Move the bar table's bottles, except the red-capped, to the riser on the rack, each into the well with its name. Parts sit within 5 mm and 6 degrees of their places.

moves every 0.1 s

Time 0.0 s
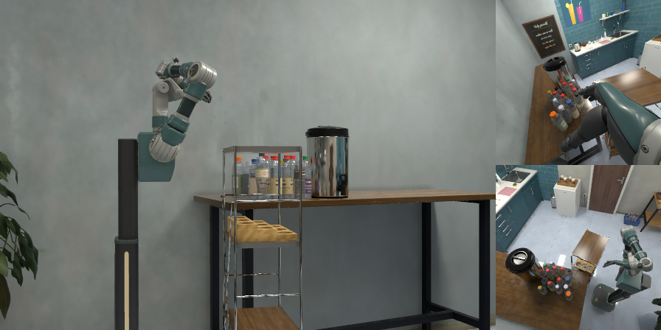C500 R440421879523564573595501470096t515488623i521606624m504606625r487607622l472604602e451409788

R498500501
Rm500498500
Ri498500500m500481499r500489501l500498501
Ri496500500m500456485r500458494l502476507
Ri495500500m502445462r502437467l506446496
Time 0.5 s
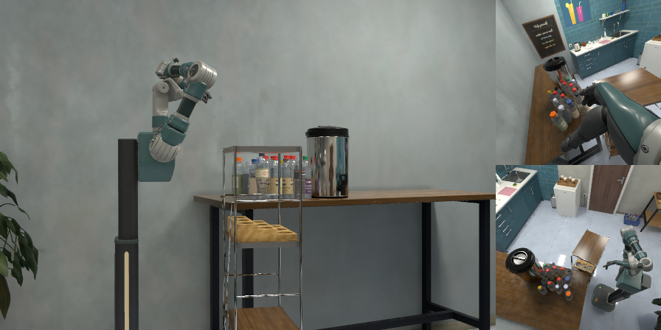C500 R440421879523564573595501470086t515488623i518605624m504573618r487577620l473589608e451409788

Rm502459456r503449447l507439468
Ri498500500m502482469r502476456l505461455
Rr501496479l501489465
Rm500499494l500501483
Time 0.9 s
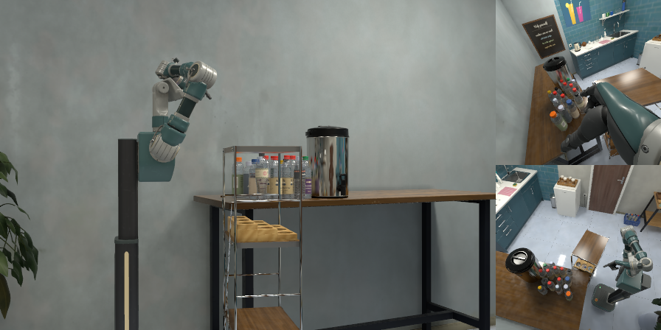C500 R439421879523564573595501470072t515488623i516605624m506544579r490539570l478538564e451409788

Rm500500495r500500498
R498497501r500501496
R498491501e500491500
R498483502r500500498e500482500
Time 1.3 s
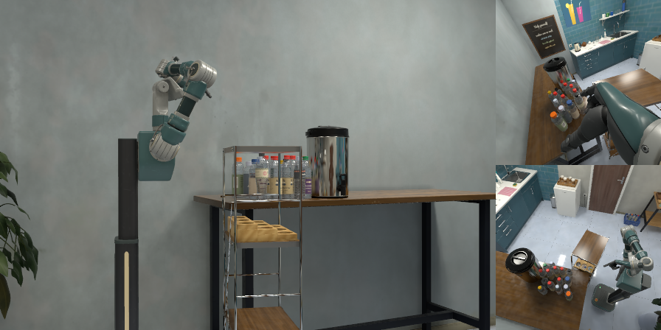C500 R440418879523564573595501470072t515488623i516605624m506544574r490540566l478539560e450408788

R498476502r500500499e500477500
R498473502e499477501
R498474501e499477500
R498477501e500477500
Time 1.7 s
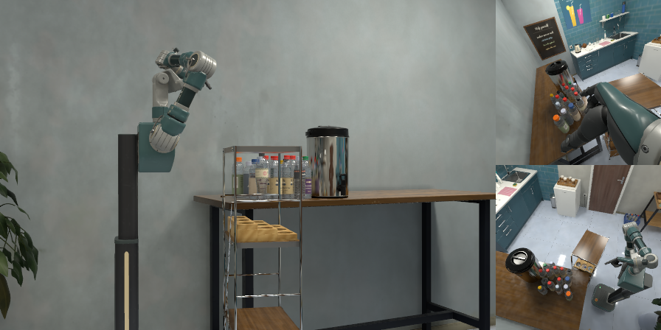C500 R440408879523564573595501470072t515488623i516605624m506544574r490540566l478539560e450399788

R498479501e500478500
R498481501e500479500
R498486501e502480500
hold
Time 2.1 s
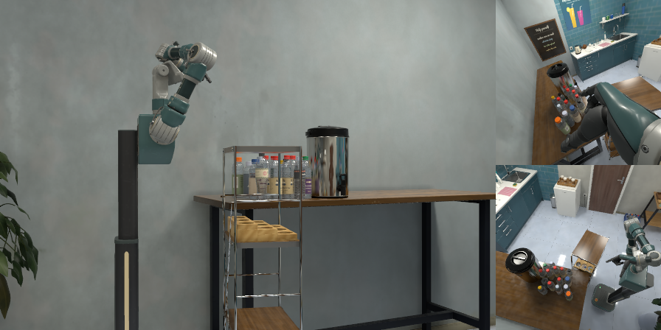C500 R439401879523564573595501470072t515488623i516605624m506544574r490540566l478539560e450390788

hold
hold
hold
hold
R506498497501499504500t500504501i500497501
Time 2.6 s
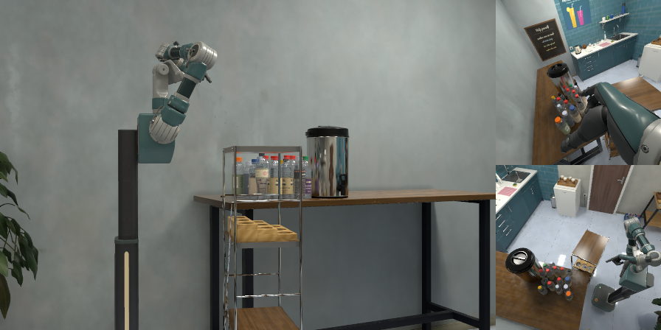C500 R440401879523564573595501470072t515488623i516605624m506544574r490540566l478539560e451389788

R515497491503498509500t500509501i500491501
R527497483505497516500t500511501i500489501
R535499477507496520500t500513500i500488500
R545501469510496525500t500512500i500487500
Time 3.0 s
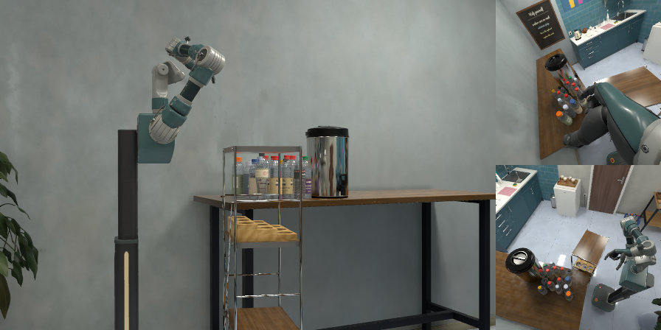C500 R449400873507562578594522474054t515500624i516593625m506544574r490540566l478539560e462397779

R550505464513496529500t500513500i500487500
R550510461515496531500t500514500i500487500
R547515460516497530500t500507500i500494500l500500499
R542518459517498529500t501520497i501481497m500500498r500501498l501500498e515566447
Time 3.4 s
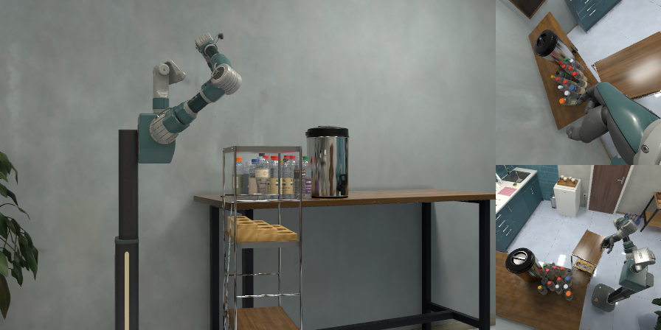C500 R469403857480541589577563488031t515515624i516578625m506544574r490540566l478539560e477421759

R537520459518499529500t500501500i500497500m501500500r500501500l501500500e503565446
R531521459519501529500t499500500i500498500m500500501r500500501
R526522461520502528500i499507501m500500501l500500501
R520520463520503527500
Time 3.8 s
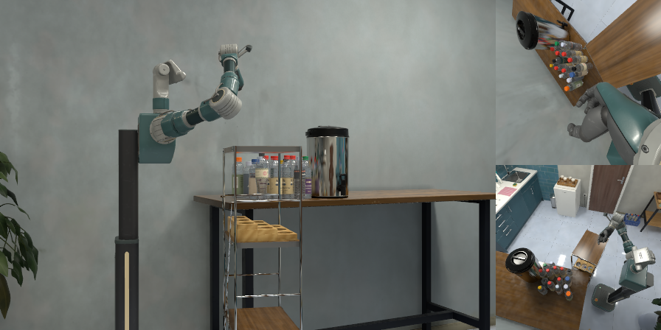C500 R483411839471504596545589510025t515518624i516573625m506544574r490540566l479539560e475447738

R515516466521505527500
R509511471521506526500
R505506475521506526500
R503500480521506526500
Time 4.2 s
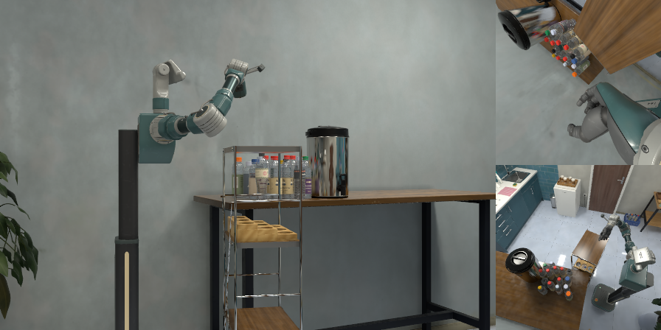C500 R488414826485466593512592536026t515518624i515575625m506544574r490540566l479539560e460462722

R502496484521507526500
R502492488521507526500
R502489490521507526500
R504487493521506527500
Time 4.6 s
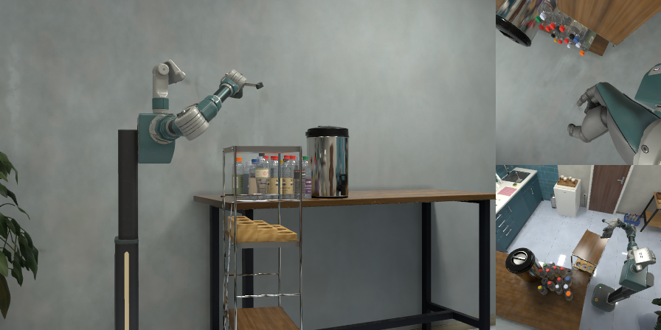C500 R491411819512438578485576563026t515518624i515576625m506544574r490540566l479539560e445465713

R507486494521506527500
R510487495520507527500
R512488495520507527500
R515491494520507527500
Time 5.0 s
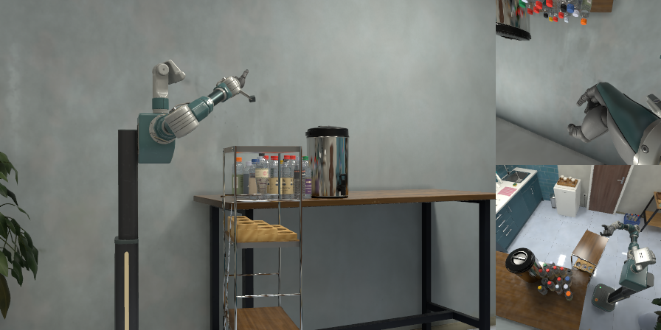C500 R496405815545429555468545584026t515518624i515576625m506544574r490540566l479539560e438463710

R518494493519508528500
R521498492518508529500
R522500492517508529500
R523505492516509530500
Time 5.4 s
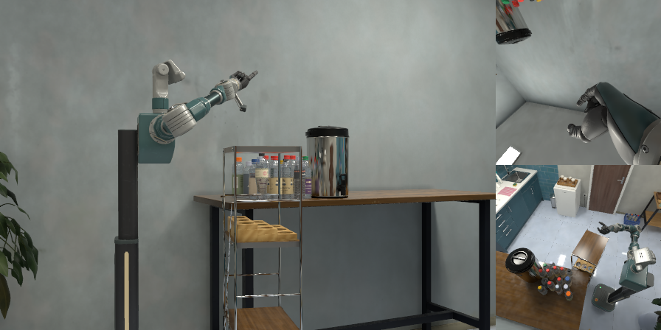C500 R506406810576443530468507594026t515518624i515576625m506544574r490540566l479539560e437463710

R524509491514509530500
R524515491512509530500
R523519490510510531500
R520523490507509531500
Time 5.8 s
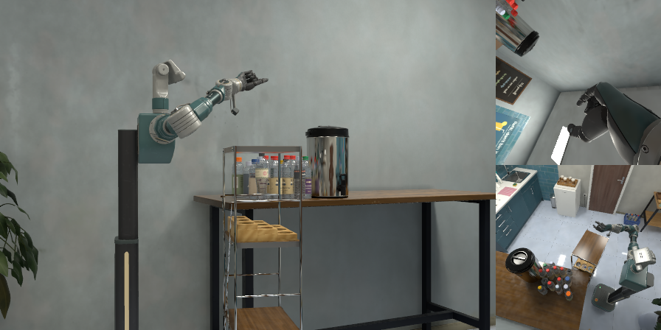C500 R518413804597477511484479596026t515518624i515576625m506544574r490540566l479539560e441464712

R517527490505508531500
R514528490502507530500
R511528491499506530500
R506527491496504530500
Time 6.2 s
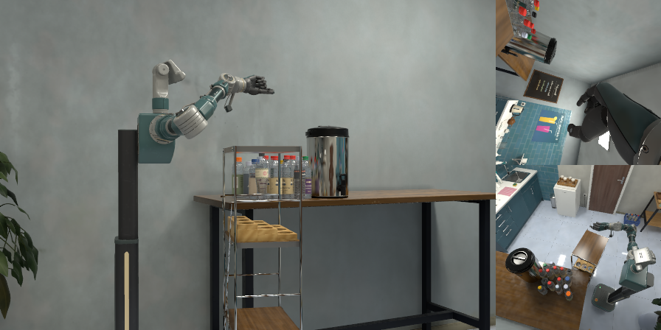C500 R525426799598520500505472596026t515518624i515576625m506544574r490540566l479539560e447464714

R502526491493501529500
R497523489491497528500
R493518488490494528500
R489512485489490526500
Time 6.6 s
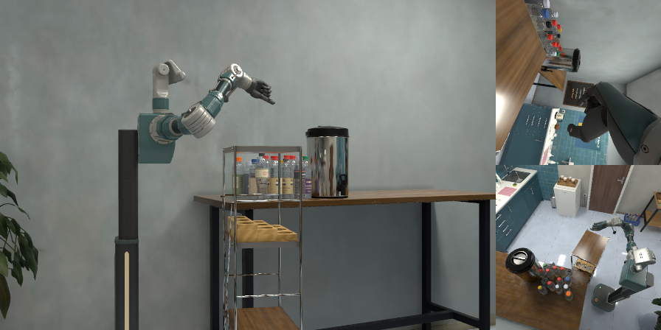C500 R524437794582557499511487598026t515518624i515576625m506544574r490540566l479539560e454463717

R486506484490486524500
R485501484492484520500
R486497485494484515500
R489495487496486510500
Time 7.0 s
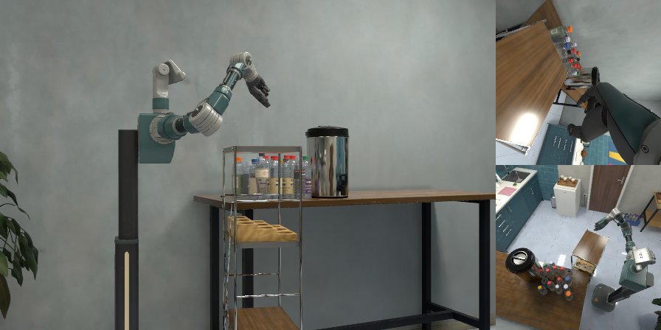C500 R518440788562578506491499600026t515518624i515576625m506544574r490540566l479539560e459461721

R491494490497490507500e502493502
R494496495498495504500e501495501
Re500499500
R498500502500500500500
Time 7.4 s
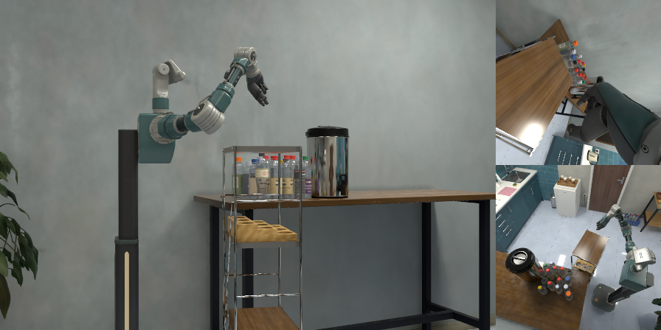C500 R516438785556582510482500598026t515518624i515576625m506544574r490540566l479539560e461459722

hold
hold
R498499501500500500500 B500498500
B500495500
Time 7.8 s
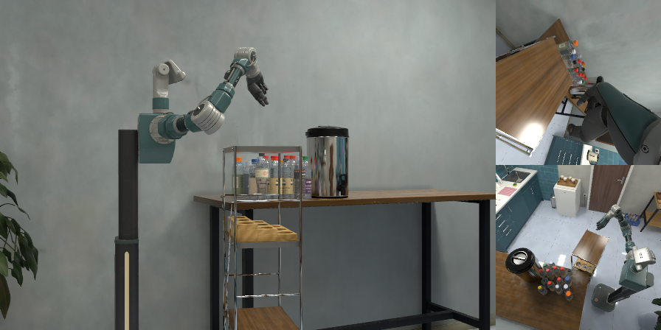C500 R516438785556582510482500598026t515518624i515576625m506544574r490540566l479539560e461459722

R499500500 B500490500
R499500499 B500486499
B500481499
B500477499
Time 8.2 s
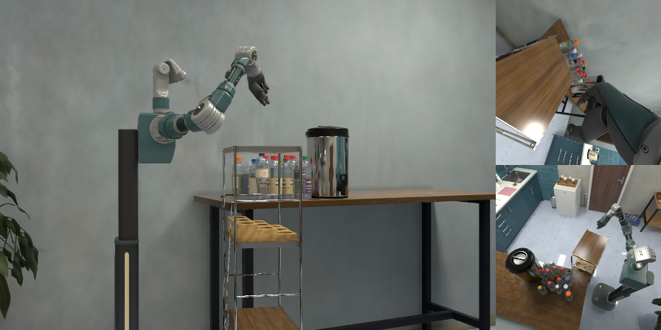C500 R517439779556582510482500598026t515518624i515576625m506544574r490540566l479539560e461459717

B500474499
B500471499
B500468499
B500464499
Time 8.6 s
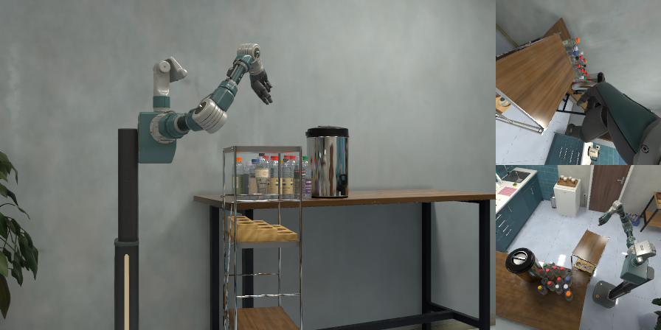C500 R520438768556582510482500598026t515518624i515576625m506544574r490540566l479539560e464459705

B500461499
B500459498
B500456498
B500454498
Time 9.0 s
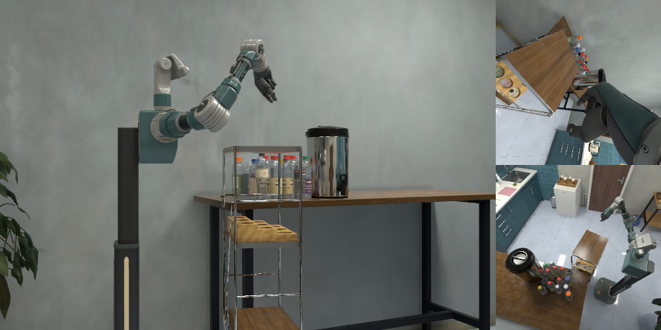C500 R523439750556582510483500598026t515518624i515576625m506544574r490540566l479539560e467459688

B500452499
B500451498
B500450498
B500449498
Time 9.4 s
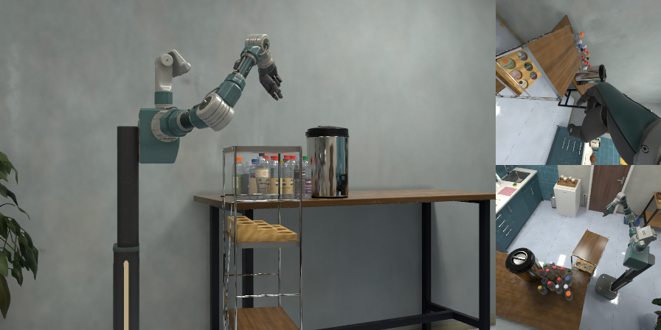C500 R527439730556582509483500599026t515518624i515576625m506544574r490540566l479539560e471459668

B501449498
B501448498
B500449498
B500449499
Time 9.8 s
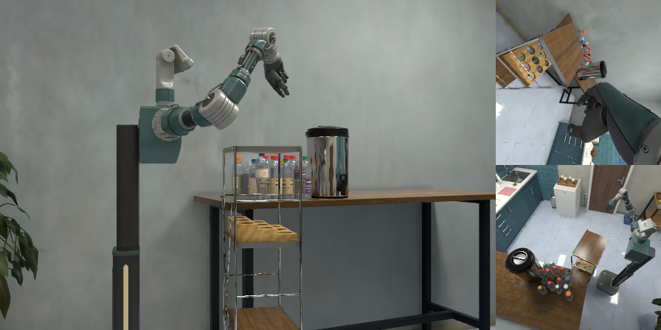C500 R532439708556582509484500599026t515518624i515576625m506544574r490540566l479539560e475459647

B500450498
B500451498
B500453498
B500455499
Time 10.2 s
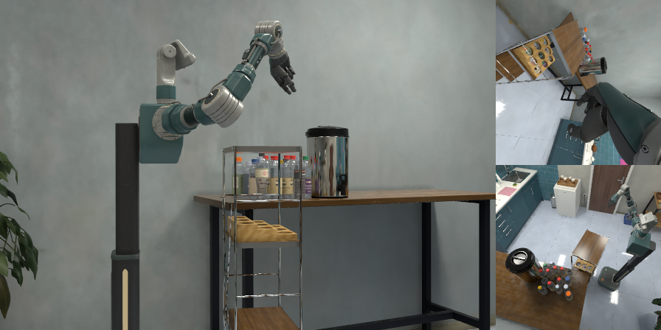C500 R535438688556582509484500599026t515518624i515576625m506544574r490540566l479539560e479459627

B500457499
B500459499
B500462498
B500465498
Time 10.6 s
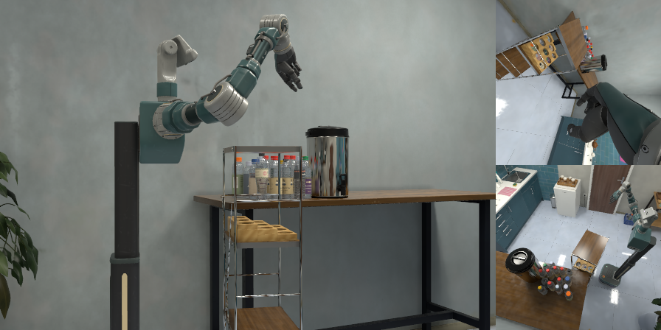C500 R539439671556582509485500599026t515518624i515576625m506544574r490540566l479539560e482459610

B500468499
B500471499
B500475499
B500479499
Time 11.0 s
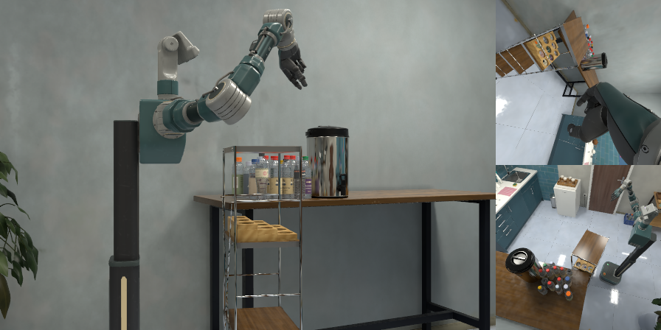C500 R541439658556582508485500599026t515518624i515576625m506544574r490540566l479539560e484459597

B500483500
B500487500
B500491500
hold
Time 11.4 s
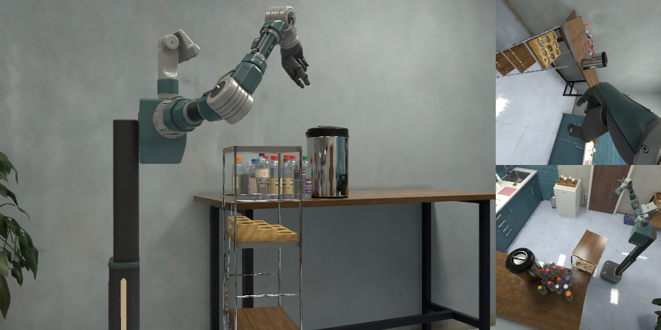C500 R542439652556582508485500599026t515518624i515576625m506544574r490540566l479539560e485459592

B501498500
B501498502
B501496504
B502494507
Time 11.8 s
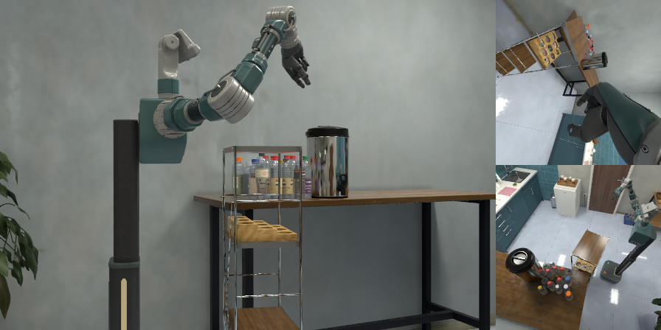C500 R543438653556582509484500599026t515518624i515576625m506544574r490540566l479539560e486459591

B503492510
B503490512
B503488515
B504486517
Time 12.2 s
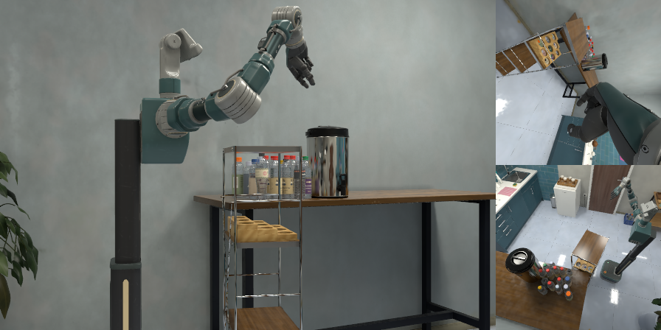C500 R546439653556582510481500598026t515518624i515576625m506544574r490540566l479539560e491459590

B506485520
B506483522
B507481524
B507479526
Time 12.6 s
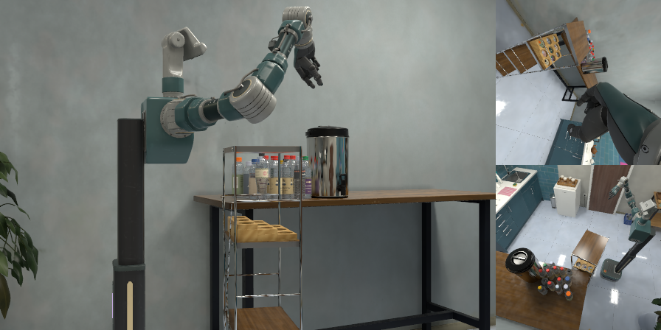C500 R553439655555582514475500597026t515518624i515576625m506544574r490540566l479539560e502459588

B508477528
B508475531
B509473533
B510472536
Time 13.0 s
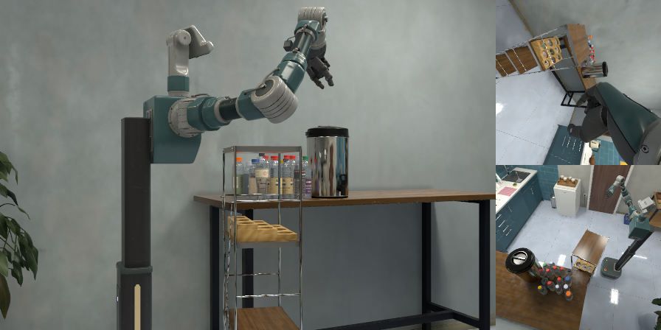C500 R561438658554582519467500594026t515518624i515576625m506544574r490540566l479539560e516459587

B511471537
B511469540
B512467541
B512465544
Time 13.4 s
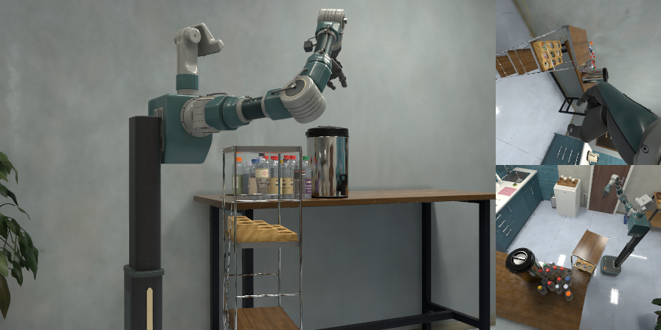C500 R572438663551582525456500590026t515518624i515576625m506544574r490540566l479539560e536459588

B513464545
B514463547
B514462549
B515460551
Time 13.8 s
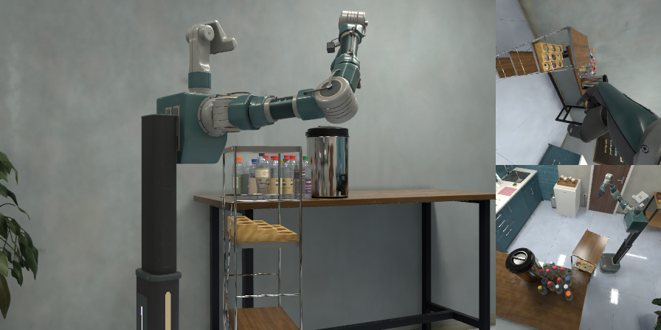C500 R584438671547582531445500583026t515518624i515576625m506544574r490540566l479539560e558459591

B515459552
B516457553
B516457555
B517455557
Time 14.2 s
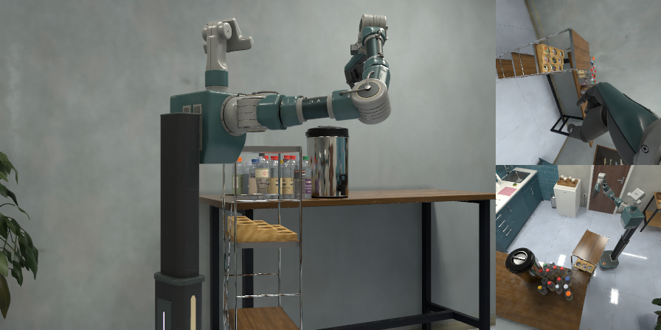C500 R597438681542582538433500574026t515518624i515576625m506544574r490540566l479539560e583459599

B517455558
B517453559
B518453560
B518452561
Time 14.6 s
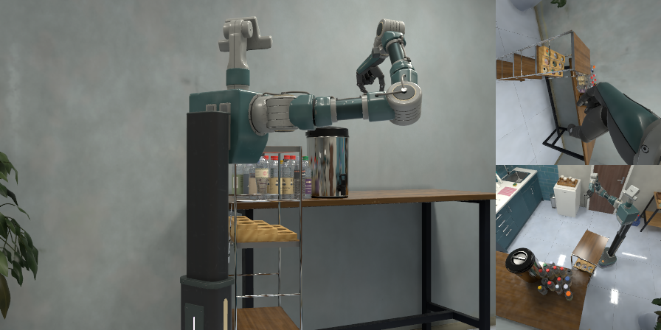C500 R609438695535582545421500561026t515518624i515576625m506544574r490540566l479539560e609459612

B519451562
B519450563
B520450564
B519449565
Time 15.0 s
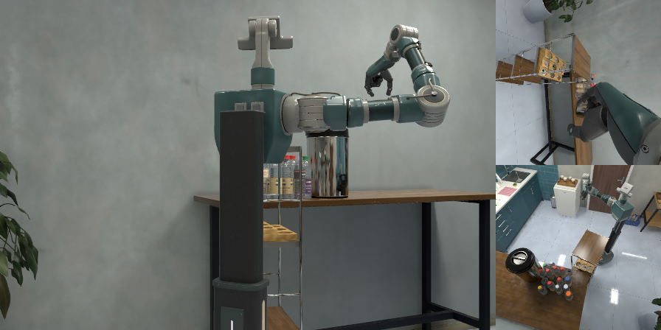C500 R619438712526582550411500546026t515518624i515576625m506544574r490540566l479539560e634459630

B519449566
B520448566
B520448566
B520448566
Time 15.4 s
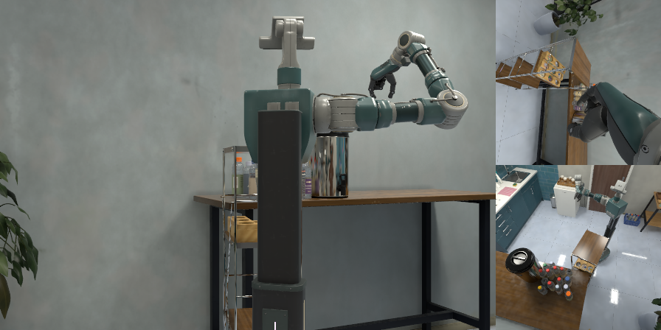C500 R625438731516582554404500529026t515518624i515576625m506544574r490540566l479539560e656459654

B520448567
B521447567
B520447568
B520447567
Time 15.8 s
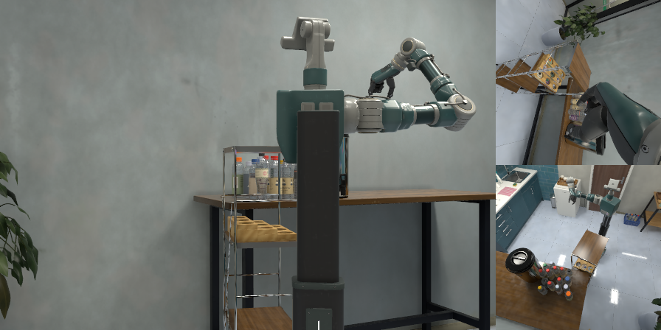C500 R628438752506582556400500509026t515518624i515576625m506544574r490540566l479539560e673459682

B520448567
B521448567
B520448567
B520448566
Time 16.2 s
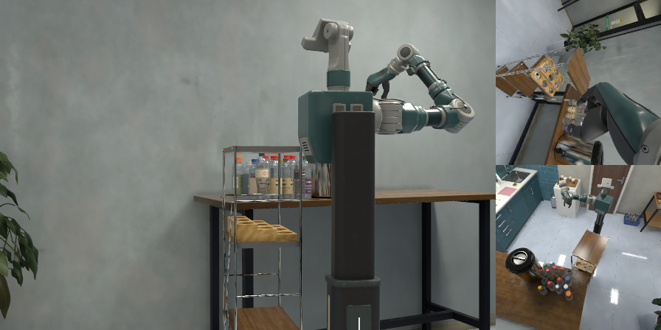C500 R627438773495582556400500490026t515518624i515576625m506544574r490540566l479539560e685459713

B520448565
B520449565
B519449564
B519450564
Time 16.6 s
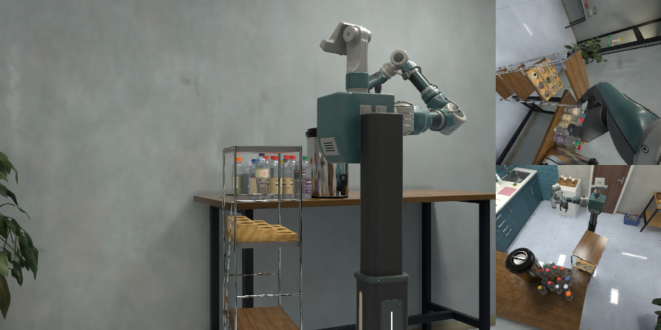C500 R622439792484582554404500472026t515518624i515576625m506544574r490540566l479539560e690459744

B518451563
B518452562
B518452560
B518453559
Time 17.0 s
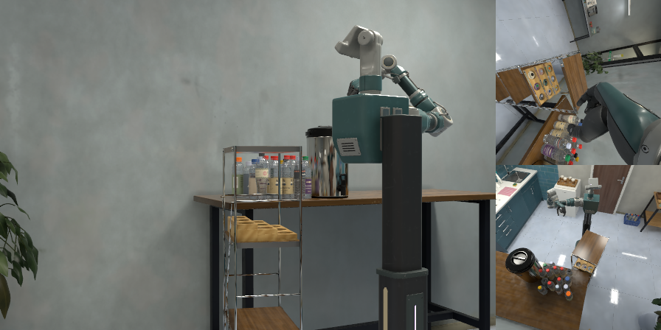C500 R614438810475582551411500455026t515518624i515576625m506544574r490540566l479539560e690459774

B517454559
B517455558
B517456556
B516457554
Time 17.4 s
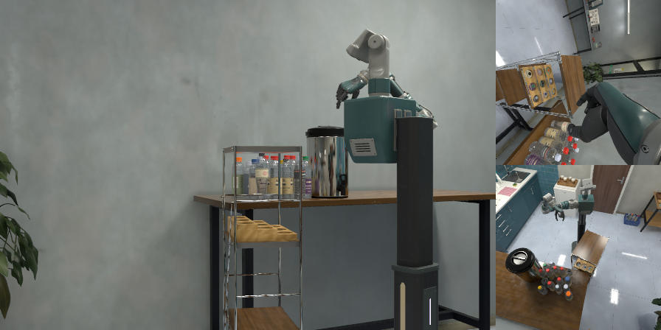C500 R604438824467582546419500441026t515518624i515576625m506544574r490540566l479539560e685459802

B515458553
B515459551
B515461550
B514462548
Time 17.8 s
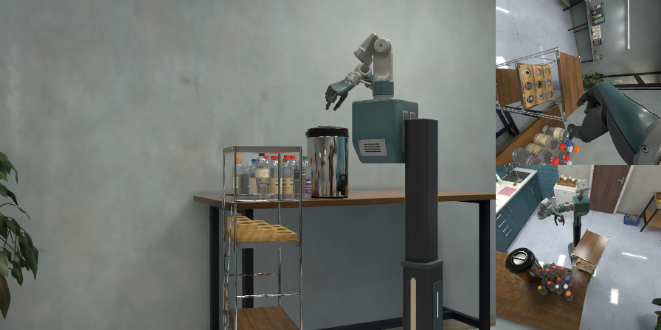C500 R594438836460582540429500430026t515518624i515576625m506544574r490540566l479539560e676459826

B513464546
B512465544
B512467542
B511468541
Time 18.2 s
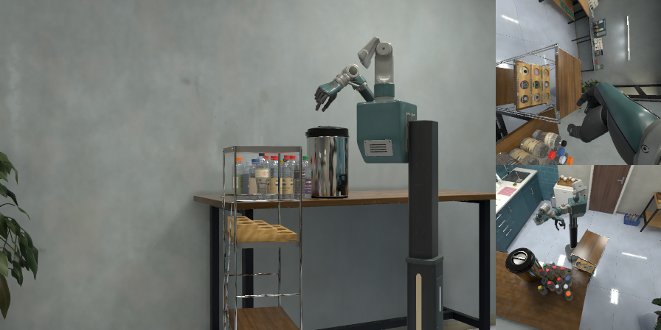C500 R582438845455582535439500421026t515518624i515576625m506544574r490540566l479539560e666459845

B511469539
B510471537
B510473534
B509475532
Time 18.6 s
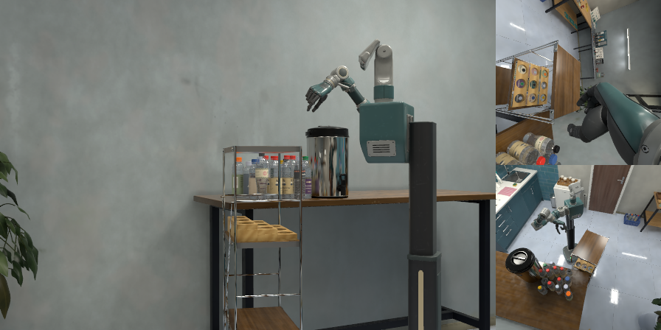C500 R573439851452582530448500415026t515518624i515576625m506544574r490540566l479539560e656459860

B508476530
B507478528
B507480525
B506482522
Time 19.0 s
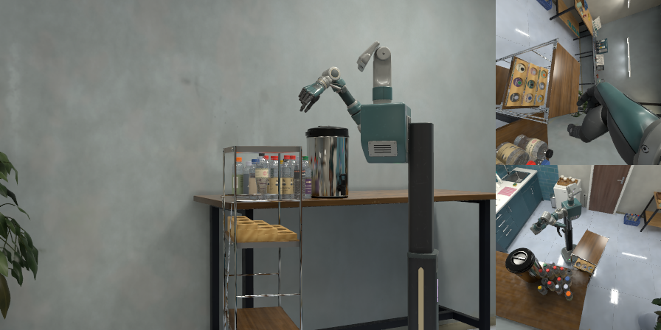C500 R565438855450582526455500411026t515518624i515576625m506544574r490540566l479539560e647459871

B506483520
B505485518
B504487516
B503490514
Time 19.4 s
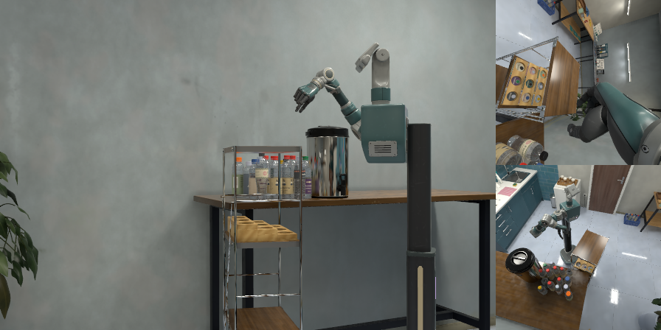C500 R560439857448582523460500409026t515518624i515576625m506544574r490540566l479539560e641459878

B503492511
B502493508
B502495506
hold
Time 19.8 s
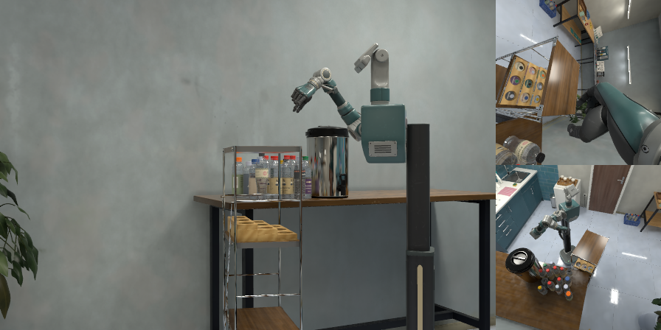C500 R557438858448582522462500407026t515518624i515576625m506544574r490540566l479539560e637459881

hold
hold
hold
hold
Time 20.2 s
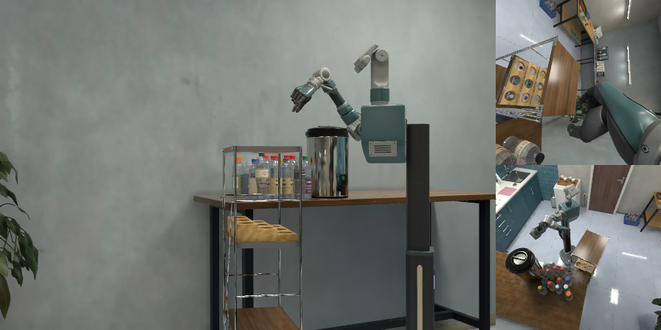C500 R557438858448582522462500407026t515518624i515576625m506544574r490540566l479539560e637459881

hold
hold
hold
hold
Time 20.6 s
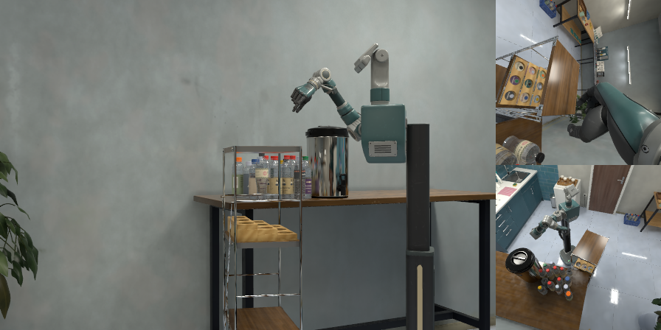C500 R557439858448582522462500407026t515518624i515576625m506544574r490540566l479539560e637459881

R497502503500502499500t500498500i500502500
R492506509499504498500t500497500i500503500
R485513517498508496500
R479518524498511495500
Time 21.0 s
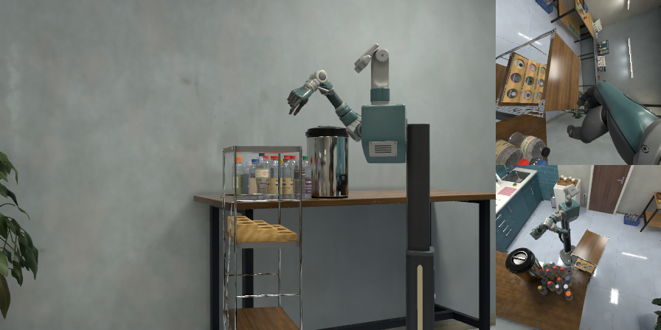C500 R552442864453585524455500411030t515516624i515578625m506544574r490540566l479539560e636460881

R473523531497515495500
R470526535497518495500
R468529537498520496500
R467530536498521498500
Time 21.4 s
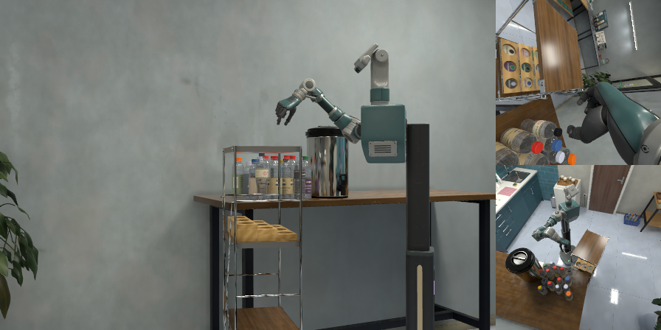C500 R540454879466589530434500425030t515515624i515578625m506544574r490540566l479539560e631462880

R467531536498521499500
R467530536499522499500e486505498
R466530536499522499500e482504497
R466530536499522499500e480503496
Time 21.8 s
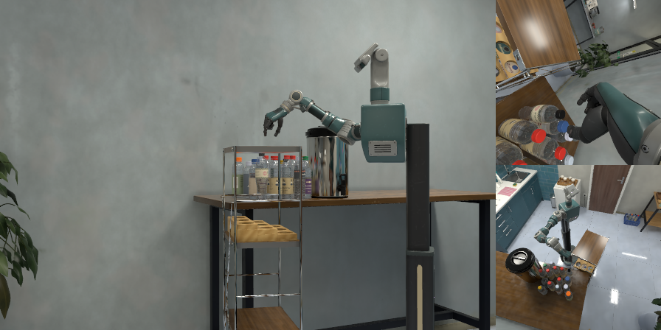C500 R527467896479591536414500449031t515515624i515578625m506544574r490540566l479539560e625464880

R467531536501521500500e477507494
R467530536504520502500e476506494
R467530535507517503500
R468529535510515504500
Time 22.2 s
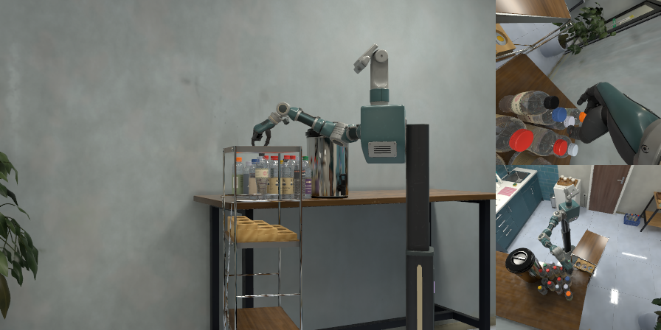C500 R513480912488588545404501473031t515515624i515578625m506544574r490540566l479539560e615466877

R471527530512512504500
R475523525513509504500
R482515518511506503500
R489510512508504502500
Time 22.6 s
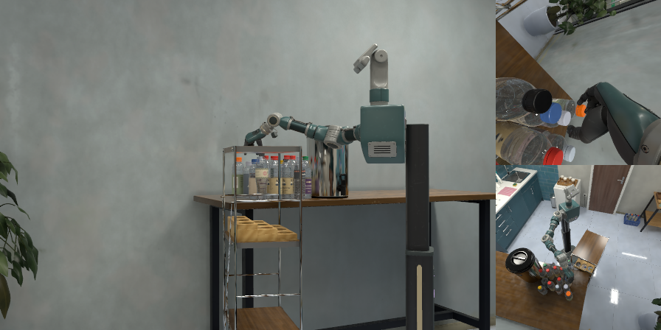C500 R504489923491580559401501485031t515515624i515578625m506544574r490540566l479539560e607469874

R495504505
hold
hold
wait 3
R501499497
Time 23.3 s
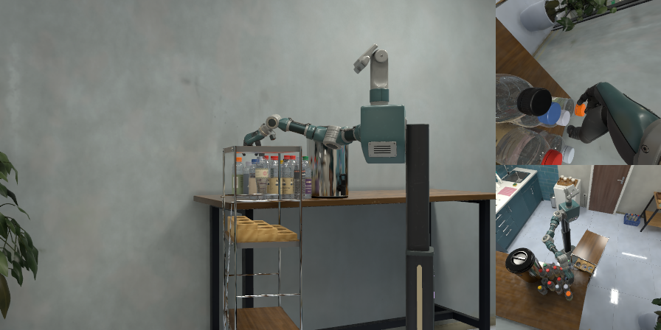C500 R503490924491578561401500486031t515515624i515578625m506544574r490540566l479539560e606470873

R502498496
R502498496
hold
hold
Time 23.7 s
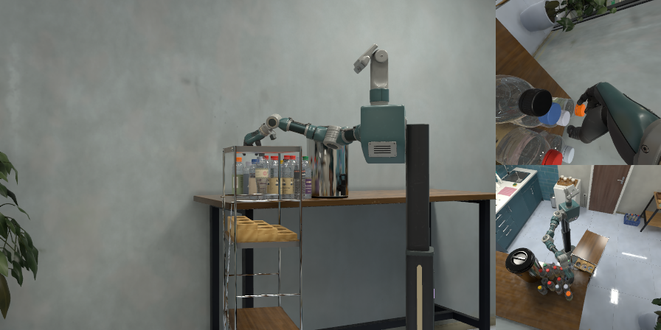C500 R503489924491578561401500486031t515515624i515578625m506544574r490540566l479539560e606470873

R500506503
R500513508
R500521513
R499523516
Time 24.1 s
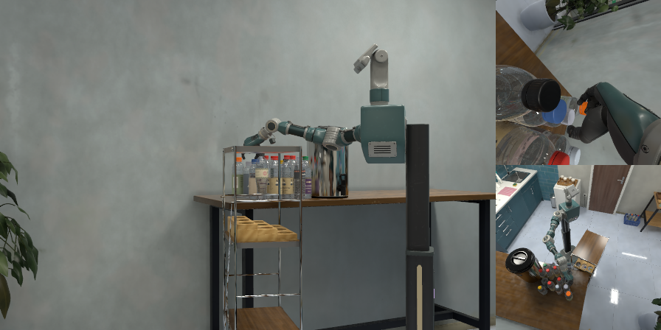C500 R503496928491579561401500486031t515515624i515578625m506544574r490540566l479539560e605472873

R499520514
R500512509t501503500i500498500
R501505502t501505500i500492500
R502501499501500501500t500505500i500490500
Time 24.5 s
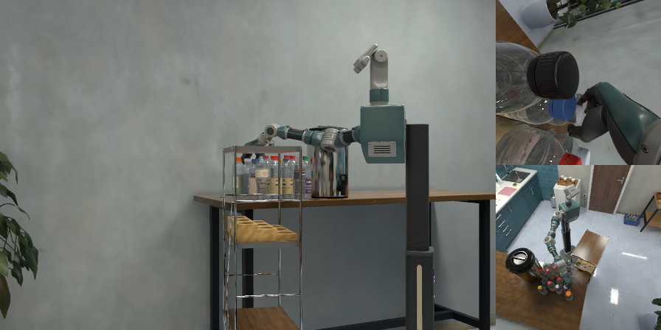C500 R502501932491579561401500486025t515519624i515574625m506544574r490540566l479539560e603473871

Rt500504500i500496500
R501499498501500500500t500503500i500502500
R501499498t500502500i500497500
Rt500510498i501488498m500500498r500500498l500500498
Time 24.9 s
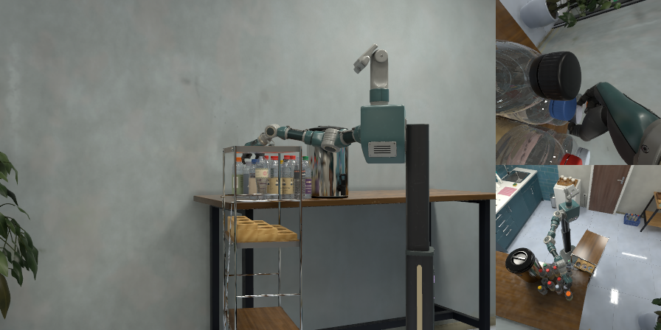C500 R502501932491578562401500486022t515521624i515572625m506544574r490540566l479539560e603474871

Rt501517496i502480495m500500497r500500497
Rt502520495i503479494m500500497r500500497l501500497
R502498498t502521495i503479494m500500497r500500497
R503498498m500500497r500500497l501501497
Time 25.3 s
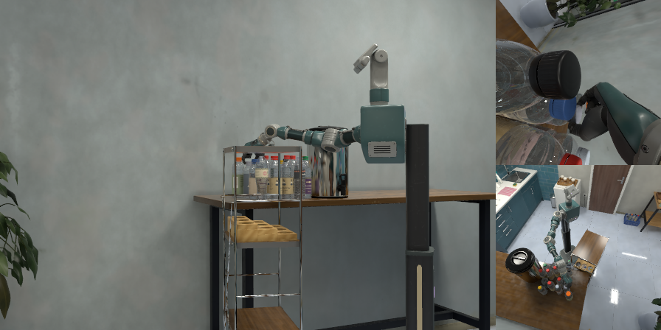C500 R502501932491578562401500486019t515523624i516570625m506544570r490540563l479539557e603474872

Rm500500497r500500497
Rm500500497r500500497l500500498
Rm500500497r500500497l500500498
hold
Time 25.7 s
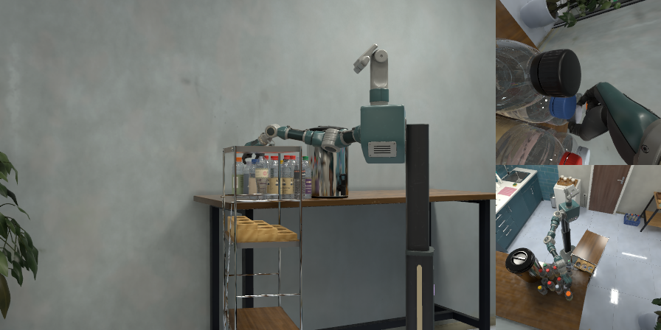C500 R503501932491578562401500486019t516523624i515570625m506544566r490540559l479540554e603474872

R501497497m500500497r500501498l500501498
R501493497
R501484497
R502473497m500501499r499501499l500501499
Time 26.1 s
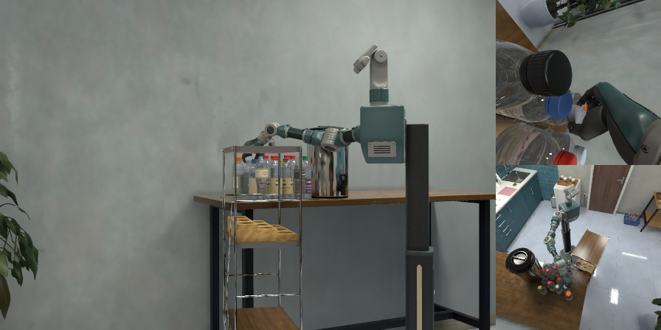C500 R502498932491578562401500486019t516523624i516570625m506544564r490541558l479541552e603473872

R502460495
R503448494
R504437491501499500500t499520494r500501499e490468495
R505428488502498500500e491463494
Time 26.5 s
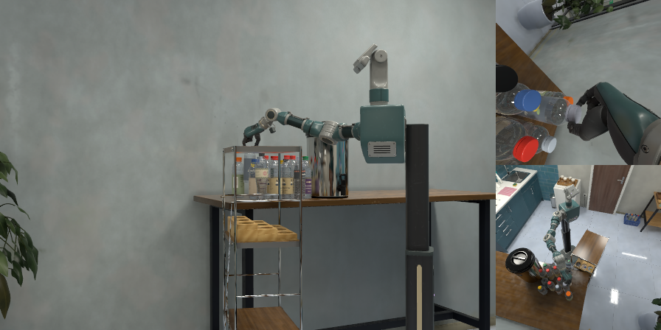C500 R503476931491578562401500485019t516523624i516570625m506545563r490542557l478542551e601464871

R508422484503497501500
R511418479503496501500
R514417473504495501500
R516417468505493501500
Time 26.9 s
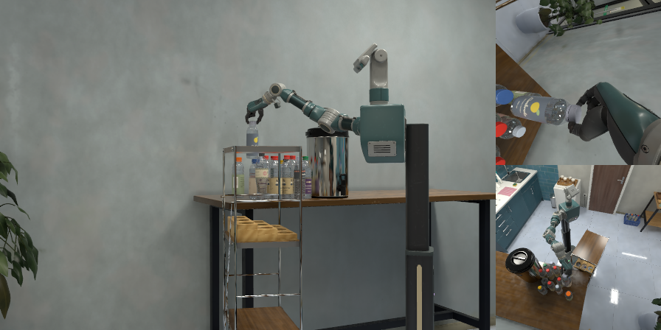C500 R507444923485574565402500478019t516523624i516570625m506545563r490542556l478542551e600450869

R518419463506492501500
R520420460506492502500e503463490
R522423459506491502500e504463488
R523425459507490502500e505464486
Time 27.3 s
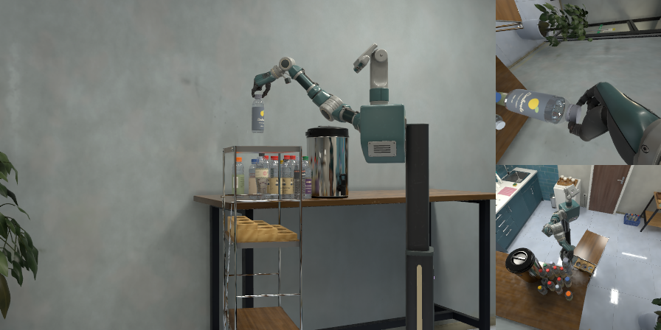C500 R514411908475568569406500466019t516523624i516570625m506545563r490542556l478542551e602435866

R523432458507488503500
R525441457506487503500
R527454455506484503500
R529466455506481504500
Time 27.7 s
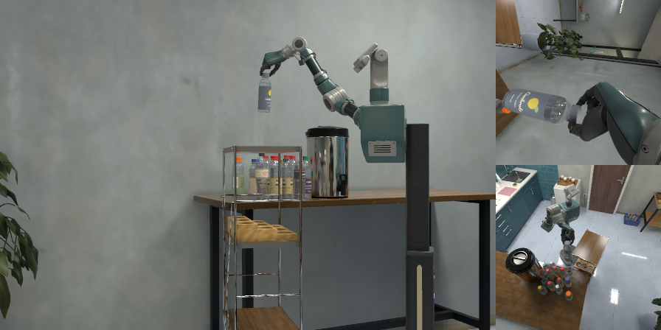C500 R523389890458560568415500447019t516523624i516570625m506545563r490542556l478542551e605425862

R531480455506477504500
R533493454505474505500
R535506454504471505500
R536515453504469505500e520533522
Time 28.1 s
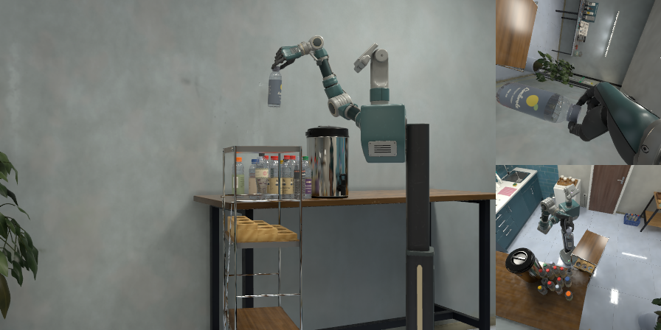C500 R536387871431551551441500420019t516523624i516570625m506545563r490542556l478542551e612431869

R536521452503467506500e523537522
R536524452502467506500
R536525452501466506500
R535526452501466506500
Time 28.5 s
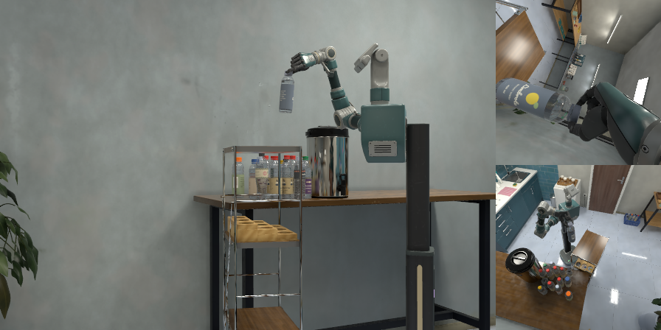C500 R549396850410542515483500401019t516523624i516570625m506545563r490542556l478542551e620445876

R534526453500466507500
R532527454499467506500
R530530457498469505500
R526535461498471504500
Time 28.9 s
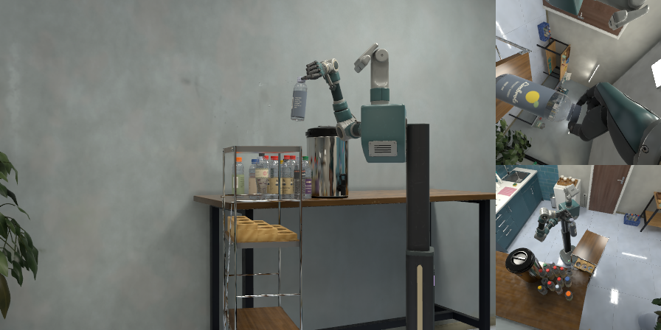C500 R562408831409534474528500404019t516523624i516570625m506545563r490542556l478542551e623460879

R522542466498476503500e516540503
R517549471498481501500e522541502
R512556478499487499500e527540500
R506563484500492498500e534539498
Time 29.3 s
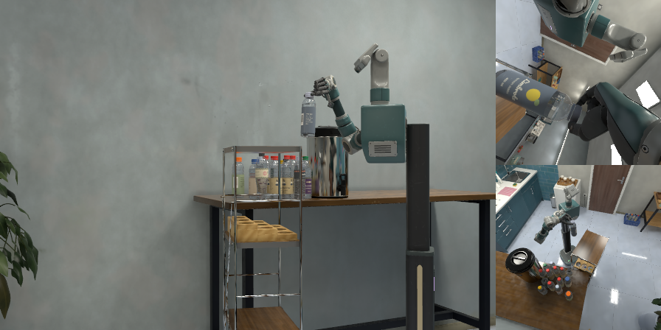C500 R568428820418532453550500413019t516523624i516570625m506545563r490542556l478542551e630476880

R502568489502497496500e531543494
R499569494503501495500e514555486
R496569498503504495500e510560480
R494576500503506494500e523556477
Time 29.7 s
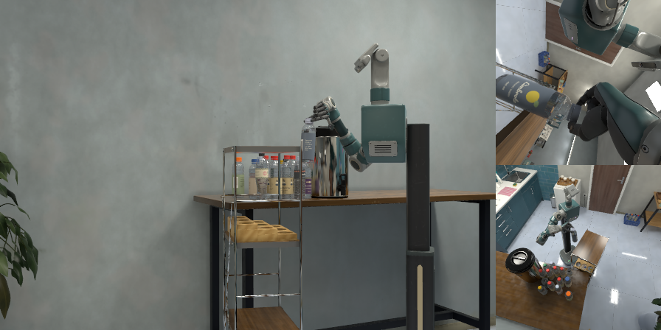C500 R567458818419538456548500412019t516523624i516570625m506545563r490542556l478542551e639497874

R494581501503507493500e535550475
R496581501503508493500e537544472
R496577500503508494500e534537471
R495568500503507494500e530528474
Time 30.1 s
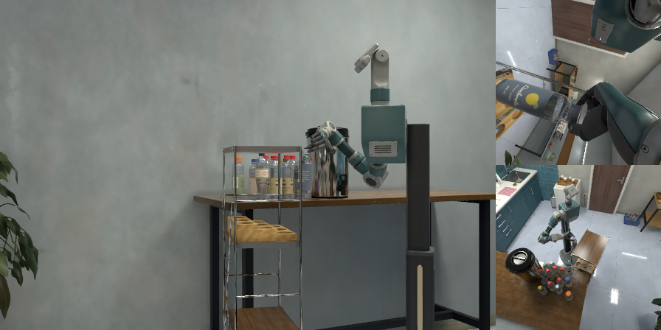C500 R564492820418546466538499408019t516523624i516570625m506545563r490542556l478542551e652516863

R495559500503505495500e524520478
R496545500502504496500
R498534500502503497500
R500521500501502498500
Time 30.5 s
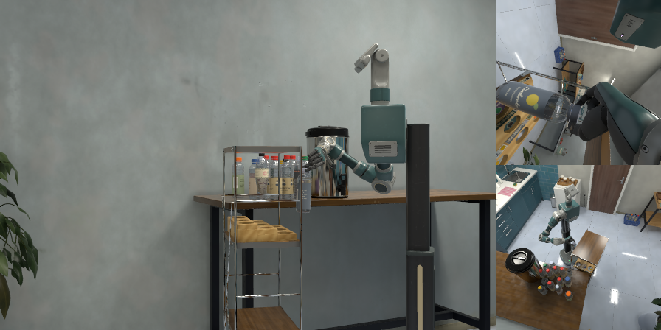C500 R563510820419551471533500406019t516523624i516570625m506545563r490542556l478542551e660523855

R500512499
R501504498500501499500
R501500498
hold
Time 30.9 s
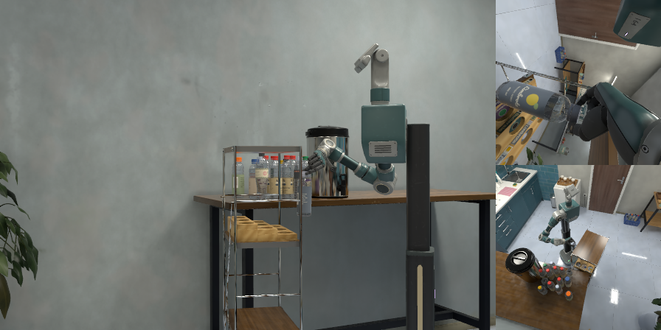C500 R563512820419552472532499405019t516523624i516570625m506545563r490542556l478542551e661524854

hold
hold
hold
R500499499
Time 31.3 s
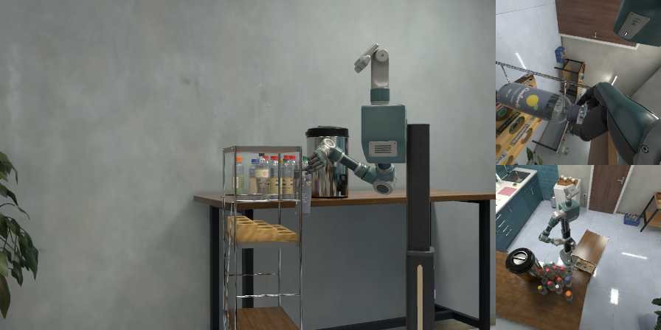C500 R563512821419552472532499405019t516523624i516570625m506545563r490542556l478542551e661523854

R499499499
hold
hold
hold
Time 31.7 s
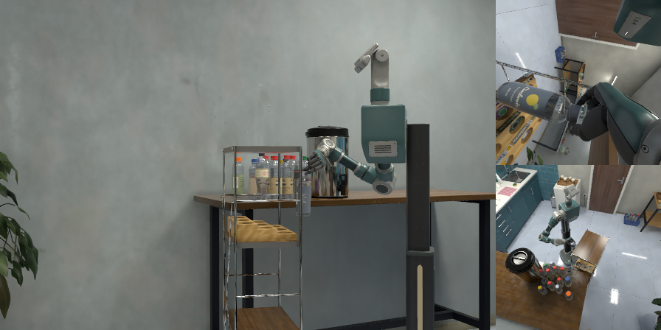C500 R562512821419552472532499405019t516523624i516570625m506545563r490542556l478542551e661523854

R500498498500500501500
R498498498500501503500
R495499497499501505500
R492499496498502507500
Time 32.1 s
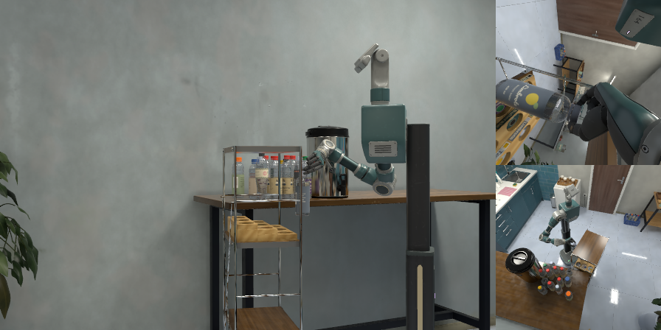C500 R560512820417548473531500405019t516523624i516570625m506545563r490542556l478542551e661525853

R487500496497503510500
R483501495496504513500
R478501494496505516500
R474500493496506518500
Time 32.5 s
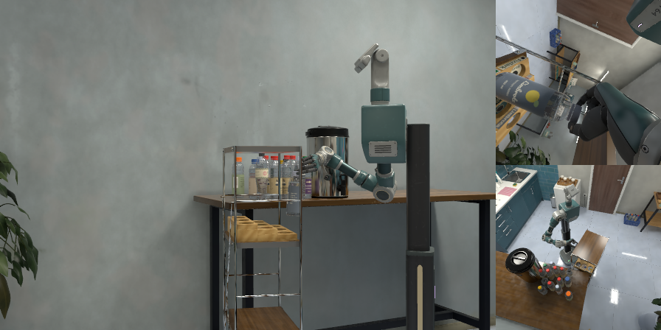C500 R552512819408530476525500403019t516523624i516570625m506545563r490542556l478542551e659532845

R470500492496506518500
R468501492496505517500
R466501492497504515500
R464500492498504512500
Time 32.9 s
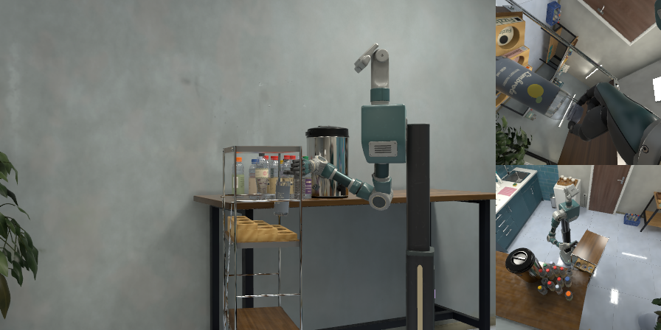C500 R538512817402507481519500402019t516523624i516570625m506545563r490542556l478542551e651540833

R462500492499503509500
R460499491499502506500
R459499491499501504500
R458499491
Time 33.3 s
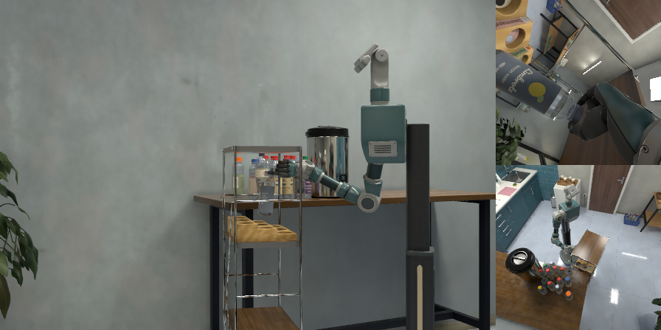C500 R520513814401499484516500401019t516523624i516570625m506545563r490542556l478542551e637543829

R460499492
R462498492
R467498493
R472498493
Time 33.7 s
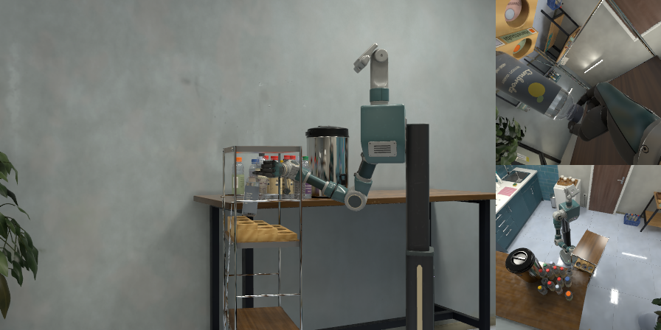C500 R505513812401499484516500401019t516523624i516570625m506545563r490542556l478542551e622541828

R478498494
R484498496
R490499497
R495498497
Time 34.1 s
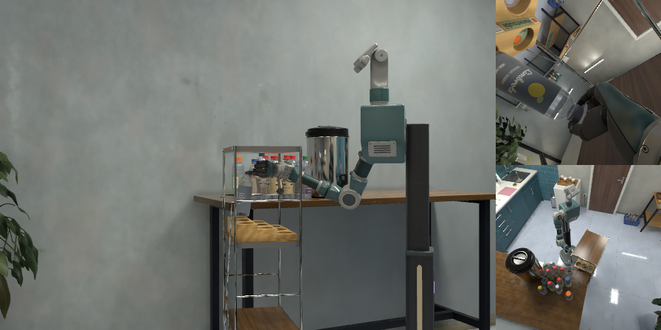C500 R498513811401499484516500401019t516523624i516570625m506545563r490542556l478542551e615539827

R498498498
Rt498519495i502479494r500501499
hold
hold
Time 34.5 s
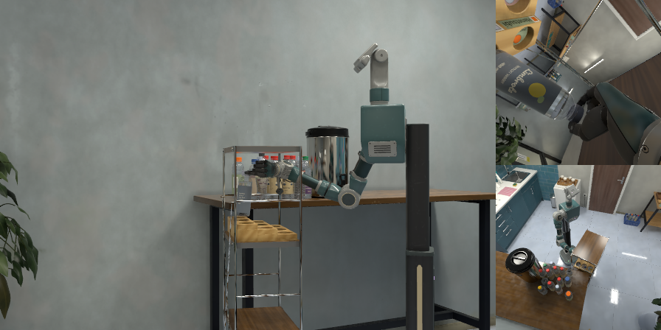C500 R498512811401499484516500401019t515523624i515569625m506545563r490543556l478542551e614539827

R501500498
R501502498
R500504498
R499504499
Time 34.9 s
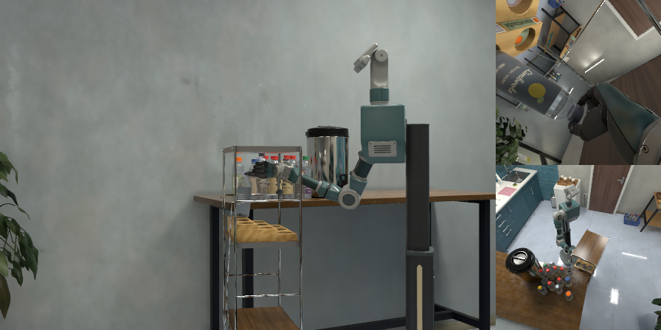C500 R497514810401499484516500401019t515523624i515569625m506545563r490543556l478542551e615539827

R499504499
R500504499
R501504498
R501504498
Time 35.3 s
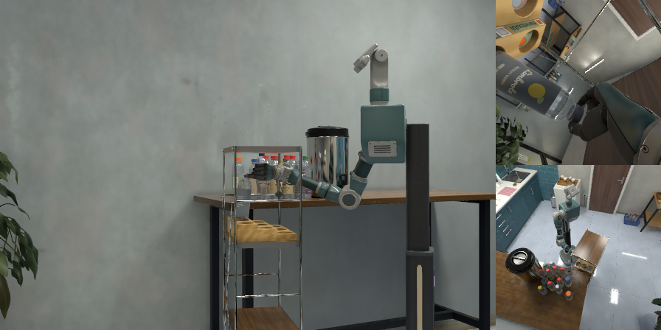C500 R497516810401499484516500401019t515523624i515569625m506545563r490543556l478542551e615539826

R501503498
R501504499
R501504499
R501504499
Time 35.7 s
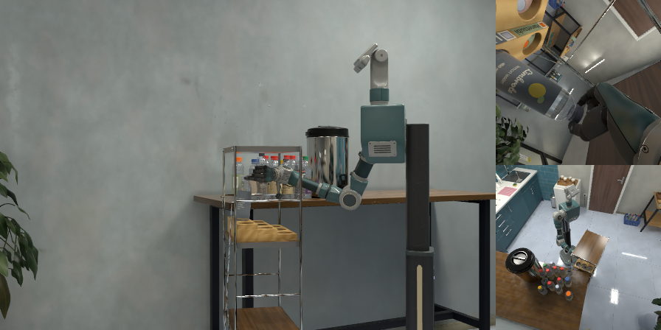C500 R497518811401499484516500401019t515523624i515569625m506545563r490543556l478542551e615540825

R501503498
R501504498
R501504498
R501504498
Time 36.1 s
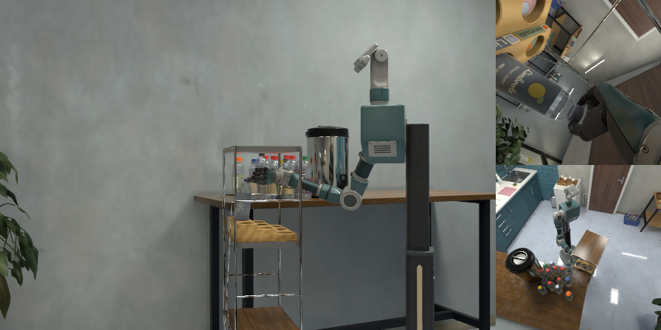C500 R497521811401499484516500401019t515523624i515569625m506545563r490543556l478542551e616540825

R501504498
R501504498
R501503499
hold
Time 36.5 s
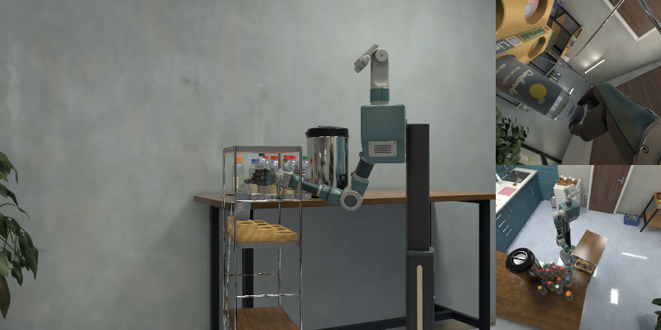C500 R497522811401498484516500401019t514523624i515570625m506545563r490543556l478542551e616540824

Rt502519495
hold
hold
R496502497
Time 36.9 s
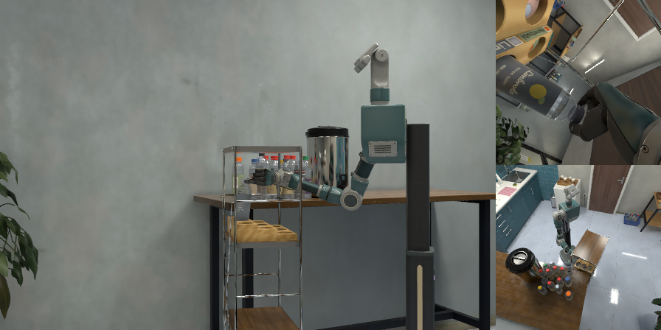C500 R497522811401498484516500401019t514523624i515570625m506545563r490543556l478542551e616540824

R492503496t502515497i503484496
R490503496t501505499i501495499
R491503497t500499500i500501500e494496504
Rt500499500i500501500e498497505
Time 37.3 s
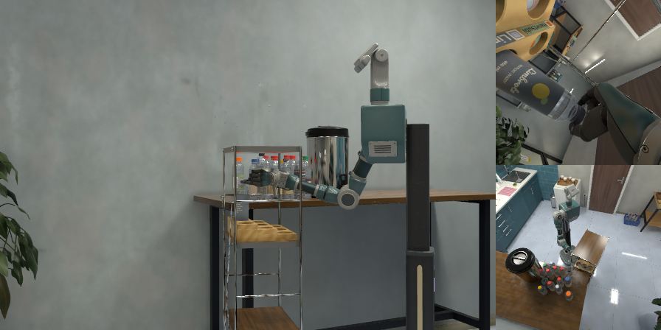C500 R493523810401498484516500401022t513521624i515571625m506545563r490543556l478542551e613539824

R502501499t501499500i500501500
R513499500t501498500i500502500
R525497502t501494500i500505500m500500502r500499501l500499501
R540496505t501493500i500507500m500499506r500499502l500499504
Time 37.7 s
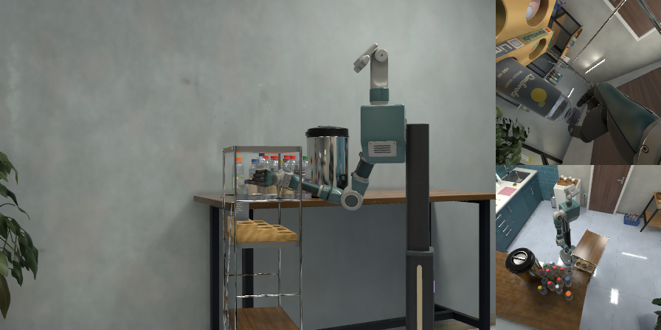C500 R499522811401499484516500401027t514518624i514575625m506545564r490542556l478541552e617540825

R552495507t501495500m500498507r500498506l500499503
R557496508m500499507r500499504l501499506
R557496508m500500505l501499504
R556497508r500500502l501499504
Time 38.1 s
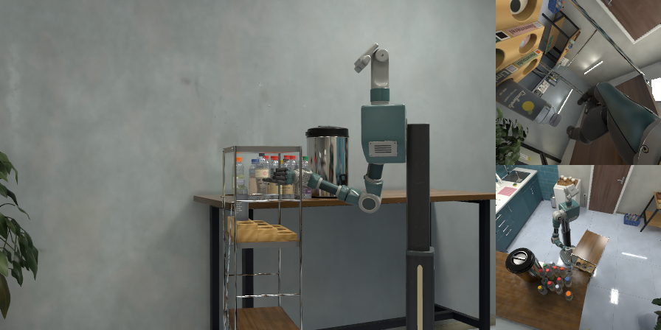C500 R523521814401499484516500401032t515514624i514579625m506543573r490541561l479539558e637543828

R556497508m500501502
R557497508r500500502
R556497507m500500501r500500502
R546497506r500500502
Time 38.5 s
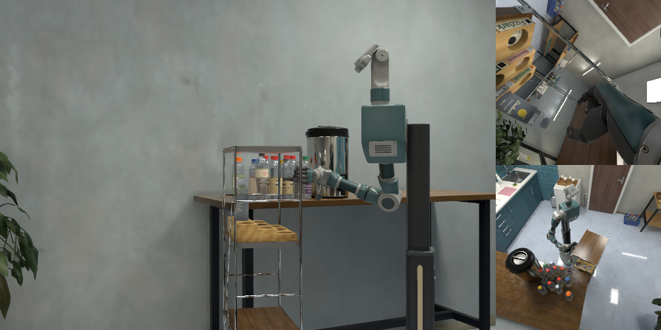C500 R546520818401499484516500401033t515514624i514579625m506544574r490541564l479539559e659542826

R533498504r500500502
R516499502r500500502
R505500500
hold
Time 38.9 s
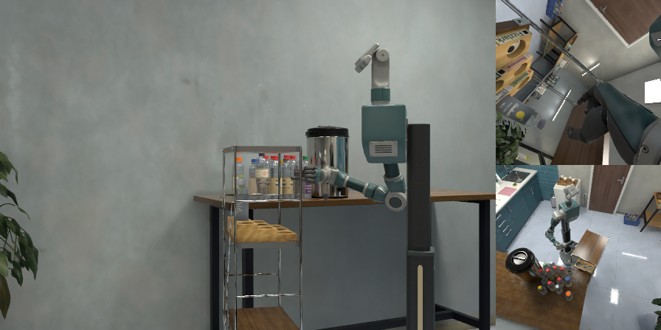C500 R552519819401499484516500401033t515514624i514579625m506544574r490540566l479539559e667540825

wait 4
R500500499
hold
hold
R501500499
hold
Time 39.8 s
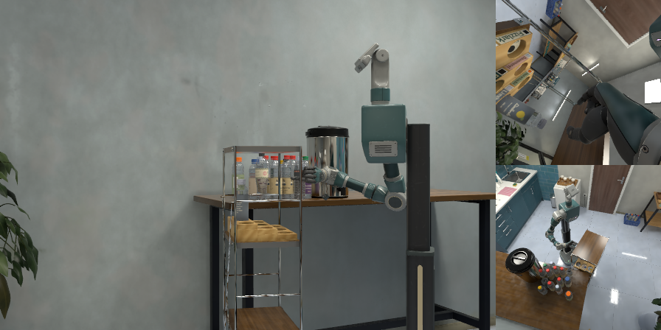C500 R552519819401498484516500401033t515514624i514579625m506544574r490540566l479539559e667540825

R502499502500501499500
R505497507500504498500
R511494515500507496500
R516491523501510493500e523488508
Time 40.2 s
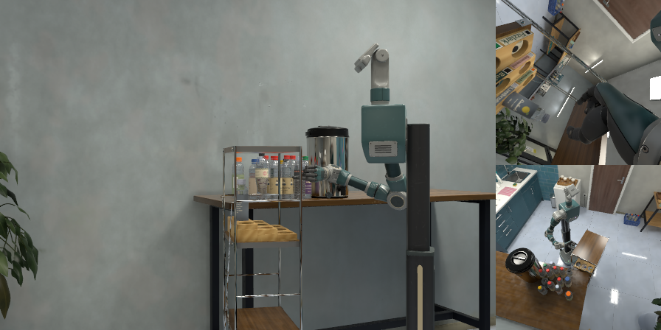C500 R555518824400503491509499400033t515514624i514579625m506544574r490540566l479539559e670539825

R521488531501514490500e528483511
R525486539500517488500e531480511
R527484543499519487500
R527484545498520487500
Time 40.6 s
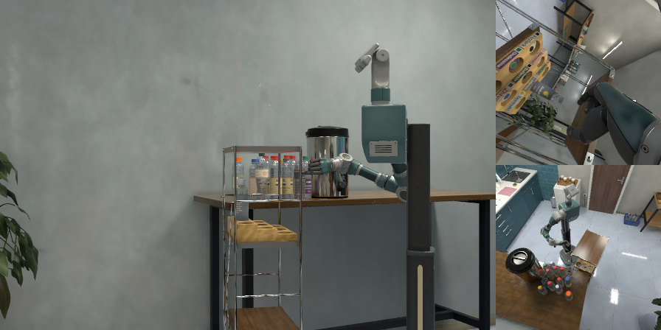C500 R565513842403520515485500401033t515514624i514579625m506544574r490540566l479539559e682531830

R526484545497520487500
R526484545497519487500
R525484545496519487500
R525485546495520488500
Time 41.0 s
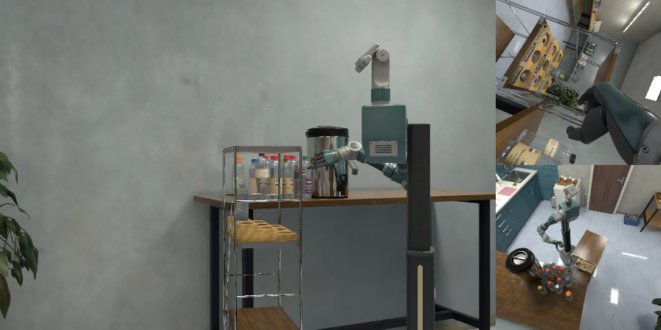C500 R576507862416539538459500409033t515514624i514579625m506544574r490540566l479539559e690522835

R525485545494520488500
R526485543493520489500
R528485539492520489500e511478513
R531485533492520489500
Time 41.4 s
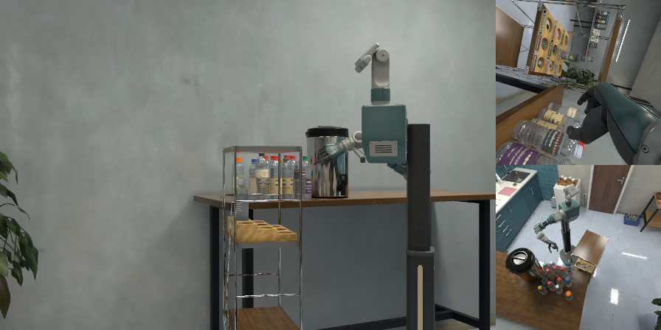C500 R589501880437555554435499424033t515514624i514579625m506544574r490540566l479539559e694514840

R534485525491519490500
R538486517490519491500
R541486511490520491500
R543486506489520492500
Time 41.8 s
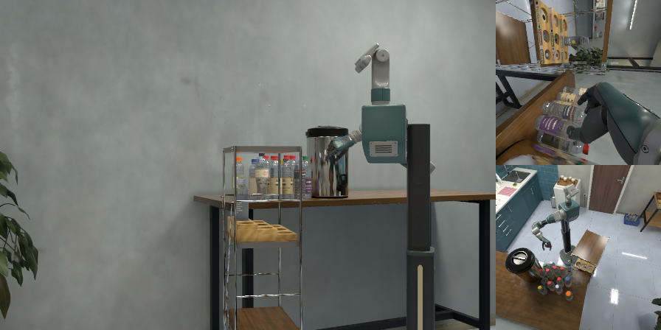C500 R606496888460570559417499445033t515514624i514579625m506544574r490540566l479539559e699508841

R544487504488519493500
R545487504488519493500
R542488504488518494500e503497498
R536490504489516495500e499500501
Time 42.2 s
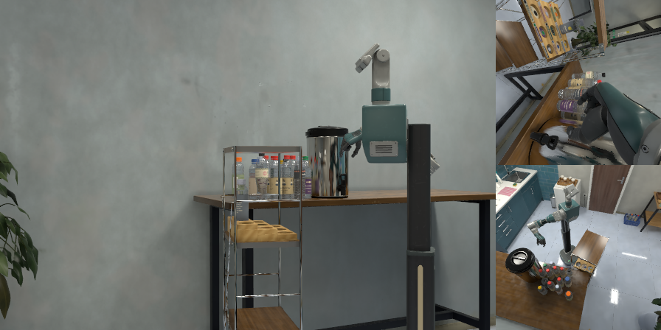C500 R625491889481583553405499468033t515514624i514579625m506544574r490540566l479539559e703505838

R528492503491512497500
R519494502494509498500
R511496500497505499500
R504498500499502499500
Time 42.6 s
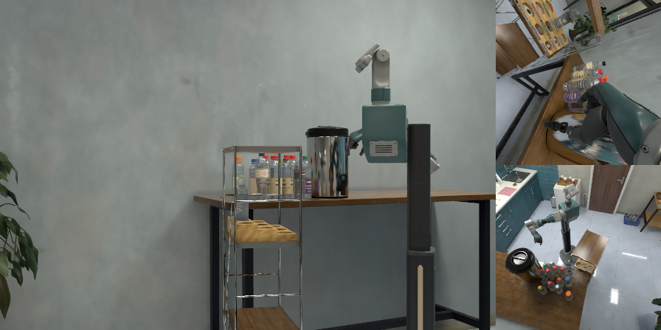C500 R633489890489587548402499479033t515514624i514579625m506544574r490540566l479539559e703505838

hold
hold
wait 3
R498500499
R497500499
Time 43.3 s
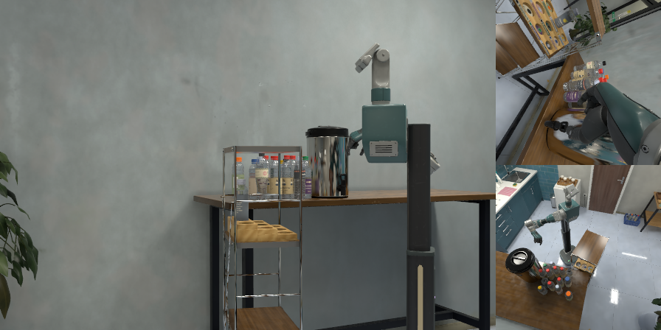C500 R633489890489587548402500479033t515514624i514579625m506544574r490540566l479539559e703504838

hold
hold
hold
B500500504
B502498514
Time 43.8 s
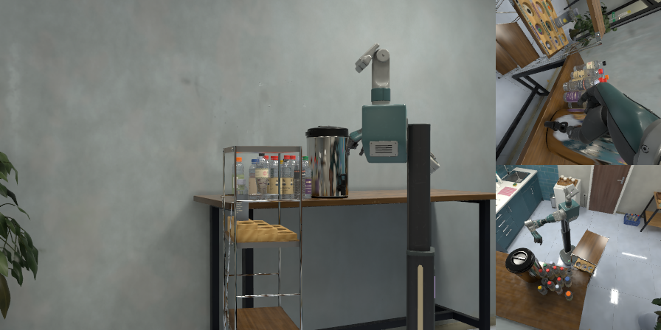C500 R632489890489587548402500479033t515514624i514579625m506544574r490540566l479539559e703504839

B504496530
B507494547
B508493560
B510492569
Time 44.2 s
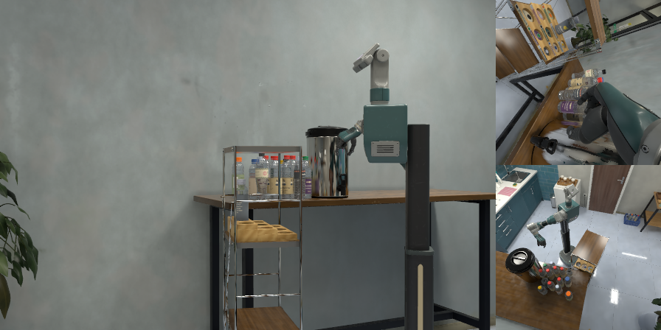C500 R615489891483587547405499468033t515514624i514579625m506544574r490540566l479539559e691504848

B510491573
B511491575
B510492572
B509493565
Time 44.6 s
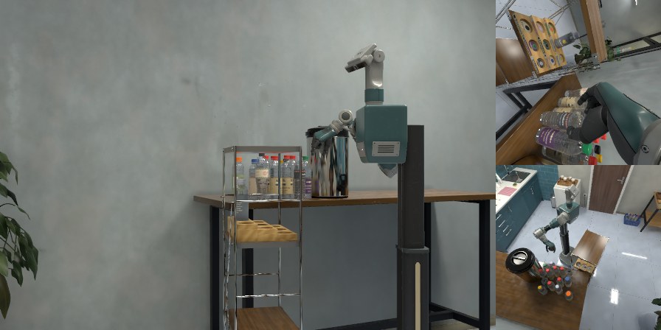C500 R583489887474587542414500448033t515514624i514579625m506544574r490540566l479539559e666504861

B507493555
B506495542
B504497526
B501499510
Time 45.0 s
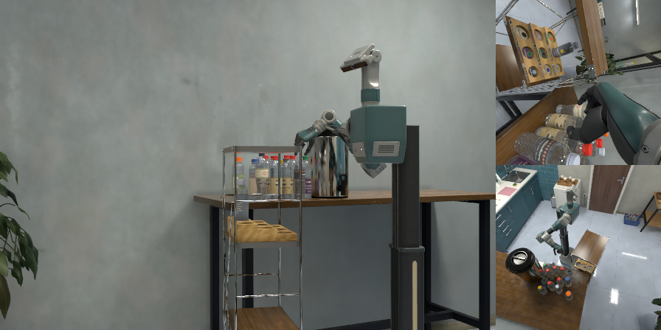C500 R564490881469587539422500438033t515514624i514579625m506544574r490540566l479539559e650504866

hold
hold
hold
hold
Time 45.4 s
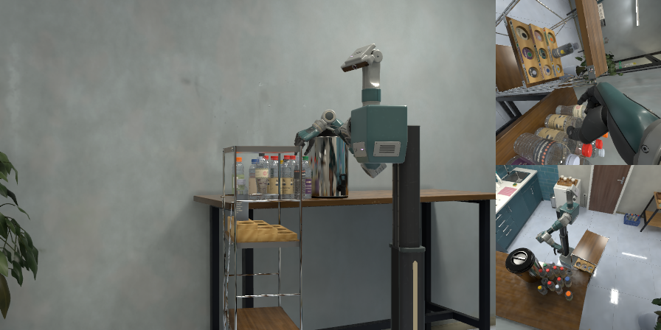C500 R565489881469587539422500438033t515514624i514579625m506544574r490540566l479539559e651504866

hold
R499500498
hold
hold
hold
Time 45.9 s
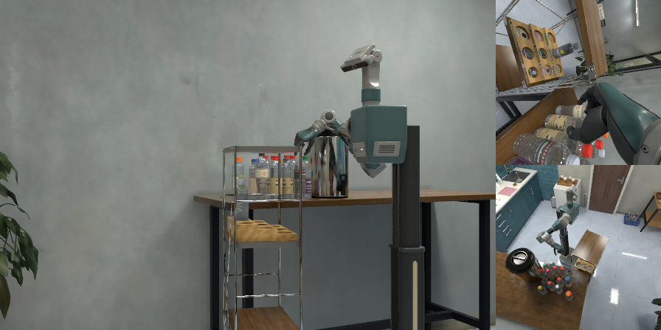C500 R564489881469587539422500438033t515514624i514579625m506544574r490540566l479539559e650504866

R498499500502501502500t500503500i500497500
R495498502505501504500i501497500
R492496505509502507500t501510499i502490499m500500498r500500498l500500499
R490495508513503509500t500503500i500497500m499500500r500499500l500500501
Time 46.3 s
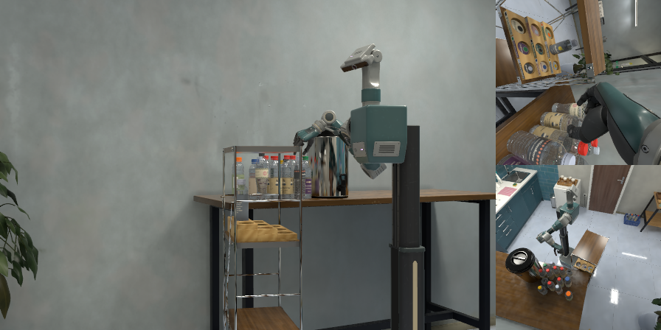C500 R562488883465582545421499439027t515518624i515575625m506544574r490541565l479539559e650506865

R488494510516504511500t500507500i500494500m500500499r500500499l500500499
R485493511518505513500t499498501i499503501m500500501r500500501l500500501
R484492512520505514500t500498501
R483493513521505514500
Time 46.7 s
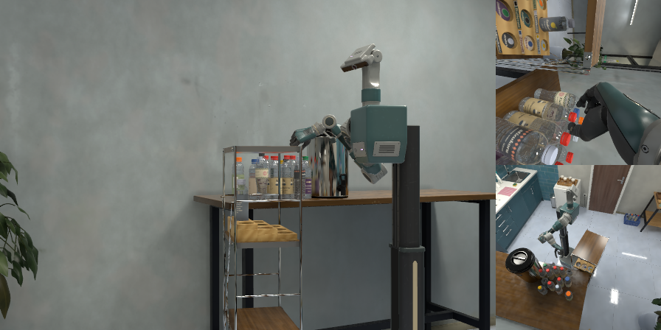C500 R556485889456562565417500444024t515520624i515574626m506543574r490540566l479539560e650512861

R483493513521505513500
R483494513520505513500
R483494514521505513500
R483494515521505512500
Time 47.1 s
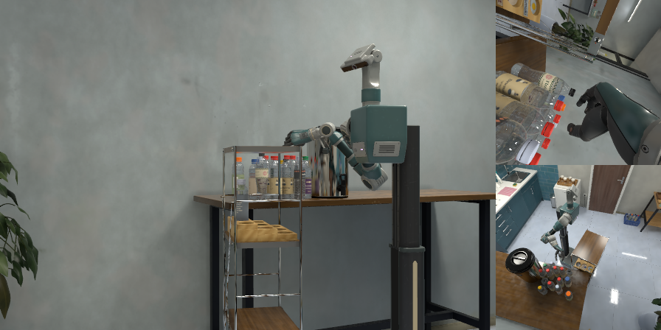C500 R549481896453531582413500450025t515519625i515575626m506543574r490540566l479539560e649520855

R483494515521505512500
R482494515522505511500
R482494515522505511500
R482494515521505510500
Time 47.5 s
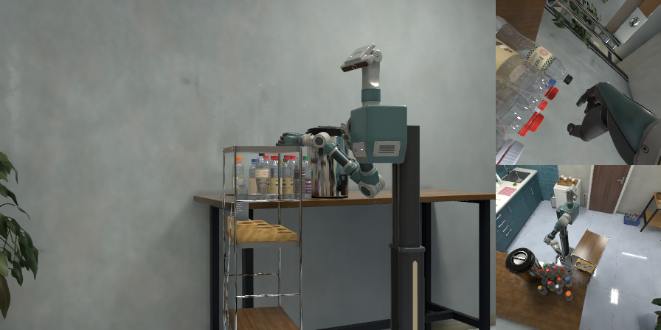C500 R542477903457497590410500457025t515519625i515575626m506543574r490540566l479539560e643528849

R484495516519506508500
R487495516515508506500
R491496517508510503500
R494497517501512501500
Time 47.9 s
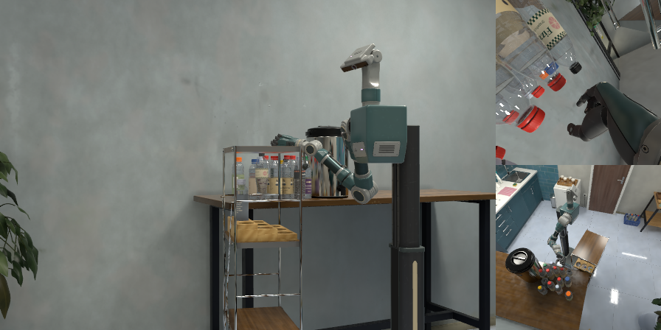C500 R537475911468475591406500467025t515519625i515575626m506543574r490540566l479539560e633534845

R498497519494514499500
R501498519488516497500
R503498520484517497500
R504499521483518498500
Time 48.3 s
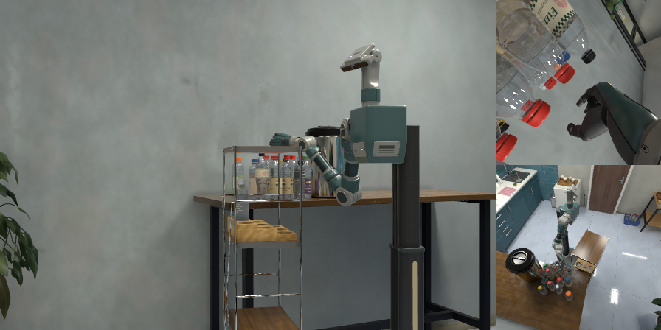C500 R538475920488488599401500488025t515519625i515575626m506543574r490540566l479539560e613537845

R505499521483518500500e449490507
R505499521483518501500e451486508
R505498521483518502500
R505498522483517503500
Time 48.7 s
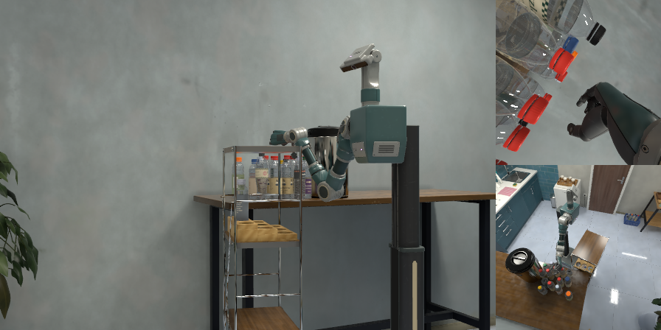C500 R540475929514513598401500514025t515519625i515575626m506543574r490540566l479539560e594532848

R506498523483517504500
R506498523483517505500
R506498523484518506500
R506498523484518507500
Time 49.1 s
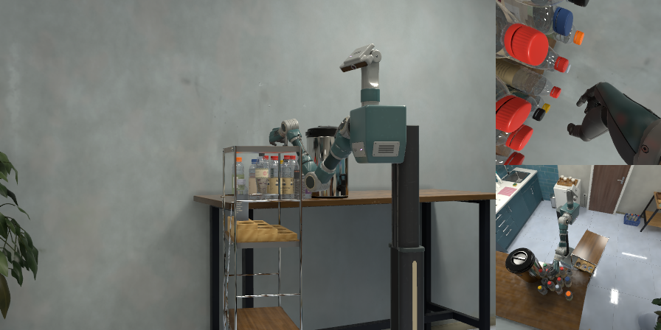C500 R543476939536537586408499539025t515519625i515575626m506543574r490540566l479539560e580521854

R506498523485517508500
R506498524485516509500
R506501524486514509500
R504503524486510510500
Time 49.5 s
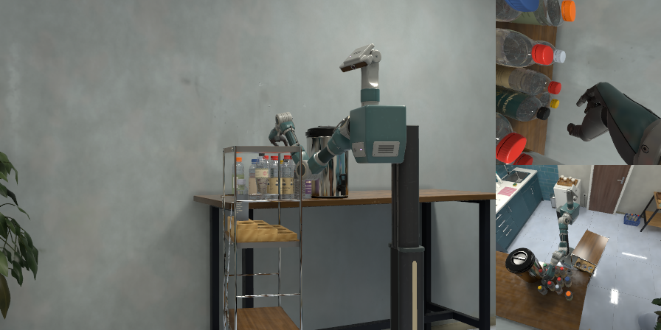C500 R546477949548559565420500559025t515519625i515575626m506543574r490540566l479539560e571508860

R501508523486504511500
R499510523486499511500
R497513520487494510500
R497512517489492509500
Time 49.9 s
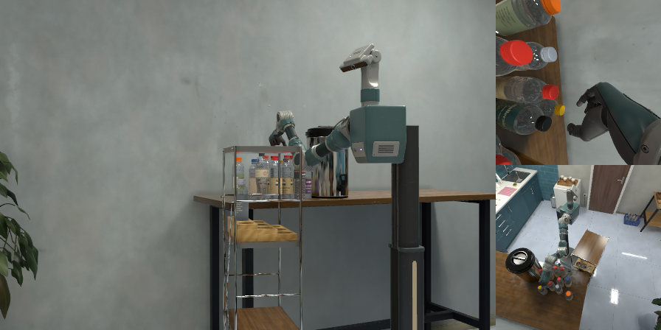C500 R545482958539577550420501560025t515519625i515575626m506543574r490540566l479539560e569497865

R497510512492493507500
R498506507494495505500
R499503502
hold
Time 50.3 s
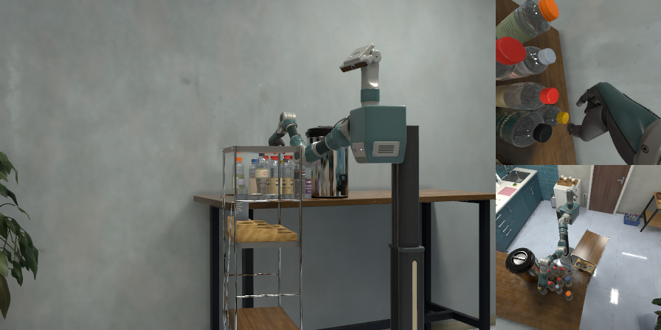C500 R543486962529584545416500554025t515519625i515575626m506543574r490540566l479539560e569493867

hold
hold
R502499499500499500500
hold
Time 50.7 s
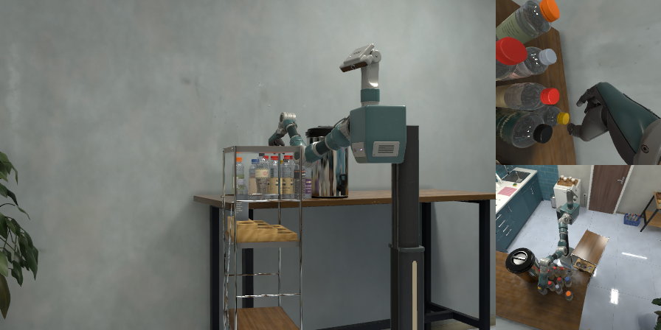C500 R543486962529584546415500553025t515519625i515575626m506543574r490540566l479539560e569493867

R504502501499500501500
R506509505498500502500
R509517510497500502500
R511523513496500503500
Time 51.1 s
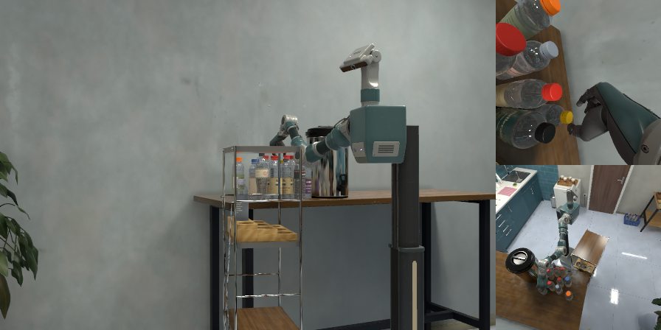C500 R545491965527586543415500553025t515519625i515575626m506543574r490540566l479539560e570493868

R511523512
R508518508499500501500
R504510503t500506500i500493500
R502504500i500489500
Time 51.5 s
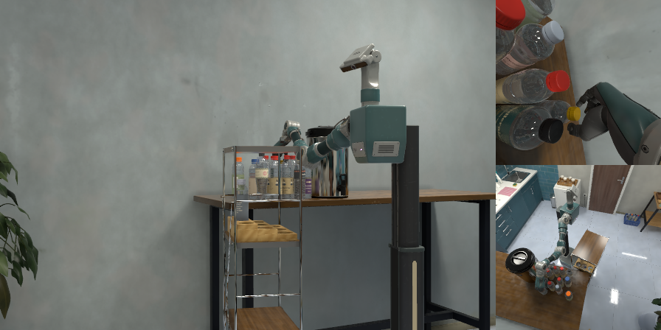C500 R547498969526588541416500554021t515522625i515572626m506543574r490540566l479539560e572494868

Rt500506500i500494500
Rt500505500i500494500
Rt500505500i500498500
Rt500504499i501494499
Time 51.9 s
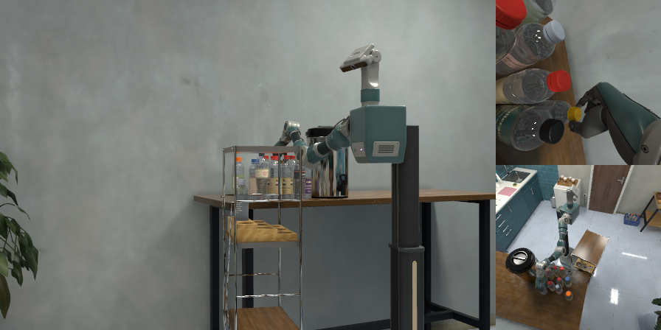C500 R547498969526588541415500553015t515526625i515567626m506543574r490540566l479539560e572494868

Rt501510497i502487496m500500498r500500498l500500498
Rt501515495i502482494m500500497r500500497l501500497
Ri502484495m500500497
R504498498t501519495i503481494m500500497r500500497l501501497
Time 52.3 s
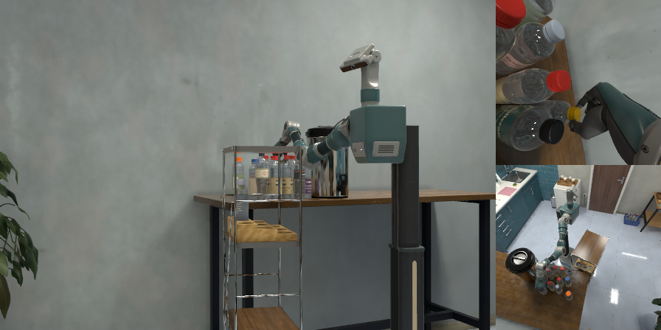C500 R547498969526588541416500553013t515526624i515565625m506544571r490540563l479539557e572494868

Rt501520494m500500497r500500497
Ri503480493m500500497l500500498
R502498498m500500497r500500497l500500498
Rt501520494m500500497l500500498
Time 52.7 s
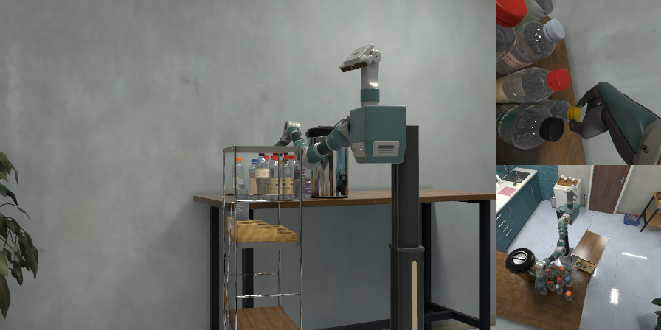C500 R548498969526588541415500553012t515527624i515565625m506544567r491540560l479540554e572495868

Rm500500497r500501497l500501498
R502495498m500500497l500501498
R502491498m500500497l500501498
R502481498m500501498r499501499
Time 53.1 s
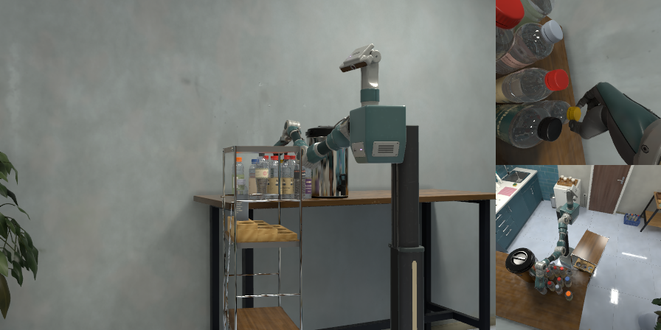C500 R548497969526588541416500553013t516527624i515565625m506544564r491541557l478541552e572494869

R502472498
R502459497501500499500
R502449497502500499500r500501499l500501499
R503442496505500498500
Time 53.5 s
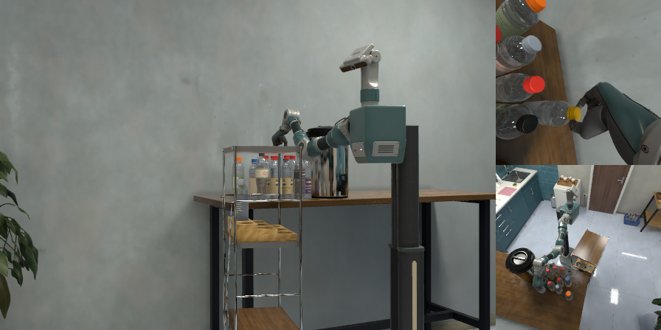C500 R548480969527586543416500554013t516527624i515565625m506545563r490542556l478542551e573486872

R503440495508499496500
R503441494511498493500e503474506
R503445493515497491500e503483504
R502453491520496489500e501499500
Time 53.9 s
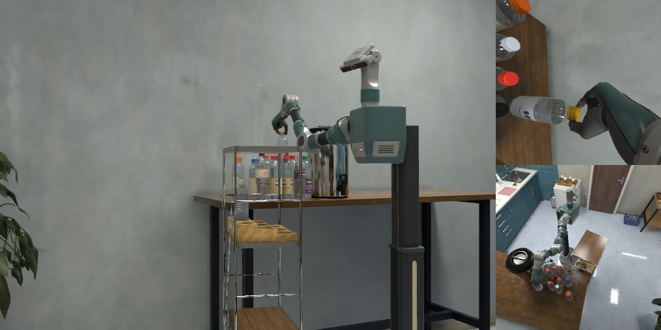C500 R549456967535574558414500551013t516527624i515565625m506545563r490542556l478542551e575476875

R503461491524496487500e505512500
R503470491527495486500e504524497
R504475491529495485500e507531496
R504478491531495485500
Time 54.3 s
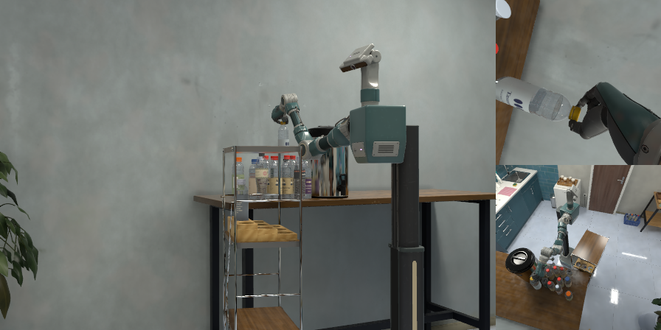C500 R549443965541538583411500545013t516527624i515564625m506545563r490542556l478542551e576485874

R506478491532495485500
R507480491531495486500
R507480491531494487500
R507482488530492489500
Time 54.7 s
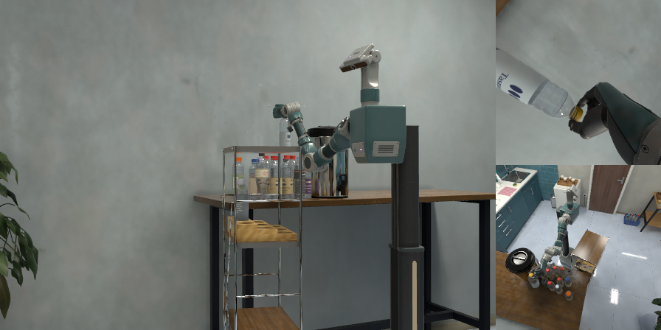C500 R551433962536490593407500536012t516527624i515564625m506545563r490542556l478542551e582500871

R507484483528490491500
R508487475524487493500
R510489467521483495500
R511492457516479498500
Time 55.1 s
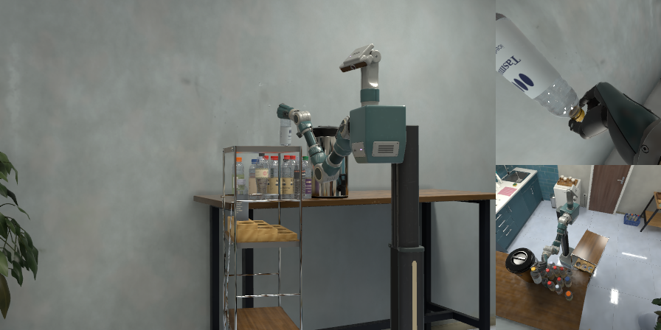C500 R552428951514458589401500516012t516527624i515564625m506545563r490542556l478542551e595512868

R512496448511475499500
R512499439507471500500
R512502433503468500500e553515490
R512504429500466500500e547513487
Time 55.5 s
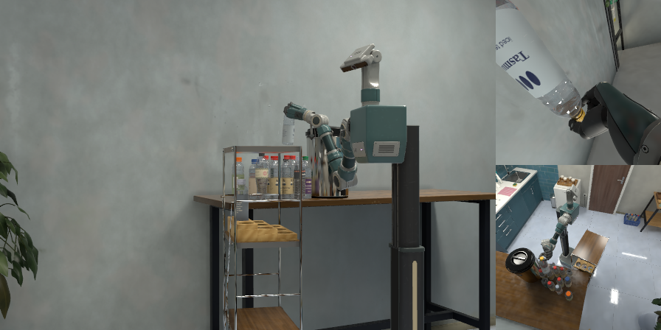C500 R555428926478450584403501475012t516527624i515564625m506545563r490542556l478542551e616520865

R511506427499465500500e540511485
R511506427499464500500e530511485
R510507428499464499500t499520494r500501500e517512485
R509507428499464499500
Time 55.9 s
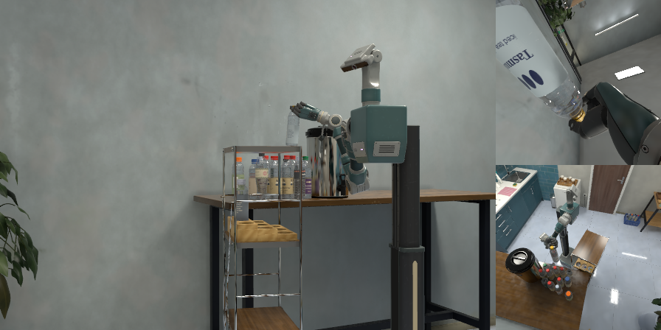C500 R558432895440452564427501432012t516527624i515564625m506545563r490543556l478542551e629525858

R508507429498463499500
R508509431498464498500
R507512434498466497500
R505520440498469494500e498510489
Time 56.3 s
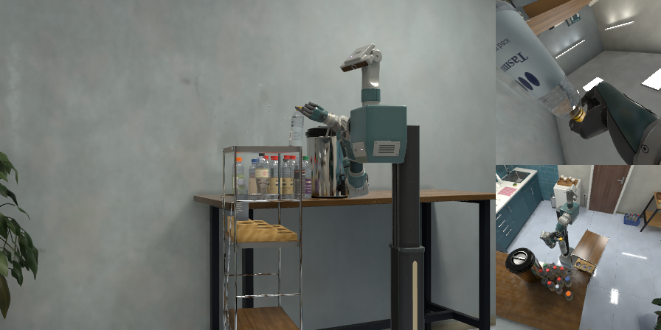C500 R561436866416455530466500406012t515527624i515564625m506545563r490543556l478542551e628529853

R504528447497473490500
R503539456497478485500
R502549465497483481500e519510479
R499561475498488476500e529508476
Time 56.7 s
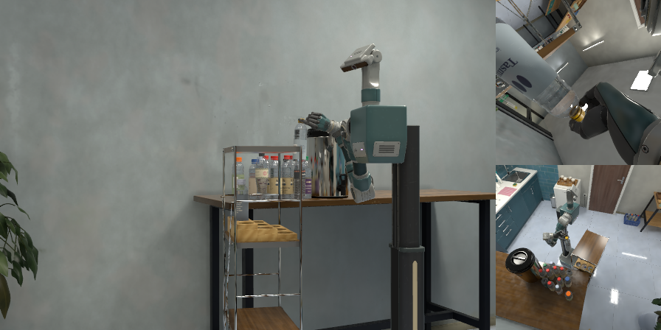C500 R561455849403476506494501400012t515527624i515564625m506545563r490543556l478542551e633534846

R498570483498493473500e535504474
R497574489499497471500e537500476
R497575493499499470500e535495480
R496569496500500472500e530492487
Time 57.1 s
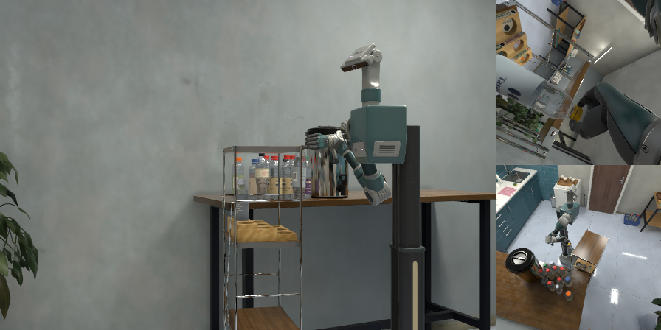C500 R560487845401517502498500400012t515527624i515564625m506545563r490543556l478542551e647535835

R496561497500501475500
R497549497500501479500
R498537497500501484500
R498524498500501489500
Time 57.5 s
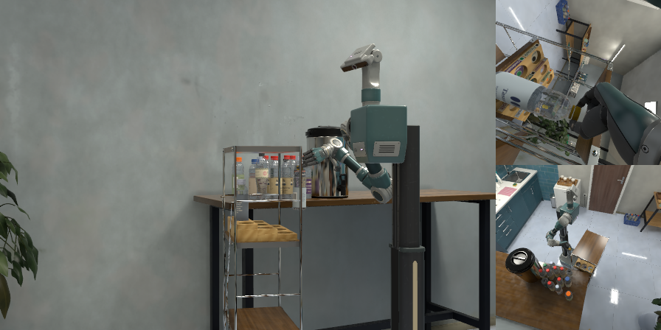C500 R559507845409542503497500400012t515527624i515564625m506545563r490543556l478542551e655532832

R499514498500501493500
R499506499
hold
R500499499
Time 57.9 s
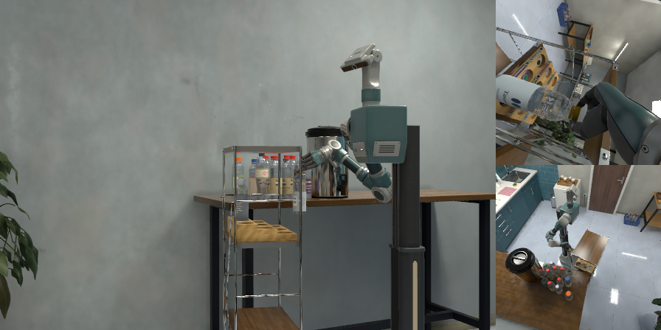C500 R558510845411546504496500400012t515527624i515564625m506545563r490543556l478542551e655532832

hold
hold
hold
R499499498
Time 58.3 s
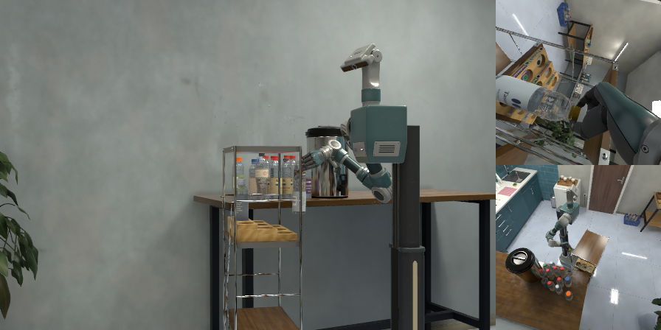C500 R559510845411546504496500400012t515527624i515564625m506545563r490543556l478542551e656532832

R498499498
hold
hold
hold
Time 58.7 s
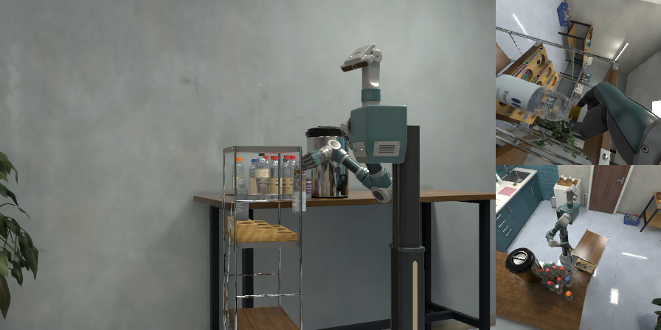C500 R558510845411546504496500400012t515527624i515564625m506545563r490543556l478542551e655532832

R499499498500500501500
R497499498500500502500
R493500497500501504500
R489500497500502507500
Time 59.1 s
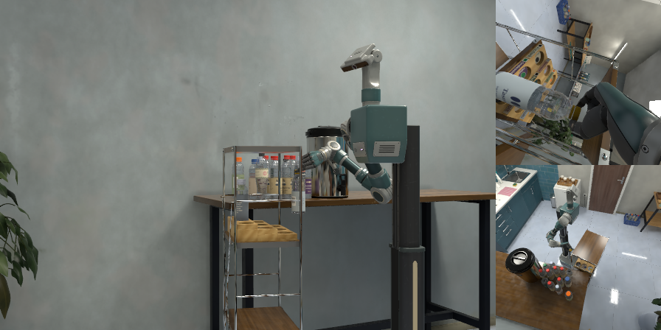C500 R556511844409542504495500400012t515527624i515564625m506545563r490543556l478542551e654533831

R484500495500503510500
R480500494501503513500
R475501493502504515500
R471501493502505517500
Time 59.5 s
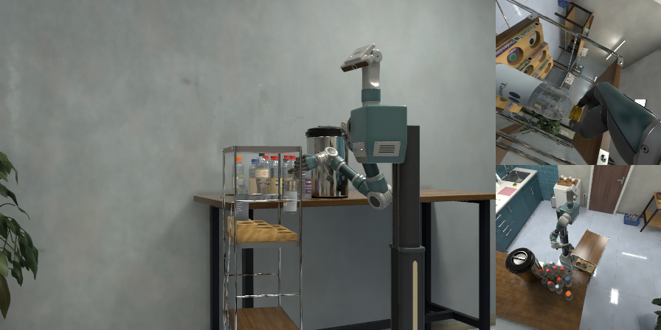C500 R547510843403524510490500400012t515527624i515564625m506545563r490543556l478542551e648539822

R468501492502505517500
R465501491502504515500
R463501491501504513500
R462500491501504510500e478508492
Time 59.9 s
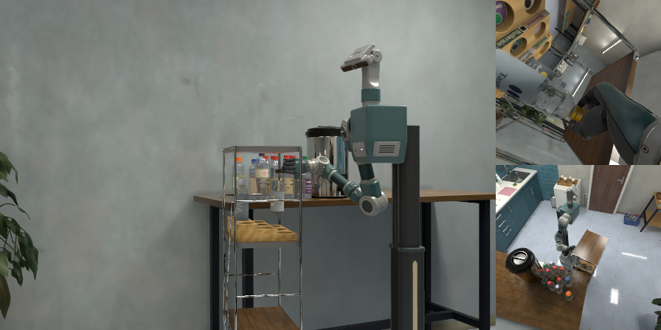C500 R532511840401503516484499401012t515527624i515564625m506545563r490543556l478542551e637545812

R461499491501504507500e487502508
R461499491501504504500e492498522
R460499492501503502500e491497530
R460498491500503501500e488495535
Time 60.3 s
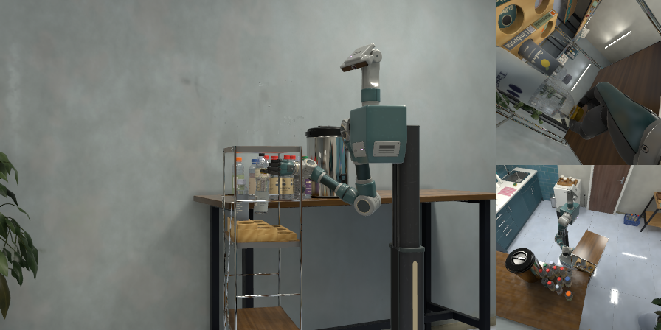C500 R514511837402498521479500402012t515527624i515564625m506545563r490543556l478542551e632546818

R461498491500503500500e483495531
R464499491500503500500e476498519
R468498492
R473498493500502500500
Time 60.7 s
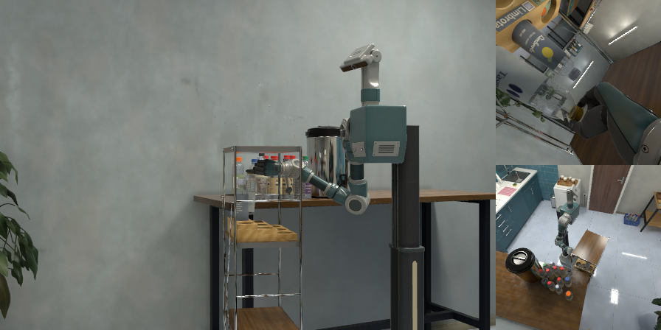C500 R499511834403497525475500403012t515527624i515564625m506545563r490543556l478542551e623545826

R479498495
R485498496500501500500
R491498497
R496498498
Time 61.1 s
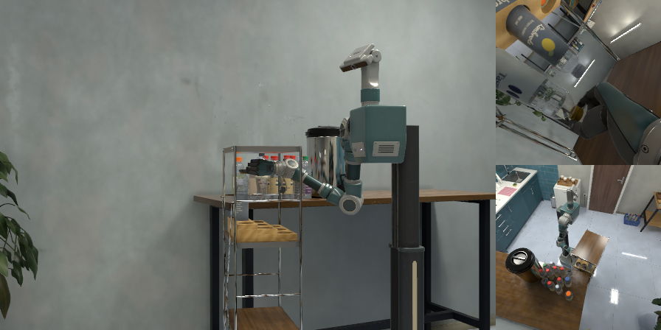C500 R493511833403498526474500403012t515527624i515564625m506545563r490543556l478542551e616545826

hold
R501498499
hold
hold
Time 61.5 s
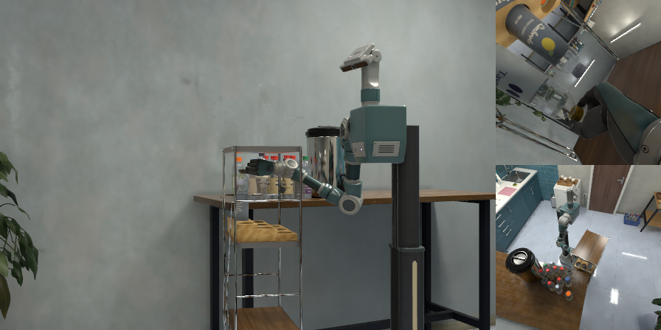C500 R493511833403498526474500403012t515527624i515564625m506545563r490543556l478542551e616545827

hold
hold
R502498499
R503498499
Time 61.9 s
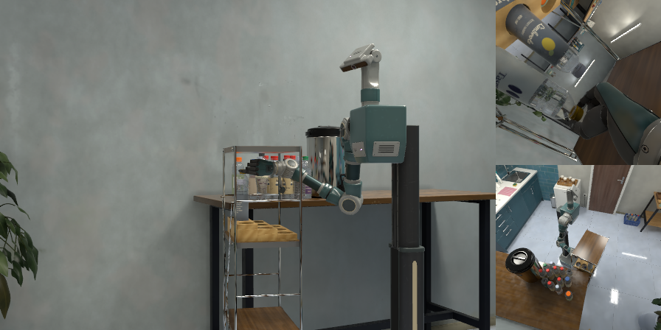C500 R493510833403498526474500403012t515527624i515564625m506545563r490543556l478542551e616545827

hold
hold
hold
hold
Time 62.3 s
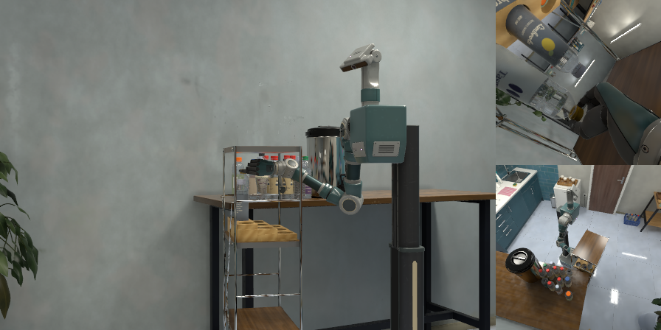C500 R493510833403498526474500403012t515527624i515564625m506545563r490543556l478542551e616545827

hold
hold
hold
hold
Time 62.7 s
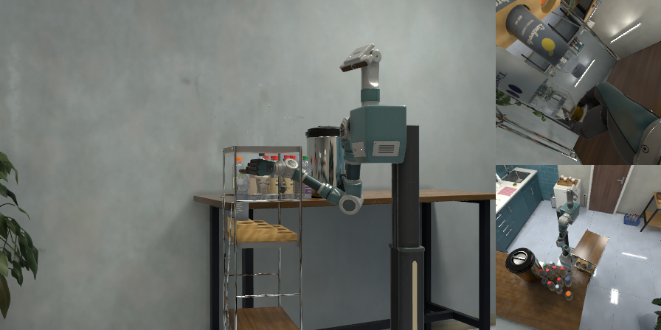C500 R493510833403498526474500403012t515527624i515564625m506545563r490543556l478542551e616545827

hold
hold
hold
hold
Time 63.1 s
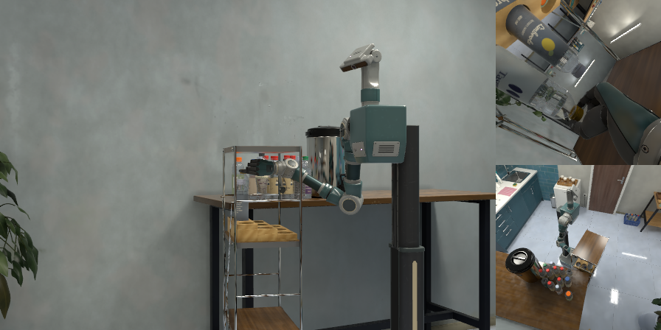C500 R493510833403498526474500403012t515527624i515564625m506545563r490543556l478542551e616545827

R501500499
R500502500
R500504500
R500504500
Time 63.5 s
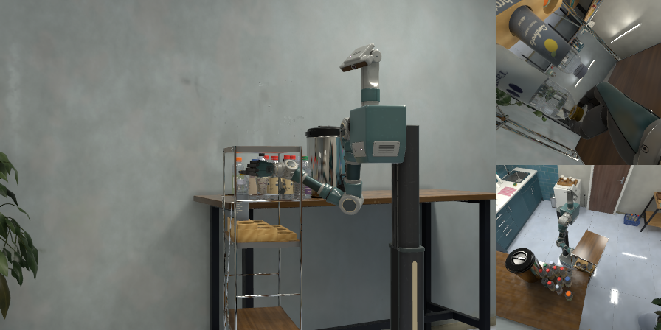C500 R493512834403498526474500403012t515527624i515564625m506545563r490543556l478542551e616545827

R500503500
R500503500501501500500
R500504500
R501504499
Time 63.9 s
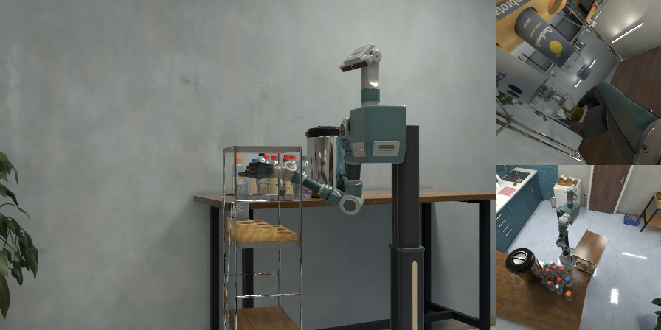C500 R492514834404498527473500404012t515527624i515564625m506545563r490543556l478542551e616545826

R501504499
R501504499
R502505499
R502506499
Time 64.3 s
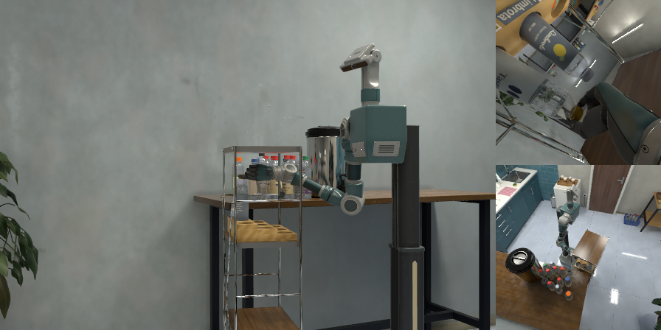C500 R492517834404498527473501404012t515527624i515564625m506545563r490543556l478542551e617545825

R501504499e500501496
R501503498e499501496
R501503498e500501497
R502504499
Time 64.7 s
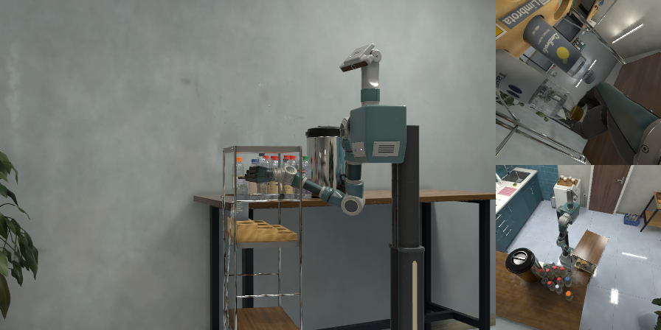C500 R492519834404498527473500404012t515527624i515564625m506545563r490543556l478542551e617546824

R502504500
R502504499
R501504499t502520494
hold
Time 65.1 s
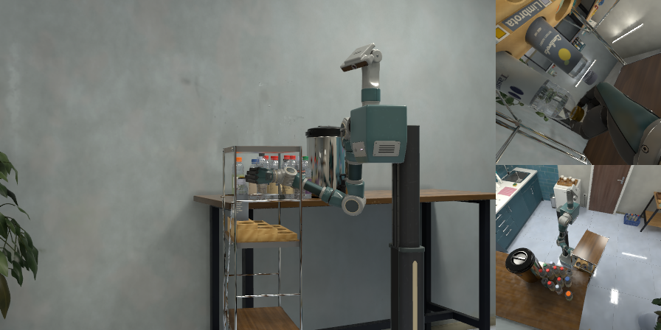C500 R492520834404497527473500404012t513528624i515564625m506545563r490543556l478542551e618546823

R501499499500500500500
hold
hold
hold
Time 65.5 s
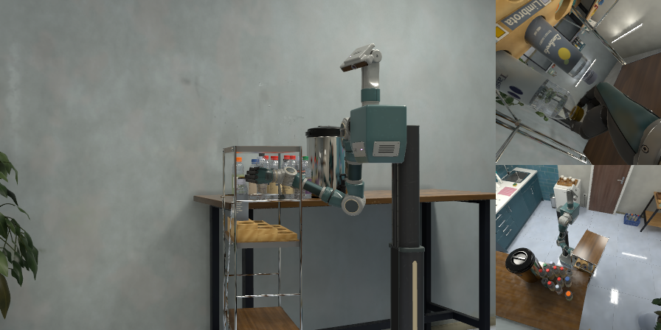C500 R492519834404497527473500404012t514527624i515564625m506545563r490543556l478542551e618546823

hold
hold
R497500499
R494501500t502515496i502486496
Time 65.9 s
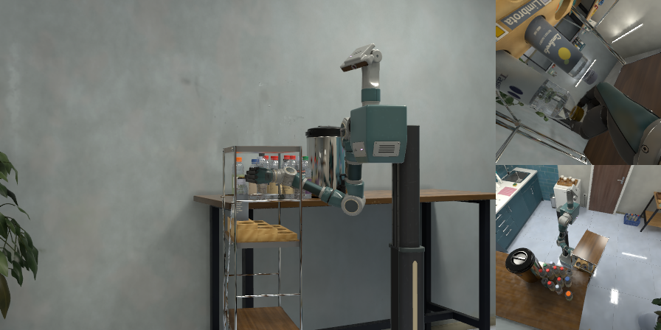C500 R491519834404497527473500404012t514527624i515564625m506545563r490543556l478542551e617546823

R492502501t501505499i501495499
R493502500t500499500i500501500
Rt500499500i500501500
R502500498t500498500i500501500
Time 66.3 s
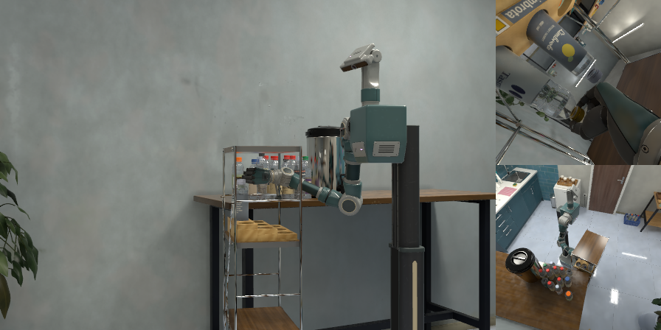C500 R488520835404497527473500404015t514526624i515567625m506545563r490543556l478542551e615546824

R513499497t500498500i500501500
R525497496t501494500i500506500m500500502r500499501l500499501
R541495497t501493500i500509499m500499506r500500503
R553494499t501495500i500507500m500500506r500498506l501498505e553490507
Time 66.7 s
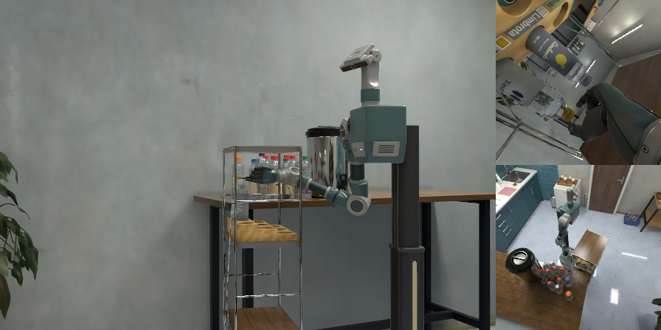C500 R500519834404497527473500404024t514519624i515574625m506544567r490543558l478541552e624546823

R558495503i500503500m500500506r500499503l501499504e561484510
R558495507m500500505r500497504l501499506e563477511
R558496509m500499504r500498504l500499504e563472506
R558496509m500499503l500499504e560470497
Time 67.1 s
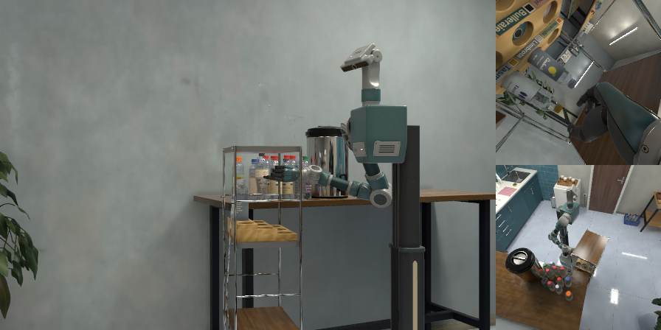C500 R525518837404498527473500404026t515518624i515575625m506543573r490539564l479539558e650537827

R557497509
R555496509m500500501r500501501
R545497507r500501501e527488466
R533498505e517492474
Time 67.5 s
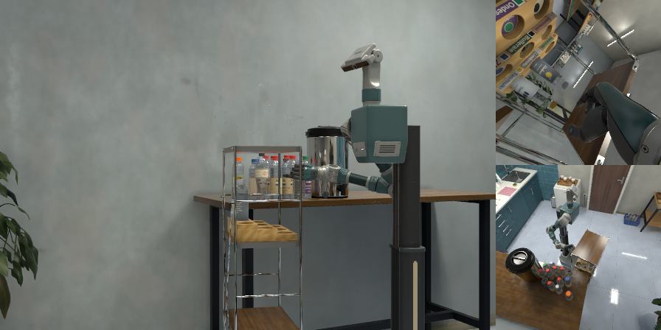C500 R546516840404497527473500404026t515518624i515575625m506543574r490540565l478539560e668528816

R516500503500500500500e507497486
R505500501
hold
hold
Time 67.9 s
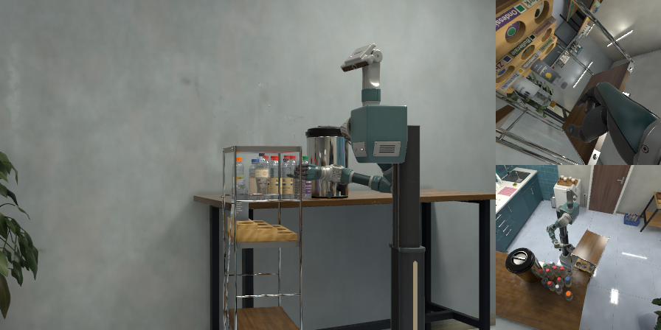C500 R549516841404498527473500404026t515518624i515575625m506543574r490540566l478539560e670527812

hold
R499500498
R498501498
R497502498
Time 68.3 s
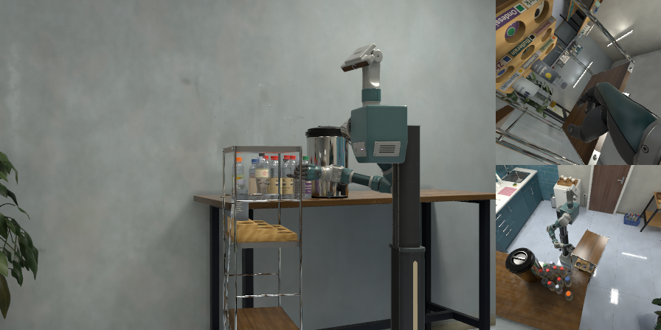C500 R548516841404497527473500404026t515518624i515575625m506543574r490540566l478539560e670527812

R497501499
R498500499
hold
hold
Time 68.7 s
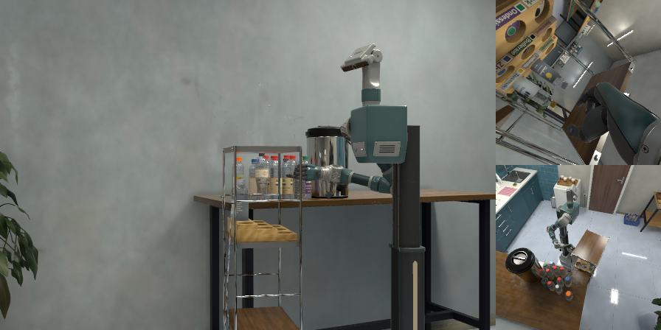C500 R548516841404497527473500404026t515518624i515575625m506543574r490540566l478539560e670528812

R501496504501502502500t500495500i500505500
R502492511502504504500
R504486521503508507500
R506481529503511510500e495505493
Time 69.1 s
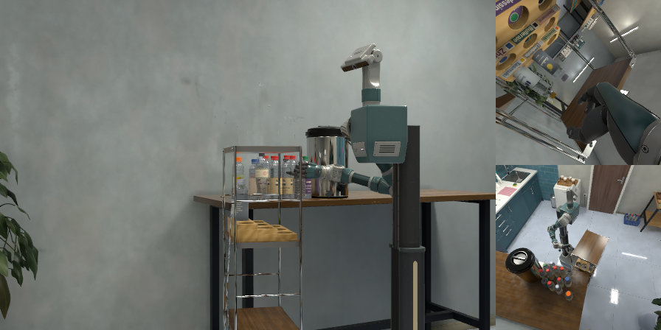C500 R549512848407490534466501406033t514514624i515580625m506543574r490540566l478539560e668529810

R508475538505514512500e486512489
R509471544507516514500e468525482
R508469546508518515500e450534480
R507469547509518514500e438535485
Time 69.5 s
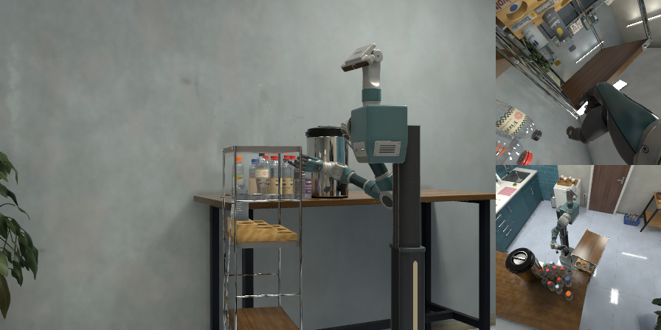C500 R554499867420468552445500416033t514513624i515580625m506543574r490540566l478539560e657537804

R508468547510518514500e427532493
R508469548510517513500e419526502
R503471545508516509500e436516516
R497473543505515505500
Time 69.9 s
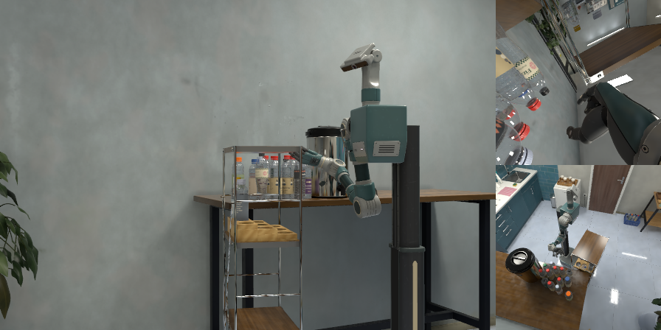C500 R557486887440450563428501431033t514513624i515580625m506543574r490540566l478539560e628548805

R490475538499513500500
R483478534494511495500
R474481528488509491500
R466484525484507488500e500484554
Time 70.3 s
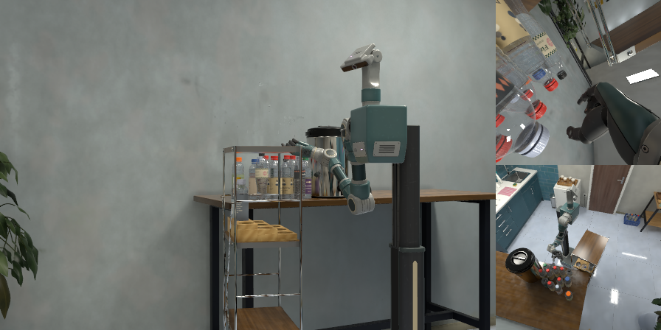C500 R549478902447462576418500442033t514513624i515580625m506543574r490540566l478539560e625546822

R462485523482505487500e486481557
R461486523480505487500e472478557
R461486524479505487500e464473555
R461485524479506487500e461467553
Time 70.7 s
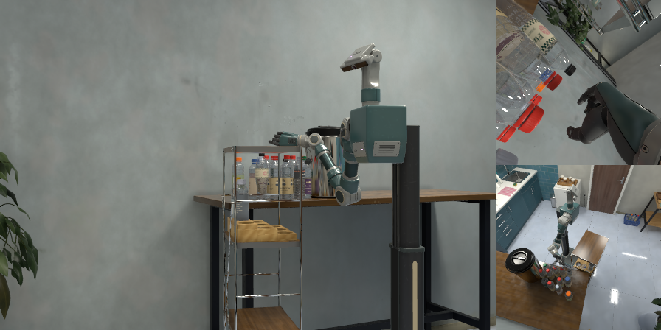C500 R533473914449494586414500448033t514513624i515580625m506543574r490540566l478539560e616537844

R461485524479505487500e462460551
R462486524479505488500e464455548
R462488523479506489500
R462492521479506489500
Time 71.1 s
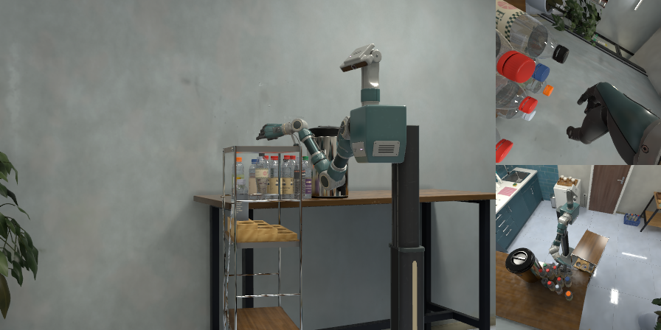C500 R518469925458527587410500456033t514513624i515580625m506543574r490540566l478539560e601520863

R462497516479507489500
R463503512479508490500
R464510508480509491500
R465515505480509493500
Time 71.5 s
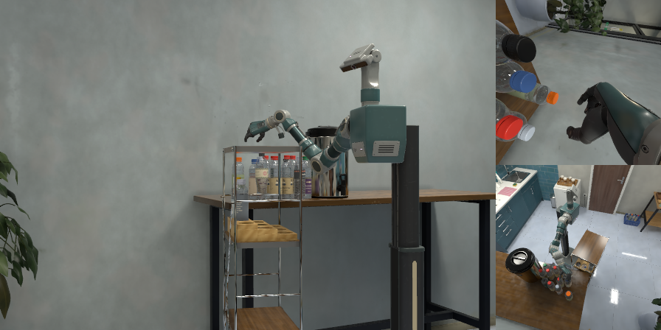C500 R503472931473556579405501468033t514513624i515580625m506543574r490540566l478539560e592500874

R466519504479510493500
R467520503479510494500
R471519503482510495500
R476517502484508497500
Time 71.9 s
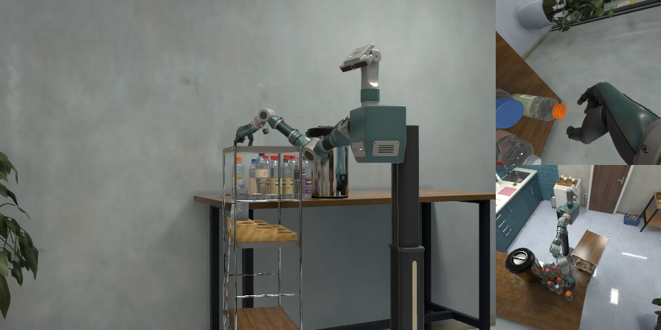C500 R491480933489577563402501482033t514513624i515580625m506543574r490540566l478539560e582486877

R482512500488506498500
R489508499492504499500
R495504498
R500501498
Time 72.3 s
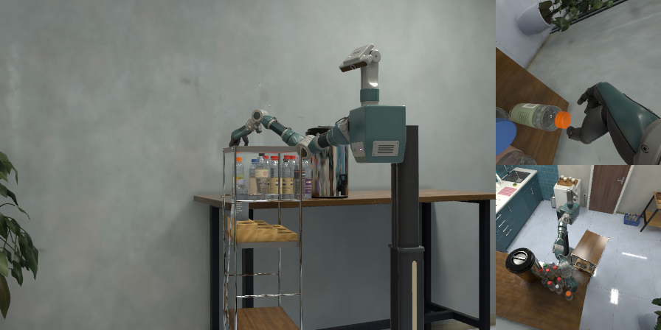C500 R487484933493583555401500487033t514513624i515580625m506543574r490540566l478539560e574482874

hold
hold
hold
hold
R503499498
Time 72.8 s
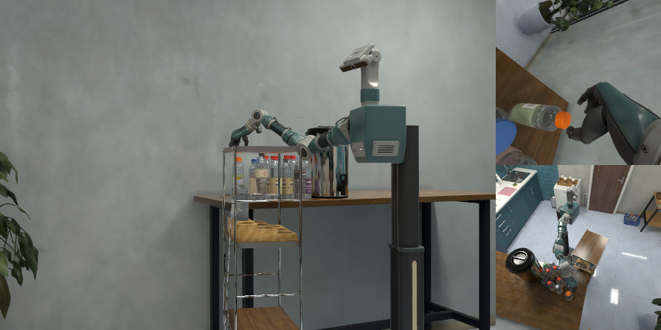C500 R487484933493583555401500487033t514513624i515580625m506543574r490540566l478539560e574482874

R504499498
R504498498
hold
hold
hold
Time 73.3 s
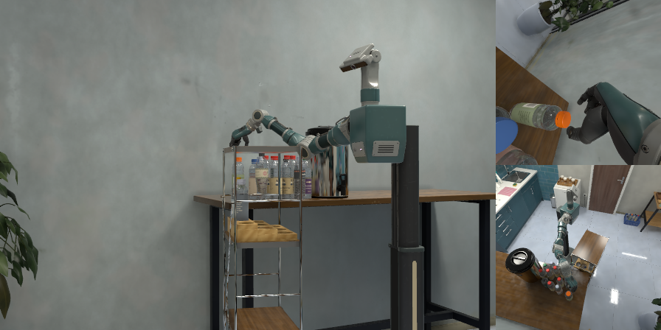C500 R487483933493583555401500487033t514513624i515580625m506543574r490540566l478539560e574482874

R502506503501500500500
R503514508503501500500
R502521514503501500500
R502523516503501501500
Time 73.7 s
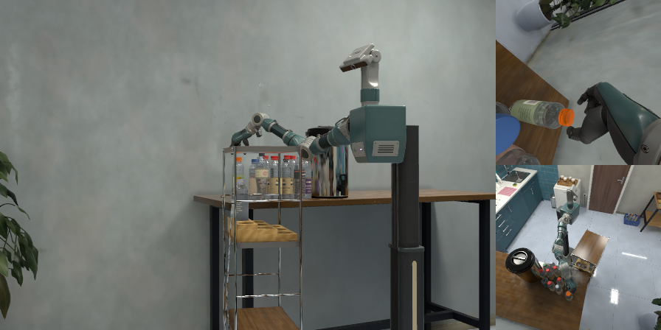C500 R487488937493581558401501488033t514513624i515580625m506543574r490540566l478539560e576483874

R501520513502501501500
R501514508t500504500i500497500
R501506503501500500500t500506500i500492500
Ri500490500
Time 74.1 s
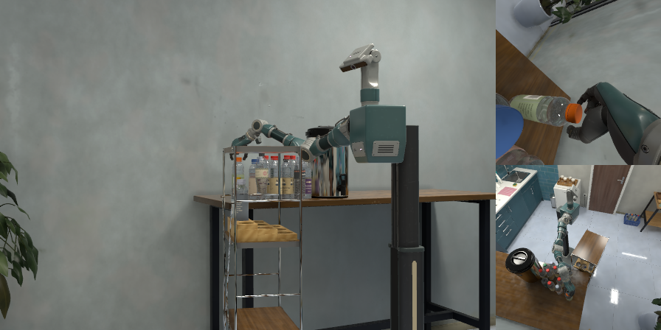C500 R487495941493580559401500488029t515516624i515577625m506543574r490540566l478539560e576485874

R502499498501500500500t500504500i500495500
Rt500503500i501500500
Rt500503500i500501500
Rt500504500
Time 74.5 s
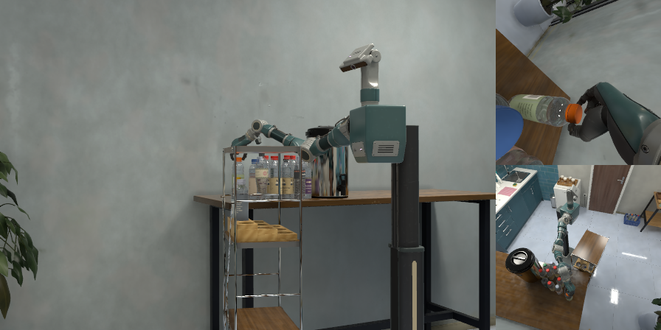C500 R487495941494580560401501488024t515520624i515574625m506543574r490540566l478539560e576485874

Rt500502500i500496500
Rt501509499i501488498m500500498r500500498l501500498
R502498498t501510498i502487497m500500497r500500497
R503498498t501510498m500500497l501500497
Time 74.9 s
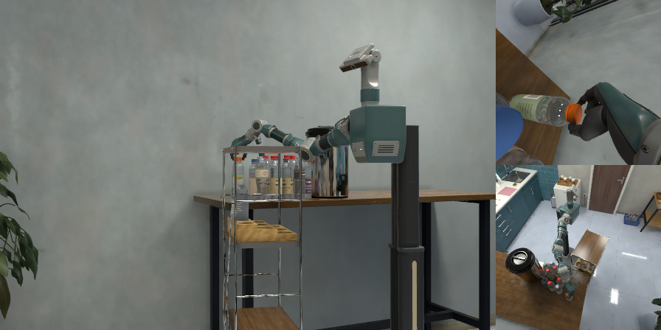C500 R487495941494580560401501488021t515521624i515572625m507543572r490540564l479539558e576485874

Rt501513497i501487497m500500497r500500497l501500497
Rt501514497m500500497r500500497
Ri501487497m500500497r500500497l500500498
Ri502486497m500500497r500500497l500500498
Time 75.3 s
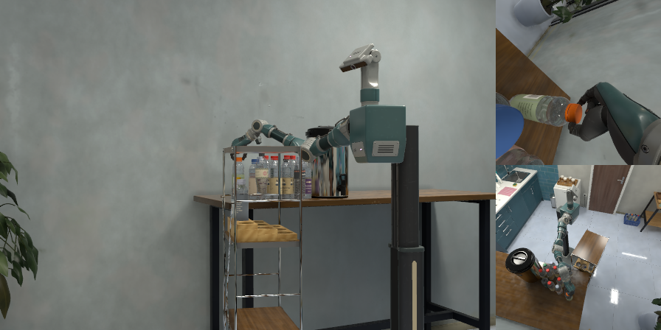C500 R487495941494580560401501488020t515522624i515571625m507543569r491540561l479539555e576485874

R503497497t501514497i502485497m500500497l500500498
R503495496501499501500t501515497m500500497r500501497l500501498
R503490492502498501500i502484497m500500497l500501498
R503484488503496501500t500517496i502483496
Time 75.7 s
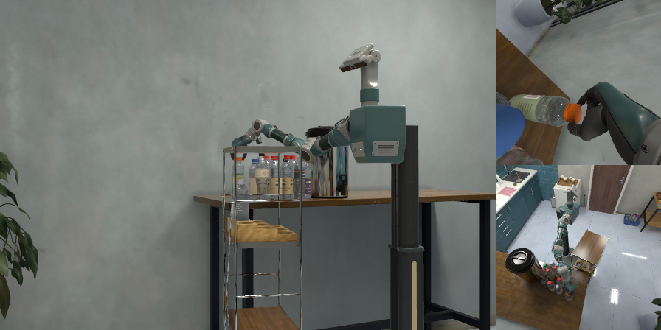C500 R487494940492579560401501487020t516522624i515571625m507543565r491541557l479540552e577486874

R504476482505493502500t499519495i502481495m500501498r499501499l500501499
R504468474507490502500t500521494i503479494
R505462466509488503500t499522495m500501499r499501499l500501499
R505458460510485503500r500502499l500501499
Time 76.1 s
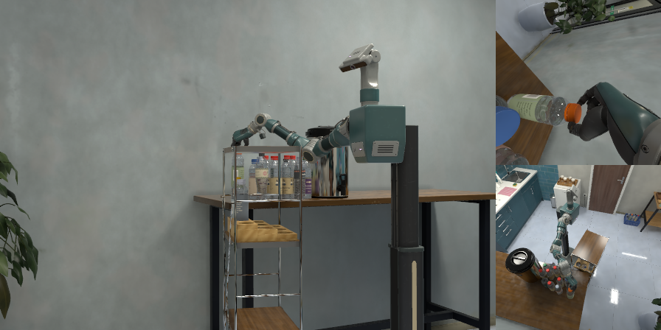C500 R487482931482573566403500474020t516522624i516571626m507544563r490542556l478541551e582486876

R505457456512482504500e509502503
R505454452513480506500t500519495i502480494e506504501
R505454449513479508500t499518495i501481495
R505453449512478509500t499517496i501482496
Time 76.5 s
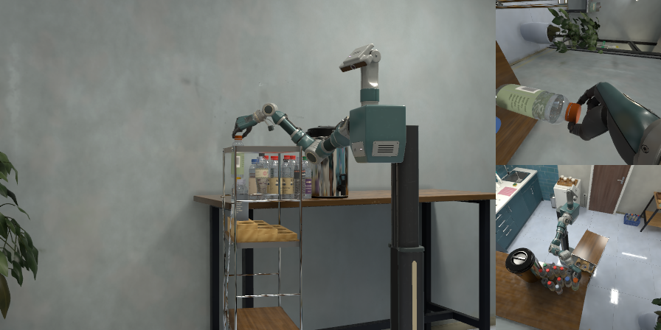C500 R487464913459558570414500449020t516522624i516571625m507545563r490543556l478542551e586488877

R505453449512478510500t499516496i501484496
R504453449512478511500
R505453449511478512500t499514497i502485496
R506454451510477512500t498511497i501488497
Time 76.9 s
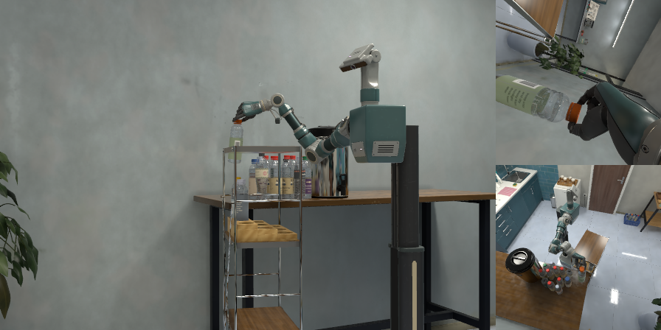C500 R487445892431539561434500425021t516522624i516571626m507545563r490543556l478542551e585487877

R510457453508477512500t498513497i501486497
R513460455506477511500t498516496i501484496
R520464459504477510500t499520495i503480495
R527469462503476508500t499521494i503479494
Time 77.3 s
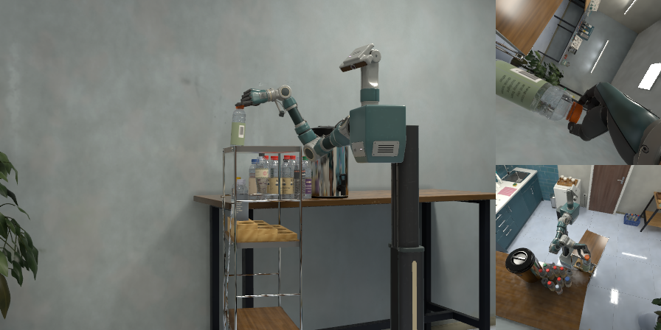C500 R491429872410522538461500408020t516522624i516571625m507545563r490543556l478542551e583484877

R536476466501475505500t499522494
R544482470500474502500i501478493
R552487474499474499500
R559491476499474497500
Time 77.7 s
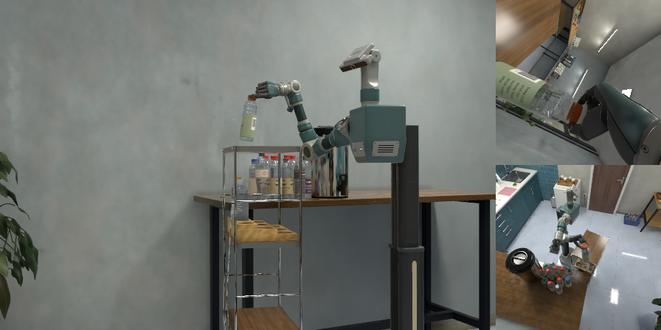C500 R507422858402519505495500400020t516523624i515570625m507545563r490543556l478542551e582484877

R563494478500473496500
R565496479501473494500t499520495i503479494
R564498480501473493500
R564500480502473494500t499519495i503480494
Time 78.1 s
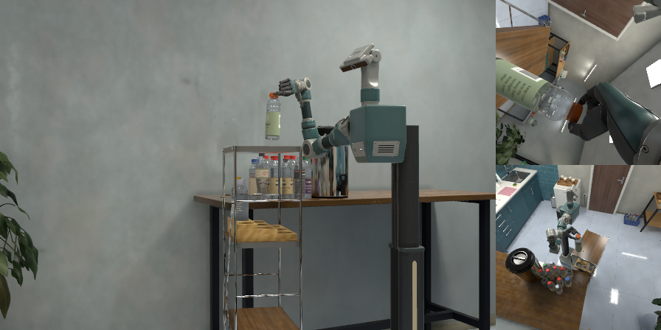C500 R533421848408526469532501405020t516523624i515570625m507545563r490543556l478542551e581483877

R560503479502474494500i503481495
R555507478502476494500t498518496
R548514477503478495500
R540522476503480496500t499519495
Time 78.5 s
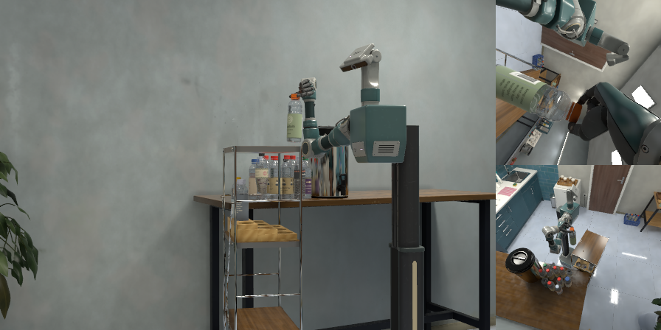C500 R556425838425533442561501421020t516522624i516570625m507545563r490543556l478542551e579484876

R531531474502483496500
R522540473502485496500
R515548472502488497500e489546473
R508554472502490497500e506553475
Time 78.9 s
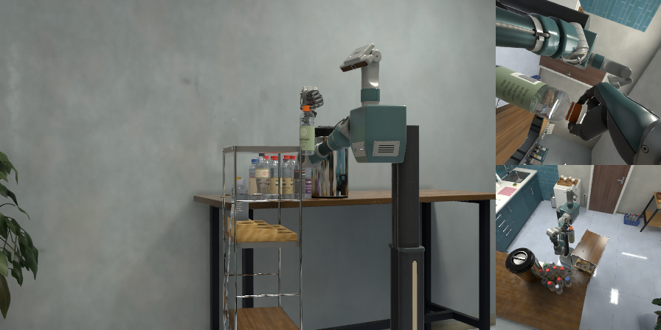C500 R566441827440538430576501435020t516523624i516570625m507545563r490543556l478542551e574498867

R504558472502491497500e528557481
R503560472501492498500e546555485
R503561471501493499500e557549486
R502562471502493499500e563540487
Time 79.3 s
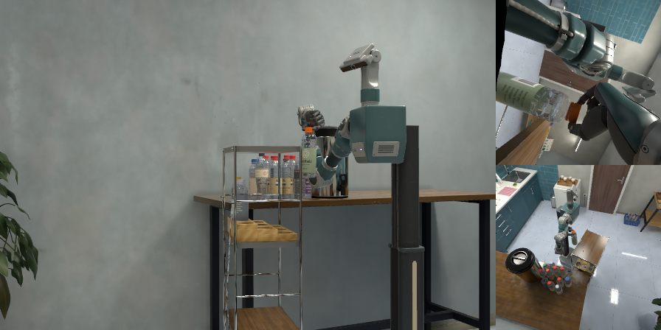C500 R567467815449541424583500444020t516523624i516570625m507545563r490543556l478542551e590520860

R501561471503494498500e566527490
R500558473502494498500e566514496
R501552475502494499500e560502502
R501546479502495500500e550492508
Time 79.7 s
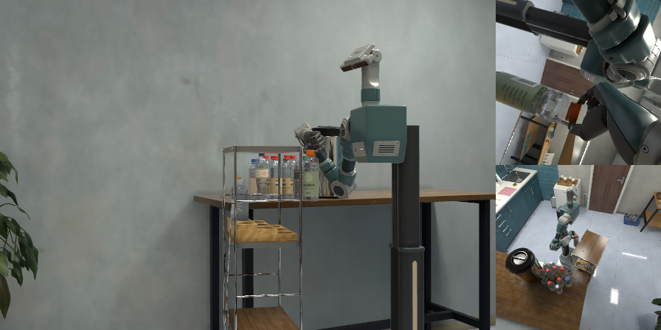C500 R567491804457544421588499452020t516523624i516570625m507545563r490543556l478542551e616528857

R500537483502496500500e537487511
R500528487e525487510
R500519490501498500500e515490507
R500512493e507496503
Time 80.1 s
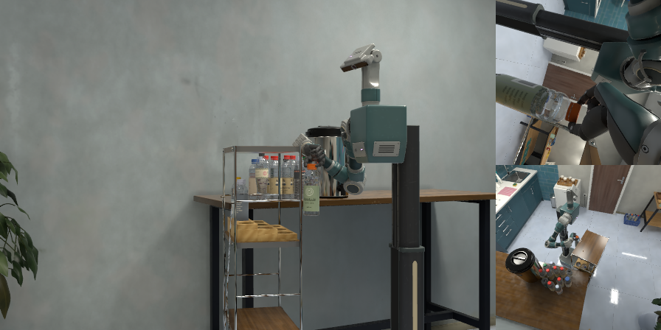C500 R567505798461545420590500456020t516523624i516570625m507545563r490543556l478542551e628524860

R500505496
hold
hold
hold
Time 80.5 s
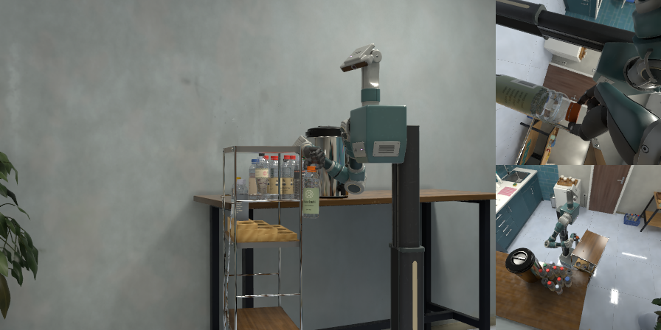C500 R567506798461545420590500456020t516523624i516570625m507545563r490543556l478542551e628523860

hold
hold
R500499500
hold
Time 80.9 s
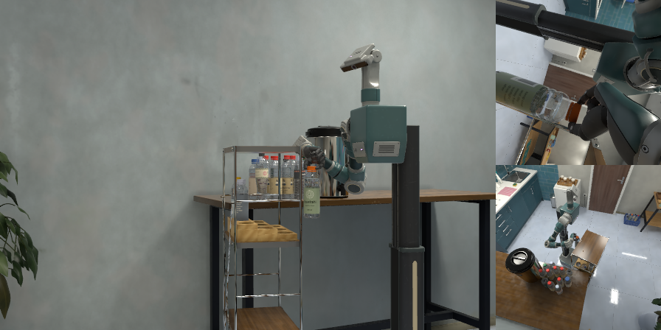C500 R567506798461545420590500456020t516523624i516570625m507545563r490543556l478542551e628523860

hold
hold
hold
hold
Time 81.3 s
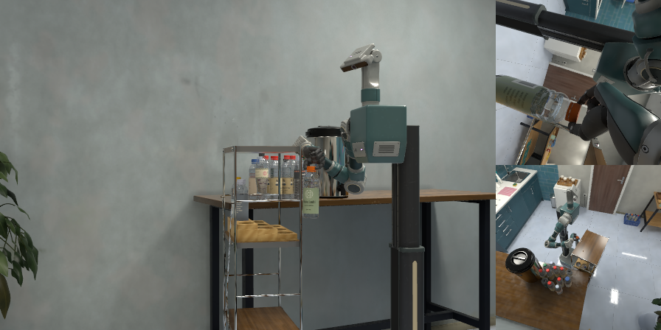C500 R567506798461545420590500456020t516523624i516570625m507545563r490543556l478542551e628523860

hold
hold
hold
hold
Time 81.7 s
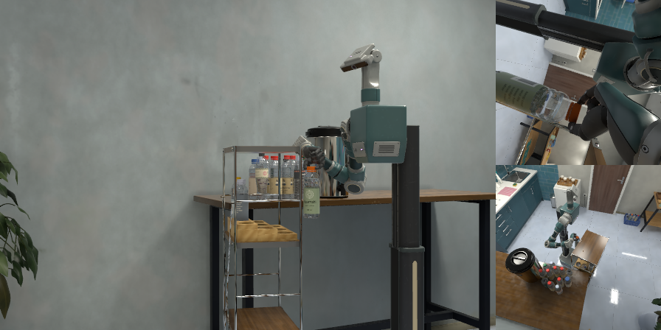C500 R567506798461545420590500456020t516523624i516570625m507545563r490543556l478542551e628523860

hold
hold
R500499499
R499499499498501501500
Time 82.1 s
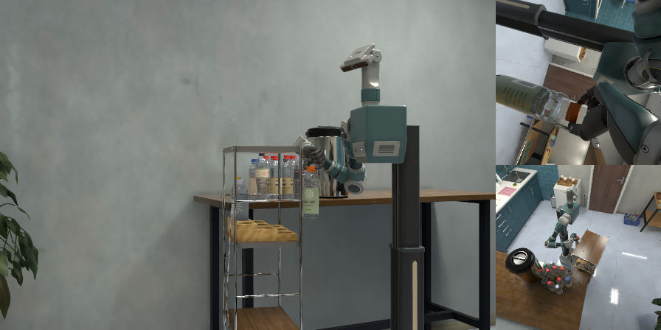C500 R567506798461545420590500456020t516523624i516570625m507545563r490543556l478542551e628523860

R496500498496503502500
R493500497494505503500
R490500496492506504500
R487501496490508506500
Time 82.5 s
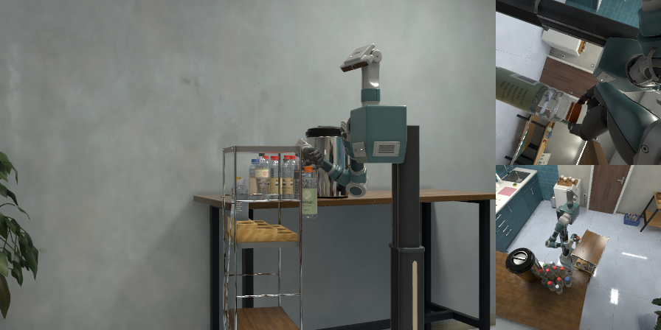C500 R563506797455537419587500451020t516523624i516570625m507545563r490543556l478542551e630527856

R483502495488510508500
R481502494486512509500
R478502493485513511500
R476503492486513512500
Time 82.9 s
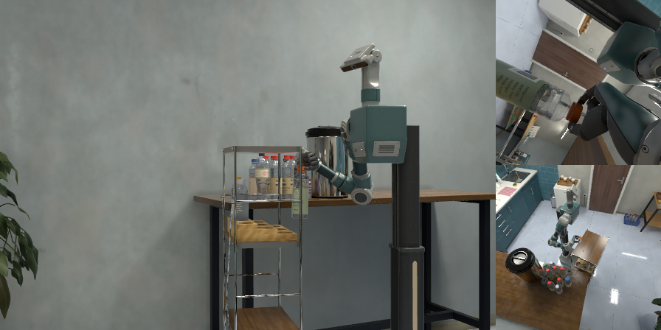C500 R554507795439515423578500438020t516523624i516570625m507545563r490543556l478542551e633536842

R474503491488512511500
R471502491489511510500t499520495i502479494e494514471
R468501492491509509500
R466501492493507508500
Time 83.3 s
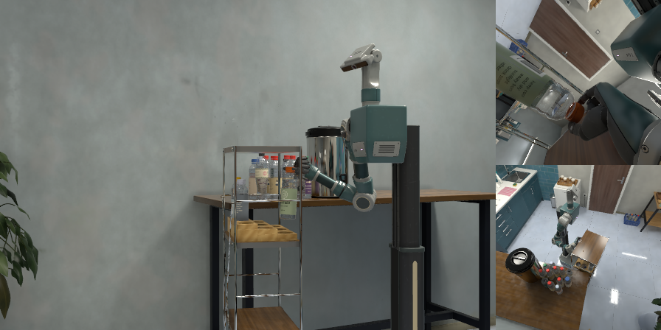C500 R542508793427494432568499427020t516523624i517570625m507545563r490543556l478542551e631542830

R463501492496505506500
R461500491497504504500
R459499491
R458499491499501501500
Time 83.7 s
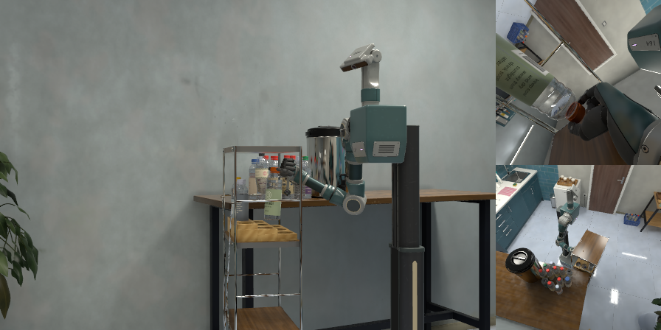C500 R525508790424486437564500423020t515523624i517570625m507545563r490543556l478542551e617545826

R459499491
R461498492500501500500
R466498493
R472498493
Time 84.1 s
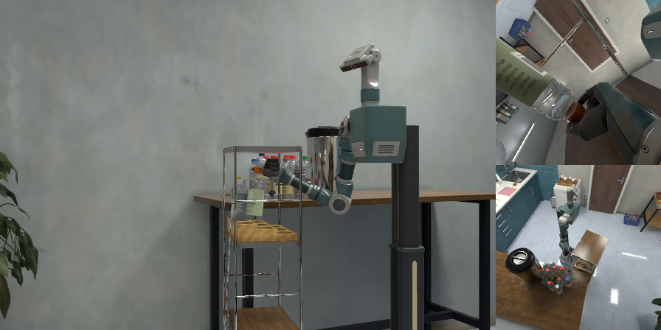C500 R508508787423486438563500422020t515523624i517570625m507545563r490543556l478542551e602545825

R479498494
R484498496i501480494
R490499498
R495499498
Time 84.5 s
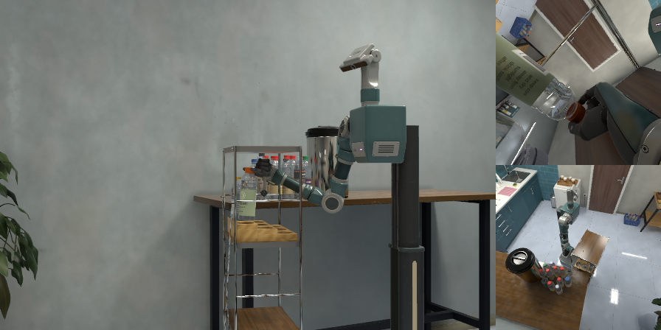C500 R500508786423486438563500422019t515523624i516570625m507545563r490543556l478542551e595543825

R499498498
hold
Rt500519495i502481495
hold
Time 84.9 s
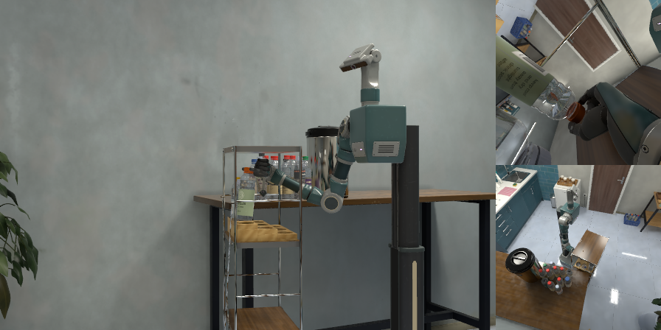C500 R499508785423486438563500422020t515523624i516570625m507545563r490543556l478542551e594543824

hold
hold
R502498499
Rt499518495i502482495
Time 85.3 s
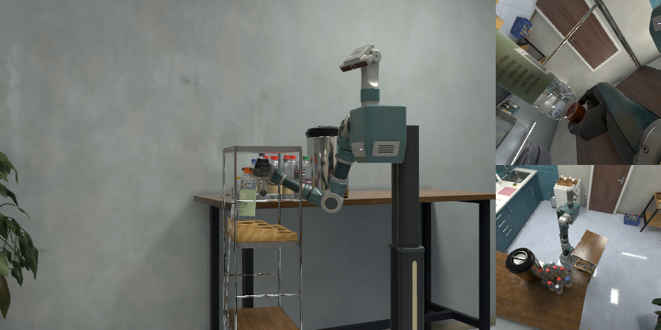C500 R499508786423486438563500422020t516523624i516570625m507545563r490543556l478542551e594543824

R502498499
hold
Rt499520495i502481495
Rt499521495i502479494
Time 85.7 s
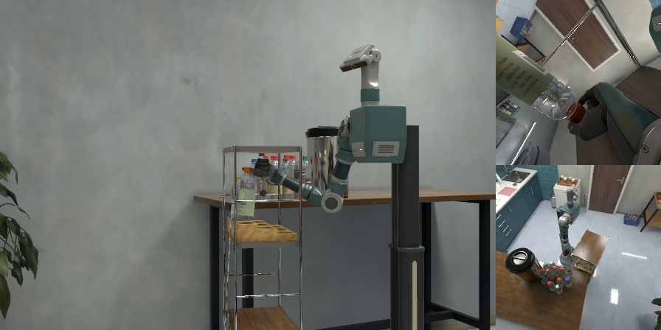C500 R500508786423486438563500422020t515523624i516570625m507545563r490543556l478542551e594543824

hold
hold
Rt500520495i503480495
hold
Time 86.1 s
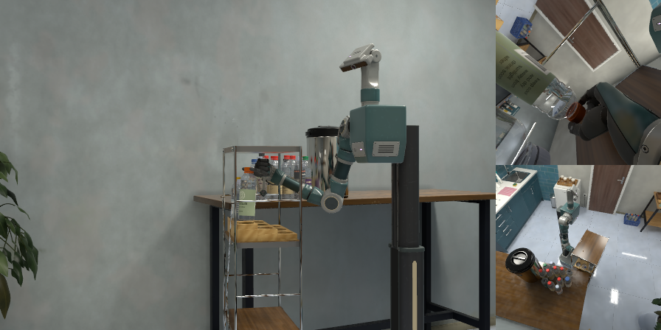C500 R500508786423486438563500422020t515523624i515570625m507545563r490543556l478542551e594543824

Rt499518495i502482495
Rt499517496i501483495
hold
Rt499517496
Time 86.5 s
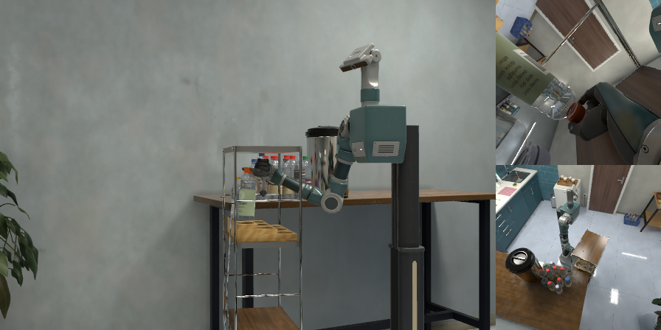C500 R500508786423486438563500422020t516523624i516570625m507545563r490543556l478542551e594543824

R501499499
R501502500t499519495i502482495
R500504500
R500504500
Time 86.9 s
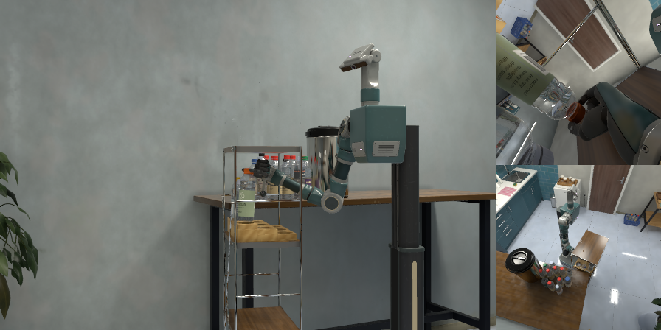C500 R499509786423486438563500422020t515523624i516570625m507545563r490543556l478542551e594543824

R500503499
R501504499
R502504499
R502504499
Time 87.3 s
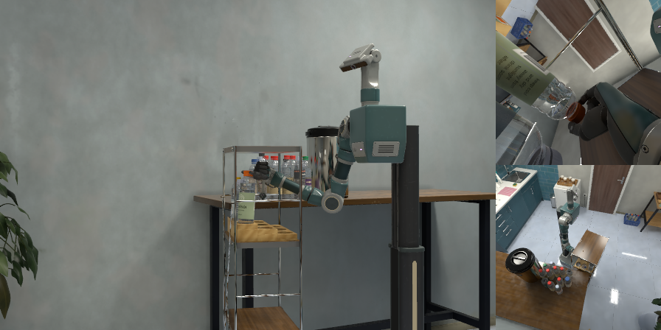C500 R499512786423486438563500422020t515523624i516570625m507545563r490543556l478542551e595544824

R501504499t499520495i502481495
R501505499
R501505499
R502504498
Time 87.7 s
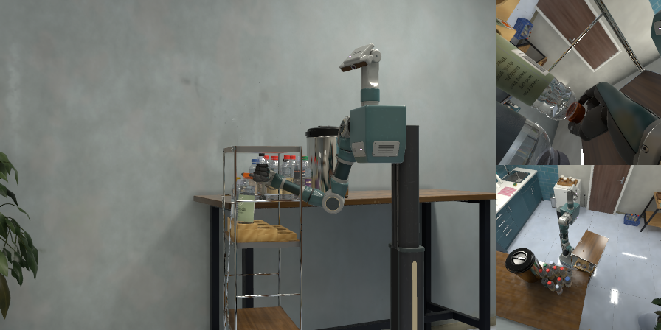C500 R499514786423486438563500422020t515523624i516570625m507545563r490543556l478542551e595544824

R502504498
R502504499
R501504499
R501506499t501518496i502481495
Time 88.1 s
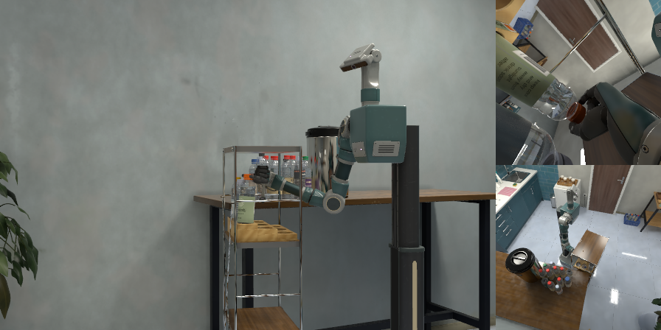C500 R499516786423485438563500422019t513523624i516570625m507545563r490543556l478542551e596544823

R501506499
R501498499500500500500t503517496i502483495
Rt504516497i502483496
hold
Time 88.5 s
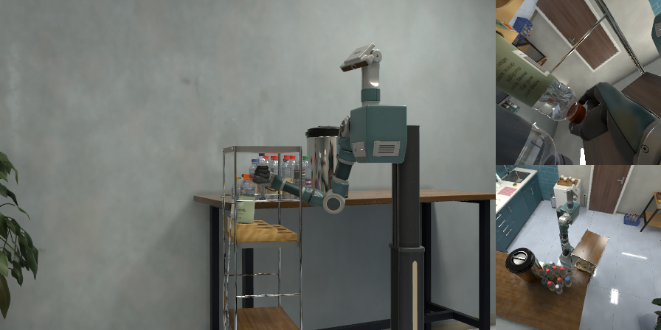C500 R499516786423485438563499422020t514523624i516570625m507545563r490543556l478542551e596544823

Ri502484496
R502500499
hold
R501500499501500500500t502515496i501485496
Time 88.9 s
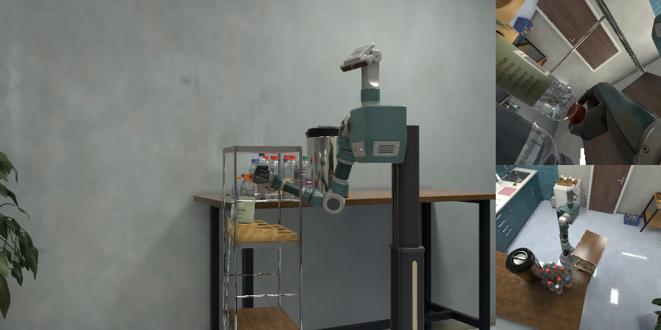C500 R499516786423485438563500422020t514523624i516570626m507545563r490543556l478542551e596544823

R499500497t502514497i501486497
R497501495t501510498i501490498
R496502494t501504500i501496500
R497502494t500499500i501500500
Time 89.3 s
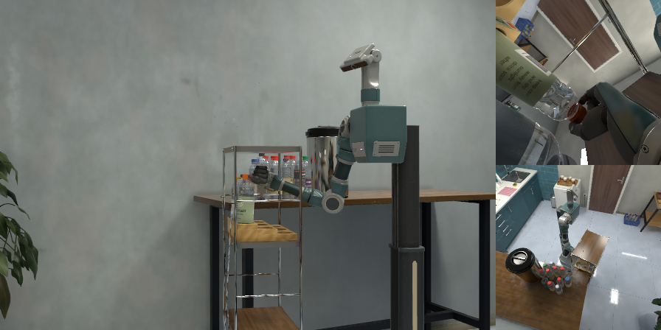C500 R497516785423485438563500422021t514522624i515571626m507545563r490543556l478542551e595544822

R499501496i501501500
R503500499t501498500i501502500
R512498505t501498500i500502500
R523497511t501495500i500505500m500500502r500499501l500499501
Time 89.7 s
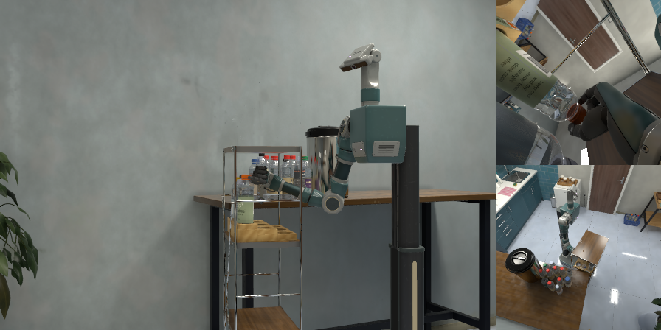C500 R498516785423486438563500422025t514519624i516574626m507545563r490543556l478542551e596544822

R538496516t501491500i499509499m500499506r500499502
R549495517t500494500i499507499r500498506l500499504
R556495514t500497500i499503500m500500506r500499504l501499503
R558496510m500500506r500499507l501499506
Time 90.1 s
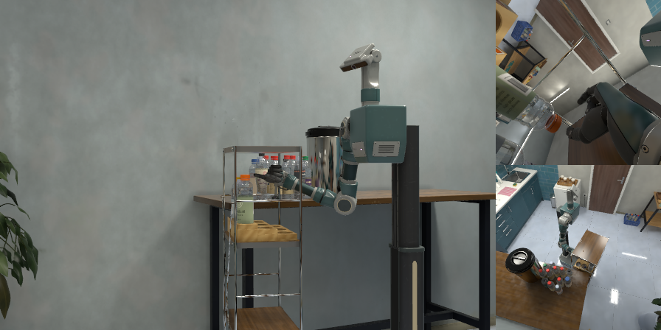C500 R516515792423486438563500422035t515512624i515581625m507544569r490541560l478540554e612546825

R559497508
R559497508r500499504l500499504
R559496508l500500502
R557496508r500500501
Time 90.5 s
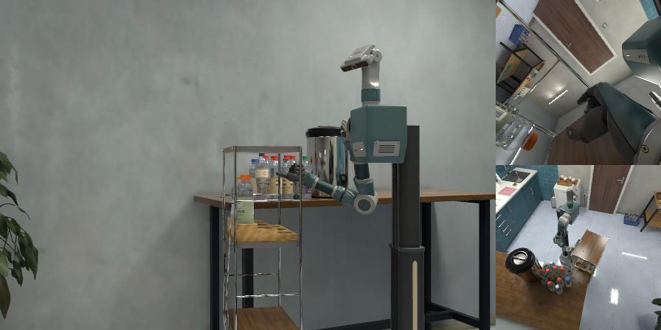C500 R541513795423486438563500422035t515513624i515581626m507544574r490540565l478539559e634544823

R547497506m500500501e545487493
R534498504e533488495
R518499502
R506500500
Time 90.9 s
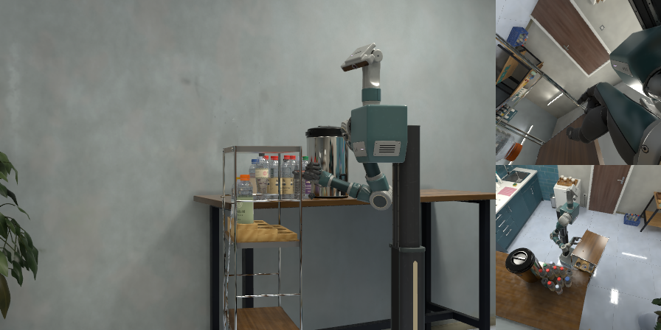C500 R556512798423485438563500422035t515513624i515581626m507544574r490540566l478539559e649539820

hold
hold
hold
hold
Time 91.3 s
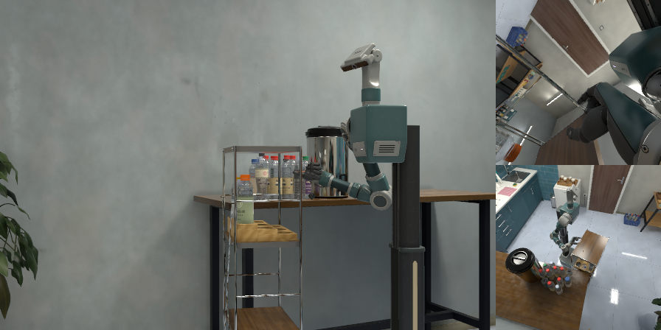C500 R556512798423485438563500422035t515513624i515581626m507544574r490540566l478539559e649539820

R498501498
hold
hold
R500500499
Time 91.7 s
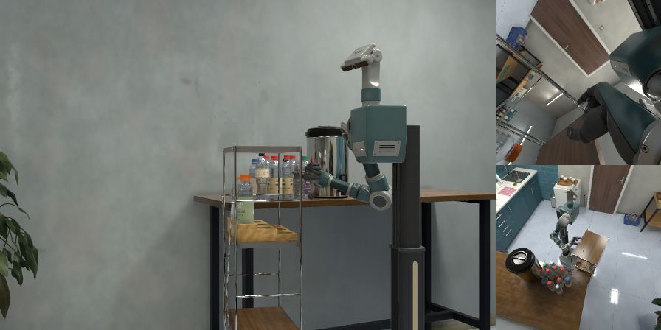C500 R555513797423485438563500422035t515513624i515581626m507544574r490540566l478539559e648539820

hold
hold
hold
R502496499502498499500t500501500i500499500
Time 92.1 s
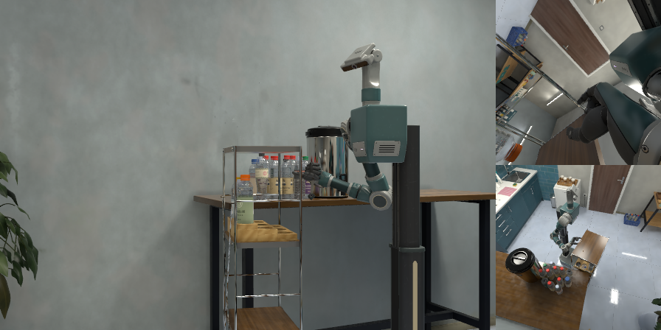C500 R555513798423485438563500422035t515513624i515581626m507544574r490540566l478539559e648539820

R504491500503495497500
R506483501505491495500
R508477501507488493500
R510471501510484491500
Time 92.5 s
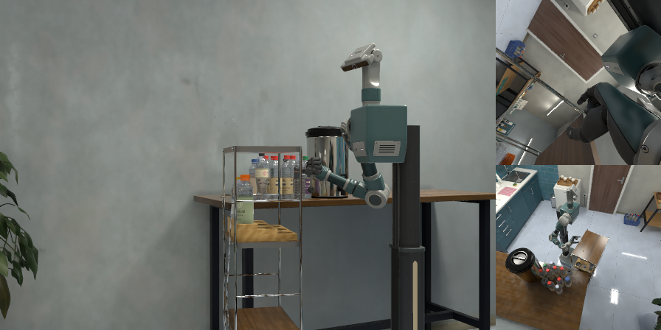C500 R558507798430495429572501430034t515513624i515580626m507544574r490540566l478539559e645537831

R512467501511482490500
R513464501512481491500e464473561
R513464501513481492500
R512465501514481493500
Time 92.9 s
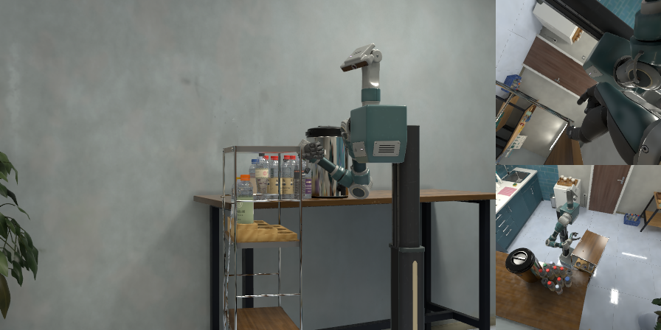C500 R564493798452517414587500451034t515513624i515580626m507544574r490540566l478539559e630527856

R510465501513482494500
R505468505512487495500e464459538
R499472512510494496500e475463528
R492476521507502497500e488474517
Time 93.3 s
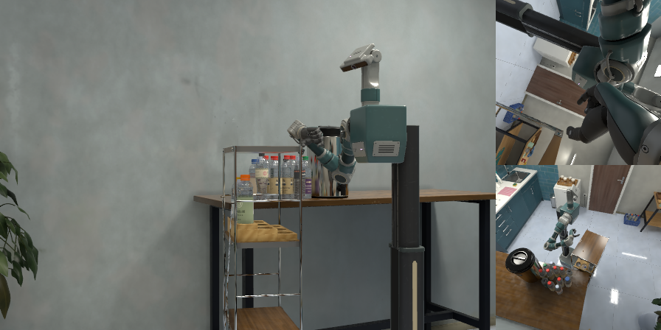C500 R567481801470536411595500468034t515513624i515580626m507544574r490540566l478539559e615510872

R485481528504510498500e496486508
R477485534502517499500e502496502
R471488539501522500500e505501500
R468489541501525500500e506501500
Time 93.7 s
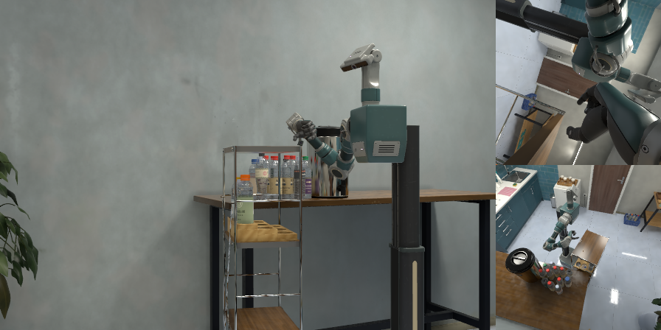C500 R557474816454540421586500449034t515513624i515580626m507544574r490540566l478539559e615506875

R468490541501526500500e504500500
R468490541501526500500e502498501
R467490541500526500500e501496502
R467489540500526500500e500494504
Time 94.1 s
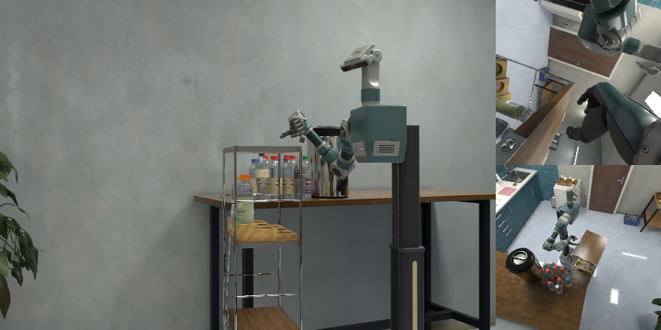C500 R542470834429541443562499422034t515513624i515580626m507544574r490540566l478539559e615505875

R467489540501525501500e499492505
R466489540501525500500e498490505
R466489540501526500500e498489505
R465489539501526500500e498489505
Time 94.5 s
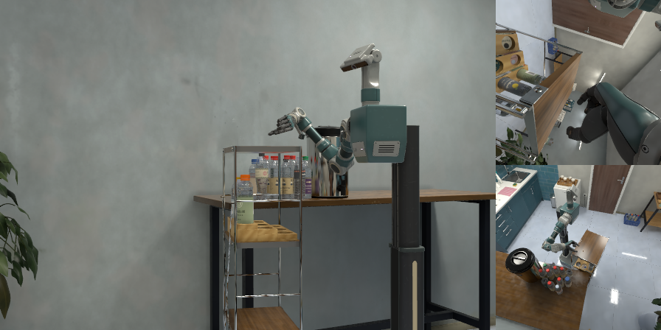C500 R528466853414541471531500405034t515513624i515580626m507544574r490540566l478539559e614500878

R465490539501526500500e497487506
R465490539500526500500e497485506
R465490539500526500500
R465490539501526500500
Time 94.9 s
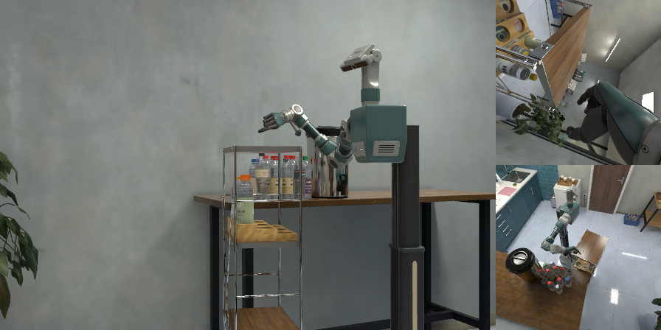C500 R513462871409542504496499400034t515513624i515580626m507544574r490540566l478539559e613494880

R467491538501525500500
R473495534500525498500
R480501530499524495500
R489507525497523493500
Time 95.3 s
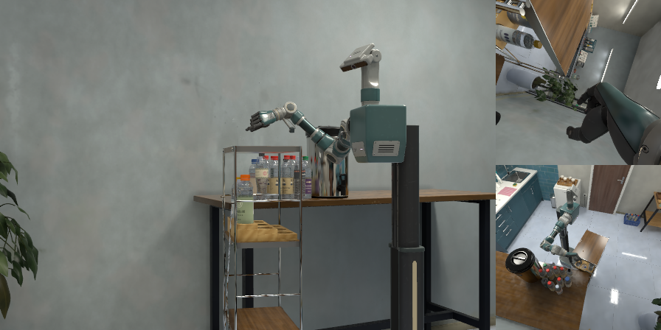C500 R501460888418546534462500408034t515513624i515580626m507544574r490540566l478539559e610486883

R497512522496522491500
R505518518494521489500
R511522516492520488500
R513523515490520489500e506498501
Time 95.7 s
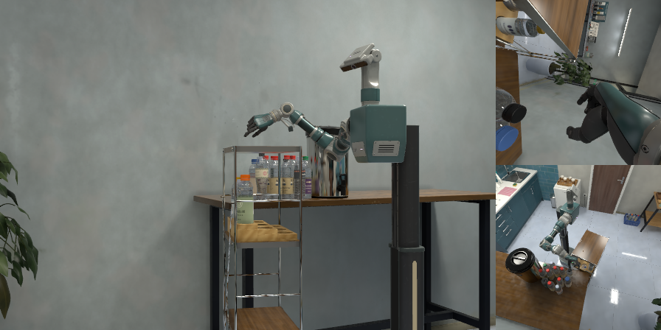C500 R503468897439560551436500423034t515513624i515580626m507544574r490540566l478539559e611484883

R513524515489520489500
R513524516489520490500
R513523516489519491500
R511521514489517492500
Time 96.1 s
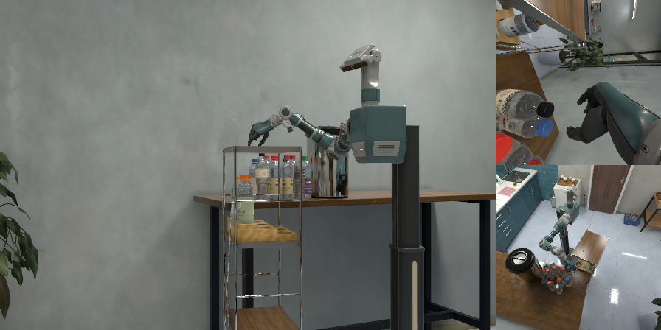C500 R509478904464576554417500444034t515513624i515580626m507544574r490540566l478539559e613484883

R510517512490515494500
R508512509493511496500
R506508506495507497500
R503504502
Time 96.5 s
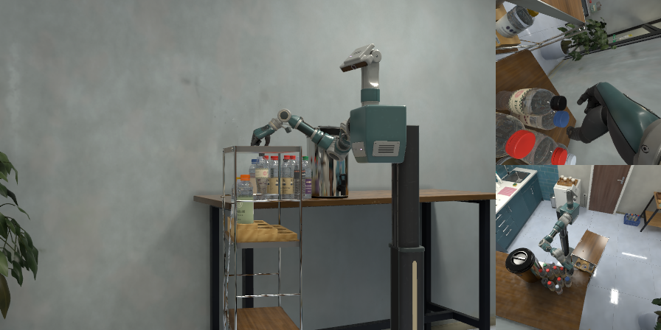C500 R512485909478584549409500459034t515513624i515580626m507544574r490540566l478539559e613484883

hold
R501499498500501500500
hold
hold
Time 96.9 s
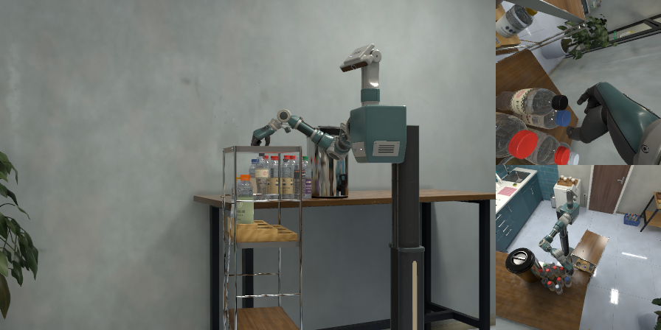C500 R512485909479585549408500460034t515513624i515580626m507544574r490540566l478539559e613484883

hold
hold
R502498499
hold
R502498498
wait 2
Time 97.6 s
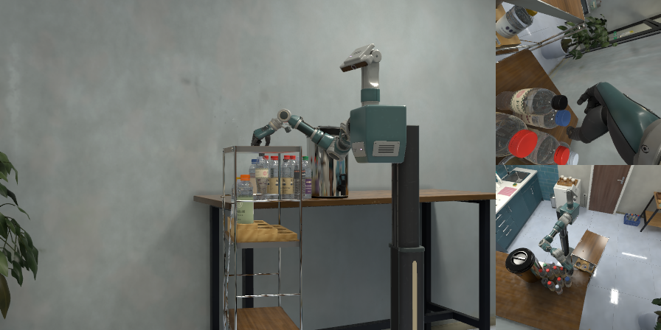C500 R513485909479585549408500460034t515513624i515580626m507544574r490540566l478539559e613484883

hold
R499506503500501500500
R497514508499502500500
R495523512498503499500
R494526514498503499500
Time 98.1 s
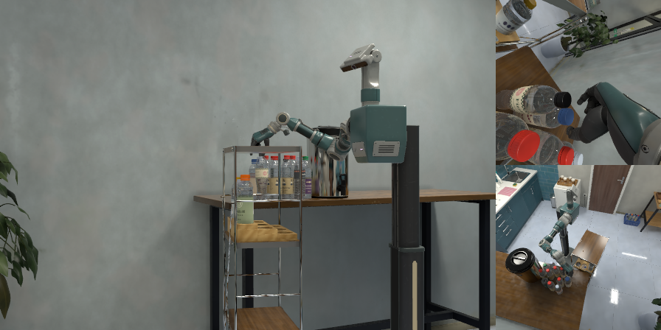C500 R511490912481586548407500462034t515513624i515580626m507544574r490540566l478539559e613484883

R496522512499502500500
R498514507t500503500i500497500
R500506502t500508500i500491500
Rt500502500i500498500
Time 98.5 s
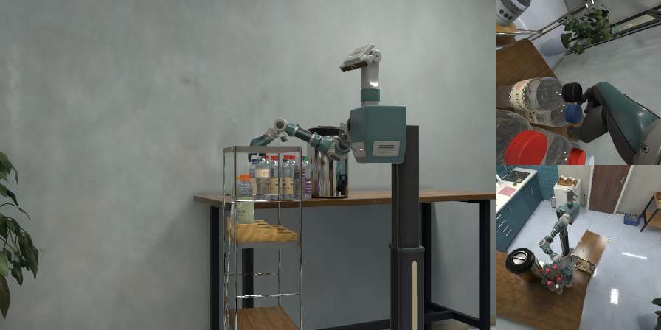C500 R509497916482586548407500464029t515516624i515577626m507544574r490540566l478539559e613485883

R502500499501500500500t501509499i501491499m500500498r500500499l500500499
Rt500503500i500498500m499500500r499500500l501500500
Rt500504500
Rt500503500i500495499
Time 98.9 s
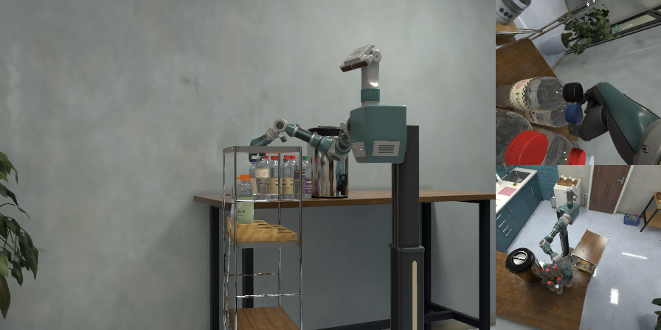C500 R509497916482586548407500464023t515521624i515574626m506544574r490540566l479539559e613485883

Rt501511498i502486497m500500498r500500498l500500498
Rt502518495i503478494m501500497r501500497
Rt502520494i503479494m501500497l501500497
Rt501521494i502478494m500500497r500500497
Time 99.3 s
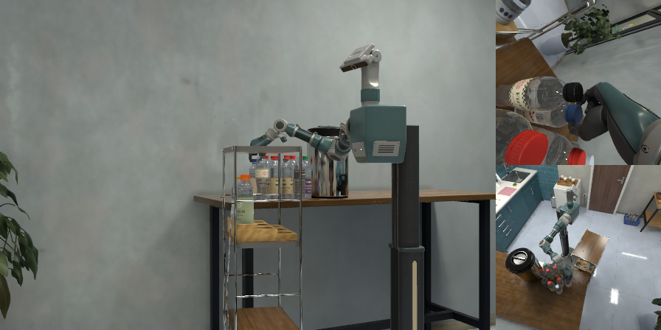C500 R509497916482586548407500464020t515522624i516572625m507544572r490540563l479539557e613485883

Rm500500497r500500497l501501498
Rm500500497l500500498
Rt502520495m500500497r500500497l500500498
hold
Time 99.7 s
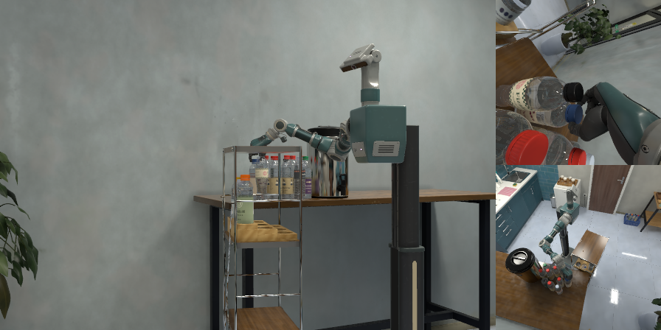C500 R509497916482586548407500464020t515523624i515572625m506544568r490540560l479540554e613485883

R502498498m500500497r500501497l500501498
R502495498501500501500
R502490498502499501500m500500497l500501498
R502483497504498502500m500501498r499501498e501496501
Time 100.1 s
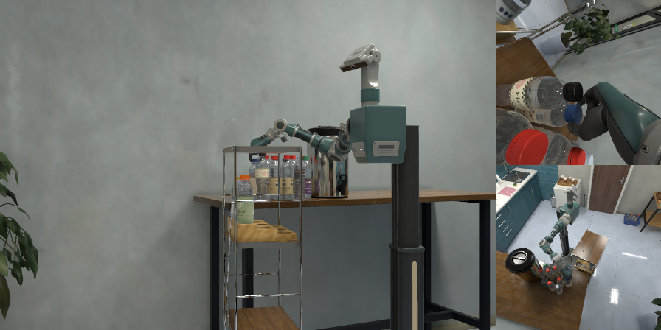C500 R510497916481585549407501464020t517522624i515571625m506544565r490541558l479541552e613485883

R502473496507497504500e501495501
R503465494510497505500
R503458493513496506500t499521495m500501499r500502499l500501499
R502453493515494507500
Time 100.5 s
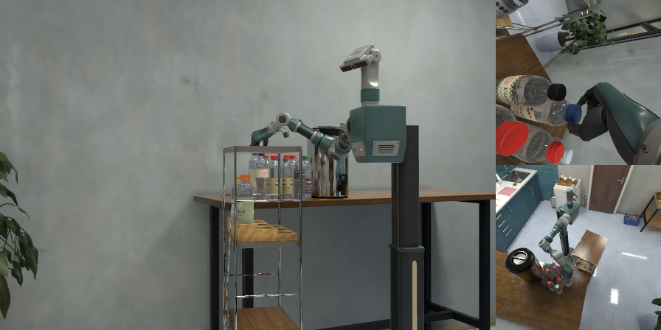C500 R510484915474577559409500459021t517522624i515571625m506545563r490542556l478541551e613484883

R502450494517493508500
R503447494519493510500
R503446494520493511500
R504446494520492512500
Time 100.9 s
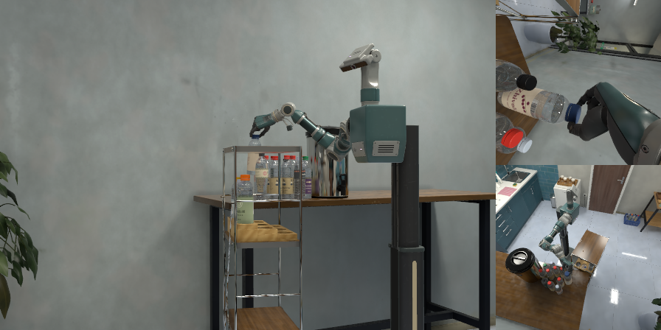C500 R509463914459555572413500450021t517522624i515571625m506545563r490543556l478542551e612484883

R504448493519491513500e501500500
R505450494518491513500e502501500
R508454493516491512500e501501500
R512458491513491510500t498521494
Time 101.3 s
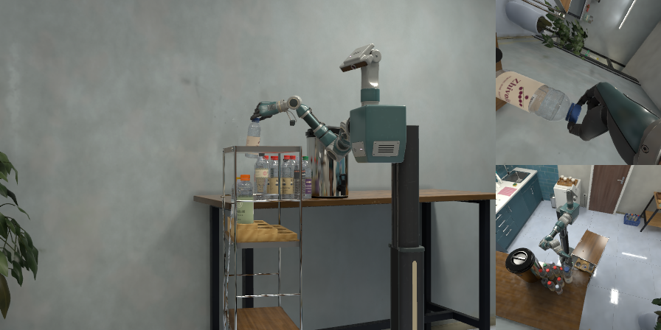C500 R510442912442528576420500439021t517522624i515571625m506545562r490543556l478542551e612484883

R518465489509490507500
R525473487504488504500
R532482485500487500500
R539489482496486496500
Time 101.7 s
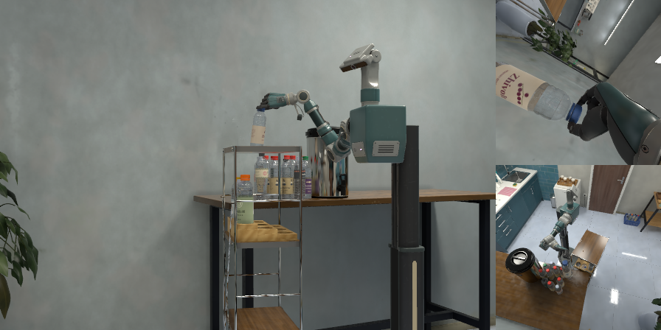C500 R518430907429519568431500427021t516522624i515571625m506545562r490543556l478542551e612486883

R544496479493485491500
R547501477491484488500
R549505476491484486500
R550508476491484484500
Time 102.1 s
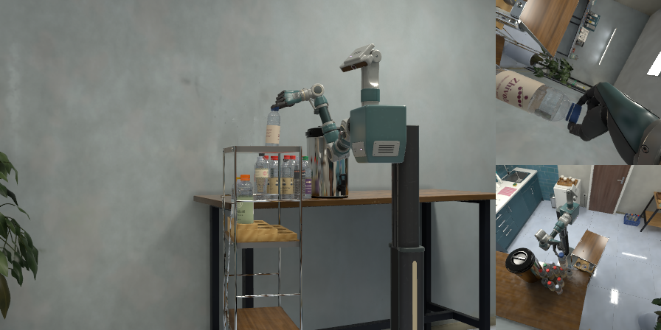C500 R537431898420536548449500414021t516522624i515571625m506545562r490543556l478542551e611486883

R547511476492485484500e502496501
R543515475493486485500
R537522474495487486500e510506499
R530528473496488489500e520515496
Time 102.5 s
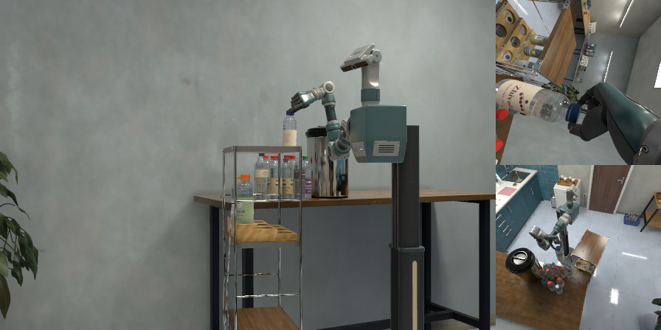C500 R554438887421555527468501405021t516522624i515571625m506545562r490543556l478542551e613486883

R522535472497489492500e532521493
R516541471498491495500e543527488
R511547471499493497500e552530482
R506551470500494500500e549533476
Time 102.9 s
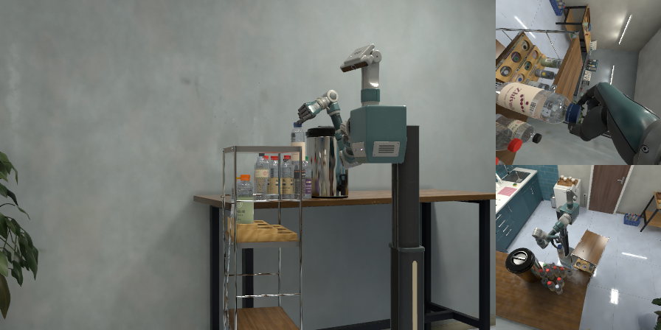C500 R561455876422561516480501402021t516522624i515571625m506545562r490543556l478542551e629496878

R502554470500494502500t498521494e537538471
R498557469500494503500e526545465
R497558469499495503500e520546461
R497558469500495503500e518544457
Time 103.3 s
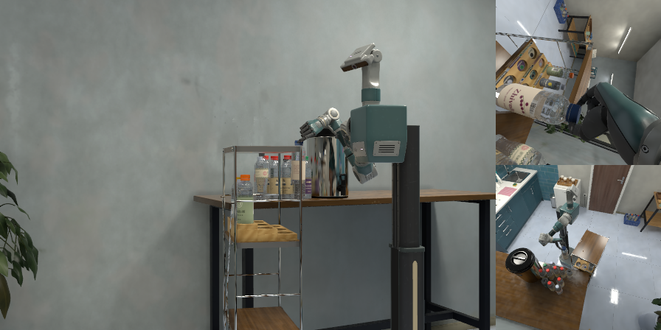C500 R561478864419558510488500401021t515522624i515571625m506545562r490543556l478542551e641514864

R498556470500495503500e515540455
R498553472500495503500e513535454
R498548475500495503500e511530456
R499542477500496503500e509523459
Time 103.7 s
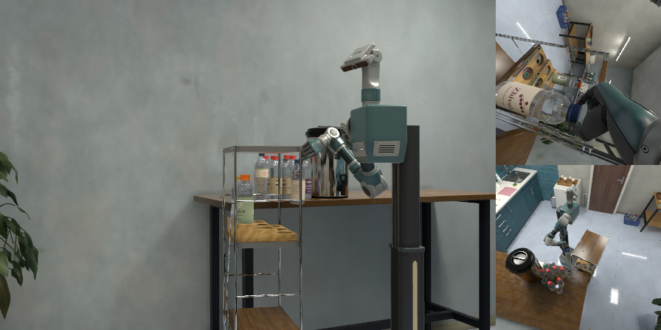C500 R559501853416554505494500400021t515522624i515571625m506545562r490543556l478542551e647529845

R499534481500497502500
R500526485500498502500
R500517490500498501500
R500510493
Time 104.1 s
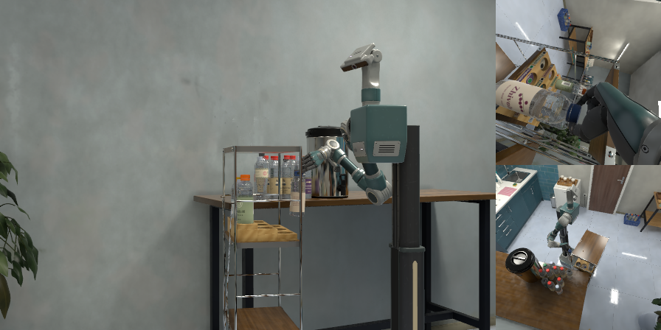C500 R559513846414551502498500400021t515522624i515571625m506545562r490543556l478542551e649535832

R500505496500499500500
hold
hold
hold
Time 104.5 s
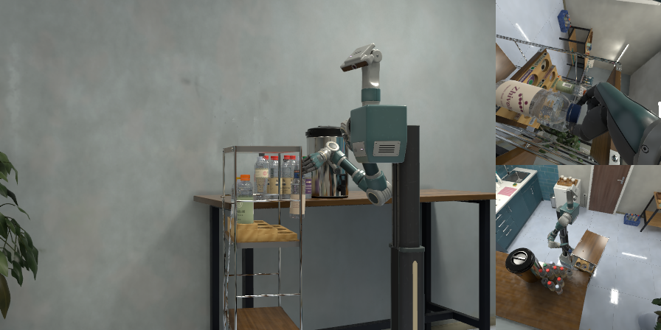C500 R559515846414551501499500400021t515522624i515571625m506545562r490543556l478542551e649535831

hold
hold
R499498499
hold
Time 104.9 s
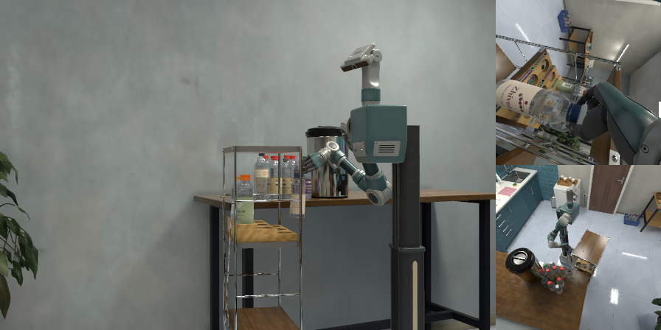C500 R559514846414551501499500400021t515522624i515571625m506545562r490543556l478542551e649535831

hold
hold
hold
hold
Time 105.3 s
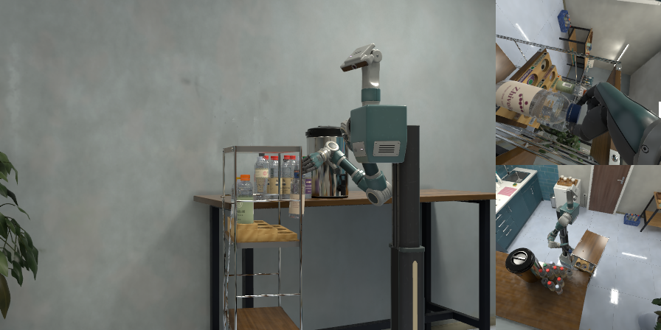C500 R558514846414551501499500400021t515522624i515571625m506545562r490543556l478542551e649535831

R498499498500500501500
R496499497500500502500
R492499496501501504500
R487499496501502506500
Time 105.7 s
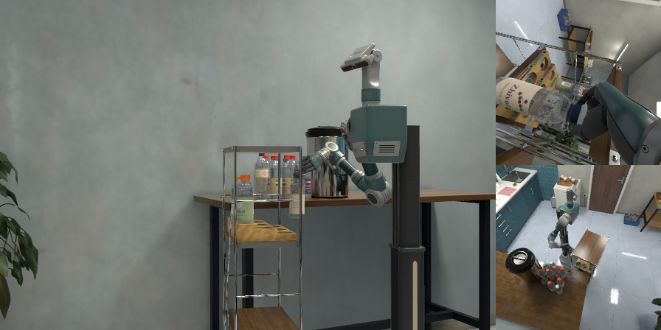C500 R557514845413549501498500400021t515522624i515571625m506545562r490543556l478542551e648536830

R480500495500502509500
R474500493500502511500
R468500492501503512500
R464500492501503512500
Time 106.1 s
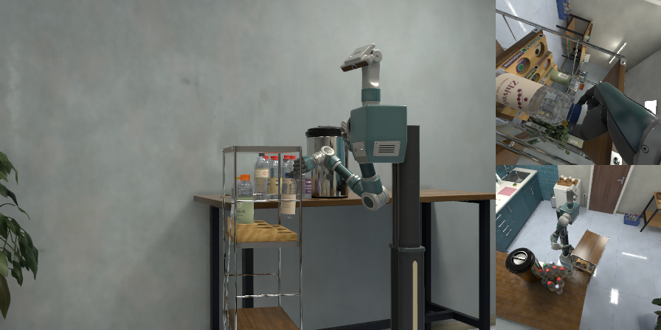C500 R546514843407536505495500400021t515522624i515571625m506545562r490543556l478542551e641541825

R460500491501502512500
R458500491501502510500e477508496
R459500491501502508500e483503506
R462500492501501506500t500521494e482502508
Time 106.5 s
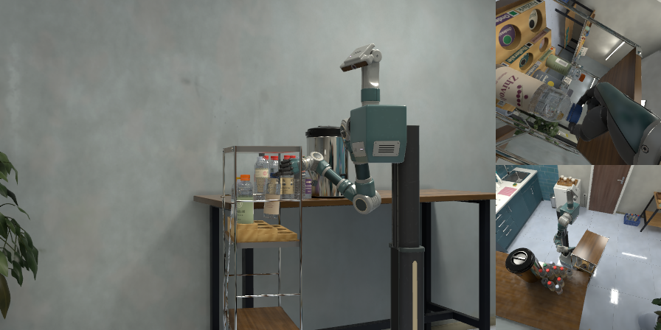C500 R528515840403522508492500400021t515522624i515571625m506545562r490543556l478542551e632544823

R467499493500501504500
R471498494
R478498494
R484498496
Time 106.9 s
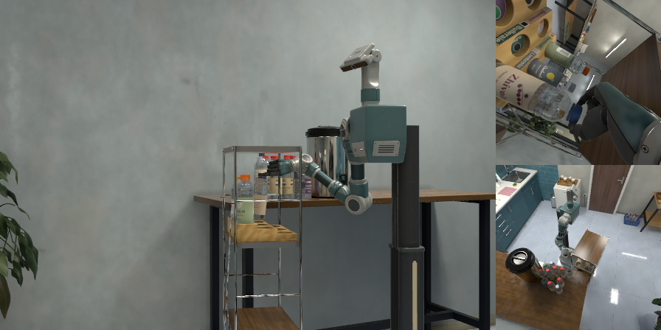C500 R515515838402519509491500400021t515522624i515571625m506545562r490543556l478542551e623545825

R491498497
R496498498
R499498498
R501498498500500501500
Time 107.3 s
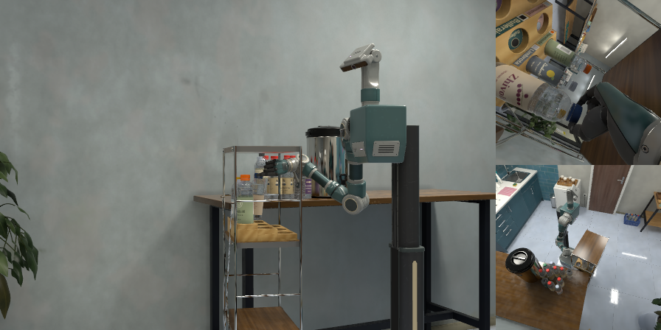C500 R512515838402519509491500400021t515522624i515571625m506545562r490543556l478542551e621545826

hold
R502498499
hold
hold
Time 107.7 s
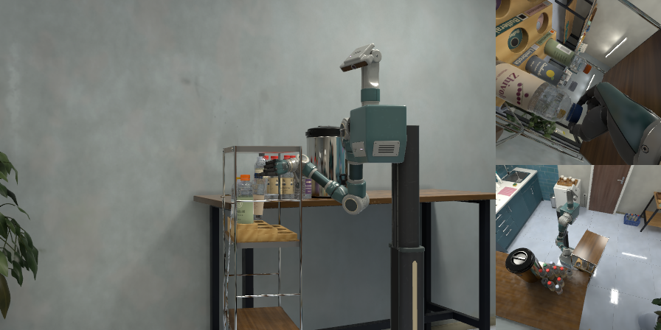C500 R512515838402519509491500400021t515522624i515571625m506545562r490543556l478542551e621545826

R502498499
R503498499
hold
R502498499
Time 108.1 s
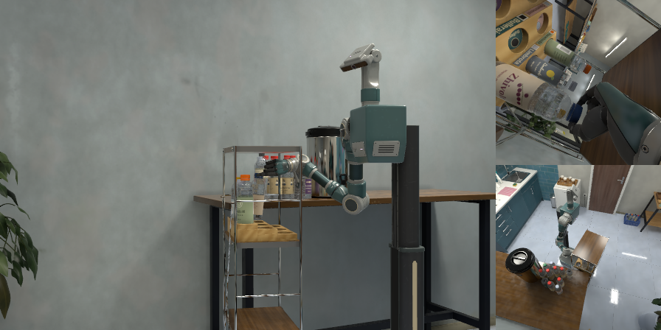C500 R513515838402519509491500400021t515522624i515571625m506545562r490543556l478542551e621545826

hold
hold
hold
R501500499
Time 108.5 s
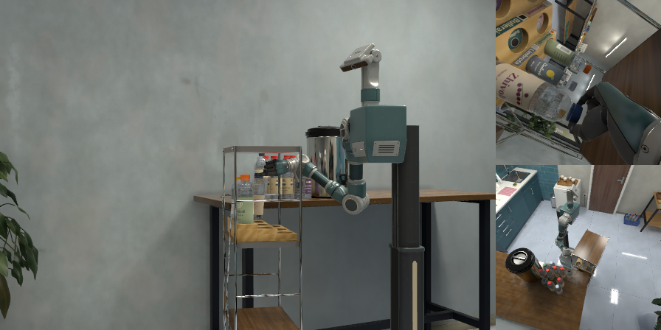C500 R512515838402519509491500400021t515522624i515571625m506545562r490543556l478542551e621545826

R501502499
R501504499
R502504498
R502504498
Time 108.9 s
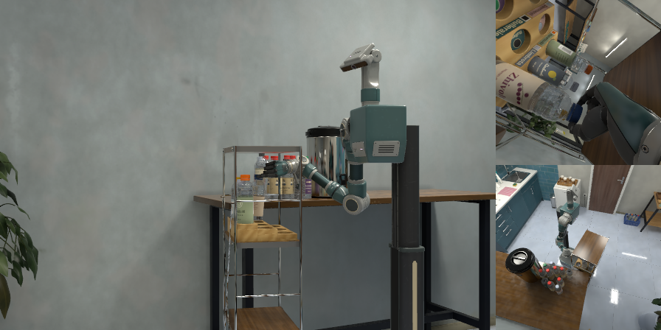C500 R512517838402519509491500400021t515522624i515571625m506545562r490543556l478542551e621545825

R502504499
R501504499
R501504499
R501504499
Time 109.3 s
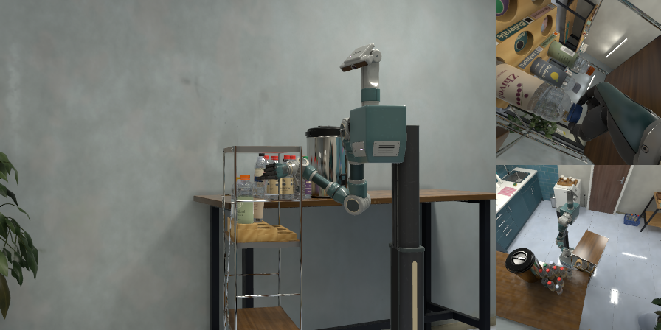C500 R512519838402519509491500400021t515522624i515571625m506545562r490543556l478542551e622545824

R502504499
R502504498
R502505499e505499502
R501506499e507498506
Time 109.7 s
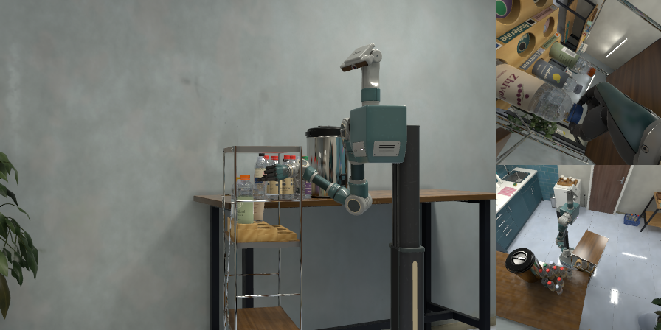C500 R513521838402518509491500400021t514522624i515571625m506545562r490543556l478542551e623545823

R500507500e508497508
R499508499e507498505
R500503499
R502503498
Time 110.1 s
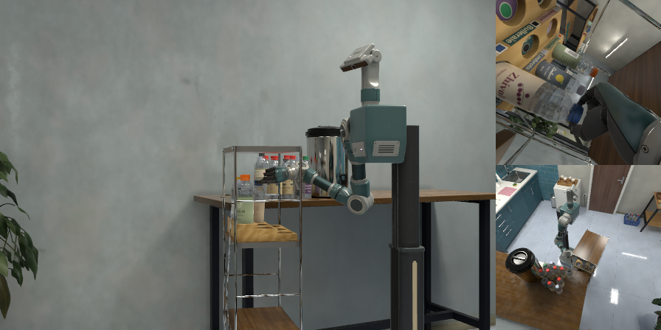C500 R512523838402519509491500400021t514522624i515571625m506545562r490543556l478542551e626545825

hold
hold
hold
R497502500
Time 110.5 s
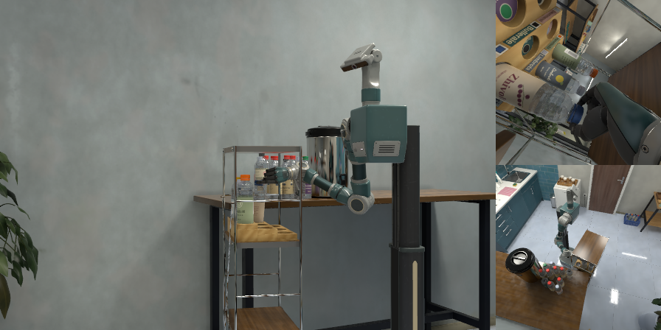C500 R512524838402518509491500400021t513522624i514571625m506545562r490543556l478542551e626545825

R494503500t502516497i503484497
R493504500t501506499i501495499
R494504500t500499500i500501500
R496503500t501499500
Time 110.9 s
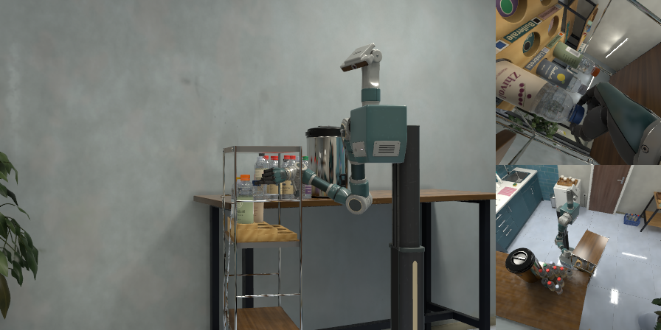C500 R510524838402518509491500400023t512521624i514573625m506545562r490543556l478542551e624545826

R500501500t501498500i500501500
R510498498501500500500t501498500i500502500
R522497497t501494500i500505500m500499502r500499501l500499501
R535496499t502493500i501507500m500499505r500499502e533494500
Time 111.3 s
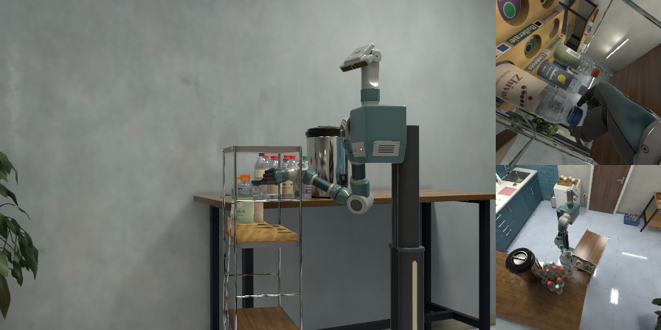C500 R513525838402519509491501400027t513518624i514576625m506545563r490543556l478542551e627545825

R543495501i501505500m500499506r500498506l501498505e544488503
R547495504m500500506r500499504l501499504e551482506
R547495506m500500506r500497504l501499506e551480503
R547496507m500499505r500499505e544483495
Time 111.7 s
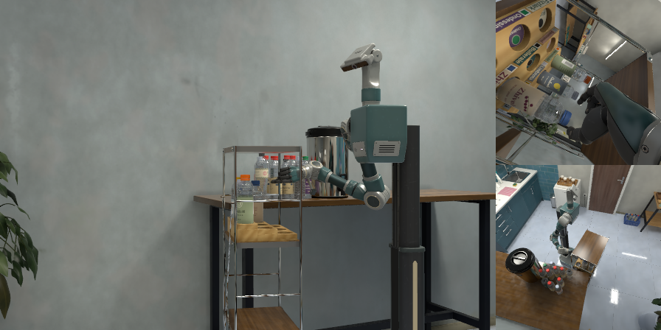C500 R531523840402519509491501400034t514513624i515581625m506544571r490541561l479540556e647538826

R545496506t501500501l500499504e536486487
R537497504m500500502r500501503l500500502
R526497503l500500501
R513499501r500500501
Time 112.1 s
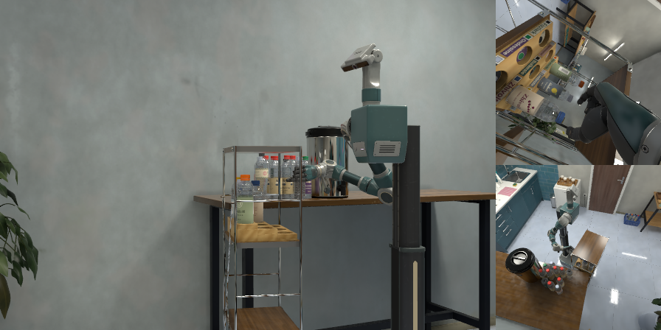C500 R547521842402518509491501400034t515513625i515581625m506544574r490540565l478539560e659533820

hold
hold
hold
hold
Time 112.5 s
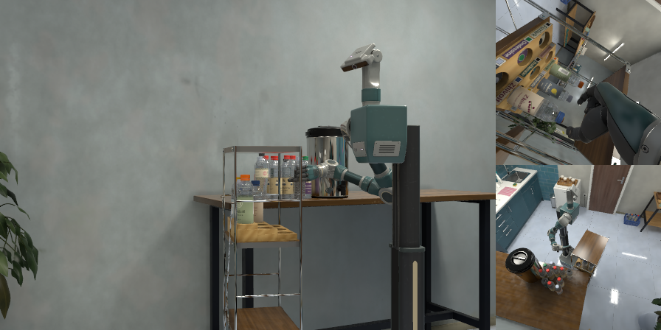C500 R548521842402518509491501400034t515513625i515581625m506544574r490540566l478539560e660533820

hold
R499500499
R498500499
R498501498
hold
R499500498
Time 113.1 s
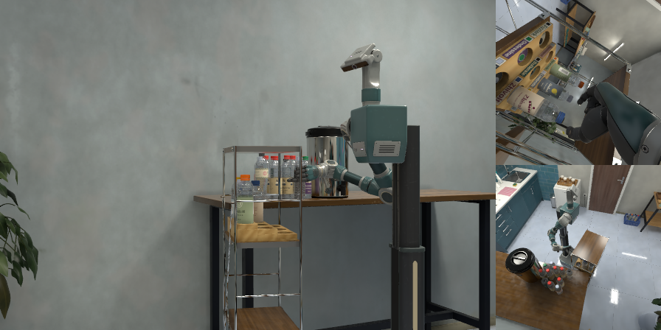C500 R548522842402518509491501400034t515513625i515581625m506544574r490540566l478539560e660533820

hold
R500498501500501500500t500505500i500495500
R501495506500504501500
R503490512500508502500i500495500
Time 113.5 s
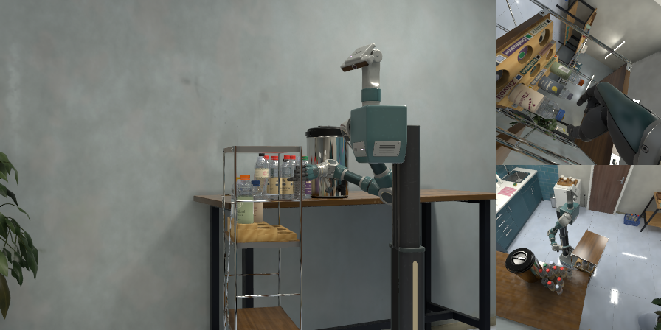C500 R548520844402518512488500401028t515517625i515576625m506544574r490540566l478539560e660533820

R504485518501512504500t500503500i500497500
R506480525501517505500t501510498i501491498m500500498r500500498l500500498
R506475531502521506500t500502500i500498500m500499500r499500500l501500500
R507473536503523507500t500499500i500502500r500500501
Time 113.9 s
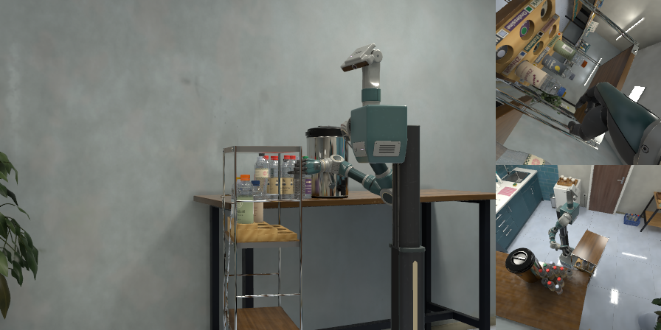C500 R551511857407510537463501407020t516522624i516571625m506543574r490540565l479539559e660534815

R506472537503524507500m500500501r500500501l500500501
R506472537503524506500
R506471537504524506500
R506471538505524506500
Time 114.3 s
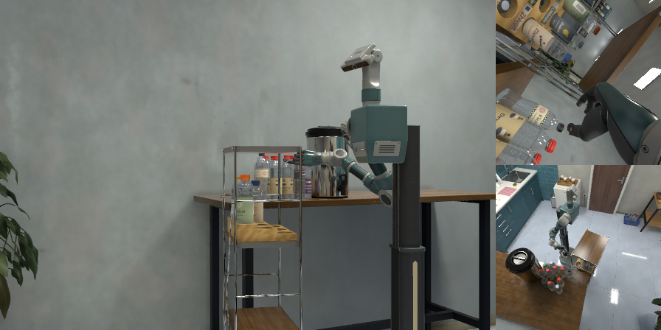C500 R554499874425500566434500425025t515519625i515575625m506543574r490540566l478539560e658536813

R505471538506524506500
R504471537506524505500
R504471538506524504500
R501473539505523503500e455516518
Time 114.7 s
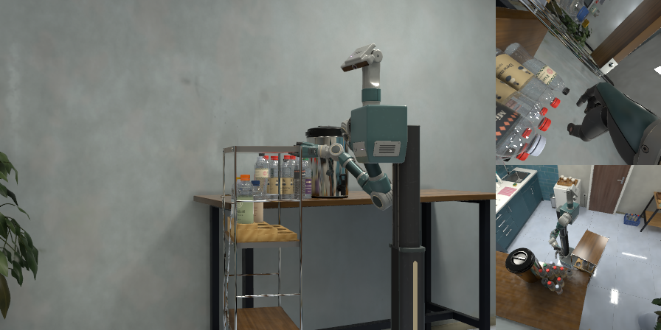C500 R558486892451490586413500450025t515519625i515575625m506544574r490540566l478539560e651539818

R496477540502522501500e442516524
R489482542497520499500e435510532
R482487544491517497500e434500541
R475491546486514496500e434489547
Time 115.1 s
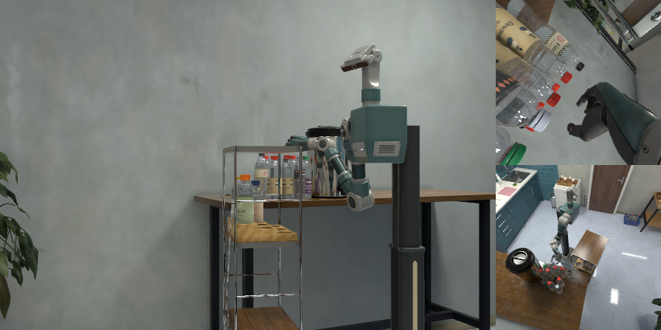C500 R554480910475496597403500475025t515519625i515575625m506544574r490540566l478539560e627543831

R468496548481512495500e437479550
R464499548478510495500e442470550
R463500548477510496500
R464499545477509497500
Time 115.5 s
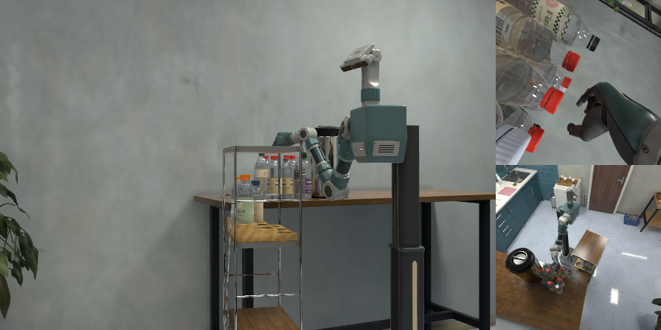C500 R540480931490526596401499490025t515519625i515575625m506544574r490540566l478539560e603532850

R465499538477509497500
R467498528476508498500
R469498516476507499500
R471497505476506500500
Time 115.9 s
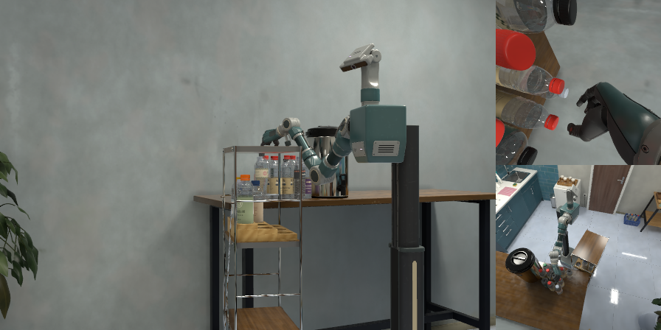C500 R527481942501557582400500502025t515519625i515575625m506544574r490540566l478539560e589515864

R474497495476505500500
R477496489477505501500
R480497489480504501500
R485498491484503501500
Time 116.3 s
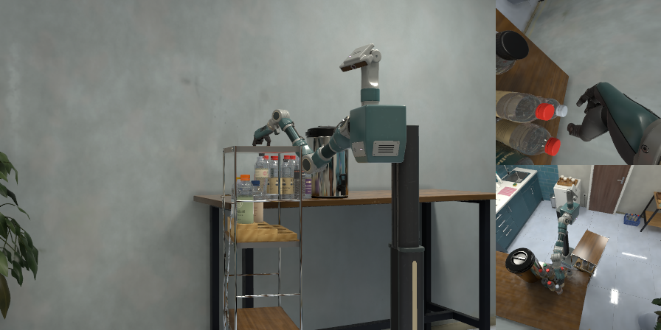C500 R517481938506579561400501509025t515519625i515575625m506544574r490540566l478539560e579501869

R490498494488502501500
R495498495493502501500
R499498497497501501500
hold
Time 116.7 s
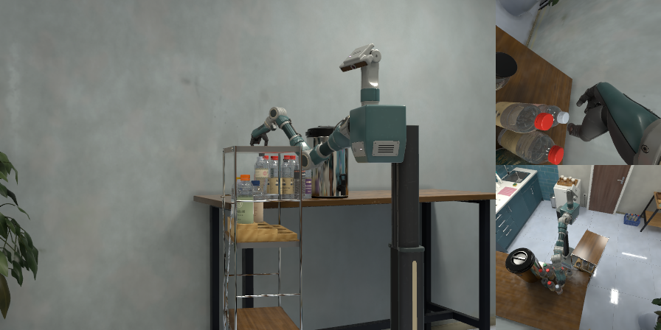C500 R515481937507584553401501512025t515519625i515575625m506544574r490540566l478539560e576496870

hold
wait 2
R502499498
R503499498
hold
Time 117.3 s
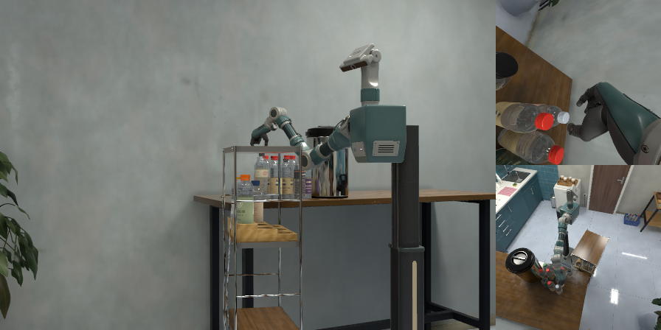C500 R515481936506584553401500511025t515519625i515575625m506544574r490540566l478539560e576497870

hold
hold
R502506504498501500500
R502513510496502501500
R503521515495503501500
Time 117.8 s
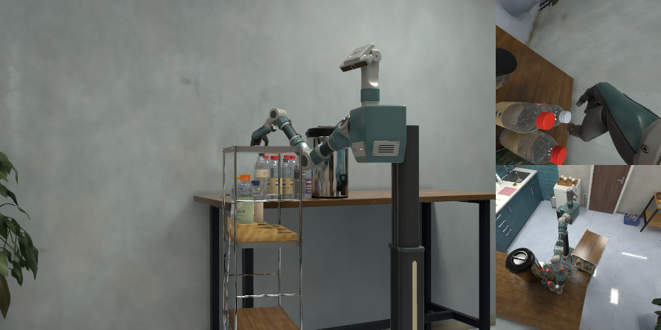C500 R516484938507586551401500513025t515519625i515575625m506544574r490540566l478539560e577497870

R503525516496503501500
R503522512497502500500
R503514507t500504500i500499500
R502506502501501500500t500506500i500493500
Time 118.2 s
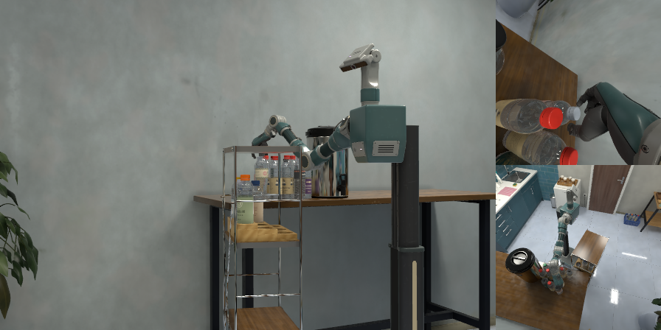C500 R516493944508588546401501515024t515520625i515575625m506544574r490540566l478539560e577498870

Rt500506500i500489500
Rt500505500
Rt500504500i500501500
R502499499t500503499i500498499
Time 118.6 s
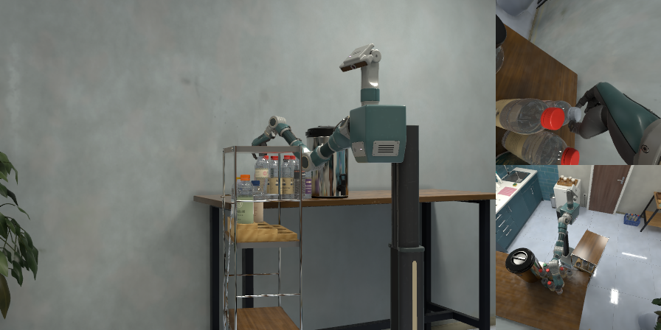C500 R516493944508588547401500516015t515525625i515568625m506544574r490540566l478539560e577499869

Rt500510497i501489497m500500498r500500498l501500498
Rt501517495i502480495m500500497r500500497
Rt502520494i503479494m500500497r500500497l501500497
Rt502520494m500500497r500500497
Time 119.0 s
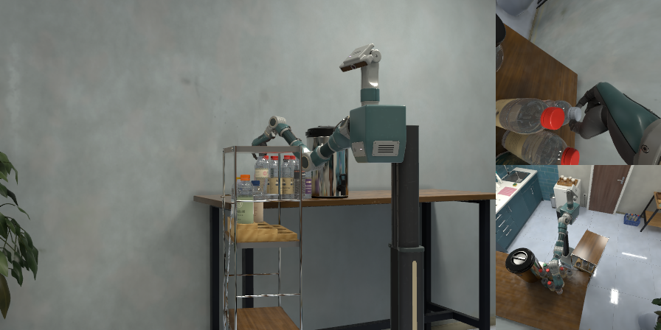C500 R516494944508588547401500516012t515527624i515566625m507544571r490540563l479539557e578499869

R503498498t502521494m500500497r500500497l501500498
Rm500500497r500500497l500500498
Ri503480493m500500497r500500497l500500498
hold
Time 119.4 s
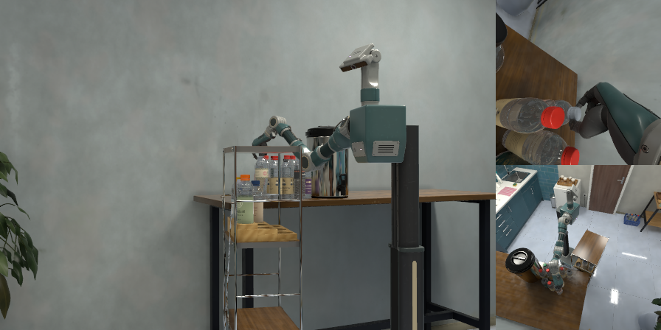C500 R516493944508588547401500516012t516528624i515566625m507544568r490540560l479539555e578499869

Rm500500497r500501497l500501498
R501497499
R502494499t501520493m500500497l500501498
R502487498
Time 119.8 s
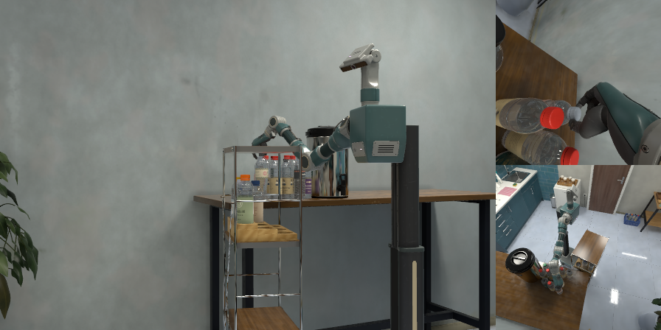C500 R516493944508588547401501516012t516528624i515566625m507544565r490541557l479541553e578498869

R502477498m500501498r499501499l500501499
R502465497e494477507
R502455496501499501500e493470508
R502446495502498501500t500520494r500502499l500501499
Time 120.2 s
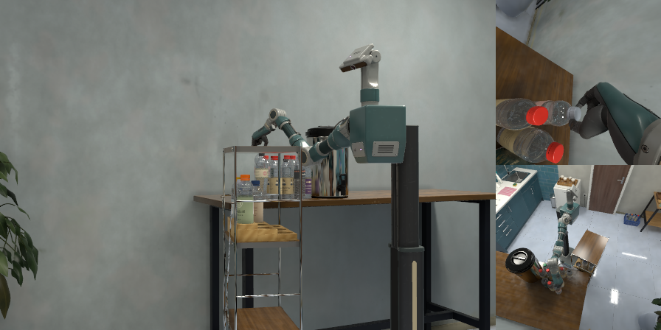C500 R516481944508588548401500516013t516528624i515566625m507545563r490541557l478541552e576491872

R501439494503498500500
R501435492505497500500
R501432490507494500500
R500433486511491500500
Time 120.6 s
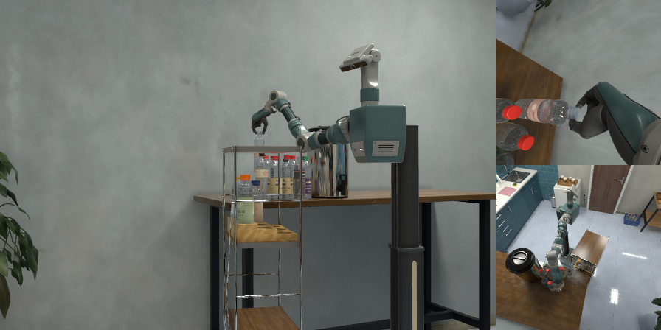C500 R516456942506584554401500511013t516528624i515566625m507545563r490543556l478542551e574473875

R499435482514489500500
R498438479517487501500
R498440476519485502500
R498443474521484503500e491487494
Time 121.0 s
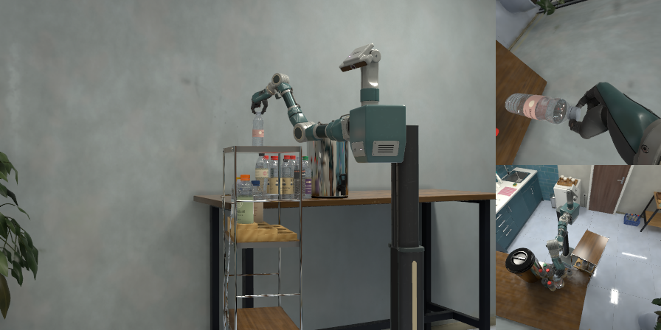C500 R514430936495570571400500493013t516527624i515566625m507545563r490543556l478542551e571462874

R500447473522482504500
R504453471521481505500
R508460468519480506500t499520493
R515469465516479506500
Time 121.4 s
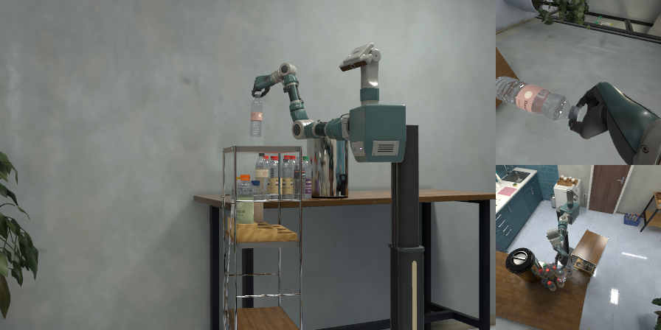C500 R513410924470546584406500467013t516528624i515566625m507545563r490543556l478542551e569460873

R521479460513478506500
R527489456510476506500
R533499452507474506500
R538507448504473505500e523523511
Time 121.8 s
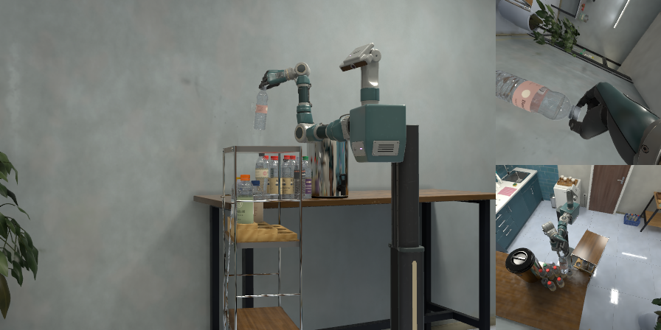C500 R522404907440529575422500437012t516528624i515565625m507545563r490543556l478542551e572466875

R542513445503472504500e527526512
R546517444502472503500e521523508
R547518443501471503500e513524503
R544521442501471502500e513524502
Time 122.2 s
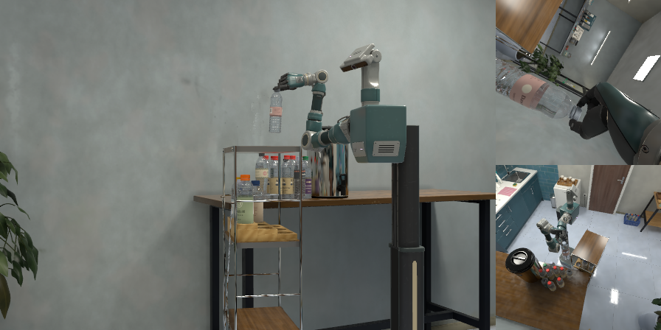C500 R538411883414521547452500412012t516528624i515565625m507545563r490543556l478542551e581476878

R543521443501471502500e513524501
R541524445500471501500e511526499
R538527447499472501500e510529496
R533532450499472499500e511535494
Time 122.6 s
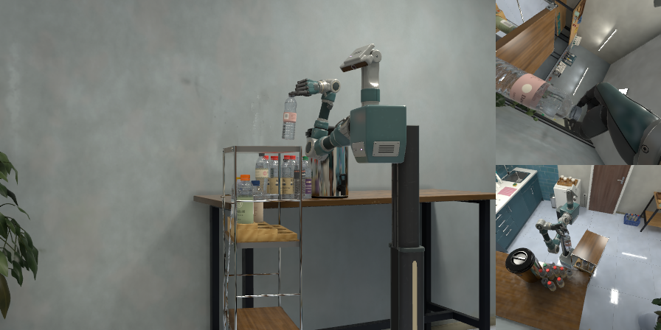C500 R553421859402518510490501400012t516528624i515565625m507545563r490543556l478542551e585486878

R528537452499473498500e513540491
R522543455500474497500e510545485
R516549458500476496500e508549478
R510554461501477494500e508553473
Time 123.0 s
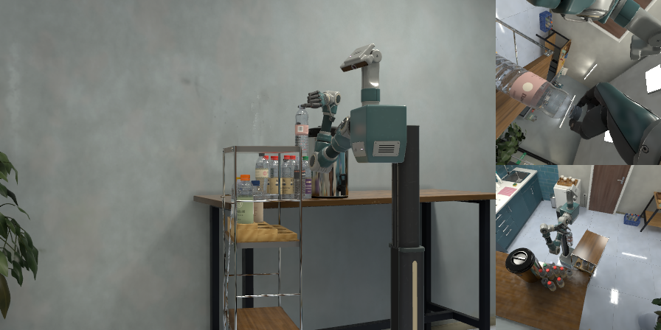C500 R562438839405520475526502403012t516528624i515565625m507545563r490543556l478542551e589503872

R506559463501477493500e517555469
R503562465502477493500e531553468
R502563466503478493500t498519494i503480493e550546471
R503564466504479493500e560534477
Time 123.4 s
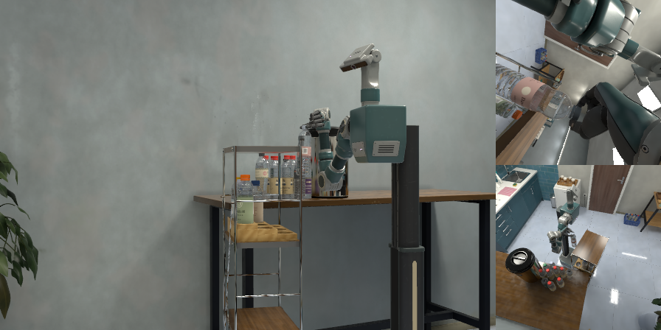C500 R563464823420529448555501416012t516528624i515565625m507545563r490543556l478542551e601524859

R503564465505479494500e567519486
R502562466505479495500e563504495
R501559468505480495500e552491504
R500554471505482496500e538483512
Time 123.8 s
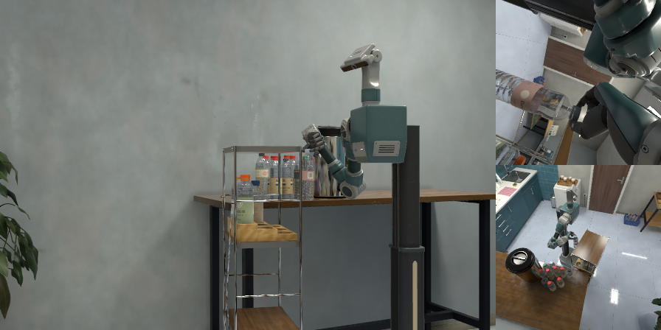C500 R565491809441539429577500436012t514528624i515565625m507545563r490543556l478542551e626528855

R499548474505485497500e519486511
R499539478505488498500e506490509
R499529483504490499500e501489511
R500520488503493499500e500488512
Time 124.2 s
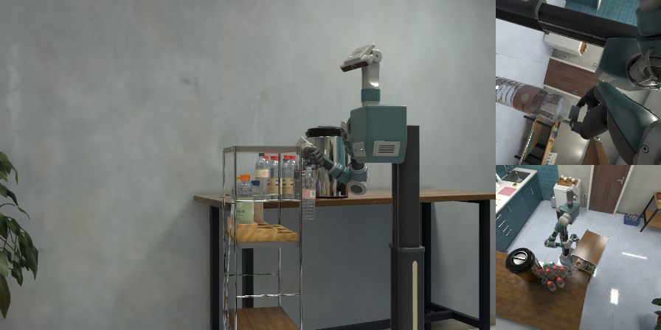C500 R565508799457545422587500452012t514528624i515565625m507545563r490543556l478542551e631523859

R500512493502496499500e499493508
R501505496e499498502
Re499499500
hold
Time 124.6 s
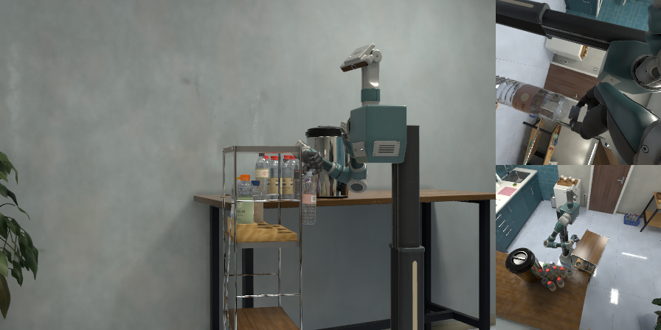C500 R565512797460546421589500455012t514528624i515565625m507545563r490543556l478542551e631522861

Rt501520494
hold
hold
R500499499
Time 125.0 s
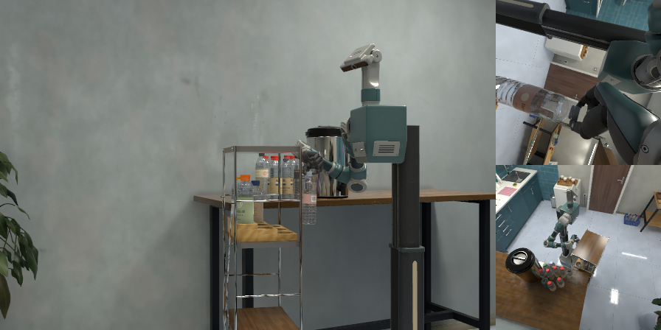C500 R565512797460546421589500455012t515528624i515565625m507545563r490543556l478542551e631522861

R499500499
hold
hold
hold
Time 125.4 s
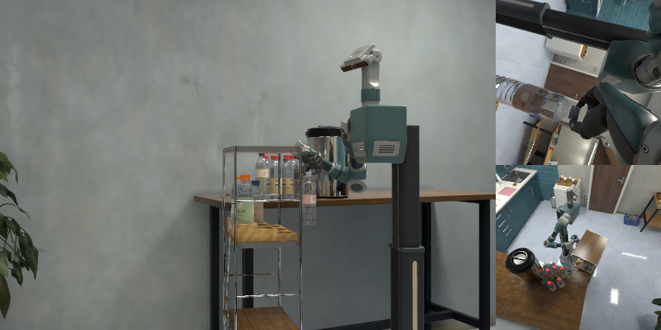C500 R564512798460546421589500455012t515528624i515565625m507545563r490543556l478542551e630522861

R500499499499500501500
R498499499498501501500
R495499498497502502500
R492499497495504503500
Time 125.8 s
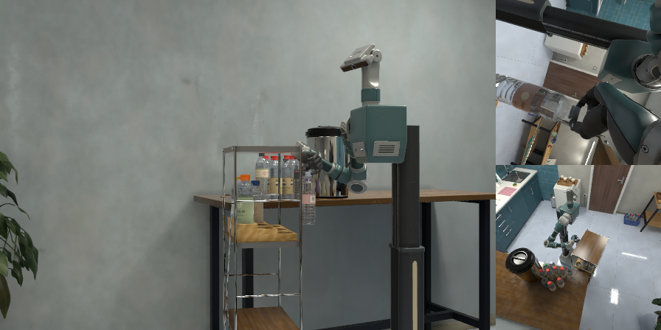C500 R563512797458544420589500453012t515528624i515565625m507545563r490543556l478542551e630523860

R488500496492506504500
R485500495489507506500
R481501495488509508500
R477501494487510509500
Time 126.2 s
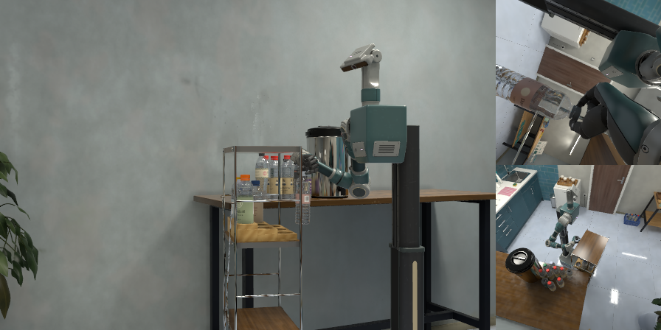C500 R556512796447529420583500445012t515528624i515565625m507545563r490543556l478542551e632529853

R473501493487510509500
R470500492488510510500e493517477
R467500492490509509500
R466500492492507507500
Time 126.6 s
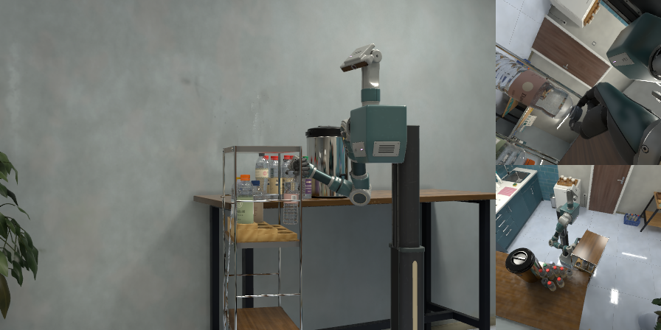C500 R543512794434507425575500434012t516528624i515565625m507545563r490543556l478542551e629537843

R465500492494505505500
R466499492496503504500
R469499493498502503500
R473499494
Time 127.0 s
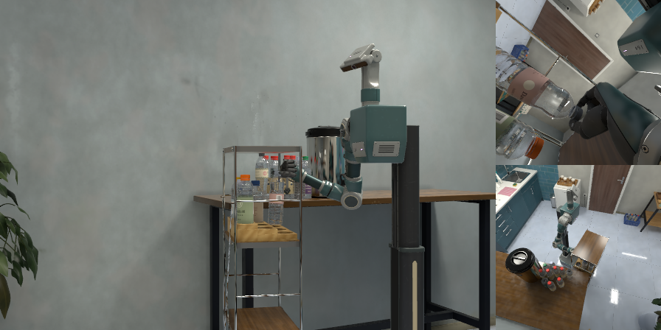C500 R528512791431499428572500431012t516528624i515565625m507545563r490543556l478542551e618540839

R479499495
R485498496500501500500
R491498497
R496499498
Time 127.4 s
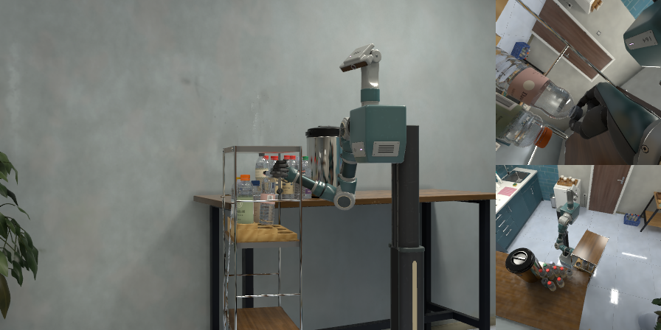C500 R521512790430498429571500430012t516528624i515565625m507545563r490543556l478542551e610540838

R499499499
hold
hold
hold
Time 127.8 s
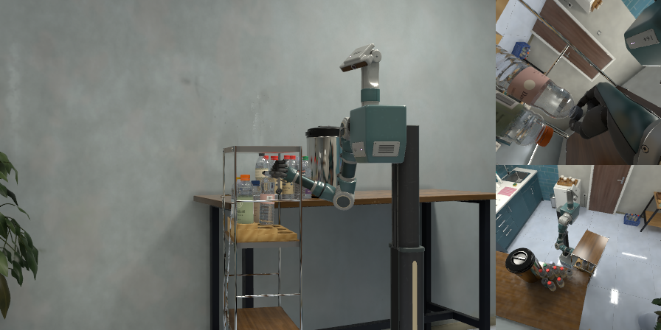C500 R520512790430499429571500430012t516528624i515565625m507545563r490543556l478542551e610540838

hold
hold
R502498498
hold
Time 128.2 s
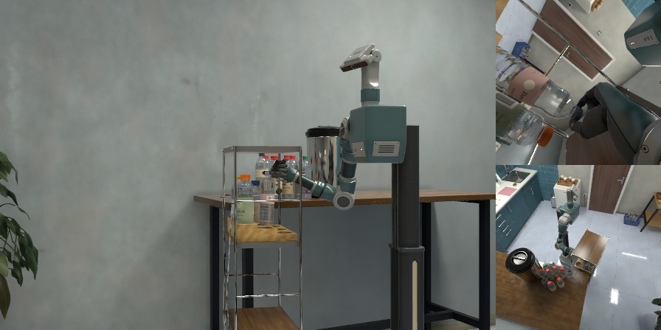C500 R520512790430499429571500430012t516528624i515565625m507545563r490543556l478542551e610540838

hold
R502499499
hold
hold
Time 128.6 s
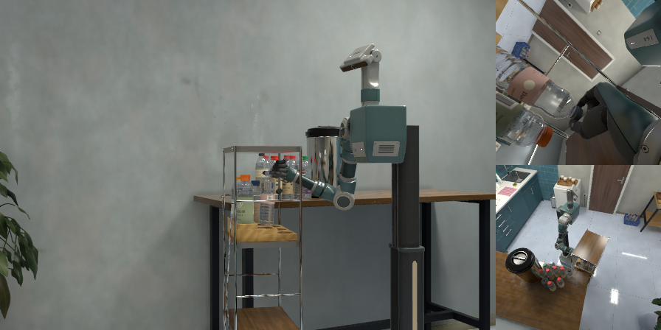C500 R520512790430499429571500430012t516528624i515565625m507545563r490543556l478542551e610540838

R501501499
R500503499t499520494
R500504498
R500503498
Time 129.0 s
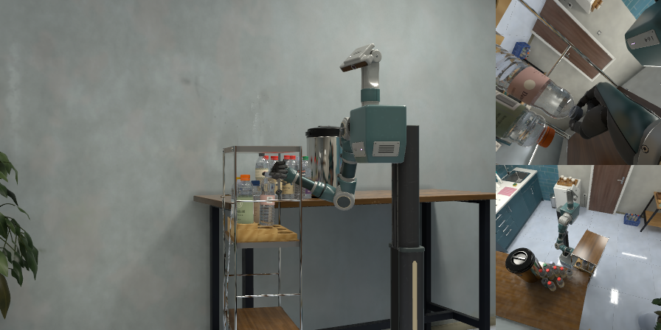C500 R520513790430499429571500430012t515528624i515565624m507545563r490543556l478542551e610541838

R500504499
R500504499
R501504499
R502504499
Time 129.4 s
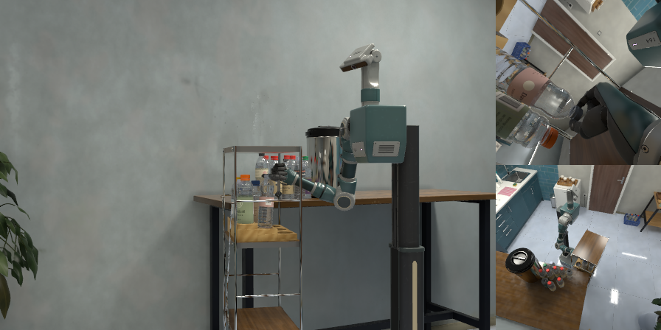C500 R519515790430499429571500430012t515528624i515565624m507545563r490543556l478542551e610541837

R502504499
R501504499
R501504499
R501504499
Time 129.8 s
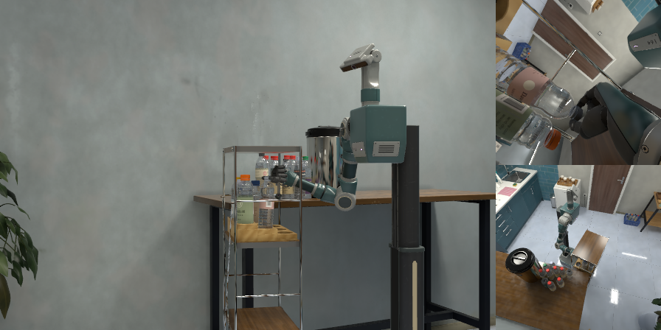C500 R520518790430499429571500430012t515528624i515565624m507545563r490543556l478542551e611541836

R502504499
R502504499
R501504499
R501504499
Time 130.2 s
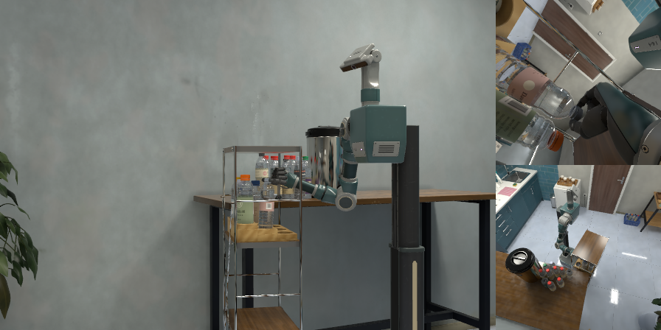C500 R520520790430498429571500430012t515528624i515565624m507545563r490543556l478542551e612542836

R501504498
R502505498
R501505499500500500500
R501499499
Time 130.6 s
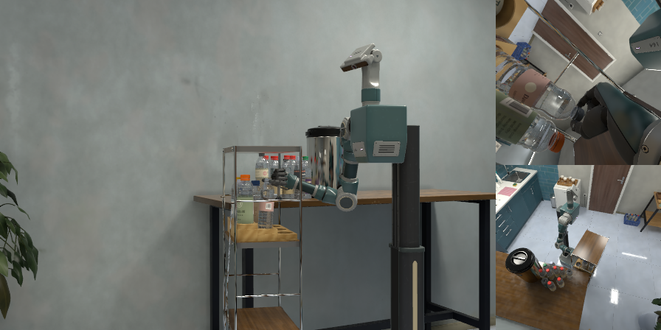C500 R520521789430498429571500430012t512528624i515565625m507545563r490543556l478542551e612542835

hold
Rt504520494
hold
hold
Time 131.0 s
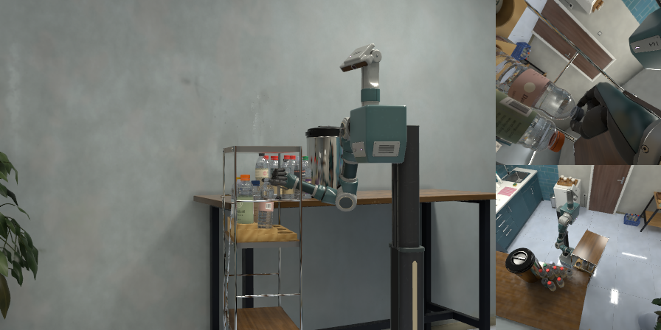C500 R520520789430498429571500430012t513528624i515565624m507545563r490543556l478542551e612542835

hold
R499500497
R497501495t502515496i502486496
R496502494t501505499i501495499
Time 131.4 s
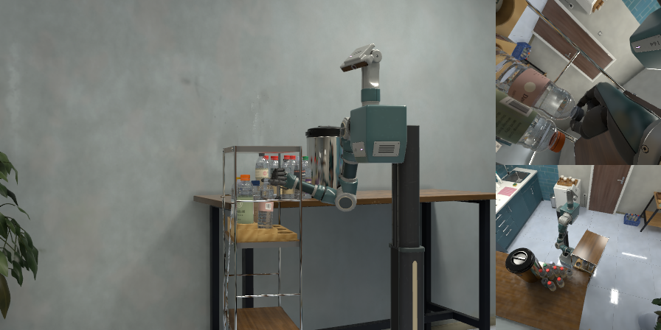C500 R519521789430498429571500430012t513528624i515565625m507545563r490543556l478542551e611542835

R496501494t500499500i500501500
Rt500499500i500501500
R501500499t500499500i500501500
R509499506t500498500i500502500
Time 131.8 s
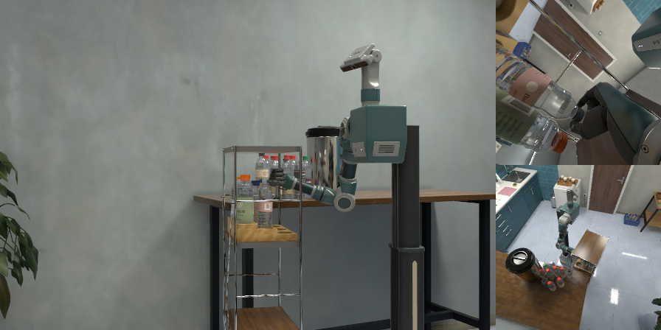C500 R517521787430498429571500430015t513525624i515567625m507545563r490543556l478542551e610542834

R518497512t501494500i500506500m500500502r500499501l500499501
R530496516t502492500i500508500m500499506r500499502l501498505
R539495517t501495500i500505500r500498506l500499503
R546495514t501498500m500500506r500499504l501498505
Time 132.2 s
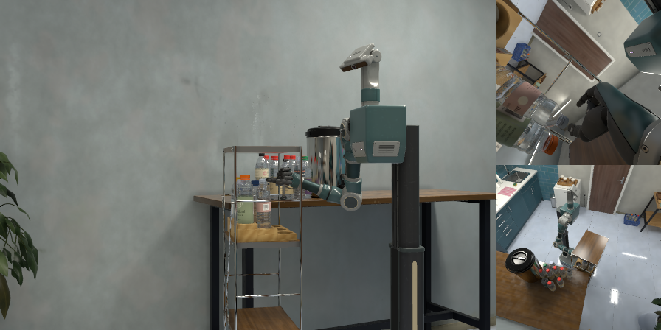C500 R528520794430498429571500430025t514519624i515574625m507544568r490542559l478541554e620541837

R548495509i500501500m499500506r500497504l500500503
R549496506r500498503l500500503
R547496506r500499503l500500502e546489496
R539497505m500500501
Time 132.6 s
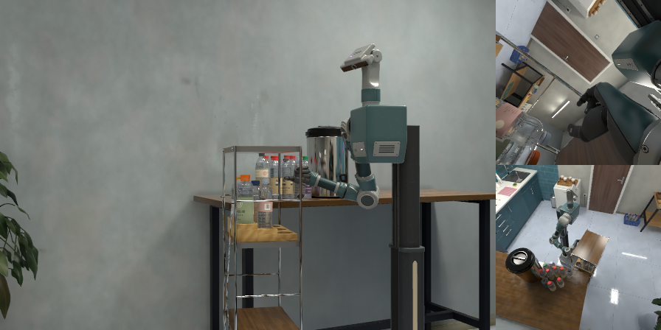C500 R548518797429498429571500429026t515518624i515575625m506544573r490539563l478540558e639538835

R529498504
R515499502r500501502l501500501
Rm500500501
hold
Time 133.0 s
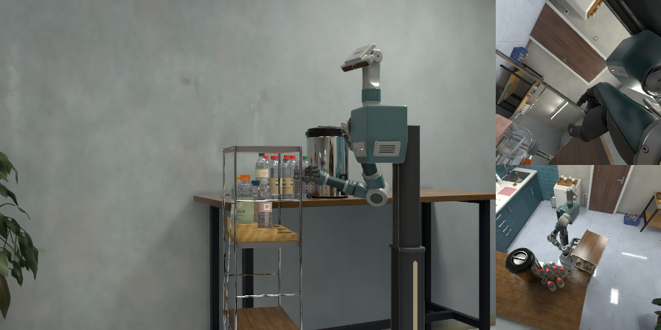C500 R556517799430498429571500430026t515518624i515576625m506543574r490540565l479540559e647536833

Rl500499501
hold
hold
R500500498
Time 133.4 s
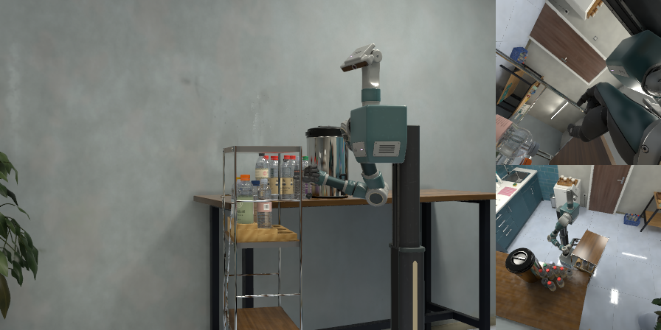C500 R555517799430498429571500430026t515518624i515576625m506543574r490540566l478539560e647536833

R499501498
hold
hold
hold
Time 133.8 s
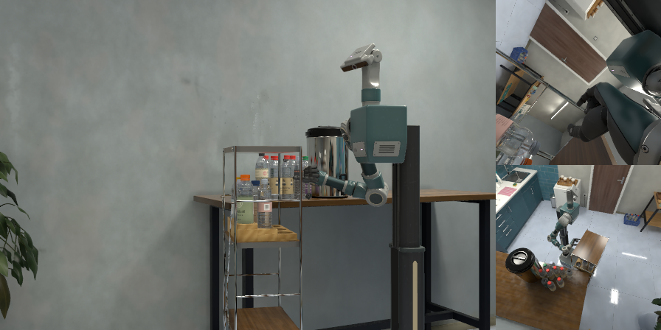C500 R555518799430498429571500430026t515518624i515576625m506543574r490540566l478539560e646536833

R501495499502498498500t500502500i500498500
R502489500505496496500t501507499i501494499m500500498r500500499l501500498
R504482500509494492500t500502500i500498500m500501500r499500500l501500500
R506476500513492489500t500498501i500501501m500500501r500500501
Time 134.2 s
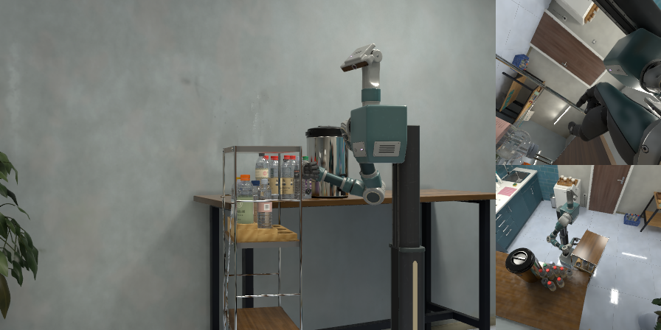C500 R556514799434507426575500433020t515523624i515572624m506543573r490540565l479539559e644534840

R508469500516489487500t500496501m500500501r500500501l500500501
R509464500519488486500e462463561
R509462499521487486500e455453562
R509462498522487487500e450444557
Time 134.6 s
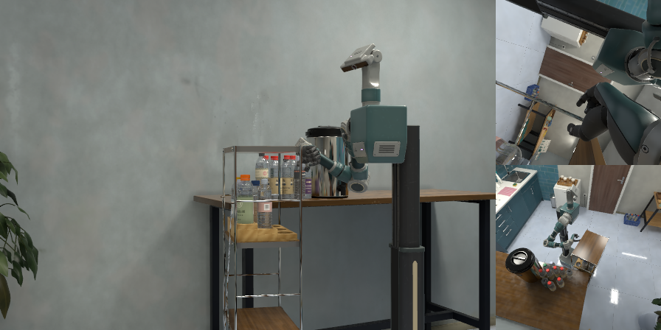C500 R560501799451539422585500447025t515519625i515575626m506543574r490540566l479539560e629519864

R509462498522488488500e449437548
R508463499521489489500e453433539
R505465504517494491500e465441526
R501468510513500494500
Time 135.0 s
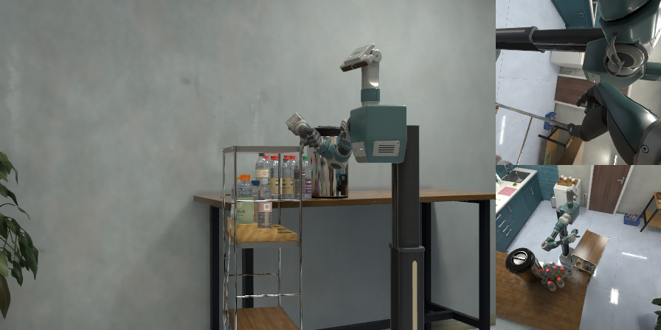C500 R564487800470567432591500459025t515519625i515575626m506543574r490540566l479539560e610492881

R497471519508507497500
R494473528503514499500
R490476535498521501500
R486478539496526503500
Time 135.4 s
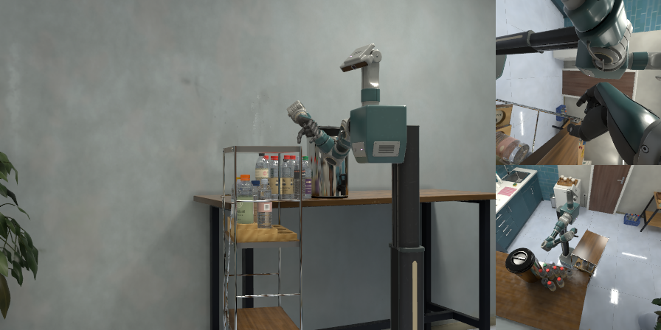C500 R561476812460572443582500443025t515519625i515575626m506543574r490540566l479539560e609492881

R485479539495528504500e512522492
R484479539496528505500
R484479539497528505500
R484478538497529506500
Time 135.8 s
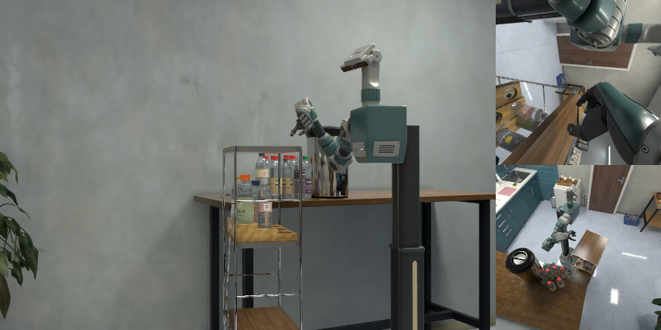C500 R553467829436565459554500416025t515519625i515575626m506543574r490540566l479539560e612498878

R484478538497529507500
R483478538498528507500
R483479538499528507500e502497501
R482478537500528507500e502496502
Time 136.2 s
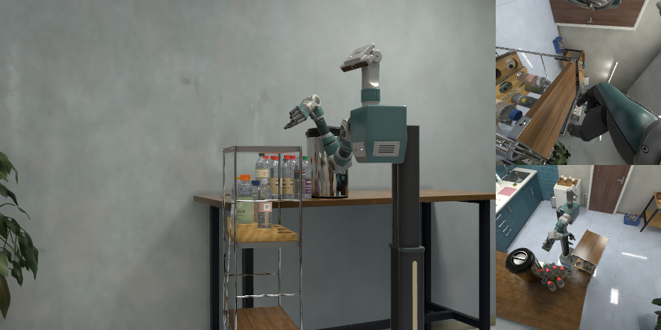C500 R545458847419557487516500401025t515519625i515575626m506543574r490540566l479539560e613499878

R482478537500528507500e502493503
R481478537501528507500
R482481536502529506500
R483484536502529505500
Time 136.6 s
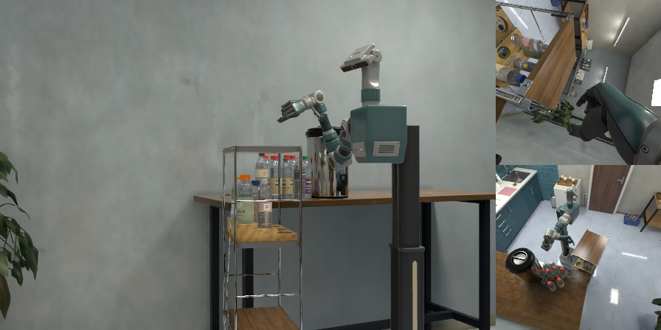C500 R537449865416550521476500403025t515519625i515575626m506543574r490540566l479539560e613496880

R487489535502528503500
R491496535501528501500
R495505535500528498500
R499512535498528496500
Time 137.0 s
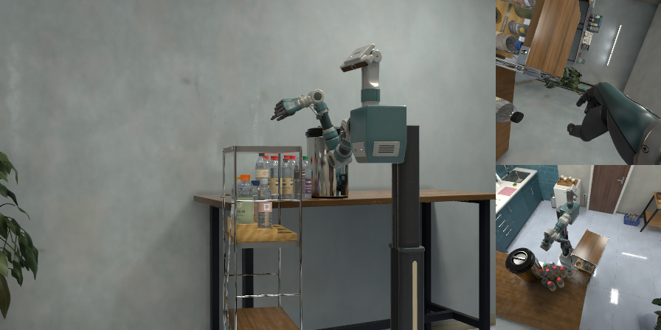C500 R534447882430549552440500420025t515519625i515575626m506543574r490540566l479539560e613494880

R502518534496528495500
R504522534494528495500e510504498
R505524535493528495500e512502499
R506524536493527495500
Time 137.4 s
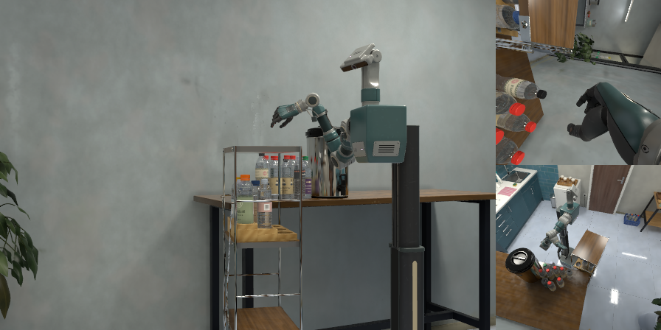C500 R536456898459558570414499450025t515519625i515575626m506543574r490540566l479539560e617495880

R506523537493527496500
R505523537492527497500
R505523537492528498500
R506523537492528498500
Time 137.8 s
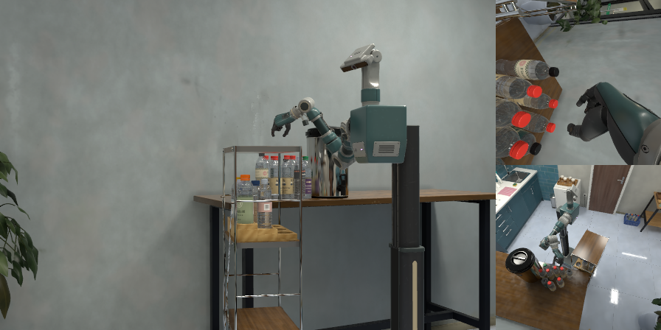C500 R540466914490568573401499487025t515519625i515575626m506543574r490540566l479539560e619494880

R506523538492527499500
R506523539491527501500
R506523539492527502500
R506522538492527502500
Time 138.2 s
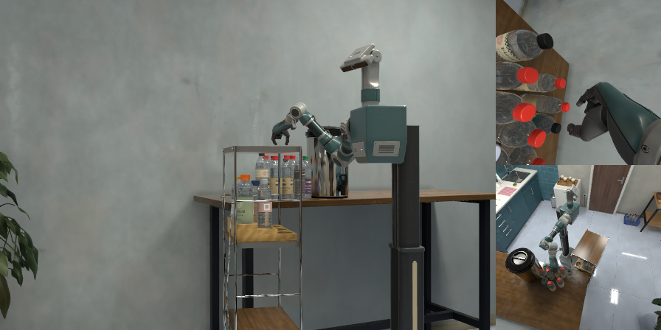C500 R543476930516577562403500526025t515519625i515575626m506543574r490540566l479539560e617492881

R506520534493524502500e496488504
R506516529495520503500
R505512521497515502500
R503508514498510502500
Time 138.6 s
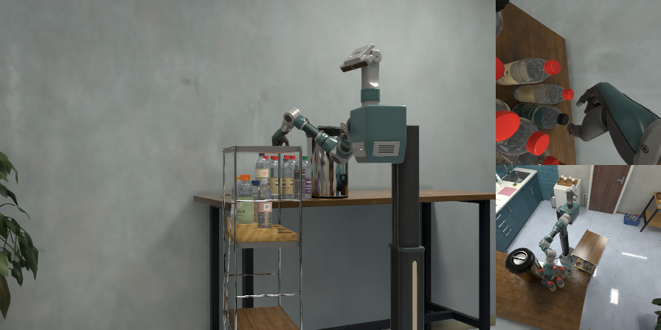C500 R546483943530582548415500553025t515519625i515575626m506543574r490540566l479539560e616488882

R502504506499505501500
hold
hold
hold
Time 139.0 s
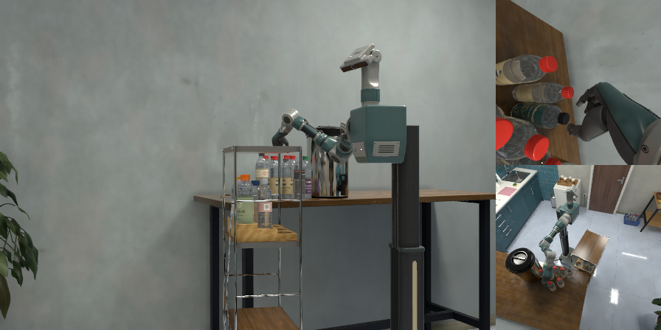C500 R547485945532583546418500557025t515519625i515575626m506543574r490540566l479539560e615488882

hold
R502505503498504501500
R505511507497508502500
R508518511497510503500
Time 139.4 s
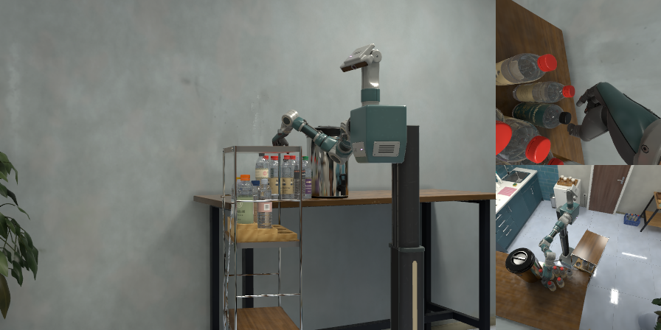C500 R547487946533584542421500561025t515519625i515575626m506543574r490540566l479539560e615488882

R510523512497510503500
R510521510
R508515506t500504500i500496500
R504508502t500507500i500494500
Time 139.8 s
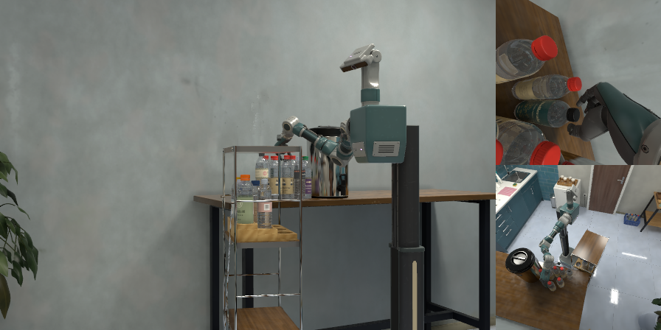C500 R551495951534586537427500568024t515519625i515574626m506543574r490540566l479539560e616491881

Ri500494500
Rt500506500i500493500
Rt500505500i500494500
Rt500505498i500494498r500500499l500500499
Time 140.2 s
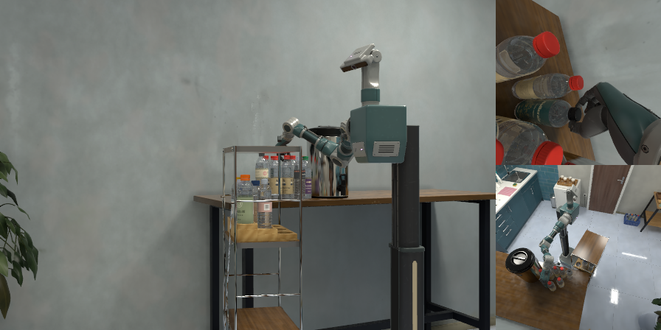C500 R551496951534586537427500568015t515525625i515568626m506543574r490540566l479539560e616492881

Rt501513496i502487496m500500497r500500497l500500498
Rt502519494i503481494l501500497
Rt502521494i503481494m500500497r500500497
R501498498t502521494i503480493m500500497r500500497l501501497
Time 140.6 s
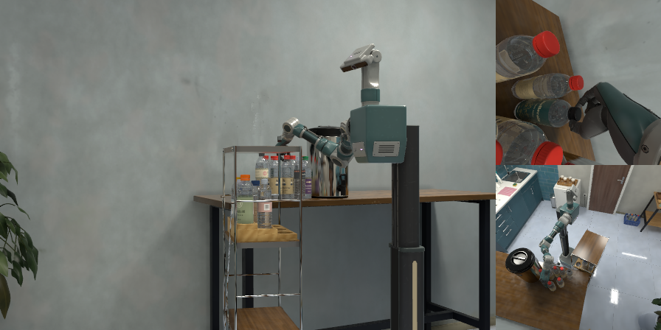C500 R551496951534586537427500568013t515527624i516566625m506544571r490540563l479539557e616492881

R502498498m500500497r500500497
R501498498m500500497r500500497l500500498
R501498498m500500497r500500497l500500498
hold
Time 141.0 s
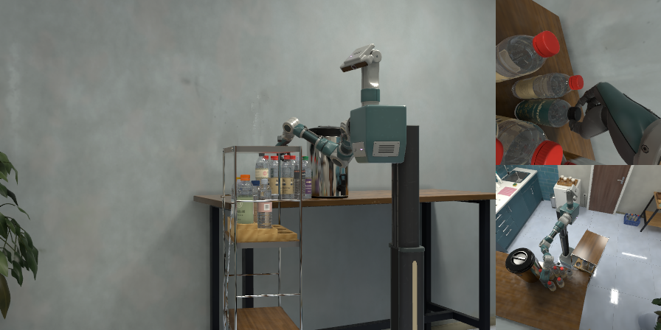C500 R551496951534586537427500568013t515527624i516566625m506544568r490540560l479540554e617492881

Rm500500497r500501497l500501498
R501496498
R501494498501500499500m500500497l500501498
R501488497502499499500
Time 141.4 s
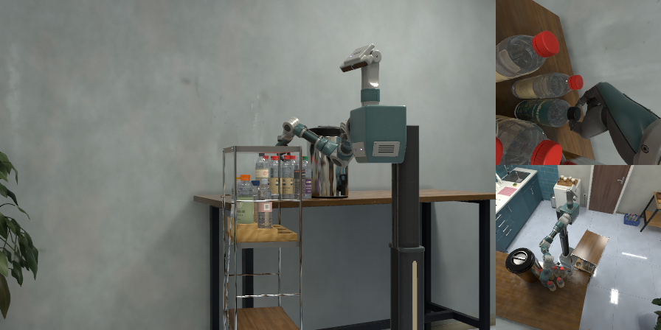C500 R551496951535586537427500568013t516527624i517566625m506544564r490541557l478541552e616492881

R501480496503498498500m500501498r500501499l500501499
R502471494504496497500
R502462493506494495500
R503454491509491493500r499502499
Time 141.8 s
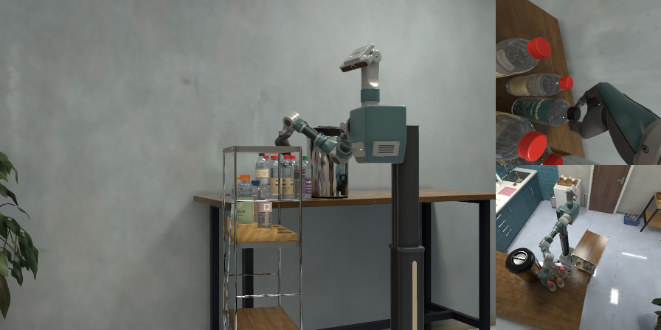C500 R552485950536582544423500564013t516527624i517566625m506545563r490541556l478542551e615489882

R504449489512488491500e499485504
R506446488514486491500
R507444487516484490500
R508442487519483490500
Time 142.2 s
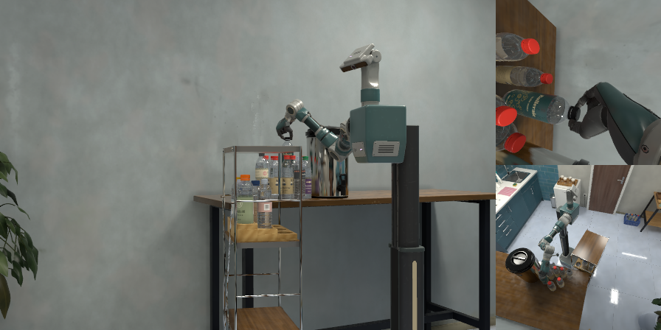C500 R553464947535567565412500548013t517527624i517566625m506545562r490543556l478542551e615484883

R509442486521482491500
R510444486521482492500
R511447486521482494500e504500500
R510449485520481496500e505501500
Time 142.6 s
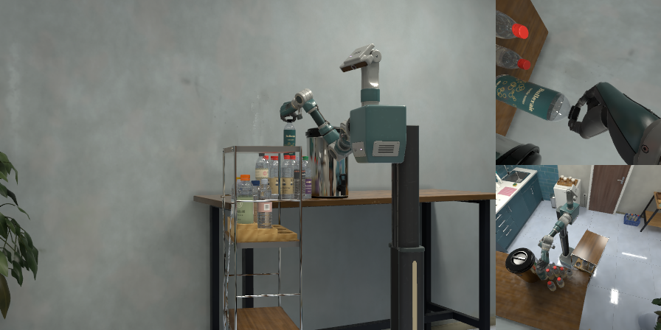C500 R556440942521540589403500523013t517527624i517566625m506545562r490543556l478542551e615484883

R511454484518481497500
R511460482515480498500
R510468479511479500500
R509478475506478500500
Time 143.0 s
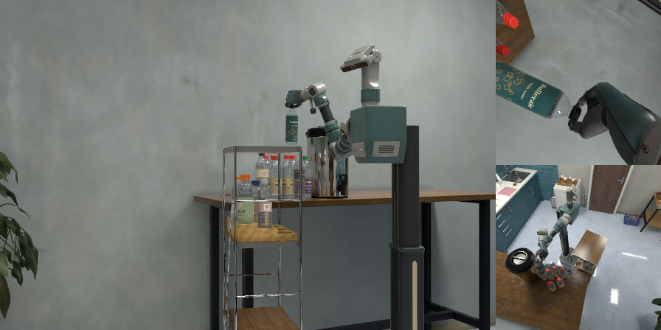C500 R559423936495520598400500495013t517527624i517565625m506545562r490543556l478542551e615484883

R510487471501477500500
R509496468496476499500
R509504465492475497500
R508510463490475495500
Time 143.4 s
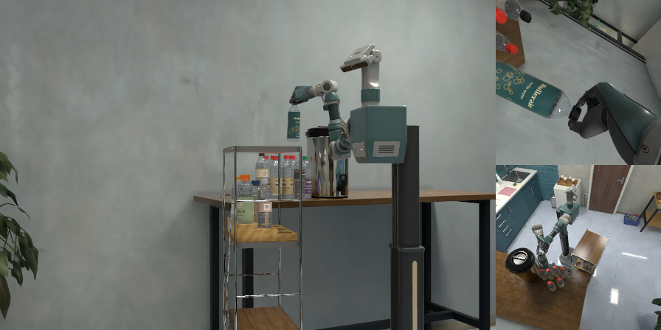C500 R561421923463524590408501462013t517527624i517565625m506545562r490543556l478542551e614485883

R507514462488475494500
R506516462488474492500
R506516462488474490500e500496501
R506516463489474489500e505496501
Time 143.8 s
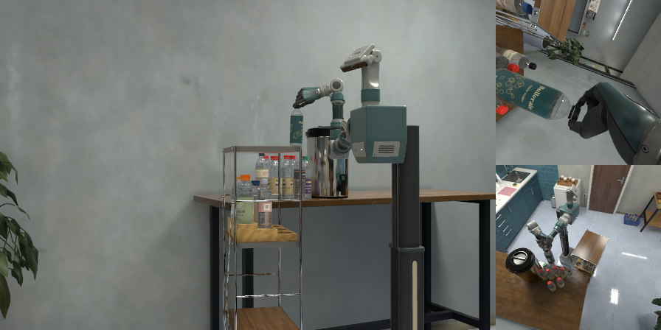C500 R563428907437541566428501431013t517527624i517565625m506545562r490543556l478542551e612484883

R506516463490474488500e511496501
R505517462491474488500e516499500
R504519462492475488500e521498500
R503522461494476488500e526502498
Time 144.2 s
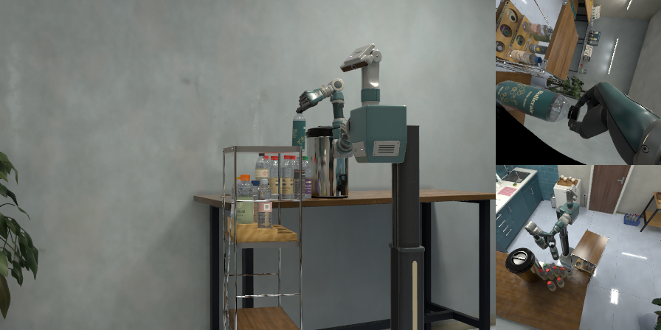C500 R564436891426558536457501410013t517527624i517565625m506545562r490543556l478542551e618483884

R502525461496477489500e525505497
R502530459497478492500t499521493e521514494
R501536458498480495500e526520491
R500543457498481498500e531527486
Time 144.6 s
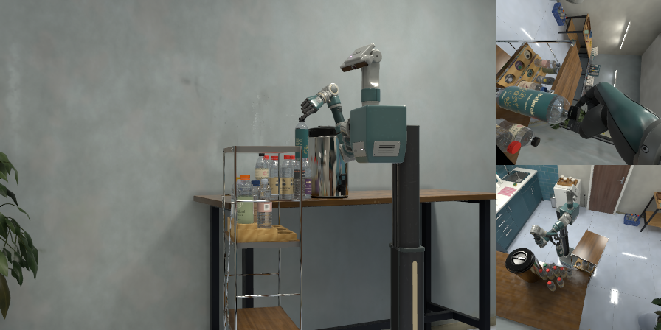C500 R565449874426566511487502401013t517527624i517565625m506545562r490543556l478542551e628488881

R500549456499483501500e530534481
R500553454499484503500e525542476
R499557453498485505500e523547470
R498560453498486506500e522549465
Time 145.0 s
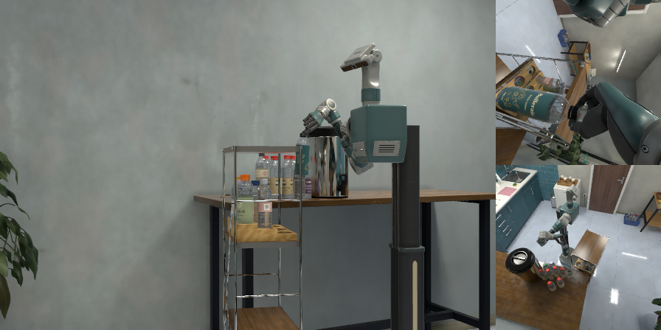C500 R564470855423563493510501401013t516527624i517566625m506545562r490543556l478542551e639503872

R498561453498486507500e520549459
R498560454498487507500e517546455
R498558456497488507500e515542452
R499552459497489506500e513535454
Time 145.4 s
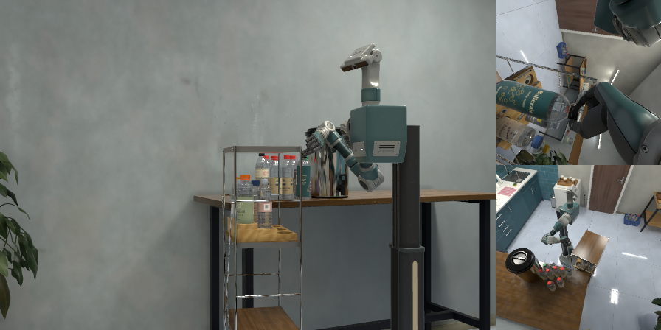C500 R563494836419554477528501404013t516528624i517566625m506545562r490543556l478542551e646522854

R499545464497490505500e510527459
R499536471498491504500
R499528478499493503500e508509478
R500518485499495502500e512499490
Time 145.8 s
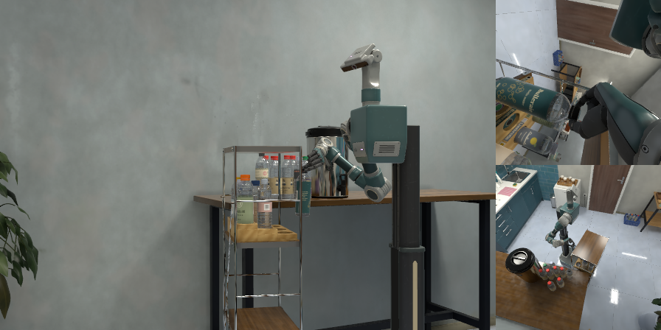C500 R562510824419547465540500408013t517528624i517566625m506545562r490543556l478542551e650531839

R501511490e512494498
R501505494500499500500e508495502
R501502497e503497502
Re501499502
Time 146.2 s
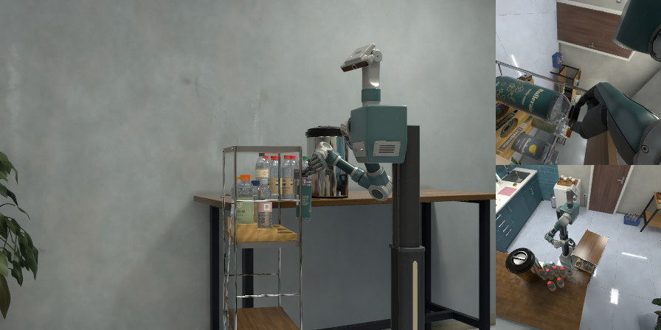C500 R562513821420546463542500409013t517528624i517566625m506545562r490543556l478542551e653530838

hold
hold
hold
hold
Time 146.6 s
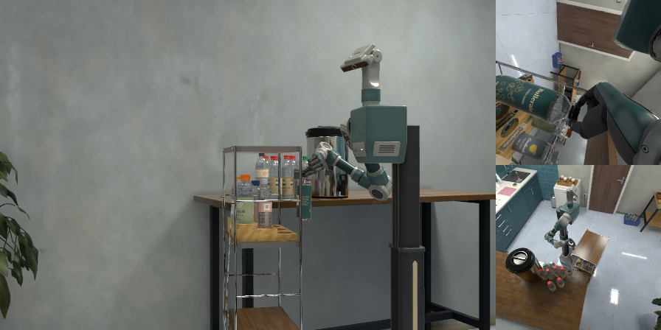C500 R562514821420547463542500409013t517528624i517566625m506545562r490543556l478542551e653530838

R500499499
hold
hold
R500499499
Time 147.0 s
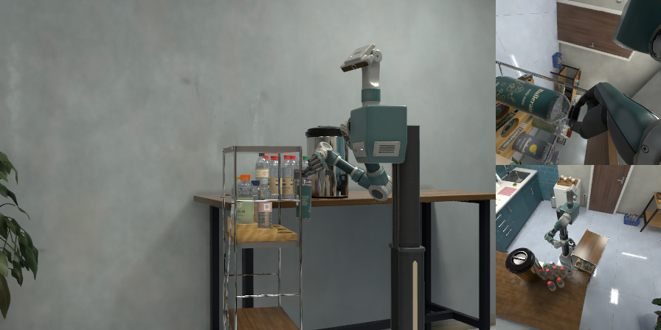C500 R562514821420547463542500409013t516528624i517566625m506545562r490543556l478542551e653530838

hold
R500499499500500501500
R498499498
R496499498499500502500
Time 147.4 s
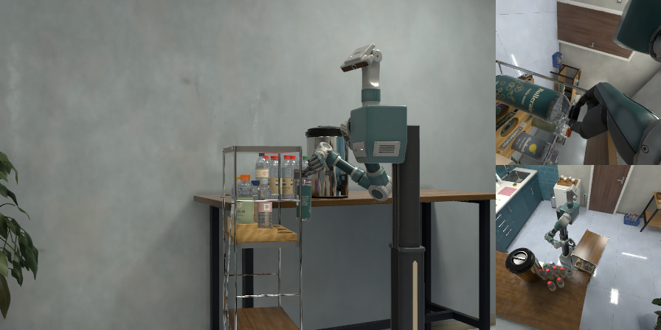C500 R562514821419546463542500409012t516528624i517566625m506545562r490543556l478542551e653530838

R491499497498501503500
R487500496498503505500
R481500495497504508500
R475500494496504510500
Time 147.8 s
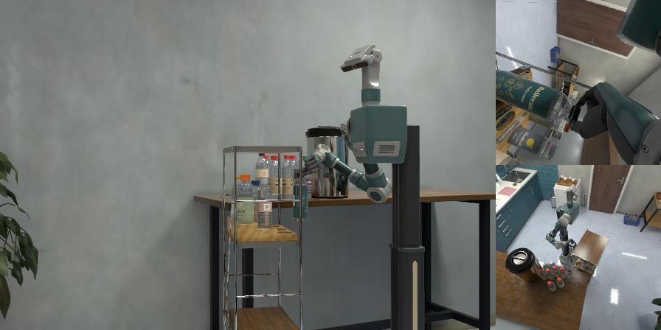C500 R556514820415539464539500408012t517528624i517566625m506545562r490543556l478542551e650533835

R469501493496504510500
R464501492496505511500
R460501492496505511500
R459501491497504509500
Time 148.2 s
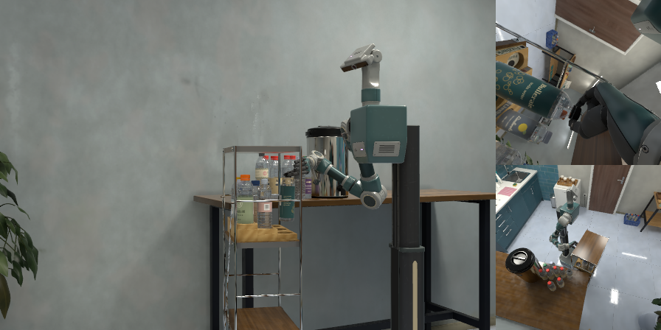C500 R541514818408523468533500406012t517528624i517566625m506545562r490543556l478542551e640540830

R460500491498503507500
R462499492499503505500
R467499493499502503500
R472499494499501502500
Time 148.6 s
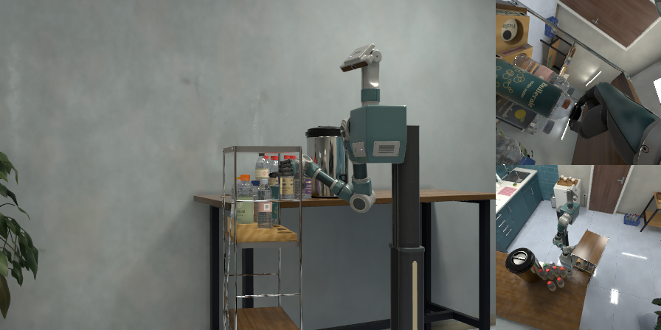C500 R525514815406516471530500405012t517528624i517566625m506545562r490543556l478542551e628543829

R479498495
R484498496
R491498497
R496498498
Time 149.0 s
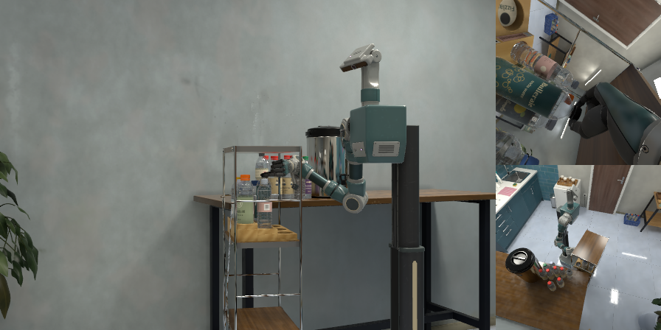C500 R517514814406515471530500404012t517528624i517566625m506545562r490543556l478542551e621544830

R499498499
hold
hold
hold
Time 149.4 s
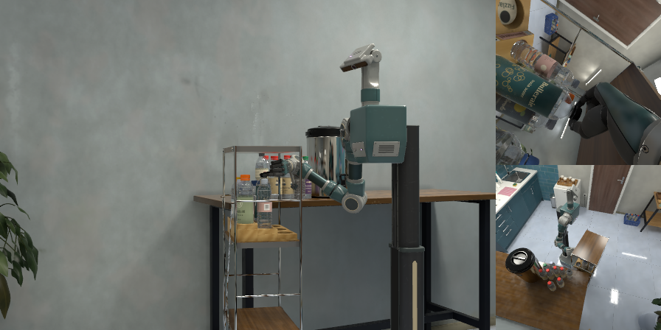C500 R516514814406515471529500404012t517528624i517566625m506545562r490543556l478542551e620544830

hold
R502499499
R503499499
hold
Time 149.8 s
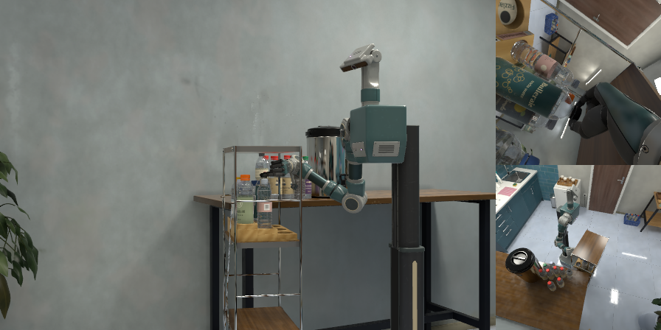C500 R517514814406515471529500404012t517528624i517566625m506545562r490543556l478542551e621544830

hold
hold
hold
R501501498
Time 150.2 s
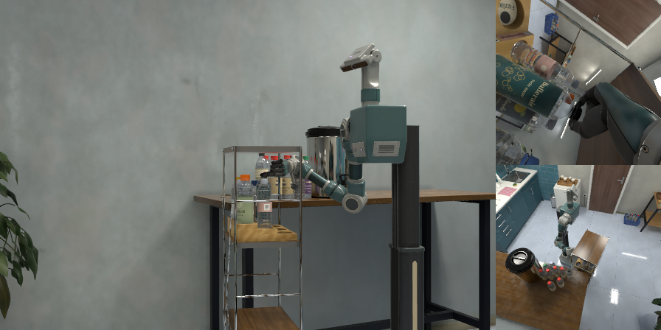C500 R517514814406515471529500404012t517528624i517566625m506545562r490543556l478542551e621544830

R500503498
R500505498
R501504498
R501504498
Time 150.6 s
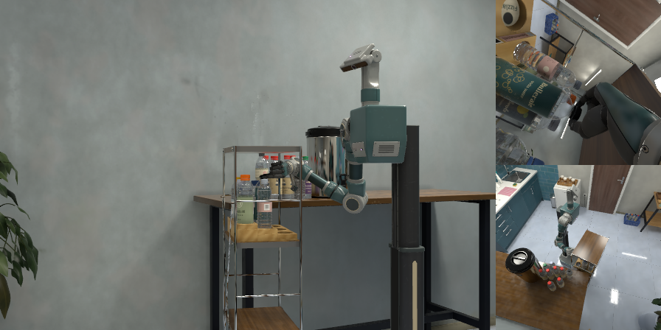C500 R516516814405515471529500404012t517528624i517566625m506545562r490543556l478542551e621544829

R501503498
R501504499
R502504499
R502504499
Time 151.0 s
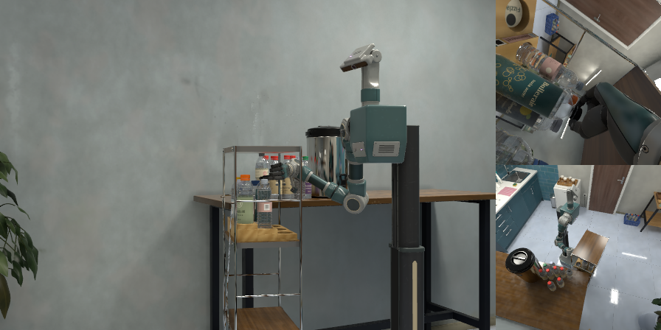C500 R516518813405515471529500404012t516528624i517566625m506545562r490543556l478542551e622544829

R501505499501500500500
R501506499
R501504499
R502503498
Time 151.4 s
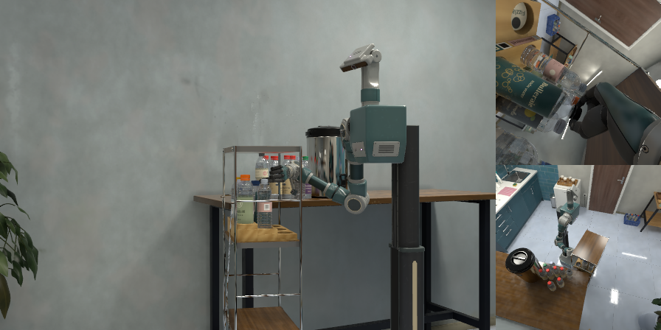C500 R516521814406515471529500404012t516528624i517566625m506545562r490543556l478542551e623544828

R502503498
R502504499
R501504500
R501505500
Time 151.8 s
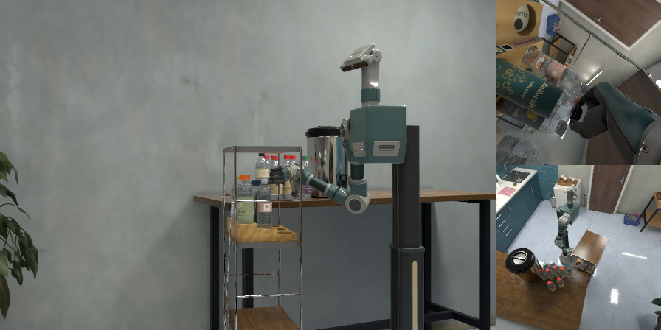C500 R516523813405515471529501404012t515528624i516566625m506545562r490543556l478542551e623544827

R501505499
hold
R501498500
R500498500t504520494
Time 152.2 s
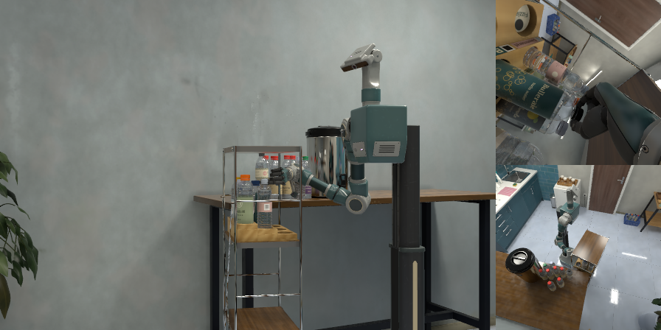C500 R516523813405514471529500404012t514528624i516566625m506545562r490543556l478542551e623545827

hold
hold
hold
hold
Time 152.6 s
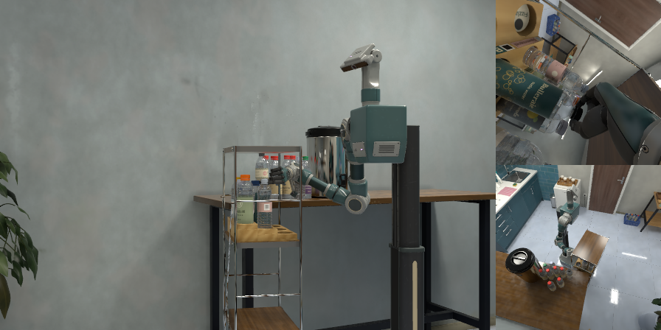C500 R516523813405515471529500404012t515528624i516566625m506545562r490543556l478542551e623544827

R499501498
R496502497t502515496i501485496
R494502497t501505499i500495499
R494502497t500499500i501500500
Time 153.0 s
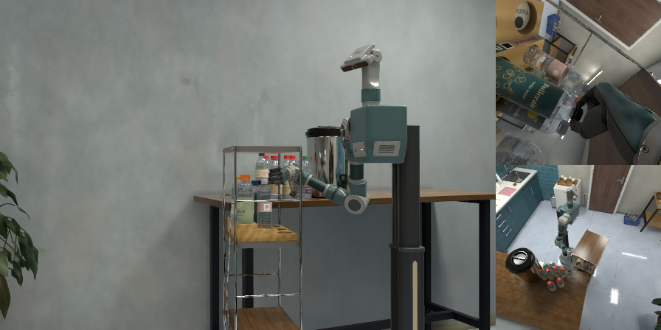C500 R515523813405515471529500404013t514528624i515567625m506545562r490543556l478542551e622545827

Ri501501500
R501500499t501499500i501501500
R510499502t501498500i500502500
R520497504t501494500i500506500m500500502r500499501l500499501
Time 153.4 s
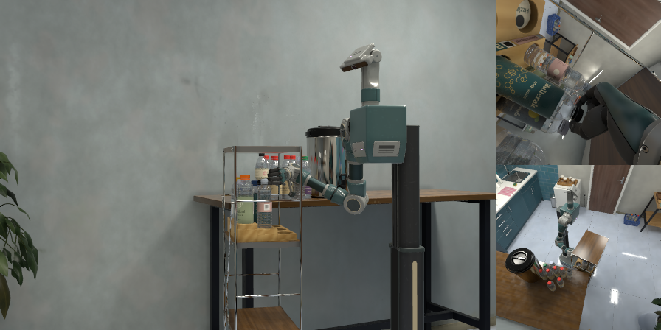C500 R515523813405515471529500404017t514525624i516569625m506545562r490543556l478542551e622545827

R534496507t500492500i499508500m500499506r500499502l500500503
R543495509t500494500i499505500m500498507r500498506l500499503
R547495508t500497500m500499507r500499504l501497504
R547495507m500500506r501497504l501498505e544487498
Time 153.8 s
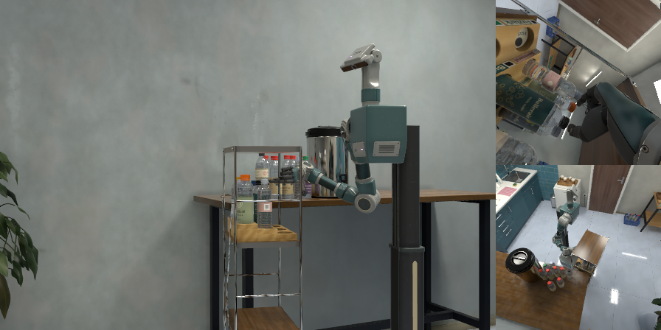C500 R530522817405515471529501404026t515518624i515576625m506543570r490541561l478540555e636543825

R547496507r500498503l500500503e548482501
R545496507r500499503l500501503e544482497
R537496505l501500502e532487492
R526497502m500500501r500500502l501500501e521491491
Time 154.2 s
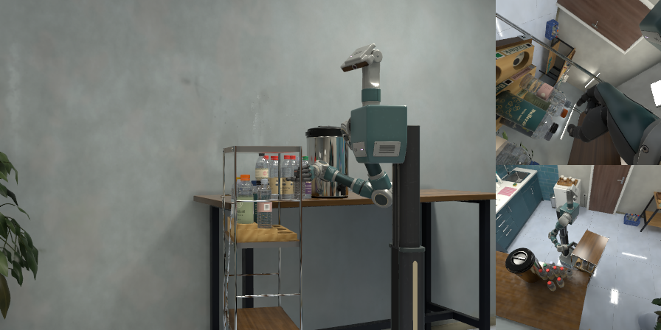C500 R549520820405515471529500404027t515518624i515576625m506543574r490539564l478539559e654536823

R513499501r500501502l501500501
hold
hold
hold
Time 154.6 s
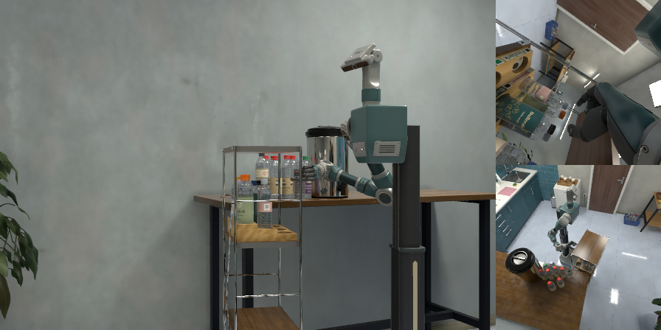C500 R552520820405515471529500404027t515518624i515576625m506543574r490540566l479539560e657535822

hold
R500500498
R499501498
hold
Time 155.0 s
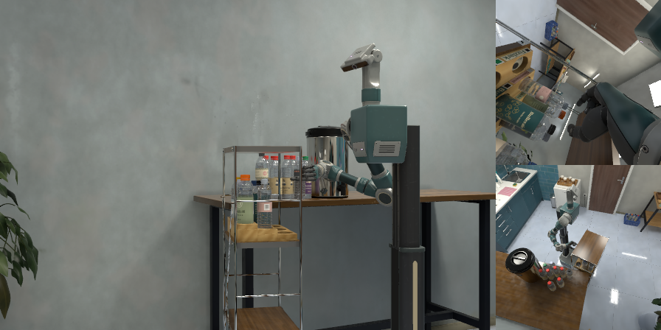C500 R552520820405515471530500404027t515518624i515576625m506543574r490540566l479539560e656535822

hold
R499500498
hold
hold
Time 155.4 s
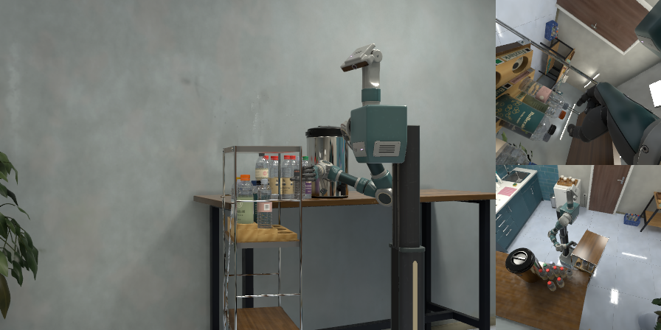C500 R552520820405515471530500404027t515518624i515576625m506543574r490540566l479539560e656535822

B500501497
R500500499 B500504489
B500508476
B500513462
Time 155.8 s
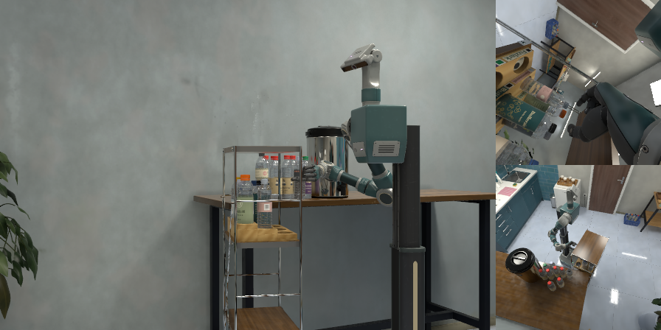C500 R553520821405515474527500404027t515518624i515576625m506543574r490540566l479539560e658535820

B500517450
B500521441
B500523433
B501525426
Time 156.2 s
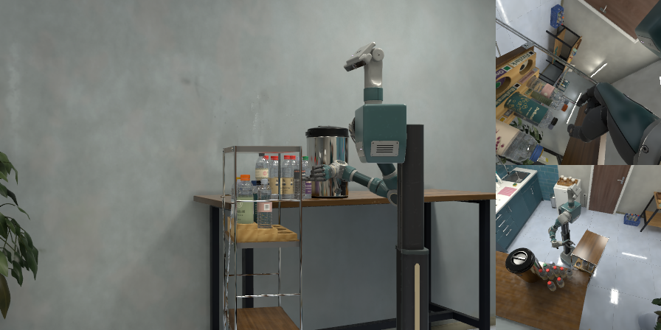C500 R565520825402515489511500401027t515518624i515576625m506543574r490540566l479539560e668535807

B501526421
B502527419
B501527420
B501527422
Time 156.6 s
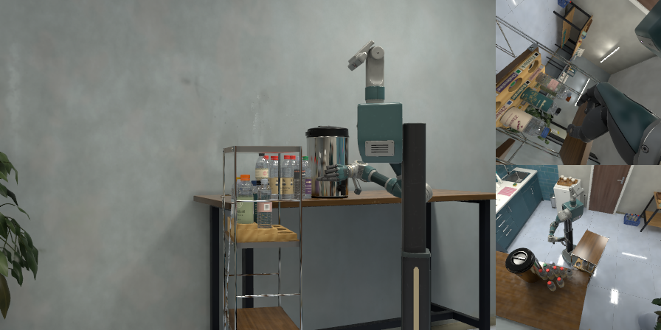C500 R582520828402515512488500401027t515518624i515576625m506543574r490540566l479539560e678535787

B501525427
B501522433
B501519442
B500516453
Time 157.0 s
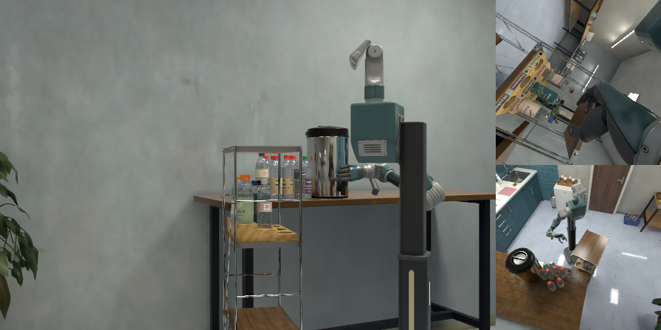C500 R596520827406515531468500405027t515518624i515576625m506543574r490540566l479539560e683535768

B500512464
B500508477
B500503489
hold
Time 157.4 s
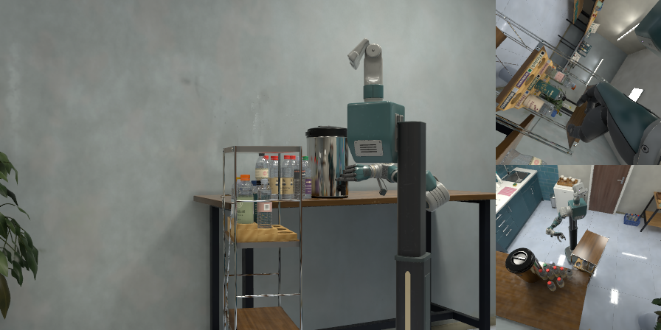C500 R602520826409515538461500408027t515518624i515576625m506543574r490540566l479539560e683535761

hold
hold
hold
hold
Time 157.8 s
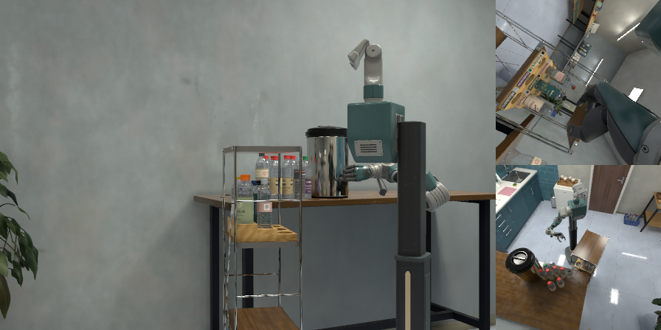C500 R602520827409515538462500408027t515518624i515576625m506543574r490540566l479539560e683535761

hold
hold
R493498504499500498500t501501500i500499500
R486496509498499496500t500504500i500495500m500500499l500500499
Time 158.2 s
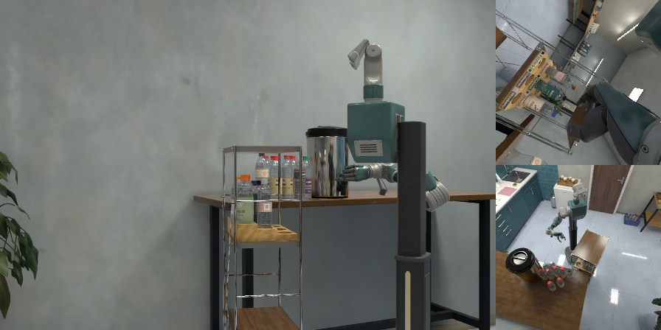C500 R601520827409516538461500408026t515518624i515575625m506543574r490540566l479539560e683535762

R477493517498498494500t500501500i500499500m500501500l500499500
R469491524497498491500
R459489531495498488500m500500501
R453487535495498487500
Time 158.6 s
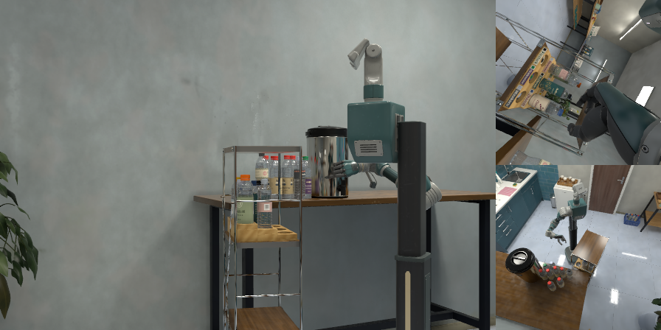C500 R589517836410529534464500407025t515519624i515574625m506544574r490540566l479539560e682535785

R451485537495498486500
R453483537495499486500
R456481538495501486500
R460478538495505487500
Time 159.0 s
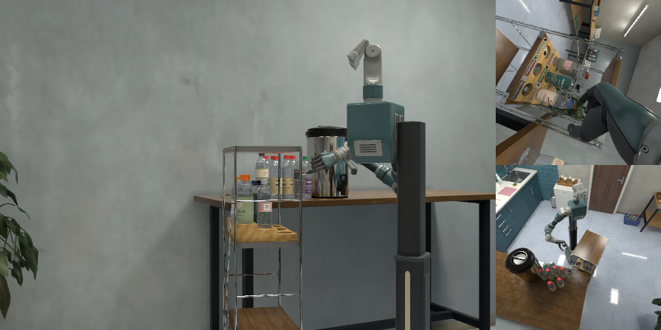C500 R570511853418548530466500406025t515519624i515574625m506543575r490540566l479539560e673525820

R466473539495510488500
R471469540495514489500
R476465541495517491500
R478464542495520492500
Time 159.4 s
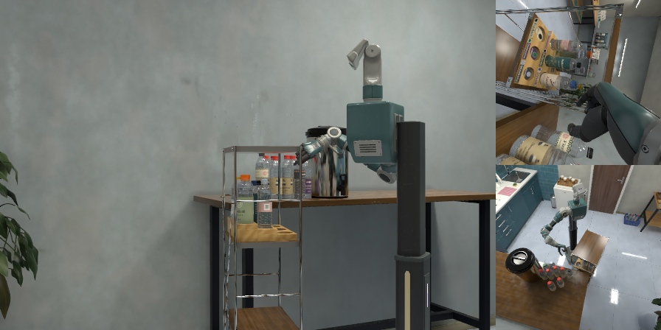C500 R559500871433563539449500414025t515519624i515574625m506543575r490540566l479539560e662508841

R477464540494521492500
R473465537493521492500
R466469531492521492500
R459473524491521492500
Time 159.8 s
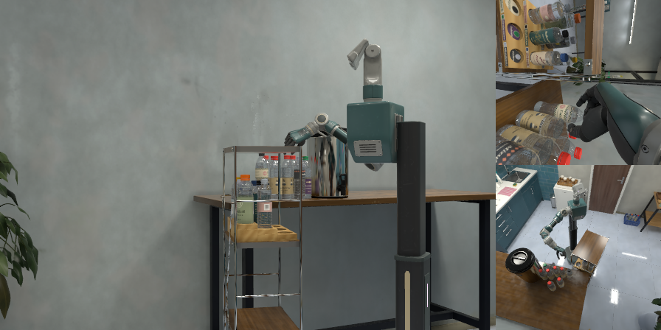C500 R549487888455575549426500433025t515519624i515574625m506543575r490540566l479539560e645494851

R451477516491520493500
R446480509491519494500
R447484503491517494500
R453488499492515495500
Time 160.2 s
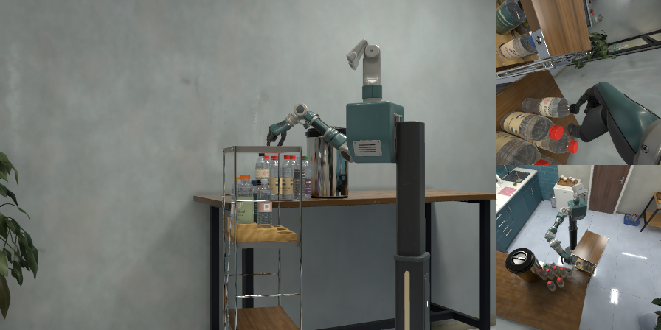C500 R530480894477585547411500455025t515519624i515574625m506543575r490540566l479539560e619484853

R464491497494511497500
R476494497496507499500
R488497497
R496499497500501500500
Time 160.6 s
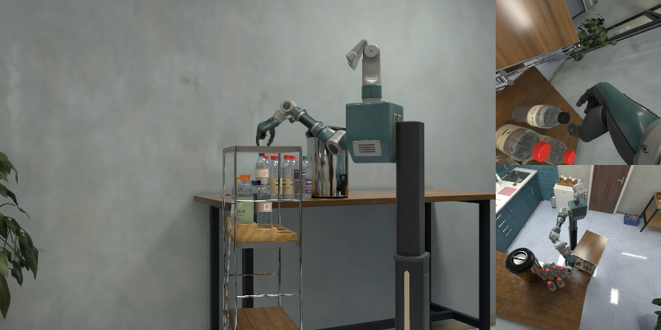C500 R519478895485589544406500466025t515519624i515574625m506543575r490540566l479539560e607478850

hold
hold
hold
hold
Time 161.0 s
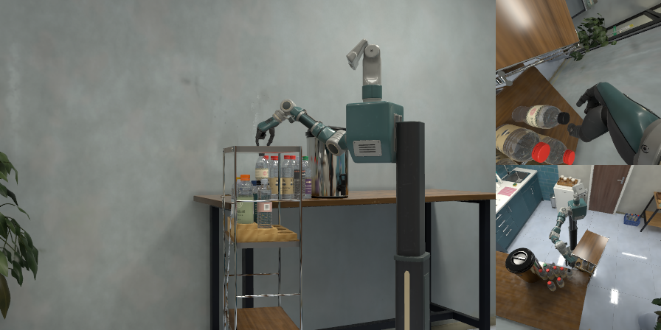C500 R519478894485589544406500466025t515519624i515574625m506543575r490540566l479539560e607478850

hold
R501499497
hold
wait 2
R500506501
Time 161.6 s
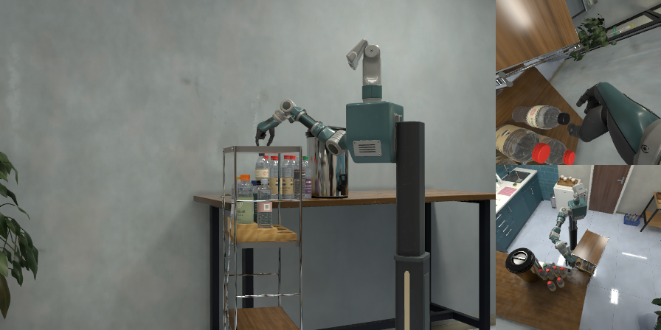C500 R519478894485589544406500466025t515519624i515574625m506543575r490540566l479539560e607478850

R500513505
R499521509
R499524511
R498521509
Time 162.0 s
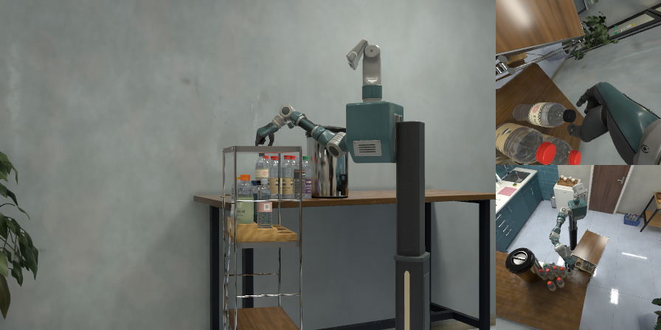C500 R518485898485589544406500466025t515519624i515574625m506543575r490540566l479539560e607480850

R498514505t500503500i500497500
R499507501t500508500i500492500
Rt500502500i500498500
Rt501508499i501492498m500500498r500500499l500501499
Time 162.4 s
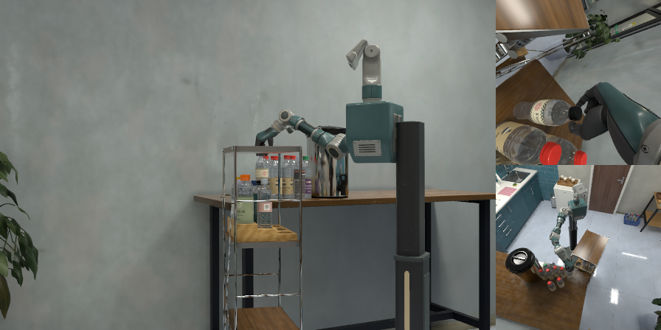C500 R518490900485589544406500466018t515524624i515570626m506543575r490540566l479539560e607482849

Rt500502500i500499500m500500499r500501500l500501500
Rt500503500i499501500r500500501
Rt500502500i500497500r500500501
Rt501510498i501487497m500500498r500500497l501500498
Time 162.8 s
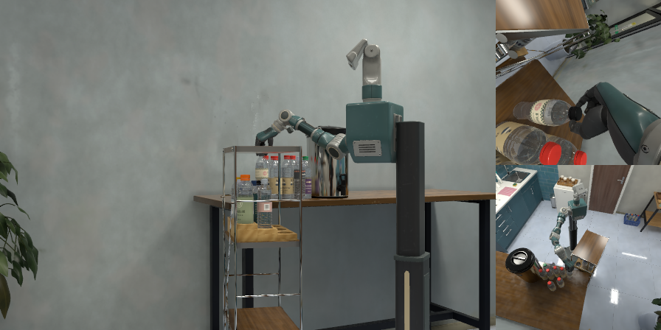C500 R518490900485589544406500466015t515526624i515570625m506543573r490540566l478540560e607482849

Rt502518495i503480494m500500497r500500497
R501498498t502519494m500500497r500500497l501500497
R502498498t502521494i503481494m500500497r500500497l501500497
Rm500500497
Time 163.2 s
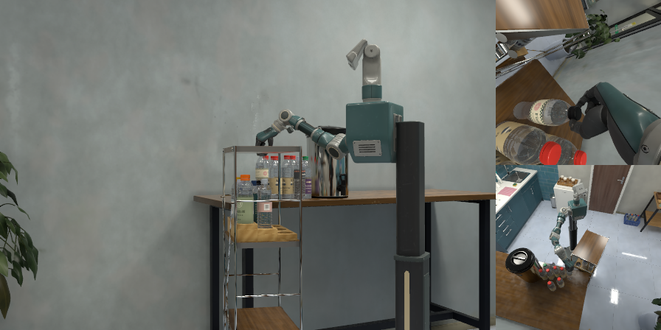C500 R518489900485589544406500466012t515528624i516567625m506543570r490540563l479540556e607482850

Rm500500497r500500497l500500498
Rm500500497r500500497l500500498
hold
R501497498i502480494m500500497r500501497l500501498
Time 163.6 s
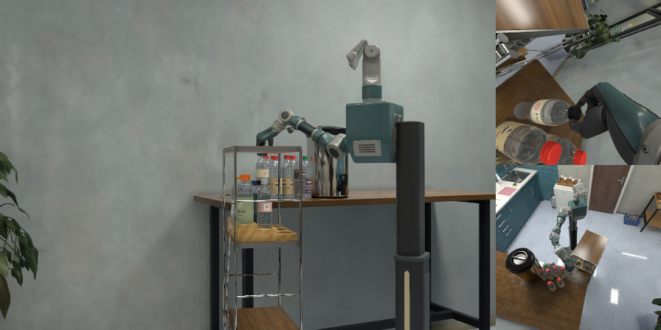C500 R518489900485589544406500466012t515528624i516567625m506543566r490540559l479540554e607482850

R501494498
R501488497
R500480497t501519494m500501498r499501499l500501498
R500471496
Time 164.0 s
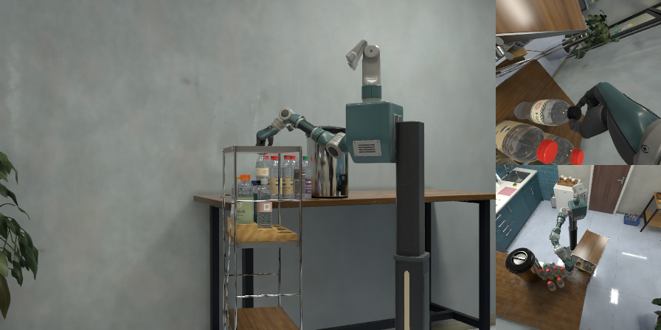C500 R518486901485589544406501466012t516528624i515567625m507544564r490541557l479541552e607480850

R501461496
R501453496t500519494m500501500r500501499
R501446496501500501500
R502441495501499501500
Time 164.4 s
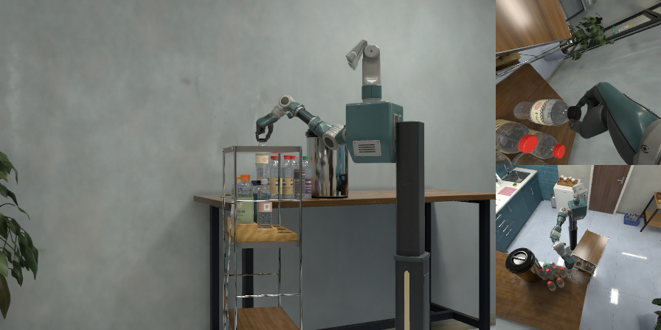C500 R518469900484588544406500466013t516528624i515567625m507545563r490542556l478542551e602469849

R503438493502498500500
R505438489503496501500
R507441483504494502500
R511445478506492503500
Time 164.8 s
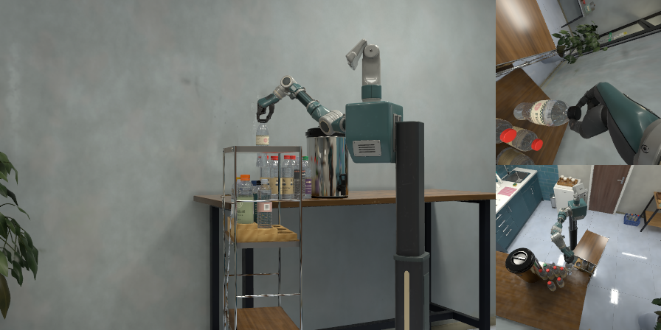C500 R519445897481587546408500461013t516528624i515567625m507545563r490542556l478542551e598452846

R514448472507489503500
R517451467508486504500
R520453462510483506500
R522457459510482507500
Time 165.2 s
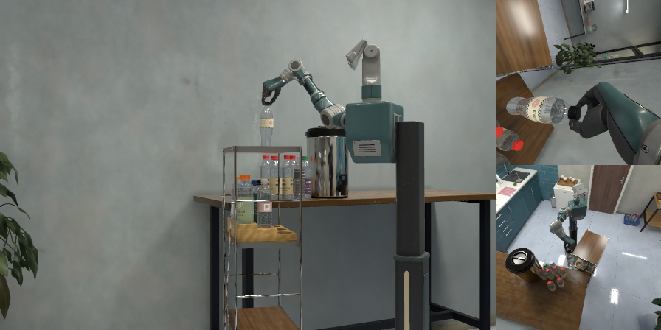C500 R525424885466579551417500444013t516528624i515567625m507545563r490542556l478542551e600446846

R524460458509481508500
R524465459508480508500t499519494r500501500
R525471461506479507500e511496504
R527480464504479505500e515497506
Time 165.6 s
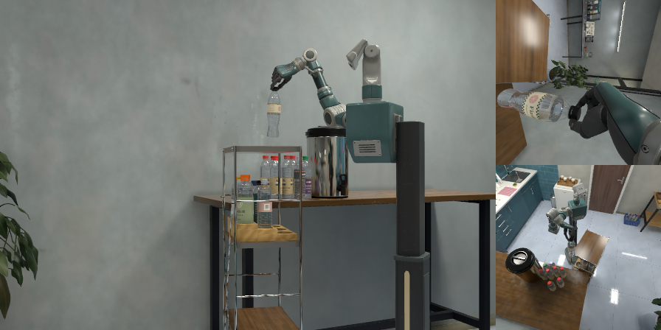C500 R533409869444568547436500423013t516528624i515567625m507545563r490543556l478542551e604446848

R529488467502479502500e520498507
R531497470500478500500e524500509
R532506472498478497500e525503509
R533515474497478494500e528507509
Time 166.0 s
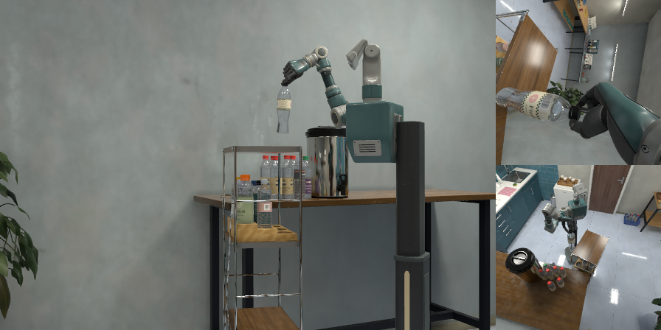C500 R545408856432567529461501408012t515528624i515567625m507545563r490543556l478542551e613446851

R532522476497478492500e530508509
R531527477497479492500e528512509
R529532477498480492500e521519508
R525536476499481494500e517526507
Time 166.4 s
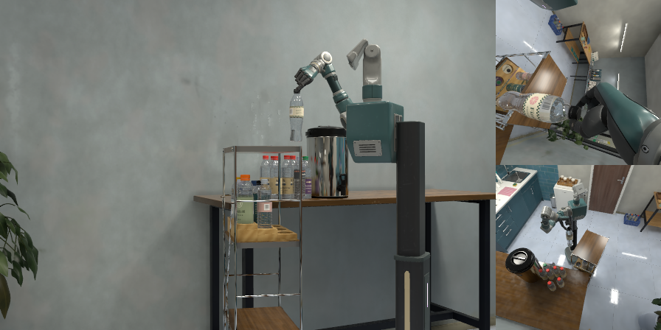C500 R558419846434574508490501401013t515528624i515567625m507545563r490543556l478542551e624451855

R520540474499483496500
R516544473499485498500
R513548472499487500500
R509551471498488502500
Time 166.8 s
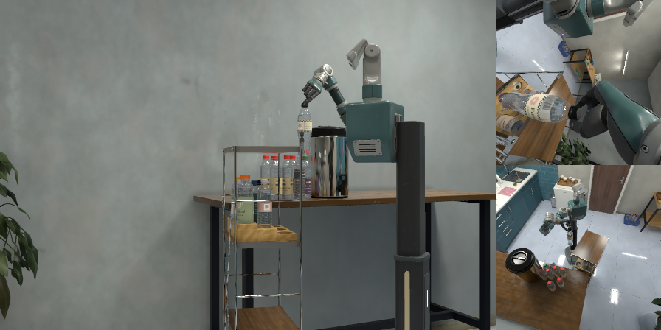C500 R565437835435576494512502401013t515528624i515567625m507545563r490543556l478542551e632464857

R505554470498490504500e533539498
R503555470498491505500e537535496
R503556469498491505500e538530494
R502556469497491505500
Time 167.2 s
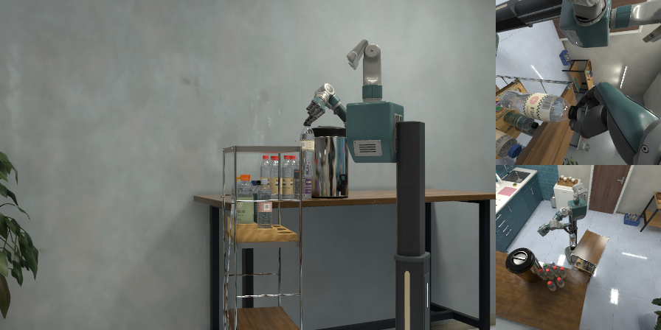C500 R566460823432571483525501403012t515528624i515567625m507545563r490543556l478542551e646479855

R501556470497492506500
R501556470497492506500
R502556470498491506500t499519493i504480493e528521488
R502554470498491506500e523519488
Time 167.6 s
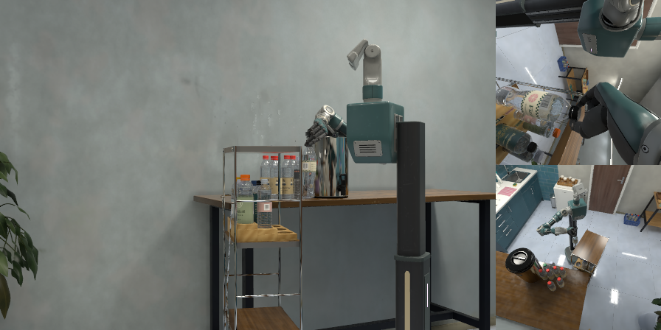C500 R566483811429565472537500407012t515528624i515567625m507545563r490543556l478542551e657489851

R502551471497492506500e518519488
R501546474497493505500e512521488
R501541477498494504500e508519489
R501533481499495503500e506516491
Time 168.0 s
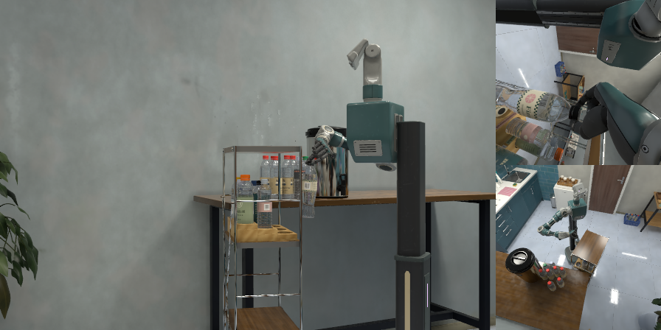C500 R566503800428558463546500411012t514528623i517566625m507545563r490543556l478542551e663497846

R501525485499496503500e504513493
R501516489499497502500e503508495
R501510493
R501505496500499500500
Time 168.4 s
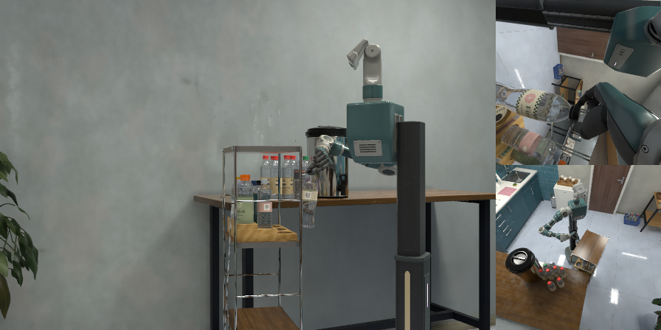C500 R566511796428555458550500413012t514528623i517566625m507545563r490543556l478542551e663502844

hold
Rt501519494i501481494
hold
hold
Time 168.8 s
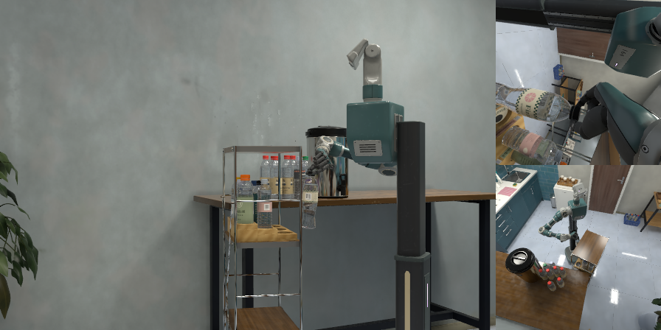C500 R566512795428555458550500414012t514528623i515566625m507545563r490543556l478542551e663502843

R499498497500500501500
R496499497499500502500
R492499497499500503500
R487499497498500503500
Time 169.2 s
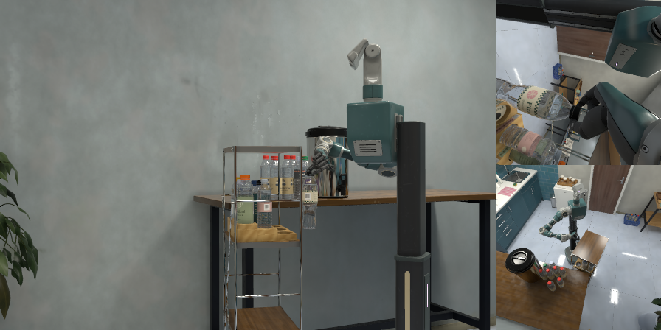C500 R565512795427553457550500414013t515528624i515566625m507545563r490543556l478542551e662504843

R481499496497500505500
R476500495496500506500
R472500494496500507500
R470500494496500508500
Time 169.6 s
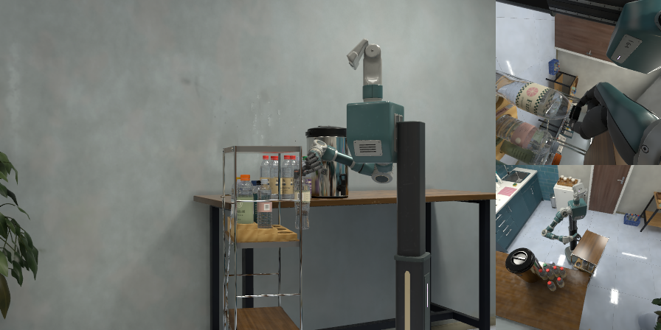C500 R555512794423545455551500414012t516528624i515566625m507545563r490543556l478542551e654511841

R471500494496500508500
R474500494496501507500
R479500495497501505500
R484499496498500503500
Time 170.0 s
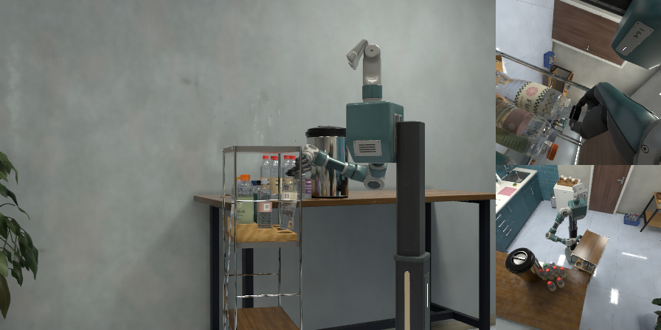C500 R543513792419535453550500414012t516528624i515566625m507545563r490543556l478542551e644518837

R490499497499500502500
R495499497
hold
R500498498500500501500
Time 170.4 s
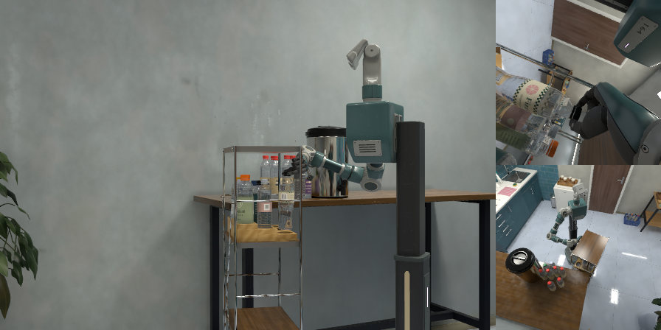C500 R540513791419534453550500414012t516528624i515566625m507545563r490543556l478542551e641519837

hold
hold
hold
hold
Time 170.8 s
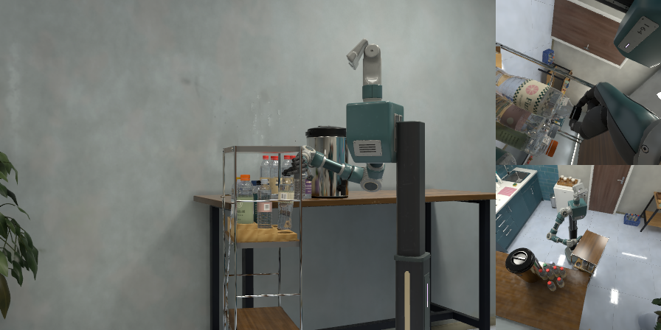C500 R540512791418533453550500414012t516528624i515566625m507545563r490543556l478542551e641519836

R501499499
hold
hold
hold
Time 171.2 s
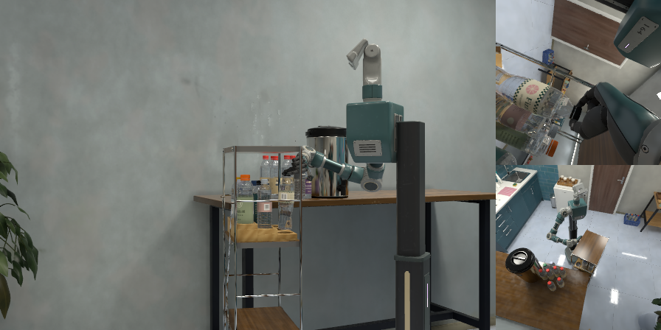C500 R540513792418533453550500414012t516528624i515566625m507545563r490543556l478542551e641519836

R501500498
R502502499t499519494
R502503500
R502503500
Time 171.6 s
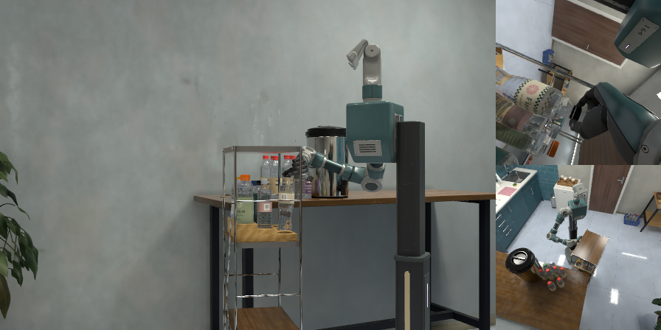C500 R541514792418533453550500414012t515528624i515566625m507545563r490543556l478542551e642520836

R502504499499500500500
R502504499
R501504499e503498501
R501503499e502498502
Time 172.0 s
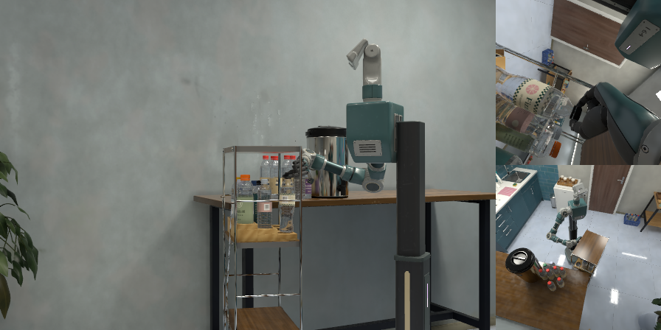C500 R541516792418533452550499414012t515528624i515566625m507545563r490543556l478542551e643520836

R501504498
R501504498
R500504498
R500504498
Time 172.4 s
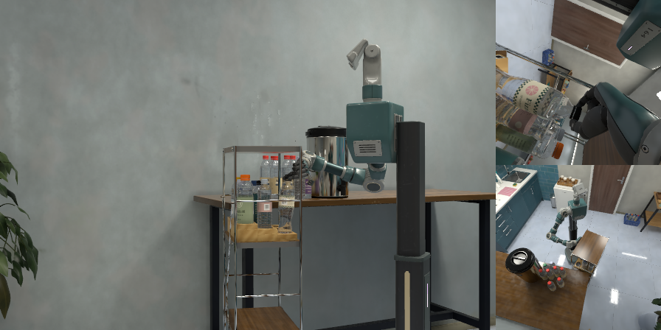C500 R541518792418533452550499414012t515528624i515566625m507545563r490543556l478542551e644520836

R501504498
R501504499
R501502499
hold
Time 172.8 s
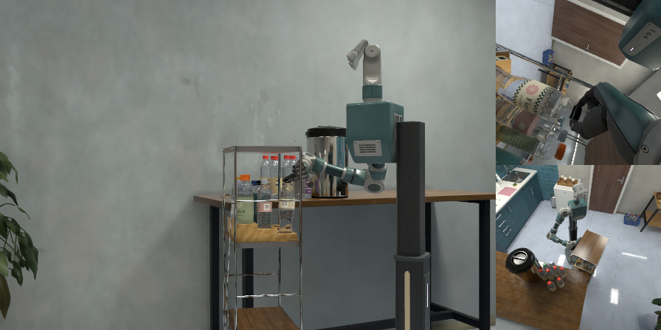C500 R541520792418533452550499414012t515528624i515566625m507545563r490543556l478542551e644521835

hold
hold
R500499498
R500500498
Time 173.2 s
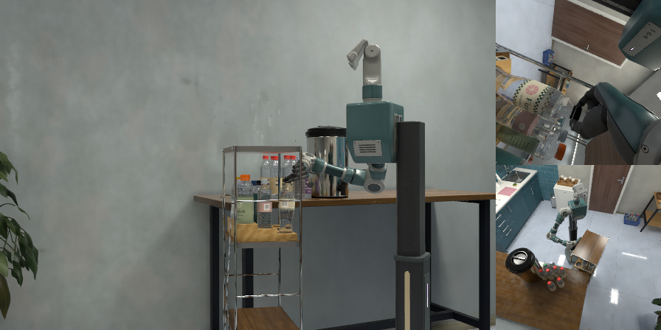C500 R541520792418533452550499414012t515528624i515566625m507545563r490543556l478542551e644521835

hold
R501500498
R501500498
R501500499
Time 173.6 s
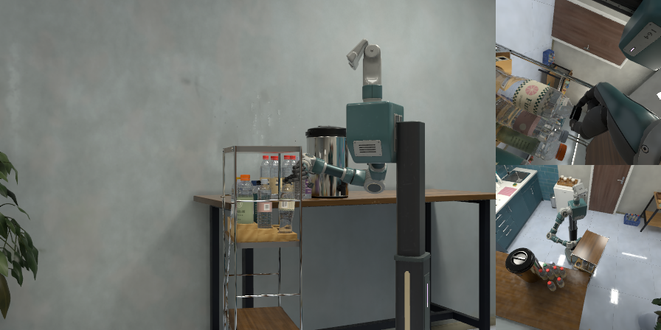C500 R541521792418533452550499414012t515528624i515566625m507545563r490543556l478542551e644521835

R501500499
hold
R500501498
R500499498
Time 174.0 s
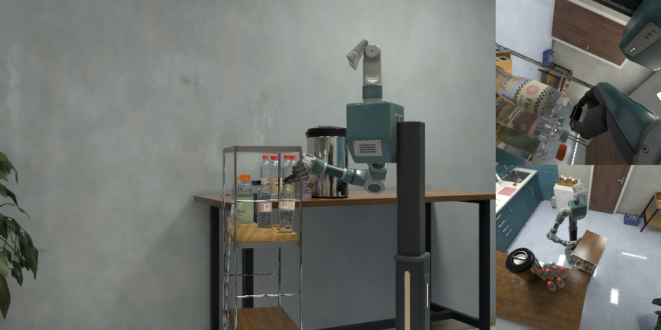C500 R541521792418532452550499414012t514528623i515566625m507545563r490543556l478542551e644521835

hold
R501498499
hold
hold
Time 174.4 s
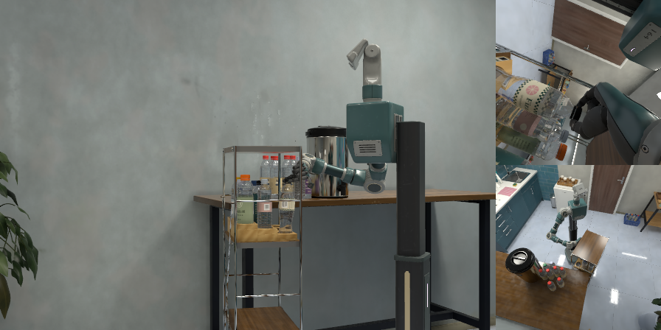C500 R541521792418533452550499414012t514528623i515566625m507545563r490543556l478542551e644521835

hold
hold
R500499498
R500500498
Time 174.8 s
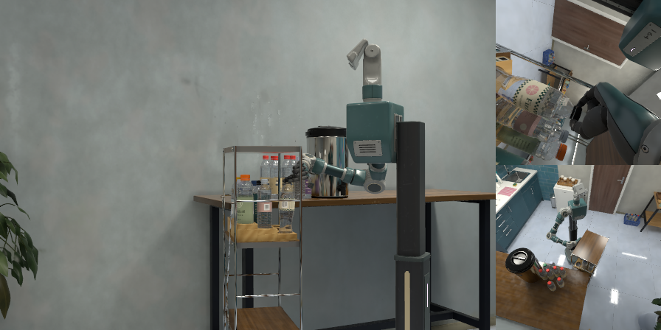C500 R541521792418533452550499414012t514528623i515566625m507545563r490543556l478542551e644521835

hold
R501501498
hold
R500498499
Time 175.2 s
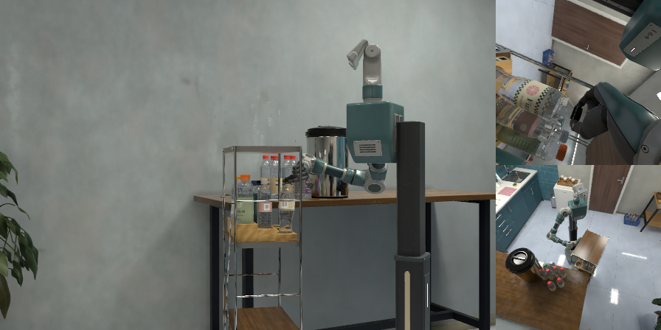C500 R541521792418532452550499414012t514528623i515566625m507545563r490543556l478542551e644521835

R500498499
hold
hold
hold
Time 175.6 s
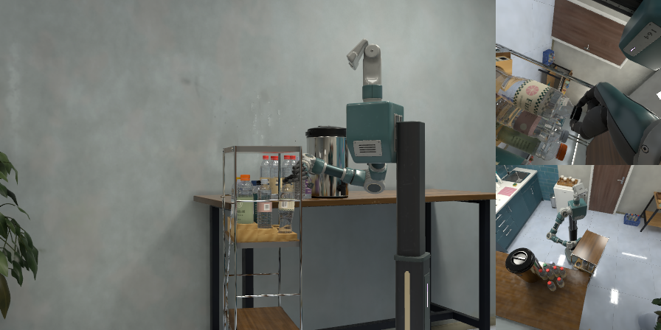C500 R541521792418533452550499414012t514528623i515566625m507545563r490543556l478542551e644521835

hold
R500499498t500516496i503483495
R499499497t500512497i503487496
R498500496t500509498i502490497
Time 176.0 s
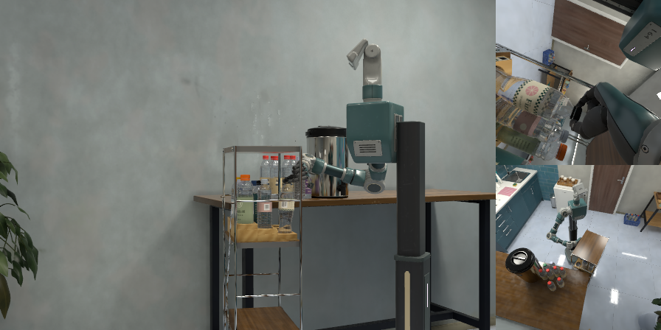C500 R541521792418533452550499414013t514528624i516566625m507545563r490543556l478542551e644521835

R497500495501500500500t500507498i501492498
R495501495t499506499i500494499
R494501495t499502500i500498500
R495501495m500499502r500499502l500500502
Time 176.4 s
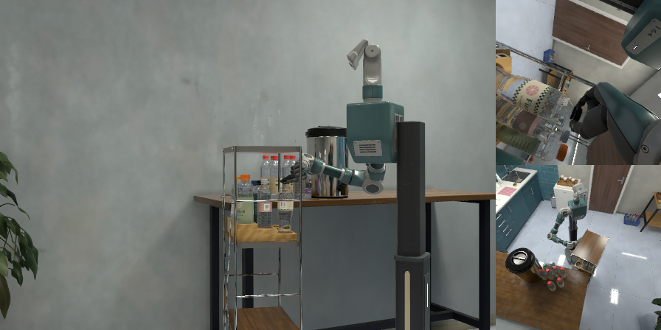C500 R539521791418533452550500414014t514527624i515567625m507545563r490543556l478542551e642522834

R497501496
R499501497t500501500i500499500m500500501r500500501l500500501
Rt501500500i500500499m500501499r500501499l500500499
Rt501499500i500501500
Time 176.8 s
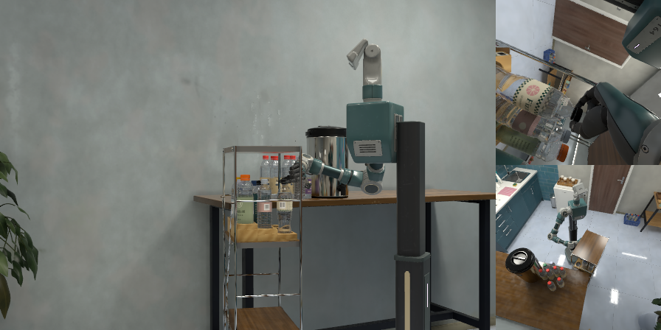C500 R538521790418533452550500414016t513526624i515567625m507545564r490543558l478541552e641522834

Rt501498500i500502500
Rt500498499i500503500m500500499r500500499
Rt500495500i500506500m500499501r500499501l501499501
Rt501495500m500499505r500498503l501499504
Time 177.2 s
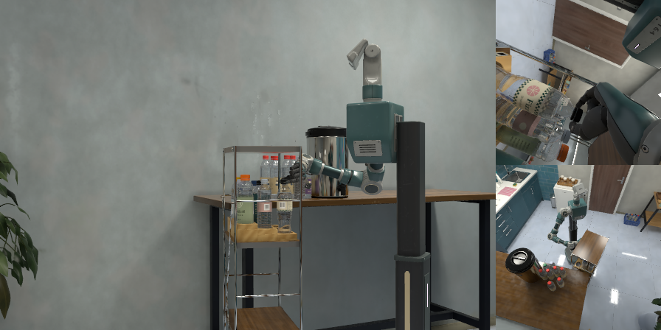C500 R538522790418533452550500414020t514523624i515571625m507545563r490543557l478541551e641522834

Ri500504500m500498507r500499503l500499503
Rm500499507r500499507l501498504
R502499499m500500506r500499505l501499504
R508498503r500499505l501499504
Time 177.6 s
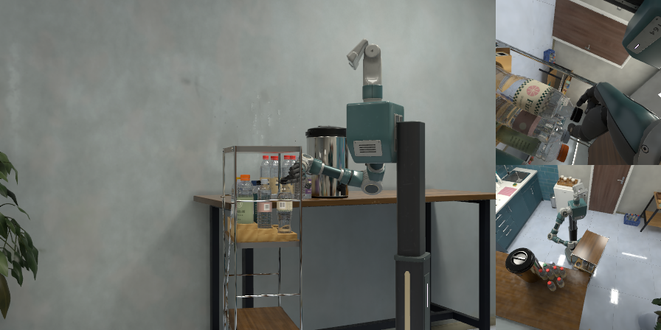C500 R538521790418533452550500414025t515519624i515575625m507543572r490541563l479539556e641522834

R517497507
R530494511
R537492512l500500501
R535492508
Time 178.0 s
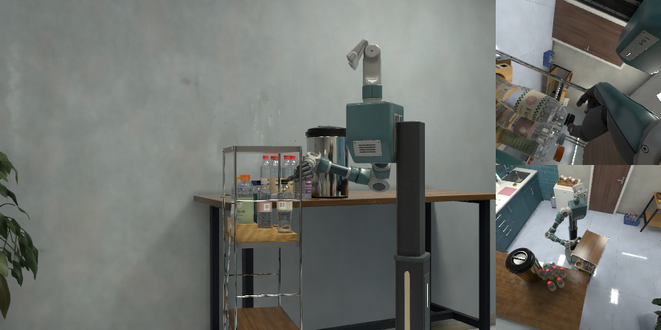C500 R549519795418533453550500413025t515519624i515575625m507544574r490540566l479539559e652519835

R525494503m500500501
R513497500
hold
hold
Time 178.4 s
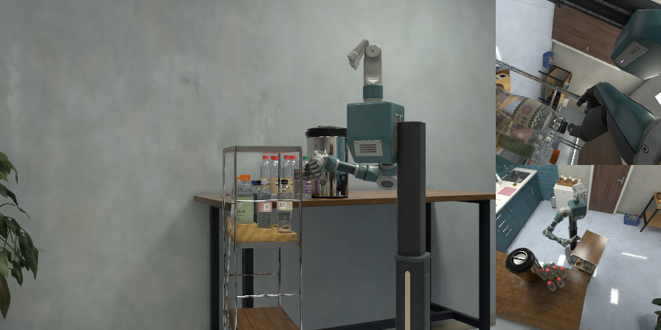C500 R556518796418533453550500414025t515519624i515575625m507544574r490540566l479539559e659516836

hold
R500500504501502498500e504493504
R499501511502505496500
R498503520503509494500
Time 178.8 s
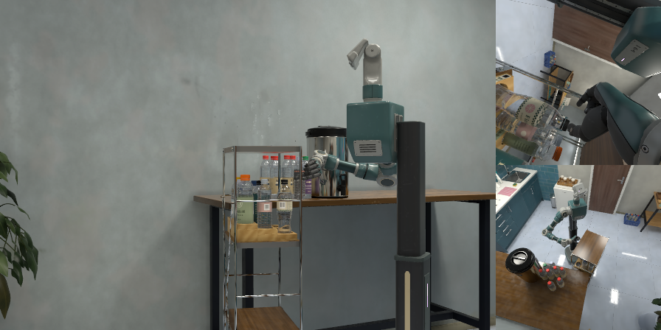C500 R555518799418536455548500412025t515519624i515575625m507544574r490540566l479539559e660514837

R496505528504512492500
R495506536505516489500
R494507542505518487500
R494505545504519486500
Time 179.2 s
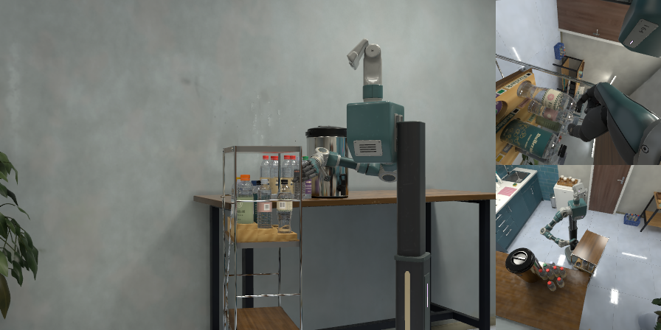C500 R553521814417550475528500404025t515519624i515575625m507544574r490540566l479539559e663508840

R494502545503520486500
R495496545502521487500e503477512
R497490545502521487500
R499481546501521488500
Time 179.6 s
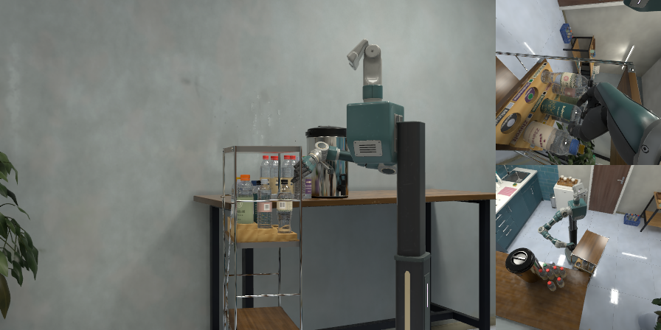C500 R552521835425566500500500400025t515519624i515575625m507544575r490540566l479539559e663499845

R500474546499522489500
R501468546498522490500
R502466547498522491500
R503465547498522491500
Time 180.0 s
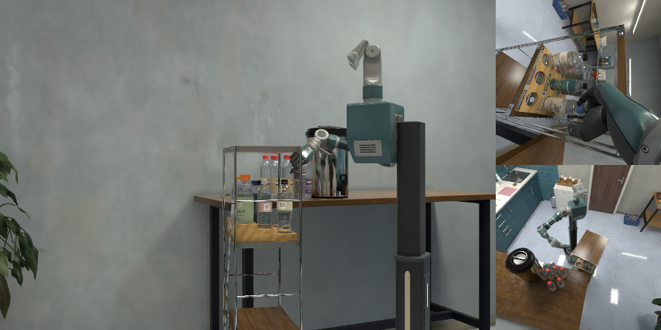C500 R553509855439576520469499405025t515519624i515575625m507544575r490540566l479539559e662491849

R503465547497523491500
R503466545496523492500
R504468543496523493500
R507472539496523494500
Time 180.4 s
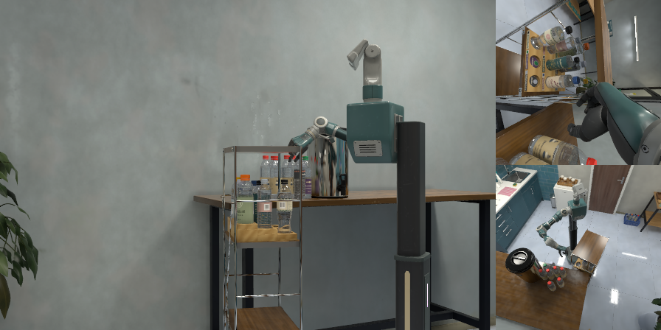C500 R555496876457584532440500420025t515519624i515575625m507544575r490540566l479539559e656485852

R509475536497524495500
R511480532497524496500
R513482529497524497500
R514484527497524498500
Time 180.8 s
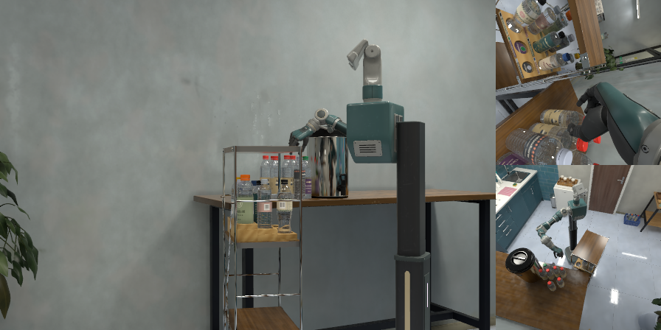C500 R560488891474588539417500445025t515519624i515575625m507544575r490540566l479539559e654481854

R514485526498524499500
R513487523499521499500
R511489519499518499500
R508492513499513499500
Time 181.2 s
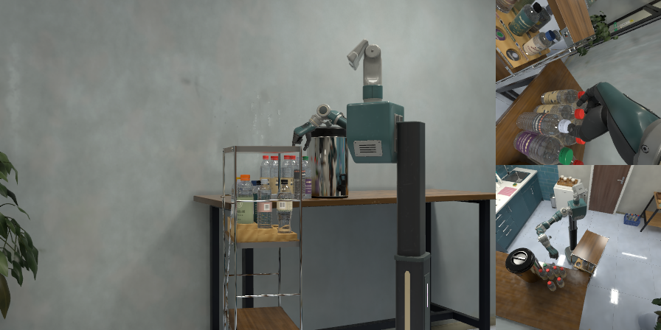C500 R566483901488590542404500472025t515519624i515575625m507544575r490540566l479539559e654478854

R505494508499509500500
R503497503
R501498500500502500500
hold
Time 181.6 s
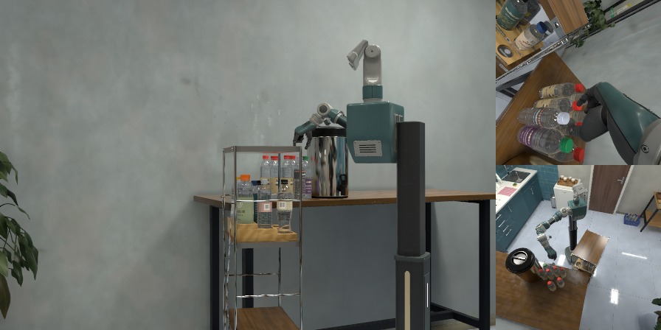C500 R568481904492591542402500481025t515519624i515575625m507544575r490540566l479539559e654477854

hold
hold
hold
R500507501
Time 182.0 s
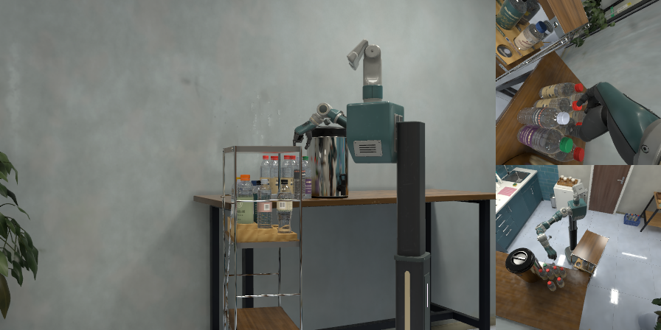C500 R567481904492591542402500481025t515519624i515575625m507544575r490540566l479539559e654477854

R499516505
R499524509e504505498
R498527511e502504499
R499523509501499500500
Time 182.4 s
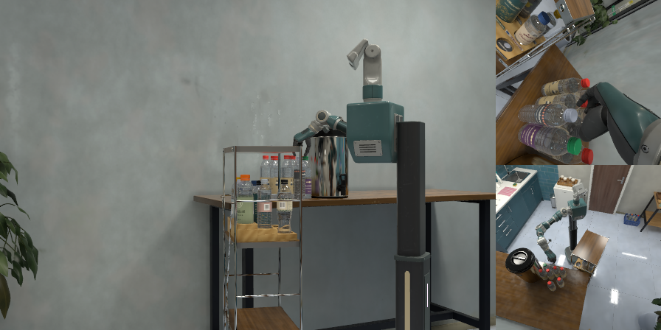C500 R567492909492591542402501481025t515519624i515575625m507544575r490540566l479539559e655479854

R499515505t501503500i500498500
R500507501t501508500i500492500
Rt500501500i500497500
Rt500506499i500494499m500500499r500500499l500500499
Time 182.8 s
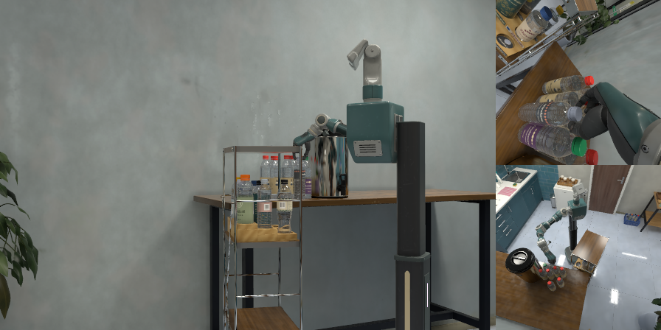C500 R567495910492590542402500480019t515523624i515570625m507544574r490540566l479539559e655480854

Rt500501500i500499500m499500500r500500501l500501500
Rt500504500i500497500
Rt500500501i500502500r500500501l500500501
Rt500506499i500494499m500500499r500500499l500500499
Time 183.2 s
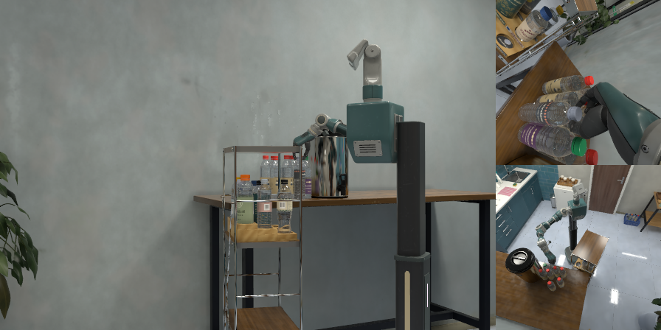C500 R567494910492590542402500480017t515525625i515570625m506544574r490540566l479539560e655480854

R500497497t501512497i502487497m501500497r500500497l500500497
R501495495500499500500t501508498i501491499l501500497
R502490491499497500500t500509498i501490498m500500497r500500497l501501497
R503484487498495500500t500511497i501489497m500500497r500500497
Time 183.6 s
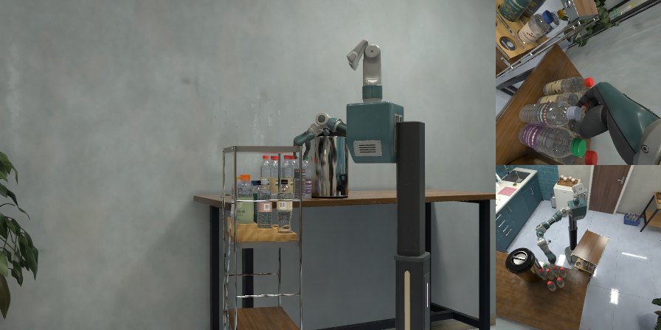C500 R567493908491591541403501478014t516527624i516568625m506544571r490540563l479540556e655479854

R504477480497492499500t500514496i502486496m500500497l500500498
R505472474496490499500t500516496i502485496m500500497r500500497l500500498
R505468468495487498500t500518495i502483495m500500497l500500498
R506467464494485497500t501520494i502481494m500500497r500500497l500501498
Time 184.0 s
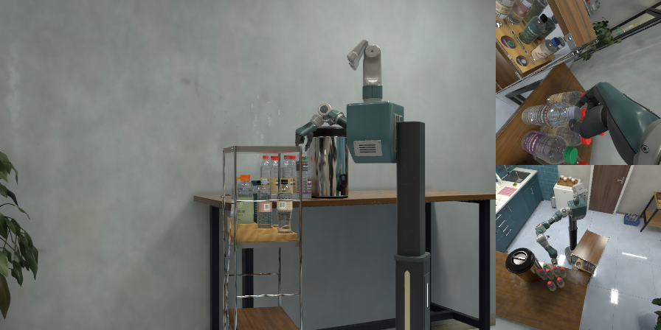C500 R568482898487593534407501462013t516527624i516567625m507544567r491540560l479540553e654477854

R504467461494482497500i502480494m500500497r500501497l500501498
R501468459495480497500t501521493i503479493m500500497l500501498
R497471458497479498500m500501498
R493475459499479499500m500501498r499501499l500501499
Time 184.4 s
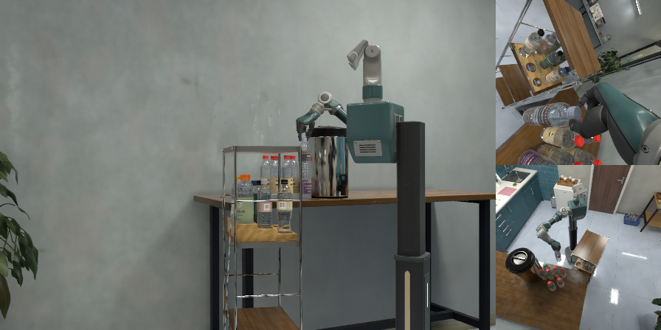C500 R568470881482595524421501438013t516528624i516567625m507544563r491541557l478541551e648474856

R490482462501479501500
R488490466503479504500
R488501469504480506500r500502499
R489510472505480508500
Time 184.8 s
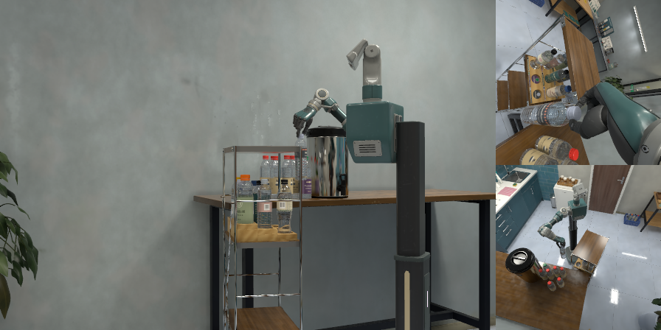C500 R562468868470593522443500418013t516528624i516567625m507545562r490543556l478542551e642475856

R492521474506481510500
R494529477506482512500e521518495
R497537479505482513500
R499542480505482514500
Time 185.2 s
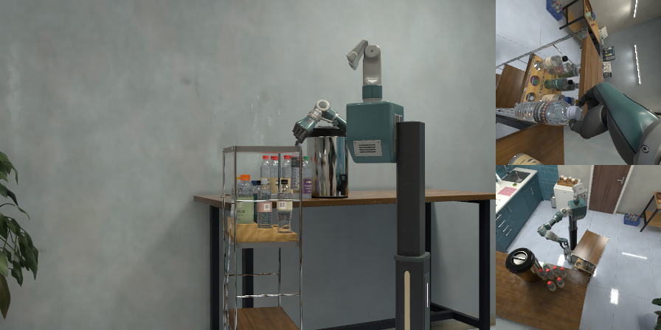C500 R559481860449584518466500406013t516528624i516567625m507545562r490543556l478542551e650483854

R500547480504483515500
R501549481504483516500
R501548483503483515500
R501546484502484514500
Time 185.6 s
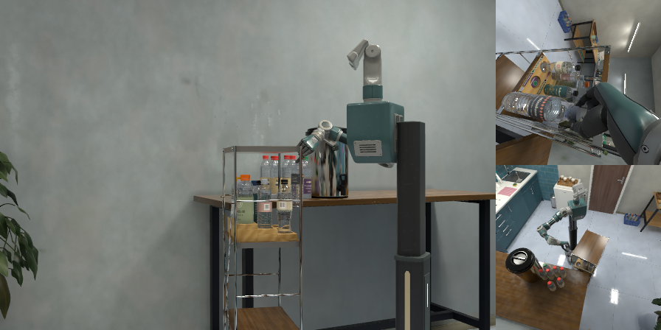C500 R558501852429570508490500401013t516528624i516567625m507545562r490543556l478542551e661492849

R500541485501486513500e510524487
R500535487500488511500
R500526490500491508500
R501519492500493506500
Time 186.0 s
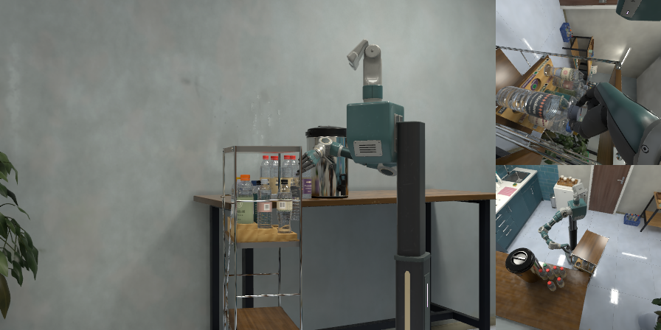C500 R557514848420559496505500400013t516528624i516567625m507545562r490543556l478542551e664502844

R501511494500495504500
R501507495500497502500
R501502497500499501500
hold
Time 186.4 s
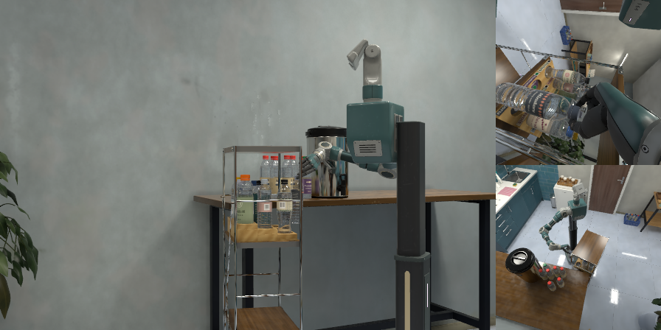C500 R557517846418557493509500400013t516528624i516567625m507545562r490543556l478542551e664505842

hold
hold
R498498498
R496498498
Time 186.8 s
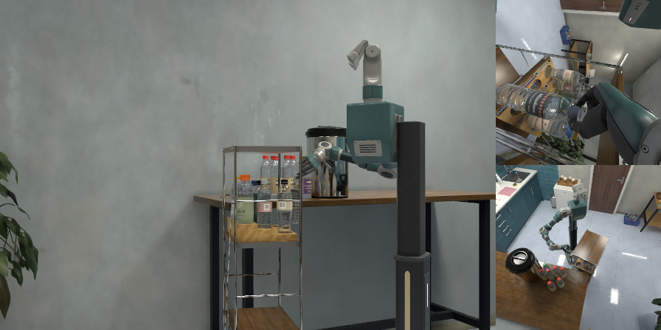C500 R557517846418557493509500400013t516528624i516567625m507545562r490543556l478542551e663505842

R492499497500500501500
R489499496500500502500
R483498495
R478498494500500502500
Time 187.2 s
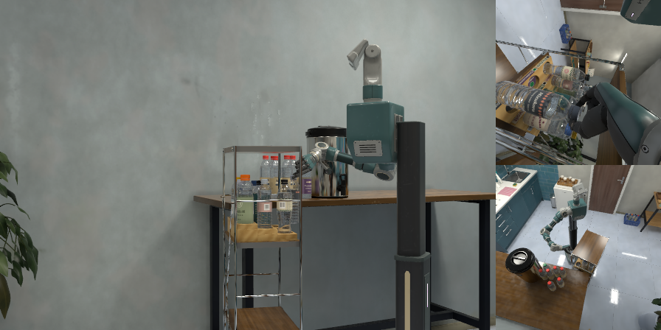C500 R551517846417555493509500400013t516528624i516567625m507545562r490543556l478542551e659507842

R473499493500500503500
R472499493500500503500
R473498493500500503500t500520494i502478493
R476498494500500503500
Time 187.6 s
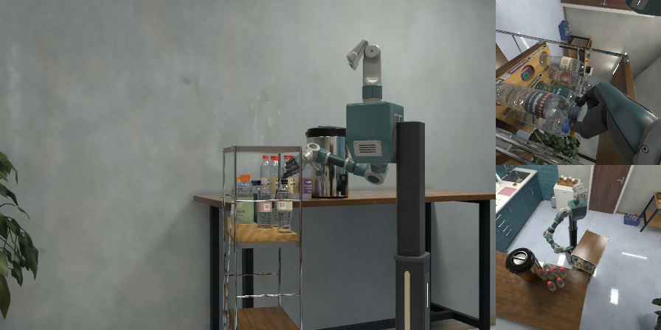C500 R539517844415552492509500400013t516528624i515567625m507545562r490543556l478542551e648511842

R481498495
R486498495
R491498496500500501500
R495498497
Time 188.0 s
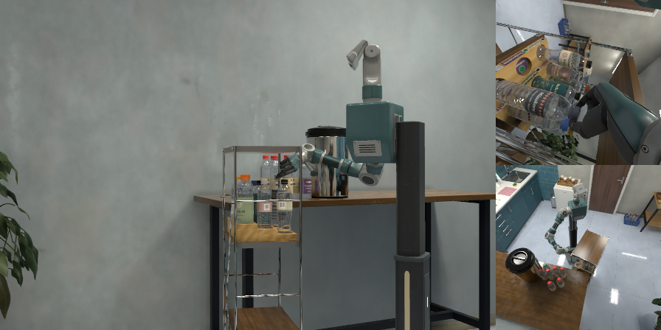C500 R534517843414551492509500400013t516527624i515566625m507545562r490543556l478542551e642512842

hold
hold
hold
R501500499
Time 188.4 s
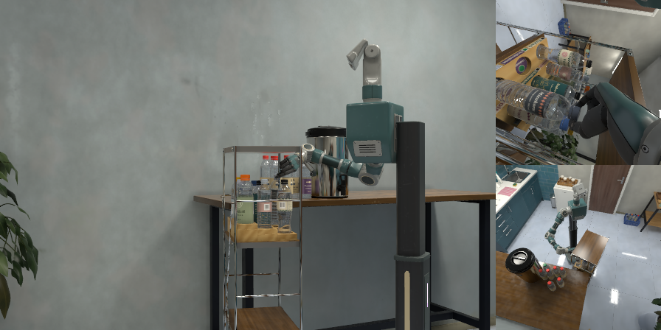C500 R533517843414551492509500400013t516527624i515566625m507545562r490543556l478542551e642513842

R500502499
R500504498
R500504498t499520494
R501504499
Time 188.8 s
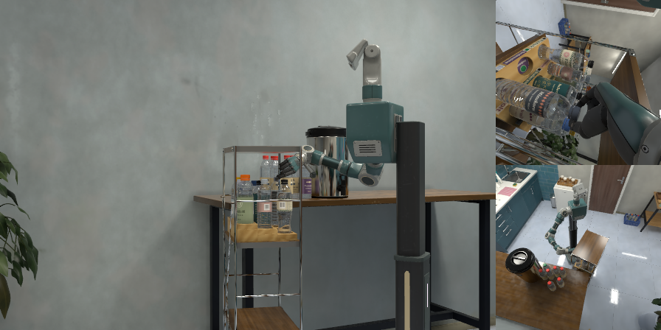C500 R533519843414550492509500400013t516527624i515566625m507545562r490543556l478542551e642513841

R501504499
R501504498
R500503498e501498501
R500503498
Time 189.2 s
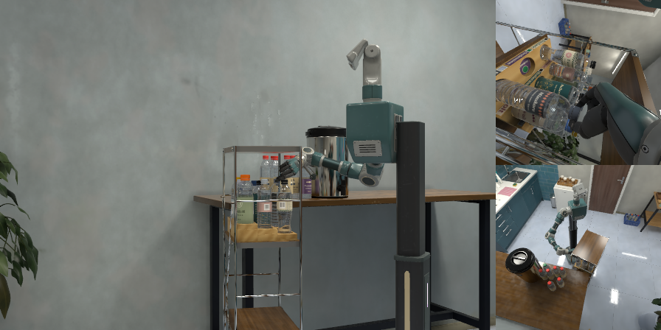C500 R533522843414551492509500400013t516527624i515566625m507545562r490543556l478542551e642514841

R501503499
R501504498
R501504498
R501504498
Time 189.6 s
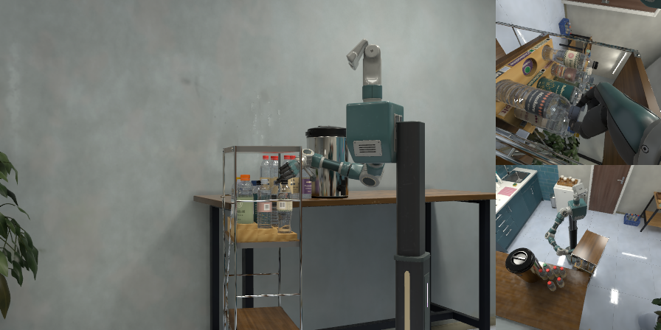C500 R533524843414551492509500400013t516527624i515566625m507545562r490543556l478542551e642514841

R501504498
R501504498
R501504498t499520494
R501504499
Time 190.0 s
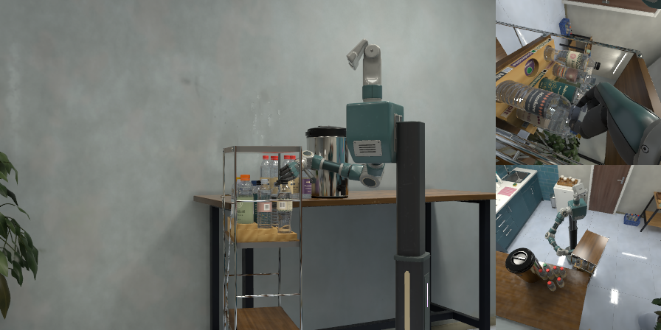C500 R533526843414550492509500400013t515527624i515566625m507545562r490543556l478542551e643515840

R501504499
R500505499
hold
R500499499500500500500
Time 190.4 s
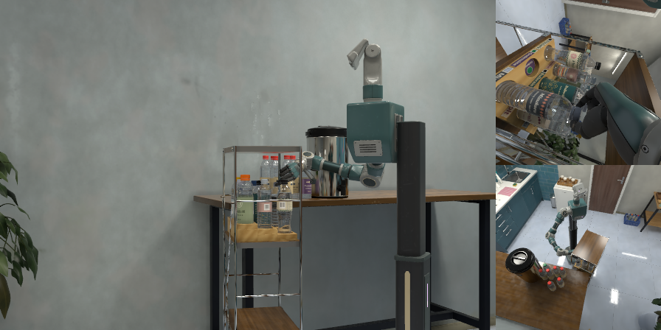C500 R533526843414550492509500400013t513527624i515566625m507545562r490543556l478542551e642515840

hold
hold
hold
hold
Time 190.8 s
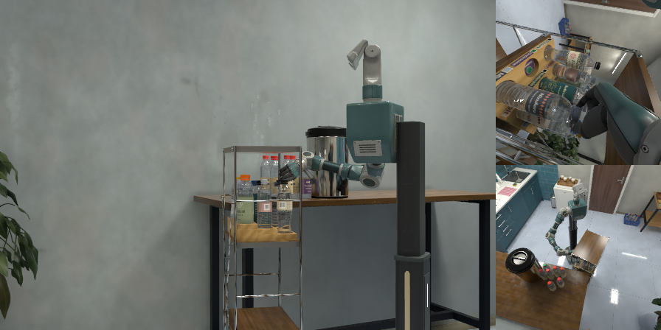C500 R533526843414550492509500400013t513527624i515566625m507545562r490543556l478542551e642515840

hold
R497500497
R493501497501500499500t502515496i503484495
R491502496t501505499i501494499
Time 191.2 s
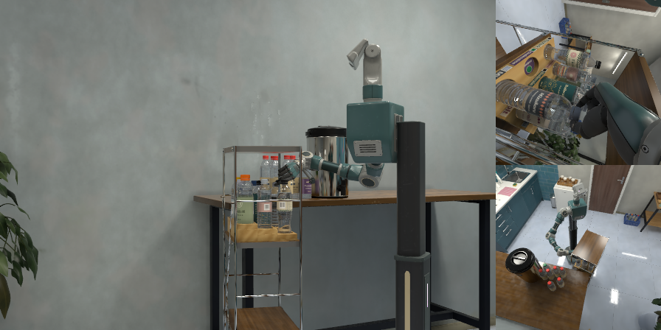C500 R531526843414551492509500400014t513527624i515566625m507545562r490543556l478542551e641515840

R493502496t500499500i500501500
R496501497t500499500i500501500
R501500499t500499500i500502500
R510499499t500498500i500502500
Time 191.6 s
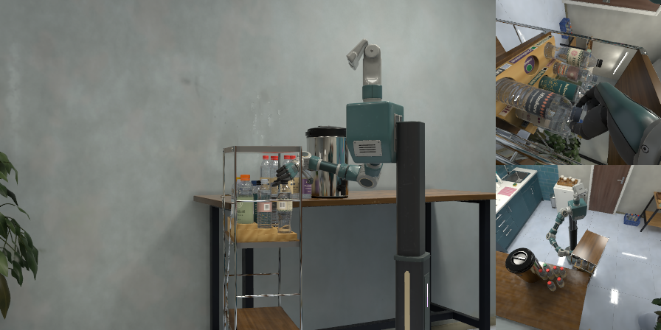C500 R530527842414551492509500400017t513525624i515569625m507545562r490543556l478542551e639515840

R520497500t501494500i500505500m500500502r500499501l500499501
R531493502t501493500i500507500m500499506r500499502l500500503
R538491503t502495500i501505500m500498507r500498506l500499503
R534492503i500502500m500499507r500499504l501498506
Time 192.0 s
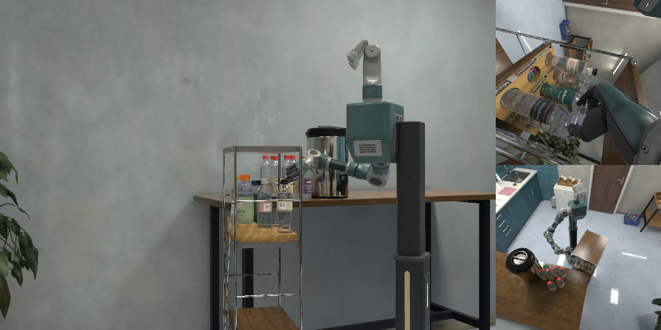C500 R543524844414551492509500400026t514518624i515576625m507543569r490541560l478541554e650513840

R525494502m500500506r500499507l501498504
R512496500r500499505l500500503
Rr500499503l500500502
R500499499r500500502
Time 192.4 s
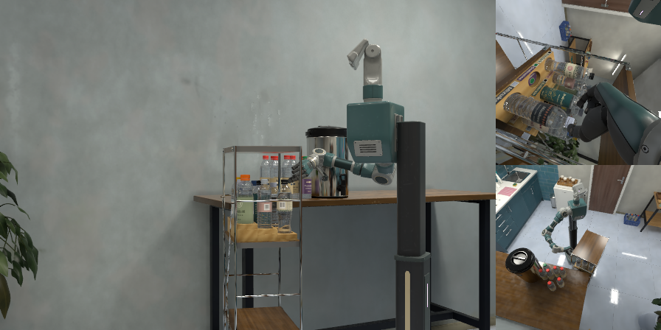C500 R548523844414551492509500400026t515518624i515575625m507543573r490540565l478540558e656512840

Rm500500501
hold
Rl500499501
R501498502501501500500
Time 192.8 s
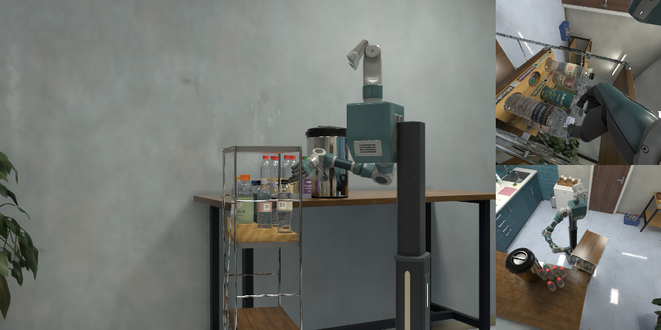C500 R548523845414551492509500400026t515518624i515575625m507543574r490540566l478539559e656512840

R502495508501504499500
R503490518500509498500l501500500e507489505
R505486528500513496500
R506481539500518495500
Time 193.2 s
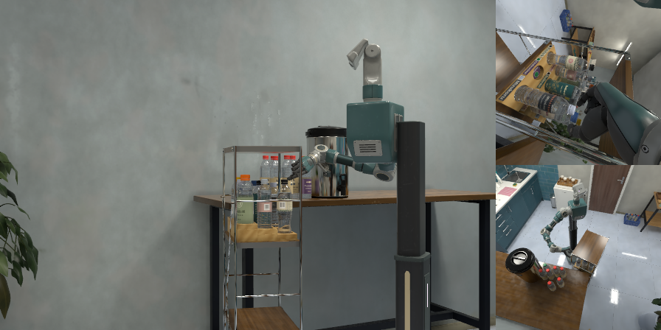C500 R549519855416554504495501400026t515518624i515575625m507543574r490541566l479539559e658508842

R507477547499521494500
R507474551499524493500
R506473552498525493500
R505470549498525494500
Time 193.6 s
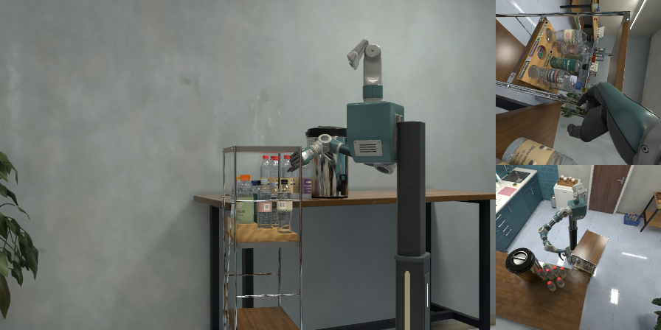C500 R553509877428562529462500407026t515518624i515575625m507543574r490541566l479539559e661499846

R503467544497524494500
R501463538497524494500
R498459532497525494500
R496455526496525495500
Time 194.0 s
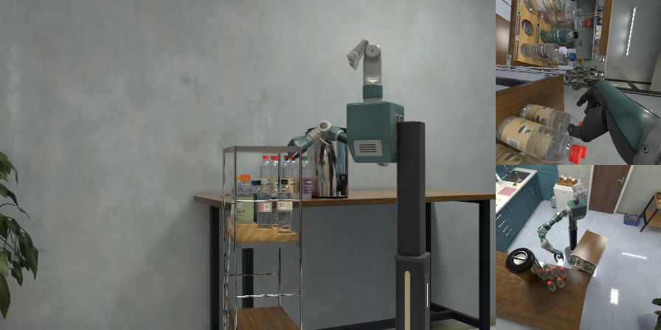C500 R553494894447570548433501426026t515518624i515575625m507543574r490541566l479539559e657490850

R494452522495525496500
R493451520495525496500
R493450520495525497500
R495453520495525497500
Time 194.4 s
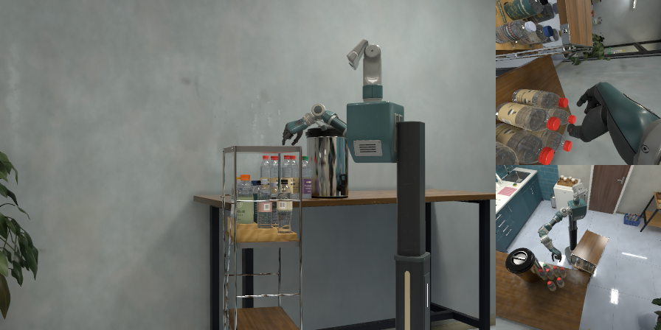C500 R552474904470576557411500454026t515518624i515575625m507543574r490541566l479539559e645482855

R497458519495525498500
R501468517494524498500
R507481515494524499500
R514496513494525499500
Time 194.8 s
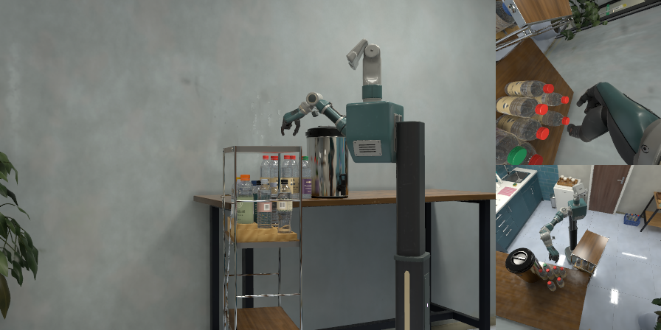C500 R554463912492582557401499487026t515518624i515575625m507543574r490541566l479539559e635473856

R521509511495525499500
R525520509495525500500
R528528507494524501500
R527529506494523501500
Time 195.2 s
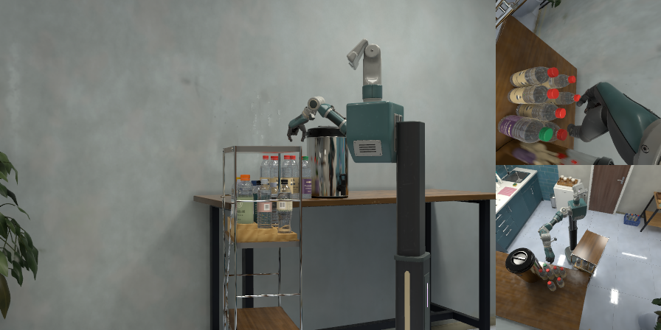C500 R565473916511586549403500522026t515518624i515575625m507543574r490541566l479539559e640475856

R524525505495520501500
R518519503497516501500
R513514501498511501500e513500499
R508508500499507501500e509500499
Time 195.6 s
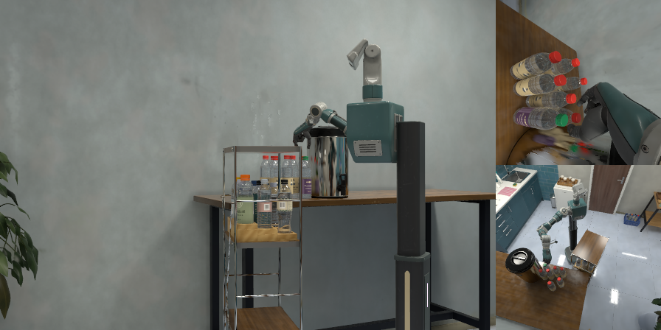C500 R572481918519589542409500542026t515518624i515575625m507543574r490541566l479539559e647477855

hold
R501500498
hold
hold
R502507501499499500500
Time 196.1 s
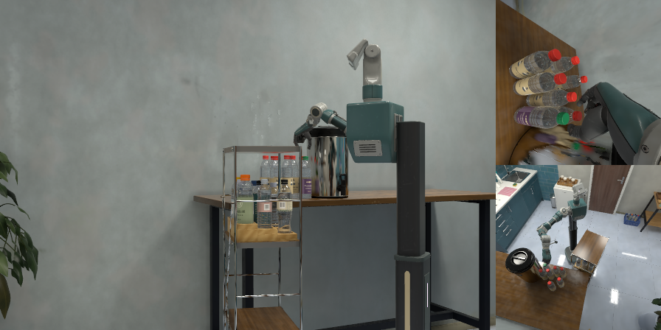C500 R573481918519589542410499543026t515518624i515575625m507543574r490541566l479539559e648477855

R504515505
R506523509499499500500
R507526511499499500500
R506522509
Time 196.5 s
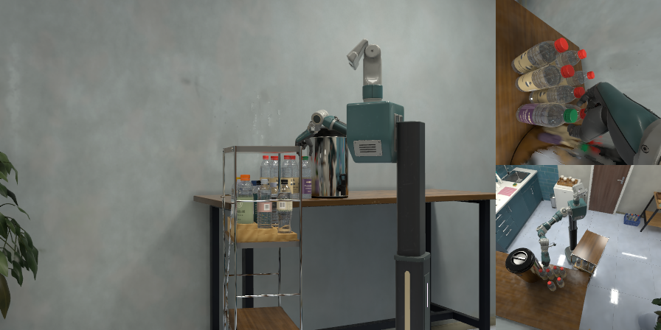C500 R575491922519590540409500542026t515518624i515575625m507543574r490541566l479539559e651480854

R504515505t500503500i500497500
R501507501t500508500i500491500
R500502499501500499500t500502500i500498500
R500499498t500509498i501491498m500500499r500500498l500500499
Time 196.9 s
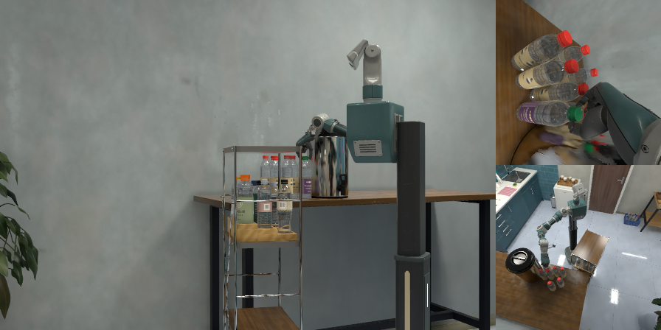C500 R576494924520589541409501542019t515523624i515570625m507543574r490541566l479539559e652481854

Rt500503500i500496500m499500500r500499500l500500501
Rl500500501
Rt501503500i501496500l500501500
Rt501512497i502488496m500500497r500500498l500500498
Rt502519494i503481493r500500497l501500497
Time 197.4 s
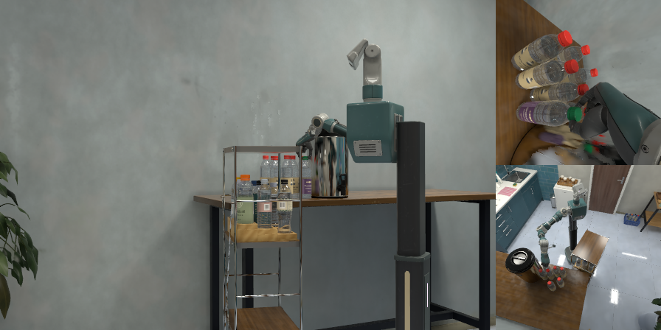C500 R576494924520589541409501542014t515526624i516567625m506543572r490540565l479539559e652481854

R500498497500499500500m501500497r500500497l501500497
R500495495t501520494i502480494m500500497r500500497
R501490492500497500500m500500497r500500497l500500498
R501484489500495500500m500500497r500500497l500500498
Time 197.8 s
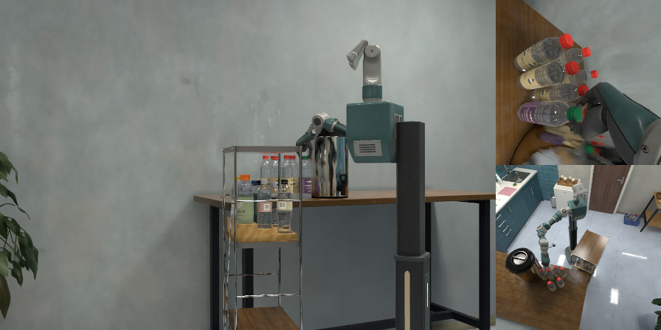C500 R575492922519589541408501539014t515526624i515566625m506543569r490539561l479539556e652480854

R501476483500492501500m500500497r500500497l500500498
R500468477500489501500
R500462470500486500500t501521494m500500497r500501497l500501498
R499457465500483500500
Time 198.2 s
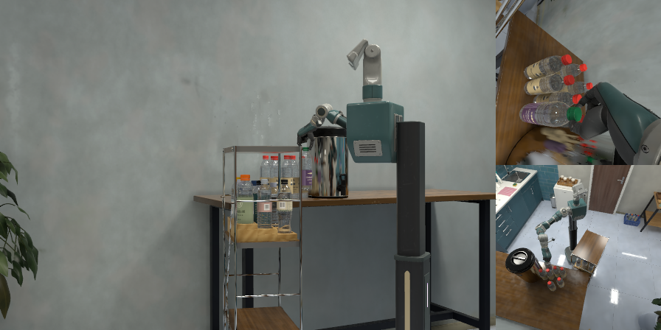C500 R575480913511589543403501523014t515526624i515566625m506543565r491540558l479540553e654477854

R499456460500480500500
R499455457500477501500m500501498r499501499l500501498
R497460454500476500500
R495467454500475500500
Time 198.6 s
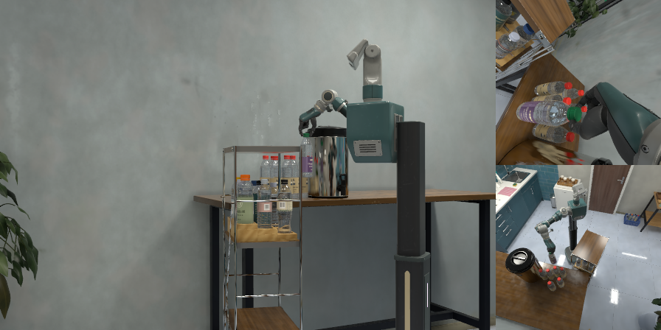C500 R573464896497589545400501491014t515526624i515566625m506544563r490541557l478541551e654473855

R492479454501475500500t501520494m500501499r500502499
R490490455502475501500
R487503456502475501500e503505499
R484514457503475502500
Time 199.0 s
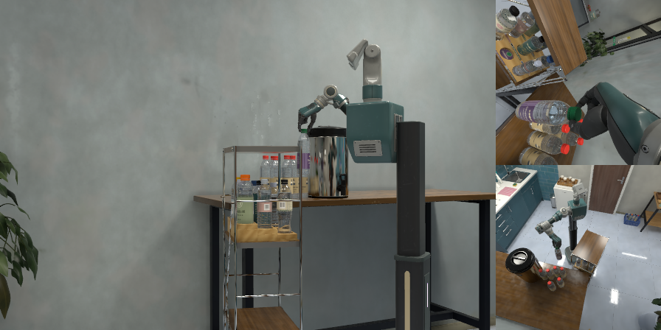C500 R568461879480588544410501457014t516526624i515566625m506545562r490543556l478541551e653473855

R481525458503475503500
R479533459503475503500
R479538459503475503500
R481540459504475504500
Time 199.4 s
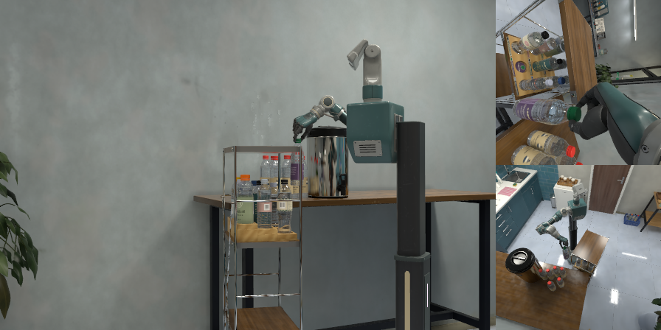C500 R558476862461584538431500428014t516526624i515566625m506545562r490543556l478541551e655480854

R486541459504476506500
R491541458504476507500
R498541458504477509500
R503542457504478510500
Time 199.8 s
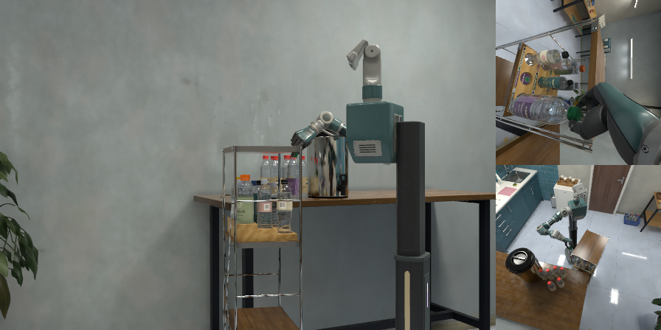C500 R554493845442577526458500409014t516526624i515566625m506545562r490543556l478541551e660488850

R509541457504479511500
R513539458503480511500t499520494
R516536462503482511500
R516532467502484511500
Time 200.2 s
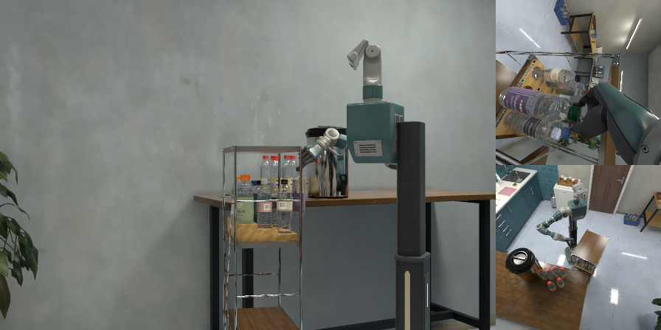C500 R558509829425565512485500401014t516526624i515566625m506545562r490543556l478541551e672495843

R514526472501487509500e518520480
R511520478500490507500e514517483
R508513484500493505500
R505508490500495503500
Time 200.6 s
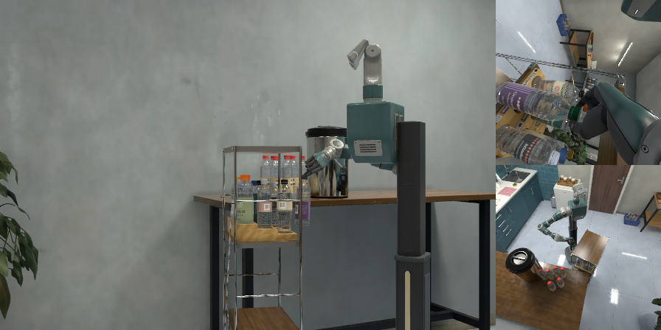C500 R562517821418558502498499400014t515526624i515566625m506545562r490543556l478541551e678503836

R502503494
hold
hold
hold
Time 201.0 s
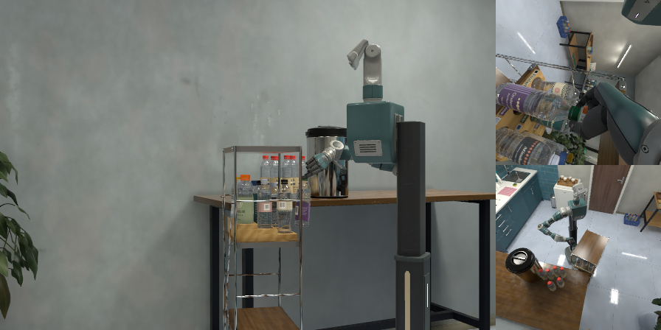C500 R562517820418557500499499400014t515526624i515566625m506545562r490543556l478541551e678504835

hold
R501499498
R500499498
R498499497501500501500
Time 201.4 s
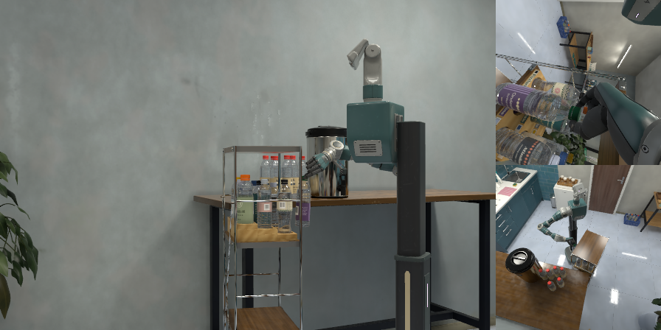C500 R562518820418557500499499400014t515526624i515566625m506545562r490543556l478541551e678504835

R494498497
R490498496500500502500
R484498495500500503500
R479498494500500504500
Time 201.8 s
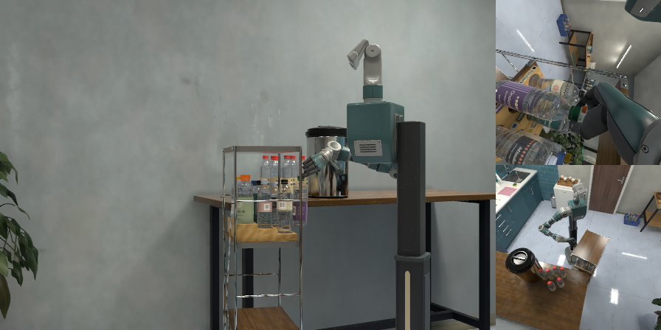C500 R557517819416555501499500400014t515526624i515566625m506545562r490543556l478541551e674506836

R474498494500500504500
R472498493500500504500
R471498493501500505500
R473498492501500505500
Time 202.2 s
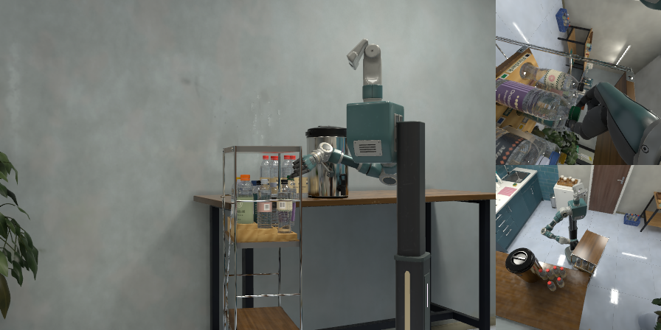C500 R545517817413550501499500400014t515526624i515566625m506545562r490543556l478541551e663512837

R477498493
R482498495500500503500
R488498496
R493498497
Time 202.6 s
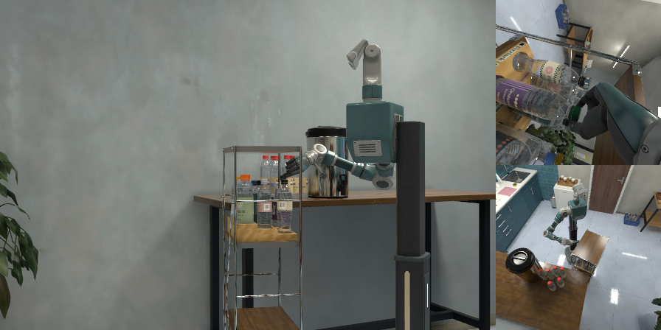C500 R538517816412547501499500400014t515527624i515566625m506545562r490543556l478541551e655516837

R497498498
hold
hold
hold
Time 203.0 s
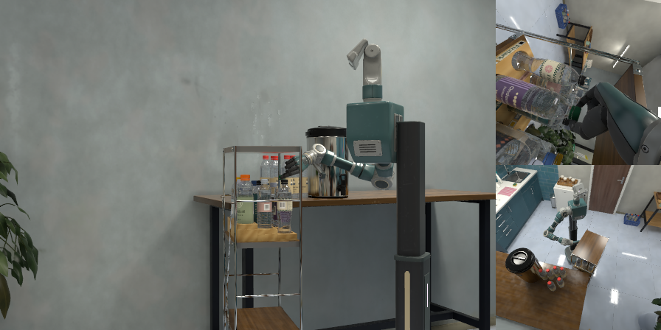C500 R537517816412547501499500400014t515527624i515566625m506545562r490543556l478541551e654517837

hold
hold
hold
hold
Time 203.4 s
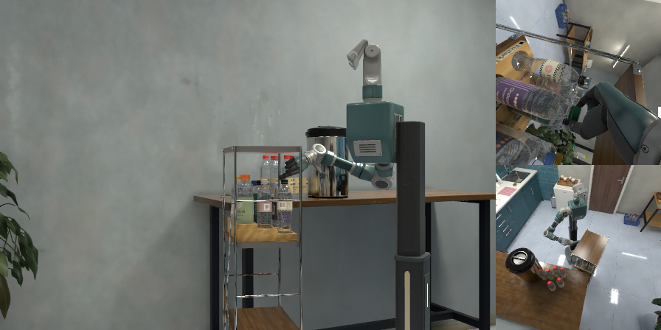C500 R537517816412547501499500400014t515527624i515566625m506545562r490543556l478541551e654517837

hold
R501499498t499520494i504480493
R501501498
R501503498
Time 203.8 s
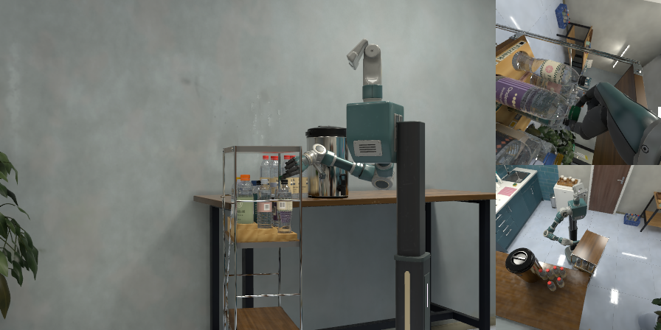C500 R537518816412547501499500400014t515526624i517566625m506545562r490543556l478541551e654517837

R501505499
R501505499
R501504498
R501504498
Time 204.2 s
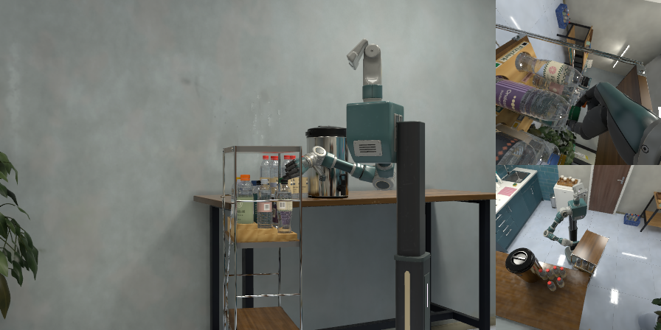C500 R537520816412547501499500400014t514527624i517566625m506545562r490543556l478541551e655518836

R501505498
R501505498
R501505498t502520494
R501506499500500500500
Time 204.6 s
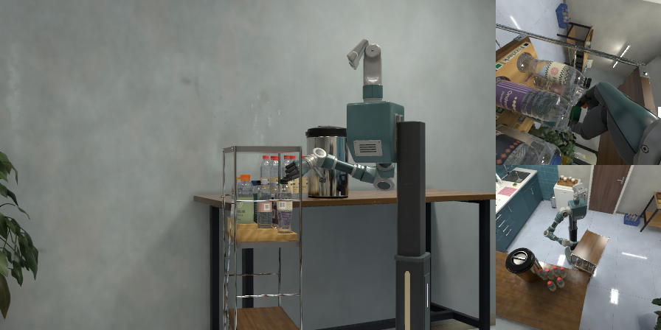C500 R538522815411546501499500400014t513527624i516566625m506545562r490543556l478541551e656518835

R500507499
R500508499
R500504499
R501504498
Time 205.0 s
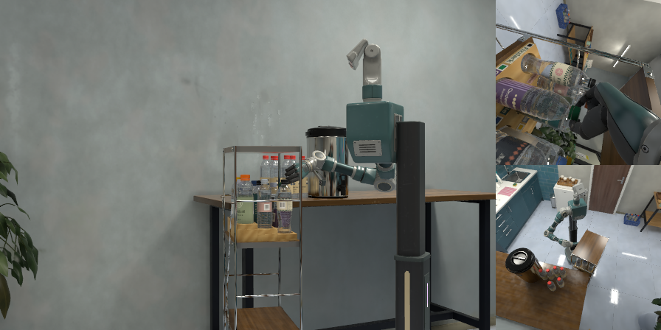C500 R537525816412547501499500400014t515527624i517566625m506545562r490543556l478541551e656519834

R502504497
R501505498
Rt504520494
R500499499500500500500
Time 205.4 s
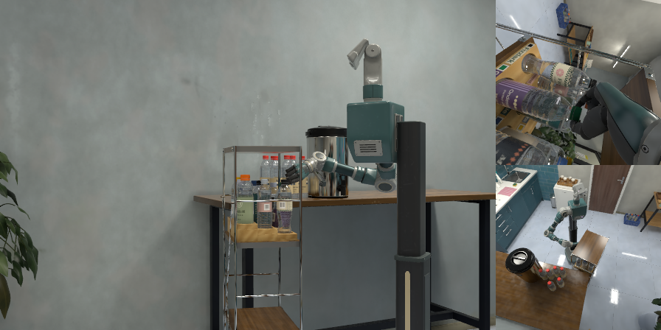C500 R538526816411546501499500400014t513527624i516566625m506545562r490543556l478541551e656520833

hold
hold
hold
hold
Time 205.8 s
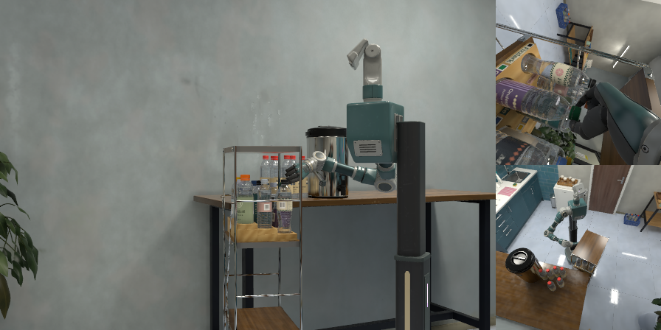C500 R538525816411546501499500400014t515527624i517566625m506545562r490543556l478541551e656520833

hold
hold
R496501498
R491502498500500499500t503515496i501485496
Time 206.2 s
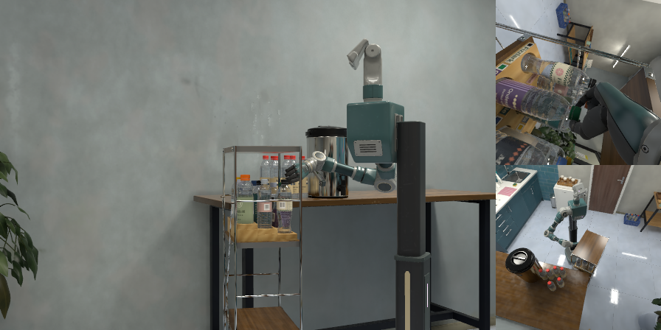C500 R537525816411546501499500400014t514527624i516566625m506545562r490543556l478541551e656520833

R490502498t501505499i500495499
R491502499t500499500i500501500
R495502498i501501500
R500501498t501498500i501501500
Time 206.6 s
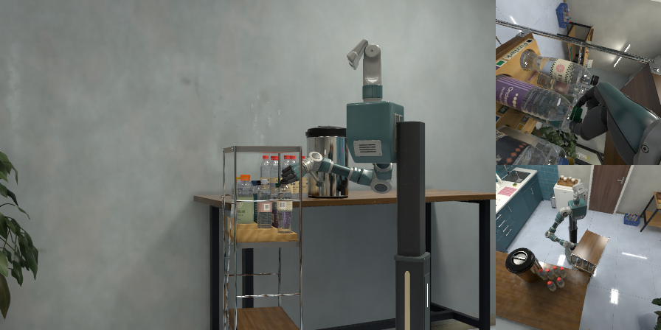C500 R534526816412547500499500400017t513524624i516568625m506545562r490543556l478541551e652521834

R510498498t501498500i501502500
R520496499t501494500i500506500m500499502r500499501l500499501
R531494500t501494500i499507500m500499506r500497503l501498503
R538492501m500500507r500498506l500498505
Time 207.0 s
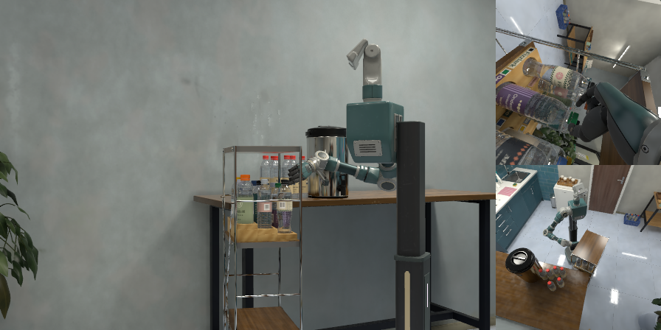C500 R543525816412547501499500400025t515519624i516574625m506544566r490540558l479540553e660518833

R534492502m500500506
R525493502i499501500m500500506r500500503l500500502
R512496500m500499505r500500502l500501503
Rr500500502
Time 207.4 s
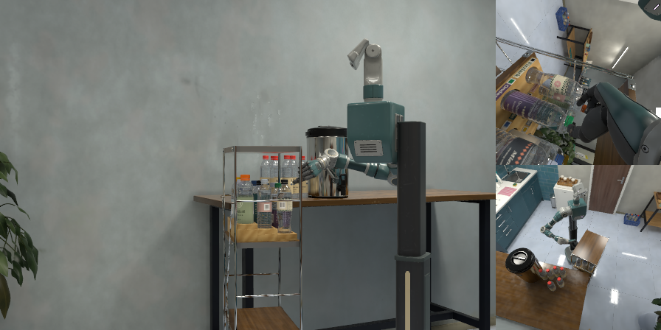C500 R552522817412547500499500400027t515517624i515576625m506544573r490540563l478540557e671513833

Rr500500502l501500502
Rr500500502l501500501
Rr500500502l501500501
Rr500500502l500500501
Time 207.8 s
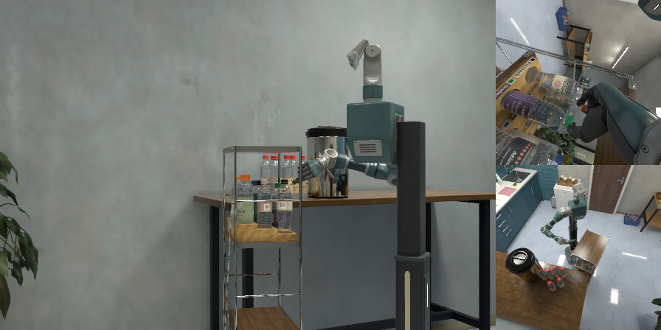C500 R552522817412547500499500400027t515517624i515576625m506543574r490540565l479540559e671513833

hold
R501499499t500497500i500503500l500499501
R504499500501500499500t500492500i500509500
R509500500501499497500t500486500i500514500
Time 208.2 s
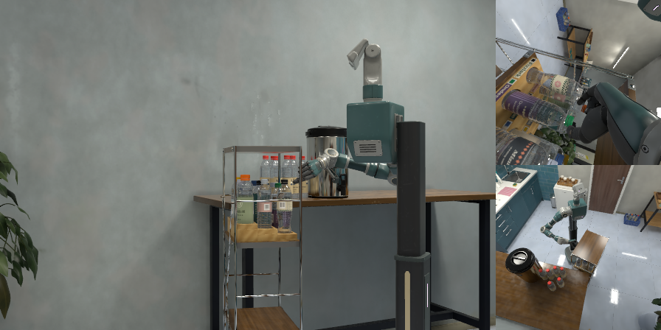C500 R553522817412548501499500400035t515513624i515582625m506543574r490540566l479539560e671513833

R516500501500499495500t500483500i500516500
R522499502500498493500t500487500i500512500
R529499504501498490500i500507500
R532499505501497489500t500497500e521471506
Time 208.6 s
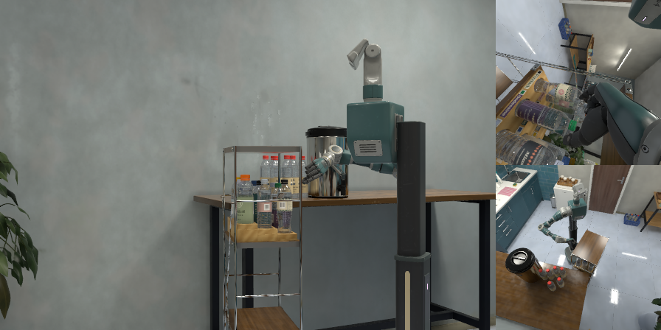C500 R563523819418557499502501400058t515497624i515597626m506543574r490540566l479539560e677506834

R530500504500497489500
R525500503500498491500
R518500502501499493500
R512499501501499495500
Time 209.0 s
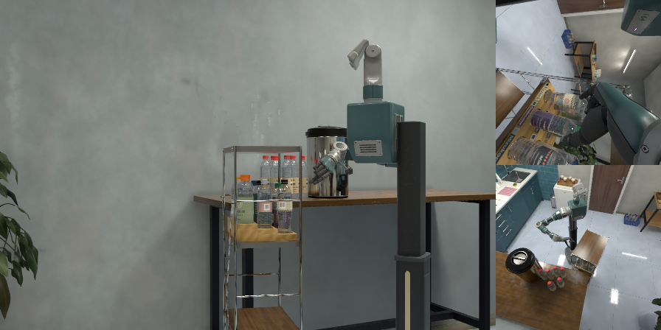C500 R573523821425566497505501400058t515497624i515597626m506543574r490540566l479539560e684498835

R506499500
hold
hold
hold
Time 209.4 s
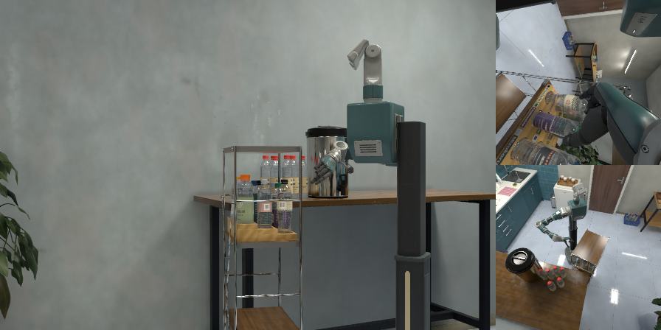C500 R574523821426567496505500400058t515497624i515597626m506543574r490540566l479539560e684497835

hold
hold
hold
hold
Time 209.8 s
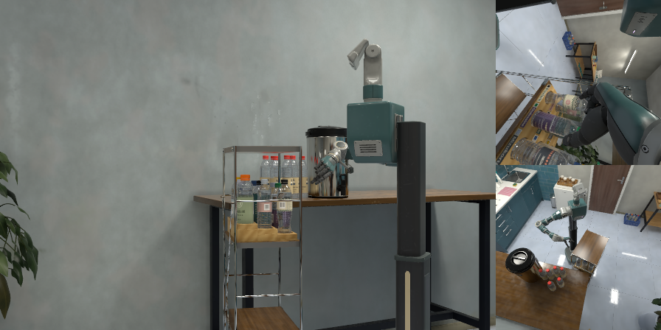C500 R574523821426567496505500400058t515497624i515597626m506543574r490540566l479539560e684497835

hold
hold
hold
R500500498
done
